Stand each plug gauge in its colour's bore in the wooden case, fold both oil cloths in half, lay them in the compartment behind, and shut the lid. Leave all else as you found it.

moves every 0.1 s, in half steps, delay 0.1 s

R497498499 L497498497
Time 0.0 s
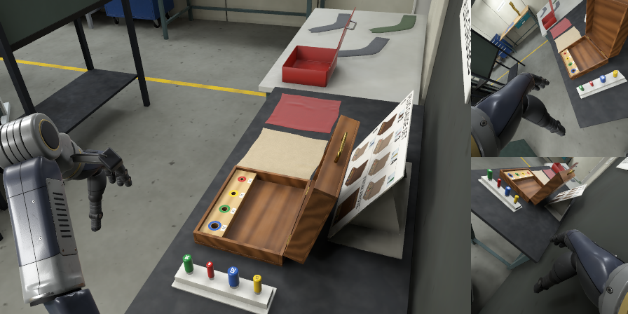C537 R538656313500600500522500597096t515488623i521606624m504606625r487607622l472604602e510668253 L435628391500600500478500403096t515512623i521394624m504394625r487393622l472396602e446626312

B501501499
L497500499 B503505496
B505511492
B507517488
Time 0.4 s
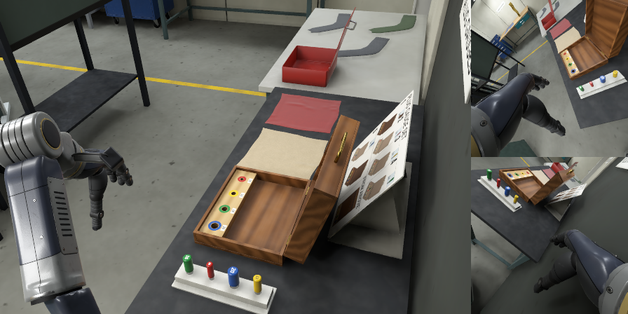C537 R538657313499600500523500597096t515488623i521606624m504606625r487607622l472604602e509668253 L435627392500600500477500403096t515512623i521394624m504394625r487393622l472396602e446626313

B510522485
B513527481
B516532477
R499500498 B518536474
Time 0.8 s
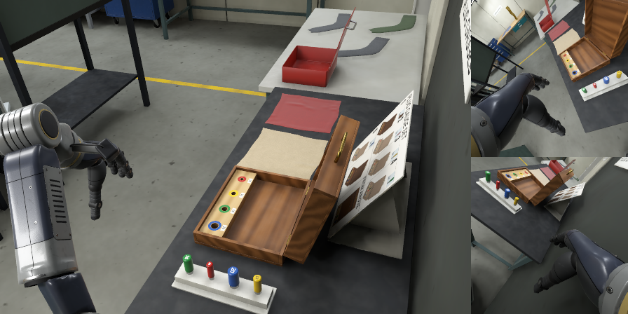C537 R531656315500600500528500596096t515488623i521606624m504606625r487607622l472604602e502668256 L433628399500600500472500404096t515512623i521394624m504394625r487393622l472396602e441626319

B520540471
B522545467
B525549464
B526552463
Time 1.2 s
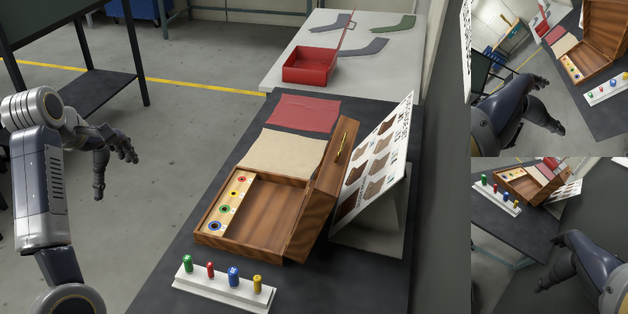C537 R523657318500600500537500593096t515488623i521606624m504606625r487607622l472604602e487668263 L433628412500600500463500407096t515512623i521394624m504394625r487393622l472396602e433626331

B528555461
B529557458
B531559456
B532562455
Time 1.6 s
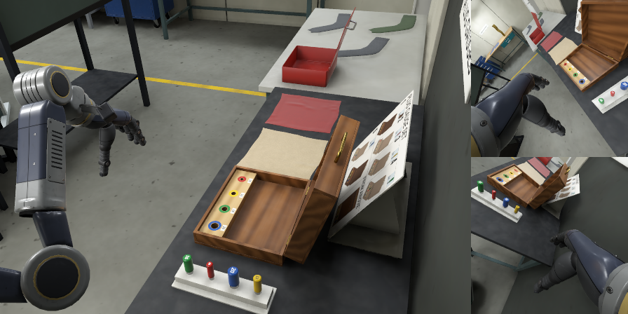C537 R510656326500600500548500588096t515488623i521606624m504606625r487607622l472604602e469668274 L433628429500600500452500412096t515512623i521394624m504394625r487393622l472396602e423626348

B532563454
B533564453
B534565453
B534565453
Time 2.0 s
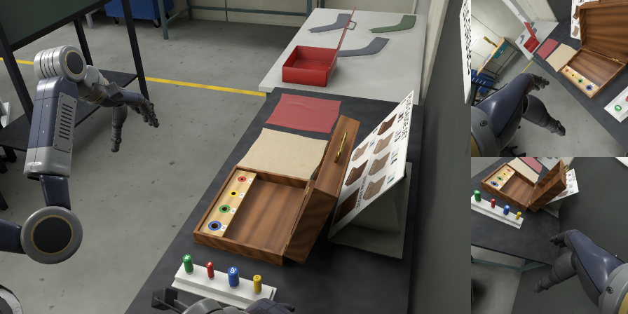C537 R498656335500600500560500580096t515488623i521606624m504606625r487607622l472604602e450668290 L436628449500600500440500420096t515512623i521394624m504394625r487393622l472396602e415626370

B533564453
B533563453
B532562454
B531561455
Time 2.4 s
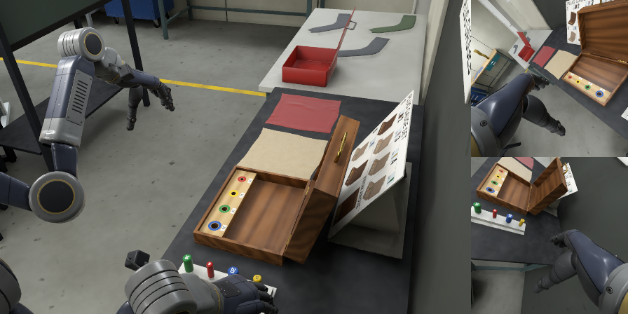C537 R487656347500600500571500570096t515488623i521606624m504606625r487607622l472604602e433668309 L442628468500600500429500430096t515512623i521394624m504394625r487393622l472396602e410626393

B530559457
B529557459
B527554461
B525550463
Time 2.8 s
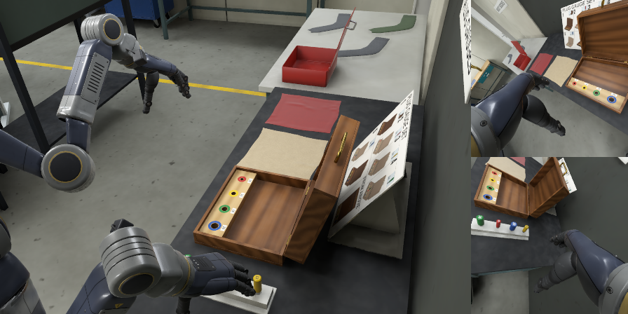C537 R478656358500600500580500560096t515488623i521606624m504606625r487607622l472604602e420668328 L449628485500600500420500440096t515512623i521394624m504394625r487393622l472396602e408626414

B523546466
B521543469
B519539472
B517534475
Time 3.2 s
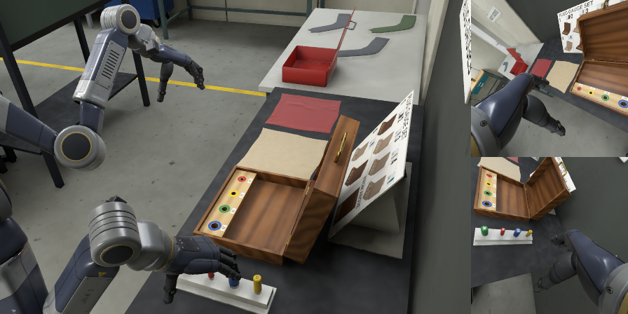C537 R473656368500600500585500552096t515488623i521606624m504606625r487607622l472604602e411668345 L457628497500600500415500448096t515512623i521394624m504394625r487393622l472396602e409626431

B515529479
B512525483
B509520486
B507514490
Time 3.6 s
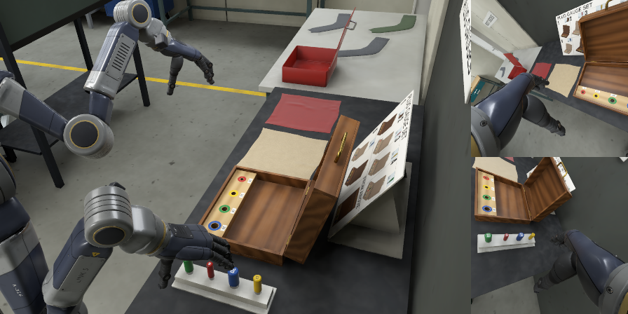C537 R470656375500600500588500547096t515488623i521606624m504606625r487607622l472604602e407668356 L462628504500600500412500453096t515512623i521394624m504394625r487393622l472396602e410626442

B504508494
B502504497
B501503497
B503507495
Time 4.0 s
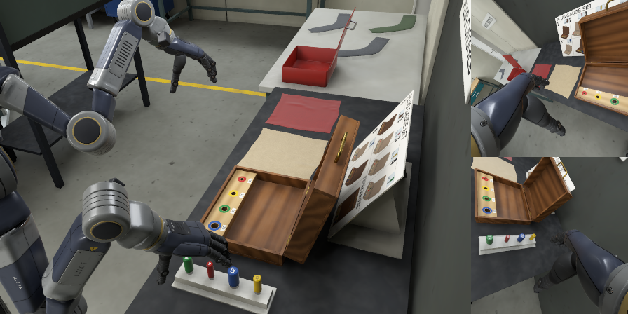C537 R469656376500600500589500545096t515488623i521606624m504606625r487607622l472604602e405668360 L464628505500600500411500455096t515512623i521394624m504394625r487393622l472396602e411626446

B506513491
B509519487
B512524484
B514528481
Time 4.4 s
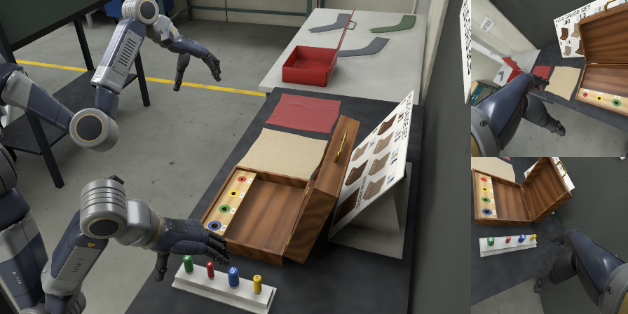C537 R468657379500600500591500542096t515488623i521606624m504606625r487607622l472604602e404668363 L466628508500600500409500458096t515512623i521394624m504394625r487393622l472396602e411626450

B517533477
B519537474
B521541471
B523545468
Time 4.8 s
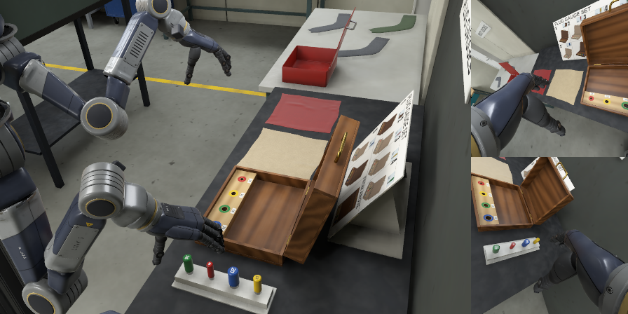C537 R466657387500600500593500536096t515488623i521606624m504606625r487607622l472604602e401668376 L474628517500600500407500464096t515512623i521394624m504394625r487393622l472396602e414626462

B525549465
B527553463
B529556461
B530558459
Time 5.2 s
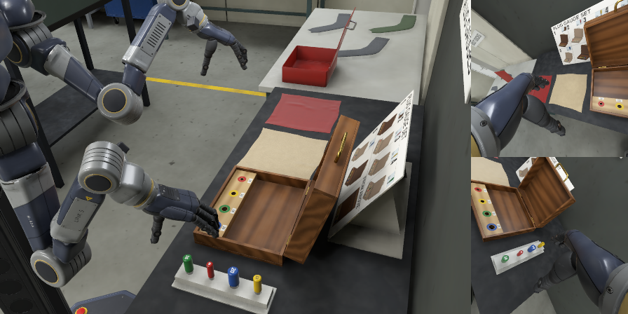C537 R463656400500600500597500525096t515488623i521606624m504606625r487607622l472604602e398668395 L485628528500600500403500475096t515512623i521394624m504394625r487393622l472396602e420626479

B531560458
B533561456
B534563455
B534564455
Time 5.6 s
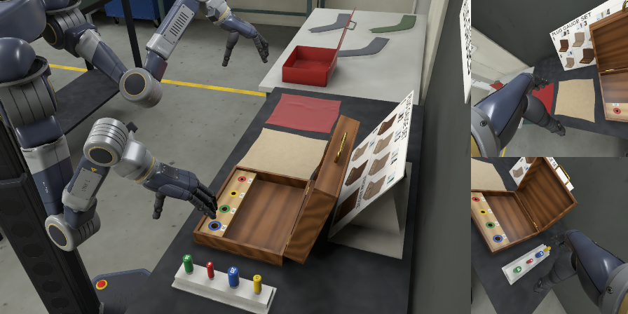C537 R462656415500600500599500512096t515488623i521606624m504606625r487607622l472604602e397668418 L501628539500600500401500488096t515512623i521394624m504394625r487393622l472396602e429626499

B534564455
B534564454
B534564454
B533563455
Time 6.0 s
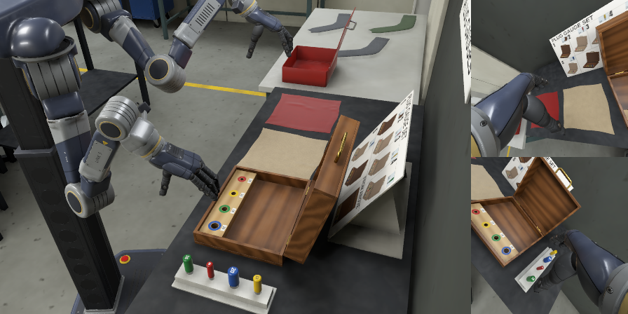C537 R464656432500600500600500498096t515488623i521606624m504606625r487607622l472604602e399668444 L519628549500600500400500502096t515512623i521394624m504394625r487393622l472396602e443626519

B532562457
B531561458
B531559459
B530556460
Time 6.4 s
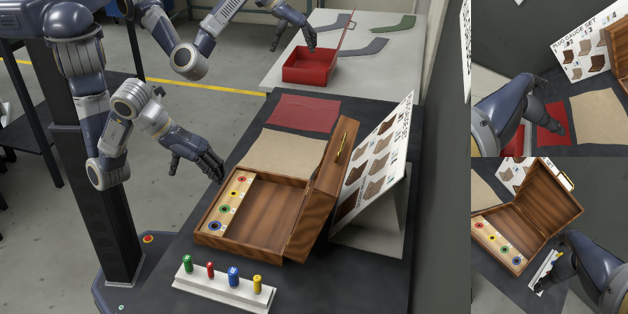C537 R467656447500600500599500485096t515488623i521606624m504606625r487607622l472604602e404668468 L537628556500600500401500515096t515512623i521394624m504394625r487393622l472396602e458626536

B528553462
L497498499 B526549464
B524546467
B521543470
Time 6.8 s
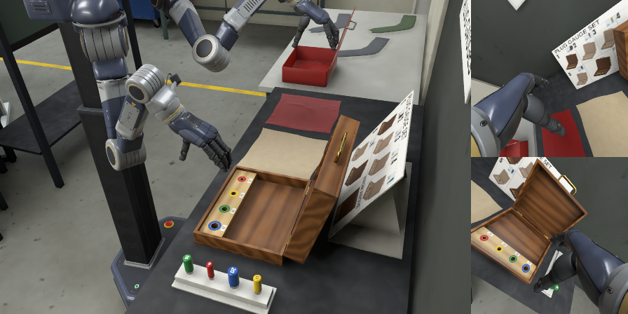C537 R471656460500600500596500474096t515488623i521606624m504606625r487607622l472604602e412668488 L554628560500600500404500526096t515512623i521394624m504394625r487393622l472396602e473626549

B519539473
B517534476
B515529480
B512524483
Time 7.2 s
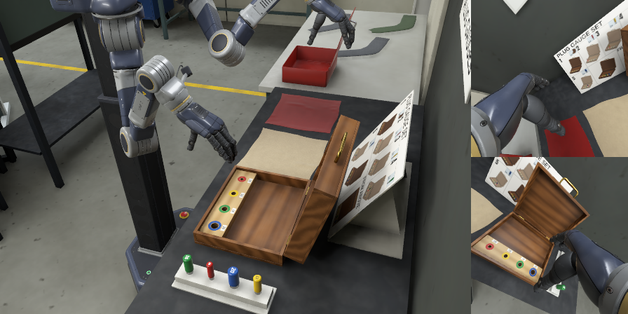C537 R475656468500600500594500466096t515488623i521606624m504606625r487607622l472604602e418668502 L565628561500600500406500534096t515512623i521394624m504394625r487393622l472396602e485626558

B510520486
B507515490
B504509494
hold
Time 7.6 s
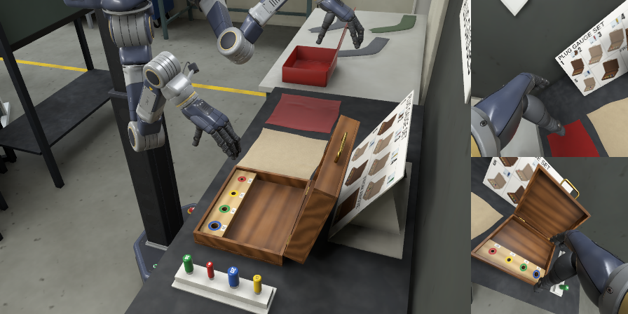C537 R478656472500600500593500463096t515488623i521606624m504606625r487607622l472604602e423668509 L571628562500600500407500537096t515512623i521394624m504394625r487393622l472396602e491626562

hold
hold
hold
hold
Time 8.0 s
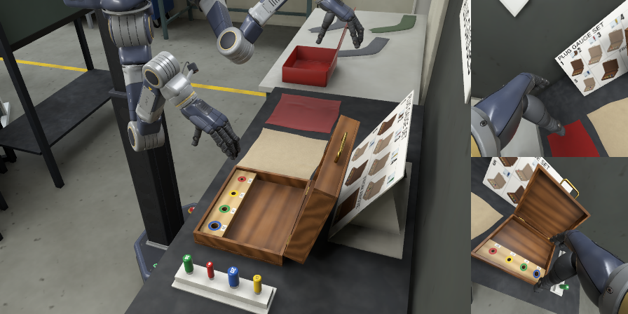C537 R477657472500600500593500462096t515488623i521606624m504606625r487607622l472604602e423668510 L571627561500600500407500538096t515512623i521394624m504394625r487393622l472396602e491626562

hold
hold
hold
hold
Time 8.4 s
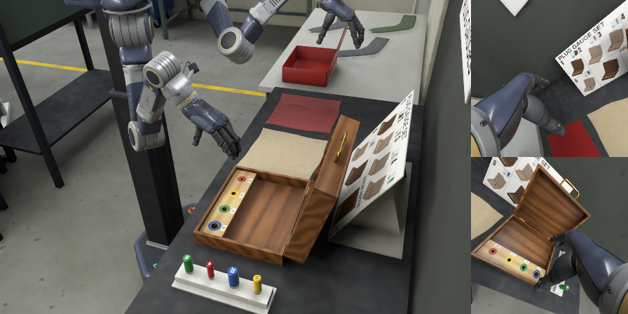C537 R477656472500600500593500462096t515488623i521606624m504606625r487607622l472604602e423668509 L571628562500600500407500538096t515512623i521394624m504394625r487393622l472396602e492626562

hold
R499508503e502508499 L499508503e503508501
R499524503e502524499 L499524503e503524501
R499536503e501538497 L499536503e503538501
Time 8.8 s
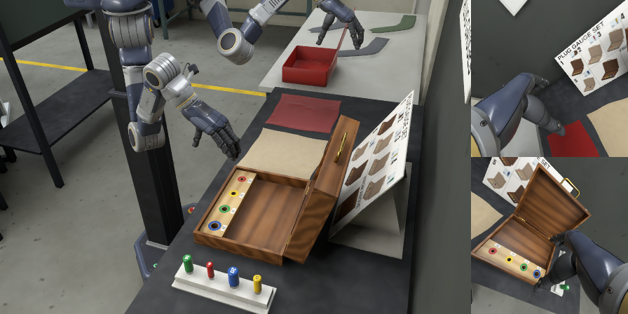C537 R477658472500600500593500462096t515488623i521606624m504606625r487607622l472604602e423669510 L571629561500600500407500538096t515512623i521394624m504394625r487393622l472396602e491627562

R499536503e500538496 L499536503e502538499
R499526503e500528496 L498526504e502528499
L498510504
hold
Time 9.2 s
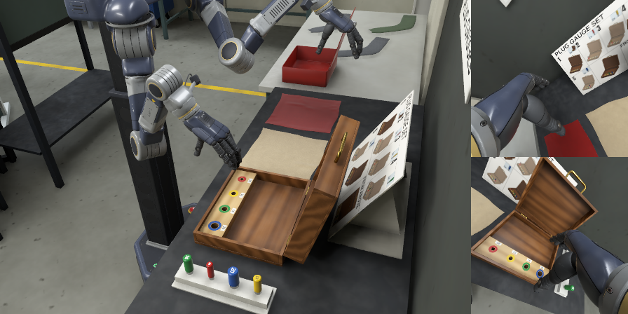C537 R477665472500600500593500462096t515488623i521606624m504606625r487607622l472604602e423677509 L571636561500600500407500538096t515512623i521394624m504394625r487393622l472396602e492635562

hold
hold
hold
E502503
E513519
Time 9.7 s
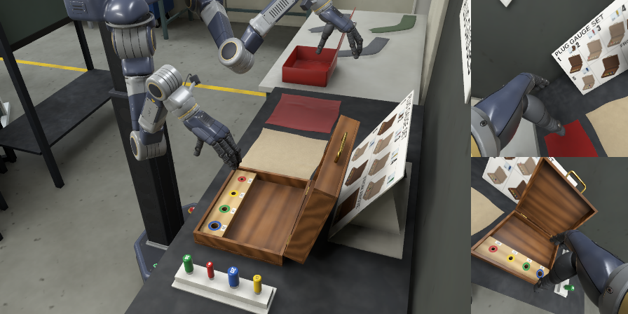C537 R477665472500600500593500462096t515488623i521606624m504606625r487607622l472604602e423677509 L571636561500600500407500538096t515512623i521394624m504394625r487393622l472396602e492634563

E529543
E541561
E539560
E526540
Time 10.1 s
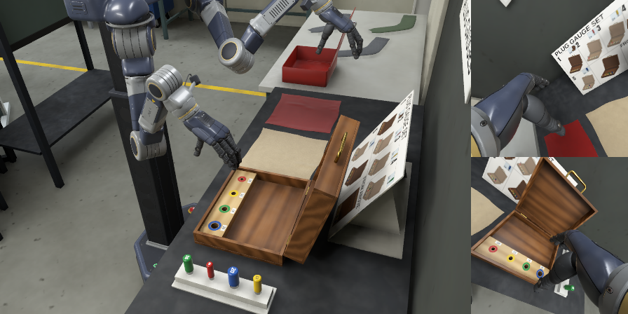C537 R477665472500600500593500462096t515488623i521606624m504606625r487607622l472604602e423677509 L571636561500600500407500538096t515512623i521394624m504394625r487393622l472396602e492634563

hold
hold
hold
hold
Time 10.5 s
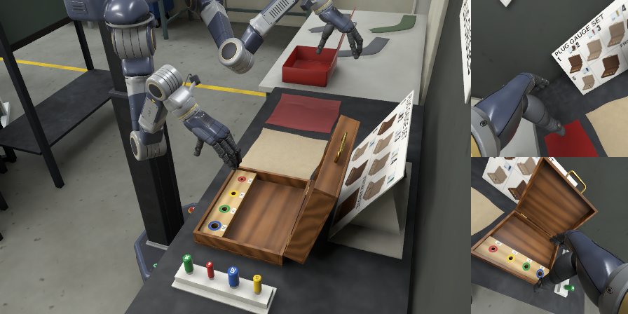C537 R477665472500600500593500462096t515488623i521606624m504606625r487607622l472604602e423677509 L571636561500600500407500538096t515512623i521394624m504394625r487393622l472396602e492634563

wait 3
Rr500497501
Ri501500500m501500500r500476499l501488505
Ri502500500m502500500r501442481l505457504
Rr502440455l507437481
Ri502500500r502461450l505449456
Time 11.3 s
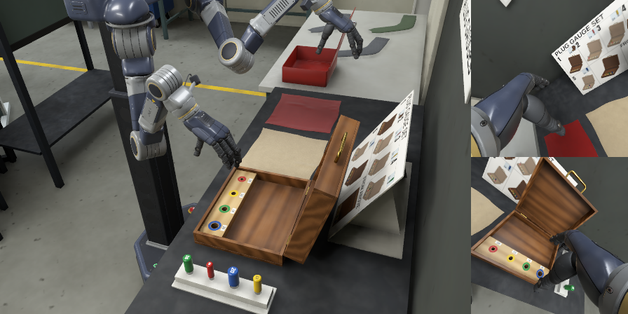C537 R477665472500600500593500462096t515488623i522605624m505606625r487563614l475576609e423677509 L571636561500600500407500538096t515512623i521394624m504394625r487393622l472396602e492634563

Rl503477457
Rr501499488
Rl500501492
Rr501500498l500501497
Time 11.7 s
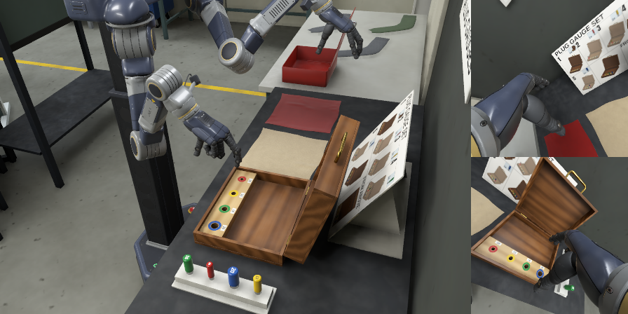C537 R477665472500600500593500462096t515488623i524605624m506606625r489540571l479538564e423677509 L571636561500600500407500538096t515512623i521394624m504394625r487393622l472396602e492634563

Rr500500498l500501497 Lr500504501
Rr500500496 Li501500500m501500500r500524499l501512505
Li502500500m502500500r501558481l504543504
Lr502560455l507563481
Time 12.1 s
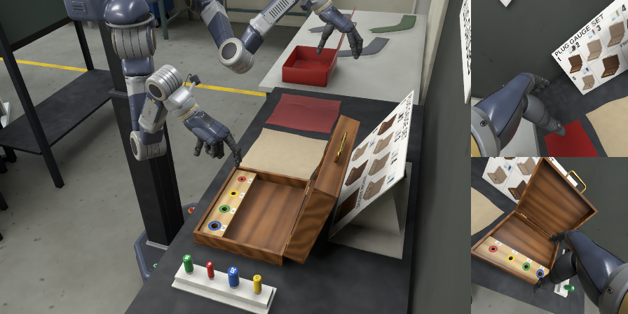C537 R477665472500600500593500462096t515488623i524605624m506606625r490540567l478539560e423677509 L571636561500600500407500538096t515512623i522395624m504394625r487409622l472403606e492634563

Li502500500r503539449l506551456
Ll503523456
Lr501501488
L499500503l500500494
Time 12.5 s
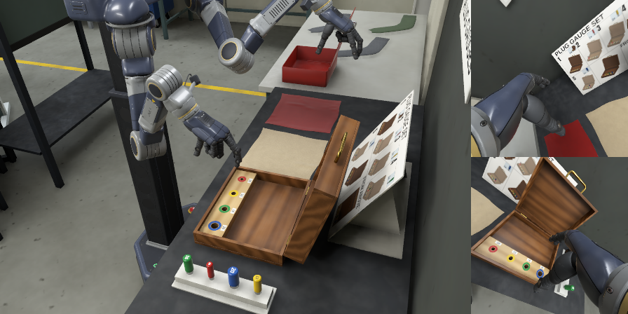C537 R477665472500600500593500462096t515488623i524605624m506606625r490540566l478539560e423677509 L571636561500600500407500538096t515512623i524395624m506394625r490460570l479462565e492634563

R497500499t500505501i500491501m500494500 L497504503t500495501i500508501m500506500r500499496l500499497
R497504486500504500500t500512501i500485501m500488500 L489514505t500488501m500512500
R496510469500508500500i500486500m500488500 L479528506499502498500t500492501i500507501m500512500
R493516445500512500500t500513500i500489500m500488500 L467550509499506498500t500494500i500505500m500505500
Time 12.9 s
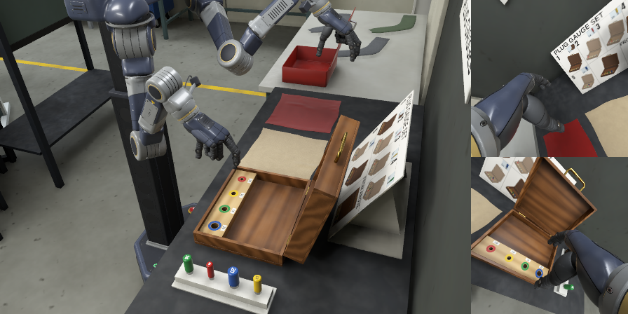C537 R477666470500600501592500461085t515496624i524593626m506598625r490540566l478539560e423677509 L570638562500600500407500538087t515504624i524402625m506402625r490459566l478461560e491636563

R491522426500518500500t500513500i500488500m500488500 L455568512499508498500t500497500i500502500
R491528415498520501500t500514500i500487500m500488500 L449578512499508498500t500489501i500505500m500503500r500500499l501500498
R492528412497520499500t500513500i500488500m501488500 L447580513497506499500t500499500i500499500m500501500r500501500l501500500e435564531
R492528412497520499500t500511500i500488500m501488500 L448582515497506499500t500501500i500501500
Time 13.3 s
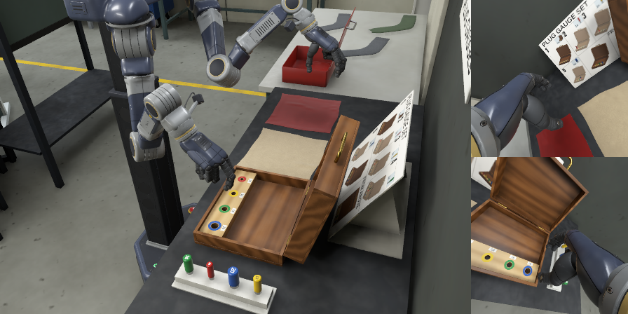C537 R476671453499600501586501449055t515511624i524579625m506583625r490540566l478539560e423676506 L560654564502600500410502543075t515497625i524407626m506406625r490459565l479461559e480649567

R492528412497520499500t500510500i500495500m500488500 L450582514499508498500r500500501
R492528412498522501500t500509500i500495500m500490500 L450582514499508498500
R492526412498522501500t500502500i500496500m500495500 L448582515498506501500
R492526412497520499500t500503500m500497500 L448582515498506501500e436556591
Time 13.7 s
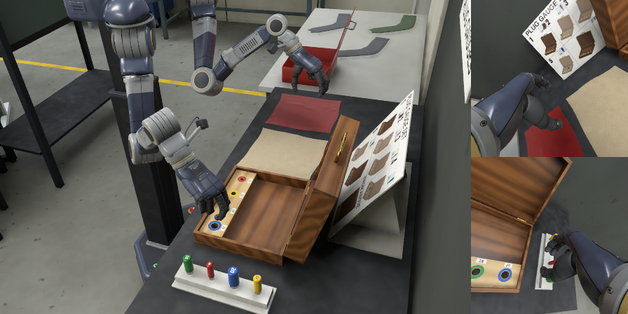C537 R474678433499600501577501436032t515523624i524570625m506570625r490540566l478539560e423674500 L549672566503600498412504548078t515500625i524407626m506406625r490460566l479461560e465664579

R491528415497520499500t500501500i500499500 L450578514499506498500e442550608
R493530425497518499500t500508498i499497499m500495498r500501499l500500499 L455570512499506498500e458544621
R495530439497514499500t500502500i499500500m500499500r500501500l500499500 L463558511500506500500e481534622
R498534462498510501500t500505499i500497499m500497499r500500499l501500499 L475538508500504500500e499520593
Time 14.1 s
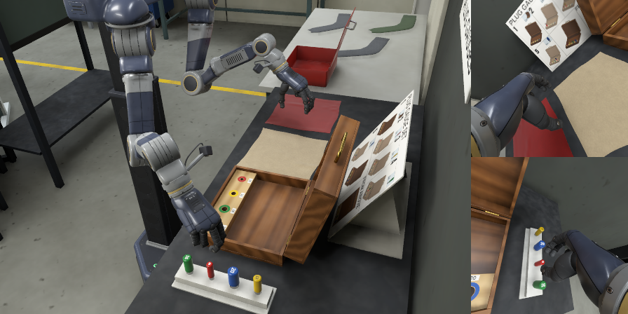C537 R473685415500600501568501426024t515527624i523566625m506566624r490540566l478540559e424671493 L539688568504600498414505551078t515500625i524407626m506406625r490460566l479461560e453675603

R499536481498506501500t500497501i501501500m500502501r500500501l501500501 L487518505
R500530494t500499500
R499520498t500498501
R499508503
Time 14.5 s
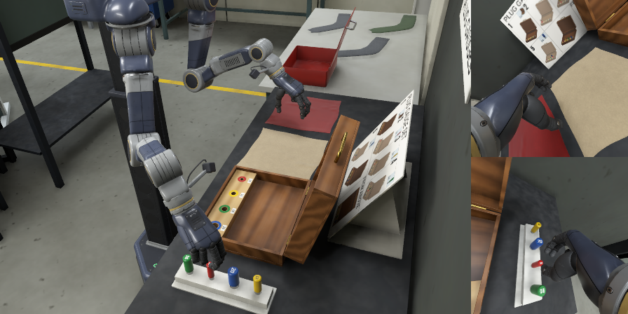C537 R473692410500600500565501424025t515527624i524567625m506567625r490540566l479539560e424671493 L537692569504600498415505552078t515500625i524407626m506406625r490460566l479461560e453678617

hold
hold
hold
hold
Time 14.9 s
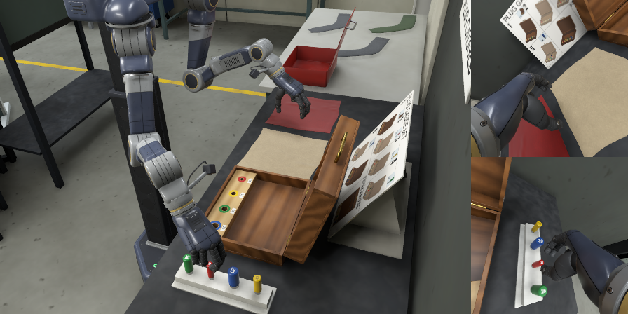C537 R473693410500600500565500424026t515526625i524567625m506567625r490541566l479539560e424671493 L537692569504600498415505552078t515500625i524407626m506406625r490460566l479461560e453678617

hold
L497500503
R497496503 L496500506
hold
hold
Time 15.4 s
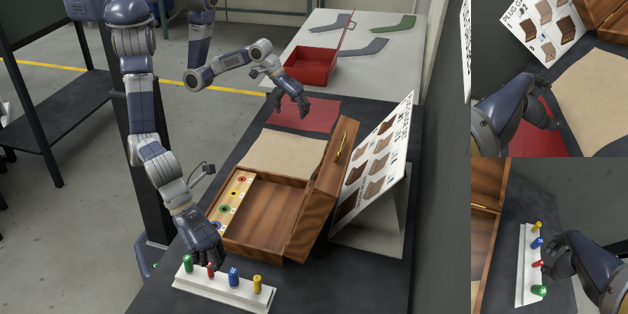C537 R472693410500600500565500424026t515526625i524567625m506567625r490541566l479539560e424671493 L536692569504600498415505552078t515500625i524407626m506406625r490460566l479461560e453678618

hold
R497504508
R496514510500502500500
R496528510
R497538508499502498500
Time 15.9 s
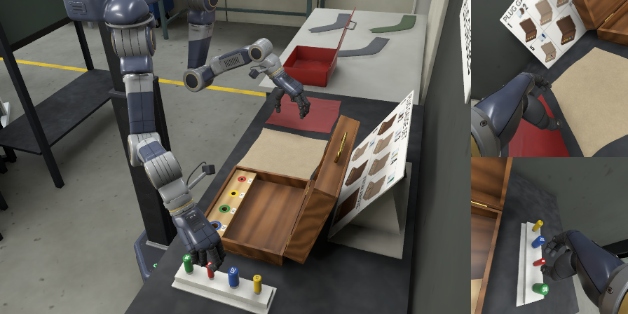C537 R472694411500600500564500423026t515526625i524567625m506567625r490541566l479539560e424672495 L536692569504600498415505552078t515500625i524407626m506406625r490460566l479461560e453678618

R496536506
R497526503
R499514503
hold
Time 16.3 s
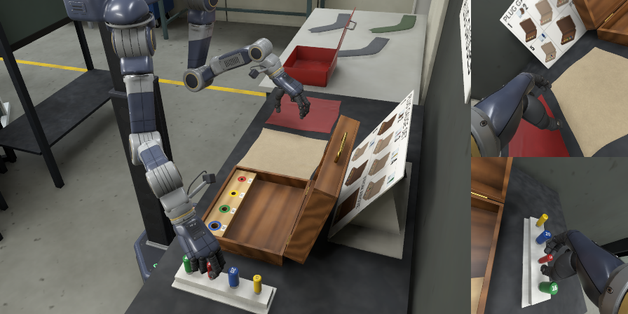C537 R471702412500600500564500423026t515526625i524567625m506567625r490541566l479539560e424673499 L536692569504600498415505552078t515500625i524407626m506406625r490460566l479461560e453678618

hold
hold
Rt500506500i500496501m500495500
hold
Rt500506500i500495500m500495500
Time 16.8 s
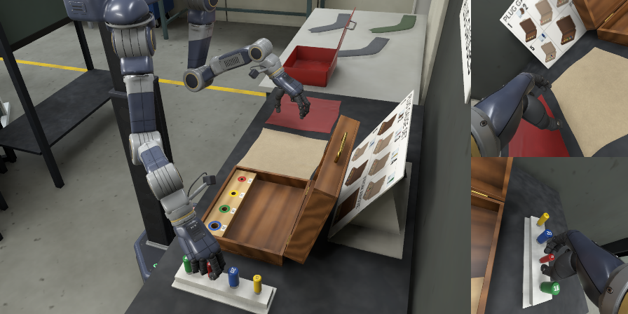C537 R472703412500600500564500423022t515529625i524565626m506565625r490541566l479539560e424674499 L536692569504600498415505552078t515500625i524407626m506406625r490460566l479461560e453678618

Rt500505500i500493500m500495500
Rt500505500i500493500m500495500
Rt500505500i500494500m500495500
Rt500502499i499498499m500499499
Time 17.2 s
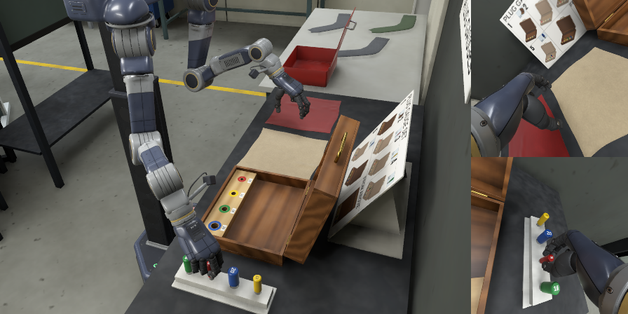C537 R472702412500600500564500423010t515534625i524559626m506559626r490541566l479539560e424673499 L536692569504600498415505552078t515500625i524407626m506406625r490460566l479461560e453678618

Rt501508497i499496498m500497498r500500499l500500499
Rt501515495i498493497m499494497r500500497l500500497
Rt502519494i498491497m499492497
R499492503t502517494r500500497
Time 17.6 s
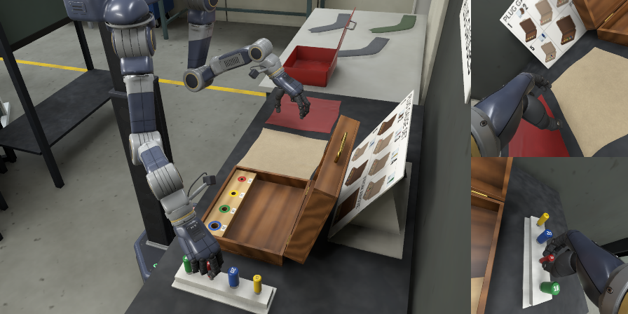C537 R472703412500600500564500423008t515536624i524558626m506559625r490541565l479539558e424673499 L536692569504600498415505552078t515500625i524407626m506406625r490460566l479461560e453678618

R499484503i498491497m500492496r500500497l501500498
R499468503l501501498
R499452503t501515494r500500497l501501498e494492481
R501446513500498500500r500500497l500500498
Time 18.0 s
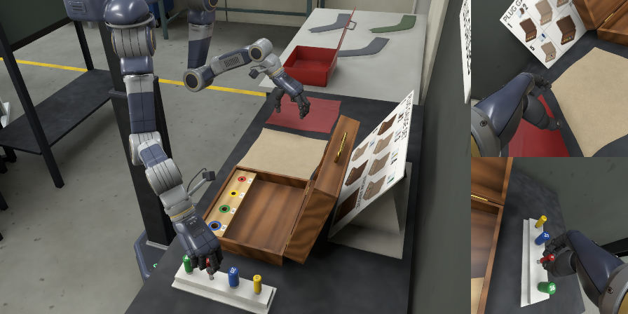C537 R472696412500600500564500423007t515536624i524558626m506559625r490540561l479540555e423673497 L536692569504600498415505552078t515500625i524407626m506406625r490460566l479461560e453678618

R506448530500496500500
R511456554500492500500r500500497l500500498
R516464576501488502500
R520474591501486502500
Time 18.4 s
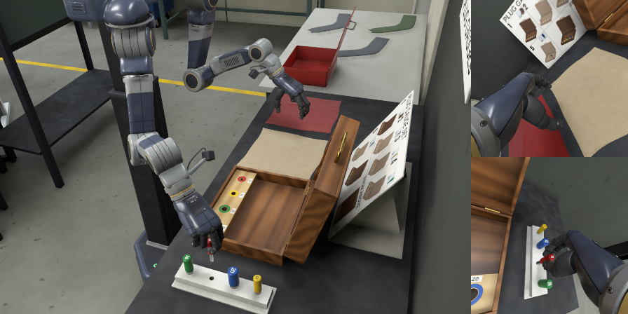C537 R473688420500600500567500426007t515536624i524557626m506559625r491540558l479540553e423673498 L536692569504600498415505552078t515500625i524407626m506406625r490460566l479461560e453678618

R521484599500484500500r499501499l500501498
R522492601502484499500
R522498601502484499500
R523502603500484500500r500501499l500501499
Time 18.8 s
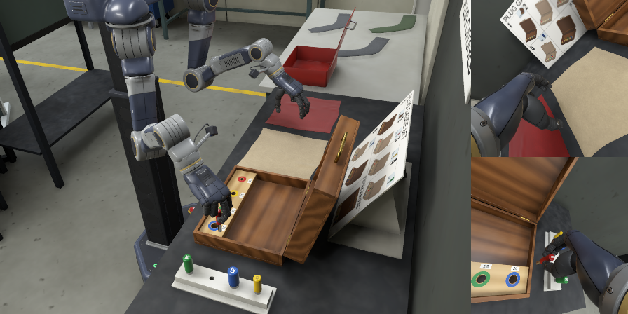C537 R478685441500600500575500434007t515536624i524557626m506559625r490541557l479541551e423677509 L536692569504600498415505552078t515500625i524407626m506406625r490460566l479461560e453678618

R523502603500484500500
R522502601501484502500
R522502601503484501500r500502499
R522502601502484499500
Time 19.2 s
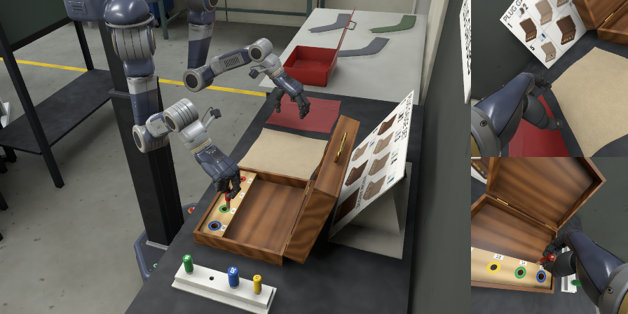C537 R484686466500600500583500444007t515536624i524557626m506559625r490542556l478542551e421679527 L536692569504600498415505552078t515500625i524407626m506406625r490460566l479461560e453678618

R522500601500484500500
R520500602500484500500
R521502599502486499500
R521504593502486499500e479488554
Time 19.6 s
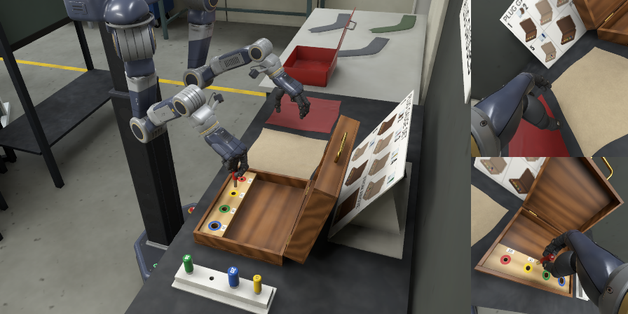C537 R489686488500600500589500454007t515536624i524557626m506559625r490543556l478542550e417678540 L536692569504600498415505552078t515500625i524407626m506406625r490460566l479461560e453678618

R517508584500486500500e477486550
R512516562500490500500
R507524538502494499500
R503526518
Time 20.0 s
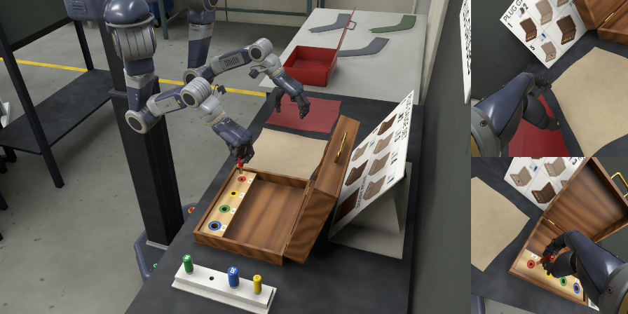C537 R492689502500600500592500461007t515536624i524557626m506559625r490543556l478542550e413676548 L536692569504600498415505552078t515500625i524407626m506406625r490460566l479461560e453678618

R498520505
R498512501
hold
hold
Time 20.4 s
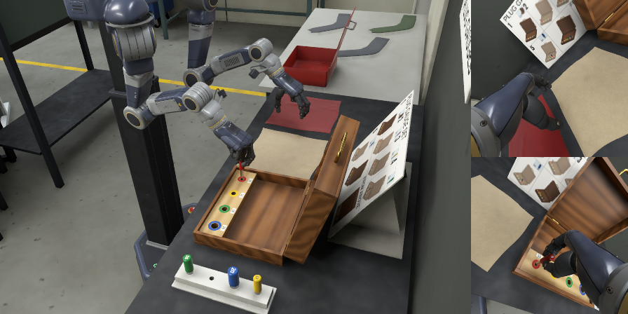C537 R492693503500600501592500461007t515536624i524557626m506559625r490543556l478542550e411674552 L536692569504600498415505552078t515500625i524407626m506406625r490460566l479461560e453678618

hold
hold
hold
R497500499
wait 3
R496502502497500499500
R494504500t500515495i498491497
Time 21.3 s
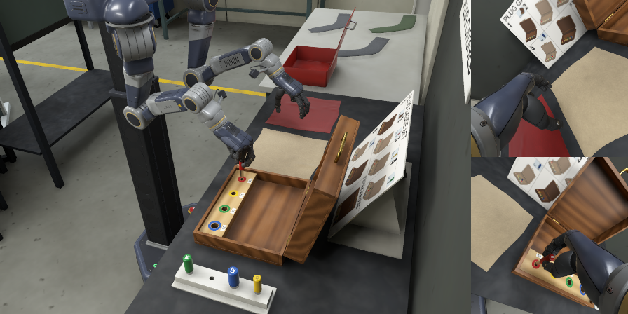C537 R492693503500600501592500461007t515536624i524557626m506559625r490543556l478542550e411674552 L536692569504600498415505552078t515500625i524407626m506406625r490460566l479461560e453678618

R496506500
R498508501
R498510501
R498512501
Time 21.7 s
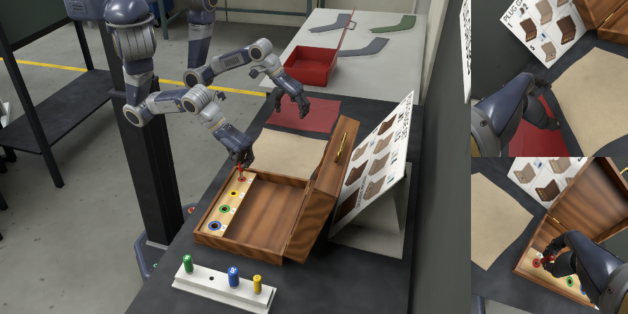C537 R492695503501600500592499461007t515536624i524557626m506559625r490543556l478542550e410673554 L536692569504600498415505552078t515500625i524407626m506406625r490460566l479461560e453678618

R498508501
R498502501
hold
hold
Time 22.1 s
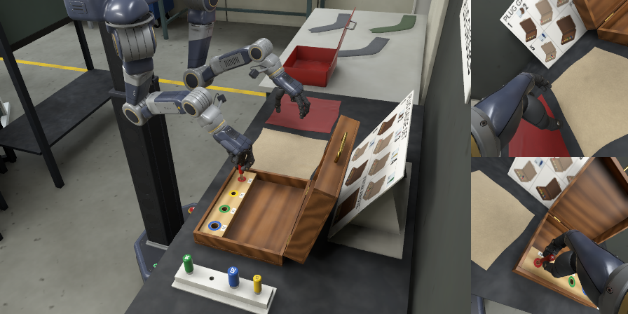C537 R492696503501600499592499462007t514536624i524557626m506559625r490543556l478542550e410673555 L536692569504600498415505552078t515500625i524407626m506406625r490460566l479461560e453678618

R498512501
R498524501
R498524501
R498516501
R498508501
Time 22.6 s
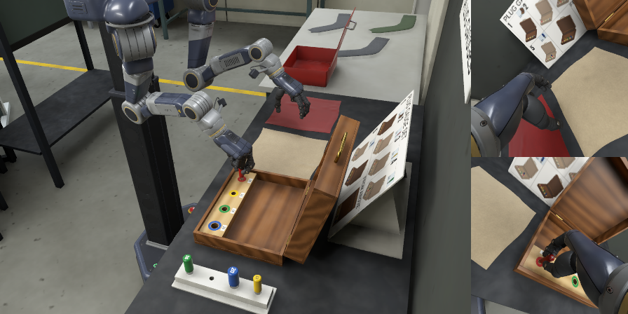C537 R492700503500600500592499461007t514536624i524557626m506559625r490543556l478542550e409672557 L536692569504600498415505552078t515500625i524407626m506406625r490460566l479461560e453678618

R498502501
hold
hold
R498500501500504500500t501508497i499496498m500496498
R498500501500506500500t500501500i500499500m500499500
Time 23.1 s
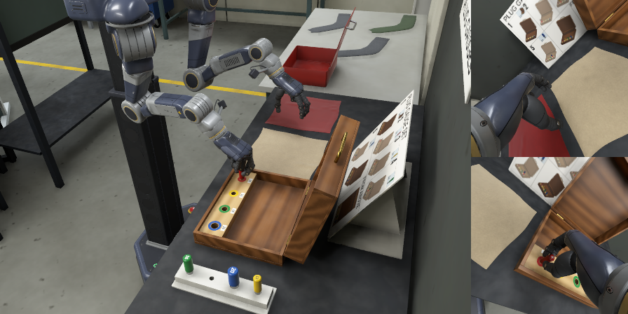C537 R492702503501600499592499461007t514536624i524557626m506559625r490543556l478542550e409671557 L536692569504600498415505552078t515500625i524407626m506406625r490460566l479461560e453678618

R498496501500508500500t500498500i500502500m500502500
R498492501500508500500t500497500i500503500m500503500
R498484501t500497500i500504500m500504500
R497474499t500493500i500509500m500508500r500499502l500499501
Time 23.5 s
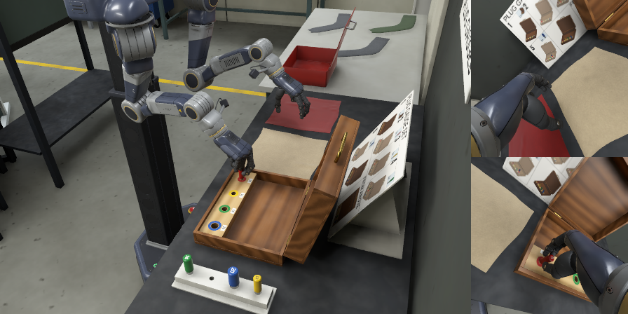C537 R492701503500600500590500456013t514533624i524559625m506561625r490543556l478542550e409671558 L536692569504600498415505552078t515500625i524407626m506406625r490460566l479461560e453678618

R499458492t500493500i500509500r500496504l500498505
R501448480500502500500t501494500r500499505l500498504
R503458454500506500500r500499503l501498504
R505474427500510500500r500500506l501499504
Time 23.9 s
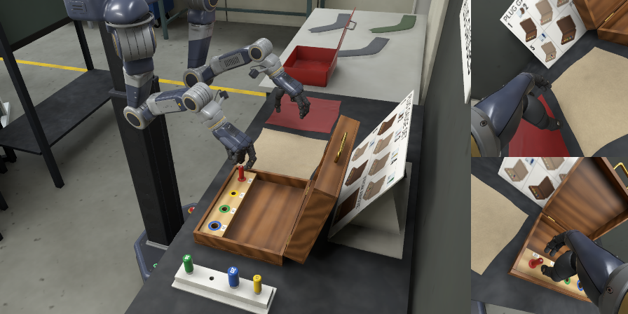C537 R492691499501600499589499455028t515526624i524569626m506568625r490541560l478540554e411674552 L536692569504600498415505552078t515500625i524407626m506406625r490460566l479461560e453678618

R505488405502514499500
R505494396502514499500l500501503
R506496392500514500500r500500502l500500502
R506498392498516501500
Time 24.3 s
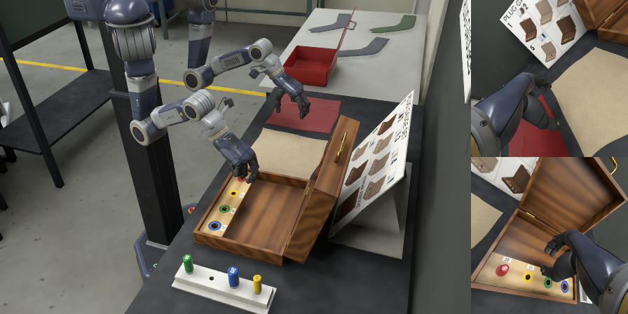C537 R494689478500600500585500447029t515525624i524569626m506569625r490541565l479539558e419679534 L536692569504600498415505552078t515500625i524407626m506406625r490460566l479461560e453678618

R506498392497516499500
R506496394499516498500e514490412
R506496394500516500500e511484411
R506498394500514500500
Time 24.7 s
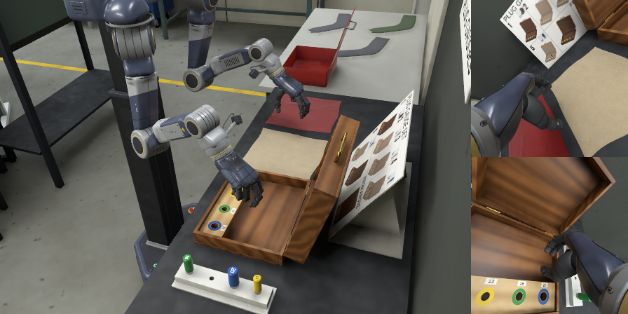C537 R495689454500600500577500437029t515525624i524569626m506569625r490540566l479539559e423678514 L536692569504600498415505552078t515500625i524407626m506406625r490460566l479461560e453678618

R509496395499514498500
R508496393497516499500
R507496396497516499500
R506498398498514501500
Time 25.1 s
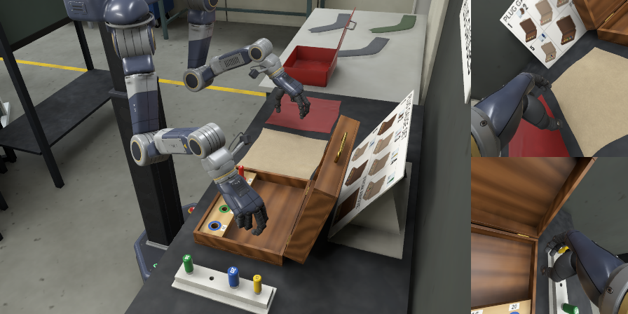C537 R497689430500600500570500428029t515525624i524569626m506569625r490540566l479539559e427673497 L536692569504600498415505552078t515500625i524407626m506406625r490460566l479461560e453678618

R506502405498512501500
R507506415499508498500
R506510429499504498500
R504512442e510472466
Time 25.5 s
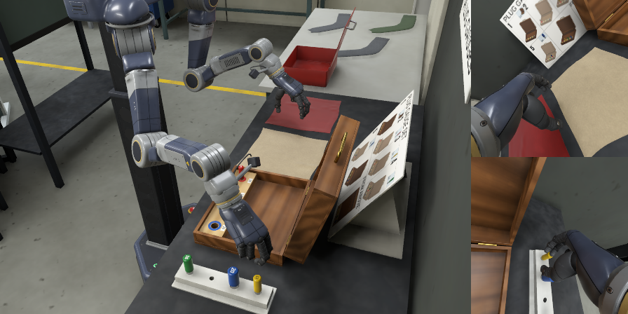C537 R499690409500600501564501423029t515525624i524569626m506569625r490540566l479539559e432665484 L536692569504600498415505552078t515500625i524407626m506406625r490460566l479461560e453678618

R504510462e505480476
R500508478e504488488
R501504491
hold
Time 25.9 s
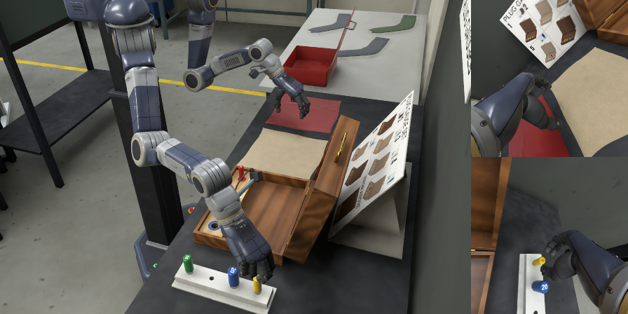C537 R499692401500600501564501423029t515525624i524569626m506569625r490540566l479539559e434660478 L536692569504600498415505552078t515500625i524407626m506406625r490460566l479461560e453678618

L499500503
hold
hold
hold
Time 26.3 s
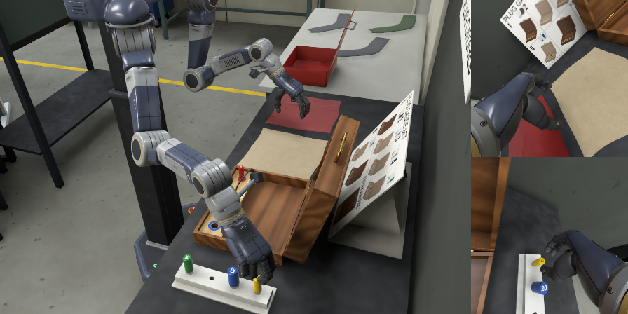C537 R500692400500600501564500423029t515525624i524569626m506569625r490540566l479539559e434659478 L537692569504600498415505552078t515500625i524407626m506406625r490460566l479461560e453678618

hold
R498496505
hold
R500498504
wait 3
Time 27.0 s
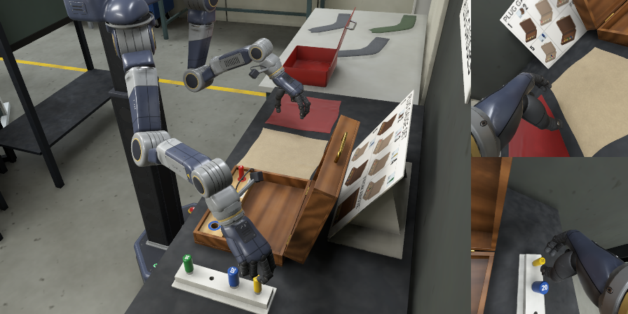C537 R500692401500600501564500423029t515525624i524569626m506569625r490540566l479539559e434660478 L537692569504600498415505552078t515500625i524407626m506406625r490460566l479461560e453678618

R499508503
R499518503
R499532503
R500540504
R498536505
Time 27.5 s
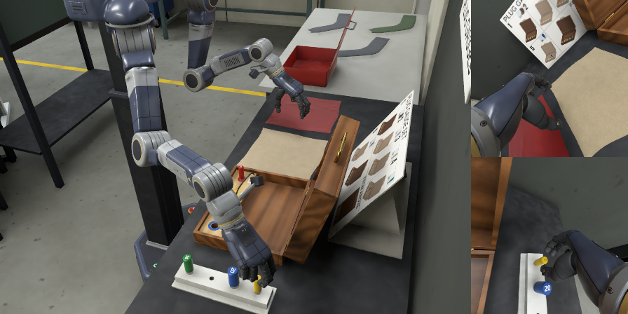C537 R500696401500600501564500423029t515525624i524569626m506569625r490540566l479539559e434660479 L537692569504600498415505552078t515500625i524407626m506406625r490460566l479461560e453678618

R497524503
R499510503
R500502504498500501500
hold
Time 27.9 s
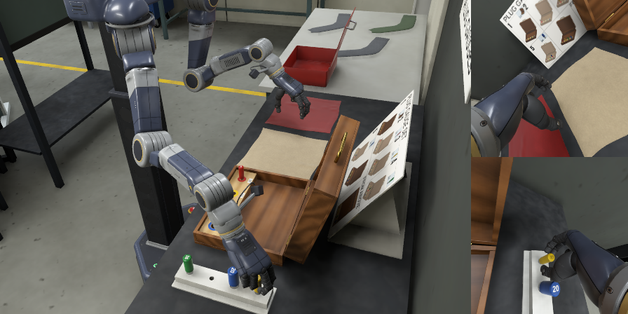C537 R500702401500600501564500423029t515525624i524569626m506569625r490540566l479539559e434662480 L537692569504600498415505552078t515500625i524407626m506406625r490460566l479461560e453678618

R499496503
hold
hold
Rt500505500i500494500m500495500
hold
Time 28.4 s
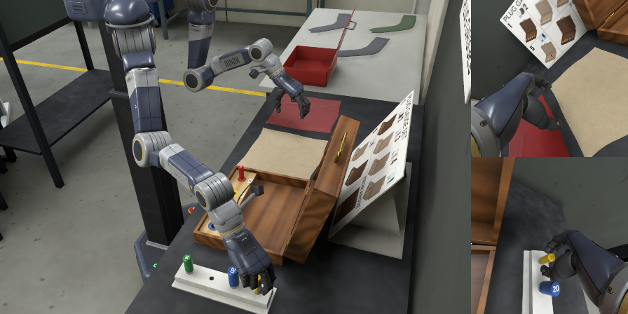C537 R500702401500600500564500423029t515525624i524569626m506569625r490540566l479539559e434662481 L537692569504600498415505552078t515500625i524407626m506406625r490460566l479461560e453678618

R499498503i499494500m500495500
Rt500504500i499494500m500495500
Rt500504500i500494500m500495500
Ri500494500m500495500
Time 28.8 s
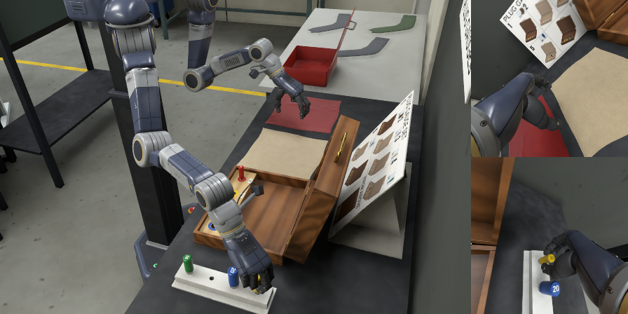C537 R500702401500600500564500423016t515531624i523561626m506562625r490540566l479539559e434662481 L537692569504600498415505552078t515500625i524407626m506406625r490460566l479461560e453678618

Rt499500500i500498500m500499500
Rt500507498i499497498m500498498r500500499
Rt501514496i499494497m500495497r500500497l501500498
Rt502518494i499492497m500493497
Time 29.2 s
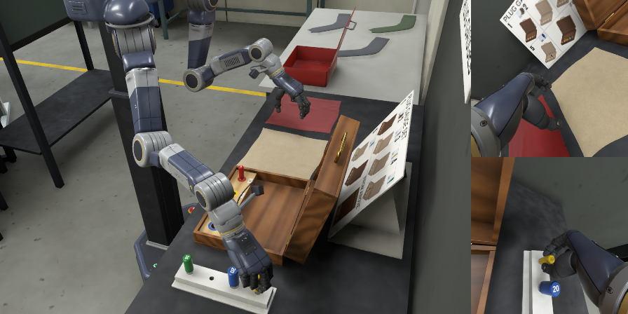C537 R500702401500600500564500423013t515531624i524558625m506560625r490540565l479539559e434662481 L537692569504600498415505552078t515500625i524407626m506406625r490460566l479461560e453678618

R499492503r500500497l501501497
R499482503i498491497m499492497r500500497l501500497
R499468503m499491496
R497452503r500500497l500500498
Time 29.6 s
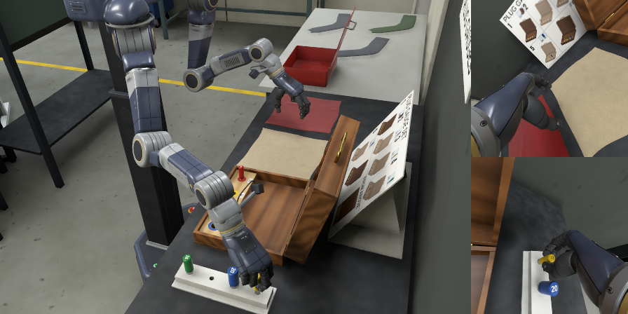C537 R500699401500600500564500423011t515534624i524558625m506560625r490540561l480539555e434661480 L537692569504600498415505552078t515500625i524407626m506406625r490460566l479461560e453678618

R495442515500498500500r500500497l500500498
R495442535500496500500
R489454558500492500500r499501497l500501498
R486466581500486500500
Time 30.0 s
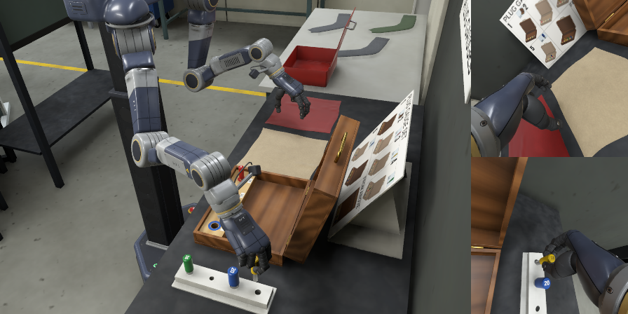C537 R499689406500600499565500424010t515534624i524558625m506560625r491540559l479539553e433662480 L537692569504600498415505552078t515500625i524407626m506406625r490460566l479461560e453678618

R484476597500484500500e472534544
R483486606502482499500r500501499l500501499
R482494609503482501500
R481500607501482502500
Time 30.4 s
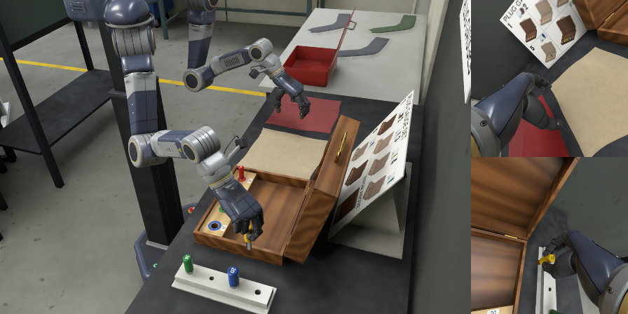C537 R495685427501600499574499433010t515534624i524558625m506560625r490541557l478541552e427669490 L536692569504600498415505552078t515500625i524407626m506406625r490460566l479461560e453678618

R481502607500482500500r500501499l500501499
R482504609502482499500
R482504609503482501500
R481504607501482502500
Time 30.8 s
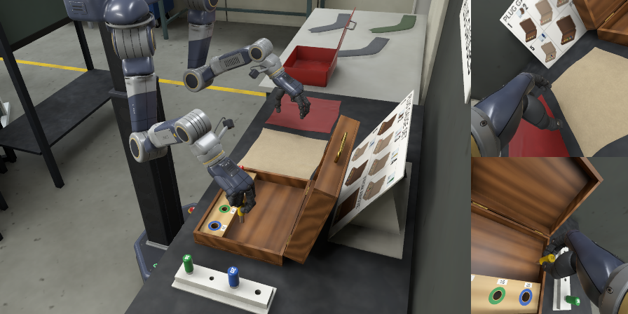C537 R491685450501600499582499443010t515534624i524558625m506560625r490542556l478542551e423676507 L536692569504600498415505552078t515500625i524407626m506406625r490460566l479461560e453678618

R481502607501482502500
R482502609503482501500
R482504604502482499500
R482510594500484500500
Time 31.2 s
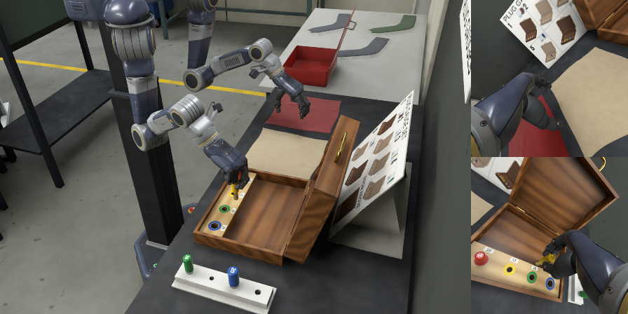C537 R487686473500600500589499454010t515534624i524558625m506560625r490542556l478542551e421679526 L536692569504600498415505552078t515500625i524407626m506406625r490460566l479461560e453678618

R486516573501488502500
R492524544501492502500
R496526521e498490544
R499520507
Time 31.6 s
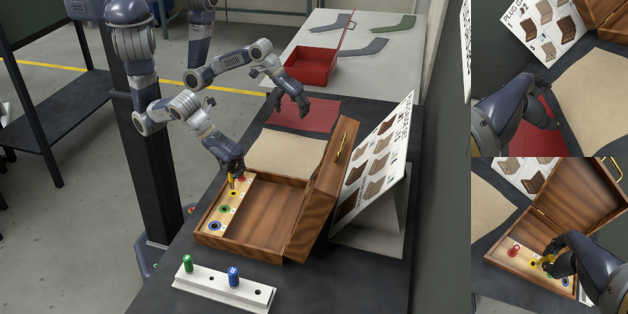C537 R485691486500600500592500462010t515534624i524558625m506560625r490542556l478542551e418677547 L536692569504600498415505552078t515500625i524407626m506406625r490460566l479461560e453678618

R498510501
R498504501
hold
hold
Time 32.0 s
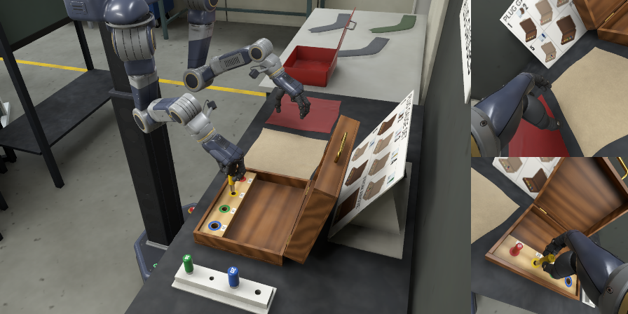C537 R485693486500600500592500461010t515534624i524558625m506560625r490542556l478542551e419676548 L536692569504600498415505552078t515500625i524407626m506406625r490460566l479461560e453678618

hold
hold
hold
R497500499
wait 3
R502502504
R502504504
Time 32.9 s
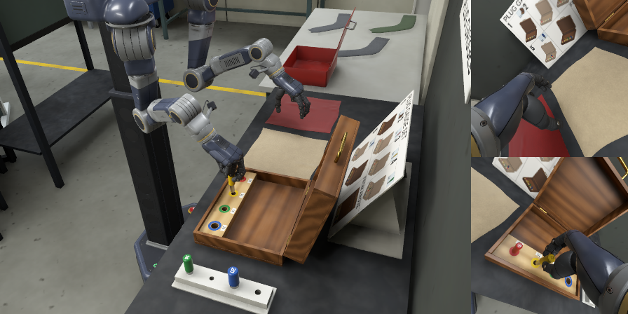C537 R485693486500600500592500461010t515534624i524558625m506560625r490542556l478542551e419676548 L537692569504600498415505552078t515500625i524407626m506406625r490460566l479461560e453678618

R499506503
R498506501
R499510503
R499512503
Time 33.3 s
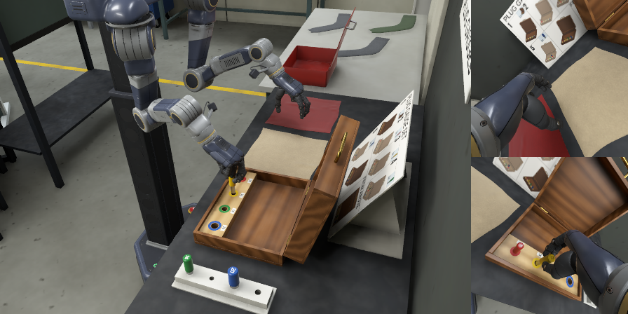C537 R485694486500600500592500461010t515534624i524558625m506560625r490542556l478542551e418676549 L537692569504600498415505552078t515500625i524407626m506406625r490460566l479461560e453678618

R498508501
hold
hold
hold
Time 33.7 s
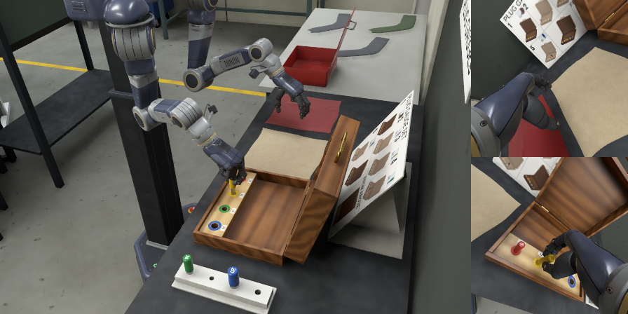C537 R485696486500600500592500461010t515534624i524558625m506560625r490542556l478542551e418676550 L537692569504600498415505552078t515500625i524407626m506406625r490460566l479461560e453678618

R499512503
R498524501
R498524501
R498516501i498490496r500501500
R498508501
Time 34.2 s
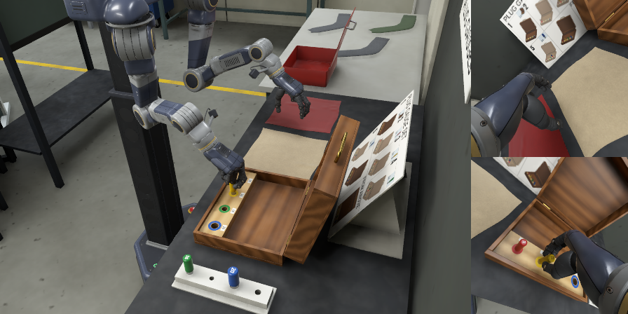C537 R485700486500600500592500461010t515534624i524558625m506560625r490542556l478542551e418675552 L537692569504600498415505552078t515500625i524407626m506406625r490460566l479461560e453678618

hold
hold
R498500501500504500500t501508498i498496499m500496499
R498498501500506500500t501500500i500501500m500499500
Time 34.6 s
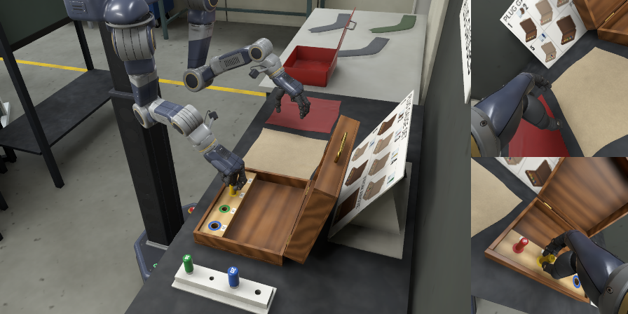C537 R485701486500600500592500461010t515534624i524557625m506560625r490543556l478542551e418675553 L537692569504600498415505552078t515500625i524407626m506406625r490460566l479461560e453678618

R498496501500508500500t500498500i500502500m500501500
R498492501500508500500t500497500i500502500m500503500
R499484503t500497500i500503500m500504500
R498474501t500492500i500510500m500508500r500499502l500499501
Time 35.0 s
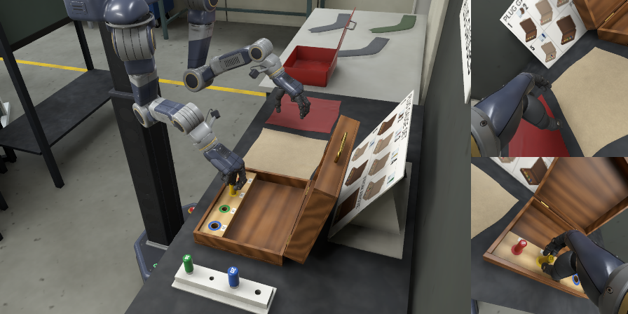C537 R485700486500600500590500456016t515531624i524560625m506562625r490543556l478542551e418674554 L537692569504600498415505552078t515500625i524407626m506406625r490460566l479461560e453678618

R495460493t500494500m500507500r500500504l501497503
R491450484500504500500t500495500r500499504l500499504
R484460461500508500500r500497504l500499503
R474474437500512500500i499501500m501501500r500497504l501499506
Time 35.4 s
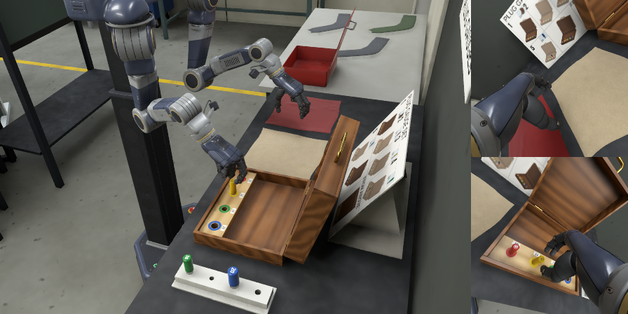C537 R483691482500600500589500454031t515524624i524570625m506570625r490542560l478540554e419677545 L537692569504600498415505552078t515500625i524407626m506406625r490460566l479461560e453678618

R465486419500516500500r500498504
R460494408500518500500r500500502
R460496406500520500500r500500502
R460496406500520500500r500500502
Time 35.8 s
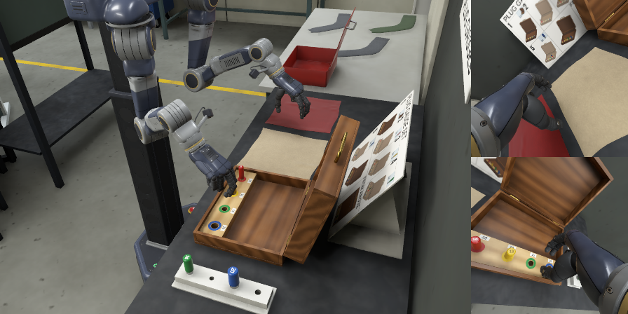C537 R477689465500600500583500444032t515524624i523570625m507570625r490540564l479539559e421679535 L537692569504600498415505552078t515500625i524407626m506406625r490460566l479461560e453678618

R460498406499520498500
R462498406499520498500r500501501
R462496406498520501500e489492431
R460496406498520501500
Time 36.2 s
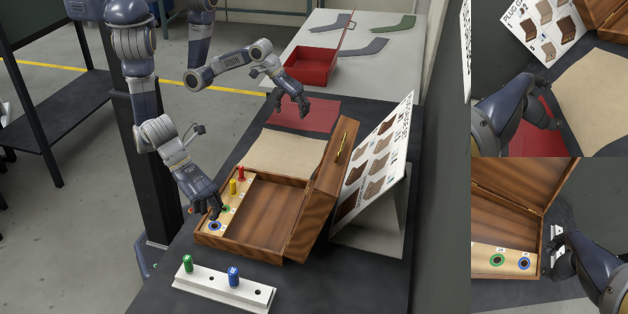C537 R469689444500600500573500432032t515523624i523570625m507570625r490540566l479539559e421679521 L536692569504600498415505552078t515500625i524407626m506406625r490460566l479461560e453678618

R460500413500516500500
R465502419500514500500
R472508431497510499500
R478512446
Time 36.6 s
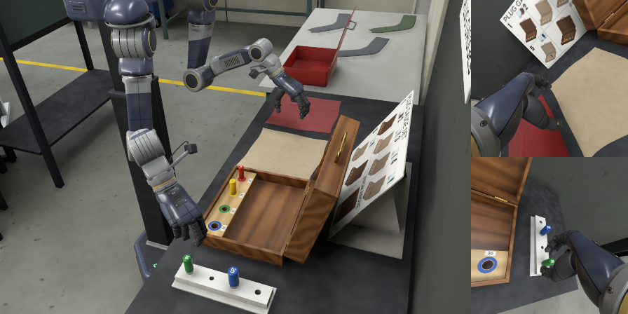C537 R461689425500600501565501424032t515523624i523570625m507570625r490540566l479539559e419676506 L536692569504600498415505552078t515500625i524407626m506406625r490460566l479461560e453678618

R483512464498502501500
R489508479
R495504493
R497498499
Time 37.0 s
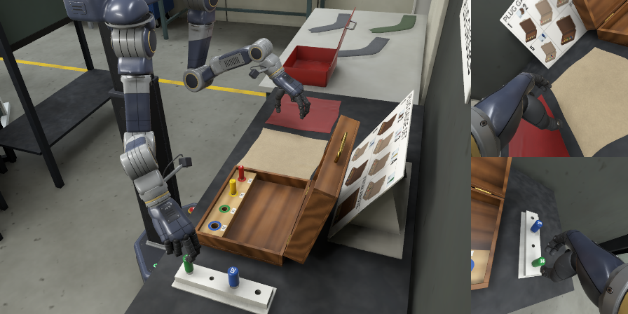C537 R458692417500600500564500423032t515523624i523570625m507570625r490540566l479539559e419674501 L536692569504600498415505552078t515500625i524407626m506406625r490460566l479461560e453678618

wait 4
R500498504
hold
R500498504
hold
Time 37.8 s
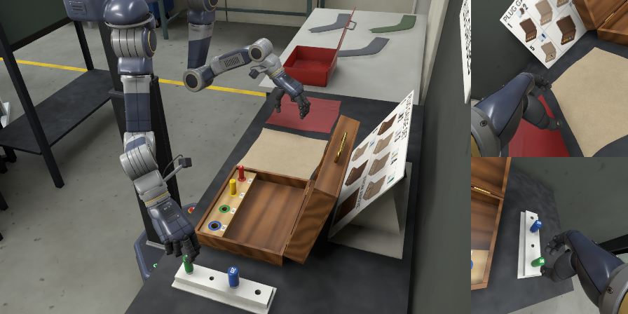C537 R458692417500600500564500423032t515523624i523570625m507570625r490540566l479539559e419674501 L536692569504600498415505552078t515500625i524407626m506406625r490460566l479461560e453678618

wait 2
R499508503
R500520504
R498532505
R498540505
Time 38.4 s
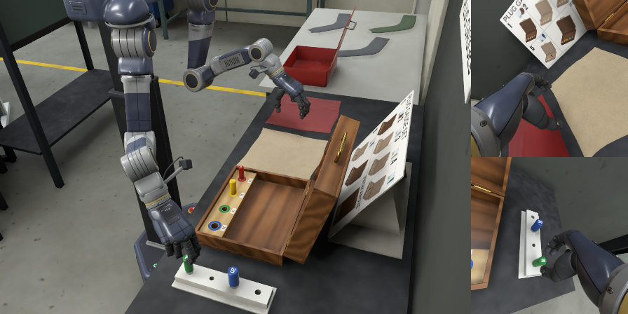C537 R458694417500600500564500423032t515523624i523570625m507570625r490540566l479539559e419675503 L536692569504600498415505552078t515500625i524407626m506406625r490460566l479461560e453678618

R498536505
R500524504
R499512503
hold
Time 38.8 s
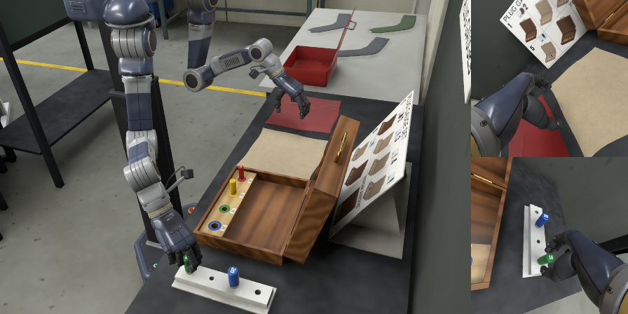C537 R458702418500600500564500423032t515523624i523570625m507570625r490540566l479539559e419676506 L536692569504600498415505552078t515500625i524407626m506406625r490460566l479461560e453678618

hold
hold
Rt500504500i500495500m500495500
hold
Rt500504500i500495500m500495500
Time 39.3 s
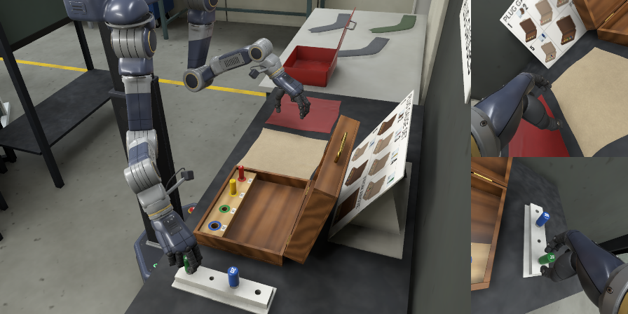C537 R458702418500600500564500423026t515526624i523567625m507567625r490540566l479539559e419676506 L536692569504600498415505552078t515500625i524407626m506406625r490460566l479461560e453678618

Rt500504500i500495500m500495500
Ri500495500m500495500
Rt499503500i500495500m500495500
Rt499499500i500495500m500494500
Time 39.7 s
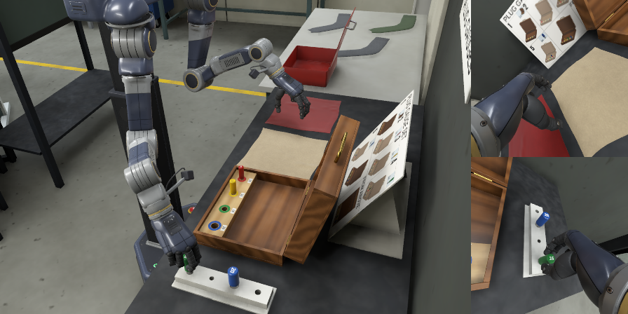C537 R458702418500600500564500423018t516529624i524562626m507562626r490540566l479539559e419676506 L536692569504600498415505552078t515500625i524407626m506406625r490460566l479461560e453678618

Rt500503499i500498499m500498499
Rt501511497i499496498m499496497r500500498l500501498
Rt502517495i499496498m499495497r500500497l500500497
R499492503i499495498l501500497
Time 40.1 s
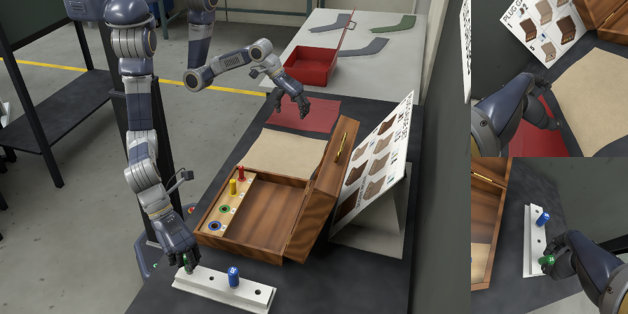C537 R458702418500600500564500423016t515530624i524560625m506561625r490540565l479539558e419676506 L536692569504600498415505552078t515500625i524407626m506406625r490460566l479461560e453678618

R499484503t501514496i499493498m500493497r500500497l501500497
R499470503r500500497
R500454504i499492498l500500498
R502444510500498500500t501514496m500492497r499500497l500500498
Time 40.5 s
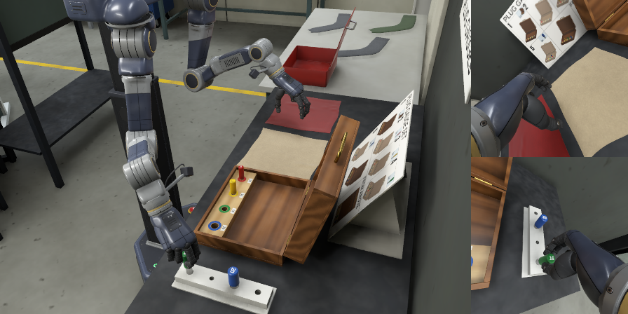C537 R458698418500600500563500423015t516531624i524561625m506561625r491540561l479539555e419676505 L536692569504600498415505552078t515500625i524407626m506406625r490460566l479461560e453678618

R507444523500494500500t501515496l500500498
R515450543500488500500i498492497r500501497l500501498e494500500
R525462567500482500500
R529476583500478500500
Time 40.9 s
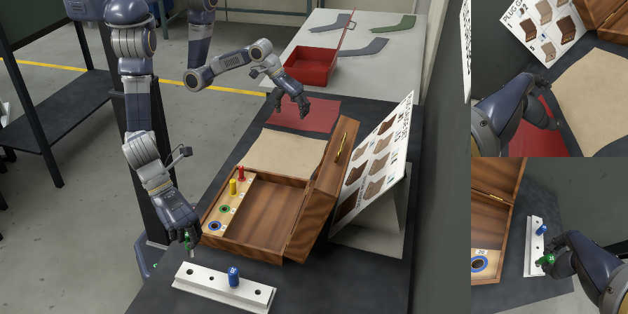C537 R460687424500600500568500427014t515531624i524560625m507561625r490541558l479540553e419675503 L536692569504600498415505552078t515500625i524407626m506406625r490460566l479461560e453678618

R535488592502476499500r499501499l500501499
R536496593502476499500
R534502594500474500500
R535504596500474500500r500501499l500501499
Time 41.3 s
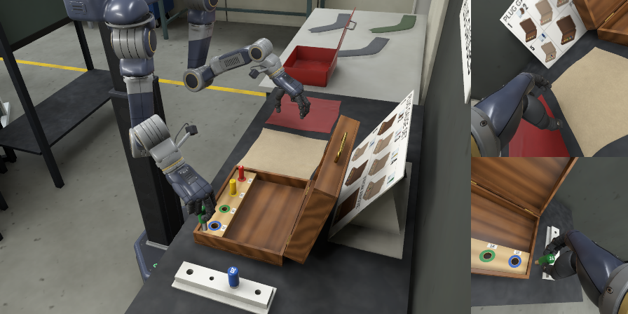C537 R468685444500600499580500440015t515531624i524560625m507560625r490542557l478541552e420678513 L537692569504600498415505552078t515500625i524407626m506406625r490460566l479461560e453678618

R536502593502476499500
R534504588502476499500
R528510579500478500500
R520516559500484500500
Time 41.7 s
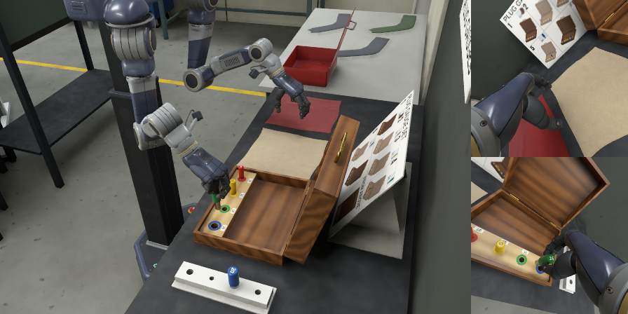C537 R476687463500600500590500456015t515531624i524560625m507560625r490542556l478542551e421679526 L536692569504600498415505552078t515500625i524407626m506406625r490460566l479461560e453678618

R512524534
R503524514502496499500
R500520504
R498512501500500500500
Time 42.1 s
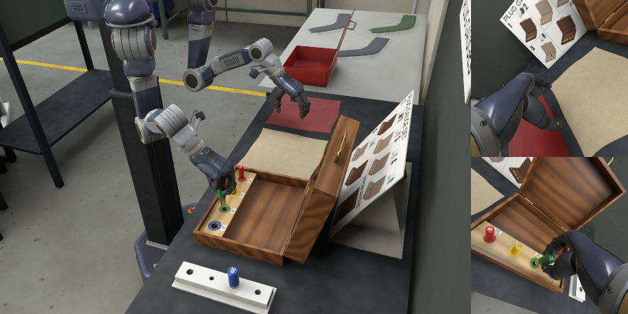C537 R478692470500600500593500462015t515531624i524560625m507560625r490542556l478542551e421679535 L537692569504600498415505552078t515500625i524407626m506406625r490460566l479461560e453678618

hold
hold
hold
R503500501501500502500
R505504502500500506500
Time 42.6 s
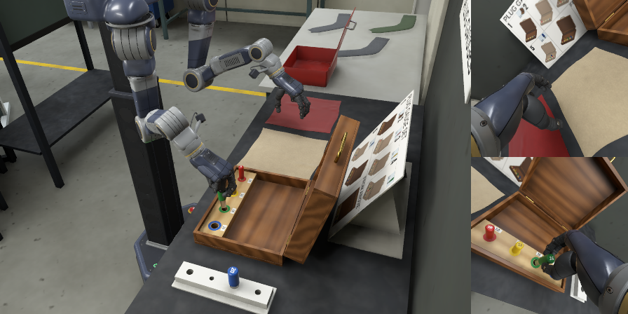C537 R478693470500600500592500462015t515531624i524560625m507560625r490542556l478542551e421679536 L536692569504600498415505552078t515500625i524407626m506406625r490460566l479461560e453678618

R504506500
R500506500
R499510503
R497512503
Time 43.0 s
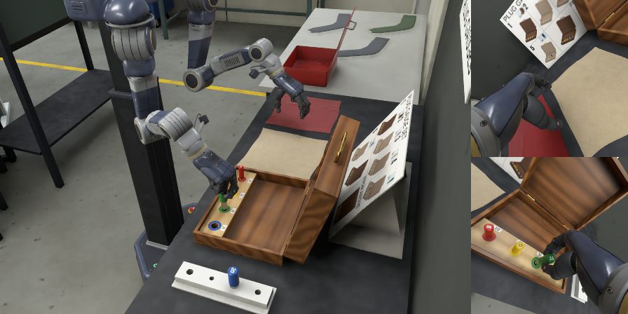C537 R479695470497600500592503462015t515531624i524560625m507560625r490542556l478542551e421679535 L537692569504600498415505552078t515500625i524407626m506406625r490460566l479461560e453678618

R499508503
R498502501
hold
hold
hold
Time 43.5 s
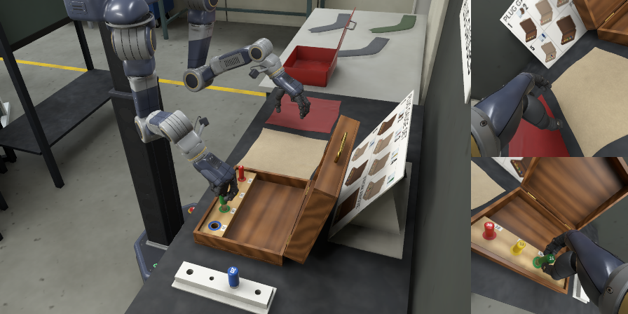C537 R479696470497600500592503462015t515531624i524560625m507560625r490542556l478542551e421679536 L537692569504600498415505552078t515500625i524407626m506406625r490460566l479461560e453678618

hold
R499510503
R499522503
R498524501
R498516501
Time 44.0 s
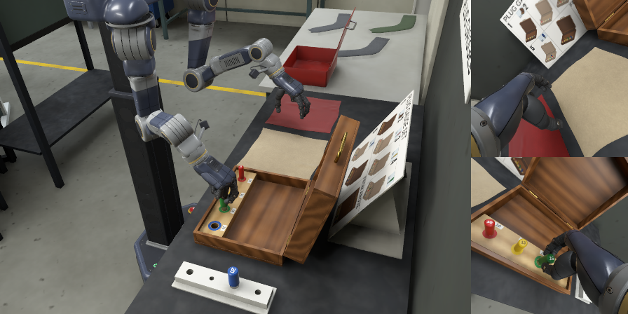C537 R479700470497600500592503462015t515531624i524560625m507560625r490542556l478542551e421678538 L537692569504600498415505552078t515500625i524407626m506406625r490460566l479461560e453678618

R499508503
hold
hold
R498500501500504500500t501512496i499494498m499494497
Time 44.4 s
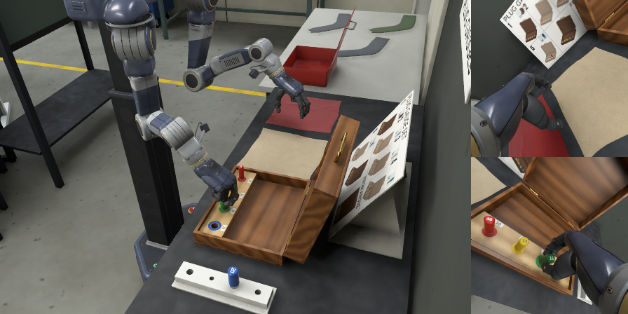C537 R479701470497600500592503462014t515531624i524560625m507560625r490542556l478542551e421678539 L536692569504600498415505552078t515500625i524407626m506406625r490460566l479461560e453678618

R498500501500508500500t500504499i500498499m500498499
R499496503500508500500t500499500i500501500m500501500
R499492503500506500500t500498500i500502500m501502500
R498484501t500497500i500503500m500503500
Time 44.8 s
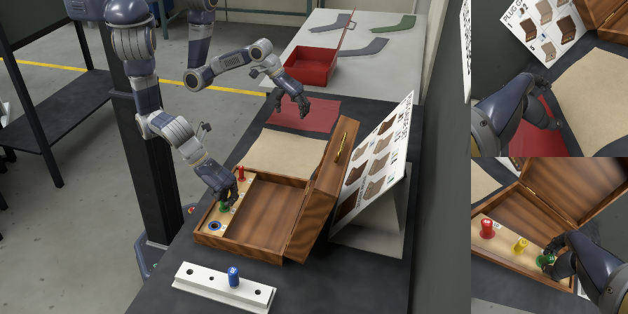C537 R479701470497600501590503457017t515529624i524561625m506562625r490542556l478542551e421678540 L537692569504600498415505552078t515500625i524407626m506406625r490460566l479461560e453678618

R497474499500502500500t500496500i500504500m500504500
R500458494t500492500i500509500m500510500r500500503l500498504
R500450485500504500500t500494500r500499504l500499503
R503458460499510498500i500506500m500506500r500500505l501498506
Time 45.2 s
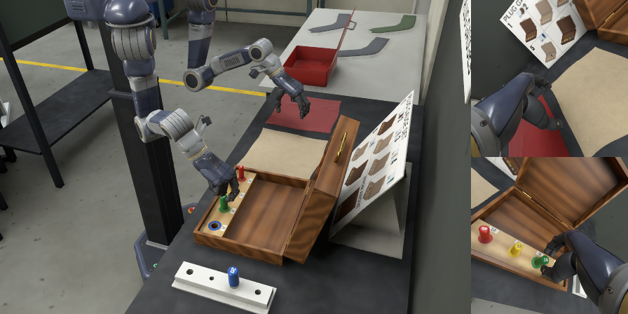C537 R479694469497600500590503456030t515524624i524568625m507569625r490542558l478541553e421679536 L536692569504600498415505552078t515500625i524407626m506406625r490460566l479461560e453678618

R505472433499514498500r500500504
R508486413500518500500r500500504l500500503e496496411
R508494402499522498500r500500502l500500502e496490411
R509496399499524498500r500500502l500500502
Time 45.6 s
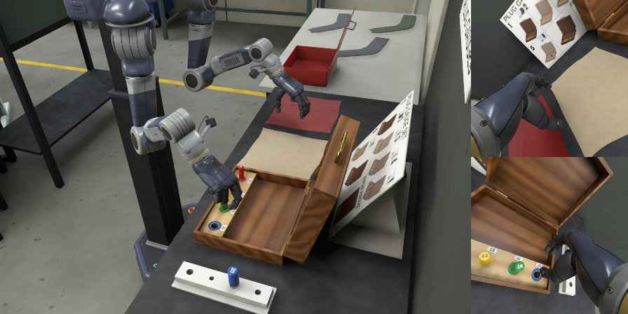C537 R481689453498600501584502445036t515521624i524572625m507573625r490542563l478540557e421679520 L537692569504600498415505552078t515500625i524407626m506406625r490460566l479461560e453678618

R509494399499522498500
R509494399497522497500r500499501
R509496401497524497500r500499501
R510500403497522499500
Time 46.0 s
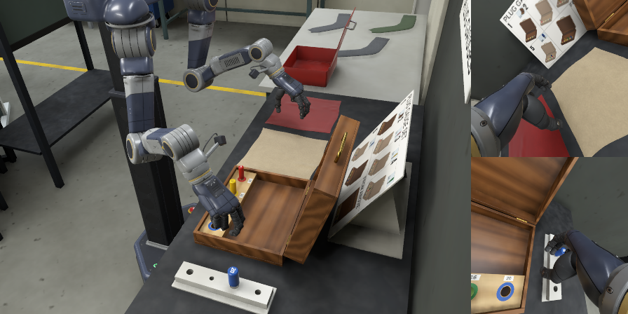C537 R483688430499600501573501432036t515521624i524572625m507573625r490541565l478539559e422675502 L536692569504600498415505552078t515500625i524407626m506406625r490460566l479461560e453678618

R508502408497518499500r500499501
R508508423497512499500
R507514439499508498500
R503514460
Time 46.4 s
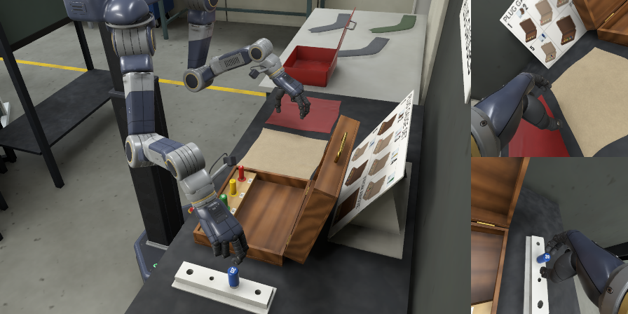C537 R485690411499600501564501424036t515521624i524572625m507573625r490540566l478539559e425668489 L537692569504600498415505552078t515500625i524407626m506406625r490460566l479461560e453678618

R502510478e498490486
hold
R498500501497500499500
R499498503
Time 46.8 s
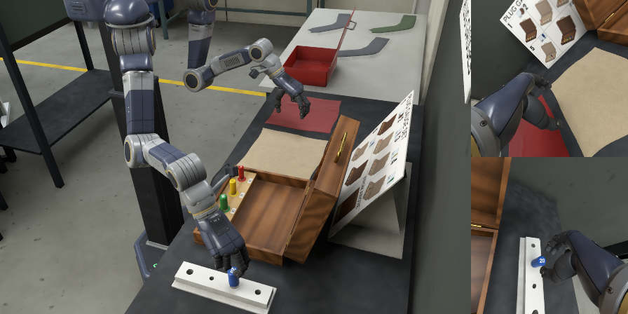C537 R486692406500600500564500423036t515521624i524572625m507573625r490540566l478539559e425666485 L536692569504600498415505552078t515500625i524407626m506406625r490460566l479461560e453678618

hold
R499500503
R499508503
R500520504
R500532504
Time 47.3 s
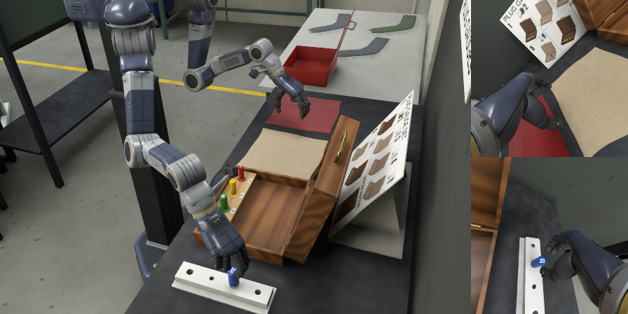C537 R486693406500600500564500423036t515521624i524572625m507573625r490540566l478539559e425666485 L537692569504600498415505552078t515500625i524407626m506406625r490460566l479461560e453678618

R500540504
R498536505
R497526503
hold
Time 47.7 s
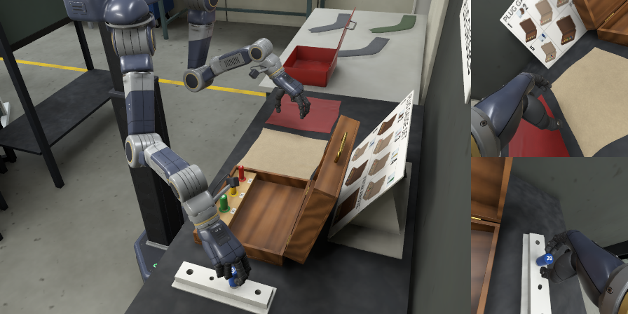C537 R486701407500600500564500423036t515521624i524572625m507573625r490540566l478539559e425668488 L537692569504600498415505552078t515500625i524407626m506406625r490460566l479461560e453678618

R499500503
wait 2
Rt500504500i500496500m500495500
Ri500495500
Rt500504500m500495500
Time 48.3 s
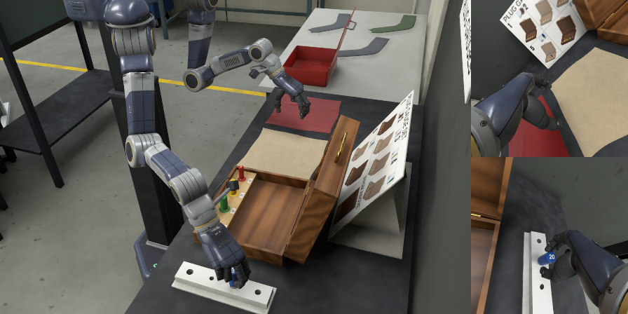C537 R486702407500600500564500423035t515522624i524572625m507572625r490540566l478539559e425668489 L537692569504600498415505552078t515500625i524407626m506406625r490460566l479461560e453678618

Rt500503500i500495500m500495500
Rt500503500i500495500m500495500
Rt500503500i500495500m500494500
Rt500504500i500495500m500494500
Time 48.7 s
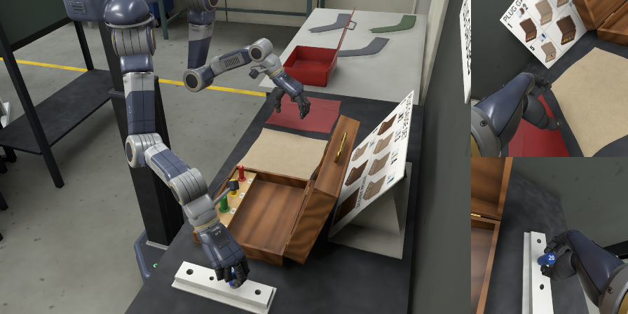C537 R486702407500600500564500423024t515526624i524565625m507565626r490540566l478539559e425668489 L537692569504600498415505552078t515500625i524407626m506406625r490460566l479461560e453678618

Rt500502500i499499500m500498499
Rt500509498i499496499m499496498r500500498l501500499
Rt501515495i499494497m499494496r500500497l501500497
R499498503t501517495i499492497m499493496
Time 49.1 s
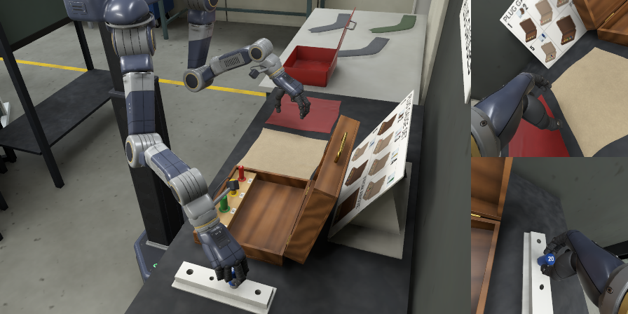C537 R486702407500600500564500423021t515527624i524563626m507563626r490540565l479539559e425668489 L537692569504600498415505552078t515500625i524407626m506406625r490460566l479461560e453678618

R499488503t501517495i499490497m500491497r500500497
R499476503r500500497l500500498
R499458503l500500498
R499444507r500500497l500501498
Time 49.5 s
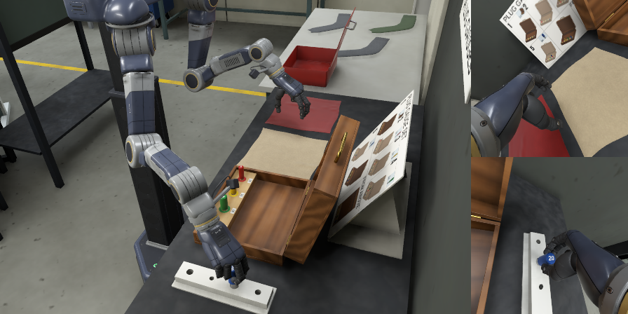C537 R486700407500600500564500423018t515529624i524563625m506562625r490540562l479540556e425668488 L537692569504600498415505552078t515500625i524407626m506406625r490460566l479461560e453678618

R494438522500494500500
R488444539501488502500r500501497l500501498
R481458564500482500500
R475472586500476500500
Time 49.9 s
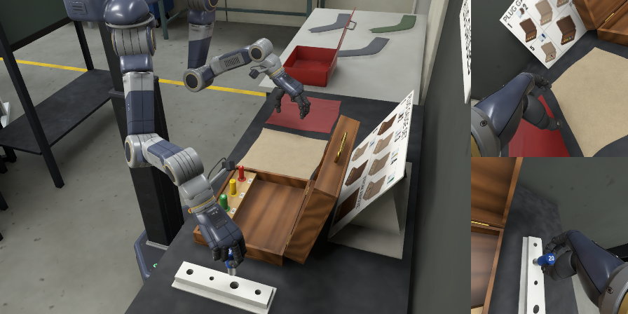C537 R484689411500600500567500426018t515529624i525562625m506562626r490540559l479541553e425668487 L537692569504600498415505552078t515500625i524407626m506406625r490460566l479461560e453678618

R470486596500472500500t502517495r500501498l500501498
R471496603503470501500e477526561
R471502603503468501500e481524566
R472504600502468499500r499502499e490524571
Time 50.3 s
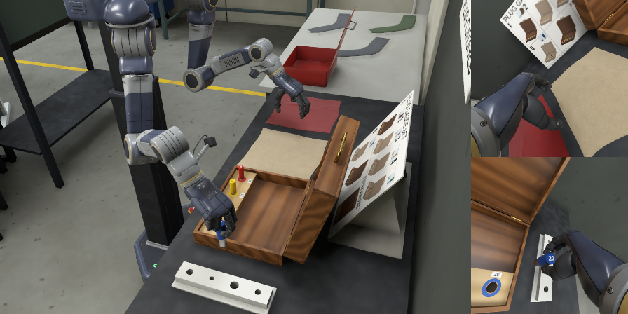C537 R478685430500600499580500440018t515529624i525562625m506562626r490541556l478542551e420674500 L536692569504600498415505552078t515500625i524407626m506406625r490460566l479461560e453678618

R473508593502472499500e497520572
R477514581501476502500e502514568
R484522556501484502500e503510555
R491526532502492499500
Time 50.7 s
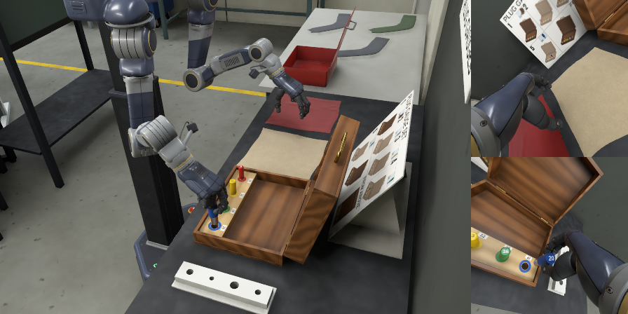C537 R473687450500600499591500458018t515529624i525562625m506562626r490543556l478542551e419678516 L536692569504600498415505552078t515500625i524407626m506406625r490460566l479461560e453678618

R496522512502496499500
R498516505
R499508503
hold
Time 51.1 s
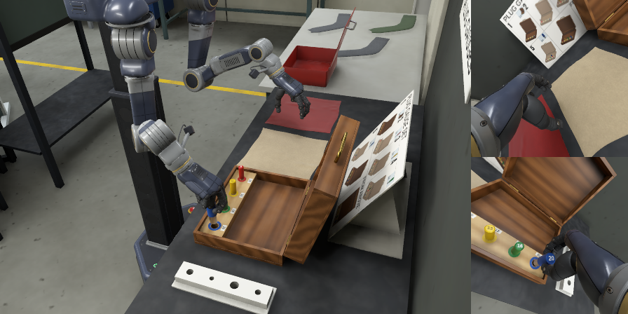C537 R472692454500600500592500462018t515529624i525562625m506562626r490543556l478542551e420679522 L537692569504600498415505552078t515500625i524407626m506406625r490460566l479461560e453678618

hold
R503500501501500502500
R504504498
R502506499
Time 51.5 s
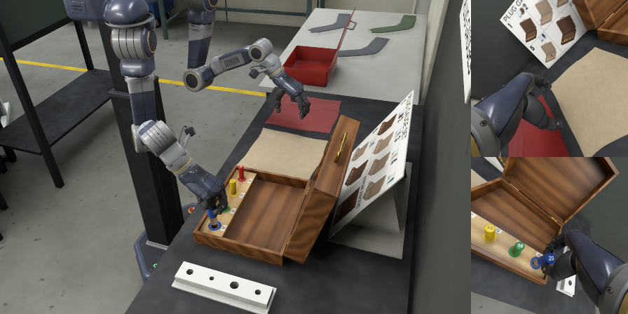C537 R472693454499600500592501462018t515529624i525562625m506562626r490543556l478542551e420679522 L536692569504600498415505552078t515500625i524407626m506406625r490460566l479461560e453678618

R501506502
R499510503
R499512503
hold
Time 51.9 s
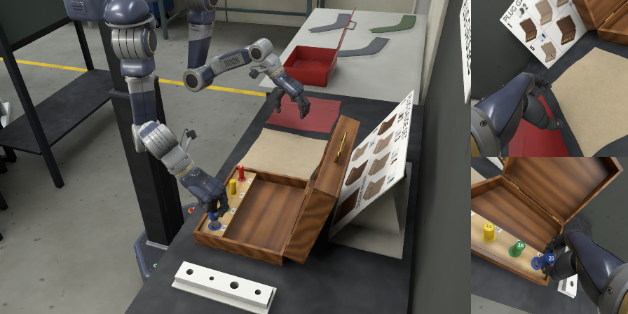C537 R472696453499600501592501462018t515529624i525562625m506562626r490543556l478542551e420679522 L536692569504600498415505552078t515500625i524407626m506406625r490460566l479461560e453678618

hold
hold
R499512503
R499524503
R499524503
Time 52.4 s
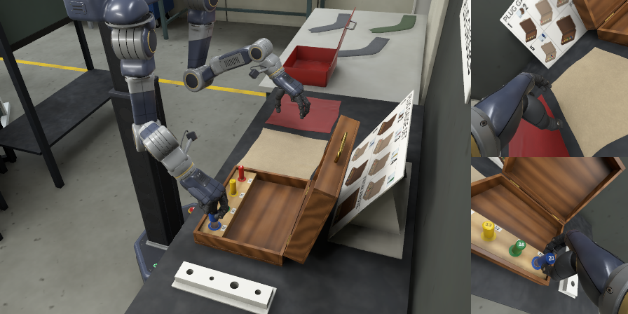C537 R472697453499600500592501462018t515529624i525562625m506562626r490543556l478542551e420679523 L536692569504600498415505552078t515500625i524407626m506406625r490460566l479461560e453678618

R498514501
R499506503
R499500503
hold
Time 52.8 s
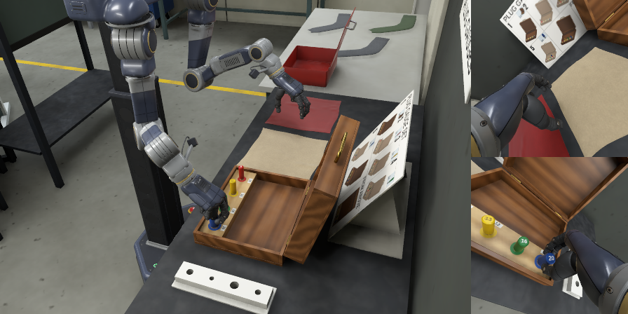C537 R472701453499600500592501462018t515529624i525562625m506562626r490543556l478542551e421679526 L536692569504600498415505552078t515500625i524407626m506406625r490460566l479461560e453678618

hold
Rt503516496i497490497
R499500503t502512497i498493498m500494497
R499500503500496500500t501504499i500497499m500498499
R498500501500492500500t500499500i501501500m500501500
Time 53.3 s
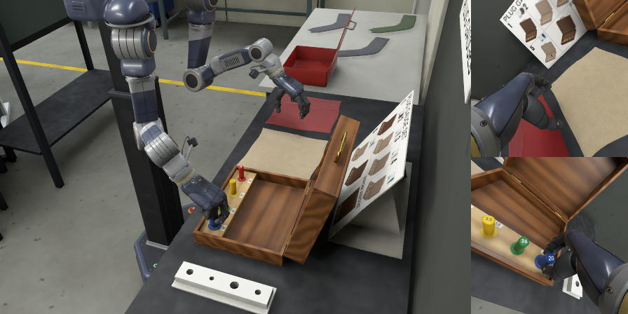C537 R472701453499600500593501462019t516528624i524562625m506562625r490543556l478542551e421679526 L536692569504600498415505552078t515500625i524407626m506406625r490460566l479461560e453678618

R498498501500492500500t500498500i501502500m500502500
R497492503500494500500t499497500i500503500m500504500
R499484503t499496500i500504500m500504500
R499472503t500489500i499512500m500514500r500498504l500498504
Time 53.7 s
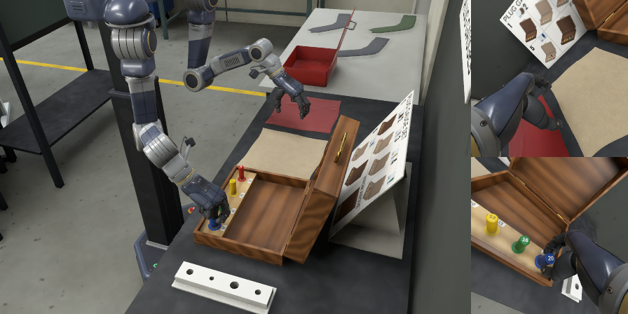C537 R472700454499600501594501467025t515526624i525565625m506565625r490543556l478542551e420679524 L537692569504600498415505552078t515500625i524407626m506406625r490460566l479461560e453678618

R500456506t500482500i499520500m500520500l500499503
R505446511t500476500i499524500m500525500r500498507l501498506
R518452527500498500500t500484500r500500504l501500503
R531466550499496498500r500500503l500500503
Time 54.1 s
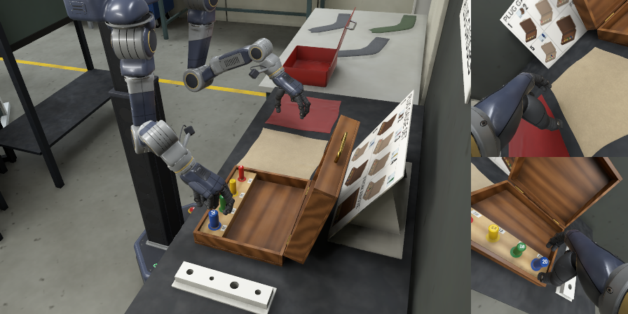C537 R473691455499600500594501467068t515505625i524588626m507588626r490541561l478540556e420679520 L536692569504600498415505552078t515500625i524407626m506406625r490460566l479461560e453678618

R544480571t500498500r500500502l500500502
R552492585499498498500r500500502
R556498590499496498500r500500502
R556498590499496498500r500500502l501500501
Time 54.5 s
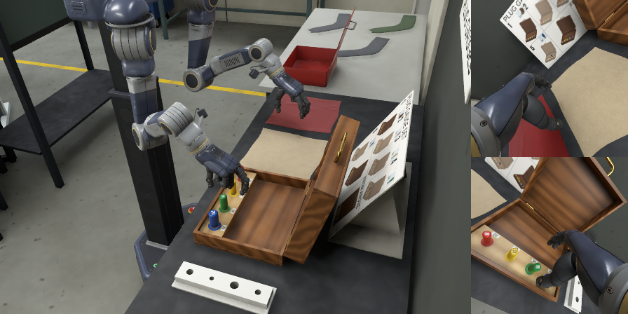C537 R484688471500600500595500469078t515500624i524593626m506593626r490541564l478540558e421679526 L537692569504600498415505552078t515500625i524407626m506406625r490460566l479461560e453678618

R556498590499496498500
R555498588499496498500r500499501
R555498588501496497500l500499501
R555500588501496497500
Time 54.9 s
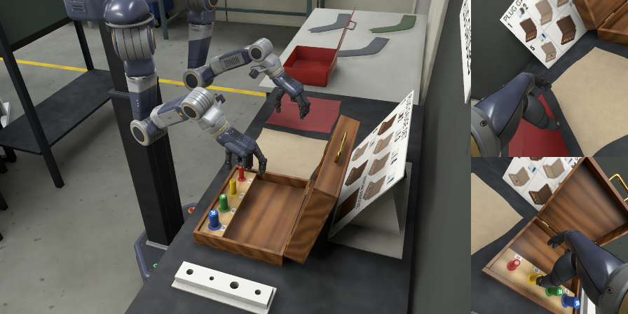C537 R496688490501600499596499472078t515500624i524593626m506594626r490540566l479540559e419679534 L537692569504600498415505552078t515500625i524407626m506406625r490460566l479461560e453678618

R555500588499496498500 L498500501
R554502584499496498500 L498502501
R552514574 L502510499e496500500
R548530565501498497500 L504520498500498500500e488498487
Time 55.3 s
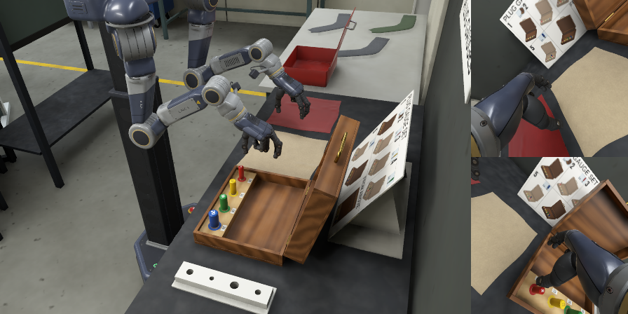C537 R509688509502600499597498475078t515500624i524593626m506594626r490540566l478539560e418679530 L537692569504600498415505552078t515500625i524407626m506406625r490460566l479461560e453678618

R543542552 L506528498e484496476
R537546539 L507530497501498502500e490496480
R528538527 L507524497501496502500
R518526518 L504514498
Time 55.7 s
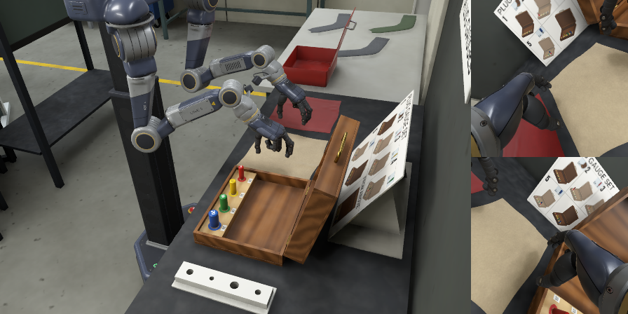C537 R518697519503600499597497476078t515500624i524593626m506594626r490540566l478539560e420679525 L538699568503600498414503551078t515500625i524407626m506406625r490460566l479461560e451678615

R508512510 L500506500
hold
hold
hold
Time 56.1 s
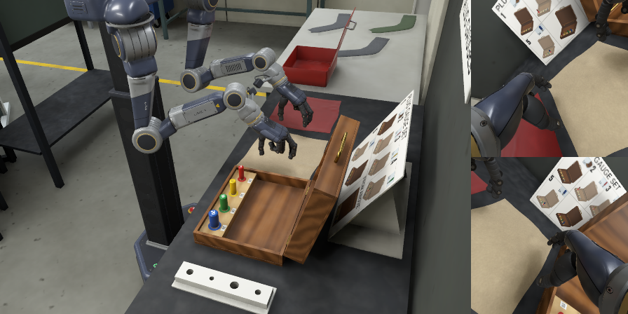C537 R520700521503600499597497476078t515500624i524593626m506594626r490540566l478539560e421679524 L539700568503600498414503550078t515500625i524407626m506406625r490460566l479461560e450677614

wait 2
R497498499
R495500498
hold
R498498501
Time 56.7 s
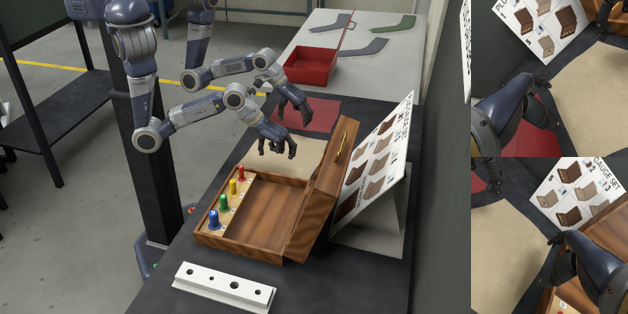C537 R520700520503600499597497476078t515500624i524593626m506594626r490540566l478539560e420679525 L539700568503600498414503550078t515500625i524407626m506406625r490460566l479461560e450677614

hold
hold
R498512501500502500500 L500512500500502500500
R496524502498504501500 L504524500501504502500
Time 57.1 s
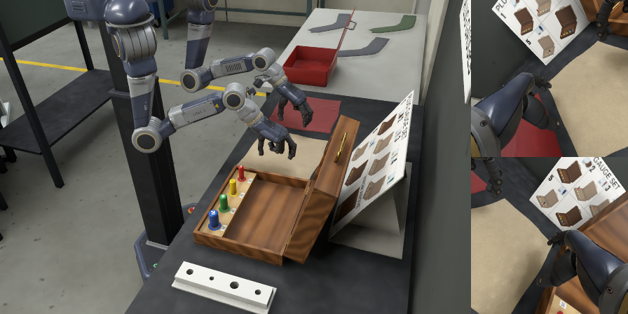C537 R520700520503600499597497476078t515500624i524593626m506594626r490540566l478539560e420679525 L539700568503600498414503550078t515500625i524407626m506406625r490460566l479461560e450677614

R495538504499506503500 L506538500501506502500e500498494
R493548505501508502500 L506548500501508502500e493496483
R494548502501508502500 L505548496501508502500e496498491
R496540502 L506540498500506500500
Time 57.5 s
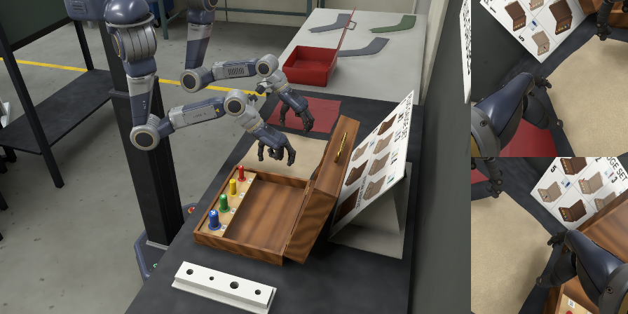C537 R519708521502600499596498471078t515500624i524593626m506594626r490540566l478539560e418679529 L540708568501600499416502554078t515500625i524407626m506406625r490460566l479461560e450677613

R498530501500502500500e495498519 L503528501e499500498
R498520501 L498520501e493496488
R498512501 L497512499500500500500e492496481
R496508502 L498508501e492496481
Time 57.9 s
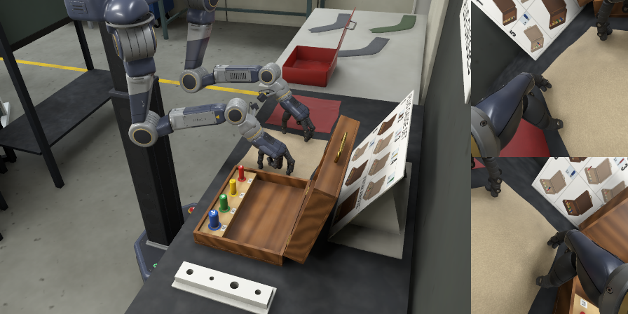C537 R519715521501600499595499469078t515500624i524593626m506594626r490540566l478539560e416679533 L541715567501600499417501556078t515500625i524407626m506406625r490460566l479461560e450677612

L498504501
R498504501
Rm500499500 Lm501500500
Rt500499500
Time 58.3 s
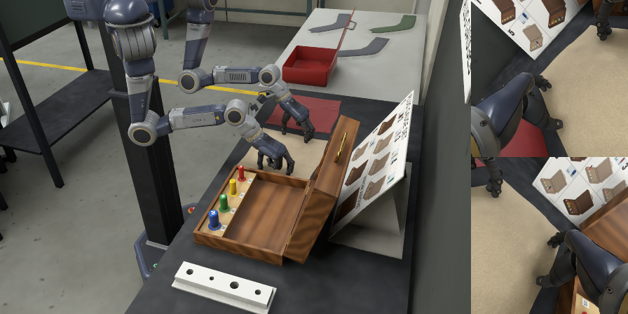C537 R519716521501600499595499469078t515501624i524593626m507594626r490540566l478539560e416679534 L541716567501600499417501556078t515500624i524407626m506406625r490460566l479461560e449676610

Rt500504500i500497500m500496500 Lt500496500i500503500m501504500
Rt500505500i500496500m500495500 Lt500495500i500504500m500505500e497498493
Ri500496500 Li500504500e494496485
R498502501t500506500i500496500m500495500 Lt500494500i500504500m500505500
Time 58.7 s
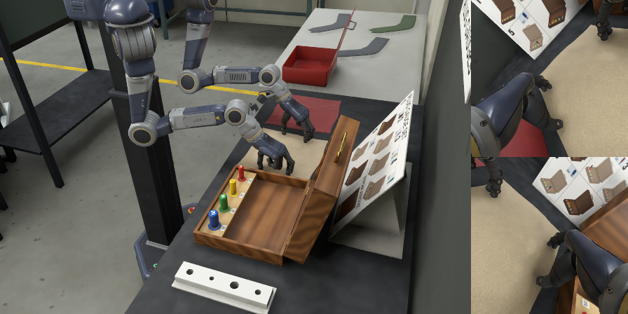C537 R519716521501600499595499469075t515501624i524590626m506593625r490540566l478539560e416679533 L541716567501600499417501556076t515500624i524410626m506407625r490460566l479461560e449676609

Ri500496500m500495500 Li500504500m500505500
Rt500506500i500496500m500495500 Lt500493500i500504500m500505500
Rt500507500i500496500m500495500 Li500504500m500500501
Ri500496500m500495500 Lt500493501i500504500
Rt500507501i500496500m500495500 Lt500493500i500505500m500499500
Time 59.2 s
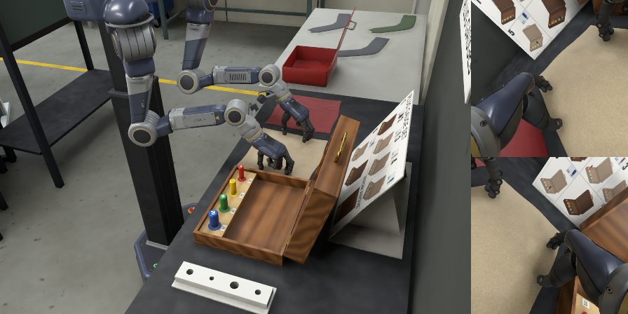C537 R519716521501600499595499469068t515504624i524584626m507589625r490540566l478539560e416679533 L541716567501600499417501556070t515497624i524415626m506409625r490460566l479461560e448676608

Rt500507501i500495500m500495500 Li500505500
Ri500495500m500495500 Li500505500
Rt501505500i500495500m500495500 Lt500494500i500505500
Ri500495500m500495500 Lt500493501i500505500
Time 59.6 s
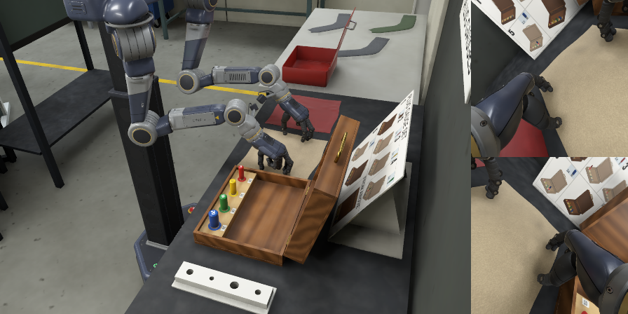C537 R518716521501600499595499469061t514506625i524579626m507584625r490540566l478539560e416679533 L541716567501600499417501556065t515494624i524419626m506408625r490460566l479461560e448676608

Rt501500500i500495500m500495500 Li500505500
Ri500494500m500495500 Lt500498500i500505499
Ri500494500m500495500 Lt501500500i500506500
Ri500494500m500495500
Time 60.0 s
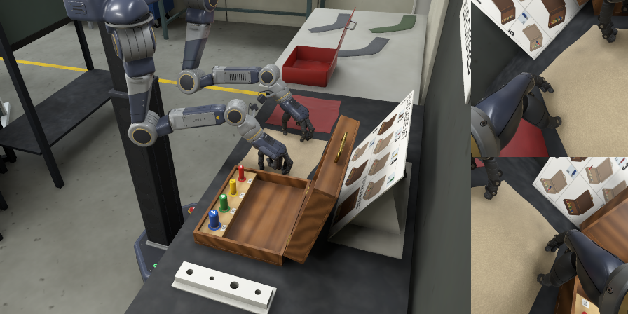C537 R519716521501600499595499469056t515506624i524573626m507580626r490540566l478539560e416679533 L541716567501600499417501556063t515493625i524423626m506409625r490460566l479461560e448676608

Ri500494500m500494500 Li500504500
Ri500494500 Lt500499500i500506500
Rt500501500i500493500m499494500 Li500506500
Ri500492499m499494499
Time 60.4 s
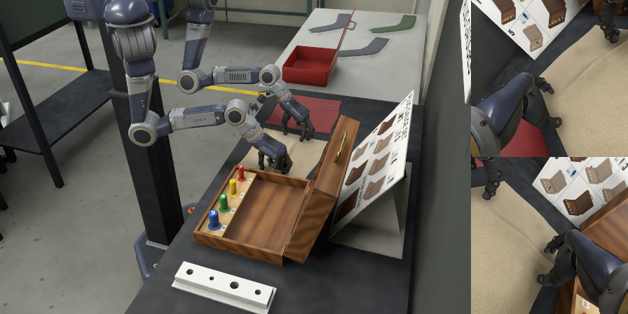C537 R519716521501600499595498469052t515505624i524568626m507576626r490540566l478539560e416679533 L541716567501600499417501556062t515495624i524426626m506409625r490460566l479461560e448676608

Ri500496499m500494500 Lt500496500i499503499m500502500
Rm500495500 Lt500491500i499505499m500504500r500500498l500500498
Ri499499499m500495500 Lt501487500i499507498m500506500r500500497
Rm500494500 Lm500505500l500500497
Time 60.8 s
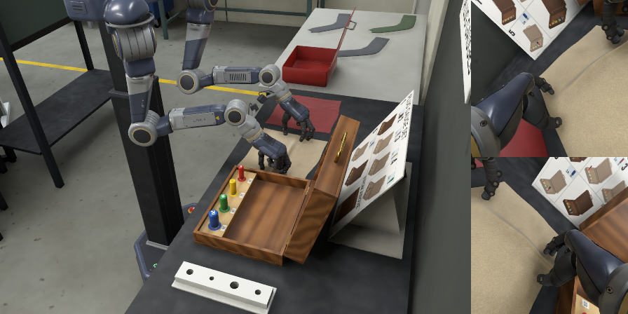C537 R519716521502600499595498469046t515505624i524564626m506569626r490540566l478539560e416679534 L541716567501600499417502556060t515494624i524428626m506410625r490460566l479461560e448676608

Rm500494500 Lt501488500i500506499m500505500r500500497
Rm500495500 Lt501488500i500503500r500500497l501500497
Rm500494499 Li500503500m500504500
Rm500494499 Lt501488499i500503500m500504500r500500497l501499498
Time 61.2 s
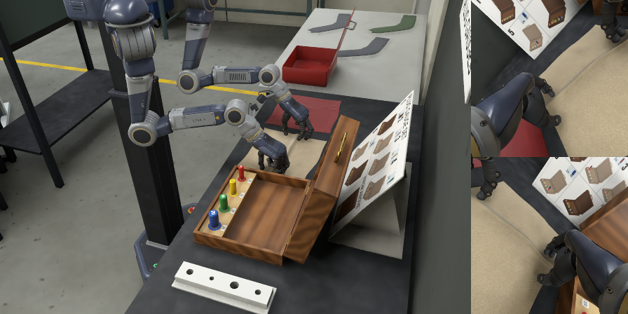C537 R519716521501600499595498469043t515506624i524564625m506564626r490540566l478539560e416679533 L541716568500600499417501556050t515490625i523435624m506415625r490460562l479461556e448676608

Rm500494499 Lm500504500l500500498
Rm500495500 Lt501488499i500503500m500505500r499500497l500500498
Rm500495500 Lt501489499i500504500m500506500l500500498
Rm500495500 Lm500506499r500499498l500499498
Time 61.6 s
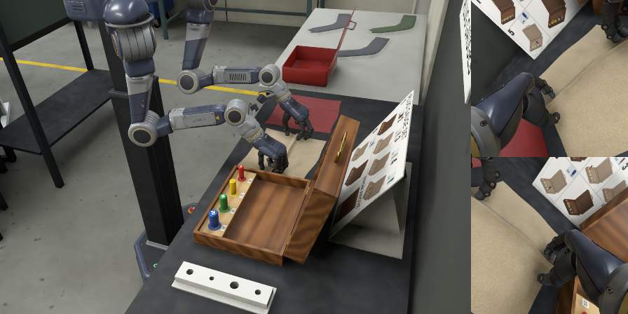C537 R519716521501600499595499469039t515506624i524564625m506558625r490540566l478539560e416679533 L541716567501600499417501556041t515484624i523438624m506417625r490460559l479460554e448676608

Rm500495500 Lt501490499i500504499m500506499
Rm500494500 Lt500491499i499504499m500505499r500499499l500499499
Rt500504500m500499499 Li499504500m500504500r499499499l500499499
Rt500509500i500498500m499497498r500500499l501501499 Lt501491499i499503500
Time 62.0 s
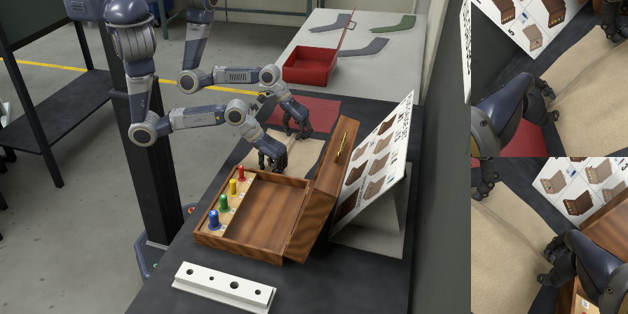C537 R519715521502600499595498469038t515506624i524564625m507554626r490540566l478539560e416679533 L541716567501600499417501556031t515480624i523442624m506424624r490459557l479459552e448676608

Rt501514499i500494499m499495497r500500497l501500497 Lt501491499i500503500m500503500r500499499
Rt501515499m499494498 Lt501492499i500504500m500503500r500498499
Rt501515499i499494499m500495499r500500497l501500497 Li500504500m500503500
Rt501512499i499495499m500495499r500500497l501500497 Lt500493499i500504500m500503500
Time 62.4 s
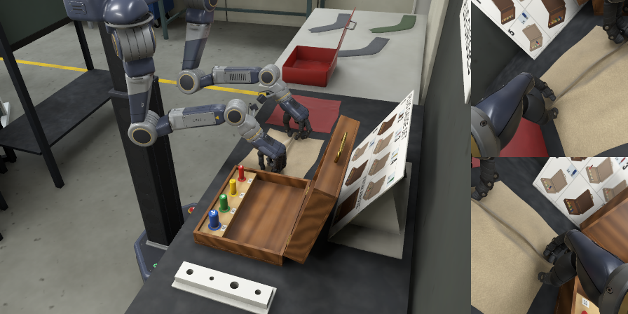C537 R518716521501600499595499469027t515512624i524559625m506549624r490540564l479539557e416679533 L541716567501600499417501556022t515474624i523446624m506428624r490458556l478458551e448676608

Rt501512499i499496499m500496499 Lt500494499i500504500m500503500
Rt501510499i500496499m500495499r500500497l500500498 Lt500493499m500503500
Rt501510499i500496500r500501497l500500498 Lt500493498i500503499m500503499
Rl500500498 Lt500493499i499504499m500503500
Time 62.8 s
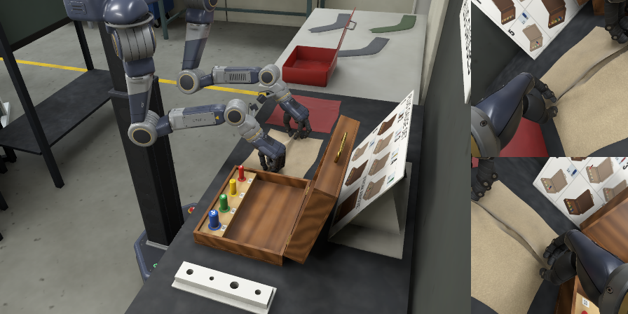C537 R518716521501600500595499469013t515520624i523553623m506543623r490540560l479539554e416679533 L541716567501600499417501556013t515469623i523450625m506432624r490457556l478458551e448676608

Rt500510499i500496500r500501498l500501498 Lm500503500
Rt500510499r500501498 Lt501495499
Rt500509499i500497500 Lt501493499i499505499m500502500
Rt500509499i500497500r500501499l500501499 Lm500502500
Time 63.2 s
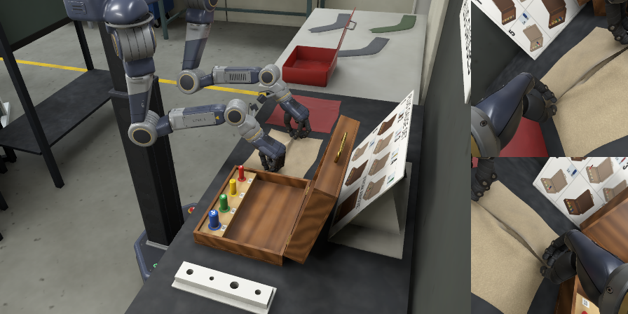C537 R518716521501600500595499469008t515523624i523549624m506542622r490541558l479540552e416679533 L541716567501600499417502556010t515467623i523451625m506435624r490457556l478458551e448676608

Rt501509499 Li499505498
Rt500509498i499497499r499501499l500501499 Lt501491498i499506498m500503500
Ri499497499r499501499l500501499
Rt500508498 Lt501491498
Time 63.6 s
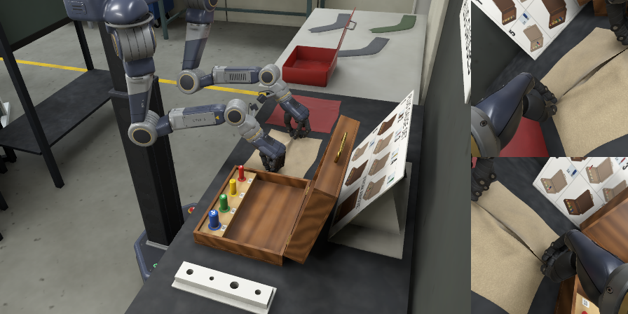C537 R518716521501600499595499469003t516527624i523547624m506542622r490542557l478541551e416679533 L541716567501600499417502556008t515467624i523452625m506437624r490457556l478458551e448676608

Ri500498500r500501499
Ri500498500 Lt501490498m500501500
Rt500505499i500497499r500501500 Lt501489497i498506497m500502499
Rt500511497i498495498m499496498l500500501 L496504502t502483494i497509496m500505498
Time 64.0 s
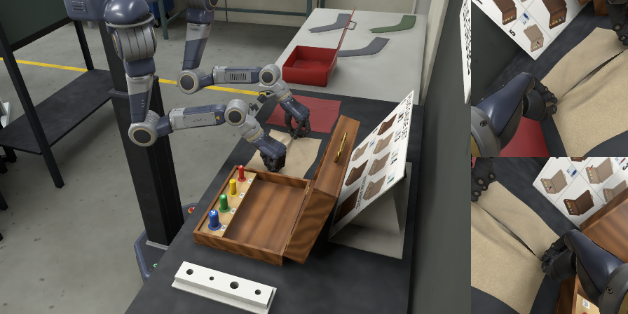C537 R519716521501600499595499469000t516531623i523546624m506542623r490543556l478542550e416679534 L542715567501600499417502556006t515466624i524452625m506439624r490457556l478458551e448676608

R497498499t500514496i498494497m499495497 L496502502t502481493i496511496m500506498
L496500502
R499496498l501500500
R500496500 L499500503t503483494
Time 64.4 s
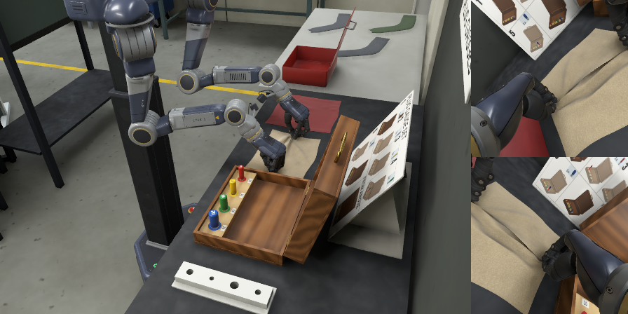C537 R518716521501600499595499469000t516533623i523545624m505541622r490543556l478542551e416679534 L541715567501600499417501556001t514463623i523451625m506444622r490457556l478458551e448676608

R499496503i497493497 L499498503
R499492503t500513496 L499494503
R498488501 L499490503t503482493m499502499
R498480501 L499480503
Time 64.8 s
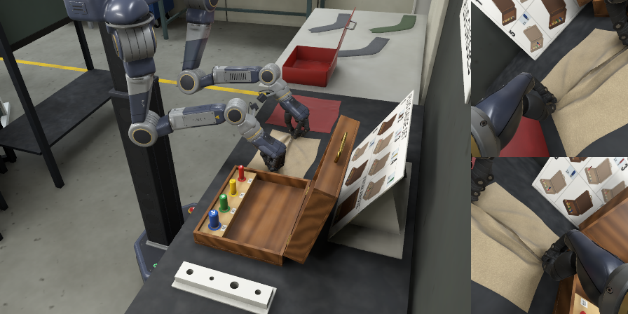C537 R519715521501600499595499469000t516535622i522546624m505540622r490543556l478542551e416679533 L541715567501600499417501556001t514463623i523451625m506444622r490457556l478458551e448676608

R498472501i498492496m500498499 L498470501
R498464501 L498462501
R498460501t501508497 L498460501
R499466503 L498468501
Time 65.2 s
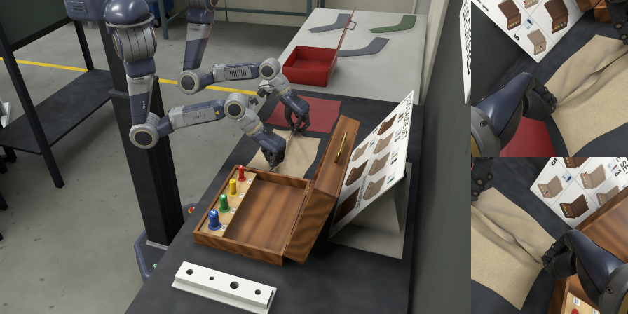C537 R519709521501600499595499469000t516538621i523545624m505539621r490543556l478542551e418679530 L541709567501600499417501556000t514463623i523451625m505444622r490457556l478458551e449676607

R498480501i498496498m501503500 L498480501
R498492501 L498490501
Rt501506498i498496498r500500499l500500499
Rt500497501i499499499m501504502r500501498l500501498
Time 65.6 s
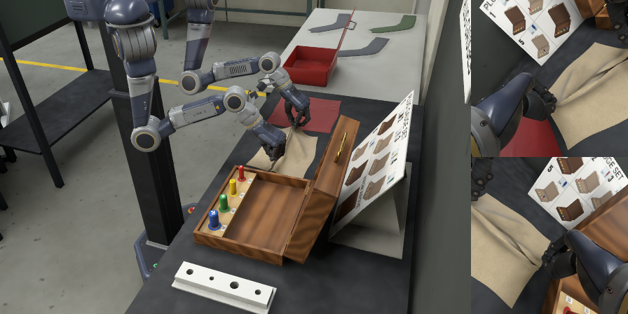C537 R519704521501600499595499469000t516539621i523547624m505542621r490543556l478542551e419679526 L541704567501600499417501556000t513463623i523451625m505444622r490457556l478458551e450675605

Rt499490502i500502500m500507503r500501499l500500499
Rr500499502l501499502
Ri501502501m500506503r500498502
R499500503t499493501i501509502m500510502r500498503l501499503 L498502501
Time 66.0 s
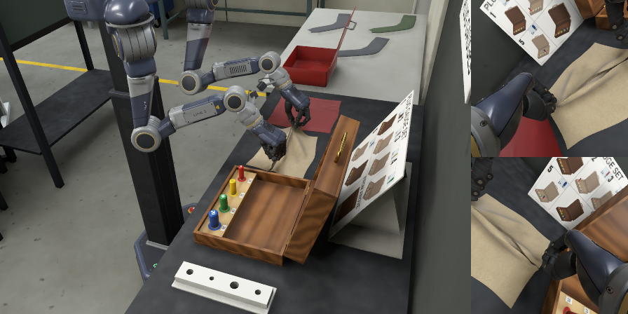C537 R519704521501600499595499469000t516532623i523548624m506548623r490543555l478542550e419679526 L541704567501600499417501556000t513463623i523451625m505444622r490457556l478458551e450675605

R497504503t500489501i502520502m501521502r500498506l501498506 L498504501
R498506505t500487502i501522501m501525501r500499505l500499504 L498506501
R499508507t500490501i500520499m500520500l500499503 L497508503
R499508507i499512499r500500502l500500502 L496510502
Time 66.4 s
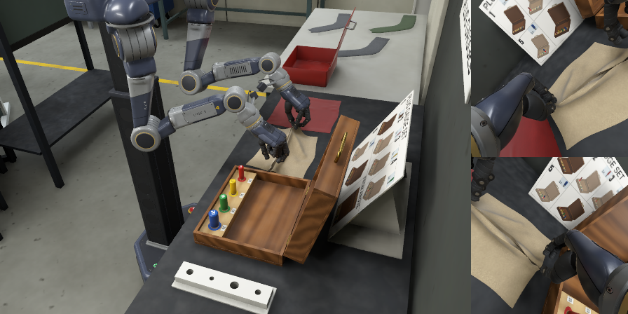C537 R519705521501600499595499469030t515521624i525565626m506567626r490541561l479539556e419679527 L541705567501600499417501556000t513463623i523451625m505444622r490457556l478458551e450675605

R499508507r500500502 L498510501
R498508505500502500500r500500502l500500502 L498508501
R499508507r500500502l500500502 L498508501
R499508507r500500502 L498508501
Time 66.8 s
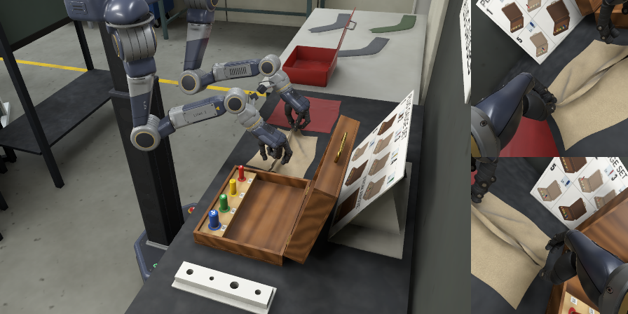C537 R519707523501600499595499469046t515516624i524577625m506577625r490541564l478539558e418679528 L541707567501600499417501556000t513463623i523451625m505444622r490457556l478458551e450676606

R499510507 L498508501
R498518505 L498506501
R497526503
R498528501
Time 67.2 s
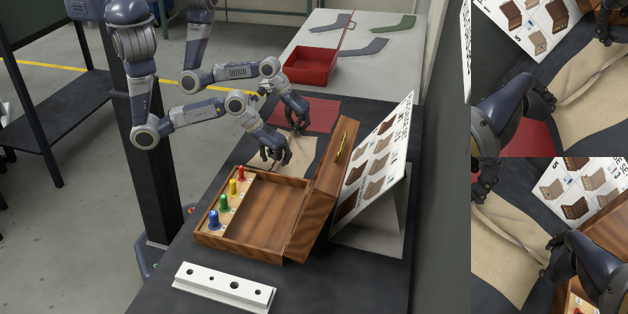C537 R519710524501600499595499468046t515516624i524577625m506577625r490541566l478539559e417679530 L541709567501600499417501556000t513463623i523451625m505444622r490457556l478458551e449676607

R498526501 L498500501
R498520501
R498512501
R497504499500500500500
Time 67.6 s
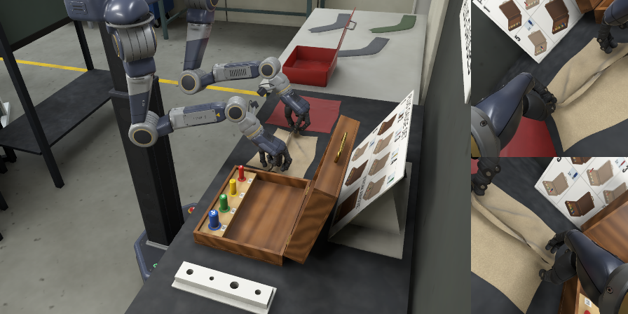C537 R519715524501600500595499468046t515516624i524577625m506577625r490541566l478539559e416679533 L541709567501600499417501556000t513463623i523451625m505444622r490457556l478458551e449676607

hold
R500502500
hold
hold
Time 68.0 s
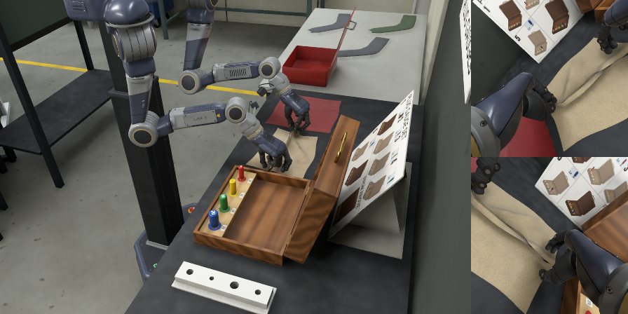C537 R519716524501600500595499468047t515516624i524577625m506577625r490541566l478539559e416679532 L541709567501600499417501556000t513463623i523451625m505444622r490457556l478458551e449676607

Rt500501500
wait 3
Rt500502500i500499500m500499500
Rt500505500i500495500m500495500
hold
Ri500495500m500495500
Rt500505500i500495500m500495500
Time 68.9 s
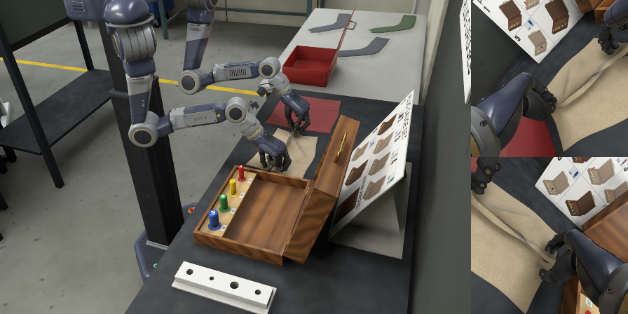C537 R519716524501600500595499468042t515516625i524573625m506573625r490541566l478539559e416679532 L541709567501600499417501556000t513463623i523451625m505444622r490457556l478458551e449676607

Rt500505500i500495500m500495500
Rt500506500i500495500m500495500
Rt500502500i500495500m500495500
Ri500494500m500495500
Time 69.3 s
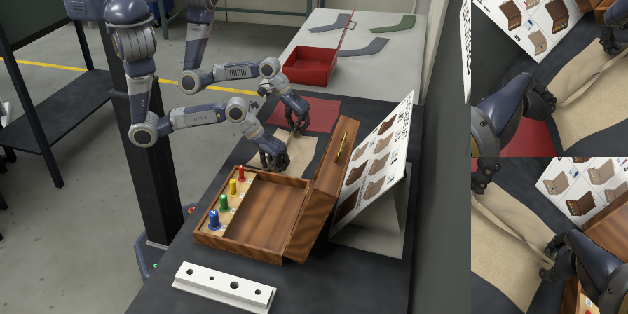C537 R519716524500600500595500468036t515517625i524567626m506568625r490541566l478539559e416679532 L541709567501600499417501556000t513463623i523451625m505444622r490457556l478458551e449676607

Ri500494500m500495500
Ri500494500m500495500
Ri500494500m500494500
Ri500494500m500494500
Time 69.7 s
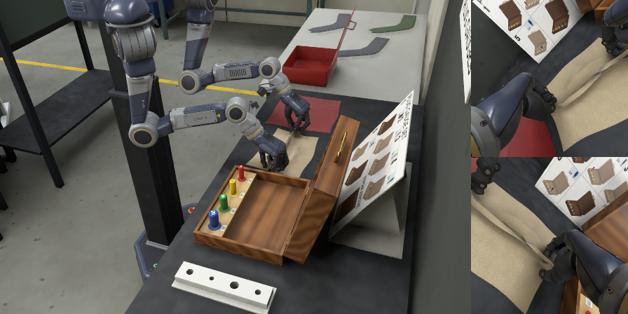C537 R519716524501600500595499468029t515516625i524560626m506561626r490541566l478539559e416679532 L541709567501600499417501556000t513463623i523451625m505444622r490457556l478458551e449676607

Ri500494500m500494500
Ri500493499m500494499
Ri500493499m500493499
Ri499494499m500493499 L497498499
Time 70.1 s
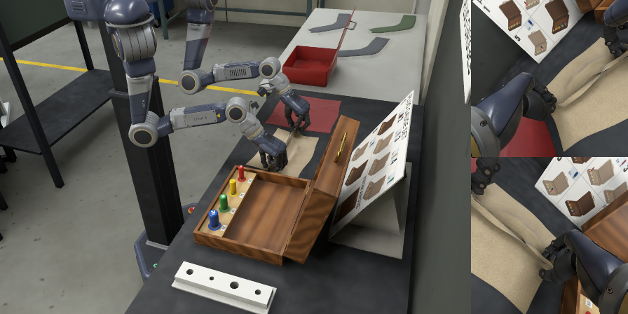C537 R519716524501600500595499468023t515516625i524553626m506556626r490541566l478539559e416679532 L541709567501600499417501556000t513463623i523451625m505444622r490457556l478458551e449676607

Ri499495500m500495500
Rm500495500
Rt500506500i500499500m500499500
Rt500512498i499498499m500497498
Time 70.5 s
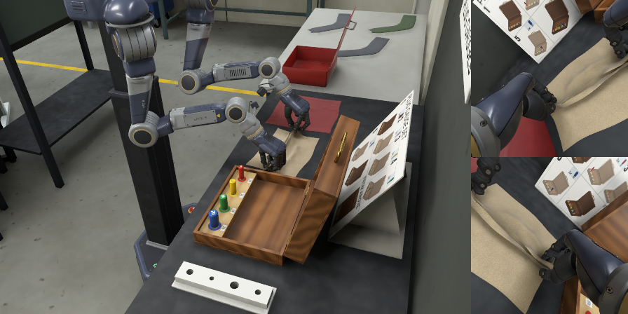C537 R519716524501600500595499468017t515517625i523547625m506550626r490541566l478539559e416679532 L541709567501600499417501556000t513463623i523451625m505444622r490457556l478458551e449676607

Rt501517497i499497498m500495497r500500497l501500497
Rt501518497i499496498m499494497
Rr500500497
Rr500500497l501501498
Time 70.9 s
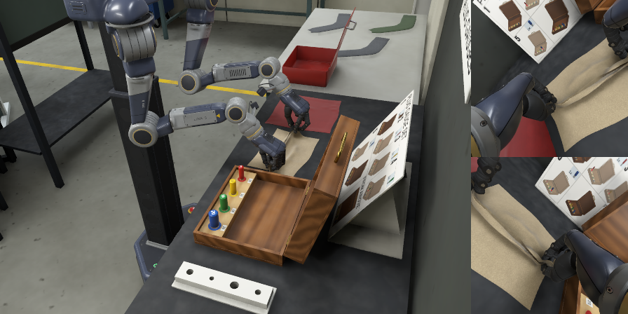C537 R519716524501600500595499468004t515527624i523545623m506546624r490541563l479539557e416679532 L541709567501600499417501556000t513463623i523451625m505444622r490457556l478458551e449676607

Ri499497499m500497499l501501498
Rt501509498r500500497l500500498
Rr500500497l500500498
Rt501511498i499496499m500496499l500500498 Lt504483494
Rt501516496i498494498m499493497r500501497l500501498 Lt504484494
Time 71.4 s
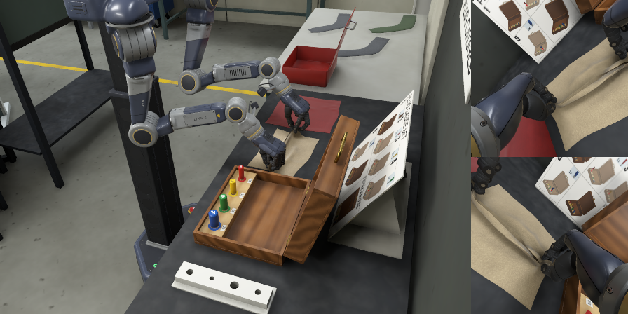C537 R519716524501600500595499468003t515527624i523545624m506546624r490541560l479540554e416679532 L541709567501600499417501556000t513463623i523451625m505444622r490457556l478458551e449676607

R498498501t501518495l500501498 Lm500501500
R500496500m499493496 Lt504485495
R499494498t502518495r499501499l500501499
R498490501 Li498511496
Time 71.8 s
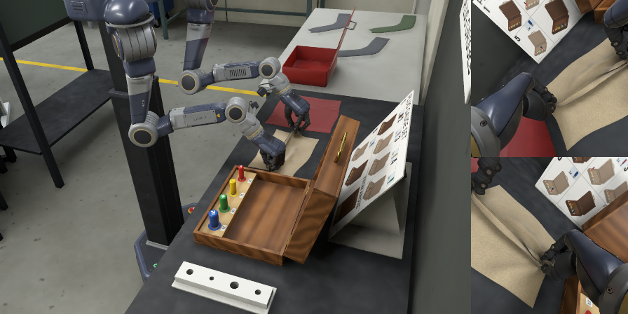C537 R519715524501600500595499468001t515529624i523545624m504545624r490541557l478541552e416679532 L541709567501600499417501556000t513463623i523451625m505444623r490457556l478458551e449676607

R496488502r500501499
R498480501r500501499
R498470501 L499498503
R498460501 L499486503
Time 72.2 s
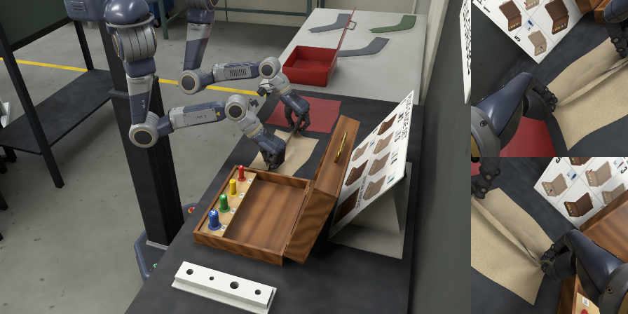C537 R519713524501600500595499468001t515529624i523545624m503545624r490542556l478542551e417679531 L541709567501600499417501556000t514462623i525452625m505444623r490457556l478458551e449676607

R498458501 L498474501
R498468501 L498474501
R498480501 L498482501t503486495
L498492501
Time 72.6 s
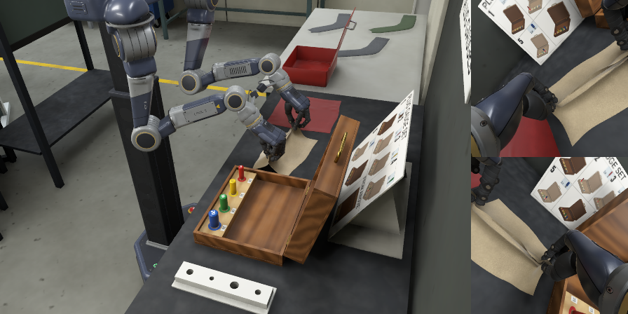C537 R519704524501600500595499468001t515529624i523545624m503545624r490543556l478542551e419679526 L541704567501600499417501556000t514462623i525452625m505444623r490457556l478458551e450676605

hold
hold
hold
R488486503 L490486506499500498500
R477470507499500498500 L479470511e485498510
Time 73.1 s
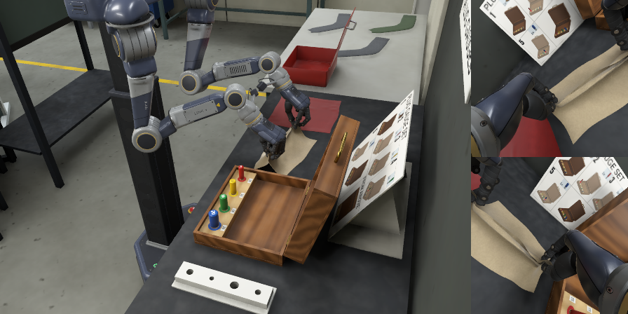C537 R518704524501600500595499468001t515529624i523545624m503545624r490543556l478542551e419679526 L541704567501600499417501556000t513462623i525452625m505444623r490457556l478458551e450676606

R462450513498500494500 L464450519497500497500i496509496e467490492
R449436519497500493500e466492574 L453436523496500495500e446474457
R445430518497500493500e468490569 L448432526498500494500e438462439
R448432517498500494500e474488547 L450432525498500494500e445456438
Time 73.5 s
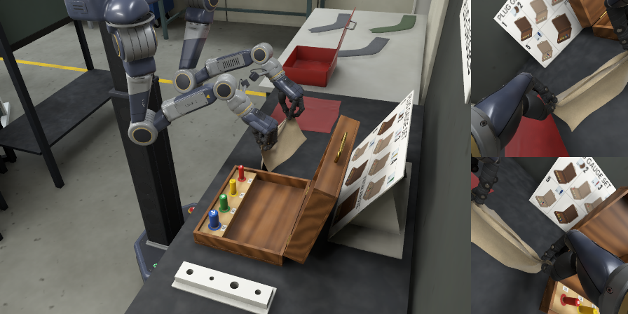C537 R512694527504600499595495468001t515529624i523545624m503545624r490543556l478542551e414678537 L535694570504600497417505556000t513461623i524451625m505444623r490457556l478458551e443673602

R453438517498500496500e479492528 L453436521497500497500e452452442
R459444517498500496500e483494516 L458444519497500497500e460452445
R469464513498500496500 L470462517498500496500e467462462
R481488508498500496500 L484488509498500496500e476472477
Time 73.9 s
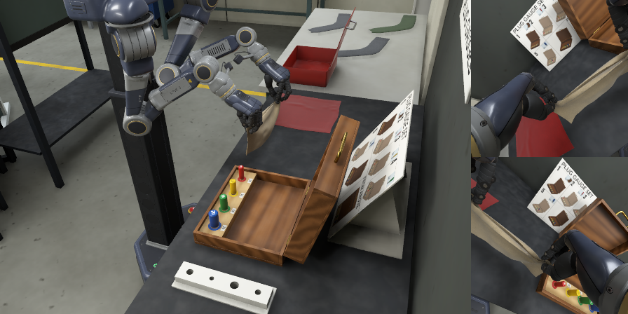C537 R501680530509600497594491468001t515529624i524545624m503545624r490543556l478542551e409676545 L525680575508600494418510556000t513461623i524451625m505443623r490457556l478458551e431663590

R504518498498500496500 L504518500498500496500e485472474
R522542491498500494500 L523542493498500496500e498470462
R539554484498500494500 L539552484498500494500e512472456
R547554479498500494500 L548554480496500495500e528482458
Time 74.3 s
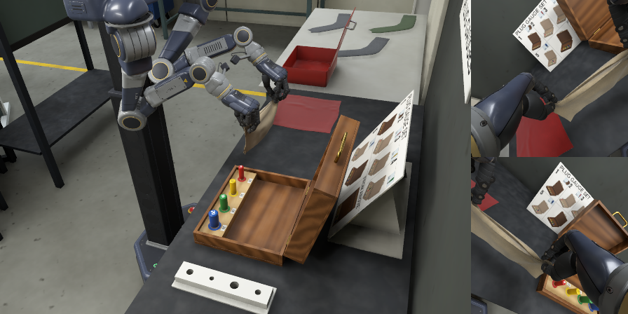C537 R502683530512599496594487469001t515529624i524545624m503545624r490543556l478542551e404673550 L525683575510599493418513556000t513461623i524451625m505443623r490457556l478458551e428656583

R553554476498500494500 L552554479496500495500e536502477
R554554478498500494500 L554554478497500493500e538518498
R554552478497500493500 L554550480497500493500
R554550478499500492500 L553548481495500493500
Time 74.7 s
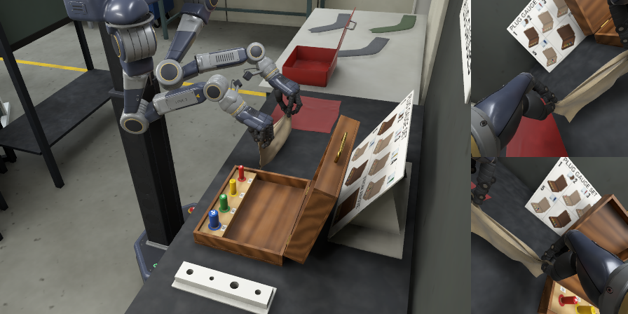C537 R513695525515599494594484469001t515529624i524545624m503545624r490543556l478542551e408675546 L537695570514599490419517556000t513461623i524451625m505443623r490457556l478458551e435656578

R551548477499500492500 L551546481495500493500
R549544478497500493500 L550544480495500493500
R546540481497500493500 L544538482497500493500e533528523
R540536482500500494500 L541534483498500494500e531526522
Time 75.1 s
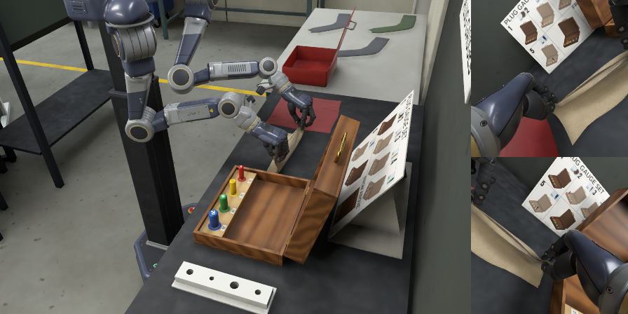C537 R525705520520598493593479470001t515529624i524545624m503545624r490543556l478542551e414678537 L548705565518598487419522555000t513461623i524451625m505443623r490457556l478458551e444661580

R534530484500500496500 L536528488496500495500
R531524485498500496500 L530524490
R522518491498500496500 L520516492
R513512495 L514510497
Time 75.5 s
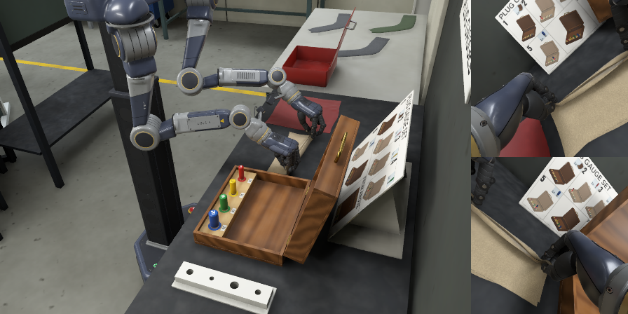C537 R533712517523597492592475470001t515529624i524545624m503545624r490543556l478542551e419679527 L557712562520597485420525555000t513461623i524451625m505443623r490457556l478458551e451665583

R506504498 L506504500
hold
L498500501
hold
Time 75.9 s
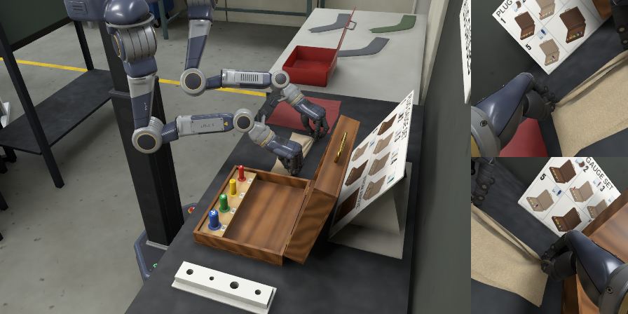C537 R535714516524597492592474470001t515529624i524545624m503545624r490543556l478542551e420679524 L559714561520597485420525555000t513461623i524451625m505443623r490457556l478458551e453666583

hold
hold
R502500499t501512497i499499500m503499499r500500501 L503498501499500498500t503492497i499505498m501498500r500500501l500500501
R506498498t500495501i504519504m503515503r500499502l500499501 L506498500t502512502i502484503m501483503r500502504l500500503
R506496498t500476501i504539503m502538503r500498506l500499504 L506496498t502533502i501463502m501471503r500503508l501502507
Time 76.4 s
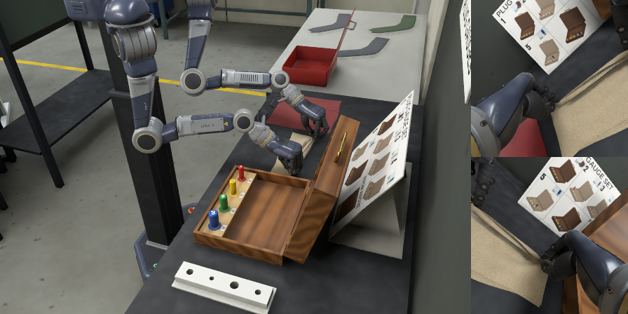C537 R536714516524597492592474470002t515530624i524547625m504546625r490543556l478542551e421679523 L559714561521597485420526555000t514461623i525451625m506442623r490457556l478458551e453666584

R506494498t500470500i500543500m501545500r500498509l501498507 L505492496t501539502i500462501m500468502r500502505
R507488497i498526498 L507488497t500529500i498472498
R510486498t500483499i497514498 L510486498t500517498i498486497m500490499r500500502l500501502
R514486497t499491499l500500502 L513488495t500509498
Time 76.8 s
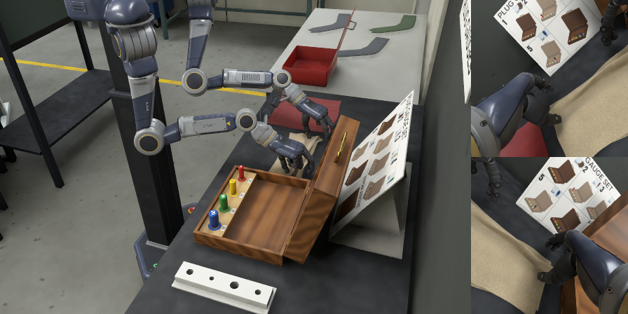C537 R538712515524597492592475470071t515503624i525588626m506591626r490540565l479540558e424679519 L561712560521597485420526555072t515497625i525412627m506408626r490460563l479460558e455665582

R515492494t500498500 L516492491t500502499r500500502l500500502
R519500492 L518500491t500499500r500500502l500500501
R519506492t500502500l500499501 L519506492
R517510493 L517510495
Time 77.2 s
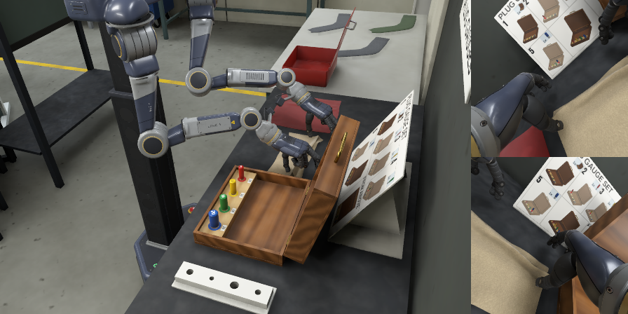C537 R541711513524597492592475470079t515499624i524593626m506593625r490540566l478540559e427678515 L565711558521597485420526555079t515501624i524407625m506407625r490460565l479461560e458664580

R513508495 L514508497
R509498496 L509498496
R506488498 L506488498t500498500e507490486
R501476502t500502500 L500476500t500498501
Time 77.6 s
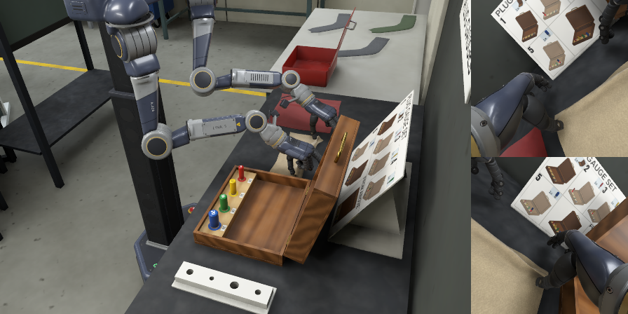C537 R544712512524597492592475470079t515499624i524593626m506593625r490540566l478539560e430677512 L568712557521597485420526555080t515502624i524407625m506407625r490460566l478461560e462664579

R495464504 L493466505t500499500
R487450512e504496490 L487450512500498500500
R486440525 L486440525501498502500
R493450546502498504500 L491450547502498504500
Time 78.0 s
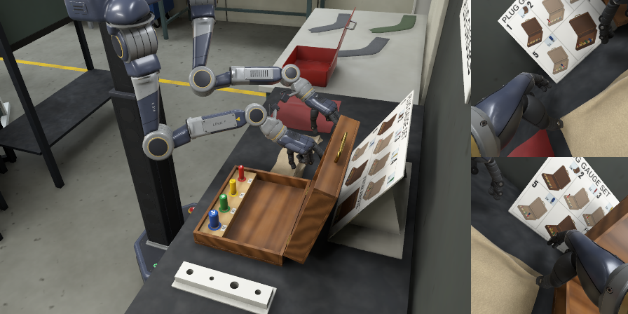C537 R544705513524597492592474470077t515501624i524593626m506593625r490540566l478539560e431677511 L567705558521597485420526554078t515500624i524407625m506407625r490460566l478461560e460662577

R501470571501496508500 L497470572504496505500e518502501
R508486589501494508500 L503486592505496507500e529508508
R510494599501494508500 L505496602504494509500e536512515
R509498602501494508500 L504500606504494509500e542512519
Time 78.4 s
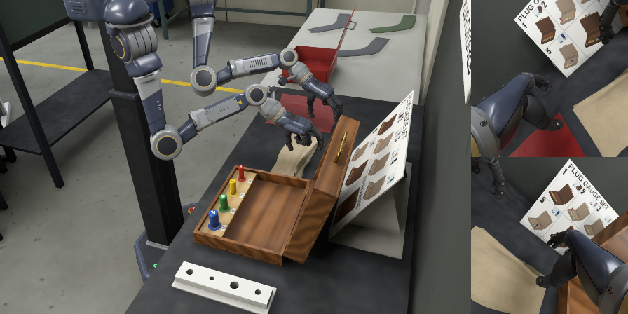C537 R543698527521598493594478472077t515501624i524593626m506593625r490540566l478539560e438675507 L566697572518598488418522553078t515500624i524407625m506407625r490460566l478461560e463662577

R509498602503494507500 L504500606503494507500e548512522
R509498602504494509500 L504500604505494507500e552510522
R508498600504494509500 L503498602505494507500e555506523
R508498600503494507500 L504498604506494509500e561504527
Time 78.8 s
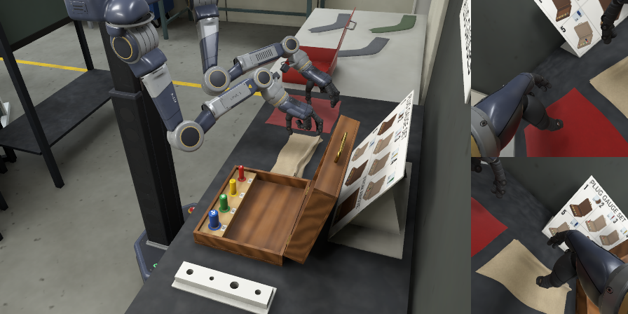C537 R546698549514599496596485476077t515501624i524593626m506593625r490540566l478539560e454670509 L568698595513599492414515549078t515500624i524407625m506407625r490460566l478461560e473665582

R508500600501494508500 L504500604506494509500e564502530
R509500602502494510500 L504500604503494507500e565498532
R510498598504494509500 L504498600503494507500e566494534
R508502583502494506500 L502502585505496507500e555494534
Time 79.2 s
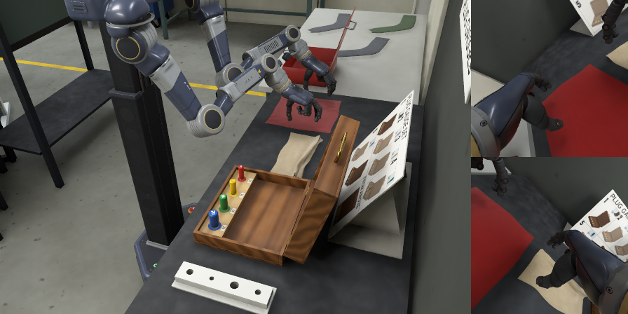C537 R548698572507600497598492480077t515501624i524593626m506593625r490540566l478539560e468663518 L568698619507600496411508546078t515500624i524407625m506407625r490460566l478461560e486665588

R505508565502496504500 L502508568504496505500e540496529
R501510539503496503500 L499510539e523498519
R498508516503498501500 L498508516
R498504501
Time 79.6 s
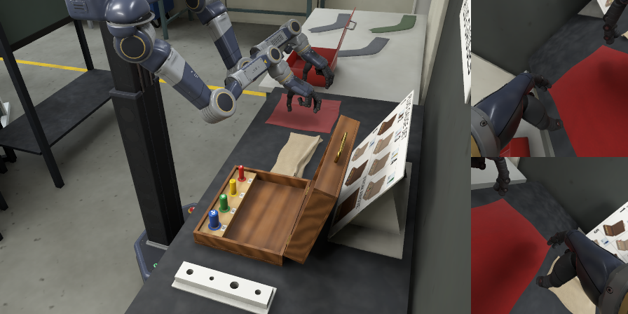C537 R549700587503600499599497483077t515501624i524593626m506593625r490540566l478539560e475658527 L569700634503600498410504544078t515500624i524407625m506407625r490460566l478461560e495664594

L497500499
hold
hold
R494514502 L494514500501498502500
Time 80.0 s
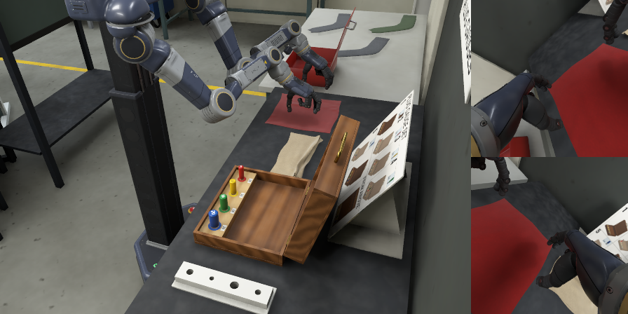C537 R549700587503600499598497483077t515501624i524593626m506593625r490540566l478539560e475658528 L569700634503600498410504543078t515500624i524407625m506407625r490460566l478461560e495665595

R493530503501500502500 L490530502
R488546503501498502500 L486546503503500503500
R486556503501498502500 L484554504503500503500
R488552503 L487550501
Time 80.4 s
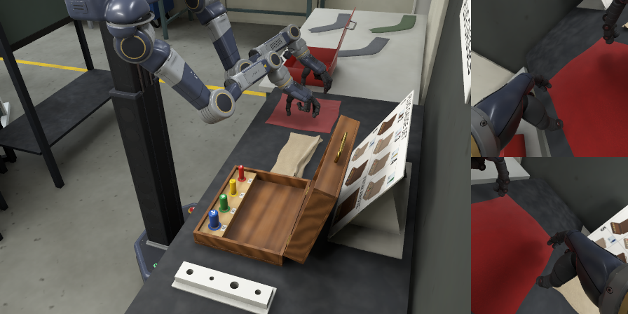C537 R548706588502600500599498484077t515501624i524593626m506593625r490540566l478539560e474660528 L568707635502600499410502543078t515500624i524407625m506407625r490460566l478461560e493667596

R494536500 L492536501e491504499
R496522500500500500500 L496522500
R497512499 L497512499
hold
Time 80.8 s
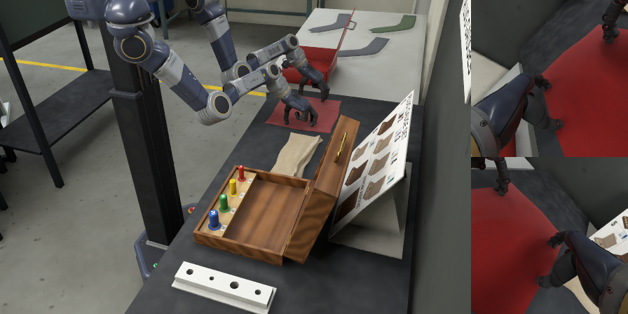C537 R547715588501600500599499484077t515501624i524593626m506593625r490540566l478539560e472662529 L566715636501600500410501543078t515500624i524407625m506407625r490460566l478461560e490668596

R497502499
Rt500499501 L497502499
hold
Rt500507501i500498500m500496501 Lt500494500i500505500m500504500
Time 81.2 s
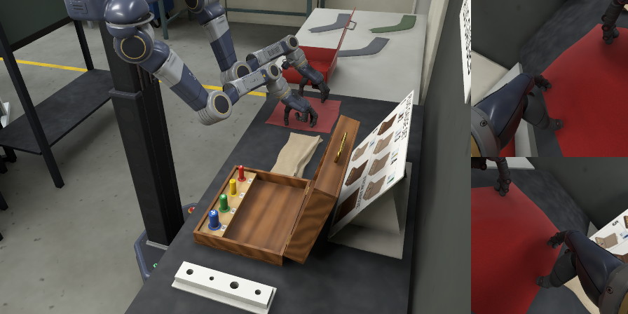C537 R547716588501600500599499484077t515501624i524593626m506593625r490540566l478539560e472661529 L566716635501600500410501543078t515500624i524407625m506407625r490460566l478461560e490668597

Rt500504500i500497499m500495500 Li500506500m500505500
Rm500495500 Lt500493500i500506500
Rt500504500i500496500m500495500 Lt500493500i500506500m500505500
Rt500505500i500494500m500495500 Lt500493500i500506500m500505500
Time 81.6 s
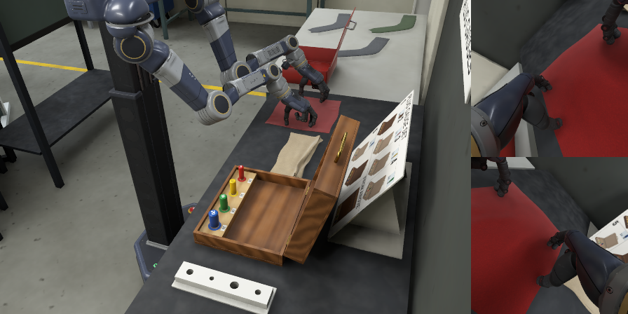C537 R547716588501600500599499484073t515502624i524589625m506589625r490540566l478539560e472661529 L566716635501600500410501543070t515496624i524413625m506409625r490460566l478461560e490668597

Ri500494500m500495500 Li500506500m500505500
Rt500506500i500495500m500495500 Lt500493500i500505500m500505500
Ri500495500m500495500 Li500505500m500505500
Rt501506500i500495500m500495500 Lt500493500i500505500m500505500
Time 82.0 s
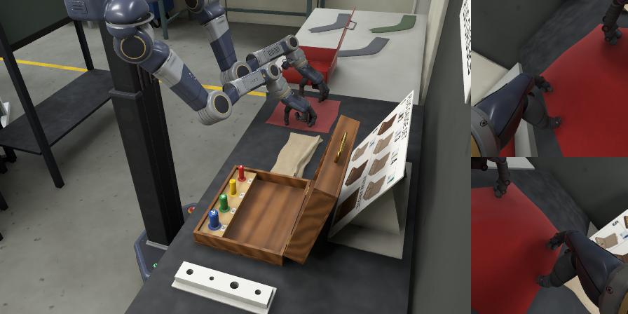C537 R547716588501600500599499484066t514503624i524582625m506586625r490540566l478539560e472661529 L566716635501600500410501543062t515493624i524421625m507412625r490460566l478461560e490668597

Rt501507500i500495500m500495500 Li500505500m500505500
Ri500495500m500495500 Lt500494500i500505500m500500501
Rt500507500i500495500m500495500 Lt500494500i500505500m500499500
Rt500507500i500495500m500495500 Li500504500
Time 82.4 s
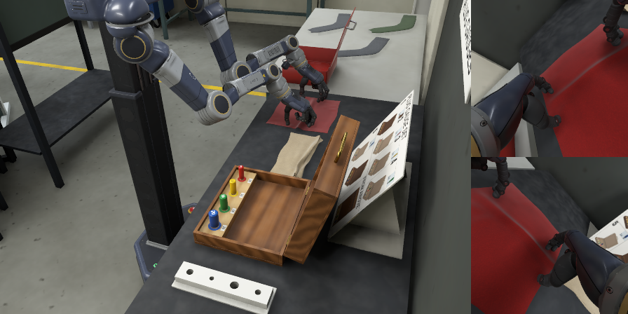C537 R547716588501600500599499484060t515506624i524577625m507584625r490540566l478539560e472661529 L566716635501600500410501543056t515490624i524426625m507413625r490460566l478461560e490668597

Ri500495500m500495500 Lt500495500i500504500
Rt500507500i500495500m500495499 Li500504500
Ri500495500m500495499 Lt500495500i500505500
Rt500507500i500495500m499495500 Lt500494500i500505500
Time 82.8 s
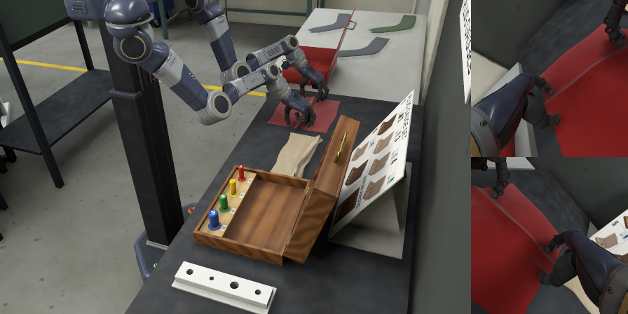C537 R547716588501600500599499484051t514508624i524570625m507579625r490540566l478539560e472661529 L566716635501600500410501543052t515488624i524429626m507412625r490460566l478461560e490668597

Ri500495500m500496500 Li500506500
Rt501507500i500495500m500496500 Lt500495500i500506499
Rt501507500i499494500m500495500 Li500502499
Ri499493499m500495500 Lt500496500
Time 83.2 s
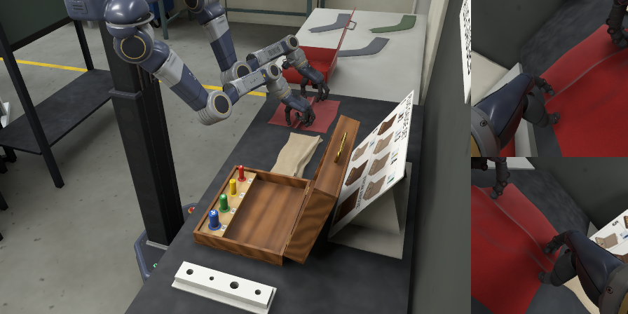C537 R547716588501600500599499484043t515512624i524567626m507573625r490540566l478539560e472661529 L566716635501600499410501543047t515484624i524432625m507412625r490460566l478461560e490668597

Rt500506500i499493499m500496500
Rt500506500i500493499m500495500 Lt500496500
Rt500506500i500495500m500495500 Li500499500
Rt500506500i500496500 Lt500496500
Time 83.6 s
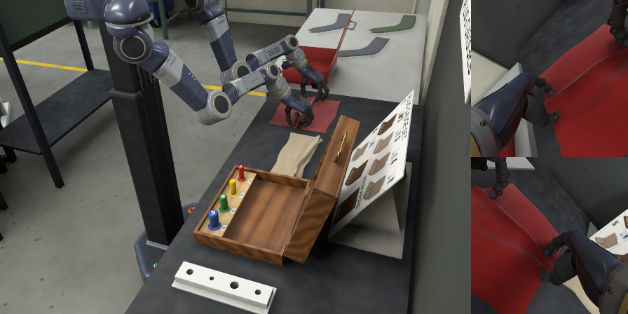C537 R547716589501600500599499484033t515515624i524559625m506567625r490540566l478539560e472661529 L566716635501600500410501543046t515482624i524432625m507411625r490460566l478461560e490668597

Rt500506500i500495500m500495500
Rt500507500i500495500m500495500 Lt501499500
Rt500502500i500495500 Lt501494499i499502500m500503500r500500499l501500499
Ri500495500m500495500 Lt501490499i499504500m500506500r500500497l501500497
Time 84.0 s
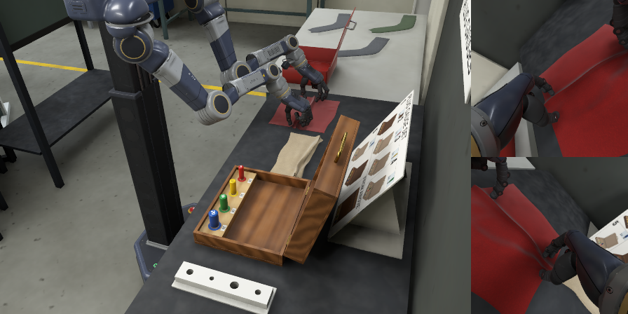C537 R547716589501600500599499484028t515516624i524555626m506562625r490540566l478539560e472661529 L566716636501600500410501543046t515482624i524431625m507411625r490460566l478461560e490668597

Ri500494499m500495500
Ri500494499m500495500 Lt501490499i500504499r500500497l501500497
Rm500495500 Lt501491499i500504499m500505500r500500497l501500497
Rm500495500 Lm500505500
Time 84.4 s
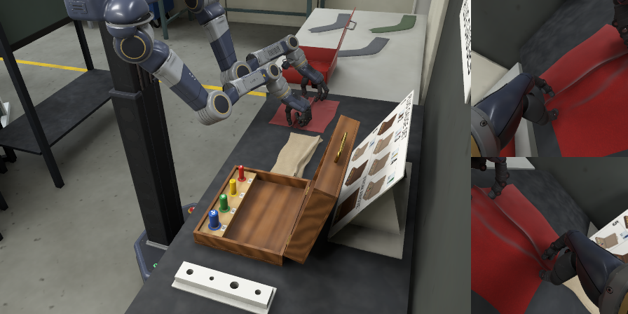C537 R547716589501600500599499484023t515515624i524549625m506557625r490540566l478539560e472661529 L566716635501600500410501543034t515475624i523436625m507415625r490460562l479461556e490668597

Rm500495500 Lt500494499i500503500m500506500r500500497l500500498
Rm500494500 Li500503500r500499497l500500498
Rm500494500 Lt500497499i500503500m500506499l500500498
Rt500509500i499498500m499498499l501500499 Lt500497500i500503500m500506500r500499498l500499498
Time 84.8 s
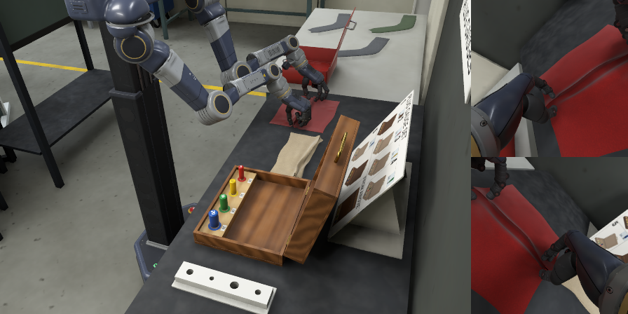C537 R548715588501600500599498484019t515516624i524547625m507553626r490540566l478539560e472661529 L567716635501600499410502543025t516468623i523439624m507417625r490460559l479461554e490668597

Rt501513499i498496499m499496498r500500499l501501498
Rt501516498i498495498m499494496r500500497l501500497 Lt500498500i500502500m499505500r499499498
Rl501500497 Lt500497499i500503499m499507499l500499499
Rt501512498m500496498r500500497l501500497 Lr499499499
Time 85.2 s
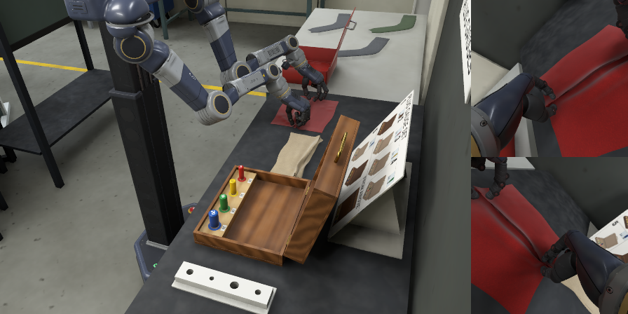C537 R547716589501600500599499484005t515525624i522543623m506548624r490540564l479539558e472661529 L566716635501600499410502543019t516465623i523442624m506421625r490459557l479460552e490668597

Rt501510498m500497499r500500497 Lr500498499l500499499
Rm500497500l500500498 Li500501500l500499499
Rt501510498r500500497l500500498 Lt500499500m500503500
Rt501511498m499497499l500500498 Lt499504503i500500502m500503501r500503510l501502509
Rr500501497l500501498
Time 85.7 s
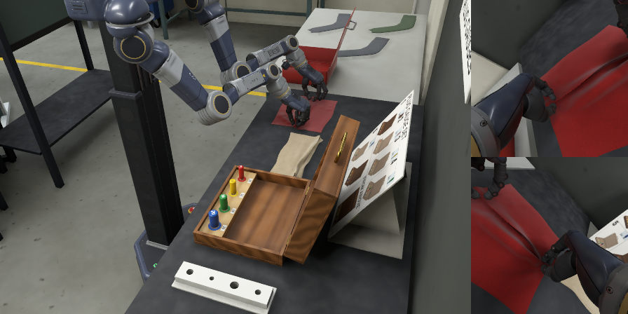C537 R547716588501600500599499484003t515526624i523543623m506546624r490540560l479539554e472661529 L566716635501600500410501543014t516463622i523444624m506424624r490457556l478458551e490668597

Rl500501498 Lt499502502i500501501m500504501
Rm500497499r500501498 Lt500498500i500504500m500505500
Rr500501498l500501499 Lt500497500
Rl500501499 Lt500496500i500505500m500501500
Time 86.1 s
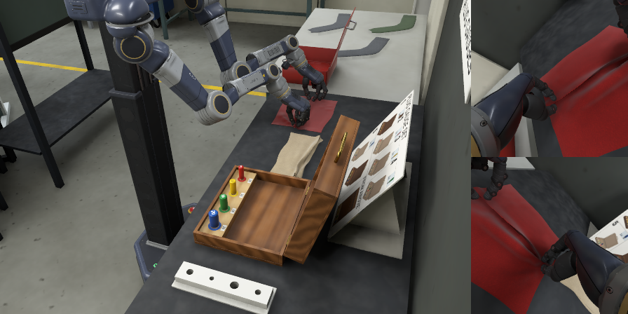C537 R547716589501600500599499484003t515527624i523543623m506546624r490541557l479540552e472661529 L566716635501600499410501543015t515465624i523446625m506425626r490460566l479461560e490668597

Rm500497499r499501499 Li500505500
Rr499502499l500501499 Lt500496500i500506499
Lt499496500i500502499
Lt499496500
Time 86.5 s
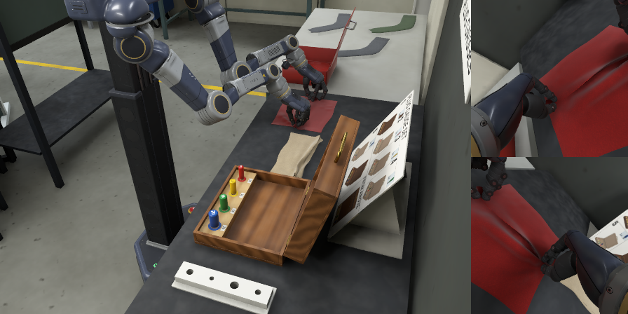C537 R547716588501600500599499484003t515526624i523543623m506545624r490543556l478542551e472661529 L566716635501600499410501543010t516462625i524449626m506425626r490460566l479461560e490668597

Lt500495500
Rt501513497m499496498 Lt500493500
R499502498t501519495i498495498m499493496r500500501l500500501 L498502501
R499500498t502521494i498494497m499492496 L500500500t500493499
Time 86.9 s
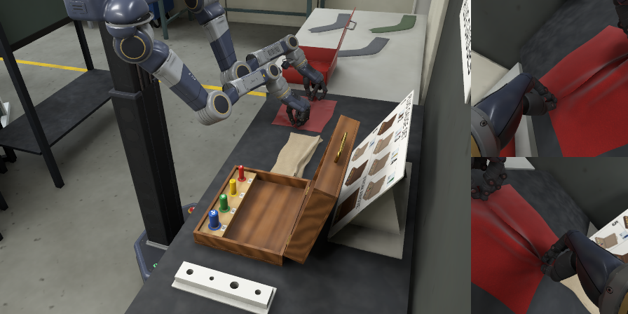C537 R547715588501600500599499484003t515527624i523544623m506545624r490543556l478542551e472661529 L566715635501600500410501543006t515459626i523451625m506425626r490460566l479461560e490668597

R499498498 L500498500t501490497i499505498m500506499l500500499
Rt501521494r500500499l501500500 Lt501483494i498508497m500509498r500499498l500500497
R497498497m499493496 L497496499t503477491i497511496m500512497r500500497
R497496497 L497494499t504476490m500509497
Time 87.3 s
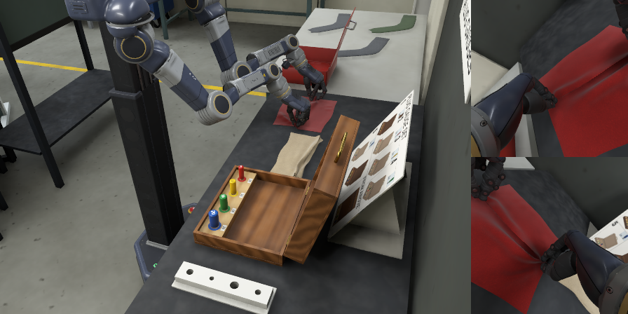C537 R547715588501600500599499484000t517529624i525544624m506544624r490543556l478542551e472662529 L566715636501600500410501543000t512452624i524454624m506433624r490460564l479461557e490668597

R497492499i496494497 L497490499t505481492r500500497l501499498
R497486499 L499486498r500500497l501499498
R497478499 L499478498l501499498
R499468498 L497468499r500500497l500500498
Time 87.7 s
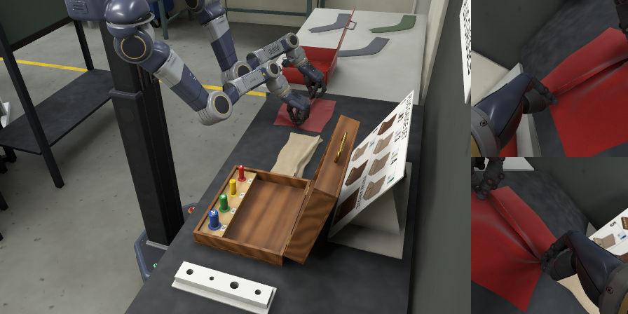C537 R547713588501600500599499484000t517529624i524545624m507544624r490543556l478542551e472661529 L566713636501600500410501543000t513448623i524455624m506434623r490460561l479460555e490668596

R499462498 L497460499l500500498
R497458499 L497460499r500499497l500500498
R497468499 L497470499l500499498
R497482499 L497480499r500499498
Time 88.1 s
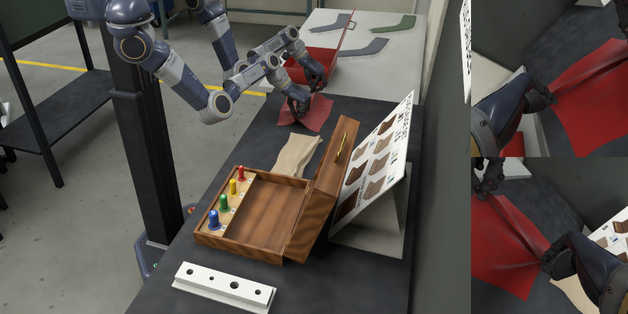C537 R547705588502600500599498484000t517529624i523545624m507544624r490543556l478542551e473661528 L566705635501600500410501543000t513448623i524455624m506434623r490460558l479460553e492667596

Lr500499499l500499499
R497496499 Lr500499499l500499499
R497498499
L497498499r499499499
Lr499499499
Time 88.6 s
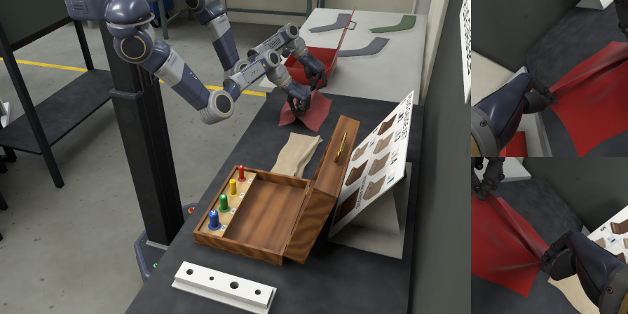C537 R547704588501600500599499484000t517529624i523545624m507544624r490543556l478542551e473660528 L566704636501600500410501543000t513448623i524455624m506434623r490458556l478458551e492667596

hold
hold
L497498497r500499500
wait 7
R497504499 L494504500
R497508499 L489510500e494500496
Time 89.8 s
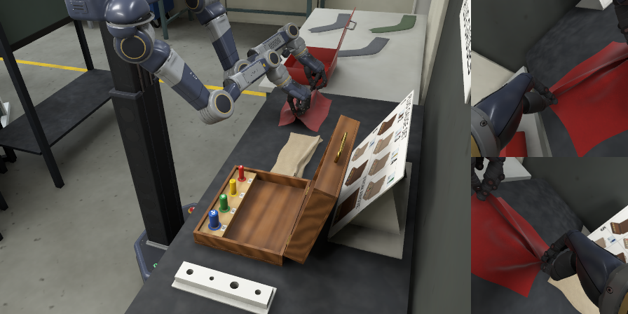C537 R547704588501600500599499484000t517529624i523545624m507544624r490543556l478542551e473660528 L566704635501600500410501543000t513448623i524455624m506434623r490457556l478458551e492667596

R497514499 L486518502
R497518499 L484522502
R496518500 L484520502
R496512500e503498497 L487514501
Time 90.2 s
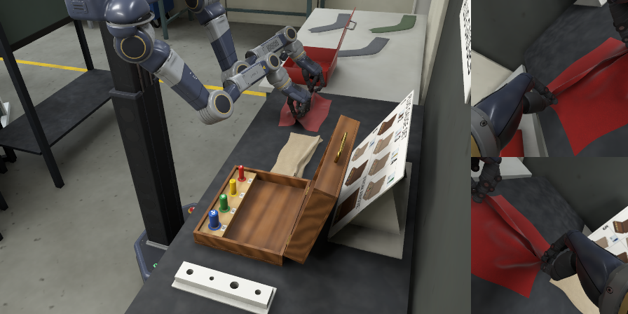C537 R547707588501600500599499484000t517529624i523545624m507544624r490543556l478542551e473661529 L564708636501600500410501543000t513448623i524455624m506434623r490457556l478458551e490668596

R497506499
R499500498
hold
hold
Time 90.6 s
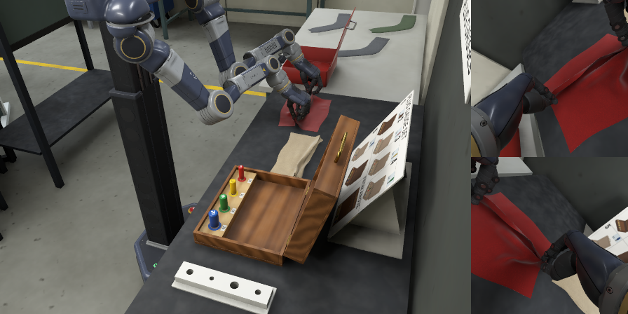C537 R547709588501600500599499484000t517529624i523545624m507544624r490543556l478542551e473660528 L562710636501600500410501543000t513448623i524455624m506434623r490457556l478458551e488669596

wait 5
Lt503497498i499499500m500499500r500501501l501501501
Lt502523504i501479504m500488502r500502504l501501503
Lt501543503i501463503m500480502r500501506l501503506
Lt502541503i501466502m500481502r500501505l501502507
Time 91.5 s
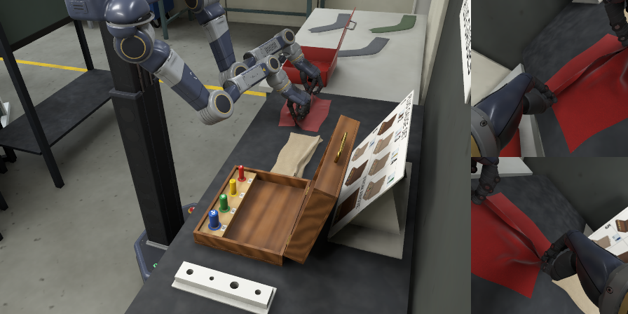C537 R547709588501600500599499484000t517529624i523545624m507544624r490543556l478542551e473660528 L562710636501600500410501543004t513456624i525446626m506428625r490459559l479459553e488669596

Lt501528499i498481499m500489500
Lt501512498i498489498r500500502l500500502
Lr500500502l500500501
Lr500500502l500500501
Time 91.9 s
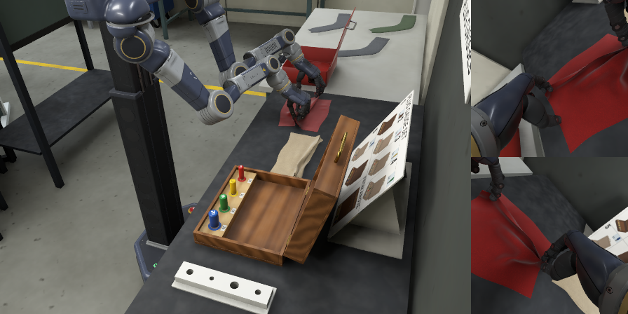C537 R547709588501600500599499484000t517529624i523545624m507544624r490543556l478542551e473660528 L562710636501600500410501543063t515492625i524416626m506413625r490459563l479461559e488669596

Lr500500502
Li500498500
Lr500501501
Lr500501501
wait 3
Le486512514
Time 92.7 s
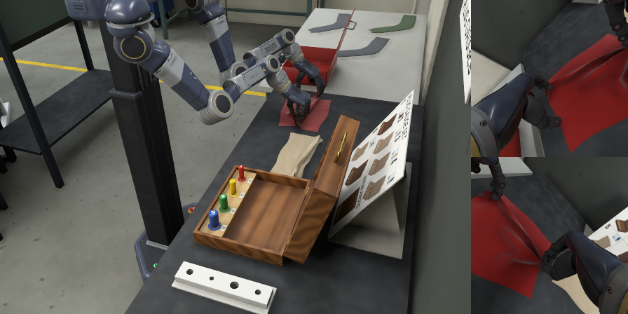C537 R547709588501600500599499484000t517529624i523545624m507544624r490543556l478542551e473660528 L562710636501600500410501543066t515494624i524413626m506413625r490460566l479461560e488669596

Li500499499e478520526
L499496498501500502500e487514521
L510484492505500511500e517496504
L520482485510500520500e542480492
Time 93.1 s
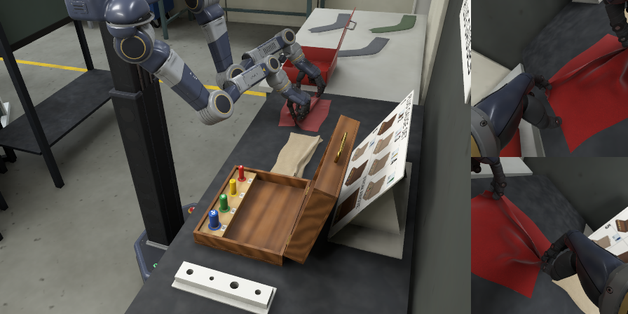C537 R547709588501600500599499484000t517529624i523545624m507544624r490543556l478542551e473661528 L563709636499600500410499543066t515494624i524412625m506413625r490460566l479461560e485671600

L530498483512498525500
R497498497 L531514485512498523500i500500501
L518522491508500514500
L507524495
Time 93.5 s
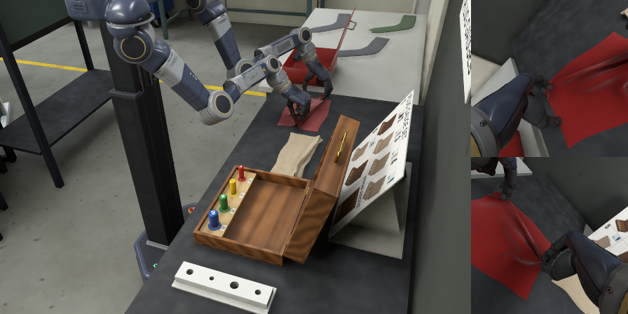C537 R547709588501600500599499484000t517529624i523545624m507544624r490543556l478542551e473660528 L569710633482598508411480541066t515494624i524413625m506412625r490460566l479461560e495667598

L506518498
L512510493
L523504488e511498506
R499500498 L531502487e512500514
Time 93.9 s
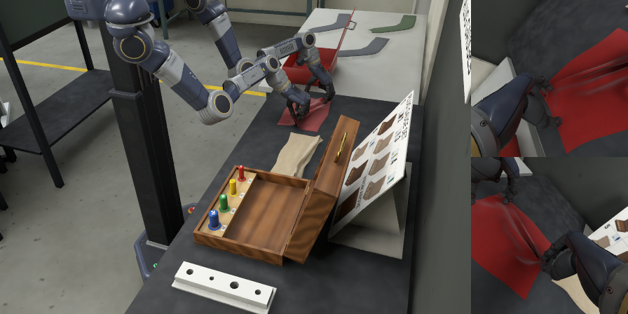C537 R547709588501600500599498484000t517530624i524546624m507544624r490543556l478542551e473661528 L571713632481598509412479542064t515494624i524417626m506413625r490460566l479461560e496666599

L533502486i499494499e514500518
L530498488i499491499e510498515
L517484493500498494500i498489499
L496470502495498487500i498491500
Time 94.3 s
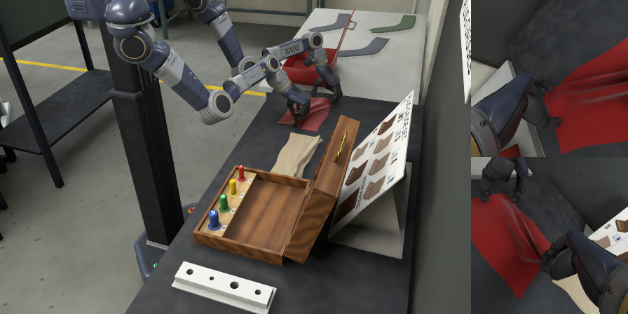C537 R547709588501600500599499484000t517530624i524546624m507544624r490543556l478542551e473660528 L578713629481598509411479542066t515494624i524414625m506413625r490460566l479461560e499666602

L466470512490500480500
L446478520490500476500
L446492520491500478500
L459502517492500486500i501503500
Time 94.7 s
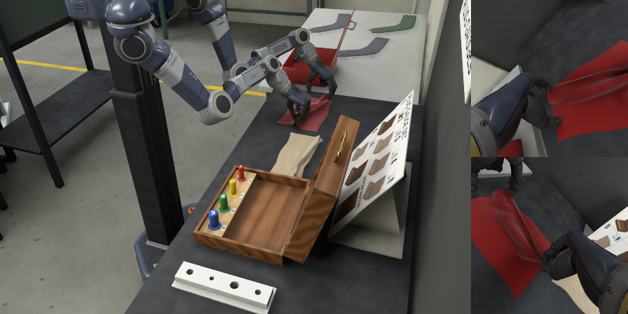C537 R547709588501600500599499484000t517530624i524546624m507544624r490543556l478542551e473661528 L571708632496600503409495542068t515494624i523408625m506413625r490460566l479461560e490671603

L480504508i501504500
L494500500499500498500i501504500
hold
hold
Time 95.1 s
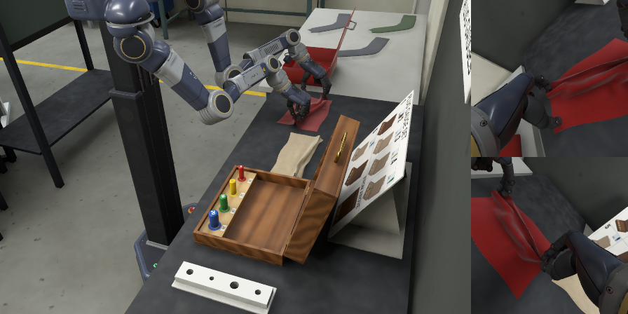C537 R547709588501600500599499484000t517530624i524546624m507544624r490543556l478542551e473660528 L568709634501600500409501542066t515494624i524412625m506413625r490460566l479461560e483674606

hold
hold
hold
hold
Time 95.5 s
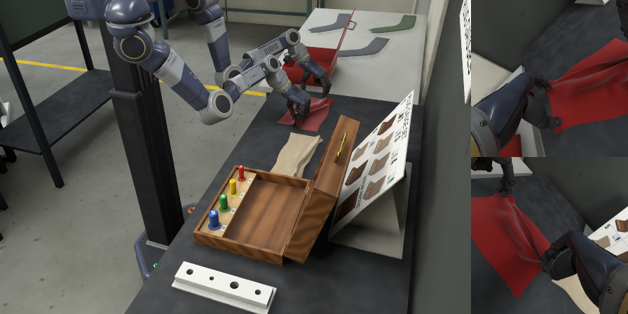C537 R547709588501600500599499484000t517530624i524546624m507544624r490543556l478542551e473660528 L568709634501600500409501542066t515494624i524412625m506413625r490460566l479461560e483674606

hold
L503498501496500491500
L507500501491500482500
L512500502488500475500
L514502503486500471500e481506506
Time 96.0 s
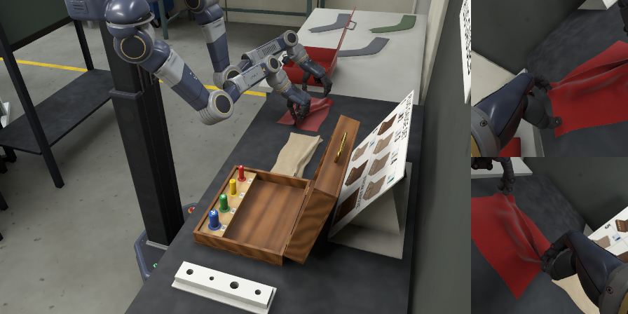C537 R547709588501600500599499484000t517530624i524546624m507544624r490543556l478542551e473660528 L569709634510599495410511542066t515494624i524412625m506413625r490460566l479461560e482674607

L510510503491500478500e486504503
L503518503495500489500
L498520501498500494500
L492518501
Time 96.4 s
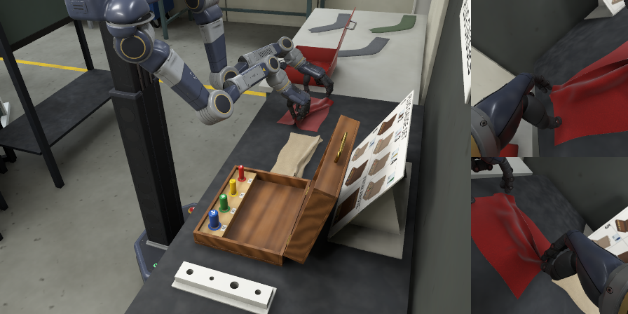C537 R547709588501600500599499484000t517530624i524546624m507544624r490543556l478542551e473660528 L572712634523597489412525541066t515494624i524412625m506413625r490460566l479461560e478676608

L479510502
L467502503
L455502505
L450502510t501505500
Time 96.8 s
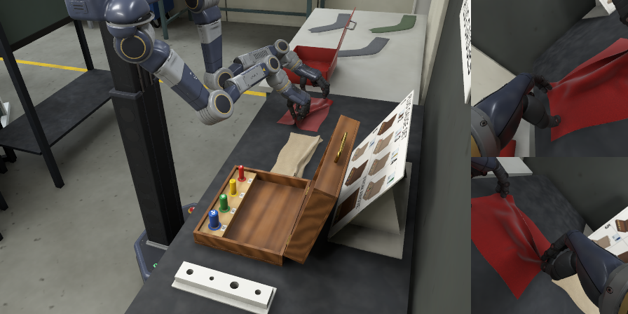C537 R547709588501600500599499484000t517530624i524546624m507544624r490543556l478542551e473660528 L568713635524597489413526541063t514490624i524412625m506413625r490460566l479461560e473677611

L450500510
L452500509t501507500e402498614
L448500506t501507500e409484611
L447500502t501506500e423476581
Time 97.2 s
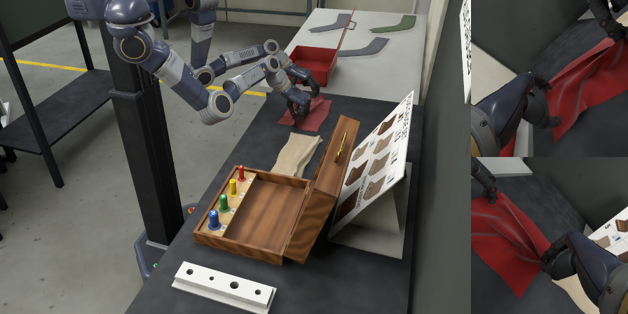C537 R547709588501600500599499484000t517530624i524546624m507544624r490543556l478542551e473660528 L558713637524597490413526541064t515492624i524412625m506413625r490460566l479461560e454679628

L448502500
L452498498t501505500
L464486497502500504500
L482472499504500509500
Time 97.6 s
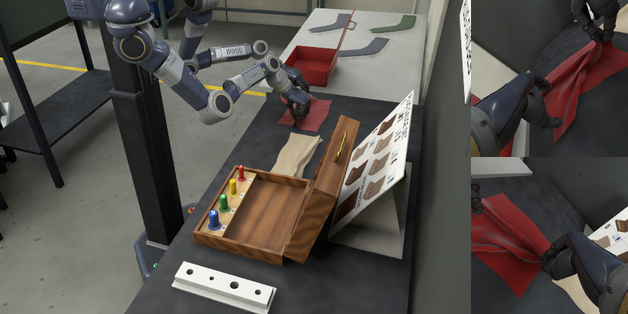C537 R547709588501600500599499484000t517530624i524546624m507544624r490543556l478542551e473660528 L548713637523597490412525541068t515496625i524412625m506413625r490460566l479461560e439673642

L510472498506500515500t500499500
L535476501511500517500t500497500
L533490495511500521500e615536380
L520498492506500521500t500497500e621516347
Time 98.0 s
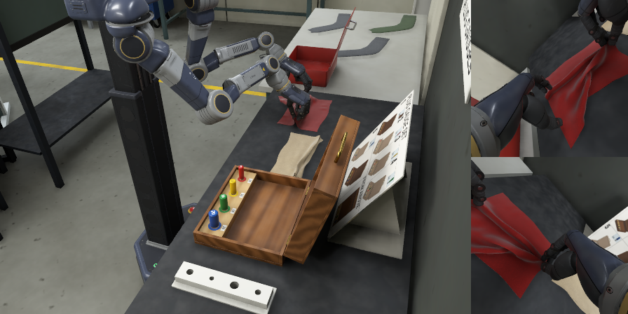C537 R547709588501600499599499484000t517530624i524546624m507544624r490543556l478542551e473660528 L551707638513599496410513542068t516496624i524412625m506413625r490460566l479461560e448677636

L516496491504500516500e611494370
L520486501506500510500e591484420
L512492502505500507500e550488463
L502496504
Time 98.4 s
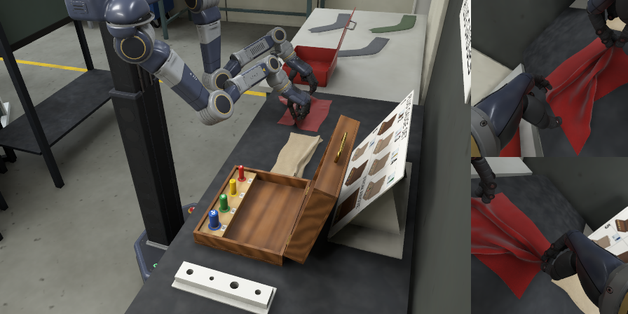C537 R547709588501600500599499484000t517530624i524546624m507544624r490543556l478542551e473660528 L555707636501600499409502542066t516494624i524412625m506413625r490460566l479461560e471677611

hold
hold
L508504493t499502500i500498500m500498500
L515514490
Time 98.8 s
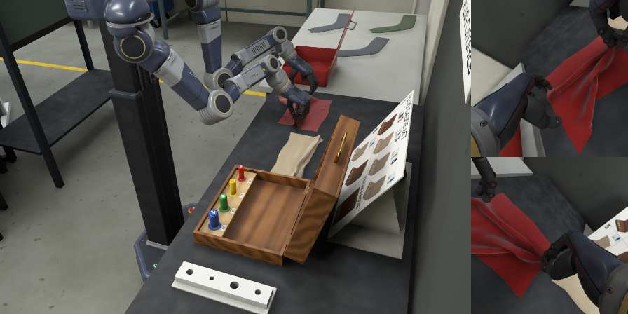C537 R547709588501600499599499484000t517530624i524546624m507544624r490543556l478542551e473660528 L555707637501600500409501542066t516494624i524412625m506413625r490460566l479461560e473677609

L514524492
L509530496t500501500
L503528497
L499522498
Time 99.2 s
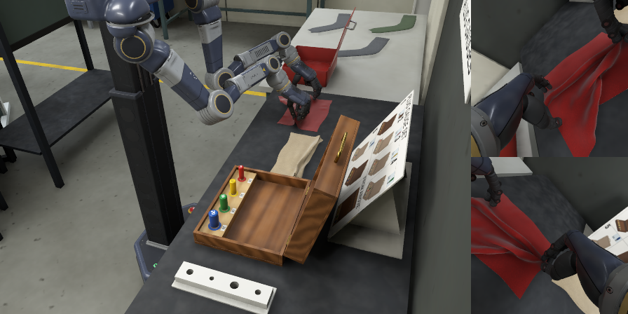C537 R547709588501600500599499484000t517530624i524546624m507544624r490543556l478542551e473660528 L559713635501600500409501542070t515495625i524411625m506411625r490460566l479461560e474677609

L497514499
L497510499
hold
hold
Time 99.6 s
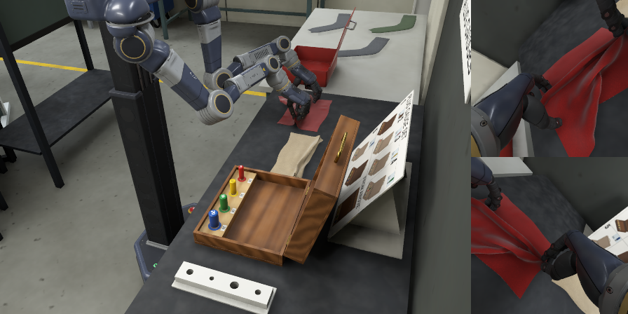C537 R547709588501600500599499484000t517530624i524546624m507544624r490543556l478542551e473660528 L559716635501600500409501542070t515496624i524411625m506411625r490460566l479461560e472677610

Lt500496500i500505500m500504500
Lt500495500i500506500m500505500
Li500506500
Lt500495500i500506500m500505500
Lt500495500i500505500m500505500
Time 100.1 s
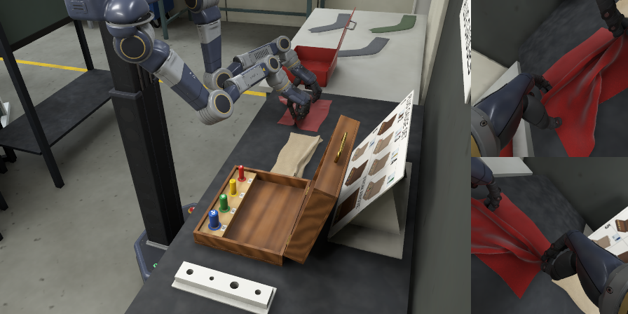C537 R547709588501600500599499484000t517530624i524546624m507544624r490543556l478542551e473660528 L559716635501600500409501542065t515495624i524416625m506413625r490460566l479461560e472677610

Li500505500m500505500
Lt500495500i500505500m500505500
Lt500494500i500505500m500505500
Li500505500m500505500
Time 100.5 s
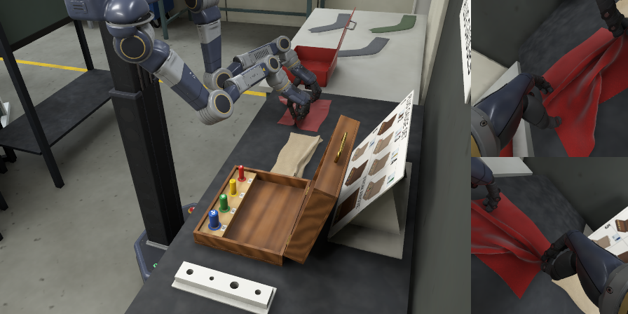C537 R547709588501600500599499484000t517530624i524546624m507544624r490543556l478542551e473660528 L559716635501600500409501542059t515493624i524422625m506416625r490460566l479461560e472677610

Lt500494500i500505500m500505500
Li500505500m500505500
Lt500494500i500504500m500505500
Li500505500m500505500
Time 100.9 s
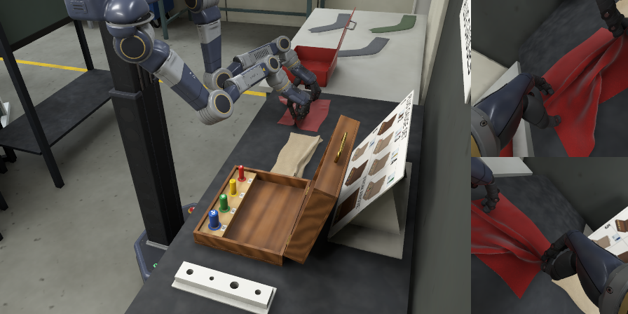C537 R547709588501600500599499484000t517530624i524546624m507544624r490543556l478542551e473660528 L559716635501600500409501542051t514490624i524428625m506419625r490460566l479461560e472677610

Lt501494500i500504500m500505500
Li500504500m500505500
Lt501494500i500505500m500506500
Lt500494500
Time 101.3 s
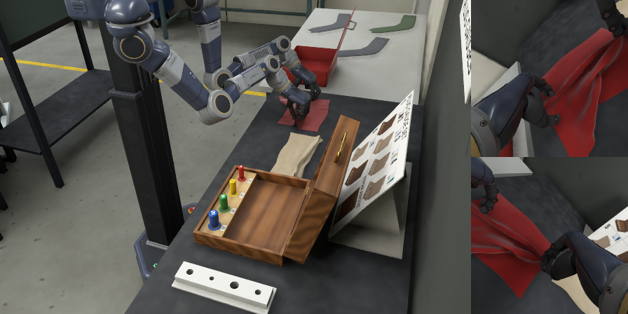C537 R547709588501600500599499484000t517530624i524546624m507544624r490543556l478542551e473660528 L559716635501600500409501542045t515487624i524433625m506422626r490460566l479461560e472677610

Lt500494500i500505500m500506500
Lt500494500i500505500m500506499
Lt500494500i500505500m500506499
Lt500494500i500505500m500506500
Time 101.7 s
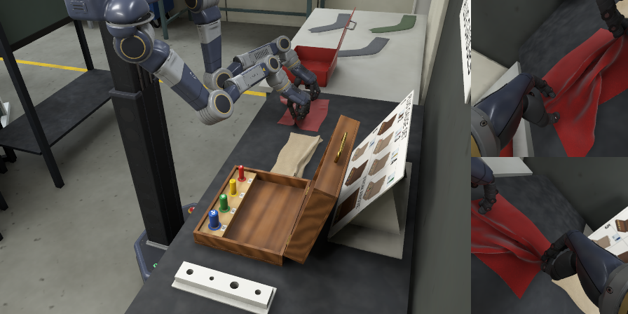C537 R547709588501600500599499484000t517530624i524546624m507544624r490543556l478542551e473660528 L559716635501600500409501542036t515483625i524439625m506426626r490460566l479461560e472677610

Lt500494500i500506500m500505500
Lt500493499i499507499m500505500
Lt500493500i499508500m500506500
Lt500493500i499502499m500505500
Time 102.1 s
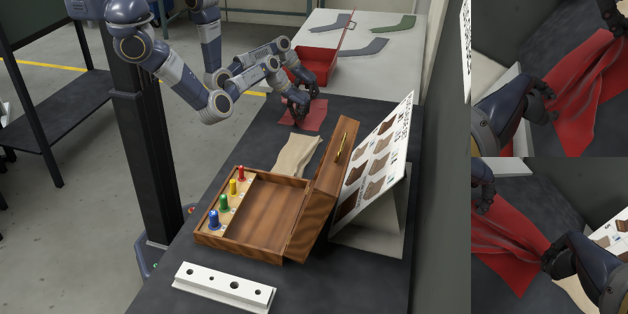C537 R547709588501600500599499484000t517530624i524546624m507544624r490543556l478542551e473660528 L559716635501600500409501542025t515479625i524443626m506434625r490460566l479461560e472677610

Lm500505500
Lt500494500m500506500
Lt500493500
Lt500493500m500506500
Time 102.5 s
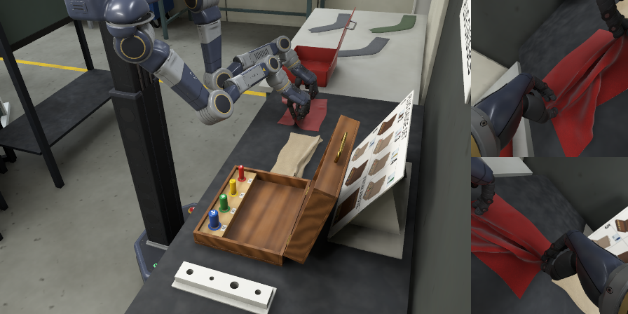C537 R547709588501600500599499484000t517530624i524546624m507544624r490543556l478542551e473660528 L559716635501600499409501542016t515472625i523445625m507439626r490460566l479461560e472677610

Lt500492499m500501499
Lt500492499
Lt500493499
Lt500495500
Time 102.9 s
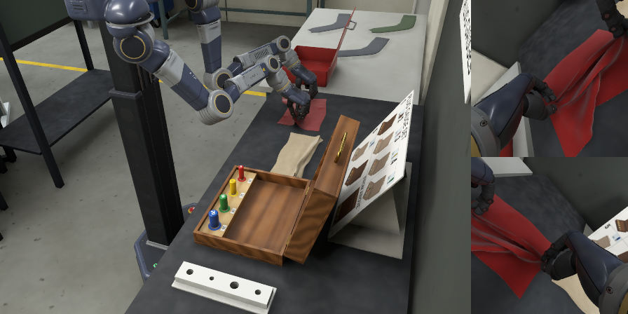C537 R547709588501600500599499484000t517530624i524546624m507544624r490543556l478542551e473660528 L559716635501600500409501542007t515465625i523444625m507440625r490460566l479461560e472677610

Lt500495500
Lt500495500
Lt500493500
hold
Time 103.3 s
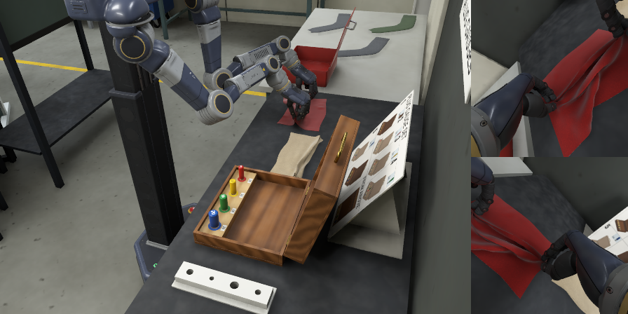C537 R547709588501600500599499484000t517530624i524546624m507544624r490543556l478542551e473660528 L559715635501600500409501542004t515461625i524443626m507440625r490460566l479461560e472677610

Lt500493497i500503499m500503499r500500499l500500499
Lt501489495i499506498m499505498r500500497l500500497
Lt501486495i499509498m499507498l501500497
Lr500500497
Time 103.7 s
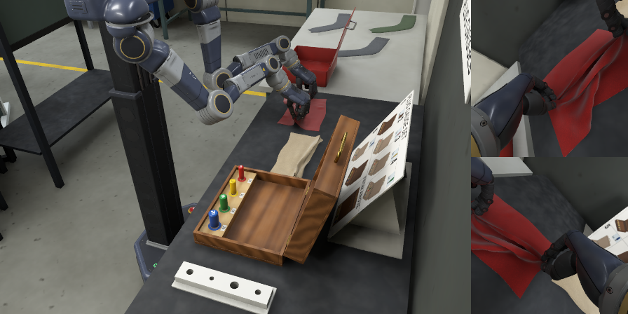C537 R547709588501600500599499484000t517530624i524546624m507544624r490543556l478542551e473660528 L559716635501600500409501542001t515458625i524444625m507442625r490460565l479461559e472677610

Lm500505499r500500497l501499498
Ll501500498
Lr500500497l500500498
Lr500500497l500500498
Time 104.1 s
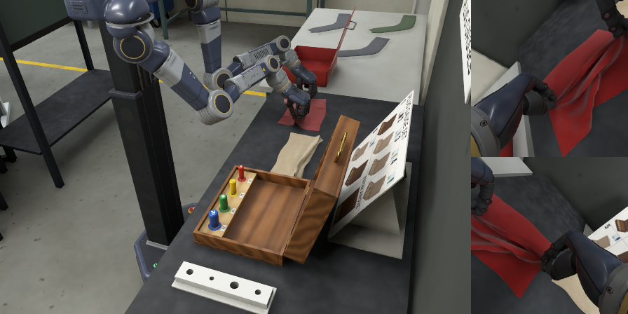C537 R547709588501600500599499484000t517530624i524546624m507544624r490543556l478542551e473660528 L559715635501600500409501542000t516458625i525445626m506444625r490460561l479460555e472677610

Lt501484495i498508497m500505498l500500498
Rt500518494m498494496 L496502500t501480492i497510496m499507496r500499498l500499498
L496500500t501479492m499508496r500499498l500499498
L497498499
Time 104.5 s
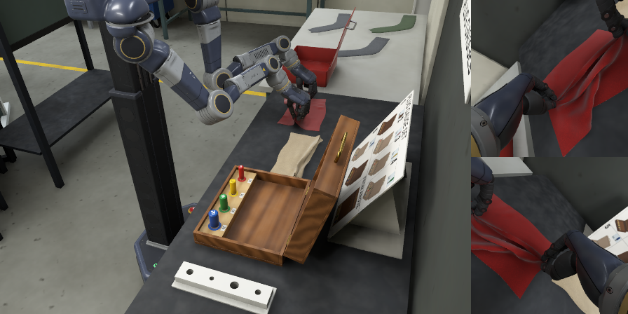C537 R547709588501600500599499484000t517530624i524546624m507544624r490543556l478542551e473660528 L559715635501600500409501542000t515458625i524445626m506444625r490460558l479460553e472677610

Rt500517495 L498496501r500499499l500499499
Ri497493497 L498492501l500499499
L497488499r500499499
L497478499r499499499
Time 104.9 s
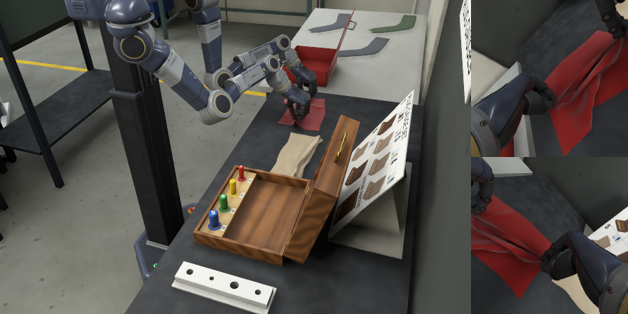C537 R547709588501600500599499484000t517530624i524546624m506544624r490543556l478542551e473660528 L559714635501600500409501542000t514457625i524446626m506444625r490459557l478459551e473677610

R497496499 L497466499r499499499
R497484499 L497458499r499498499
R497472499 L497458499e524494484
R497476499 L497468499r500499500
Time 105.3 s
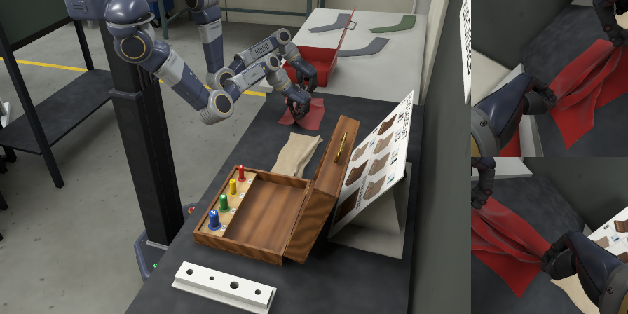C537 R547707588501600500599499484000t517530624i523546624m506544624r490543556l478542551e473660528 L559707635501600500409501542000t514457625i524446626m506444625r490457556l478458551e475676608

R499484498 L497480499
hold
R497496499
hold
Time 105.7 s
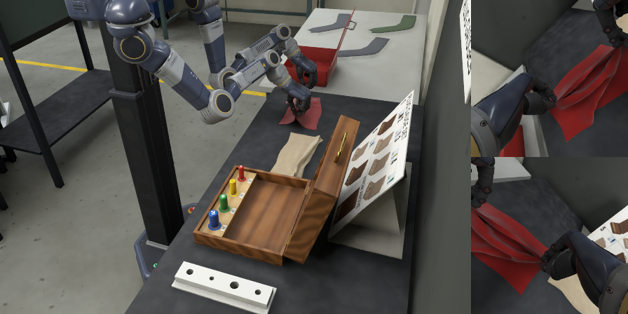C537 R547704588501600500599499484000t517530624i523546624m506544624r490543556l478542551e474660528 L559704635501600500409501542000t514457625i524446626m506444625r490457556l478458551e477676607

hold
R492490501 L496490500
R484480504499500498500 L491478504499502498500
R475466508500500496500 L486466508498502496500
R468456511500500496500 L482456509498500494500
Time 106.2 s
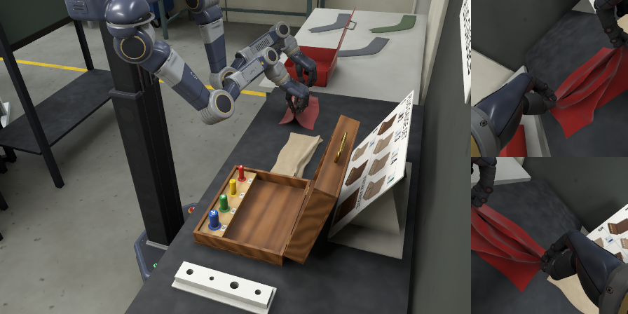C537 R545701589502600499599498484000t517530624i523546624m506544624r490543556l478542551e474660528 L558701636502600499410502543000t514457625i524446626m506444625r490457556l478458551e478675607

R464452512498500494500 L481452512498500494500
R464452512498500494500 L479452513498500494500
R467452514498500496500 L477450512
R466452512498500496500 L473450513498500496500e524492495
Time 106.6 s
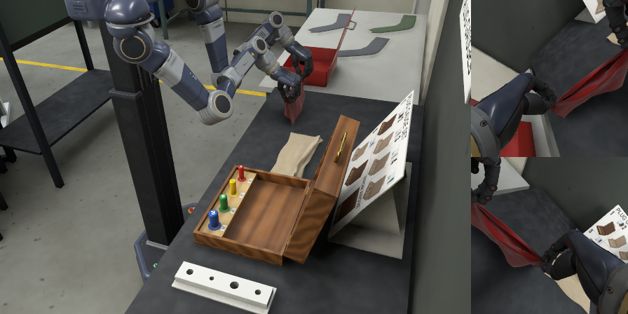C537 R538691592506600499598493484000t517530624i523546624m506544624r490543556l478542551e473661528 L554691639506600498410506543000t514457625i524446626m506444625r490457556l478458551e480675607

R466452512500500496500 L470452512498500496500e522492495
R466454512500500496500 L468454511498500496500e522494500
R473462509498500496500 L473464509498500496500
R481474506 L483476505
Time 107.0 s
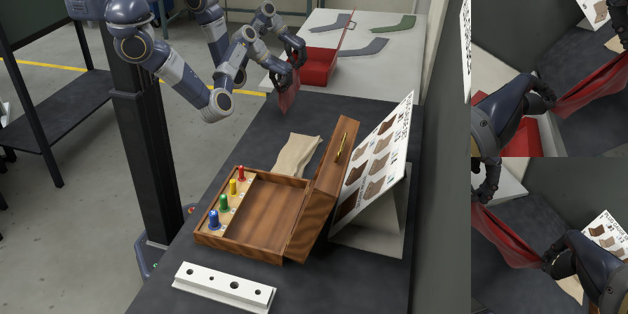C537 R531681595510600499598490484000t517530624i523546624m506544624r490543556l478542551e474660530 L548680642509600497410510543000t514457625i524446626m506444625r490457556l478458551e484674607

R490488502 L490486502
hold
hold
hold
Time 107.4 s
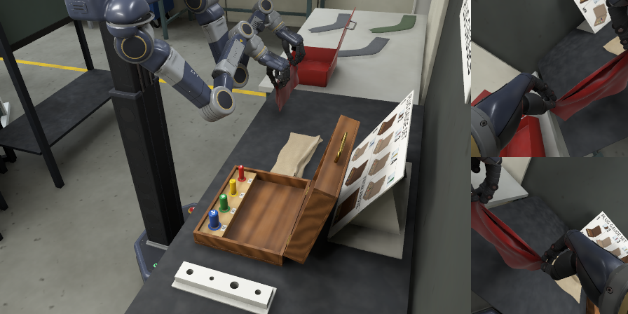C537 R530678595510599498598490484000t517530624i523546624m506544624r490543556l478542551e475659531 L547678642509599496410510543000t514457625i524446626m506444625r490457556l478458551e486673607

hold
hold
hold
R497498499
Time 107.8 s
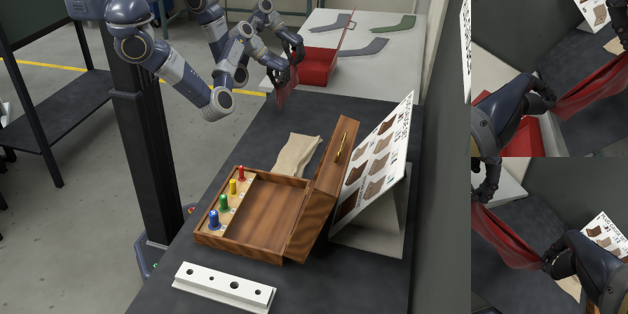C537 R530678595510599498598490484000t517530624i523546624m506544624r490543556l478542551e475659531 L547678642509599496410510543000t514457625i524446626m506444625r490457556l478458551e486673607

hold
hold
hold
hold
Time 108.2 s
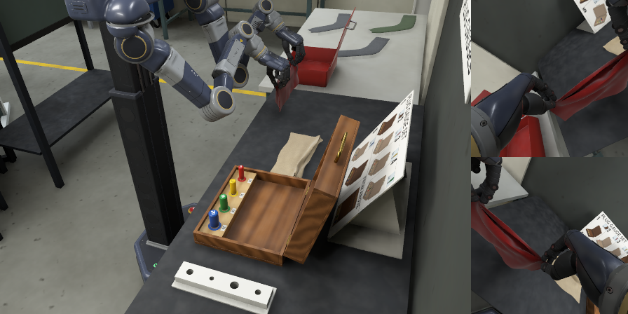C537 R530678595510599498598490484000t517530624i523546624m506544624r490543556l478542551e475659531 L547678642509599496410510543000t514457625i524446626m506444625r490457556l478458551e486673607

hold
hold
hold
hold
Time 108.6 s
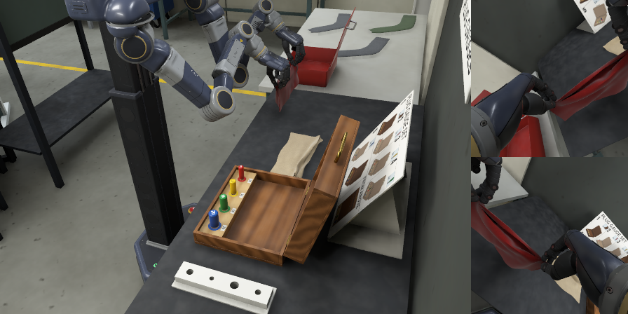C537 R530678595510599498598490484000t517530624i523546624m506544624r490543556l478542551e475659531 L547678642509599496410510543000t514457625i524446626m506444625r490457556l478458551e486673607

hold
R501508497499500498500 L501508497499500498500
R507520495 L507520495
R518532491500500496500e494504485 L518532491498500496500
R531538485500500494500 L529538486498500494500
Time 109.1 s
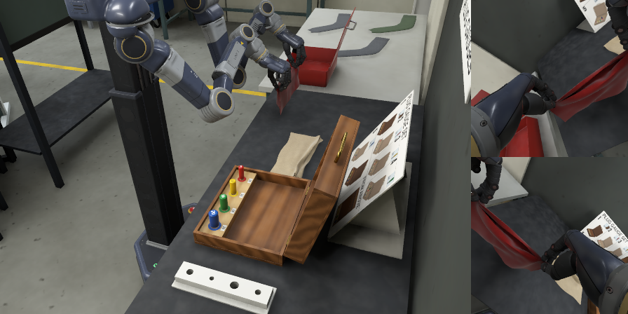C537 R531681595511599498598489484000t517530624i523546624m506544624r490543556l478542551e474660530 L548681641510599496410511543000t514457625i524446626m506444625r490457556l478458551e484674607

R543538478500500494500 L542538481498500494500
R550536475500500494500 L551536477498500494500
R554540474500500494500 L555538476498500494500e507496486
R555544476500500494500 L555542476498500494500e509496485
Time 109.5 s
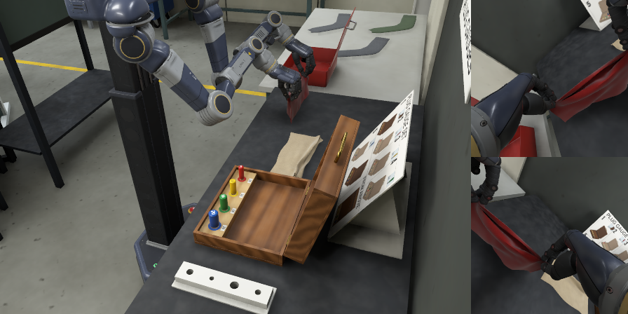C537 R542690590515599497597484484000t517530624i523546624m506544624r490543556l478542551e473660527 L559690637514599494411515543000t514457625i524446626m506444625r490457556l478458551e480675606

R553546476500500494500 L553546476497500493500e508496488
R551546477499500492500 L549546478497498493500
R547546477501500491500 L547546479499498492500
R543546478501500491500 L546546479499500492500
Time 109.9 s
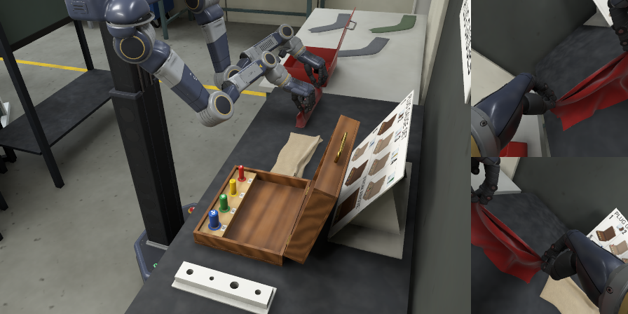C537 R554701585520598496597480484000t517530624i523546624m506545624r490543556l478542551e473660526 L571701632518598491411520542000t514457625i524446626m506444625r490457556l478458551e483674604

R539542480499500492500 L540542482497500493500
R536536483 L536534483498500494500
R533530486500500496500 L531528485500500496500
R527524487500500496500 L526524489500500496500
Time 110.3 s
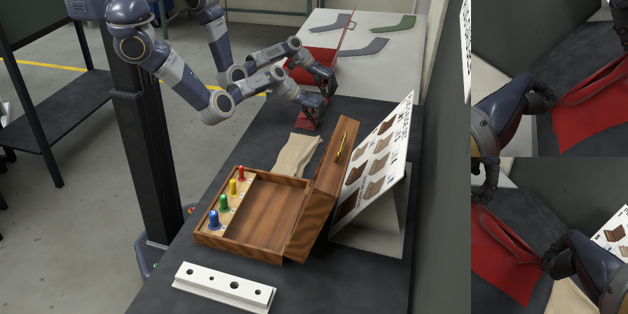C537 R564710581524597496596476484000t517530624i523546624m506545624r490543556l478542551e474660527 L581710628522597490412524542000t514457625i524446626m506444625r490457556l478458551e485672603

R518516491 L520518490
R512510493 L512510493
R505504496 L505504496
hold
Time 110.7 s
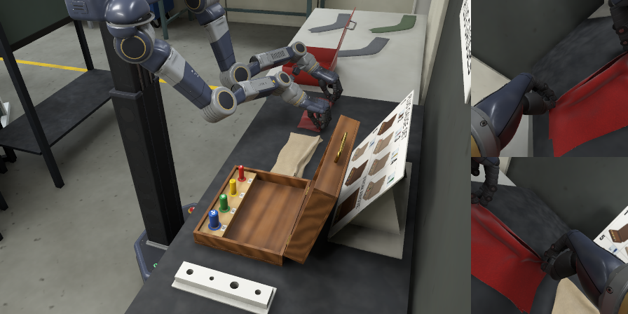C537 R568714580525597496595475485000t517530624i523546624m506545624r490543556l478542551e476658529 L585713627523597490413525542000t514457625i524446626m506444625r490457556l478458551e488671603

R499500498499500498500
R499500498
hold
Rt500516495m499494497 Lt503481493
R500498496t499509497i500502500m500504499r500499502l500499501 L501500497t502492497i499501499m500500499r500501502l500501501
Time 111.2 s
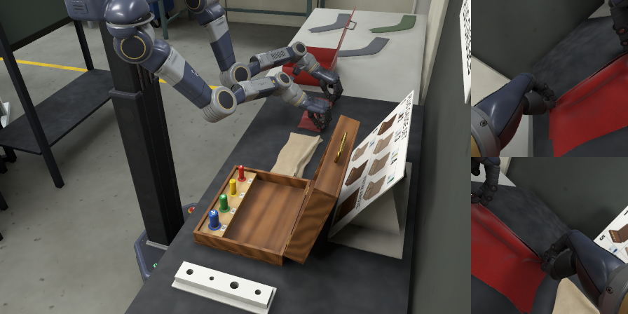C537 R568714580526597495595474485000t517530624i523546624m506545624r490543556l478542551e476658529 L585713627523597490413525542000t514457625i524446626m506444625r490457556l478458551e488671603

R504498494t499495500i503521504m500519502r500499504l501499502 L503500497t501513500i500486500m501487500r500501503l500501503
R507496495t498485500i502529502m500529502r500497507l501498507 L505498496t501526500i501477500m501479500r500502508l501503506e512492493
R506492498t499481501i500525501m500528501r500498508 L507494495t501531499i499480499m501479500r500502507l501502507
R507488495t499487500i499517498m499518499l500499505 L509486494t500521499i500485499m500488500
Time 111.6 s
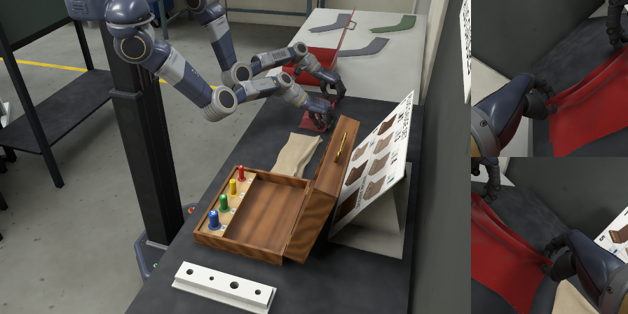C537 R570713579526597495595474485029t515523624i526567627m507567626r490541561l479540556e476658529 L586714626523597490413525542028t515472625i524430626m506428625r490459561l478461555e490671602

R509484494t500495500i498508498r500500502l500499502 L509482494t500509499i500494500r500501503
R512486493i499504499r500500501 L512484493t500502500r500500502l500500501
R514490492m500501500l500500501 L514490492
R518498491 L518500491t500499500
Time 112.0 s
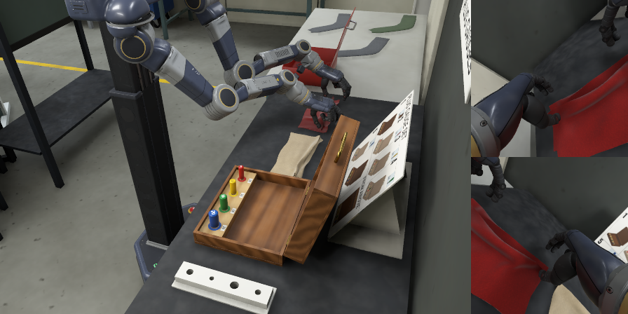C537 R572711578526597495595474485050t515514624i524579625m506579625r490540565l479539559e477656529 L589711625523597490413525542051t515486624i524420625m506421625r490460566l478461559e492669601

R518506491 L520506490
R514510492 L516510491
R512508493 L510508494
R509498494 L507496495
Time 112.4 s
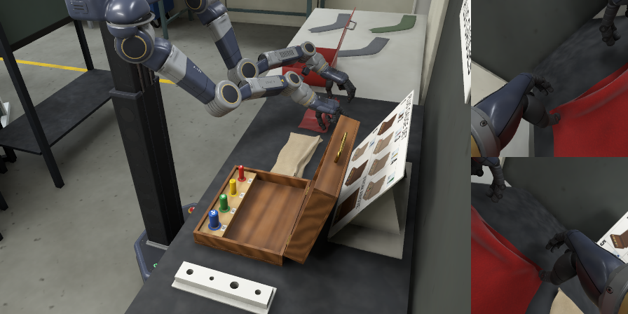C537 R576713576526597495595474485050t515514624i524579625m506579625r490540566l478539560e479654530 L593713623523597490413525542050t515486624i524420626m506421625r490460566l478461559e495668601

R503484497e509490494 L505482496
R497474499 L499474498
R493466499 L493466499
R484452498 L484452498
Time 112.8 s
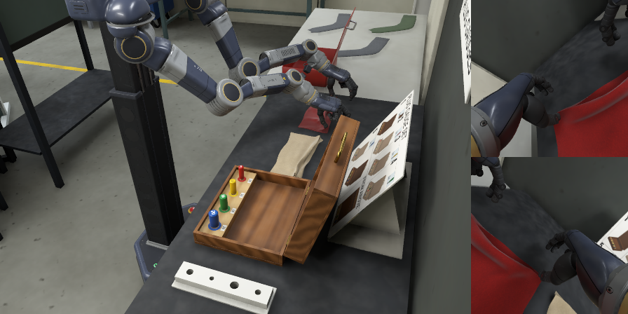C537 R577709576526597495595474485050t515514624i524579625m506579625r490540566l478539560e481653530 L594709623523597490413525542050t515486624i524420626m506421625r490460566l478461559e497667601

R477440490501500502500 L477440490e494496485
R466450470502502504500 L466450470502502504500e480500478
R457468446502502506500 L459468448502502506500e463508478
R449486428501502508500 L452484429503502507500e447514481
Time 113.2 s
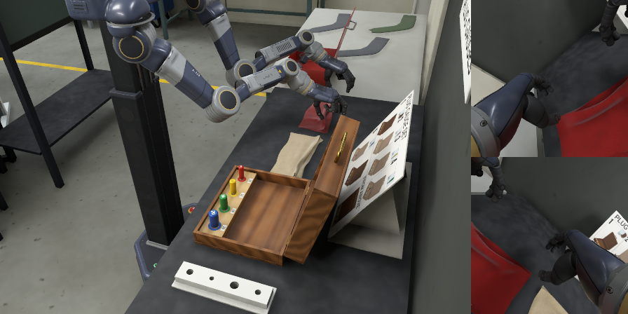C537 R572699571524597496596476484050t515514624i524579625m506579625r490540566l478539560e478655523 L589699619522597490413524542050t515486624i524421626m506421625r490460566l478461559e494667598

R445496419501504508500 L450494419503504507500e439514484
R442500416502504510500 L448498415503504507500e439514488
R444500415502504510500 L446500416504504509500
R444500415502502510500 L446500416504504509500
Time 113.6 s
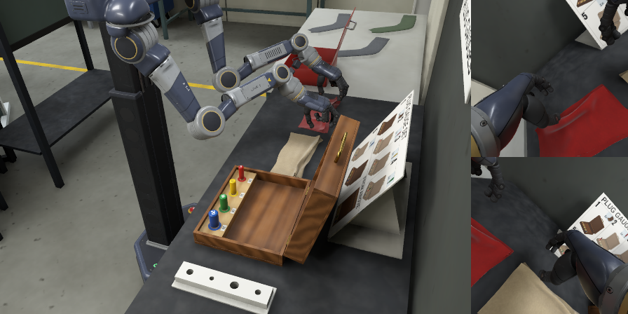C537 R560697554518598497597482481050t515514624i524579625m506579625r490540566l478539560e467663510 L578697601516598492412518545050t515486624i524421626m506421625r490460566l478461559e480670594

R444500415502502510500e437524463 L449498417504504509500
R445500417501504508500e438520469 L449498417506504509500
R445500417500504511500 L448500415506504509500e460498492
R445500417500504511500 L448500415503502507500e463496489
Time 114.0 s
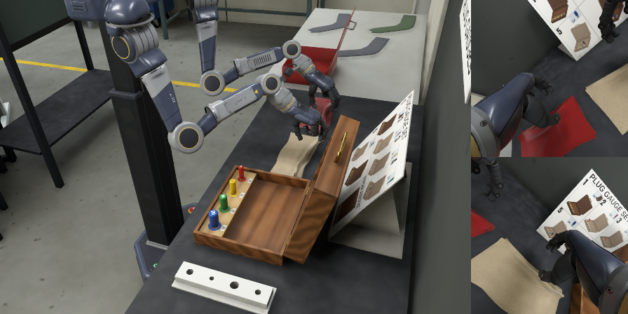C537 R548697535511599498597488479050t515514624i524579625m506579625r490540566l478539560e453669502 L567698582510599496413510548050t515486624i524421626m506421625r490460566l478461559e468673595

R445500419501504508500 L450500419503502507500e469496487
R452504431501502508500 L457504431503504507500e478496489
R463508446500502506500 L466508447502504506500e484494492
R478510468500502504500 L478510468502502504500e490496496
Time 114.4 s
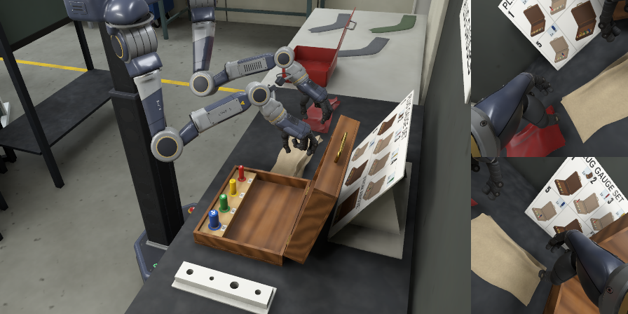C537 R537698519505600499597495477050t515514624i524579625m506579625r490540566l478539560e439673501 L557698566504600498413505550050t515486624i524421626m506421625r490460566l478461559e461672593

R490510487 L490510487
L497506499
L498502501
hold
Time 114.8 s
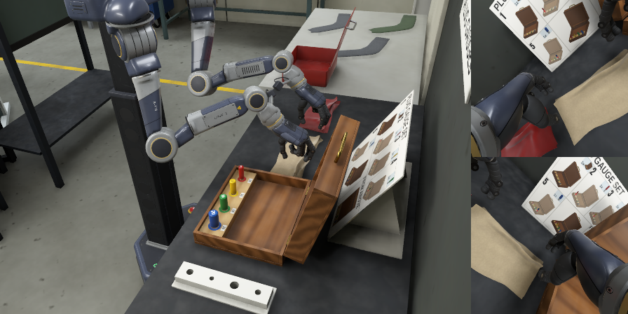C537 R535700515504600499597496476050t515514624i524579625m506579625r490540566l478539560e435674502 L555700563503600499414503550050t515486624i524421626m506421625r490460566l478461559e459672593

R498500501
hold
hold
R499500503 L500500504
hold
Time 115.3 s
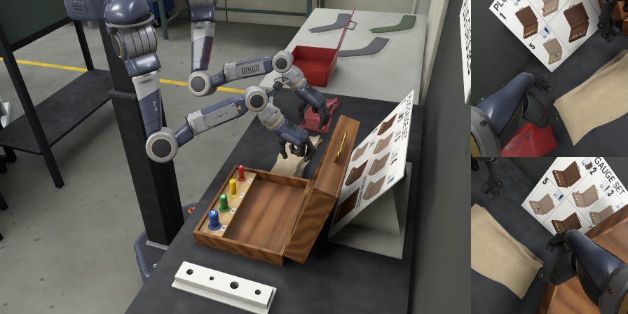C537 R535700515504600499597496476050t515514624i524579625m506579625r490540566l478539560e435674502 L555700563503600499414503550050t515486624i524421626m506421625r490460566l478461559e459672593

hold
R499498503
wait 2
R502510499501502502500 L506508498
R506522500501504502500 L511520495501502502500
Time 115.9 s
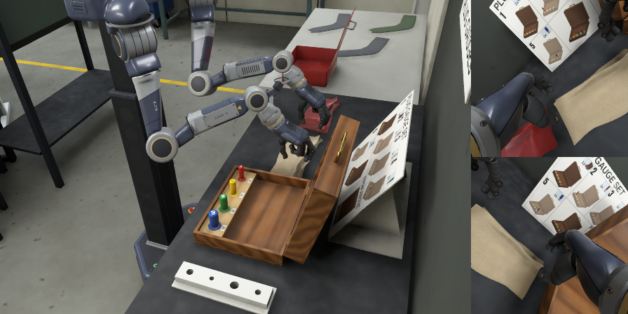C537 R535700516504600499597496476050t515514624i524579625m506579625r490540566l478539560e435674502 L555701563503600499414503550050t515486624i524421626m506421625r490460566l478461559e459672593

R510534498501506502500 L519532492499506503500
R512542497501506502500 L523542488499508503500
R512542497501506502500 L521542489501506502500
R510536498501504502500 L516536491501504502500
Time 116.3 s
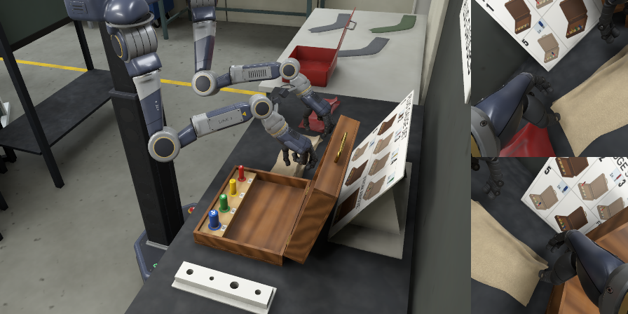C537 R538709515501600500596499472050t515514624i524579625m506579625r490540566l478539560e437674503 L560709561501600499416501554050t515486624i524421626m506421625r490460566l478461559e463671591

R504528500 L507528497
R499520503500502500500 L501522502
R497514503 L499514503
R498510501 L498510501
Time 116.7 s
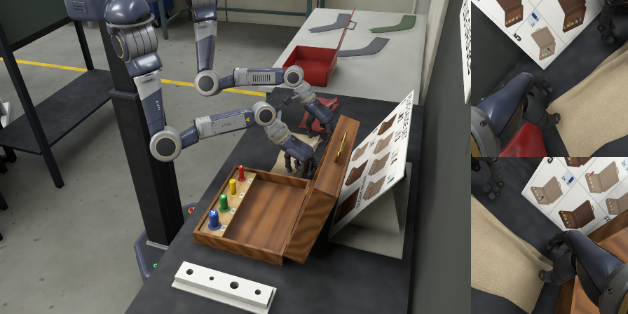C537 R539715515500600500595500470050t515514624i524579625m506579625r490540566l478539560e437674503 L561715560500600499416501555050t515486624i524421626m506421625r490460566l478461559e465671591

R498506501
hold
hold
R496502502t500504500i500496500m500496500 L497502503t500496501i500505500m500504501
R493502503t500505500i500495500m500495500 L493502505
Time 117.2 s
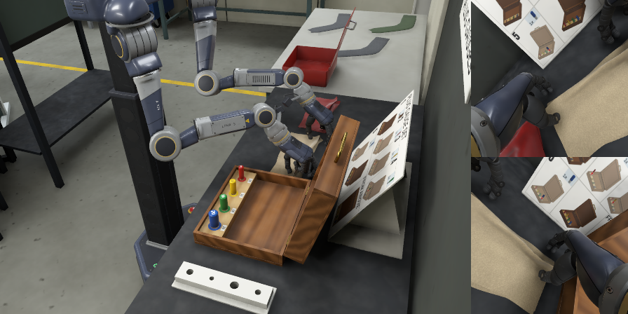C537 R539716515500600500595500470050t515514624i524579625m506579625r490540566l478539560e437674504 L561715560500600499416501555050t515485624i524421626m506421625r490460566l478461559e465671591

R491502504t500505500i500495500 L491502506t500495500i500506500m500505500
R493502503t500504500i500495500m500495500 L491502506t500495500i500506500m500506500
R493502503t500504500i500495500m500495500 L493502505t500495500i500506500m500506500
R492502501i500495500 L493502505i500506500m500505500
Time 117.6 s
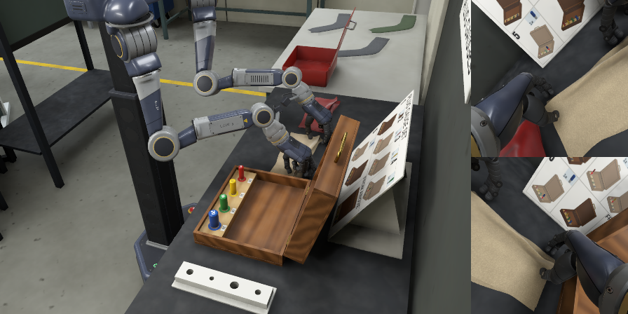C537 R537715515501600500595500470038t515520624i524572625m506573625r490540566l478539560e436674505 L560715561500600499416501555037t515480624i524428626m506427626r490460566l478461559e464672592

R490502502t500503500i500495500m500495500 L491502506t500496500i500506500m500506500
R491502504t500503500i500495500m500495500 L491502506t500495500i500506500m500506500
R491502504t500503500i500495500 L491502506t500496500i500506500m500506500e494500500
R491502504t500502500i500495500m500495500 L491502506t500496500i500506500m500506500
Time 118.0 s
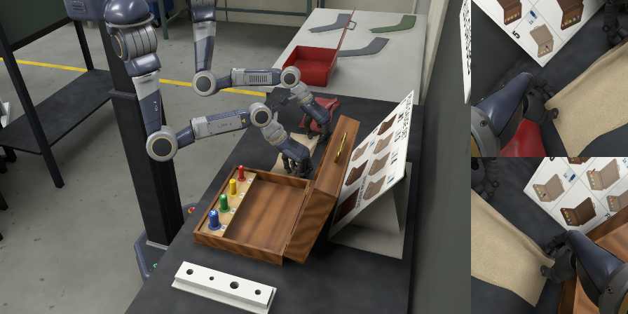C537 R536716516501600500595499470027t515525624i524566625m506567625r490540566l478539560e434675506 L559715561500600499416501555024t515474624i524436626m506435626r490460566l478461559e463672594

R491502504t500502501i500495500m500495500 L491502506t500496500i499506500m500506500
R491502504t499502501i500494500 L491502506t500496500i499507500m500506500
R491500504t500502501i500495500m500495500 L491502506t500496500i500507499m500506499
R491500504t500503500i500494500m500495500 L491500506t500496500i500507499m500506499
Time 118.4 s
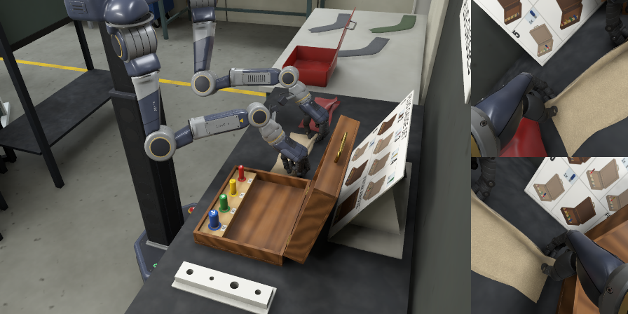C537 R535715516501600500595499470016t515530624i524561626m506562625r490540566l478539560e433676507 L558715562501600499416501555012t515469624i524443626m506441626r490460566l478461559e462673594

R491500504t500503500i500494500m500495500 L491500506t500496500i500506499m500506499
R491498504t500504500i500494500m500495500 L493498505t500496500i500505500m500505500
R493498503i500493500m500495500 L493498505t500495500i500505499m500505500
Rt499504500i500493499m500494500 Lt500494500i500506499m500505500
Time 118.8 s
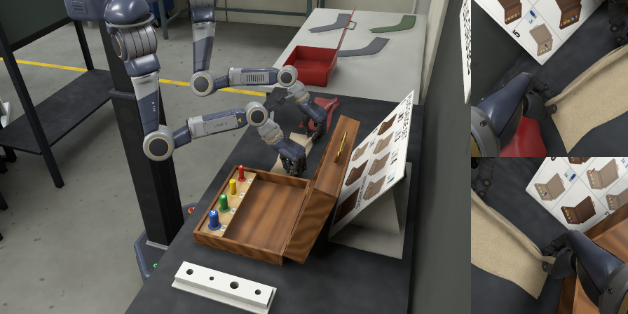C537 R533715517500600500595500470007t516534624i524555626m506556626r490540566l478539560e431676508 L556715563500600499416501555003t515465625i524448626m506447626r490460566l478461559e461673596

R498498501t499504500i499492498m500494499 Lt500493500m500506500
Rt499505500m500493499 Lt500495499i499502500m500502499
Rt499507500m500493499 Lt500489497i497505498m499506497r500500499l501499499
Rt500507498m499496498 Lt500483495i497508497m499509496r500500497l501499497
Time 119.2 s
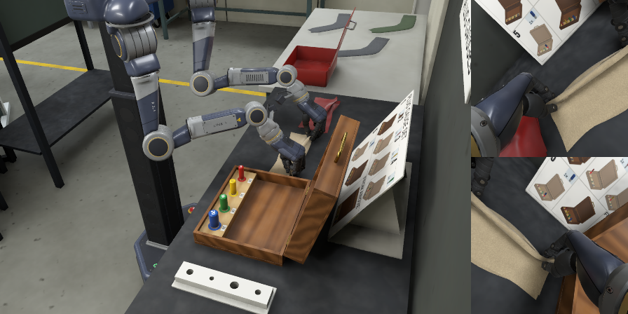C537 R533715517501600500595499470003t516534625i525551626m507552627r490540566l478539560e431676509 L556715563500600499416501555001t516465626i525450626m507449627r490460566l478461559e461673596

Rt500513496i497492497m499493496r500501498l501500498
Rt501519493i496490496m499490494r500500497 Lt501478493i497509497m499511495r500500497
R498500501t501525491i495487495m499487494l501500497 L499500503t502473490i496511495m498513493r500500497l500500498
R498496501t501525491r500500497 L499498503i495511495l500500498
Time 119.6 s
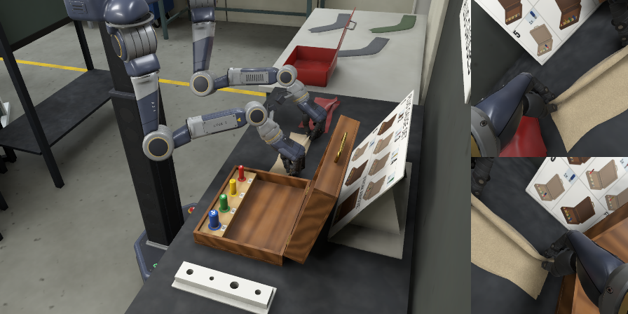C537 R533715517501600500595499470001t516535625i524550626m507551626r490540564l479539558e431676509 L556715563500600499416501555000t516465626i525451625m508450627r490460563l479460556e461673596

R498492501i497487494r500500497l501500498 L499494503t502473490r500500497l500499498
R497484499l500500498 L499484503r500500497l501499498
R497474499r500500497l500500498 L499474503l500499498
R498464501i495488495l500500498 L498464501r500499497l500499498
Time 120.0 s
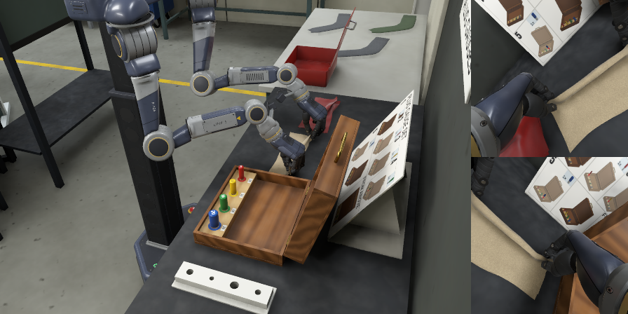C537 R533713517500600500595500470000t517535625i526549625m509550626r490540561l479539555e431676508 L556713563500600499416501555000t515464626i523450626m504451627r490460559l479459554e461673596

R498458501r500501497l500501498e513492479 L499458503i497514494l500499498
R498464501l500501498 L499462503
R499476498t501526490r500501498l500501498 L498476501r500499499
R498486501r500501499 L499488503i495513495l500500499
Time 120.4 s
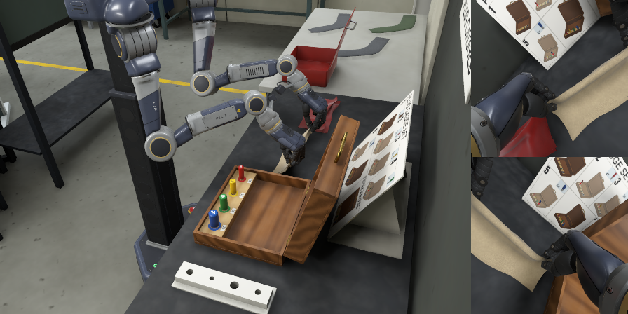C537 R533705517501600500595499470000t516534626i525548625m508549626r490541558l479540553e433675505 L556705563500600499416501555000t516463626i526450626m504452626r490459557l478458551e462672594

Rr500501499l500501499 L499494503r500499499
Rl500501499 Lr499499499
Rr499501499
Rr499501499
R496492502r499502499 L496494502r500499500
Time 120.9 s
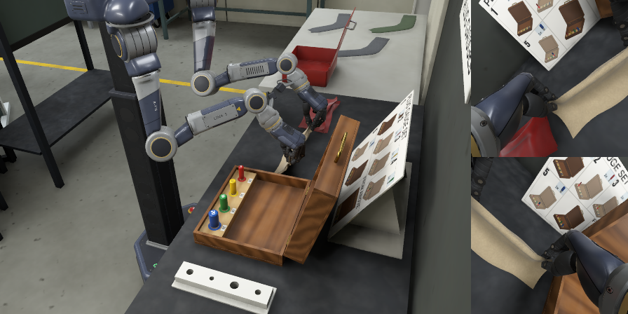C537 R533704517501600500595499470000t516534626i525548625m508549626r490542556l478542551e434675505 L556704563500600499416501555000t516464626i526451625m504452626r490457556l478458551e462672593

R490480502499500498500 L491480504499500498500
R478458505498500494500r500501500 L479456506498500496500e488502503
R465432510497500493500 L466432512495500493500e483502505
R457414511497500493500 L458416513495500493500
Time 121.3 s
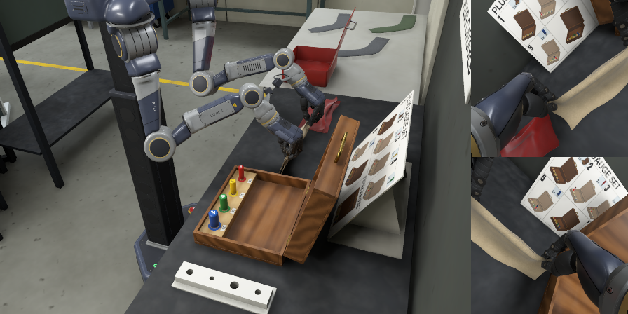C537 R529695518504600499595496470000t516534626i525548625m508549626r490543556l478542551e432676507 L552695564503600497416504555000t516464626i526451625m504452626r490457556l478458551e459672594

R454408508497500493500 L453408511495502493500
R450414499497502493500 L447412502495502493500
R447424481498504494500 L439424488496504495500
R445440460498506496500e483502500 L431440468498508496500e474494493
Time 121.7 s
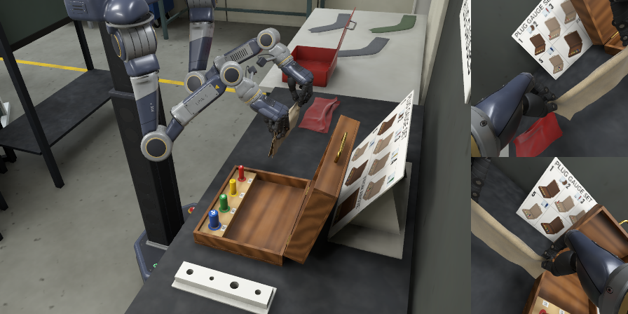C537 R520678518510599497594490469000t516534626i525548625m508549626r490543556l478542551e430676508 L543678565508599494417510555000t516464626i526451625m504452626r490457556l478458551e456673595

R444458441499508498500e473504509 L429456447499508498500
R446476425499506498500e466506522 L433472430500506500500
R449490413500504500500e467508531 L444486415500506500500
R453498405500504500500 L452498407
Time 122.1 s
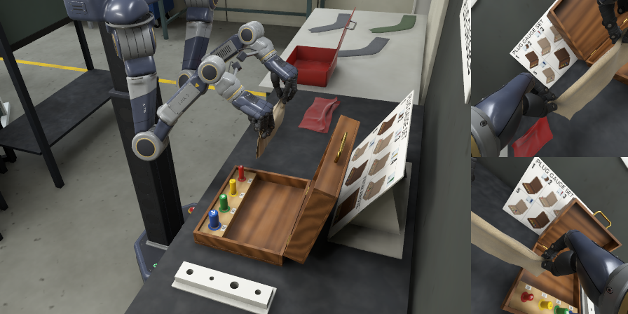C537 R508670503512599496593488464000t516535626i525548625m508550626r490543556l478542551e424677511 L529670552510599493420512559000t516464626i526451625m504452626r490457556l478458551e450672594

R456500403498504501500 L454502404498504501500
R457502401498504501500 L456502401
R457502401 L456502401500504500500e478476468
R456502401498504501500 L456502401e479472465
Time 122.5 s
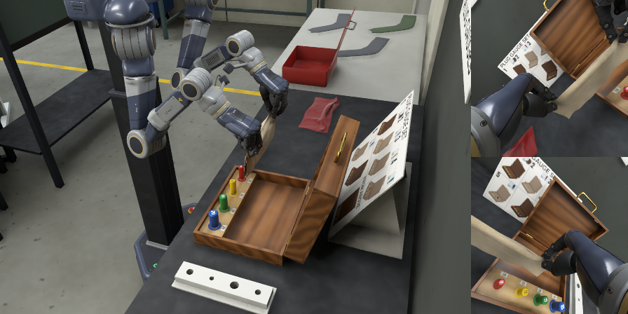C537 R499671482511599496592488462000t516535626i525548625m508550626r490543556l478542551e420678515 L519670530509599492422512561000t516464626i526451625m504452626r490457556l478458551e445668590

R454502402 L456500403499504498500e481472464
R457502405500502500500 L457502405e486472467
R459506411500504500500 L459508411e492472469
R465518424 L465520426498502501500e495482478
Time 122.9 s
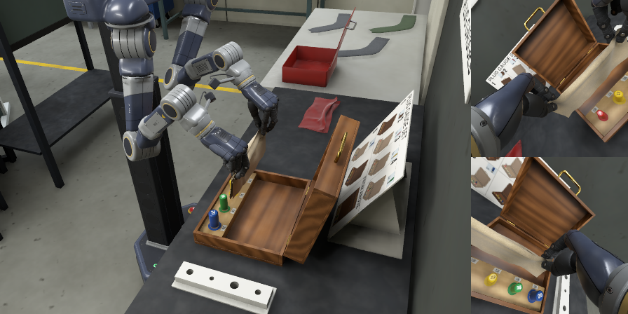C537 R490671460511599496591488460000t516535626i525548625m508550626r490543556l478542551e418677509 L510671508509599493423512563000t516464626i526451625m504452626r490457556l478458551e441662582

R474536446497502499500 L474538448497504499500e498498496
R483552470497500497500 L485554469497502497500
R494562490496500495500 L495566489496500495500
R505566496495502493500 L504570498494500496500
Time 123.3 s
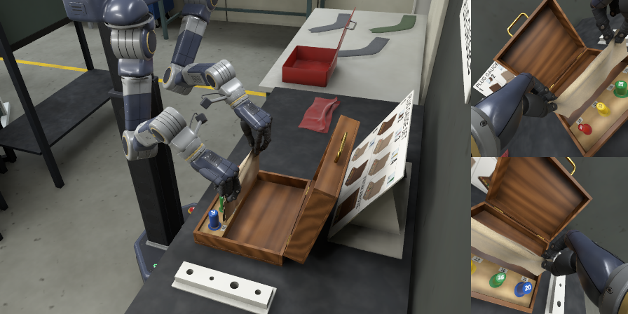C537 R485681449513599495590486459000t516535626i525548625m508550626r490543556l478542551e417677510 L505680497511599491424514564000t516464626i526451625m504452626r490457556l478458551e441660580

R515564494495502493500 L516568498494500496500
R524558490497500493500 L527562493495500493500
R533552486497500493500 L536556488495500493500
R539546484496500495500 L542550485494500496500
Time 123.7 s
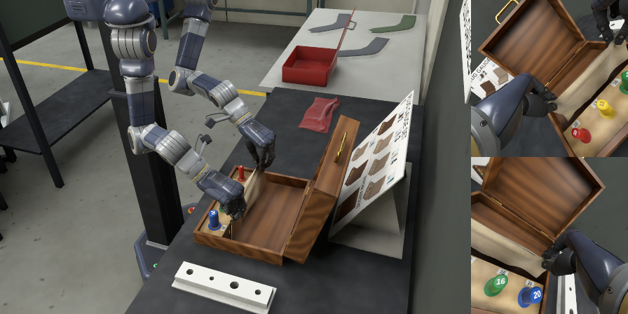C537 R489695447518598493589481459000t516535625i525548625m508550626r490543556l478542551e419679519 L509694495515598488425519563000t516464626i526451625m504452626r490457556l478458551e444665585

R542542485496500495500 L542546487494500496500
R540538488496500495500 L541542490e519496488
R537536489498500494500 L539540490497500497500e519492484
R534532488498500494500 L535536490497500497500
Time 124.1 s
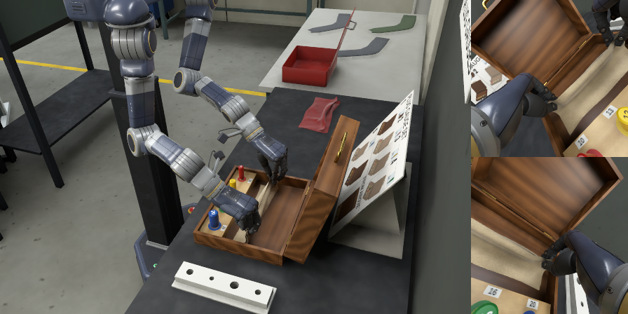C537 R499704443521597491589477460000t516535625i525548625m508550626r490543556l478542551e419678517 L518703491517597485426523563000t516464626i526451625m504452626r490457556l478458551e449665583

R528528489e497496476 L531532492497500497500
R522522491e495496478 L526526494
R515514494 L517518500
R509508501499500498500 L510512503499500498500
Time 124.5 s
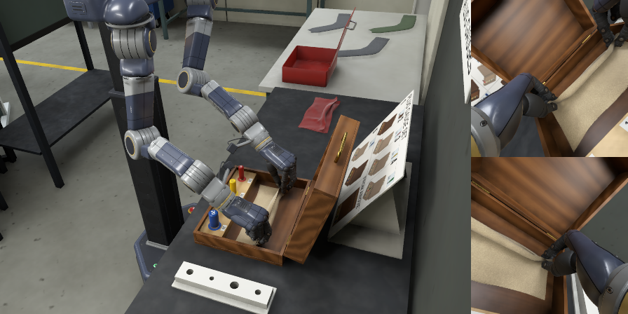C537 R505711441523597490588475460000t516535625i525548625m508550626r490543556l478542551e419677512 L525710489519597483426525563000t516464626i526451625m504452626r490457556l478458551e453664580

hold
R499500503497500499500
hold
hold
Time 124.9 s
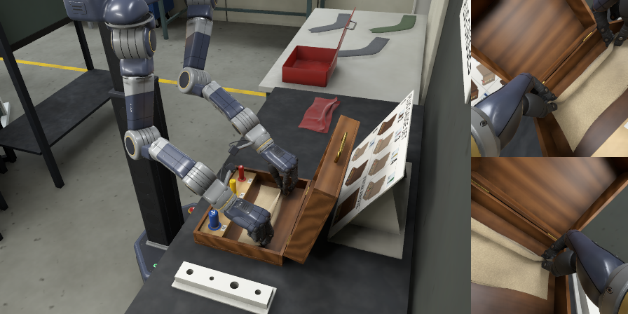C537 R505711441523597489588474460000t516535625i525548625m508550626r490543556l478542551e419677512 L525711489520597483426526563000t516464626i526451625m504452626r490457556l478458551e454664580

R502498499t501524491i496491496m497490494 L505500502t501476491i495510496m501509494l500500501
R504498498t500514495i498499499m498498496r500498503l500500502 L507498501t500487495i498500500m501501497r500502503l501501503
R506496500499500498500t499502498i499509500m499508498r500498507l501497505 L506494500497500499500t499500498i498492500m502490499r500502507l501502507
R504490500498500496500t499496499i500513500m498512499r500498506l501498508 L504492500497500497500t499505499i499487500m502486500r500502508l500502505
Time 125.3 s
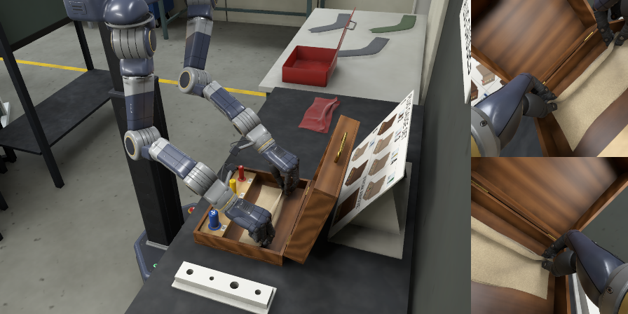C537 R506711440523597489588474460000t516536625i525550626m508552626r490542557l478542552e419677511 L526711488520597483426526562000t517463625i525449626m505451625r490458558l478459552e454663580

R504484500498500494500i500514501m498511500l501498506 L504486500497500497500t498507499i499487500m502487500l500501503
R504482500498500494500t500494500i499509500r500500502 L504482498497500497500i499490499r500501503l500500502
R506486500498500496500t500498500i499502500m500502500r500500502l500500502 L506484498497500497500i499498500m500498500r500500502
R508492499498500496500r500500502l500500501 L508492499496500495500
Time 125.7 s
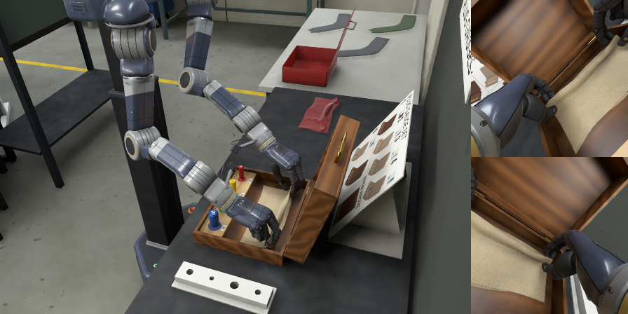C537 R508708439527596488587471460018t515531624i524564626m506563625r490541563l479539559e419677511 L528708488522596481427529562018t515469624i524436625m507437625r490460565l478461557e454663580

R508504499498500496500r500500502 L508504499r500500501l501500501
R508514499498500494500m500499500 L508514499498500496500t500499500l501500501
R506516500r500499501 L506516500496500495500
R503516503497500497500 L503516503
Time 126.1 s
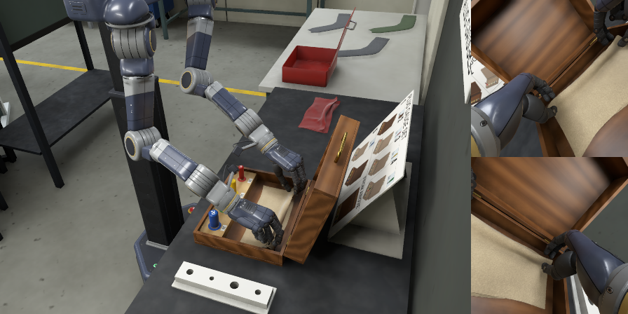C537 R510710438530595487586468461017t515531624i523563626m506563625r490541565l478539560e419677510 L530710487525595479428532561017t515469624i523437626m506437625r490460566l479461559e456663580

R502500504 L500504504499500498500
R499486503 L500492504
R496474502501500502500 L497476503501500502500
R494464507502500506500 L493464505504500505500
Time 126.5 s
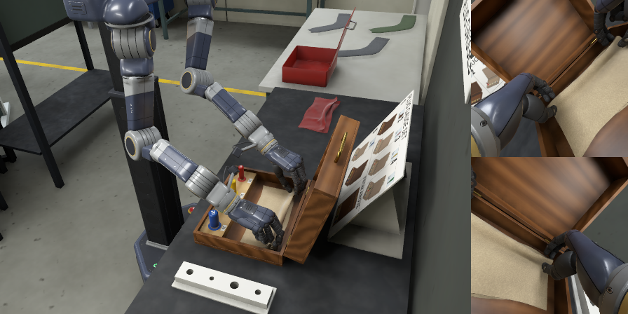C537 R510710439530594486586467461016t515531624i523563626m506562625r490540566l478539560e419677511 L530709487526594478428534561016t515468624i523437626m506438625r490460566l479461559e456664580

R490450519504498509500 L492450518507498508500
R492440533505496513500 L492440533509496511500
R500450558505494513500 L497450557507494512500e481502506
R511466584505492513500 L507466581507492512500
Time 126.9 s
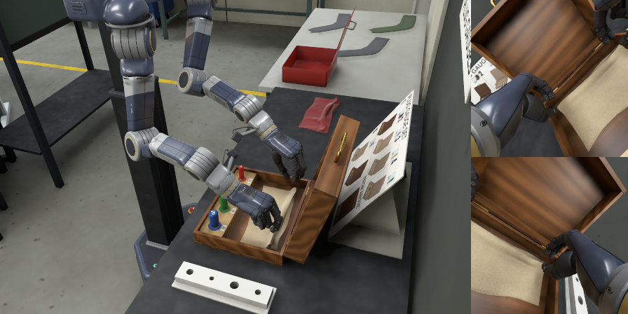C537 R508699444523597489589474462016t515531624i523563626m506562625r490540566l478539560e420677510 L529698492520597483425526561016t515468624i523437626m506437625r490460566l479461559e454663580

R517478601505488513500 L514480598509488511500
R520484606505486511500 L519486605508488510500
R521488606504488509500e499502520 L521490606507488508500
R528490605503490507500 L527492603505490507500
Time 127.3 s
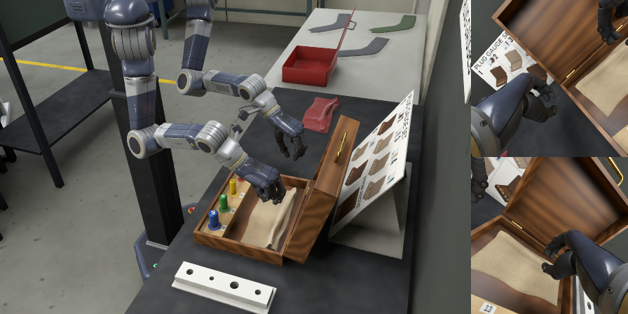C537 R512695465516599494594483469016t515531624i523563626m506562625r490540566l478539560e421678515 L532694513514599490419517556016t515468624i523437626m506437625r490460566l479461559e451668586

R533494603502492506500 L534496605504492505500e508520536
R539498605502494504500 L540498604503494503500e510518535
R541498602501496502500 L542500604502494504500e514518535
R543498601501496502500 L544500603501494502500e519516536
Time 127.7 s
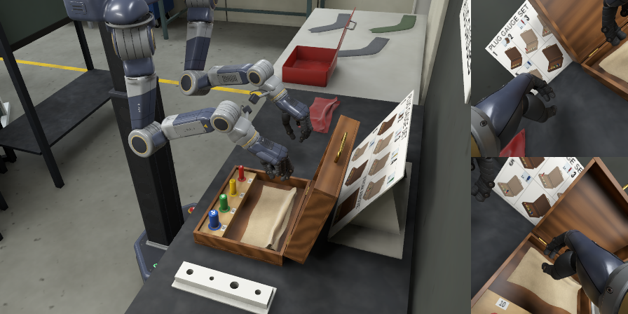C537 R520694488512599496596488474016t515531624i523563626m506562625r490540566l478539560e421678518 L539694535511599493415513551016t515468624i523437626m506437625r490460566l479461559e452672595

R543498601501494502500 L543500601503496501500e518514534
R541498602 L541500602503496501500e519512527
R541498602502496499500 L541500602501496502500e519510520
R541498602503496501500 L541500602501496502500e520506511
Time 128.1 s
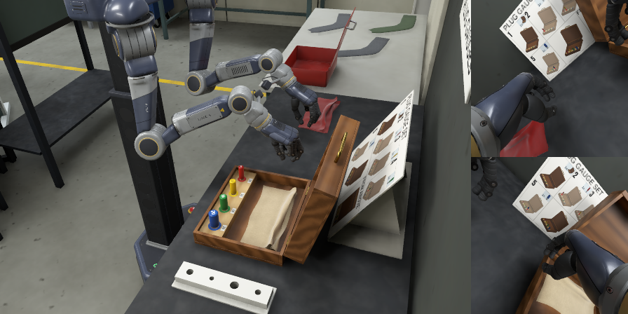C537 R529694510511599497597489477016t515531624i523563626m506562625r490540566l478539560e426678512 L549694558510599494413511549016t515468624i523437626m506437625r490460566l479461559e456676603

R543498601501496502500 L541498602501496502500e520500502
R543500601501496502500 L543500601501494502500e525498492
R541500600501496502500 L543500601e532496483
R541498600502494499500 L541500600501496502500e540492475
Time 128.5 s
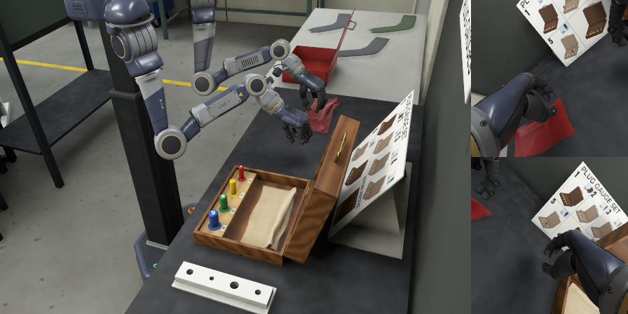C537 R539694532509600498597491480016t515531624i523563626m506562625r490540566l478539560e440673505 L559694580509600495412510546016t515468624i523437626m506437625r490460566l479461559e461676604

R543498599502494499500 L540500598501496502500e551488471
R542502597501496502500 L541502596503496501500
R543506589501498502500 L543506590503496501500
R544510581501498502500 L545510583503498503500
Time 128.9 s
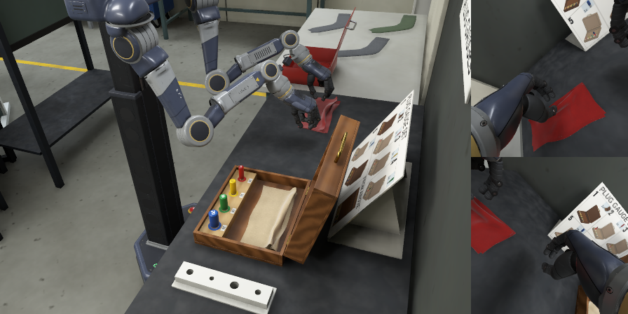C537 R549695554508600498598492483016t515531624i523563626m506562625r490540566l478539560e459667507 L568695601507600496410508543016t515468624i523437626m506437625r490460566l479461559e471674599

R544512577502500504500 L544514577
R544514575502500504500 L544516575502500504500e576474497
R542514571 L542516571502500504500
R539514564503500501500 L539512564
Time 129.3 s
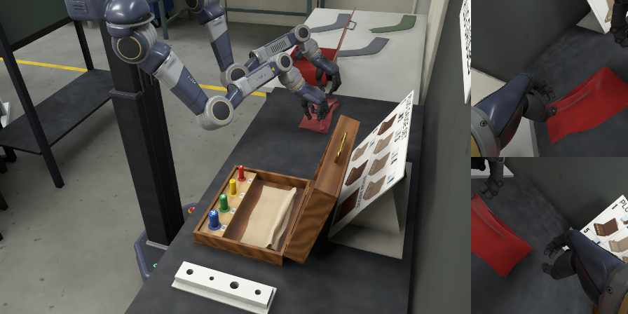C537 R559698571505600499598495483016t515531624i523563626m506562625r490540566l478539560e474659518 L578698618504600497410505543016t515468624i523437626m506437625r490460566l479461559e488669597

R528510547 L529508549503500501500
R516506528501500502500 L517506530
R505502511 L505500511
L498498501
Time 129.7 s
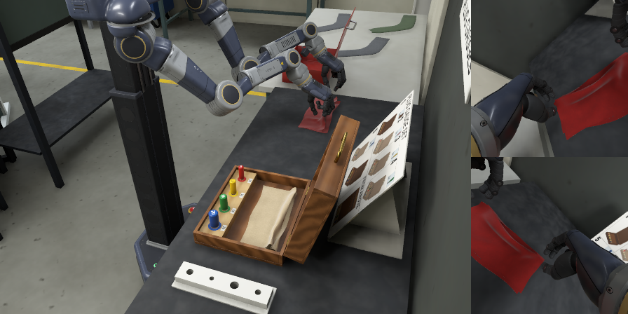C537 R565700581503600499599497483016t515531624i523563626m506562625r490540566l478539560e480653528 L584701628503600498410503543016t515468624i523437626m506437625r490460566l479461559e499666601

R497498497
hold
hold
hold
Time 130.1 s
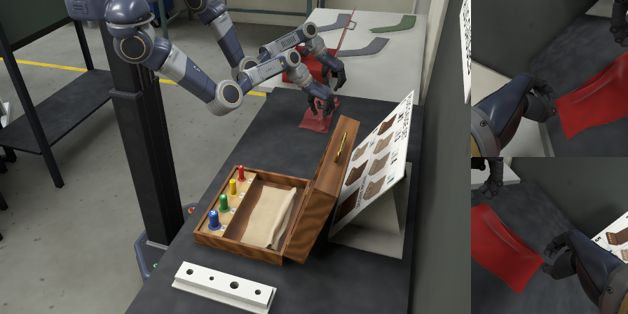C537 R565700580503600499598497483016t515531624i523563626m506562625r490540566l478539560e481653528 L584700628503600498410504543016t515468624i523437626m506437625r490460566l479461559e499666601

hold
R497498497 L497498497
hold
hold
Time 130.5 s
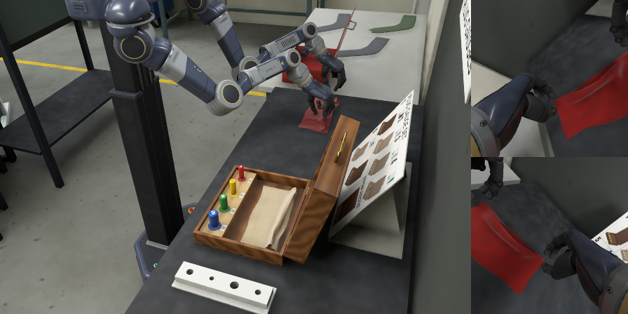C537 R565700580503600499599497483016t515531624i523563626m506562625r490540566l478539560e481653528 L584700628503600498410504543016t515468624i523437626m506437625r490460566l479461559e499666601

hold
R502504499t500495500i500504500m500505500 L501504497501498502500t500505501i501495500m500495500
R506512498500498500500t500487500i500513500m500513500 L505510496t500514501i501487500m500487500
R509520496t500484500i500516500m500516500 L509518494t500517500i500484500m500484500
R513524495501498502500 L512524493503498501500
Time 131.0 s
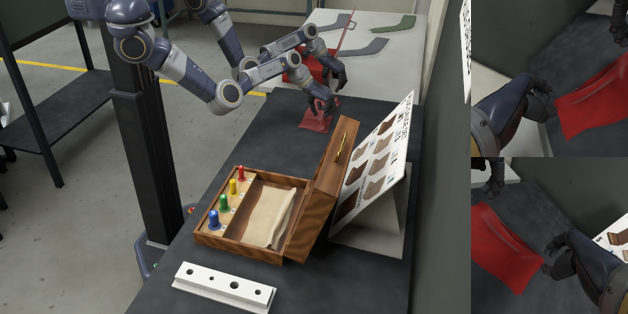C537 R565701580503600499599497484026t515527624i523567626m506567625r490540566l478539560e481653529 L585702627502600498410503543025t515473625i524433626m506433625r490460566l479461559e499665601

R514526497m500506500 L514526492
R514526497500498500500 L514526492
R512526497500498500500 L512526493500498500500
R511526495 L511524491501498502500
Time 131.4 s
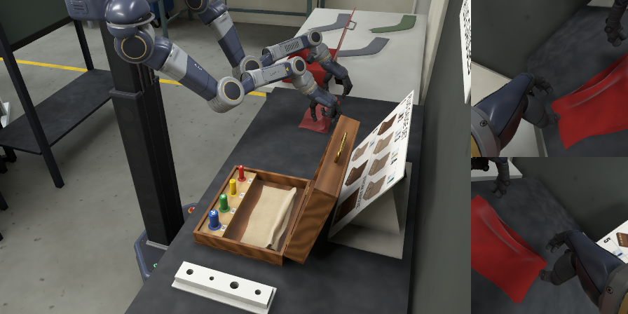C537 R569708579502600499599498485049t515515624i523579626m506579625r490540566l478539560e482651531 L588708626501600499409502542050t515485624i523421626m506421625r490460566l479461559e500665601

R507526497 L506524493e507494497
R501524497 L501524497
R497518499 L497520499
R496514500500498500500 L498514501
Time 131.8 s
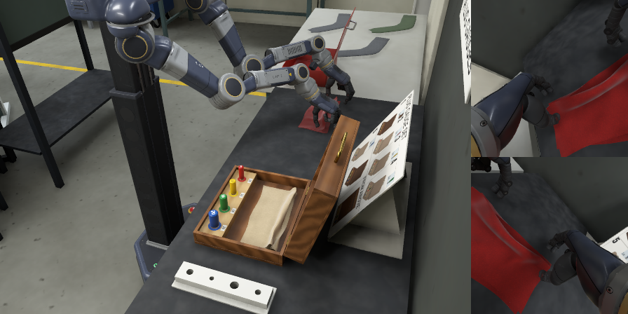C537 R571714579501600500599499485050t515514624i523579626m506579625r490540566l478539560e482650534 L590714625500600500409500541050t515486624i523421626m506421625r490460566l479461559e501665602

R497506499 L497506499
hold
hold
R495502498t500505500i500496500m500496500 L494500500t501495500i500504500m500504500
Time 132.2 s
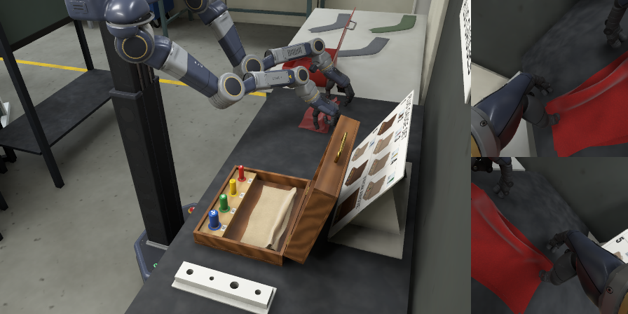C537 R571715579501600500599499486050t515514624i523579626m506579625r490540566l478539560e482650535 L590716625500600500409501541050t514486624i523421626m506421625r490460566l479461559e500665602

R491502499i500495500m500495500 L493500503i500505500m500505500
R489502500t500505500i500495500m500495500 L491500504t501495500i500505500m500505500
R488502498t501504500i500494500m500495500 L492500501t500496500i500506500m500505500
R490502497t501504500i500495500m500495500 L492500501t500497500i500506500m500505500
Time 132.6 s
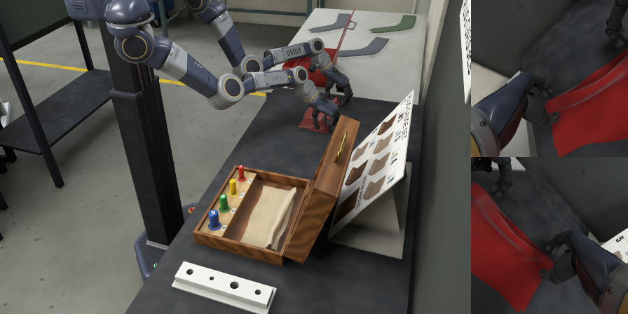C537 R570715579501600500599499486042t514518624i523575626m506575625r490540566l478539560e482651534 L589716626500600500409500541041t515481624i523425626m506425625r490460566l479461559e500665602

R491502499i500494500m500495500e501500493 L492500501t500497501i500506500m500505500
R489502500t500503500i500494500m500495500 L490500502t500497501i500506500m500505500
R489502500i500494500m500495500 L490500502t500497500i500506500m500505500
R489502500t500502501i500494500m500495500 L490502502t500496500i500506500m500505500
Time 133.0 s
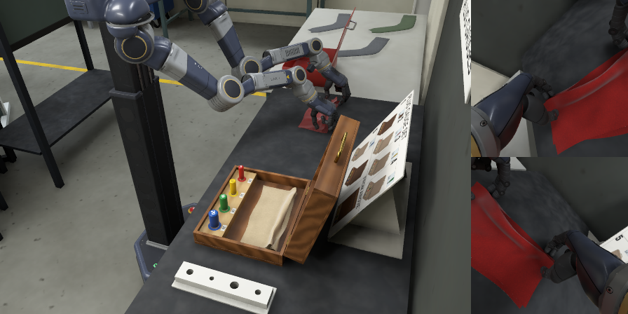C537 R569715580501600500599499486030t515523624i523568626m506569625r490540566l478539560e482652533 L588715626501600500409501541030t515476624i523432626m506431625r490460566l479461559e499666602

R488502498t500502501i500494500m500495500 L490502502t500496500i500506500m500505500
R488502498t500502501i500494500m500495500 L490500502i500506500m500505500
R489502500t500503501i500494500m500495500 L490500502t500497501i500507500m500505500
R489502500t500503501i500493500m500495500 L492500501t500497501i500507500m500505500
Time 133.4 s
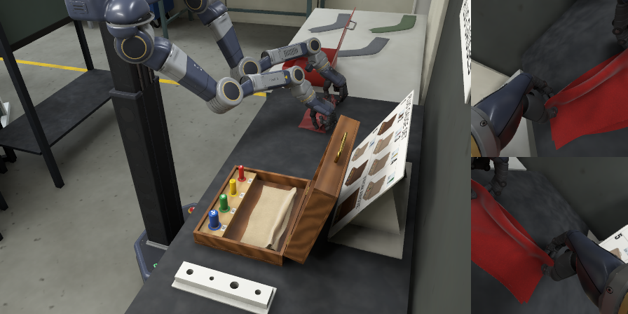C537 R567715580501600500599498486019t515528624i524561626m506563625r490540566l478539560e481653532 L587715627500600500409501541017t515470624i523439626m506437625r490460566l479461559e498667602

R488500498t500504500i500493499m500495500 L492500501t500497500i500507499m500505500
R488500498t501505500i500493499m500495500 L490498502t500495500i500508499m500505500
R489500500t500505500i500493499m500495500 L490498502t500495500i500507499m500506500
R491498499m500494500 L492498501i500507499m500506500
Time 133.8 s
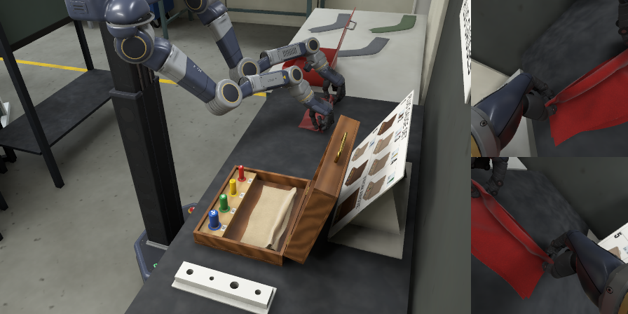C537 R566715580501600500599499486006t515534624i524554626m506557626r490540566l478539560e480654531 L585715627500600500409501541007t515466624i524446626m506443626r490460566l479461559e497667602

Rt500505500i500494499m500494500 Lt500494499i499506498m500506499
Rt500506500m500493499 L496498502t500493499m500507499
Rt500507500m500492499 Lt500497499i499503499m500504499
Rt500507498i498496499m499494498 Lt501492498i498504499m500504498r500500499
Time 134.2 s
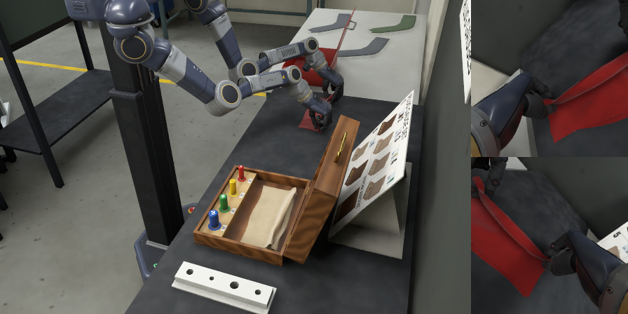C537 R565715580502600500599498486001t515536626i525550626m507553627r490540566l478539560e480654530 L585715627500600500409501541001t515464625i525450626m507448626r490460566l479461559e496668602

Rt501514496i497493498m499491496r500501498l501500498 Lt501487496i497507497m499506496r500500497l500500498
Rt501517495i496491497m498490495r500500497 Lt501486495
Rt502523492i496490496m498488494l501500497 Lt502480493i497509496m499509495r500500497l501500497
R496500500t502526490i495487495m498486492r500500497 Lt503476491i497510496m499510495r500500497
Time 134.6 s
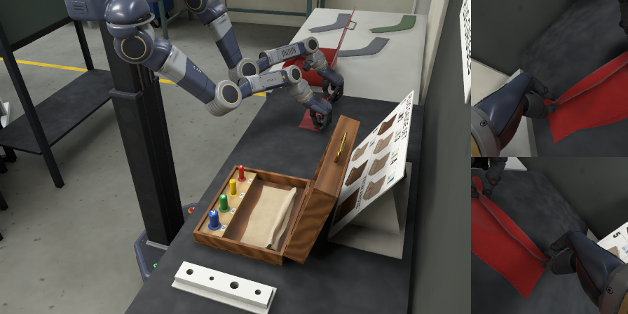C537 R565715580502600500599498486000t515536626i525550626m507552627r490540564l479539558e480654530 L585715627500600500409501541000t514465625i524451625m506449626r490460564l479460557e496668602

R495498498t503527490r500500497l501500497 L498496501i497510496l501499498
R497494497m500486492 L497490499m498510495r500500497l500500498
R497484497r500500497l500500498 L497482499t503475491l500500498
R497472497l500500498 L497472499r500499497l500500498
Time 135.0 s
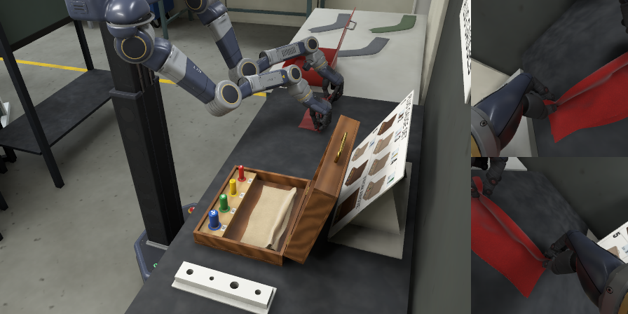C537 R565714580501600499599499486000t515536626i524549625m505551627r490540561l479539555e480654530 L585714628500600500409500541000t515465625i525452625m507449626r490460561l479460555e496668602

R497462497r500501497l500500498 L497462499m499510494r500499497l500499498
R497456499l500501498 L497456499l500499498
R497462499 L497462499r500499498
R497476499r500501499l500501499 L498476501l500499499e511490491
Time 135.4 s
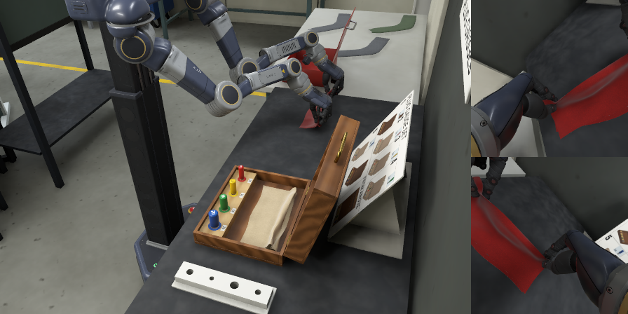C537 R565707580501600500599499486000t516536626i524549625m509551627r490540558l479539553e480654529 L584707628501600500409501541000t514464625i525452625m506449626r490459558l479459552e497667601

R497488499l500501499 L500488500l500499499
Rr500501499 Lr499499499
Rr499501499l500501499 L497496499
Rr499501499l500501499 Lr500499499
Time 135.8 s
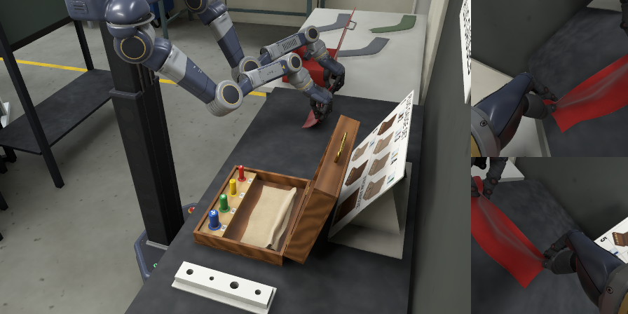C537 R565704580501600500599499486000t516536626i524549625m509551627r490541557l478541552e481653528 L585704628500600500409501541000t514464625i525452625m506449626r490458556l478458551e499666600

Rr499501499
R497498497
R490490491r500501500 L488490492
R477478481501500497500 L478478483499500498500
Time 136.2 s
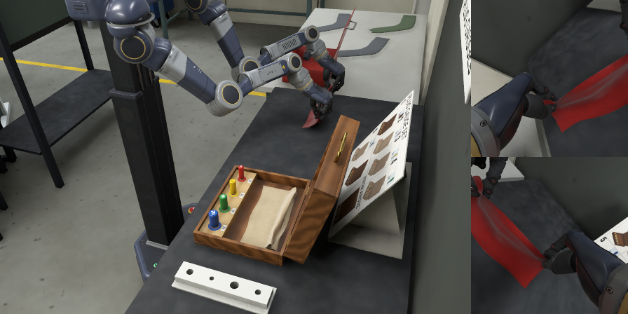C537 R565704580501600500599499486000t516536626i524549625m509551627r489542556l478542551e481653528 L584704627500600500409501541000t514464625i525452625m506449626r490457556l478458551e499666600

R460460466500500496500 L461460468498500496500
R444444452500500496500e468526444 L444444454498500494500
R434436445500500494500 L434434445497500493500
R431434442498500494500 L432432444498500494500
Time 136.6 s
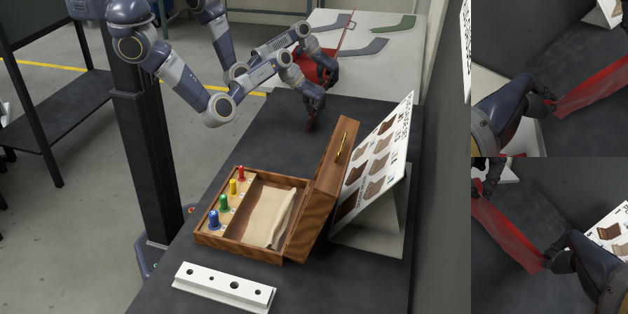C537 R556694572505600500599495486000t516536626i524549625m509551627r490543556l478542551e475658519 L576694619504600499409504541000t514464625i525452625m506449626r490457556l478458551e490669598

R431434442498500494500 L432432444498500494500
R435436440498500494500 L433436441496500495500e446510494
R436446433498502496500 L434446434497502497500
R437456424499504498500e449520465 L437458424497504499500
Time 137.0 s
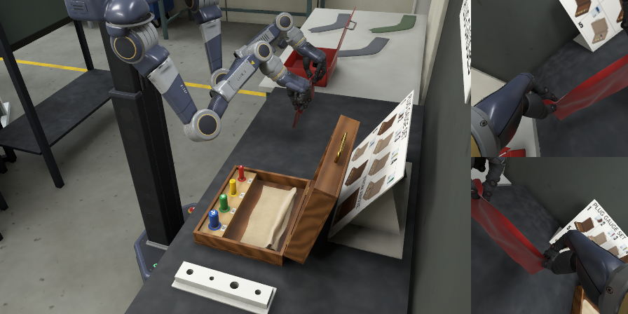C537 R541680559510599499598490486000t516536626i524549625m509551627r490543556l478542551e465664510 L561680606509600497409510541000t514464625i525452625m506449626r490457556l478458551e477672597

R440470416497506499500 L440470416497506499500
R442480409497508499500 L442480409500508500500
R443486407500508500500 L443486407500508500500
R444486406500508500500 L442488405498508501500e463504515
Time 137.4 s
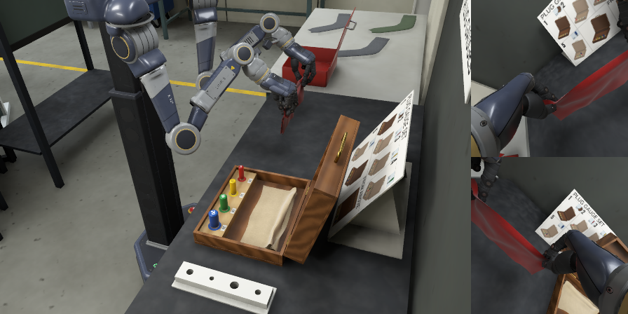C537 R529674540512599498597488481000t516536626i524549625m509551627r490543556l478542551e450670504 L549674587510599496411511545000t514464625i525452625m506449626r490457556l478458551e465675601

R444486406498508501500 L443488407498508501500e469500504
R443488407498508501500 L443488407500508500500e475498497
R444490406498508501500 L444488406500508500500e478496489
R446490405498508501500 L446490403500508500500e480492482
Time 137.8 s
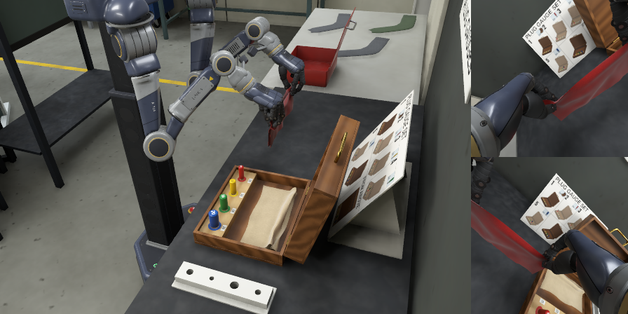C537 R516671519512599498596488475000t516536626i524549625m509551627r490543556l478542551e433676507 L537671567510599495414512550000t514464625i525452625m506449626r490457556l478458551e458676603

R449492402498508501500 L447494403500508500500e479490476
R451496401498506501500 L451498401500508500500e479488470
R453500400500506500500 L453500400498508501500e479486465
R455502400500508500500 L455502400498506501500e481482464
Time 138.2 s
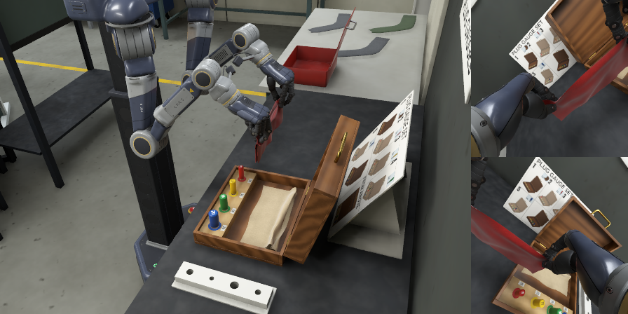C537 R506670497512599497595488470000t516536626i524549625m509552627r490543556l478542551e423678515 L526670545510599494417512555000t514464625i525452625m506449626r490457556l478458551e453674598

R457502401498508501500 L457504399500506500500e482480462
R457502401498506501500 L457502401499508498500e483476459
R455502400498506501500 L456502401500508500500
R455502400500508500500 L455504400500506500500
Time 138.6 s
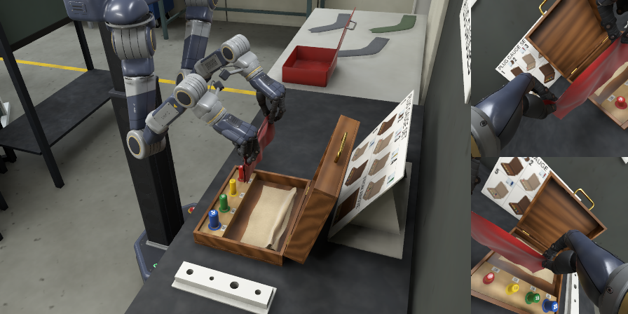C537 R496671475512599496593488465000t516536626i524549625m509552627r490543556l478542551e420678514 L516671523510599493420512559000t514464625i525452625m506449625r490457556l478458551e449669590

R456502401500508500500 L457504401499506498500
R458504407497506499500e485488463 L460506406497508499500
R465518424497506499500 L465520424
R472536442 L473536444497504499500
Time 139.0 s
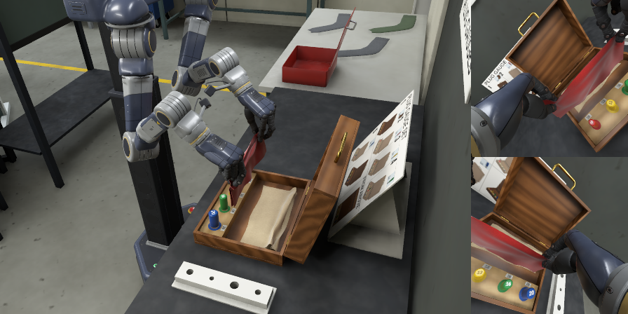C537 R487672453512599495591487461000t515536626i524549625m509552627r490543556l478542551e418676506 L507672501510599493423512563000t514464625i525452625m506449625r490457556l478458551e447663581

R485552467497502497500 L485554469497502497500
R495564487495502493500 L497566488496502495500e501518523
R507566497495502493500 L509570496496500495500
R517562495495500493500 L520566496493500494500
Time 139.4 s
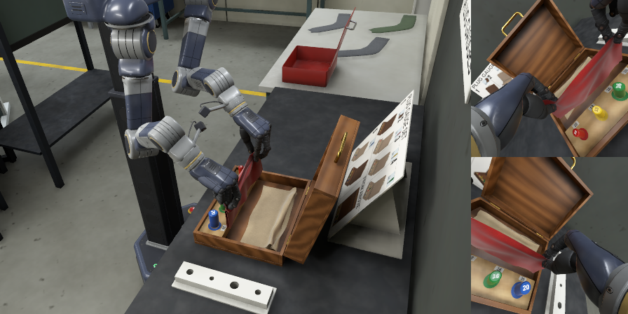C537 R485687446515599493590483459000t515536626i524549625m509552627r490543556l478542551e418678515 L505686494512599490424516563000t514464625i525452625m506449625r490457556l478458551e447665583

R530556490497500493500 L531562492493500494500
R537552485498500494500 L540556488496500495500
R541546483496500495500 L544550486496500495500
R542540485495500493500 L544546486496500495500
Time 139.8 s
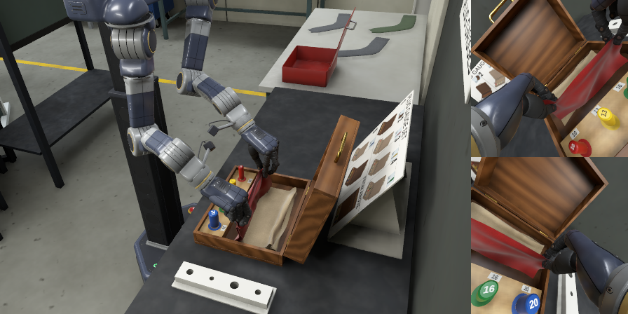C537 R493699443519598492589479460000t515536626i524549625m509552627r490543556l478542551e419678516 L513698490516598487425521563000t514464625i525452625m506449625r490457556l478458551e452666584

R540536488 L541542490496500495500
R536534488498500494500 L539538490
R530532488 L536534492497500497500
R527528491 L531530492
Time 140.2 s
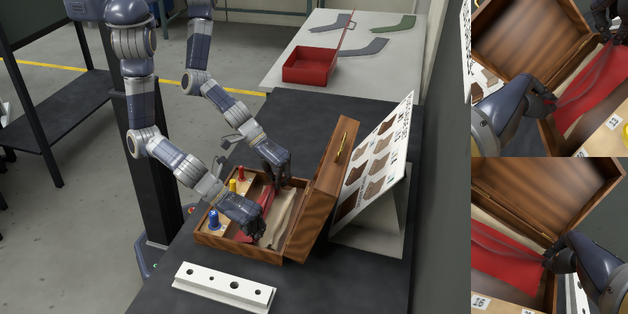C537 R501706440523597491588476460000t515536626i524549625m509552627r490543556l478542551e419678514 L521706487518597485426524563000t514464625i525452625m506449625r490457556l478458551e455666583

R519520494497502497500 L522522495
R512510497 L514514498
R504504500499500498500 L508506503499500498500
hold
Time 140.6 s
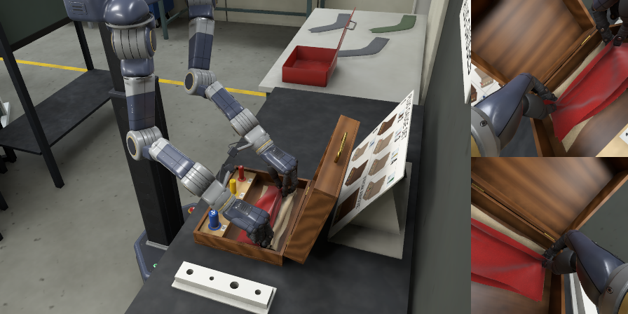C537 R505710438524597489588474460000t515536626i524549625m509552627r490543556l478542551e420677511 L525710486519597484426525562000t514464625i525452625m506449625r490457556l478458551e459664580

L500500504
hold
hold
hold
R503498501t502523491i497491496m497489493r500500501l500500501 L503500503t503479493i496508497m500508496r500500501l500500501
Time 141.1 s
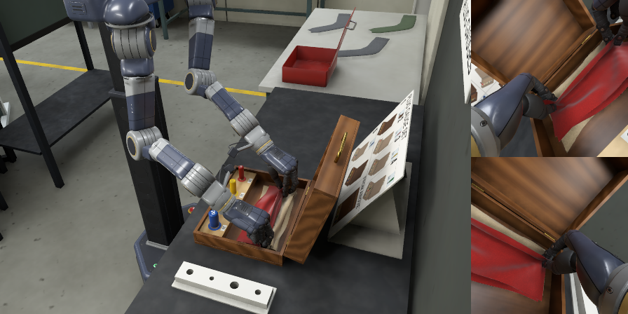C537 R505710438524597490588474460000t515536626i524549625m509552627r490543556l478542551e420677511 L525710486520597484426525562000t514464625i525452625m506449625r490457556l478458551e459665580

R504496500t501511495i499500499m497498496r500500503l501498503 L505498502t502490496i499498499m500499498r500502503l501501504
R506494498499500498500t500499498i500511501m498507498r500499505l501497505 L506494500497500499500t501501499i500489501m500491499r500502505l501502507
R504490498498500496500t499495499i501514501m499510499r500498505l501498507 L506490500497500497500t500505500i500487501m500489500r500502508l500502504
R504486500498500496500t500493500i500513500m499510500r500499504 L504486500497500497500t500508500i499489499m500490500
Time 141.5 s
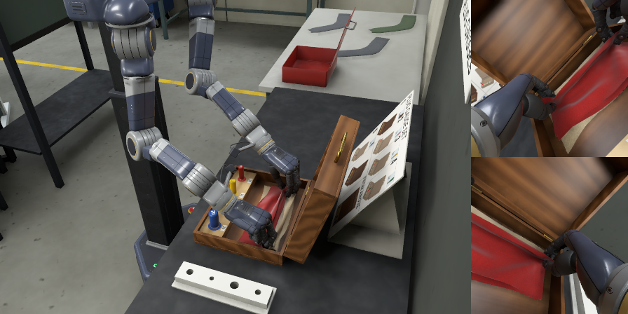C537 R506710438525596489588473460003t515537624i524555626m507556625r490542560l479539554e420677510 L526710485520596483426526562003t515462624i525445626m506444625r490459560l479460556e459664580

R505482502497500497500i500506499m499506500 L504482500497500497500t500506500i499494499m500495500l500500502
R506484500496500495500t500498500i499501499m499501500r500500502l500500502 L504486500496500495500t500502500i499499499m500499500r500500502
R508492499498500494500i500499500r500500502 L506492500496500495500
R508506499498500496500i500499500e496496491 L508504499497500497500l500500501
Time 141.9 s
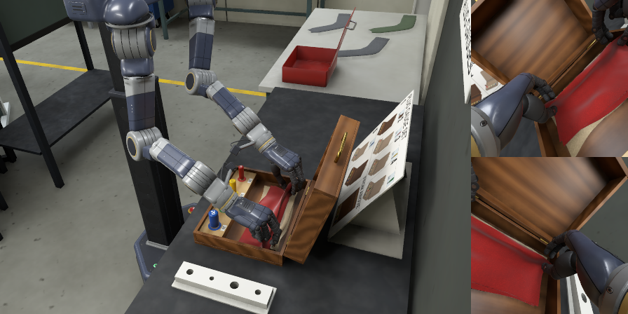C537 R508707437528595487587469461017t515531624i524563625m506563625r490541563l478539559e420677510 L528707485523595481427530561017t515469624i523437625m506437625r490460565l478460558e459665580

R508514499498500496500r500500502 L509512496497500497500
R506518498498500496500r500499501 L506518498497500497500
R504514500498500496500r500499501 L503516501497500497500l501501501
R499500503498500496500 L500504504
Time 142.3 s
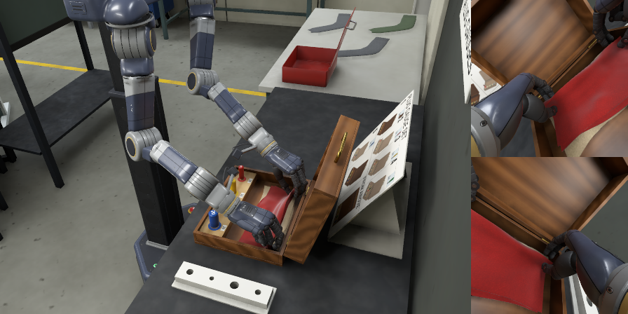C537 R510710436530594487586467461016t515531624i524563625m506562625r490541565l478539560e420677509 L530709484525594478428533561016t515469624i523438625m506438625r490460566l478460559e461664580

R498486505499500498500 L498494505e492498497
R497476503501500502500 L498480505503500501500
R493466505502500506500 L493466505504500505500
R491444510504498509500 L487448512507500508500
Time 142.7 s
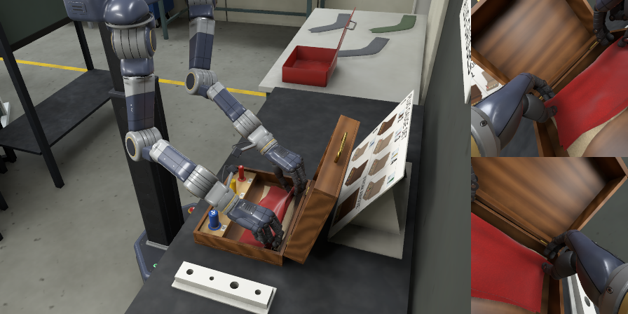C537 R509707437530594487586467461016t515531624i524563625m506562625r490540566l478539560e420677509 L530707484525595479428533561016t515469624i523438625m506437625r490460566l479461560e460664580

R493424514504496509500 L484430519508500510500
R501410519502492506500 L482424531506500509500
R510404524501486502500 L482426540505500507500
R515404526500484500500 L485432547507500506500
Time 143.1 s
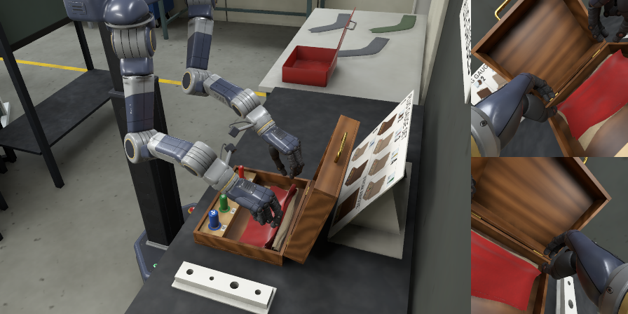C537 R509690440526596490589472464016t515531624i524563625m506562625r490540566l478539560e420676505 L526693489519597484426525562016t515469624i523438625m506437625r490460566l479461560e457664580

R519404525499486498500e503476445 L488436555505500507500
R525404524498488496500e506472441 L490446567504498505500
R527404524500490496500 L495456578504496505500e486510519
R531406524500492496500 L499468587504494505500e488516524
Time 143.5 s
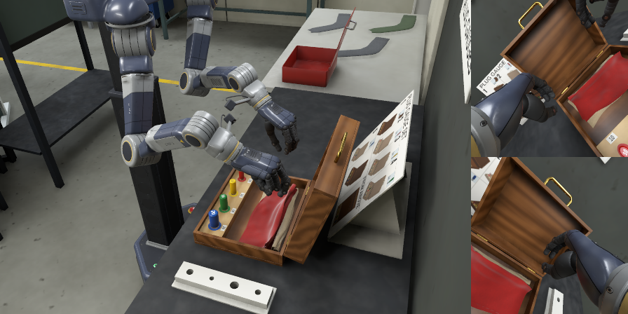C537 R514669445528596492592470474016t515531624i524563625m506562625r490540566l478539560e422671493 L523680502516598487424520562016t515469624i523438625m506437625r490460566l479461560e454665583

R535406522498494496500 L502478596504492505500e494520533
R537408522498494496500 L503482602504490505500
R539410521500496494500 L502482601504490505500
R545422516500498496500 L503486592504492505500
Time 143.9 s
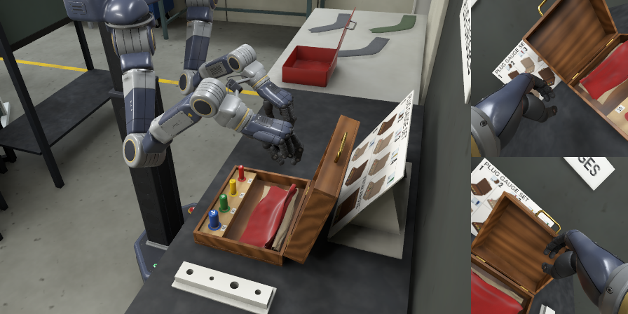C537 R523647450532594493592467478016t515531624i524563625m506562625r490540566l478539560e430660478 L523674525513599490420516558016t515469624i523438625m506437625r490460566l479461560e452671593

R553434509498498496500 L503488583506492504500
R564452504 L505490571504492505500
R571468499 L504494563503494503500
R574476496 L504496557503494503500
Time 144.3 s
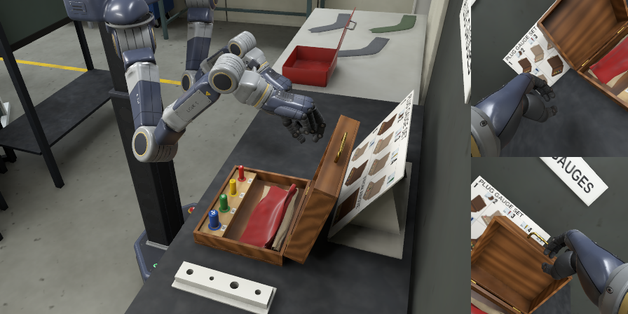C537 R535637450533594493592466480016t515531624i524563625m506562625r490540566l478539560e438652472 L524672539510599493417513554016t515469624i523438625m506437625r490460566l479461560e453673598

R568478496 L503496550
R550482497e532468489 L502496538501496502500e498502505
R530488499 L500498526e497498497
R513494501 L498498512e500498496
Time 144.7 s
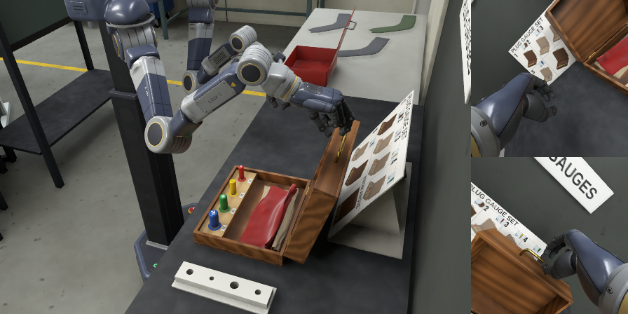C537 R548633449533594493592466479016t515531624i524563625m506562625r490540566l478539560e448644469 L525672548509599494415511552016t515469624i523438625m506437625r490460566l479461560e454675602

L498500505503500501500e503498497
R499498503
hold
hold
hold
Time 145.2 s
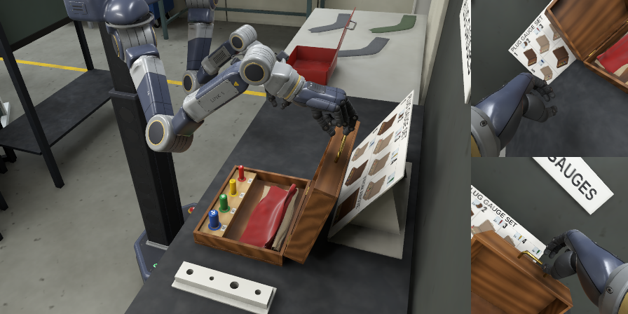C537 R549633449534594493592466479016t515531624i524563625m506562625r490540566l478539560e449642468 L525672549509600495415510552016t515469624i523438625m506437625r490460566l479461560e454675602

R498498505 L500498504
R499498507
L500500504
hold
hold
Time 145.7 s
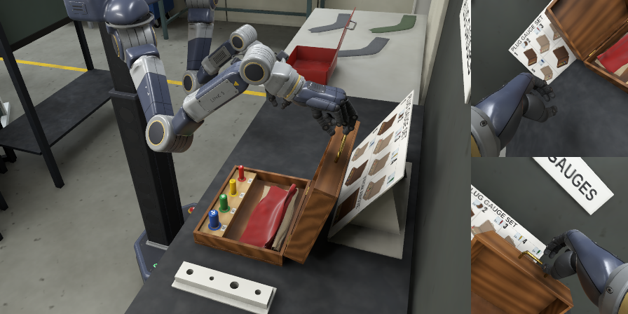C537 R549633449534594493592465479016t515531624i524563625m506562625r490540566l478539560e449643469 L525672549509600495415510552016t515469624i523438625m506437625r490460566l479461560e454675602

L499498503
R487500505 L498498496
R468506507 L497500482497502499500
R442514506 L495502465497504497500
R419520509 L493504451498504496500
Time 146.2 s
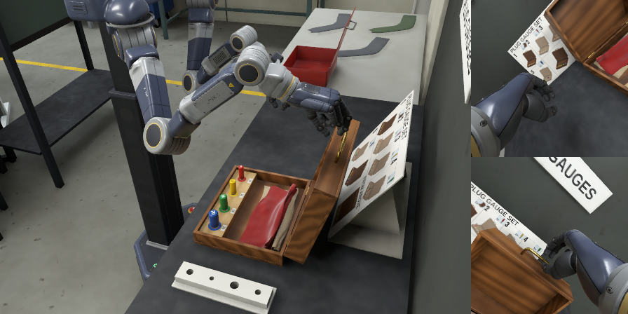C537 R545634450534594492592465479016t515531624i524563625m506562625r490540566l478539560e447645469 L525672546509599494416511553016t515469624i523438625m506437625r490460566l479461560e454675601

R411528508 L494504438498506496500
R414538507501500502500 L495506429497506497500
R426558500502500504500 L495512420496508495500
R444580490502502504500e449550545 L496516411495508493500e494482464
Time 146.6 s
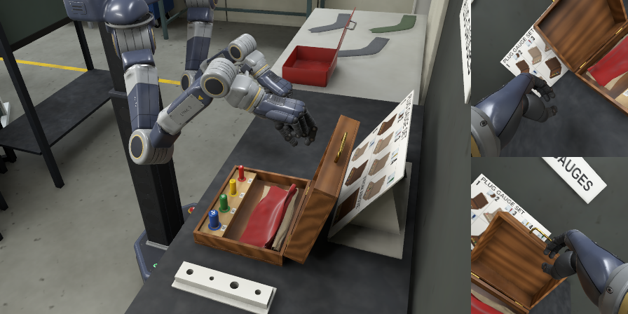C537 R527641451534594492591465479016t515531624i524563625m506562625r490540566l478539560e435655474 L524673531511599493418513556016t515469624i523438625m506437625r490460566l479461560e453672595

R455594486502504506500 L497518402495508493500e493476457
R458598482500504506500 L495518396496510495500e499474455
R458598482500506506500 L494522401494508496500e505476459
R457598485502508506500 L494530412493506494500e506482467
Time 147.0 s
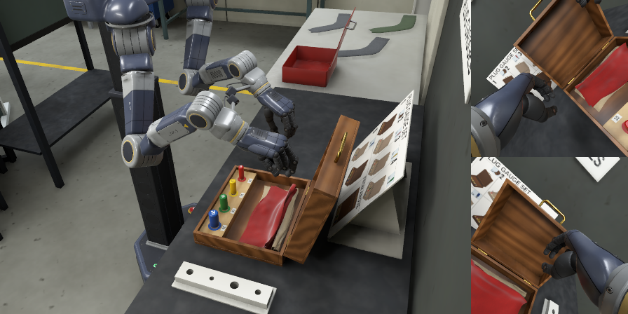C537 R516662447530595492592469476016t515531624i524563625m506562625r490540566l478539560e425666486 L523677509514598490423518561016t515469624i523438625m506437625r490460566l479461560e452667586

R456598488502510506500 L494542431495506493500e506488483
R454598488500512504500 L490556450
R454596488500514504500 L489566463495500498500
R455596490502516506500 L490570470495500498500
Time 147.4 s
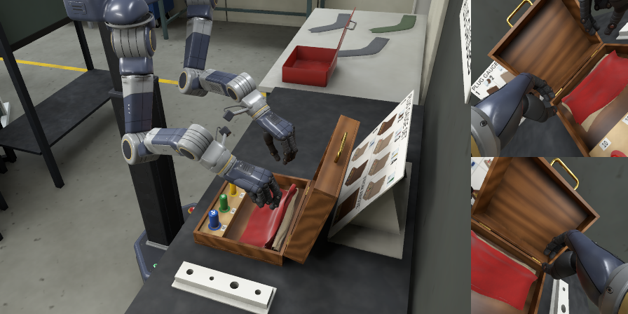C537 R507684443526596491591472468016t515531624i524563625m506562625r490540566l478539560e420674501 L522688494517598487425521563016t515469624i523438625m506437625r490460566l479461560e453664581

R464588491502514504500 L490570476497500497500
R478578494499508503500 L494566485497500497500
R492564497498504501500 L501558491497500497500
R503548497 L507548497497500497500
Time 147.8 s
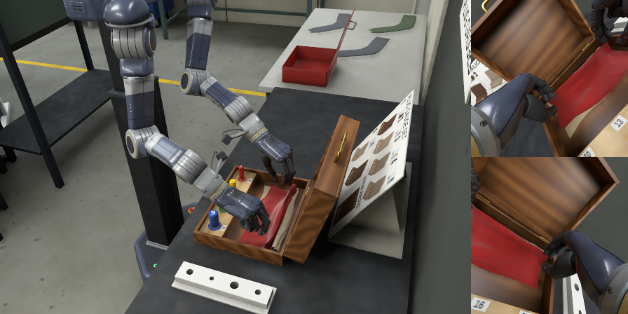C537 R500703441523597490588475461016t515531624i524563625m506562625r490540566l478539560e419677513 L521703489518597485426524563016t515469624i523438625m506437625r490460566l479461560e455665583

R516532496 L516532498
R525514492499500498500 L525514492
R529504491 L529504491
R525504492 L525504492
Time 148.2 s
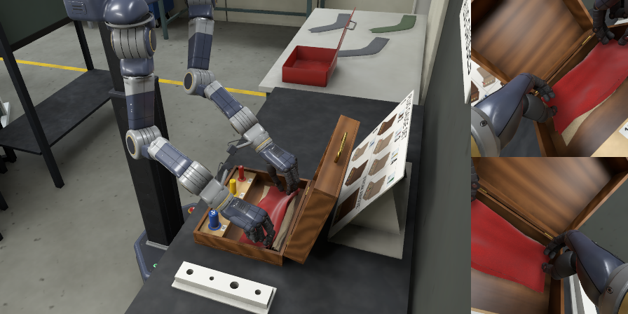C537 R504710439524597490588474460016t515531624i524563625m506562625r490540566l478539560e420677512 L525709487519597484426525562016t515469624i523438625m506437625r490460566l479461560e458665581

R517506495 L517506495
R512508497 L512508497
R506506500 L506508500
R501504502
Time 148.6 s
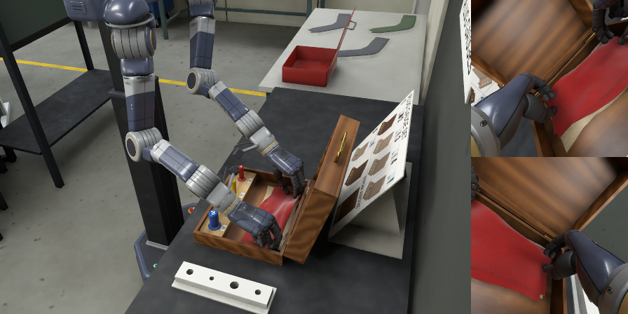C537 R508711437524596490588474460016t515532624i524563625m506562625r490540566l478539560e420676508 L529711485520597484426525563016t515469624i523438625m506439625r490460566l479461560e461663579

R499500503 L501498502
R499490503 L499488503
R495470504 L495468504m500498501
R488446507499500498500 L488446507497500497500e479502502
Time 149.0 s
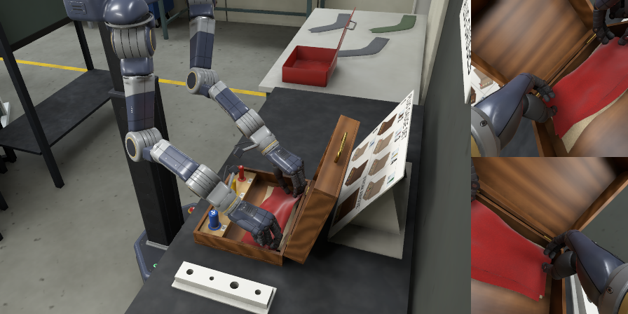C537 R508710437524597490588474460016t515532624i524563625m506562625r490540566l478539560e421676508 L529709485519597484426525562016t515469624i523438625m506438625r490460566l479461560e461663579

R485438510498500496500 L484438509
R484444509498500494500e492500501 L484446509498500496500
R490462506e492500497 L490464506498500496500m500501500
R496484502 L497484503
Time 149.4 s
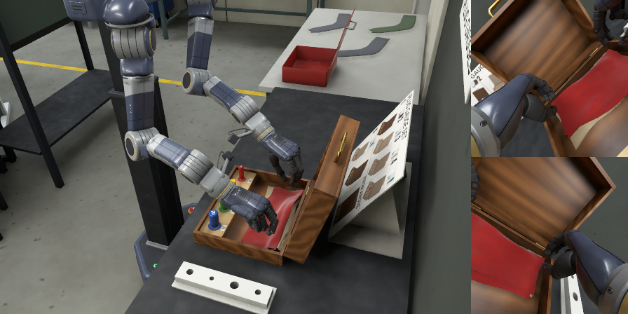C537 R505698439527596488587471461016t515532624i524563625m506562625r490540566l478539560e420677509 L526698486522596482427529562016t515469624i523438625m506437626r490460566l479461560e457664580

R500496500 L501496502
hold
hold
R501482508497498499500 L497488510
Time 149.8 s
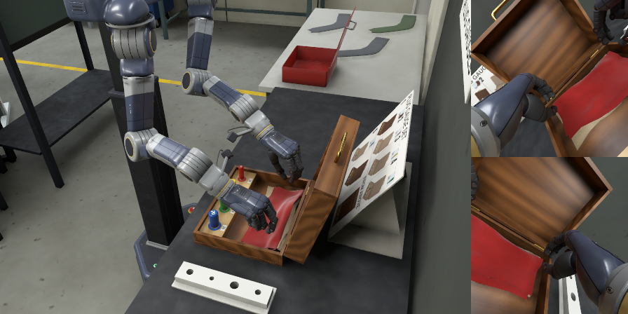C537 R505697438527596489587471461016t515532624i524563625m506562625r490540566l478539560e419677508 L526697486522596482427529562016t515469624i523438625m506438626r490460566l479461560e456664580

R507466512497496499500 L495476519501500502500
R515444516500490500500 L493462531504500505500
R521424520500486500500 L492448538505500507500
R524410523500486500500 L490440545505500507500
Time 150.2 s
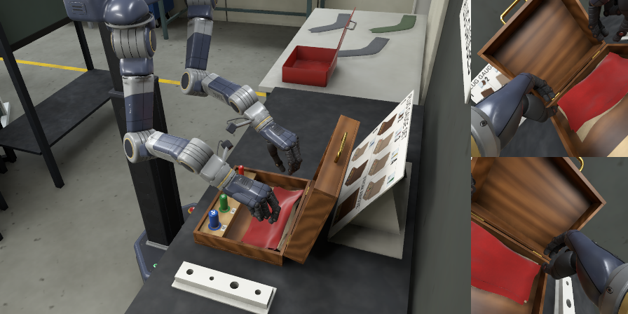C537 R508688441528596489589470466016t515532624i524563625m506562625r490540566l478539560e419676506 L525691491520597483426526562016t515469624i523438625m506438626r490460566l479461560e455665581

R525406524500486500500 L491442553505498507500
R528406525499488498500 L494450565505496507500
R531408524501490497500e515464436 L497460577507496506500e489508515
R534408521500492496500e520460433 L499472589507494506500e490512523
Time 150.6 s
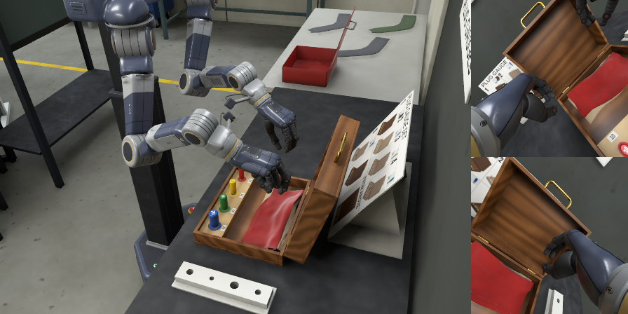C537 R514668445529595492592470474016t515532624i524563625m506562625r490540566l478539560e422671493 L524679503516598487424521562016t515469624i523438625m506438626r490460566l479461560e453666583

R536408520498494496500e527458439 L500480595504492505500e494518533
R537408522498496496500e533456443 L503482598504492505500
R537412522498496496500 L502482596504492505500
R543424515498496496500 L502486590504492505500
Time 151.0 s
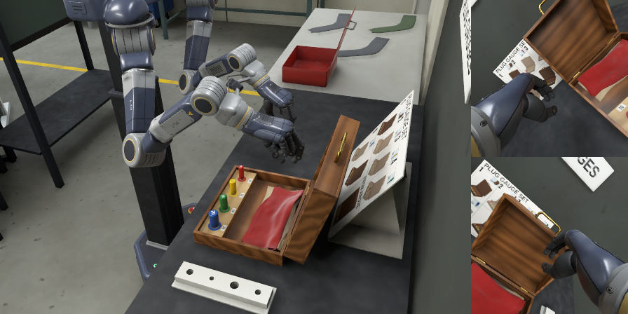C537 R522648450532595493592467478016t515532624i524563625m506562625r490540566l478539560e428662480 L524675523513599490420516558016t515469624i523438625m506438626r490460566l479461560e452670591

R553438509500498496500 L503488581504492505500
R564454502 L505490569504494505500
R571470499 L504494559503494503500
R572476497 L503496555503494503500
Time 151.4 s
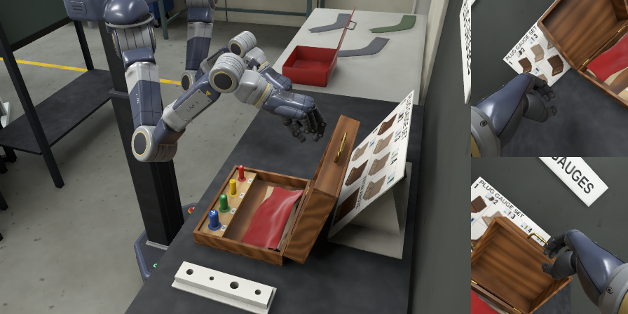C537 R535636451533594493592466480016t515532624i524563625m506562625r490540566l478539560e438652471 L524672539511599493417513554016t515469624i523438625m506438626r490460566l479461560e453673598

R568478496 L501496549502496504500
R549482497 L502496538501496502500
R530488501 L502498525
R513494501 L499498513
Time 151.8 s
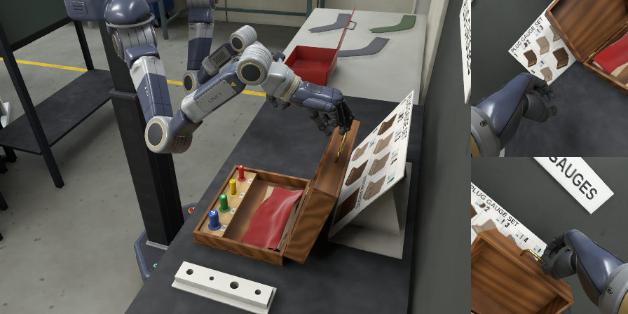C537 R548633450533594493592466480016t515532624i524563625m506562625r490540566l478539560e448644469 L525672548509599494415511552016t515469624i523438625m506438626r490460566l479461560e454675602

hold
hold
hold
R501504502t500495500i500504500m500504500
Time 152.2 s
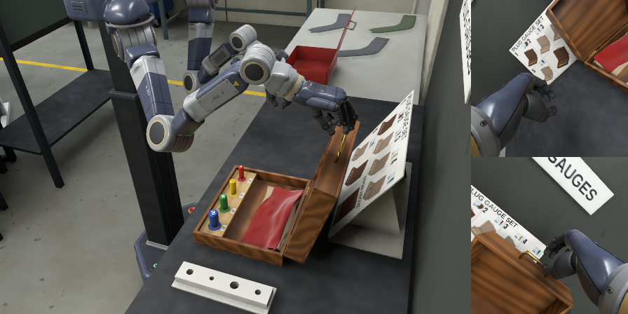C537 R549632449534594493592466480016t515532624i524563625m506562625r490540566l478539560e450643469 L525671549509599495415511552016t515469624i523438625m506438626r490460566l479461560e454675603

R503512503t500494500i500506500m500506500
R507522501e496506502
R509528501
R508532499
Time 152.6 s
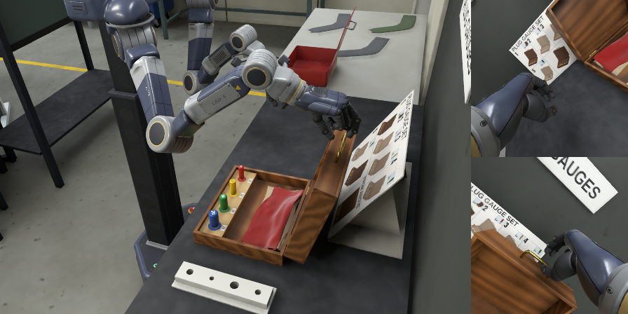C537 R551636449534594493592466480027t515526624i524568625m506568625r490540566l478539560e449644469 L525672549509599495415511552016t515469624i523438625m506438626r490460566l479461560e454675603

R509530501
R507522501498500501500
R505516502
hold
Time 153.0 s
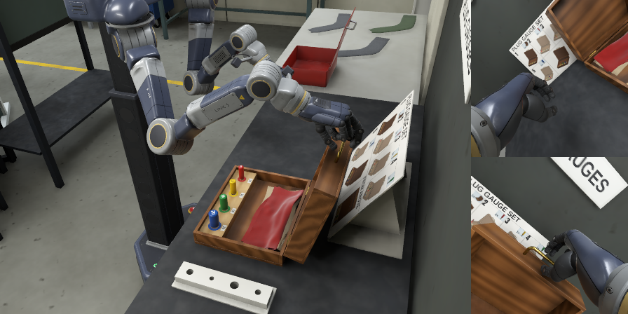C537 R553642448533594493592466480028t515526624i524568625m506568625r490540566l478539560e449646471 L525671549509599495415511552016t515469624i523438625m506438626r490460566l479461560e454675602

hold
hold
Rt500504500i500496500m500495500
hold
Rt500504500i500495500m500495500
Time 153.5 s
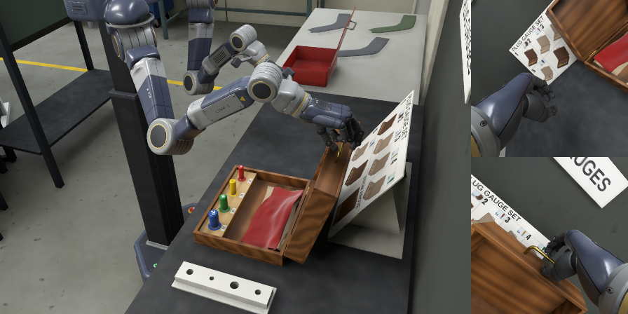C537 R553643448533594493592466480024t515528624i524567625m506566626r490540566l478539560e449647471 L525671549509599495415511552016t515469624i523438625m506438626r490460566l479461560e454675602

Rt500504500i500495500m500494500
Ri500495500m500495500
Rt500503500i500495500m500494500
Rt500504500i500495500m500494500
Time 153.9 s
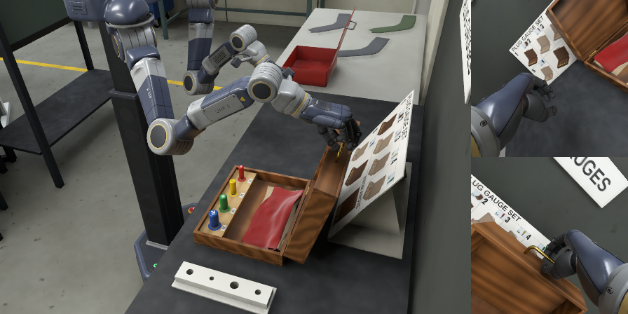C537 R553643448533594493592466480013t515532624i524561625m506559626r490540566l478539560e449647471 L525671549509599495415511552016t515469624i523438625m506438626r490460566l479461560e454675602

Ri500495500m500494500
Rt500504500i500495500m500494499
Rt500504500i500495500
Rt500504500i500499500
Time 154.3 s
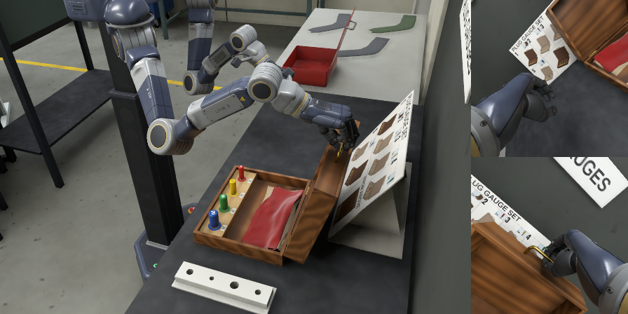C537 R553643448533594493592466480003t515536624i524556626m506552625r490540566l478539560e449647471 L525671549509599495415511552016t515469624i523438625m506438626r490460566l479461560e454675602

Rt500504500m500499500
R493496505t500501500i499497499
R485494510499500498500t501506497i499493498m500497498r500500499l501500499
R470490517499498498500t501511496i498490497m499494497r500500497l501500497
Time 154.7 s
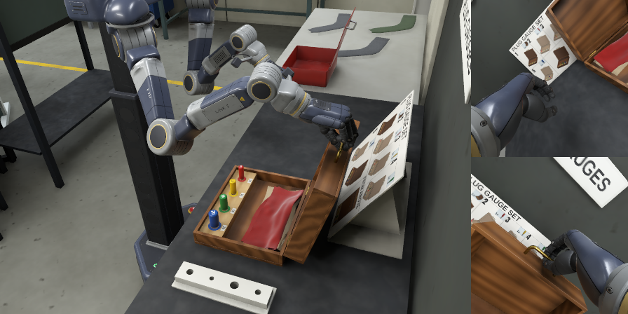C537 R552643449533594492592466480000t515539625i524555626m506552626r490540566l478539560e449647471 L525672549509599495415511552016t515469624i523438625m506438626r490460566l479461560e454675602

R449484523498496496500t501513495m499493497
R432480530500496496500m499495498r500500497
R418482538500496494500r500500497l501501497
R411486541498496494500i498492497e443538519
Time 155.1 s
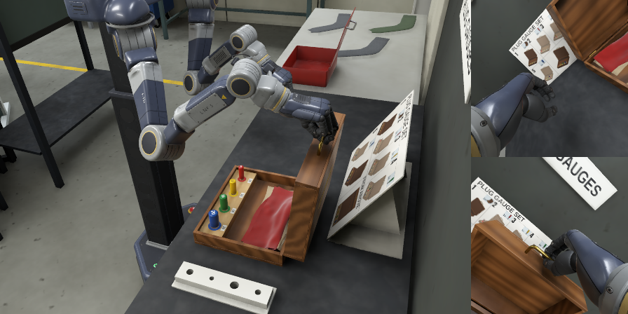C537 R541640453537593493591463482000t516541623i524553626m506548624r490540562l479539557e442652473 L525672549509599495415511552016t515469624i523438625m506438626r490460566l479461560e454675602

R409492541498496496500r500500497e441538526
R409500541500496496500r500501497l500500498e444542538
R411508541500496494500e446546548
R411514541500494494500r500501497l500500498
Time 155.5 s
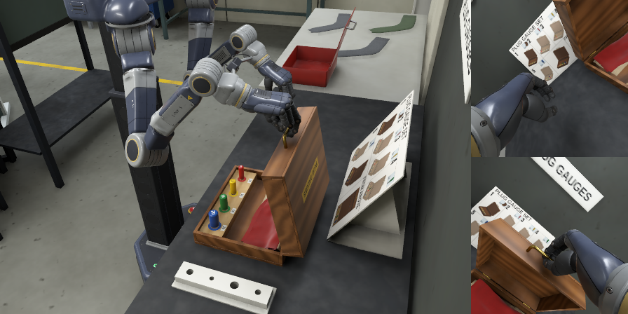C537 R521640461541591493589458484000t516540624i524552625m506548624r490541559l479540554e429661480 L525672549509599495415511552016t515469624i523438625m506438626r490460566l479461560e454675603

R411520541498494496500
R413528540498494496500
R416536538500494496500i498494497r499501499l500501499
R418542538500496496500
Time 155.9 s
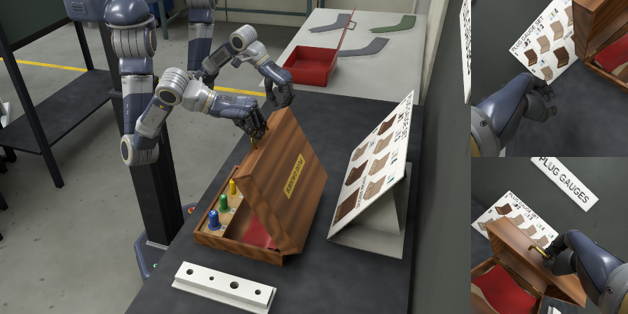C537 R502646469546589493588454488000t515540624i524552625m506548624r490541557l479540552e419673497 L525672549509599495415510552016t515469624i523438625m506438626r490460566l479461560e454675602

R422548536500496496500
R427554534498494496500
R431560532498494496500
R435566531500494496500
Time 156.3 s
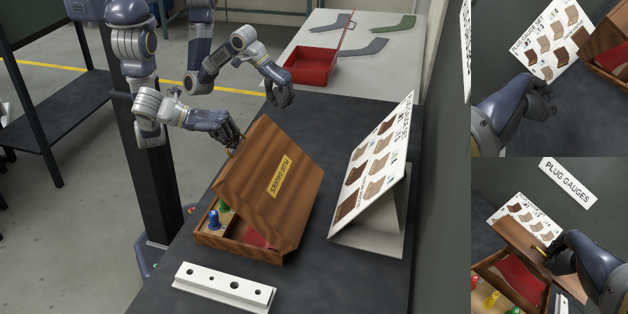C537 R486658475550586494586450490000t515540624i523553625m506548624r490542556l478541551e421679528 L525672549509599495415510552016t515469624i523438625m506438626r490460566l479461560e454675602

R441572530500494496500e540480594
R446578526498494496500e528480573
R451582524498494496500e521482552
R459580521500494496500t500512496i499493498m500497498r500501499l500501499e512488536
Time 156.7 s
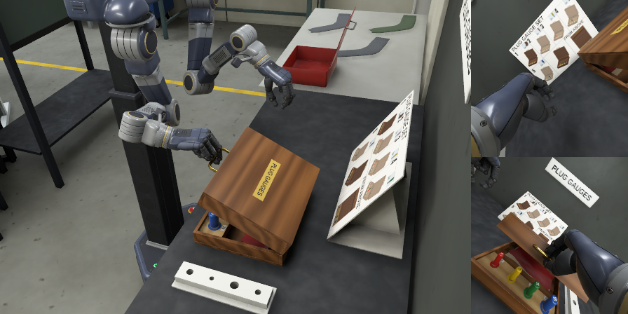C537 R475675481554584495583445493000t515540624i523553625m506548624r490542556l478541551e430675550 L525672549509599495415511552016t515469624i523438625m506438626r490460566l479461560e454675603

R468574517501496497500e501492523
R476568514499496498500
R480558510499496498500
R484548509500496500500
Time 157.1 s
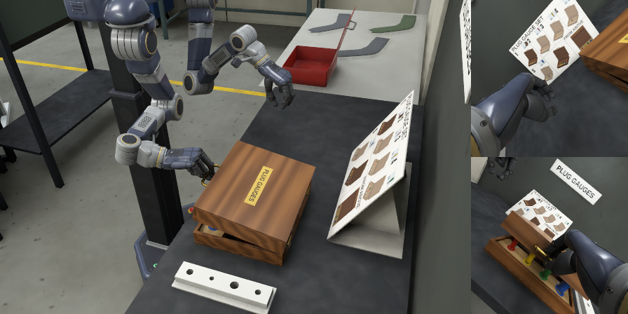C537 R469691483558582496581442495000t515540624i524554626m506547623r490543555l478542550e432673556 L525672549509599495415511552016t515469624i523438625m506438626r490460566l479461560e454675602

R488540507500496500500
R491532506
R493526505500496500500
R493520505
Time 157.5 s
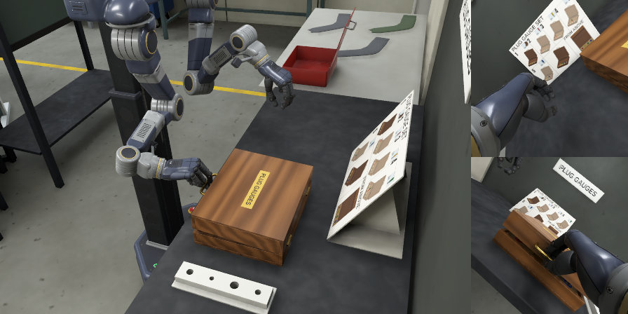C537 R467699484559581497581441496000t515541624i524554626m506548623r490543555l478542550e432673556 L525672549509599495415511552016t515469624i523438625m506438626r490460566l479461560e454675602

R495514504
R495506504
hold
hold
R497502503t499508497i499493498
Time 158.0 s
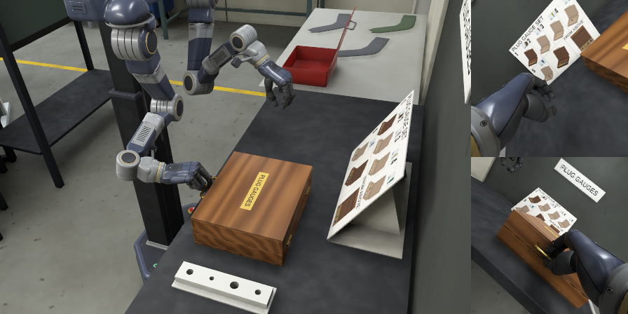C537 R467702484559581497580441497000t515541624i524554626m506548623r490543555l478542550e432673556 L525672549509599495415511552016t515469624i523438625m506438626r490460566l479461560e454675602

Rt500503499i500498499m500499499
R495500504t500499500i500501500m500501500
Rt500498500i499502500m500502500
Rt500496500i499502499m500504500
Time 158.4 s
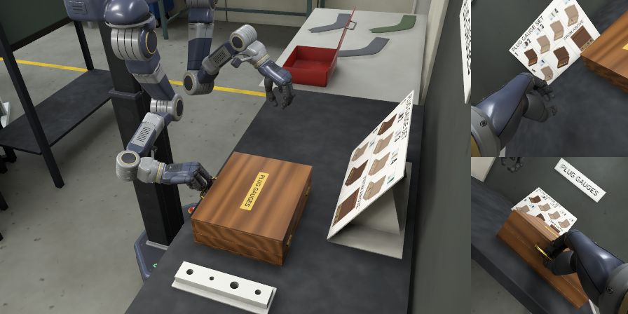C537 R467702484559581497581441497000t516540624i525557627m506549624r490543555l478542550e432673556 L525672549509599495415511552016t515469624i523438625m506438626r490460566l479461560e454675602

Rt500495500i499503499m500504500
Rt500492500i500508499m500513501r500498504l501498504
Ri500508499m500512501r500499503l500499503
Ri500504499r500498507l501498506
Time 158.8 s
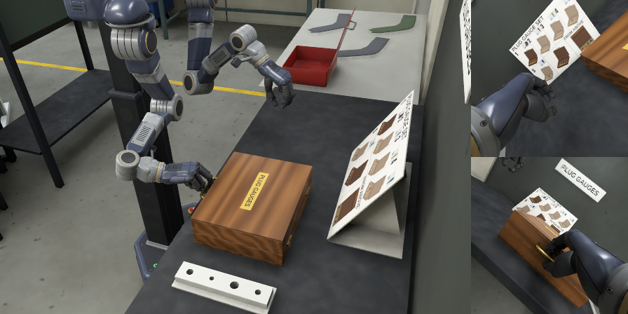C537 R466702484559581497581441497008t515535624i524561626m506554624r490542556l478541551e432673556 L525671549509599495415511552016t515469624i523438625m506438626r490460566l479461560e454675602

Ri500499500m501508502r500499504l500499502
Rm501508503l501498503
R501498502m501509503r500500502l501499503
R497496503m501510504r500500502
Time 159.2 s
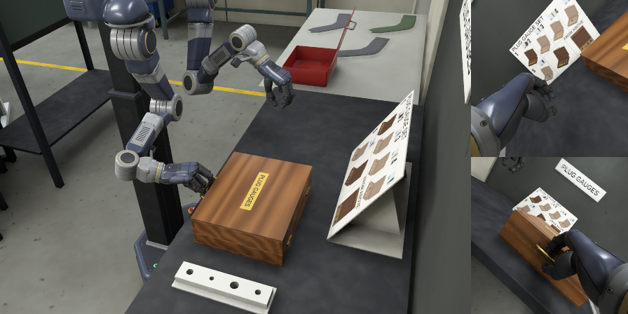C537 R466703484559581497581441497015t515531624i524563625m506559623r490540562l478539556e432673556 L525671549509599495415511552016t515469624i523438625m506438626r490460566l479461560e454675602

R491488504m500510504r500500502
R484476502m500509503r500500502
R477464501r500500502l500501501
R473452498501500502500m500499499e492506490
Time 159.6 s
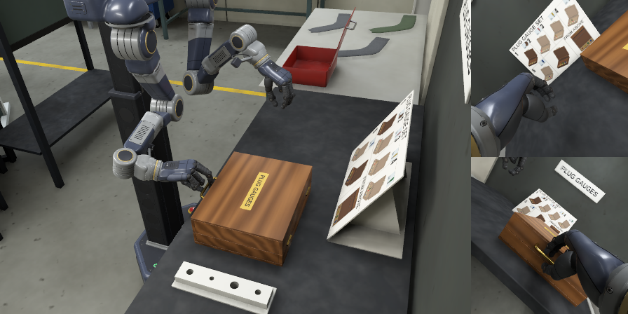C537 R464700485559581497581441497020t515531624i524564626m507568627r490540565l479538559e432673556 L525672549509599495415511552016t515469624i523438625m506438626r490460566l479461560e454675602

R480438493502500504500m500495498e487508484
R491428489501500508500m500494498
R498422486500500511500
R502422484502500510500
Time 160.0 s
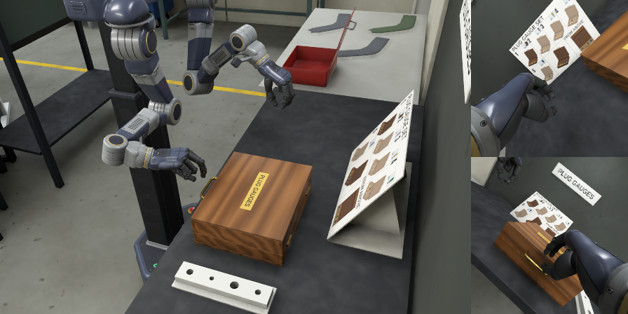C537 R460687483556583497583444497019t515531624i524563625m507565626r490540566l479539560e430675552 L525671549509599495415511552016t515469624i523438625m506438626r490460566l479461560e454675602

R501436487501500508500
R501456491500500504500
R499478498
hold
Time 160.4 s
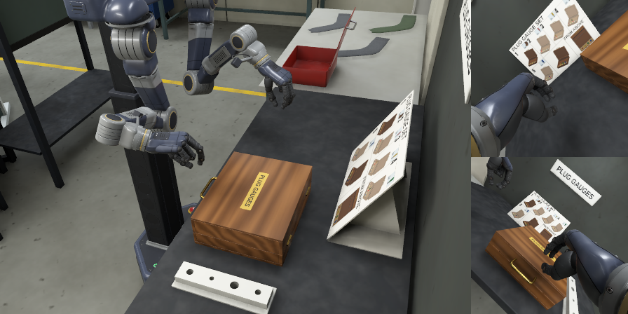C537 R460674480550587498587450496018t515531624i524563625m507563625r490540566l479539560e427678543 L525672549509599495415511552016t515469624i523438625m506438626r490460566l479461560e454675602

hold
hold
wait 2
R497500499
hold
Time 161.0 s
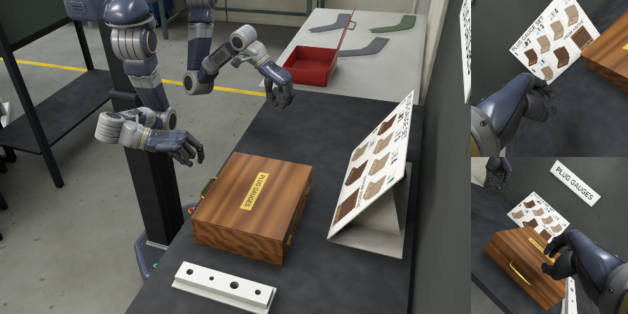C537 R460673480550586498586450496018t515531624i524563625m507563625r490540566l479539560e427678543 L525672549509599495415511552016t515469624i523438625m506438626r490460566l479461560e454675602

hold
hold
hold
R499498503
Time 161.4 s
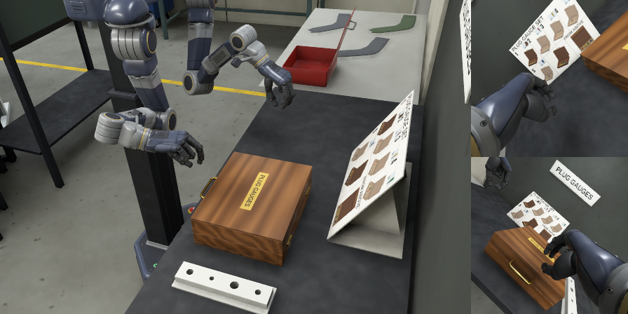C537 R460673479550586498586450496018t515531624i524563625m507563625r490540566l479539560e427678542 L525672549509599495415511552016t515469624i523438625m506438626r490460566l479461560e454675602

hold
hold
hold
hold
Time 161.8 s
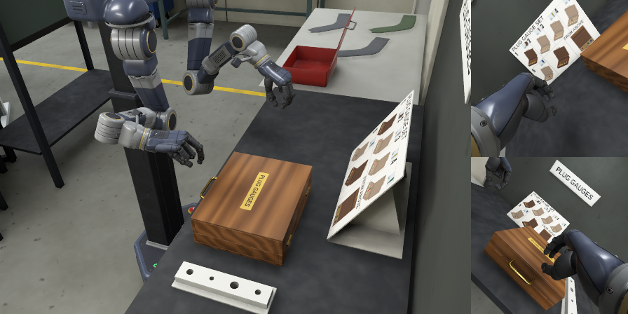C537 R460673479550586498586450496018t515531624i524563625m507563625r490540566l479539560e427678542 L525672549509599495415511552016t515469624i523438625m506438626r490460566l479461560e454675602

done
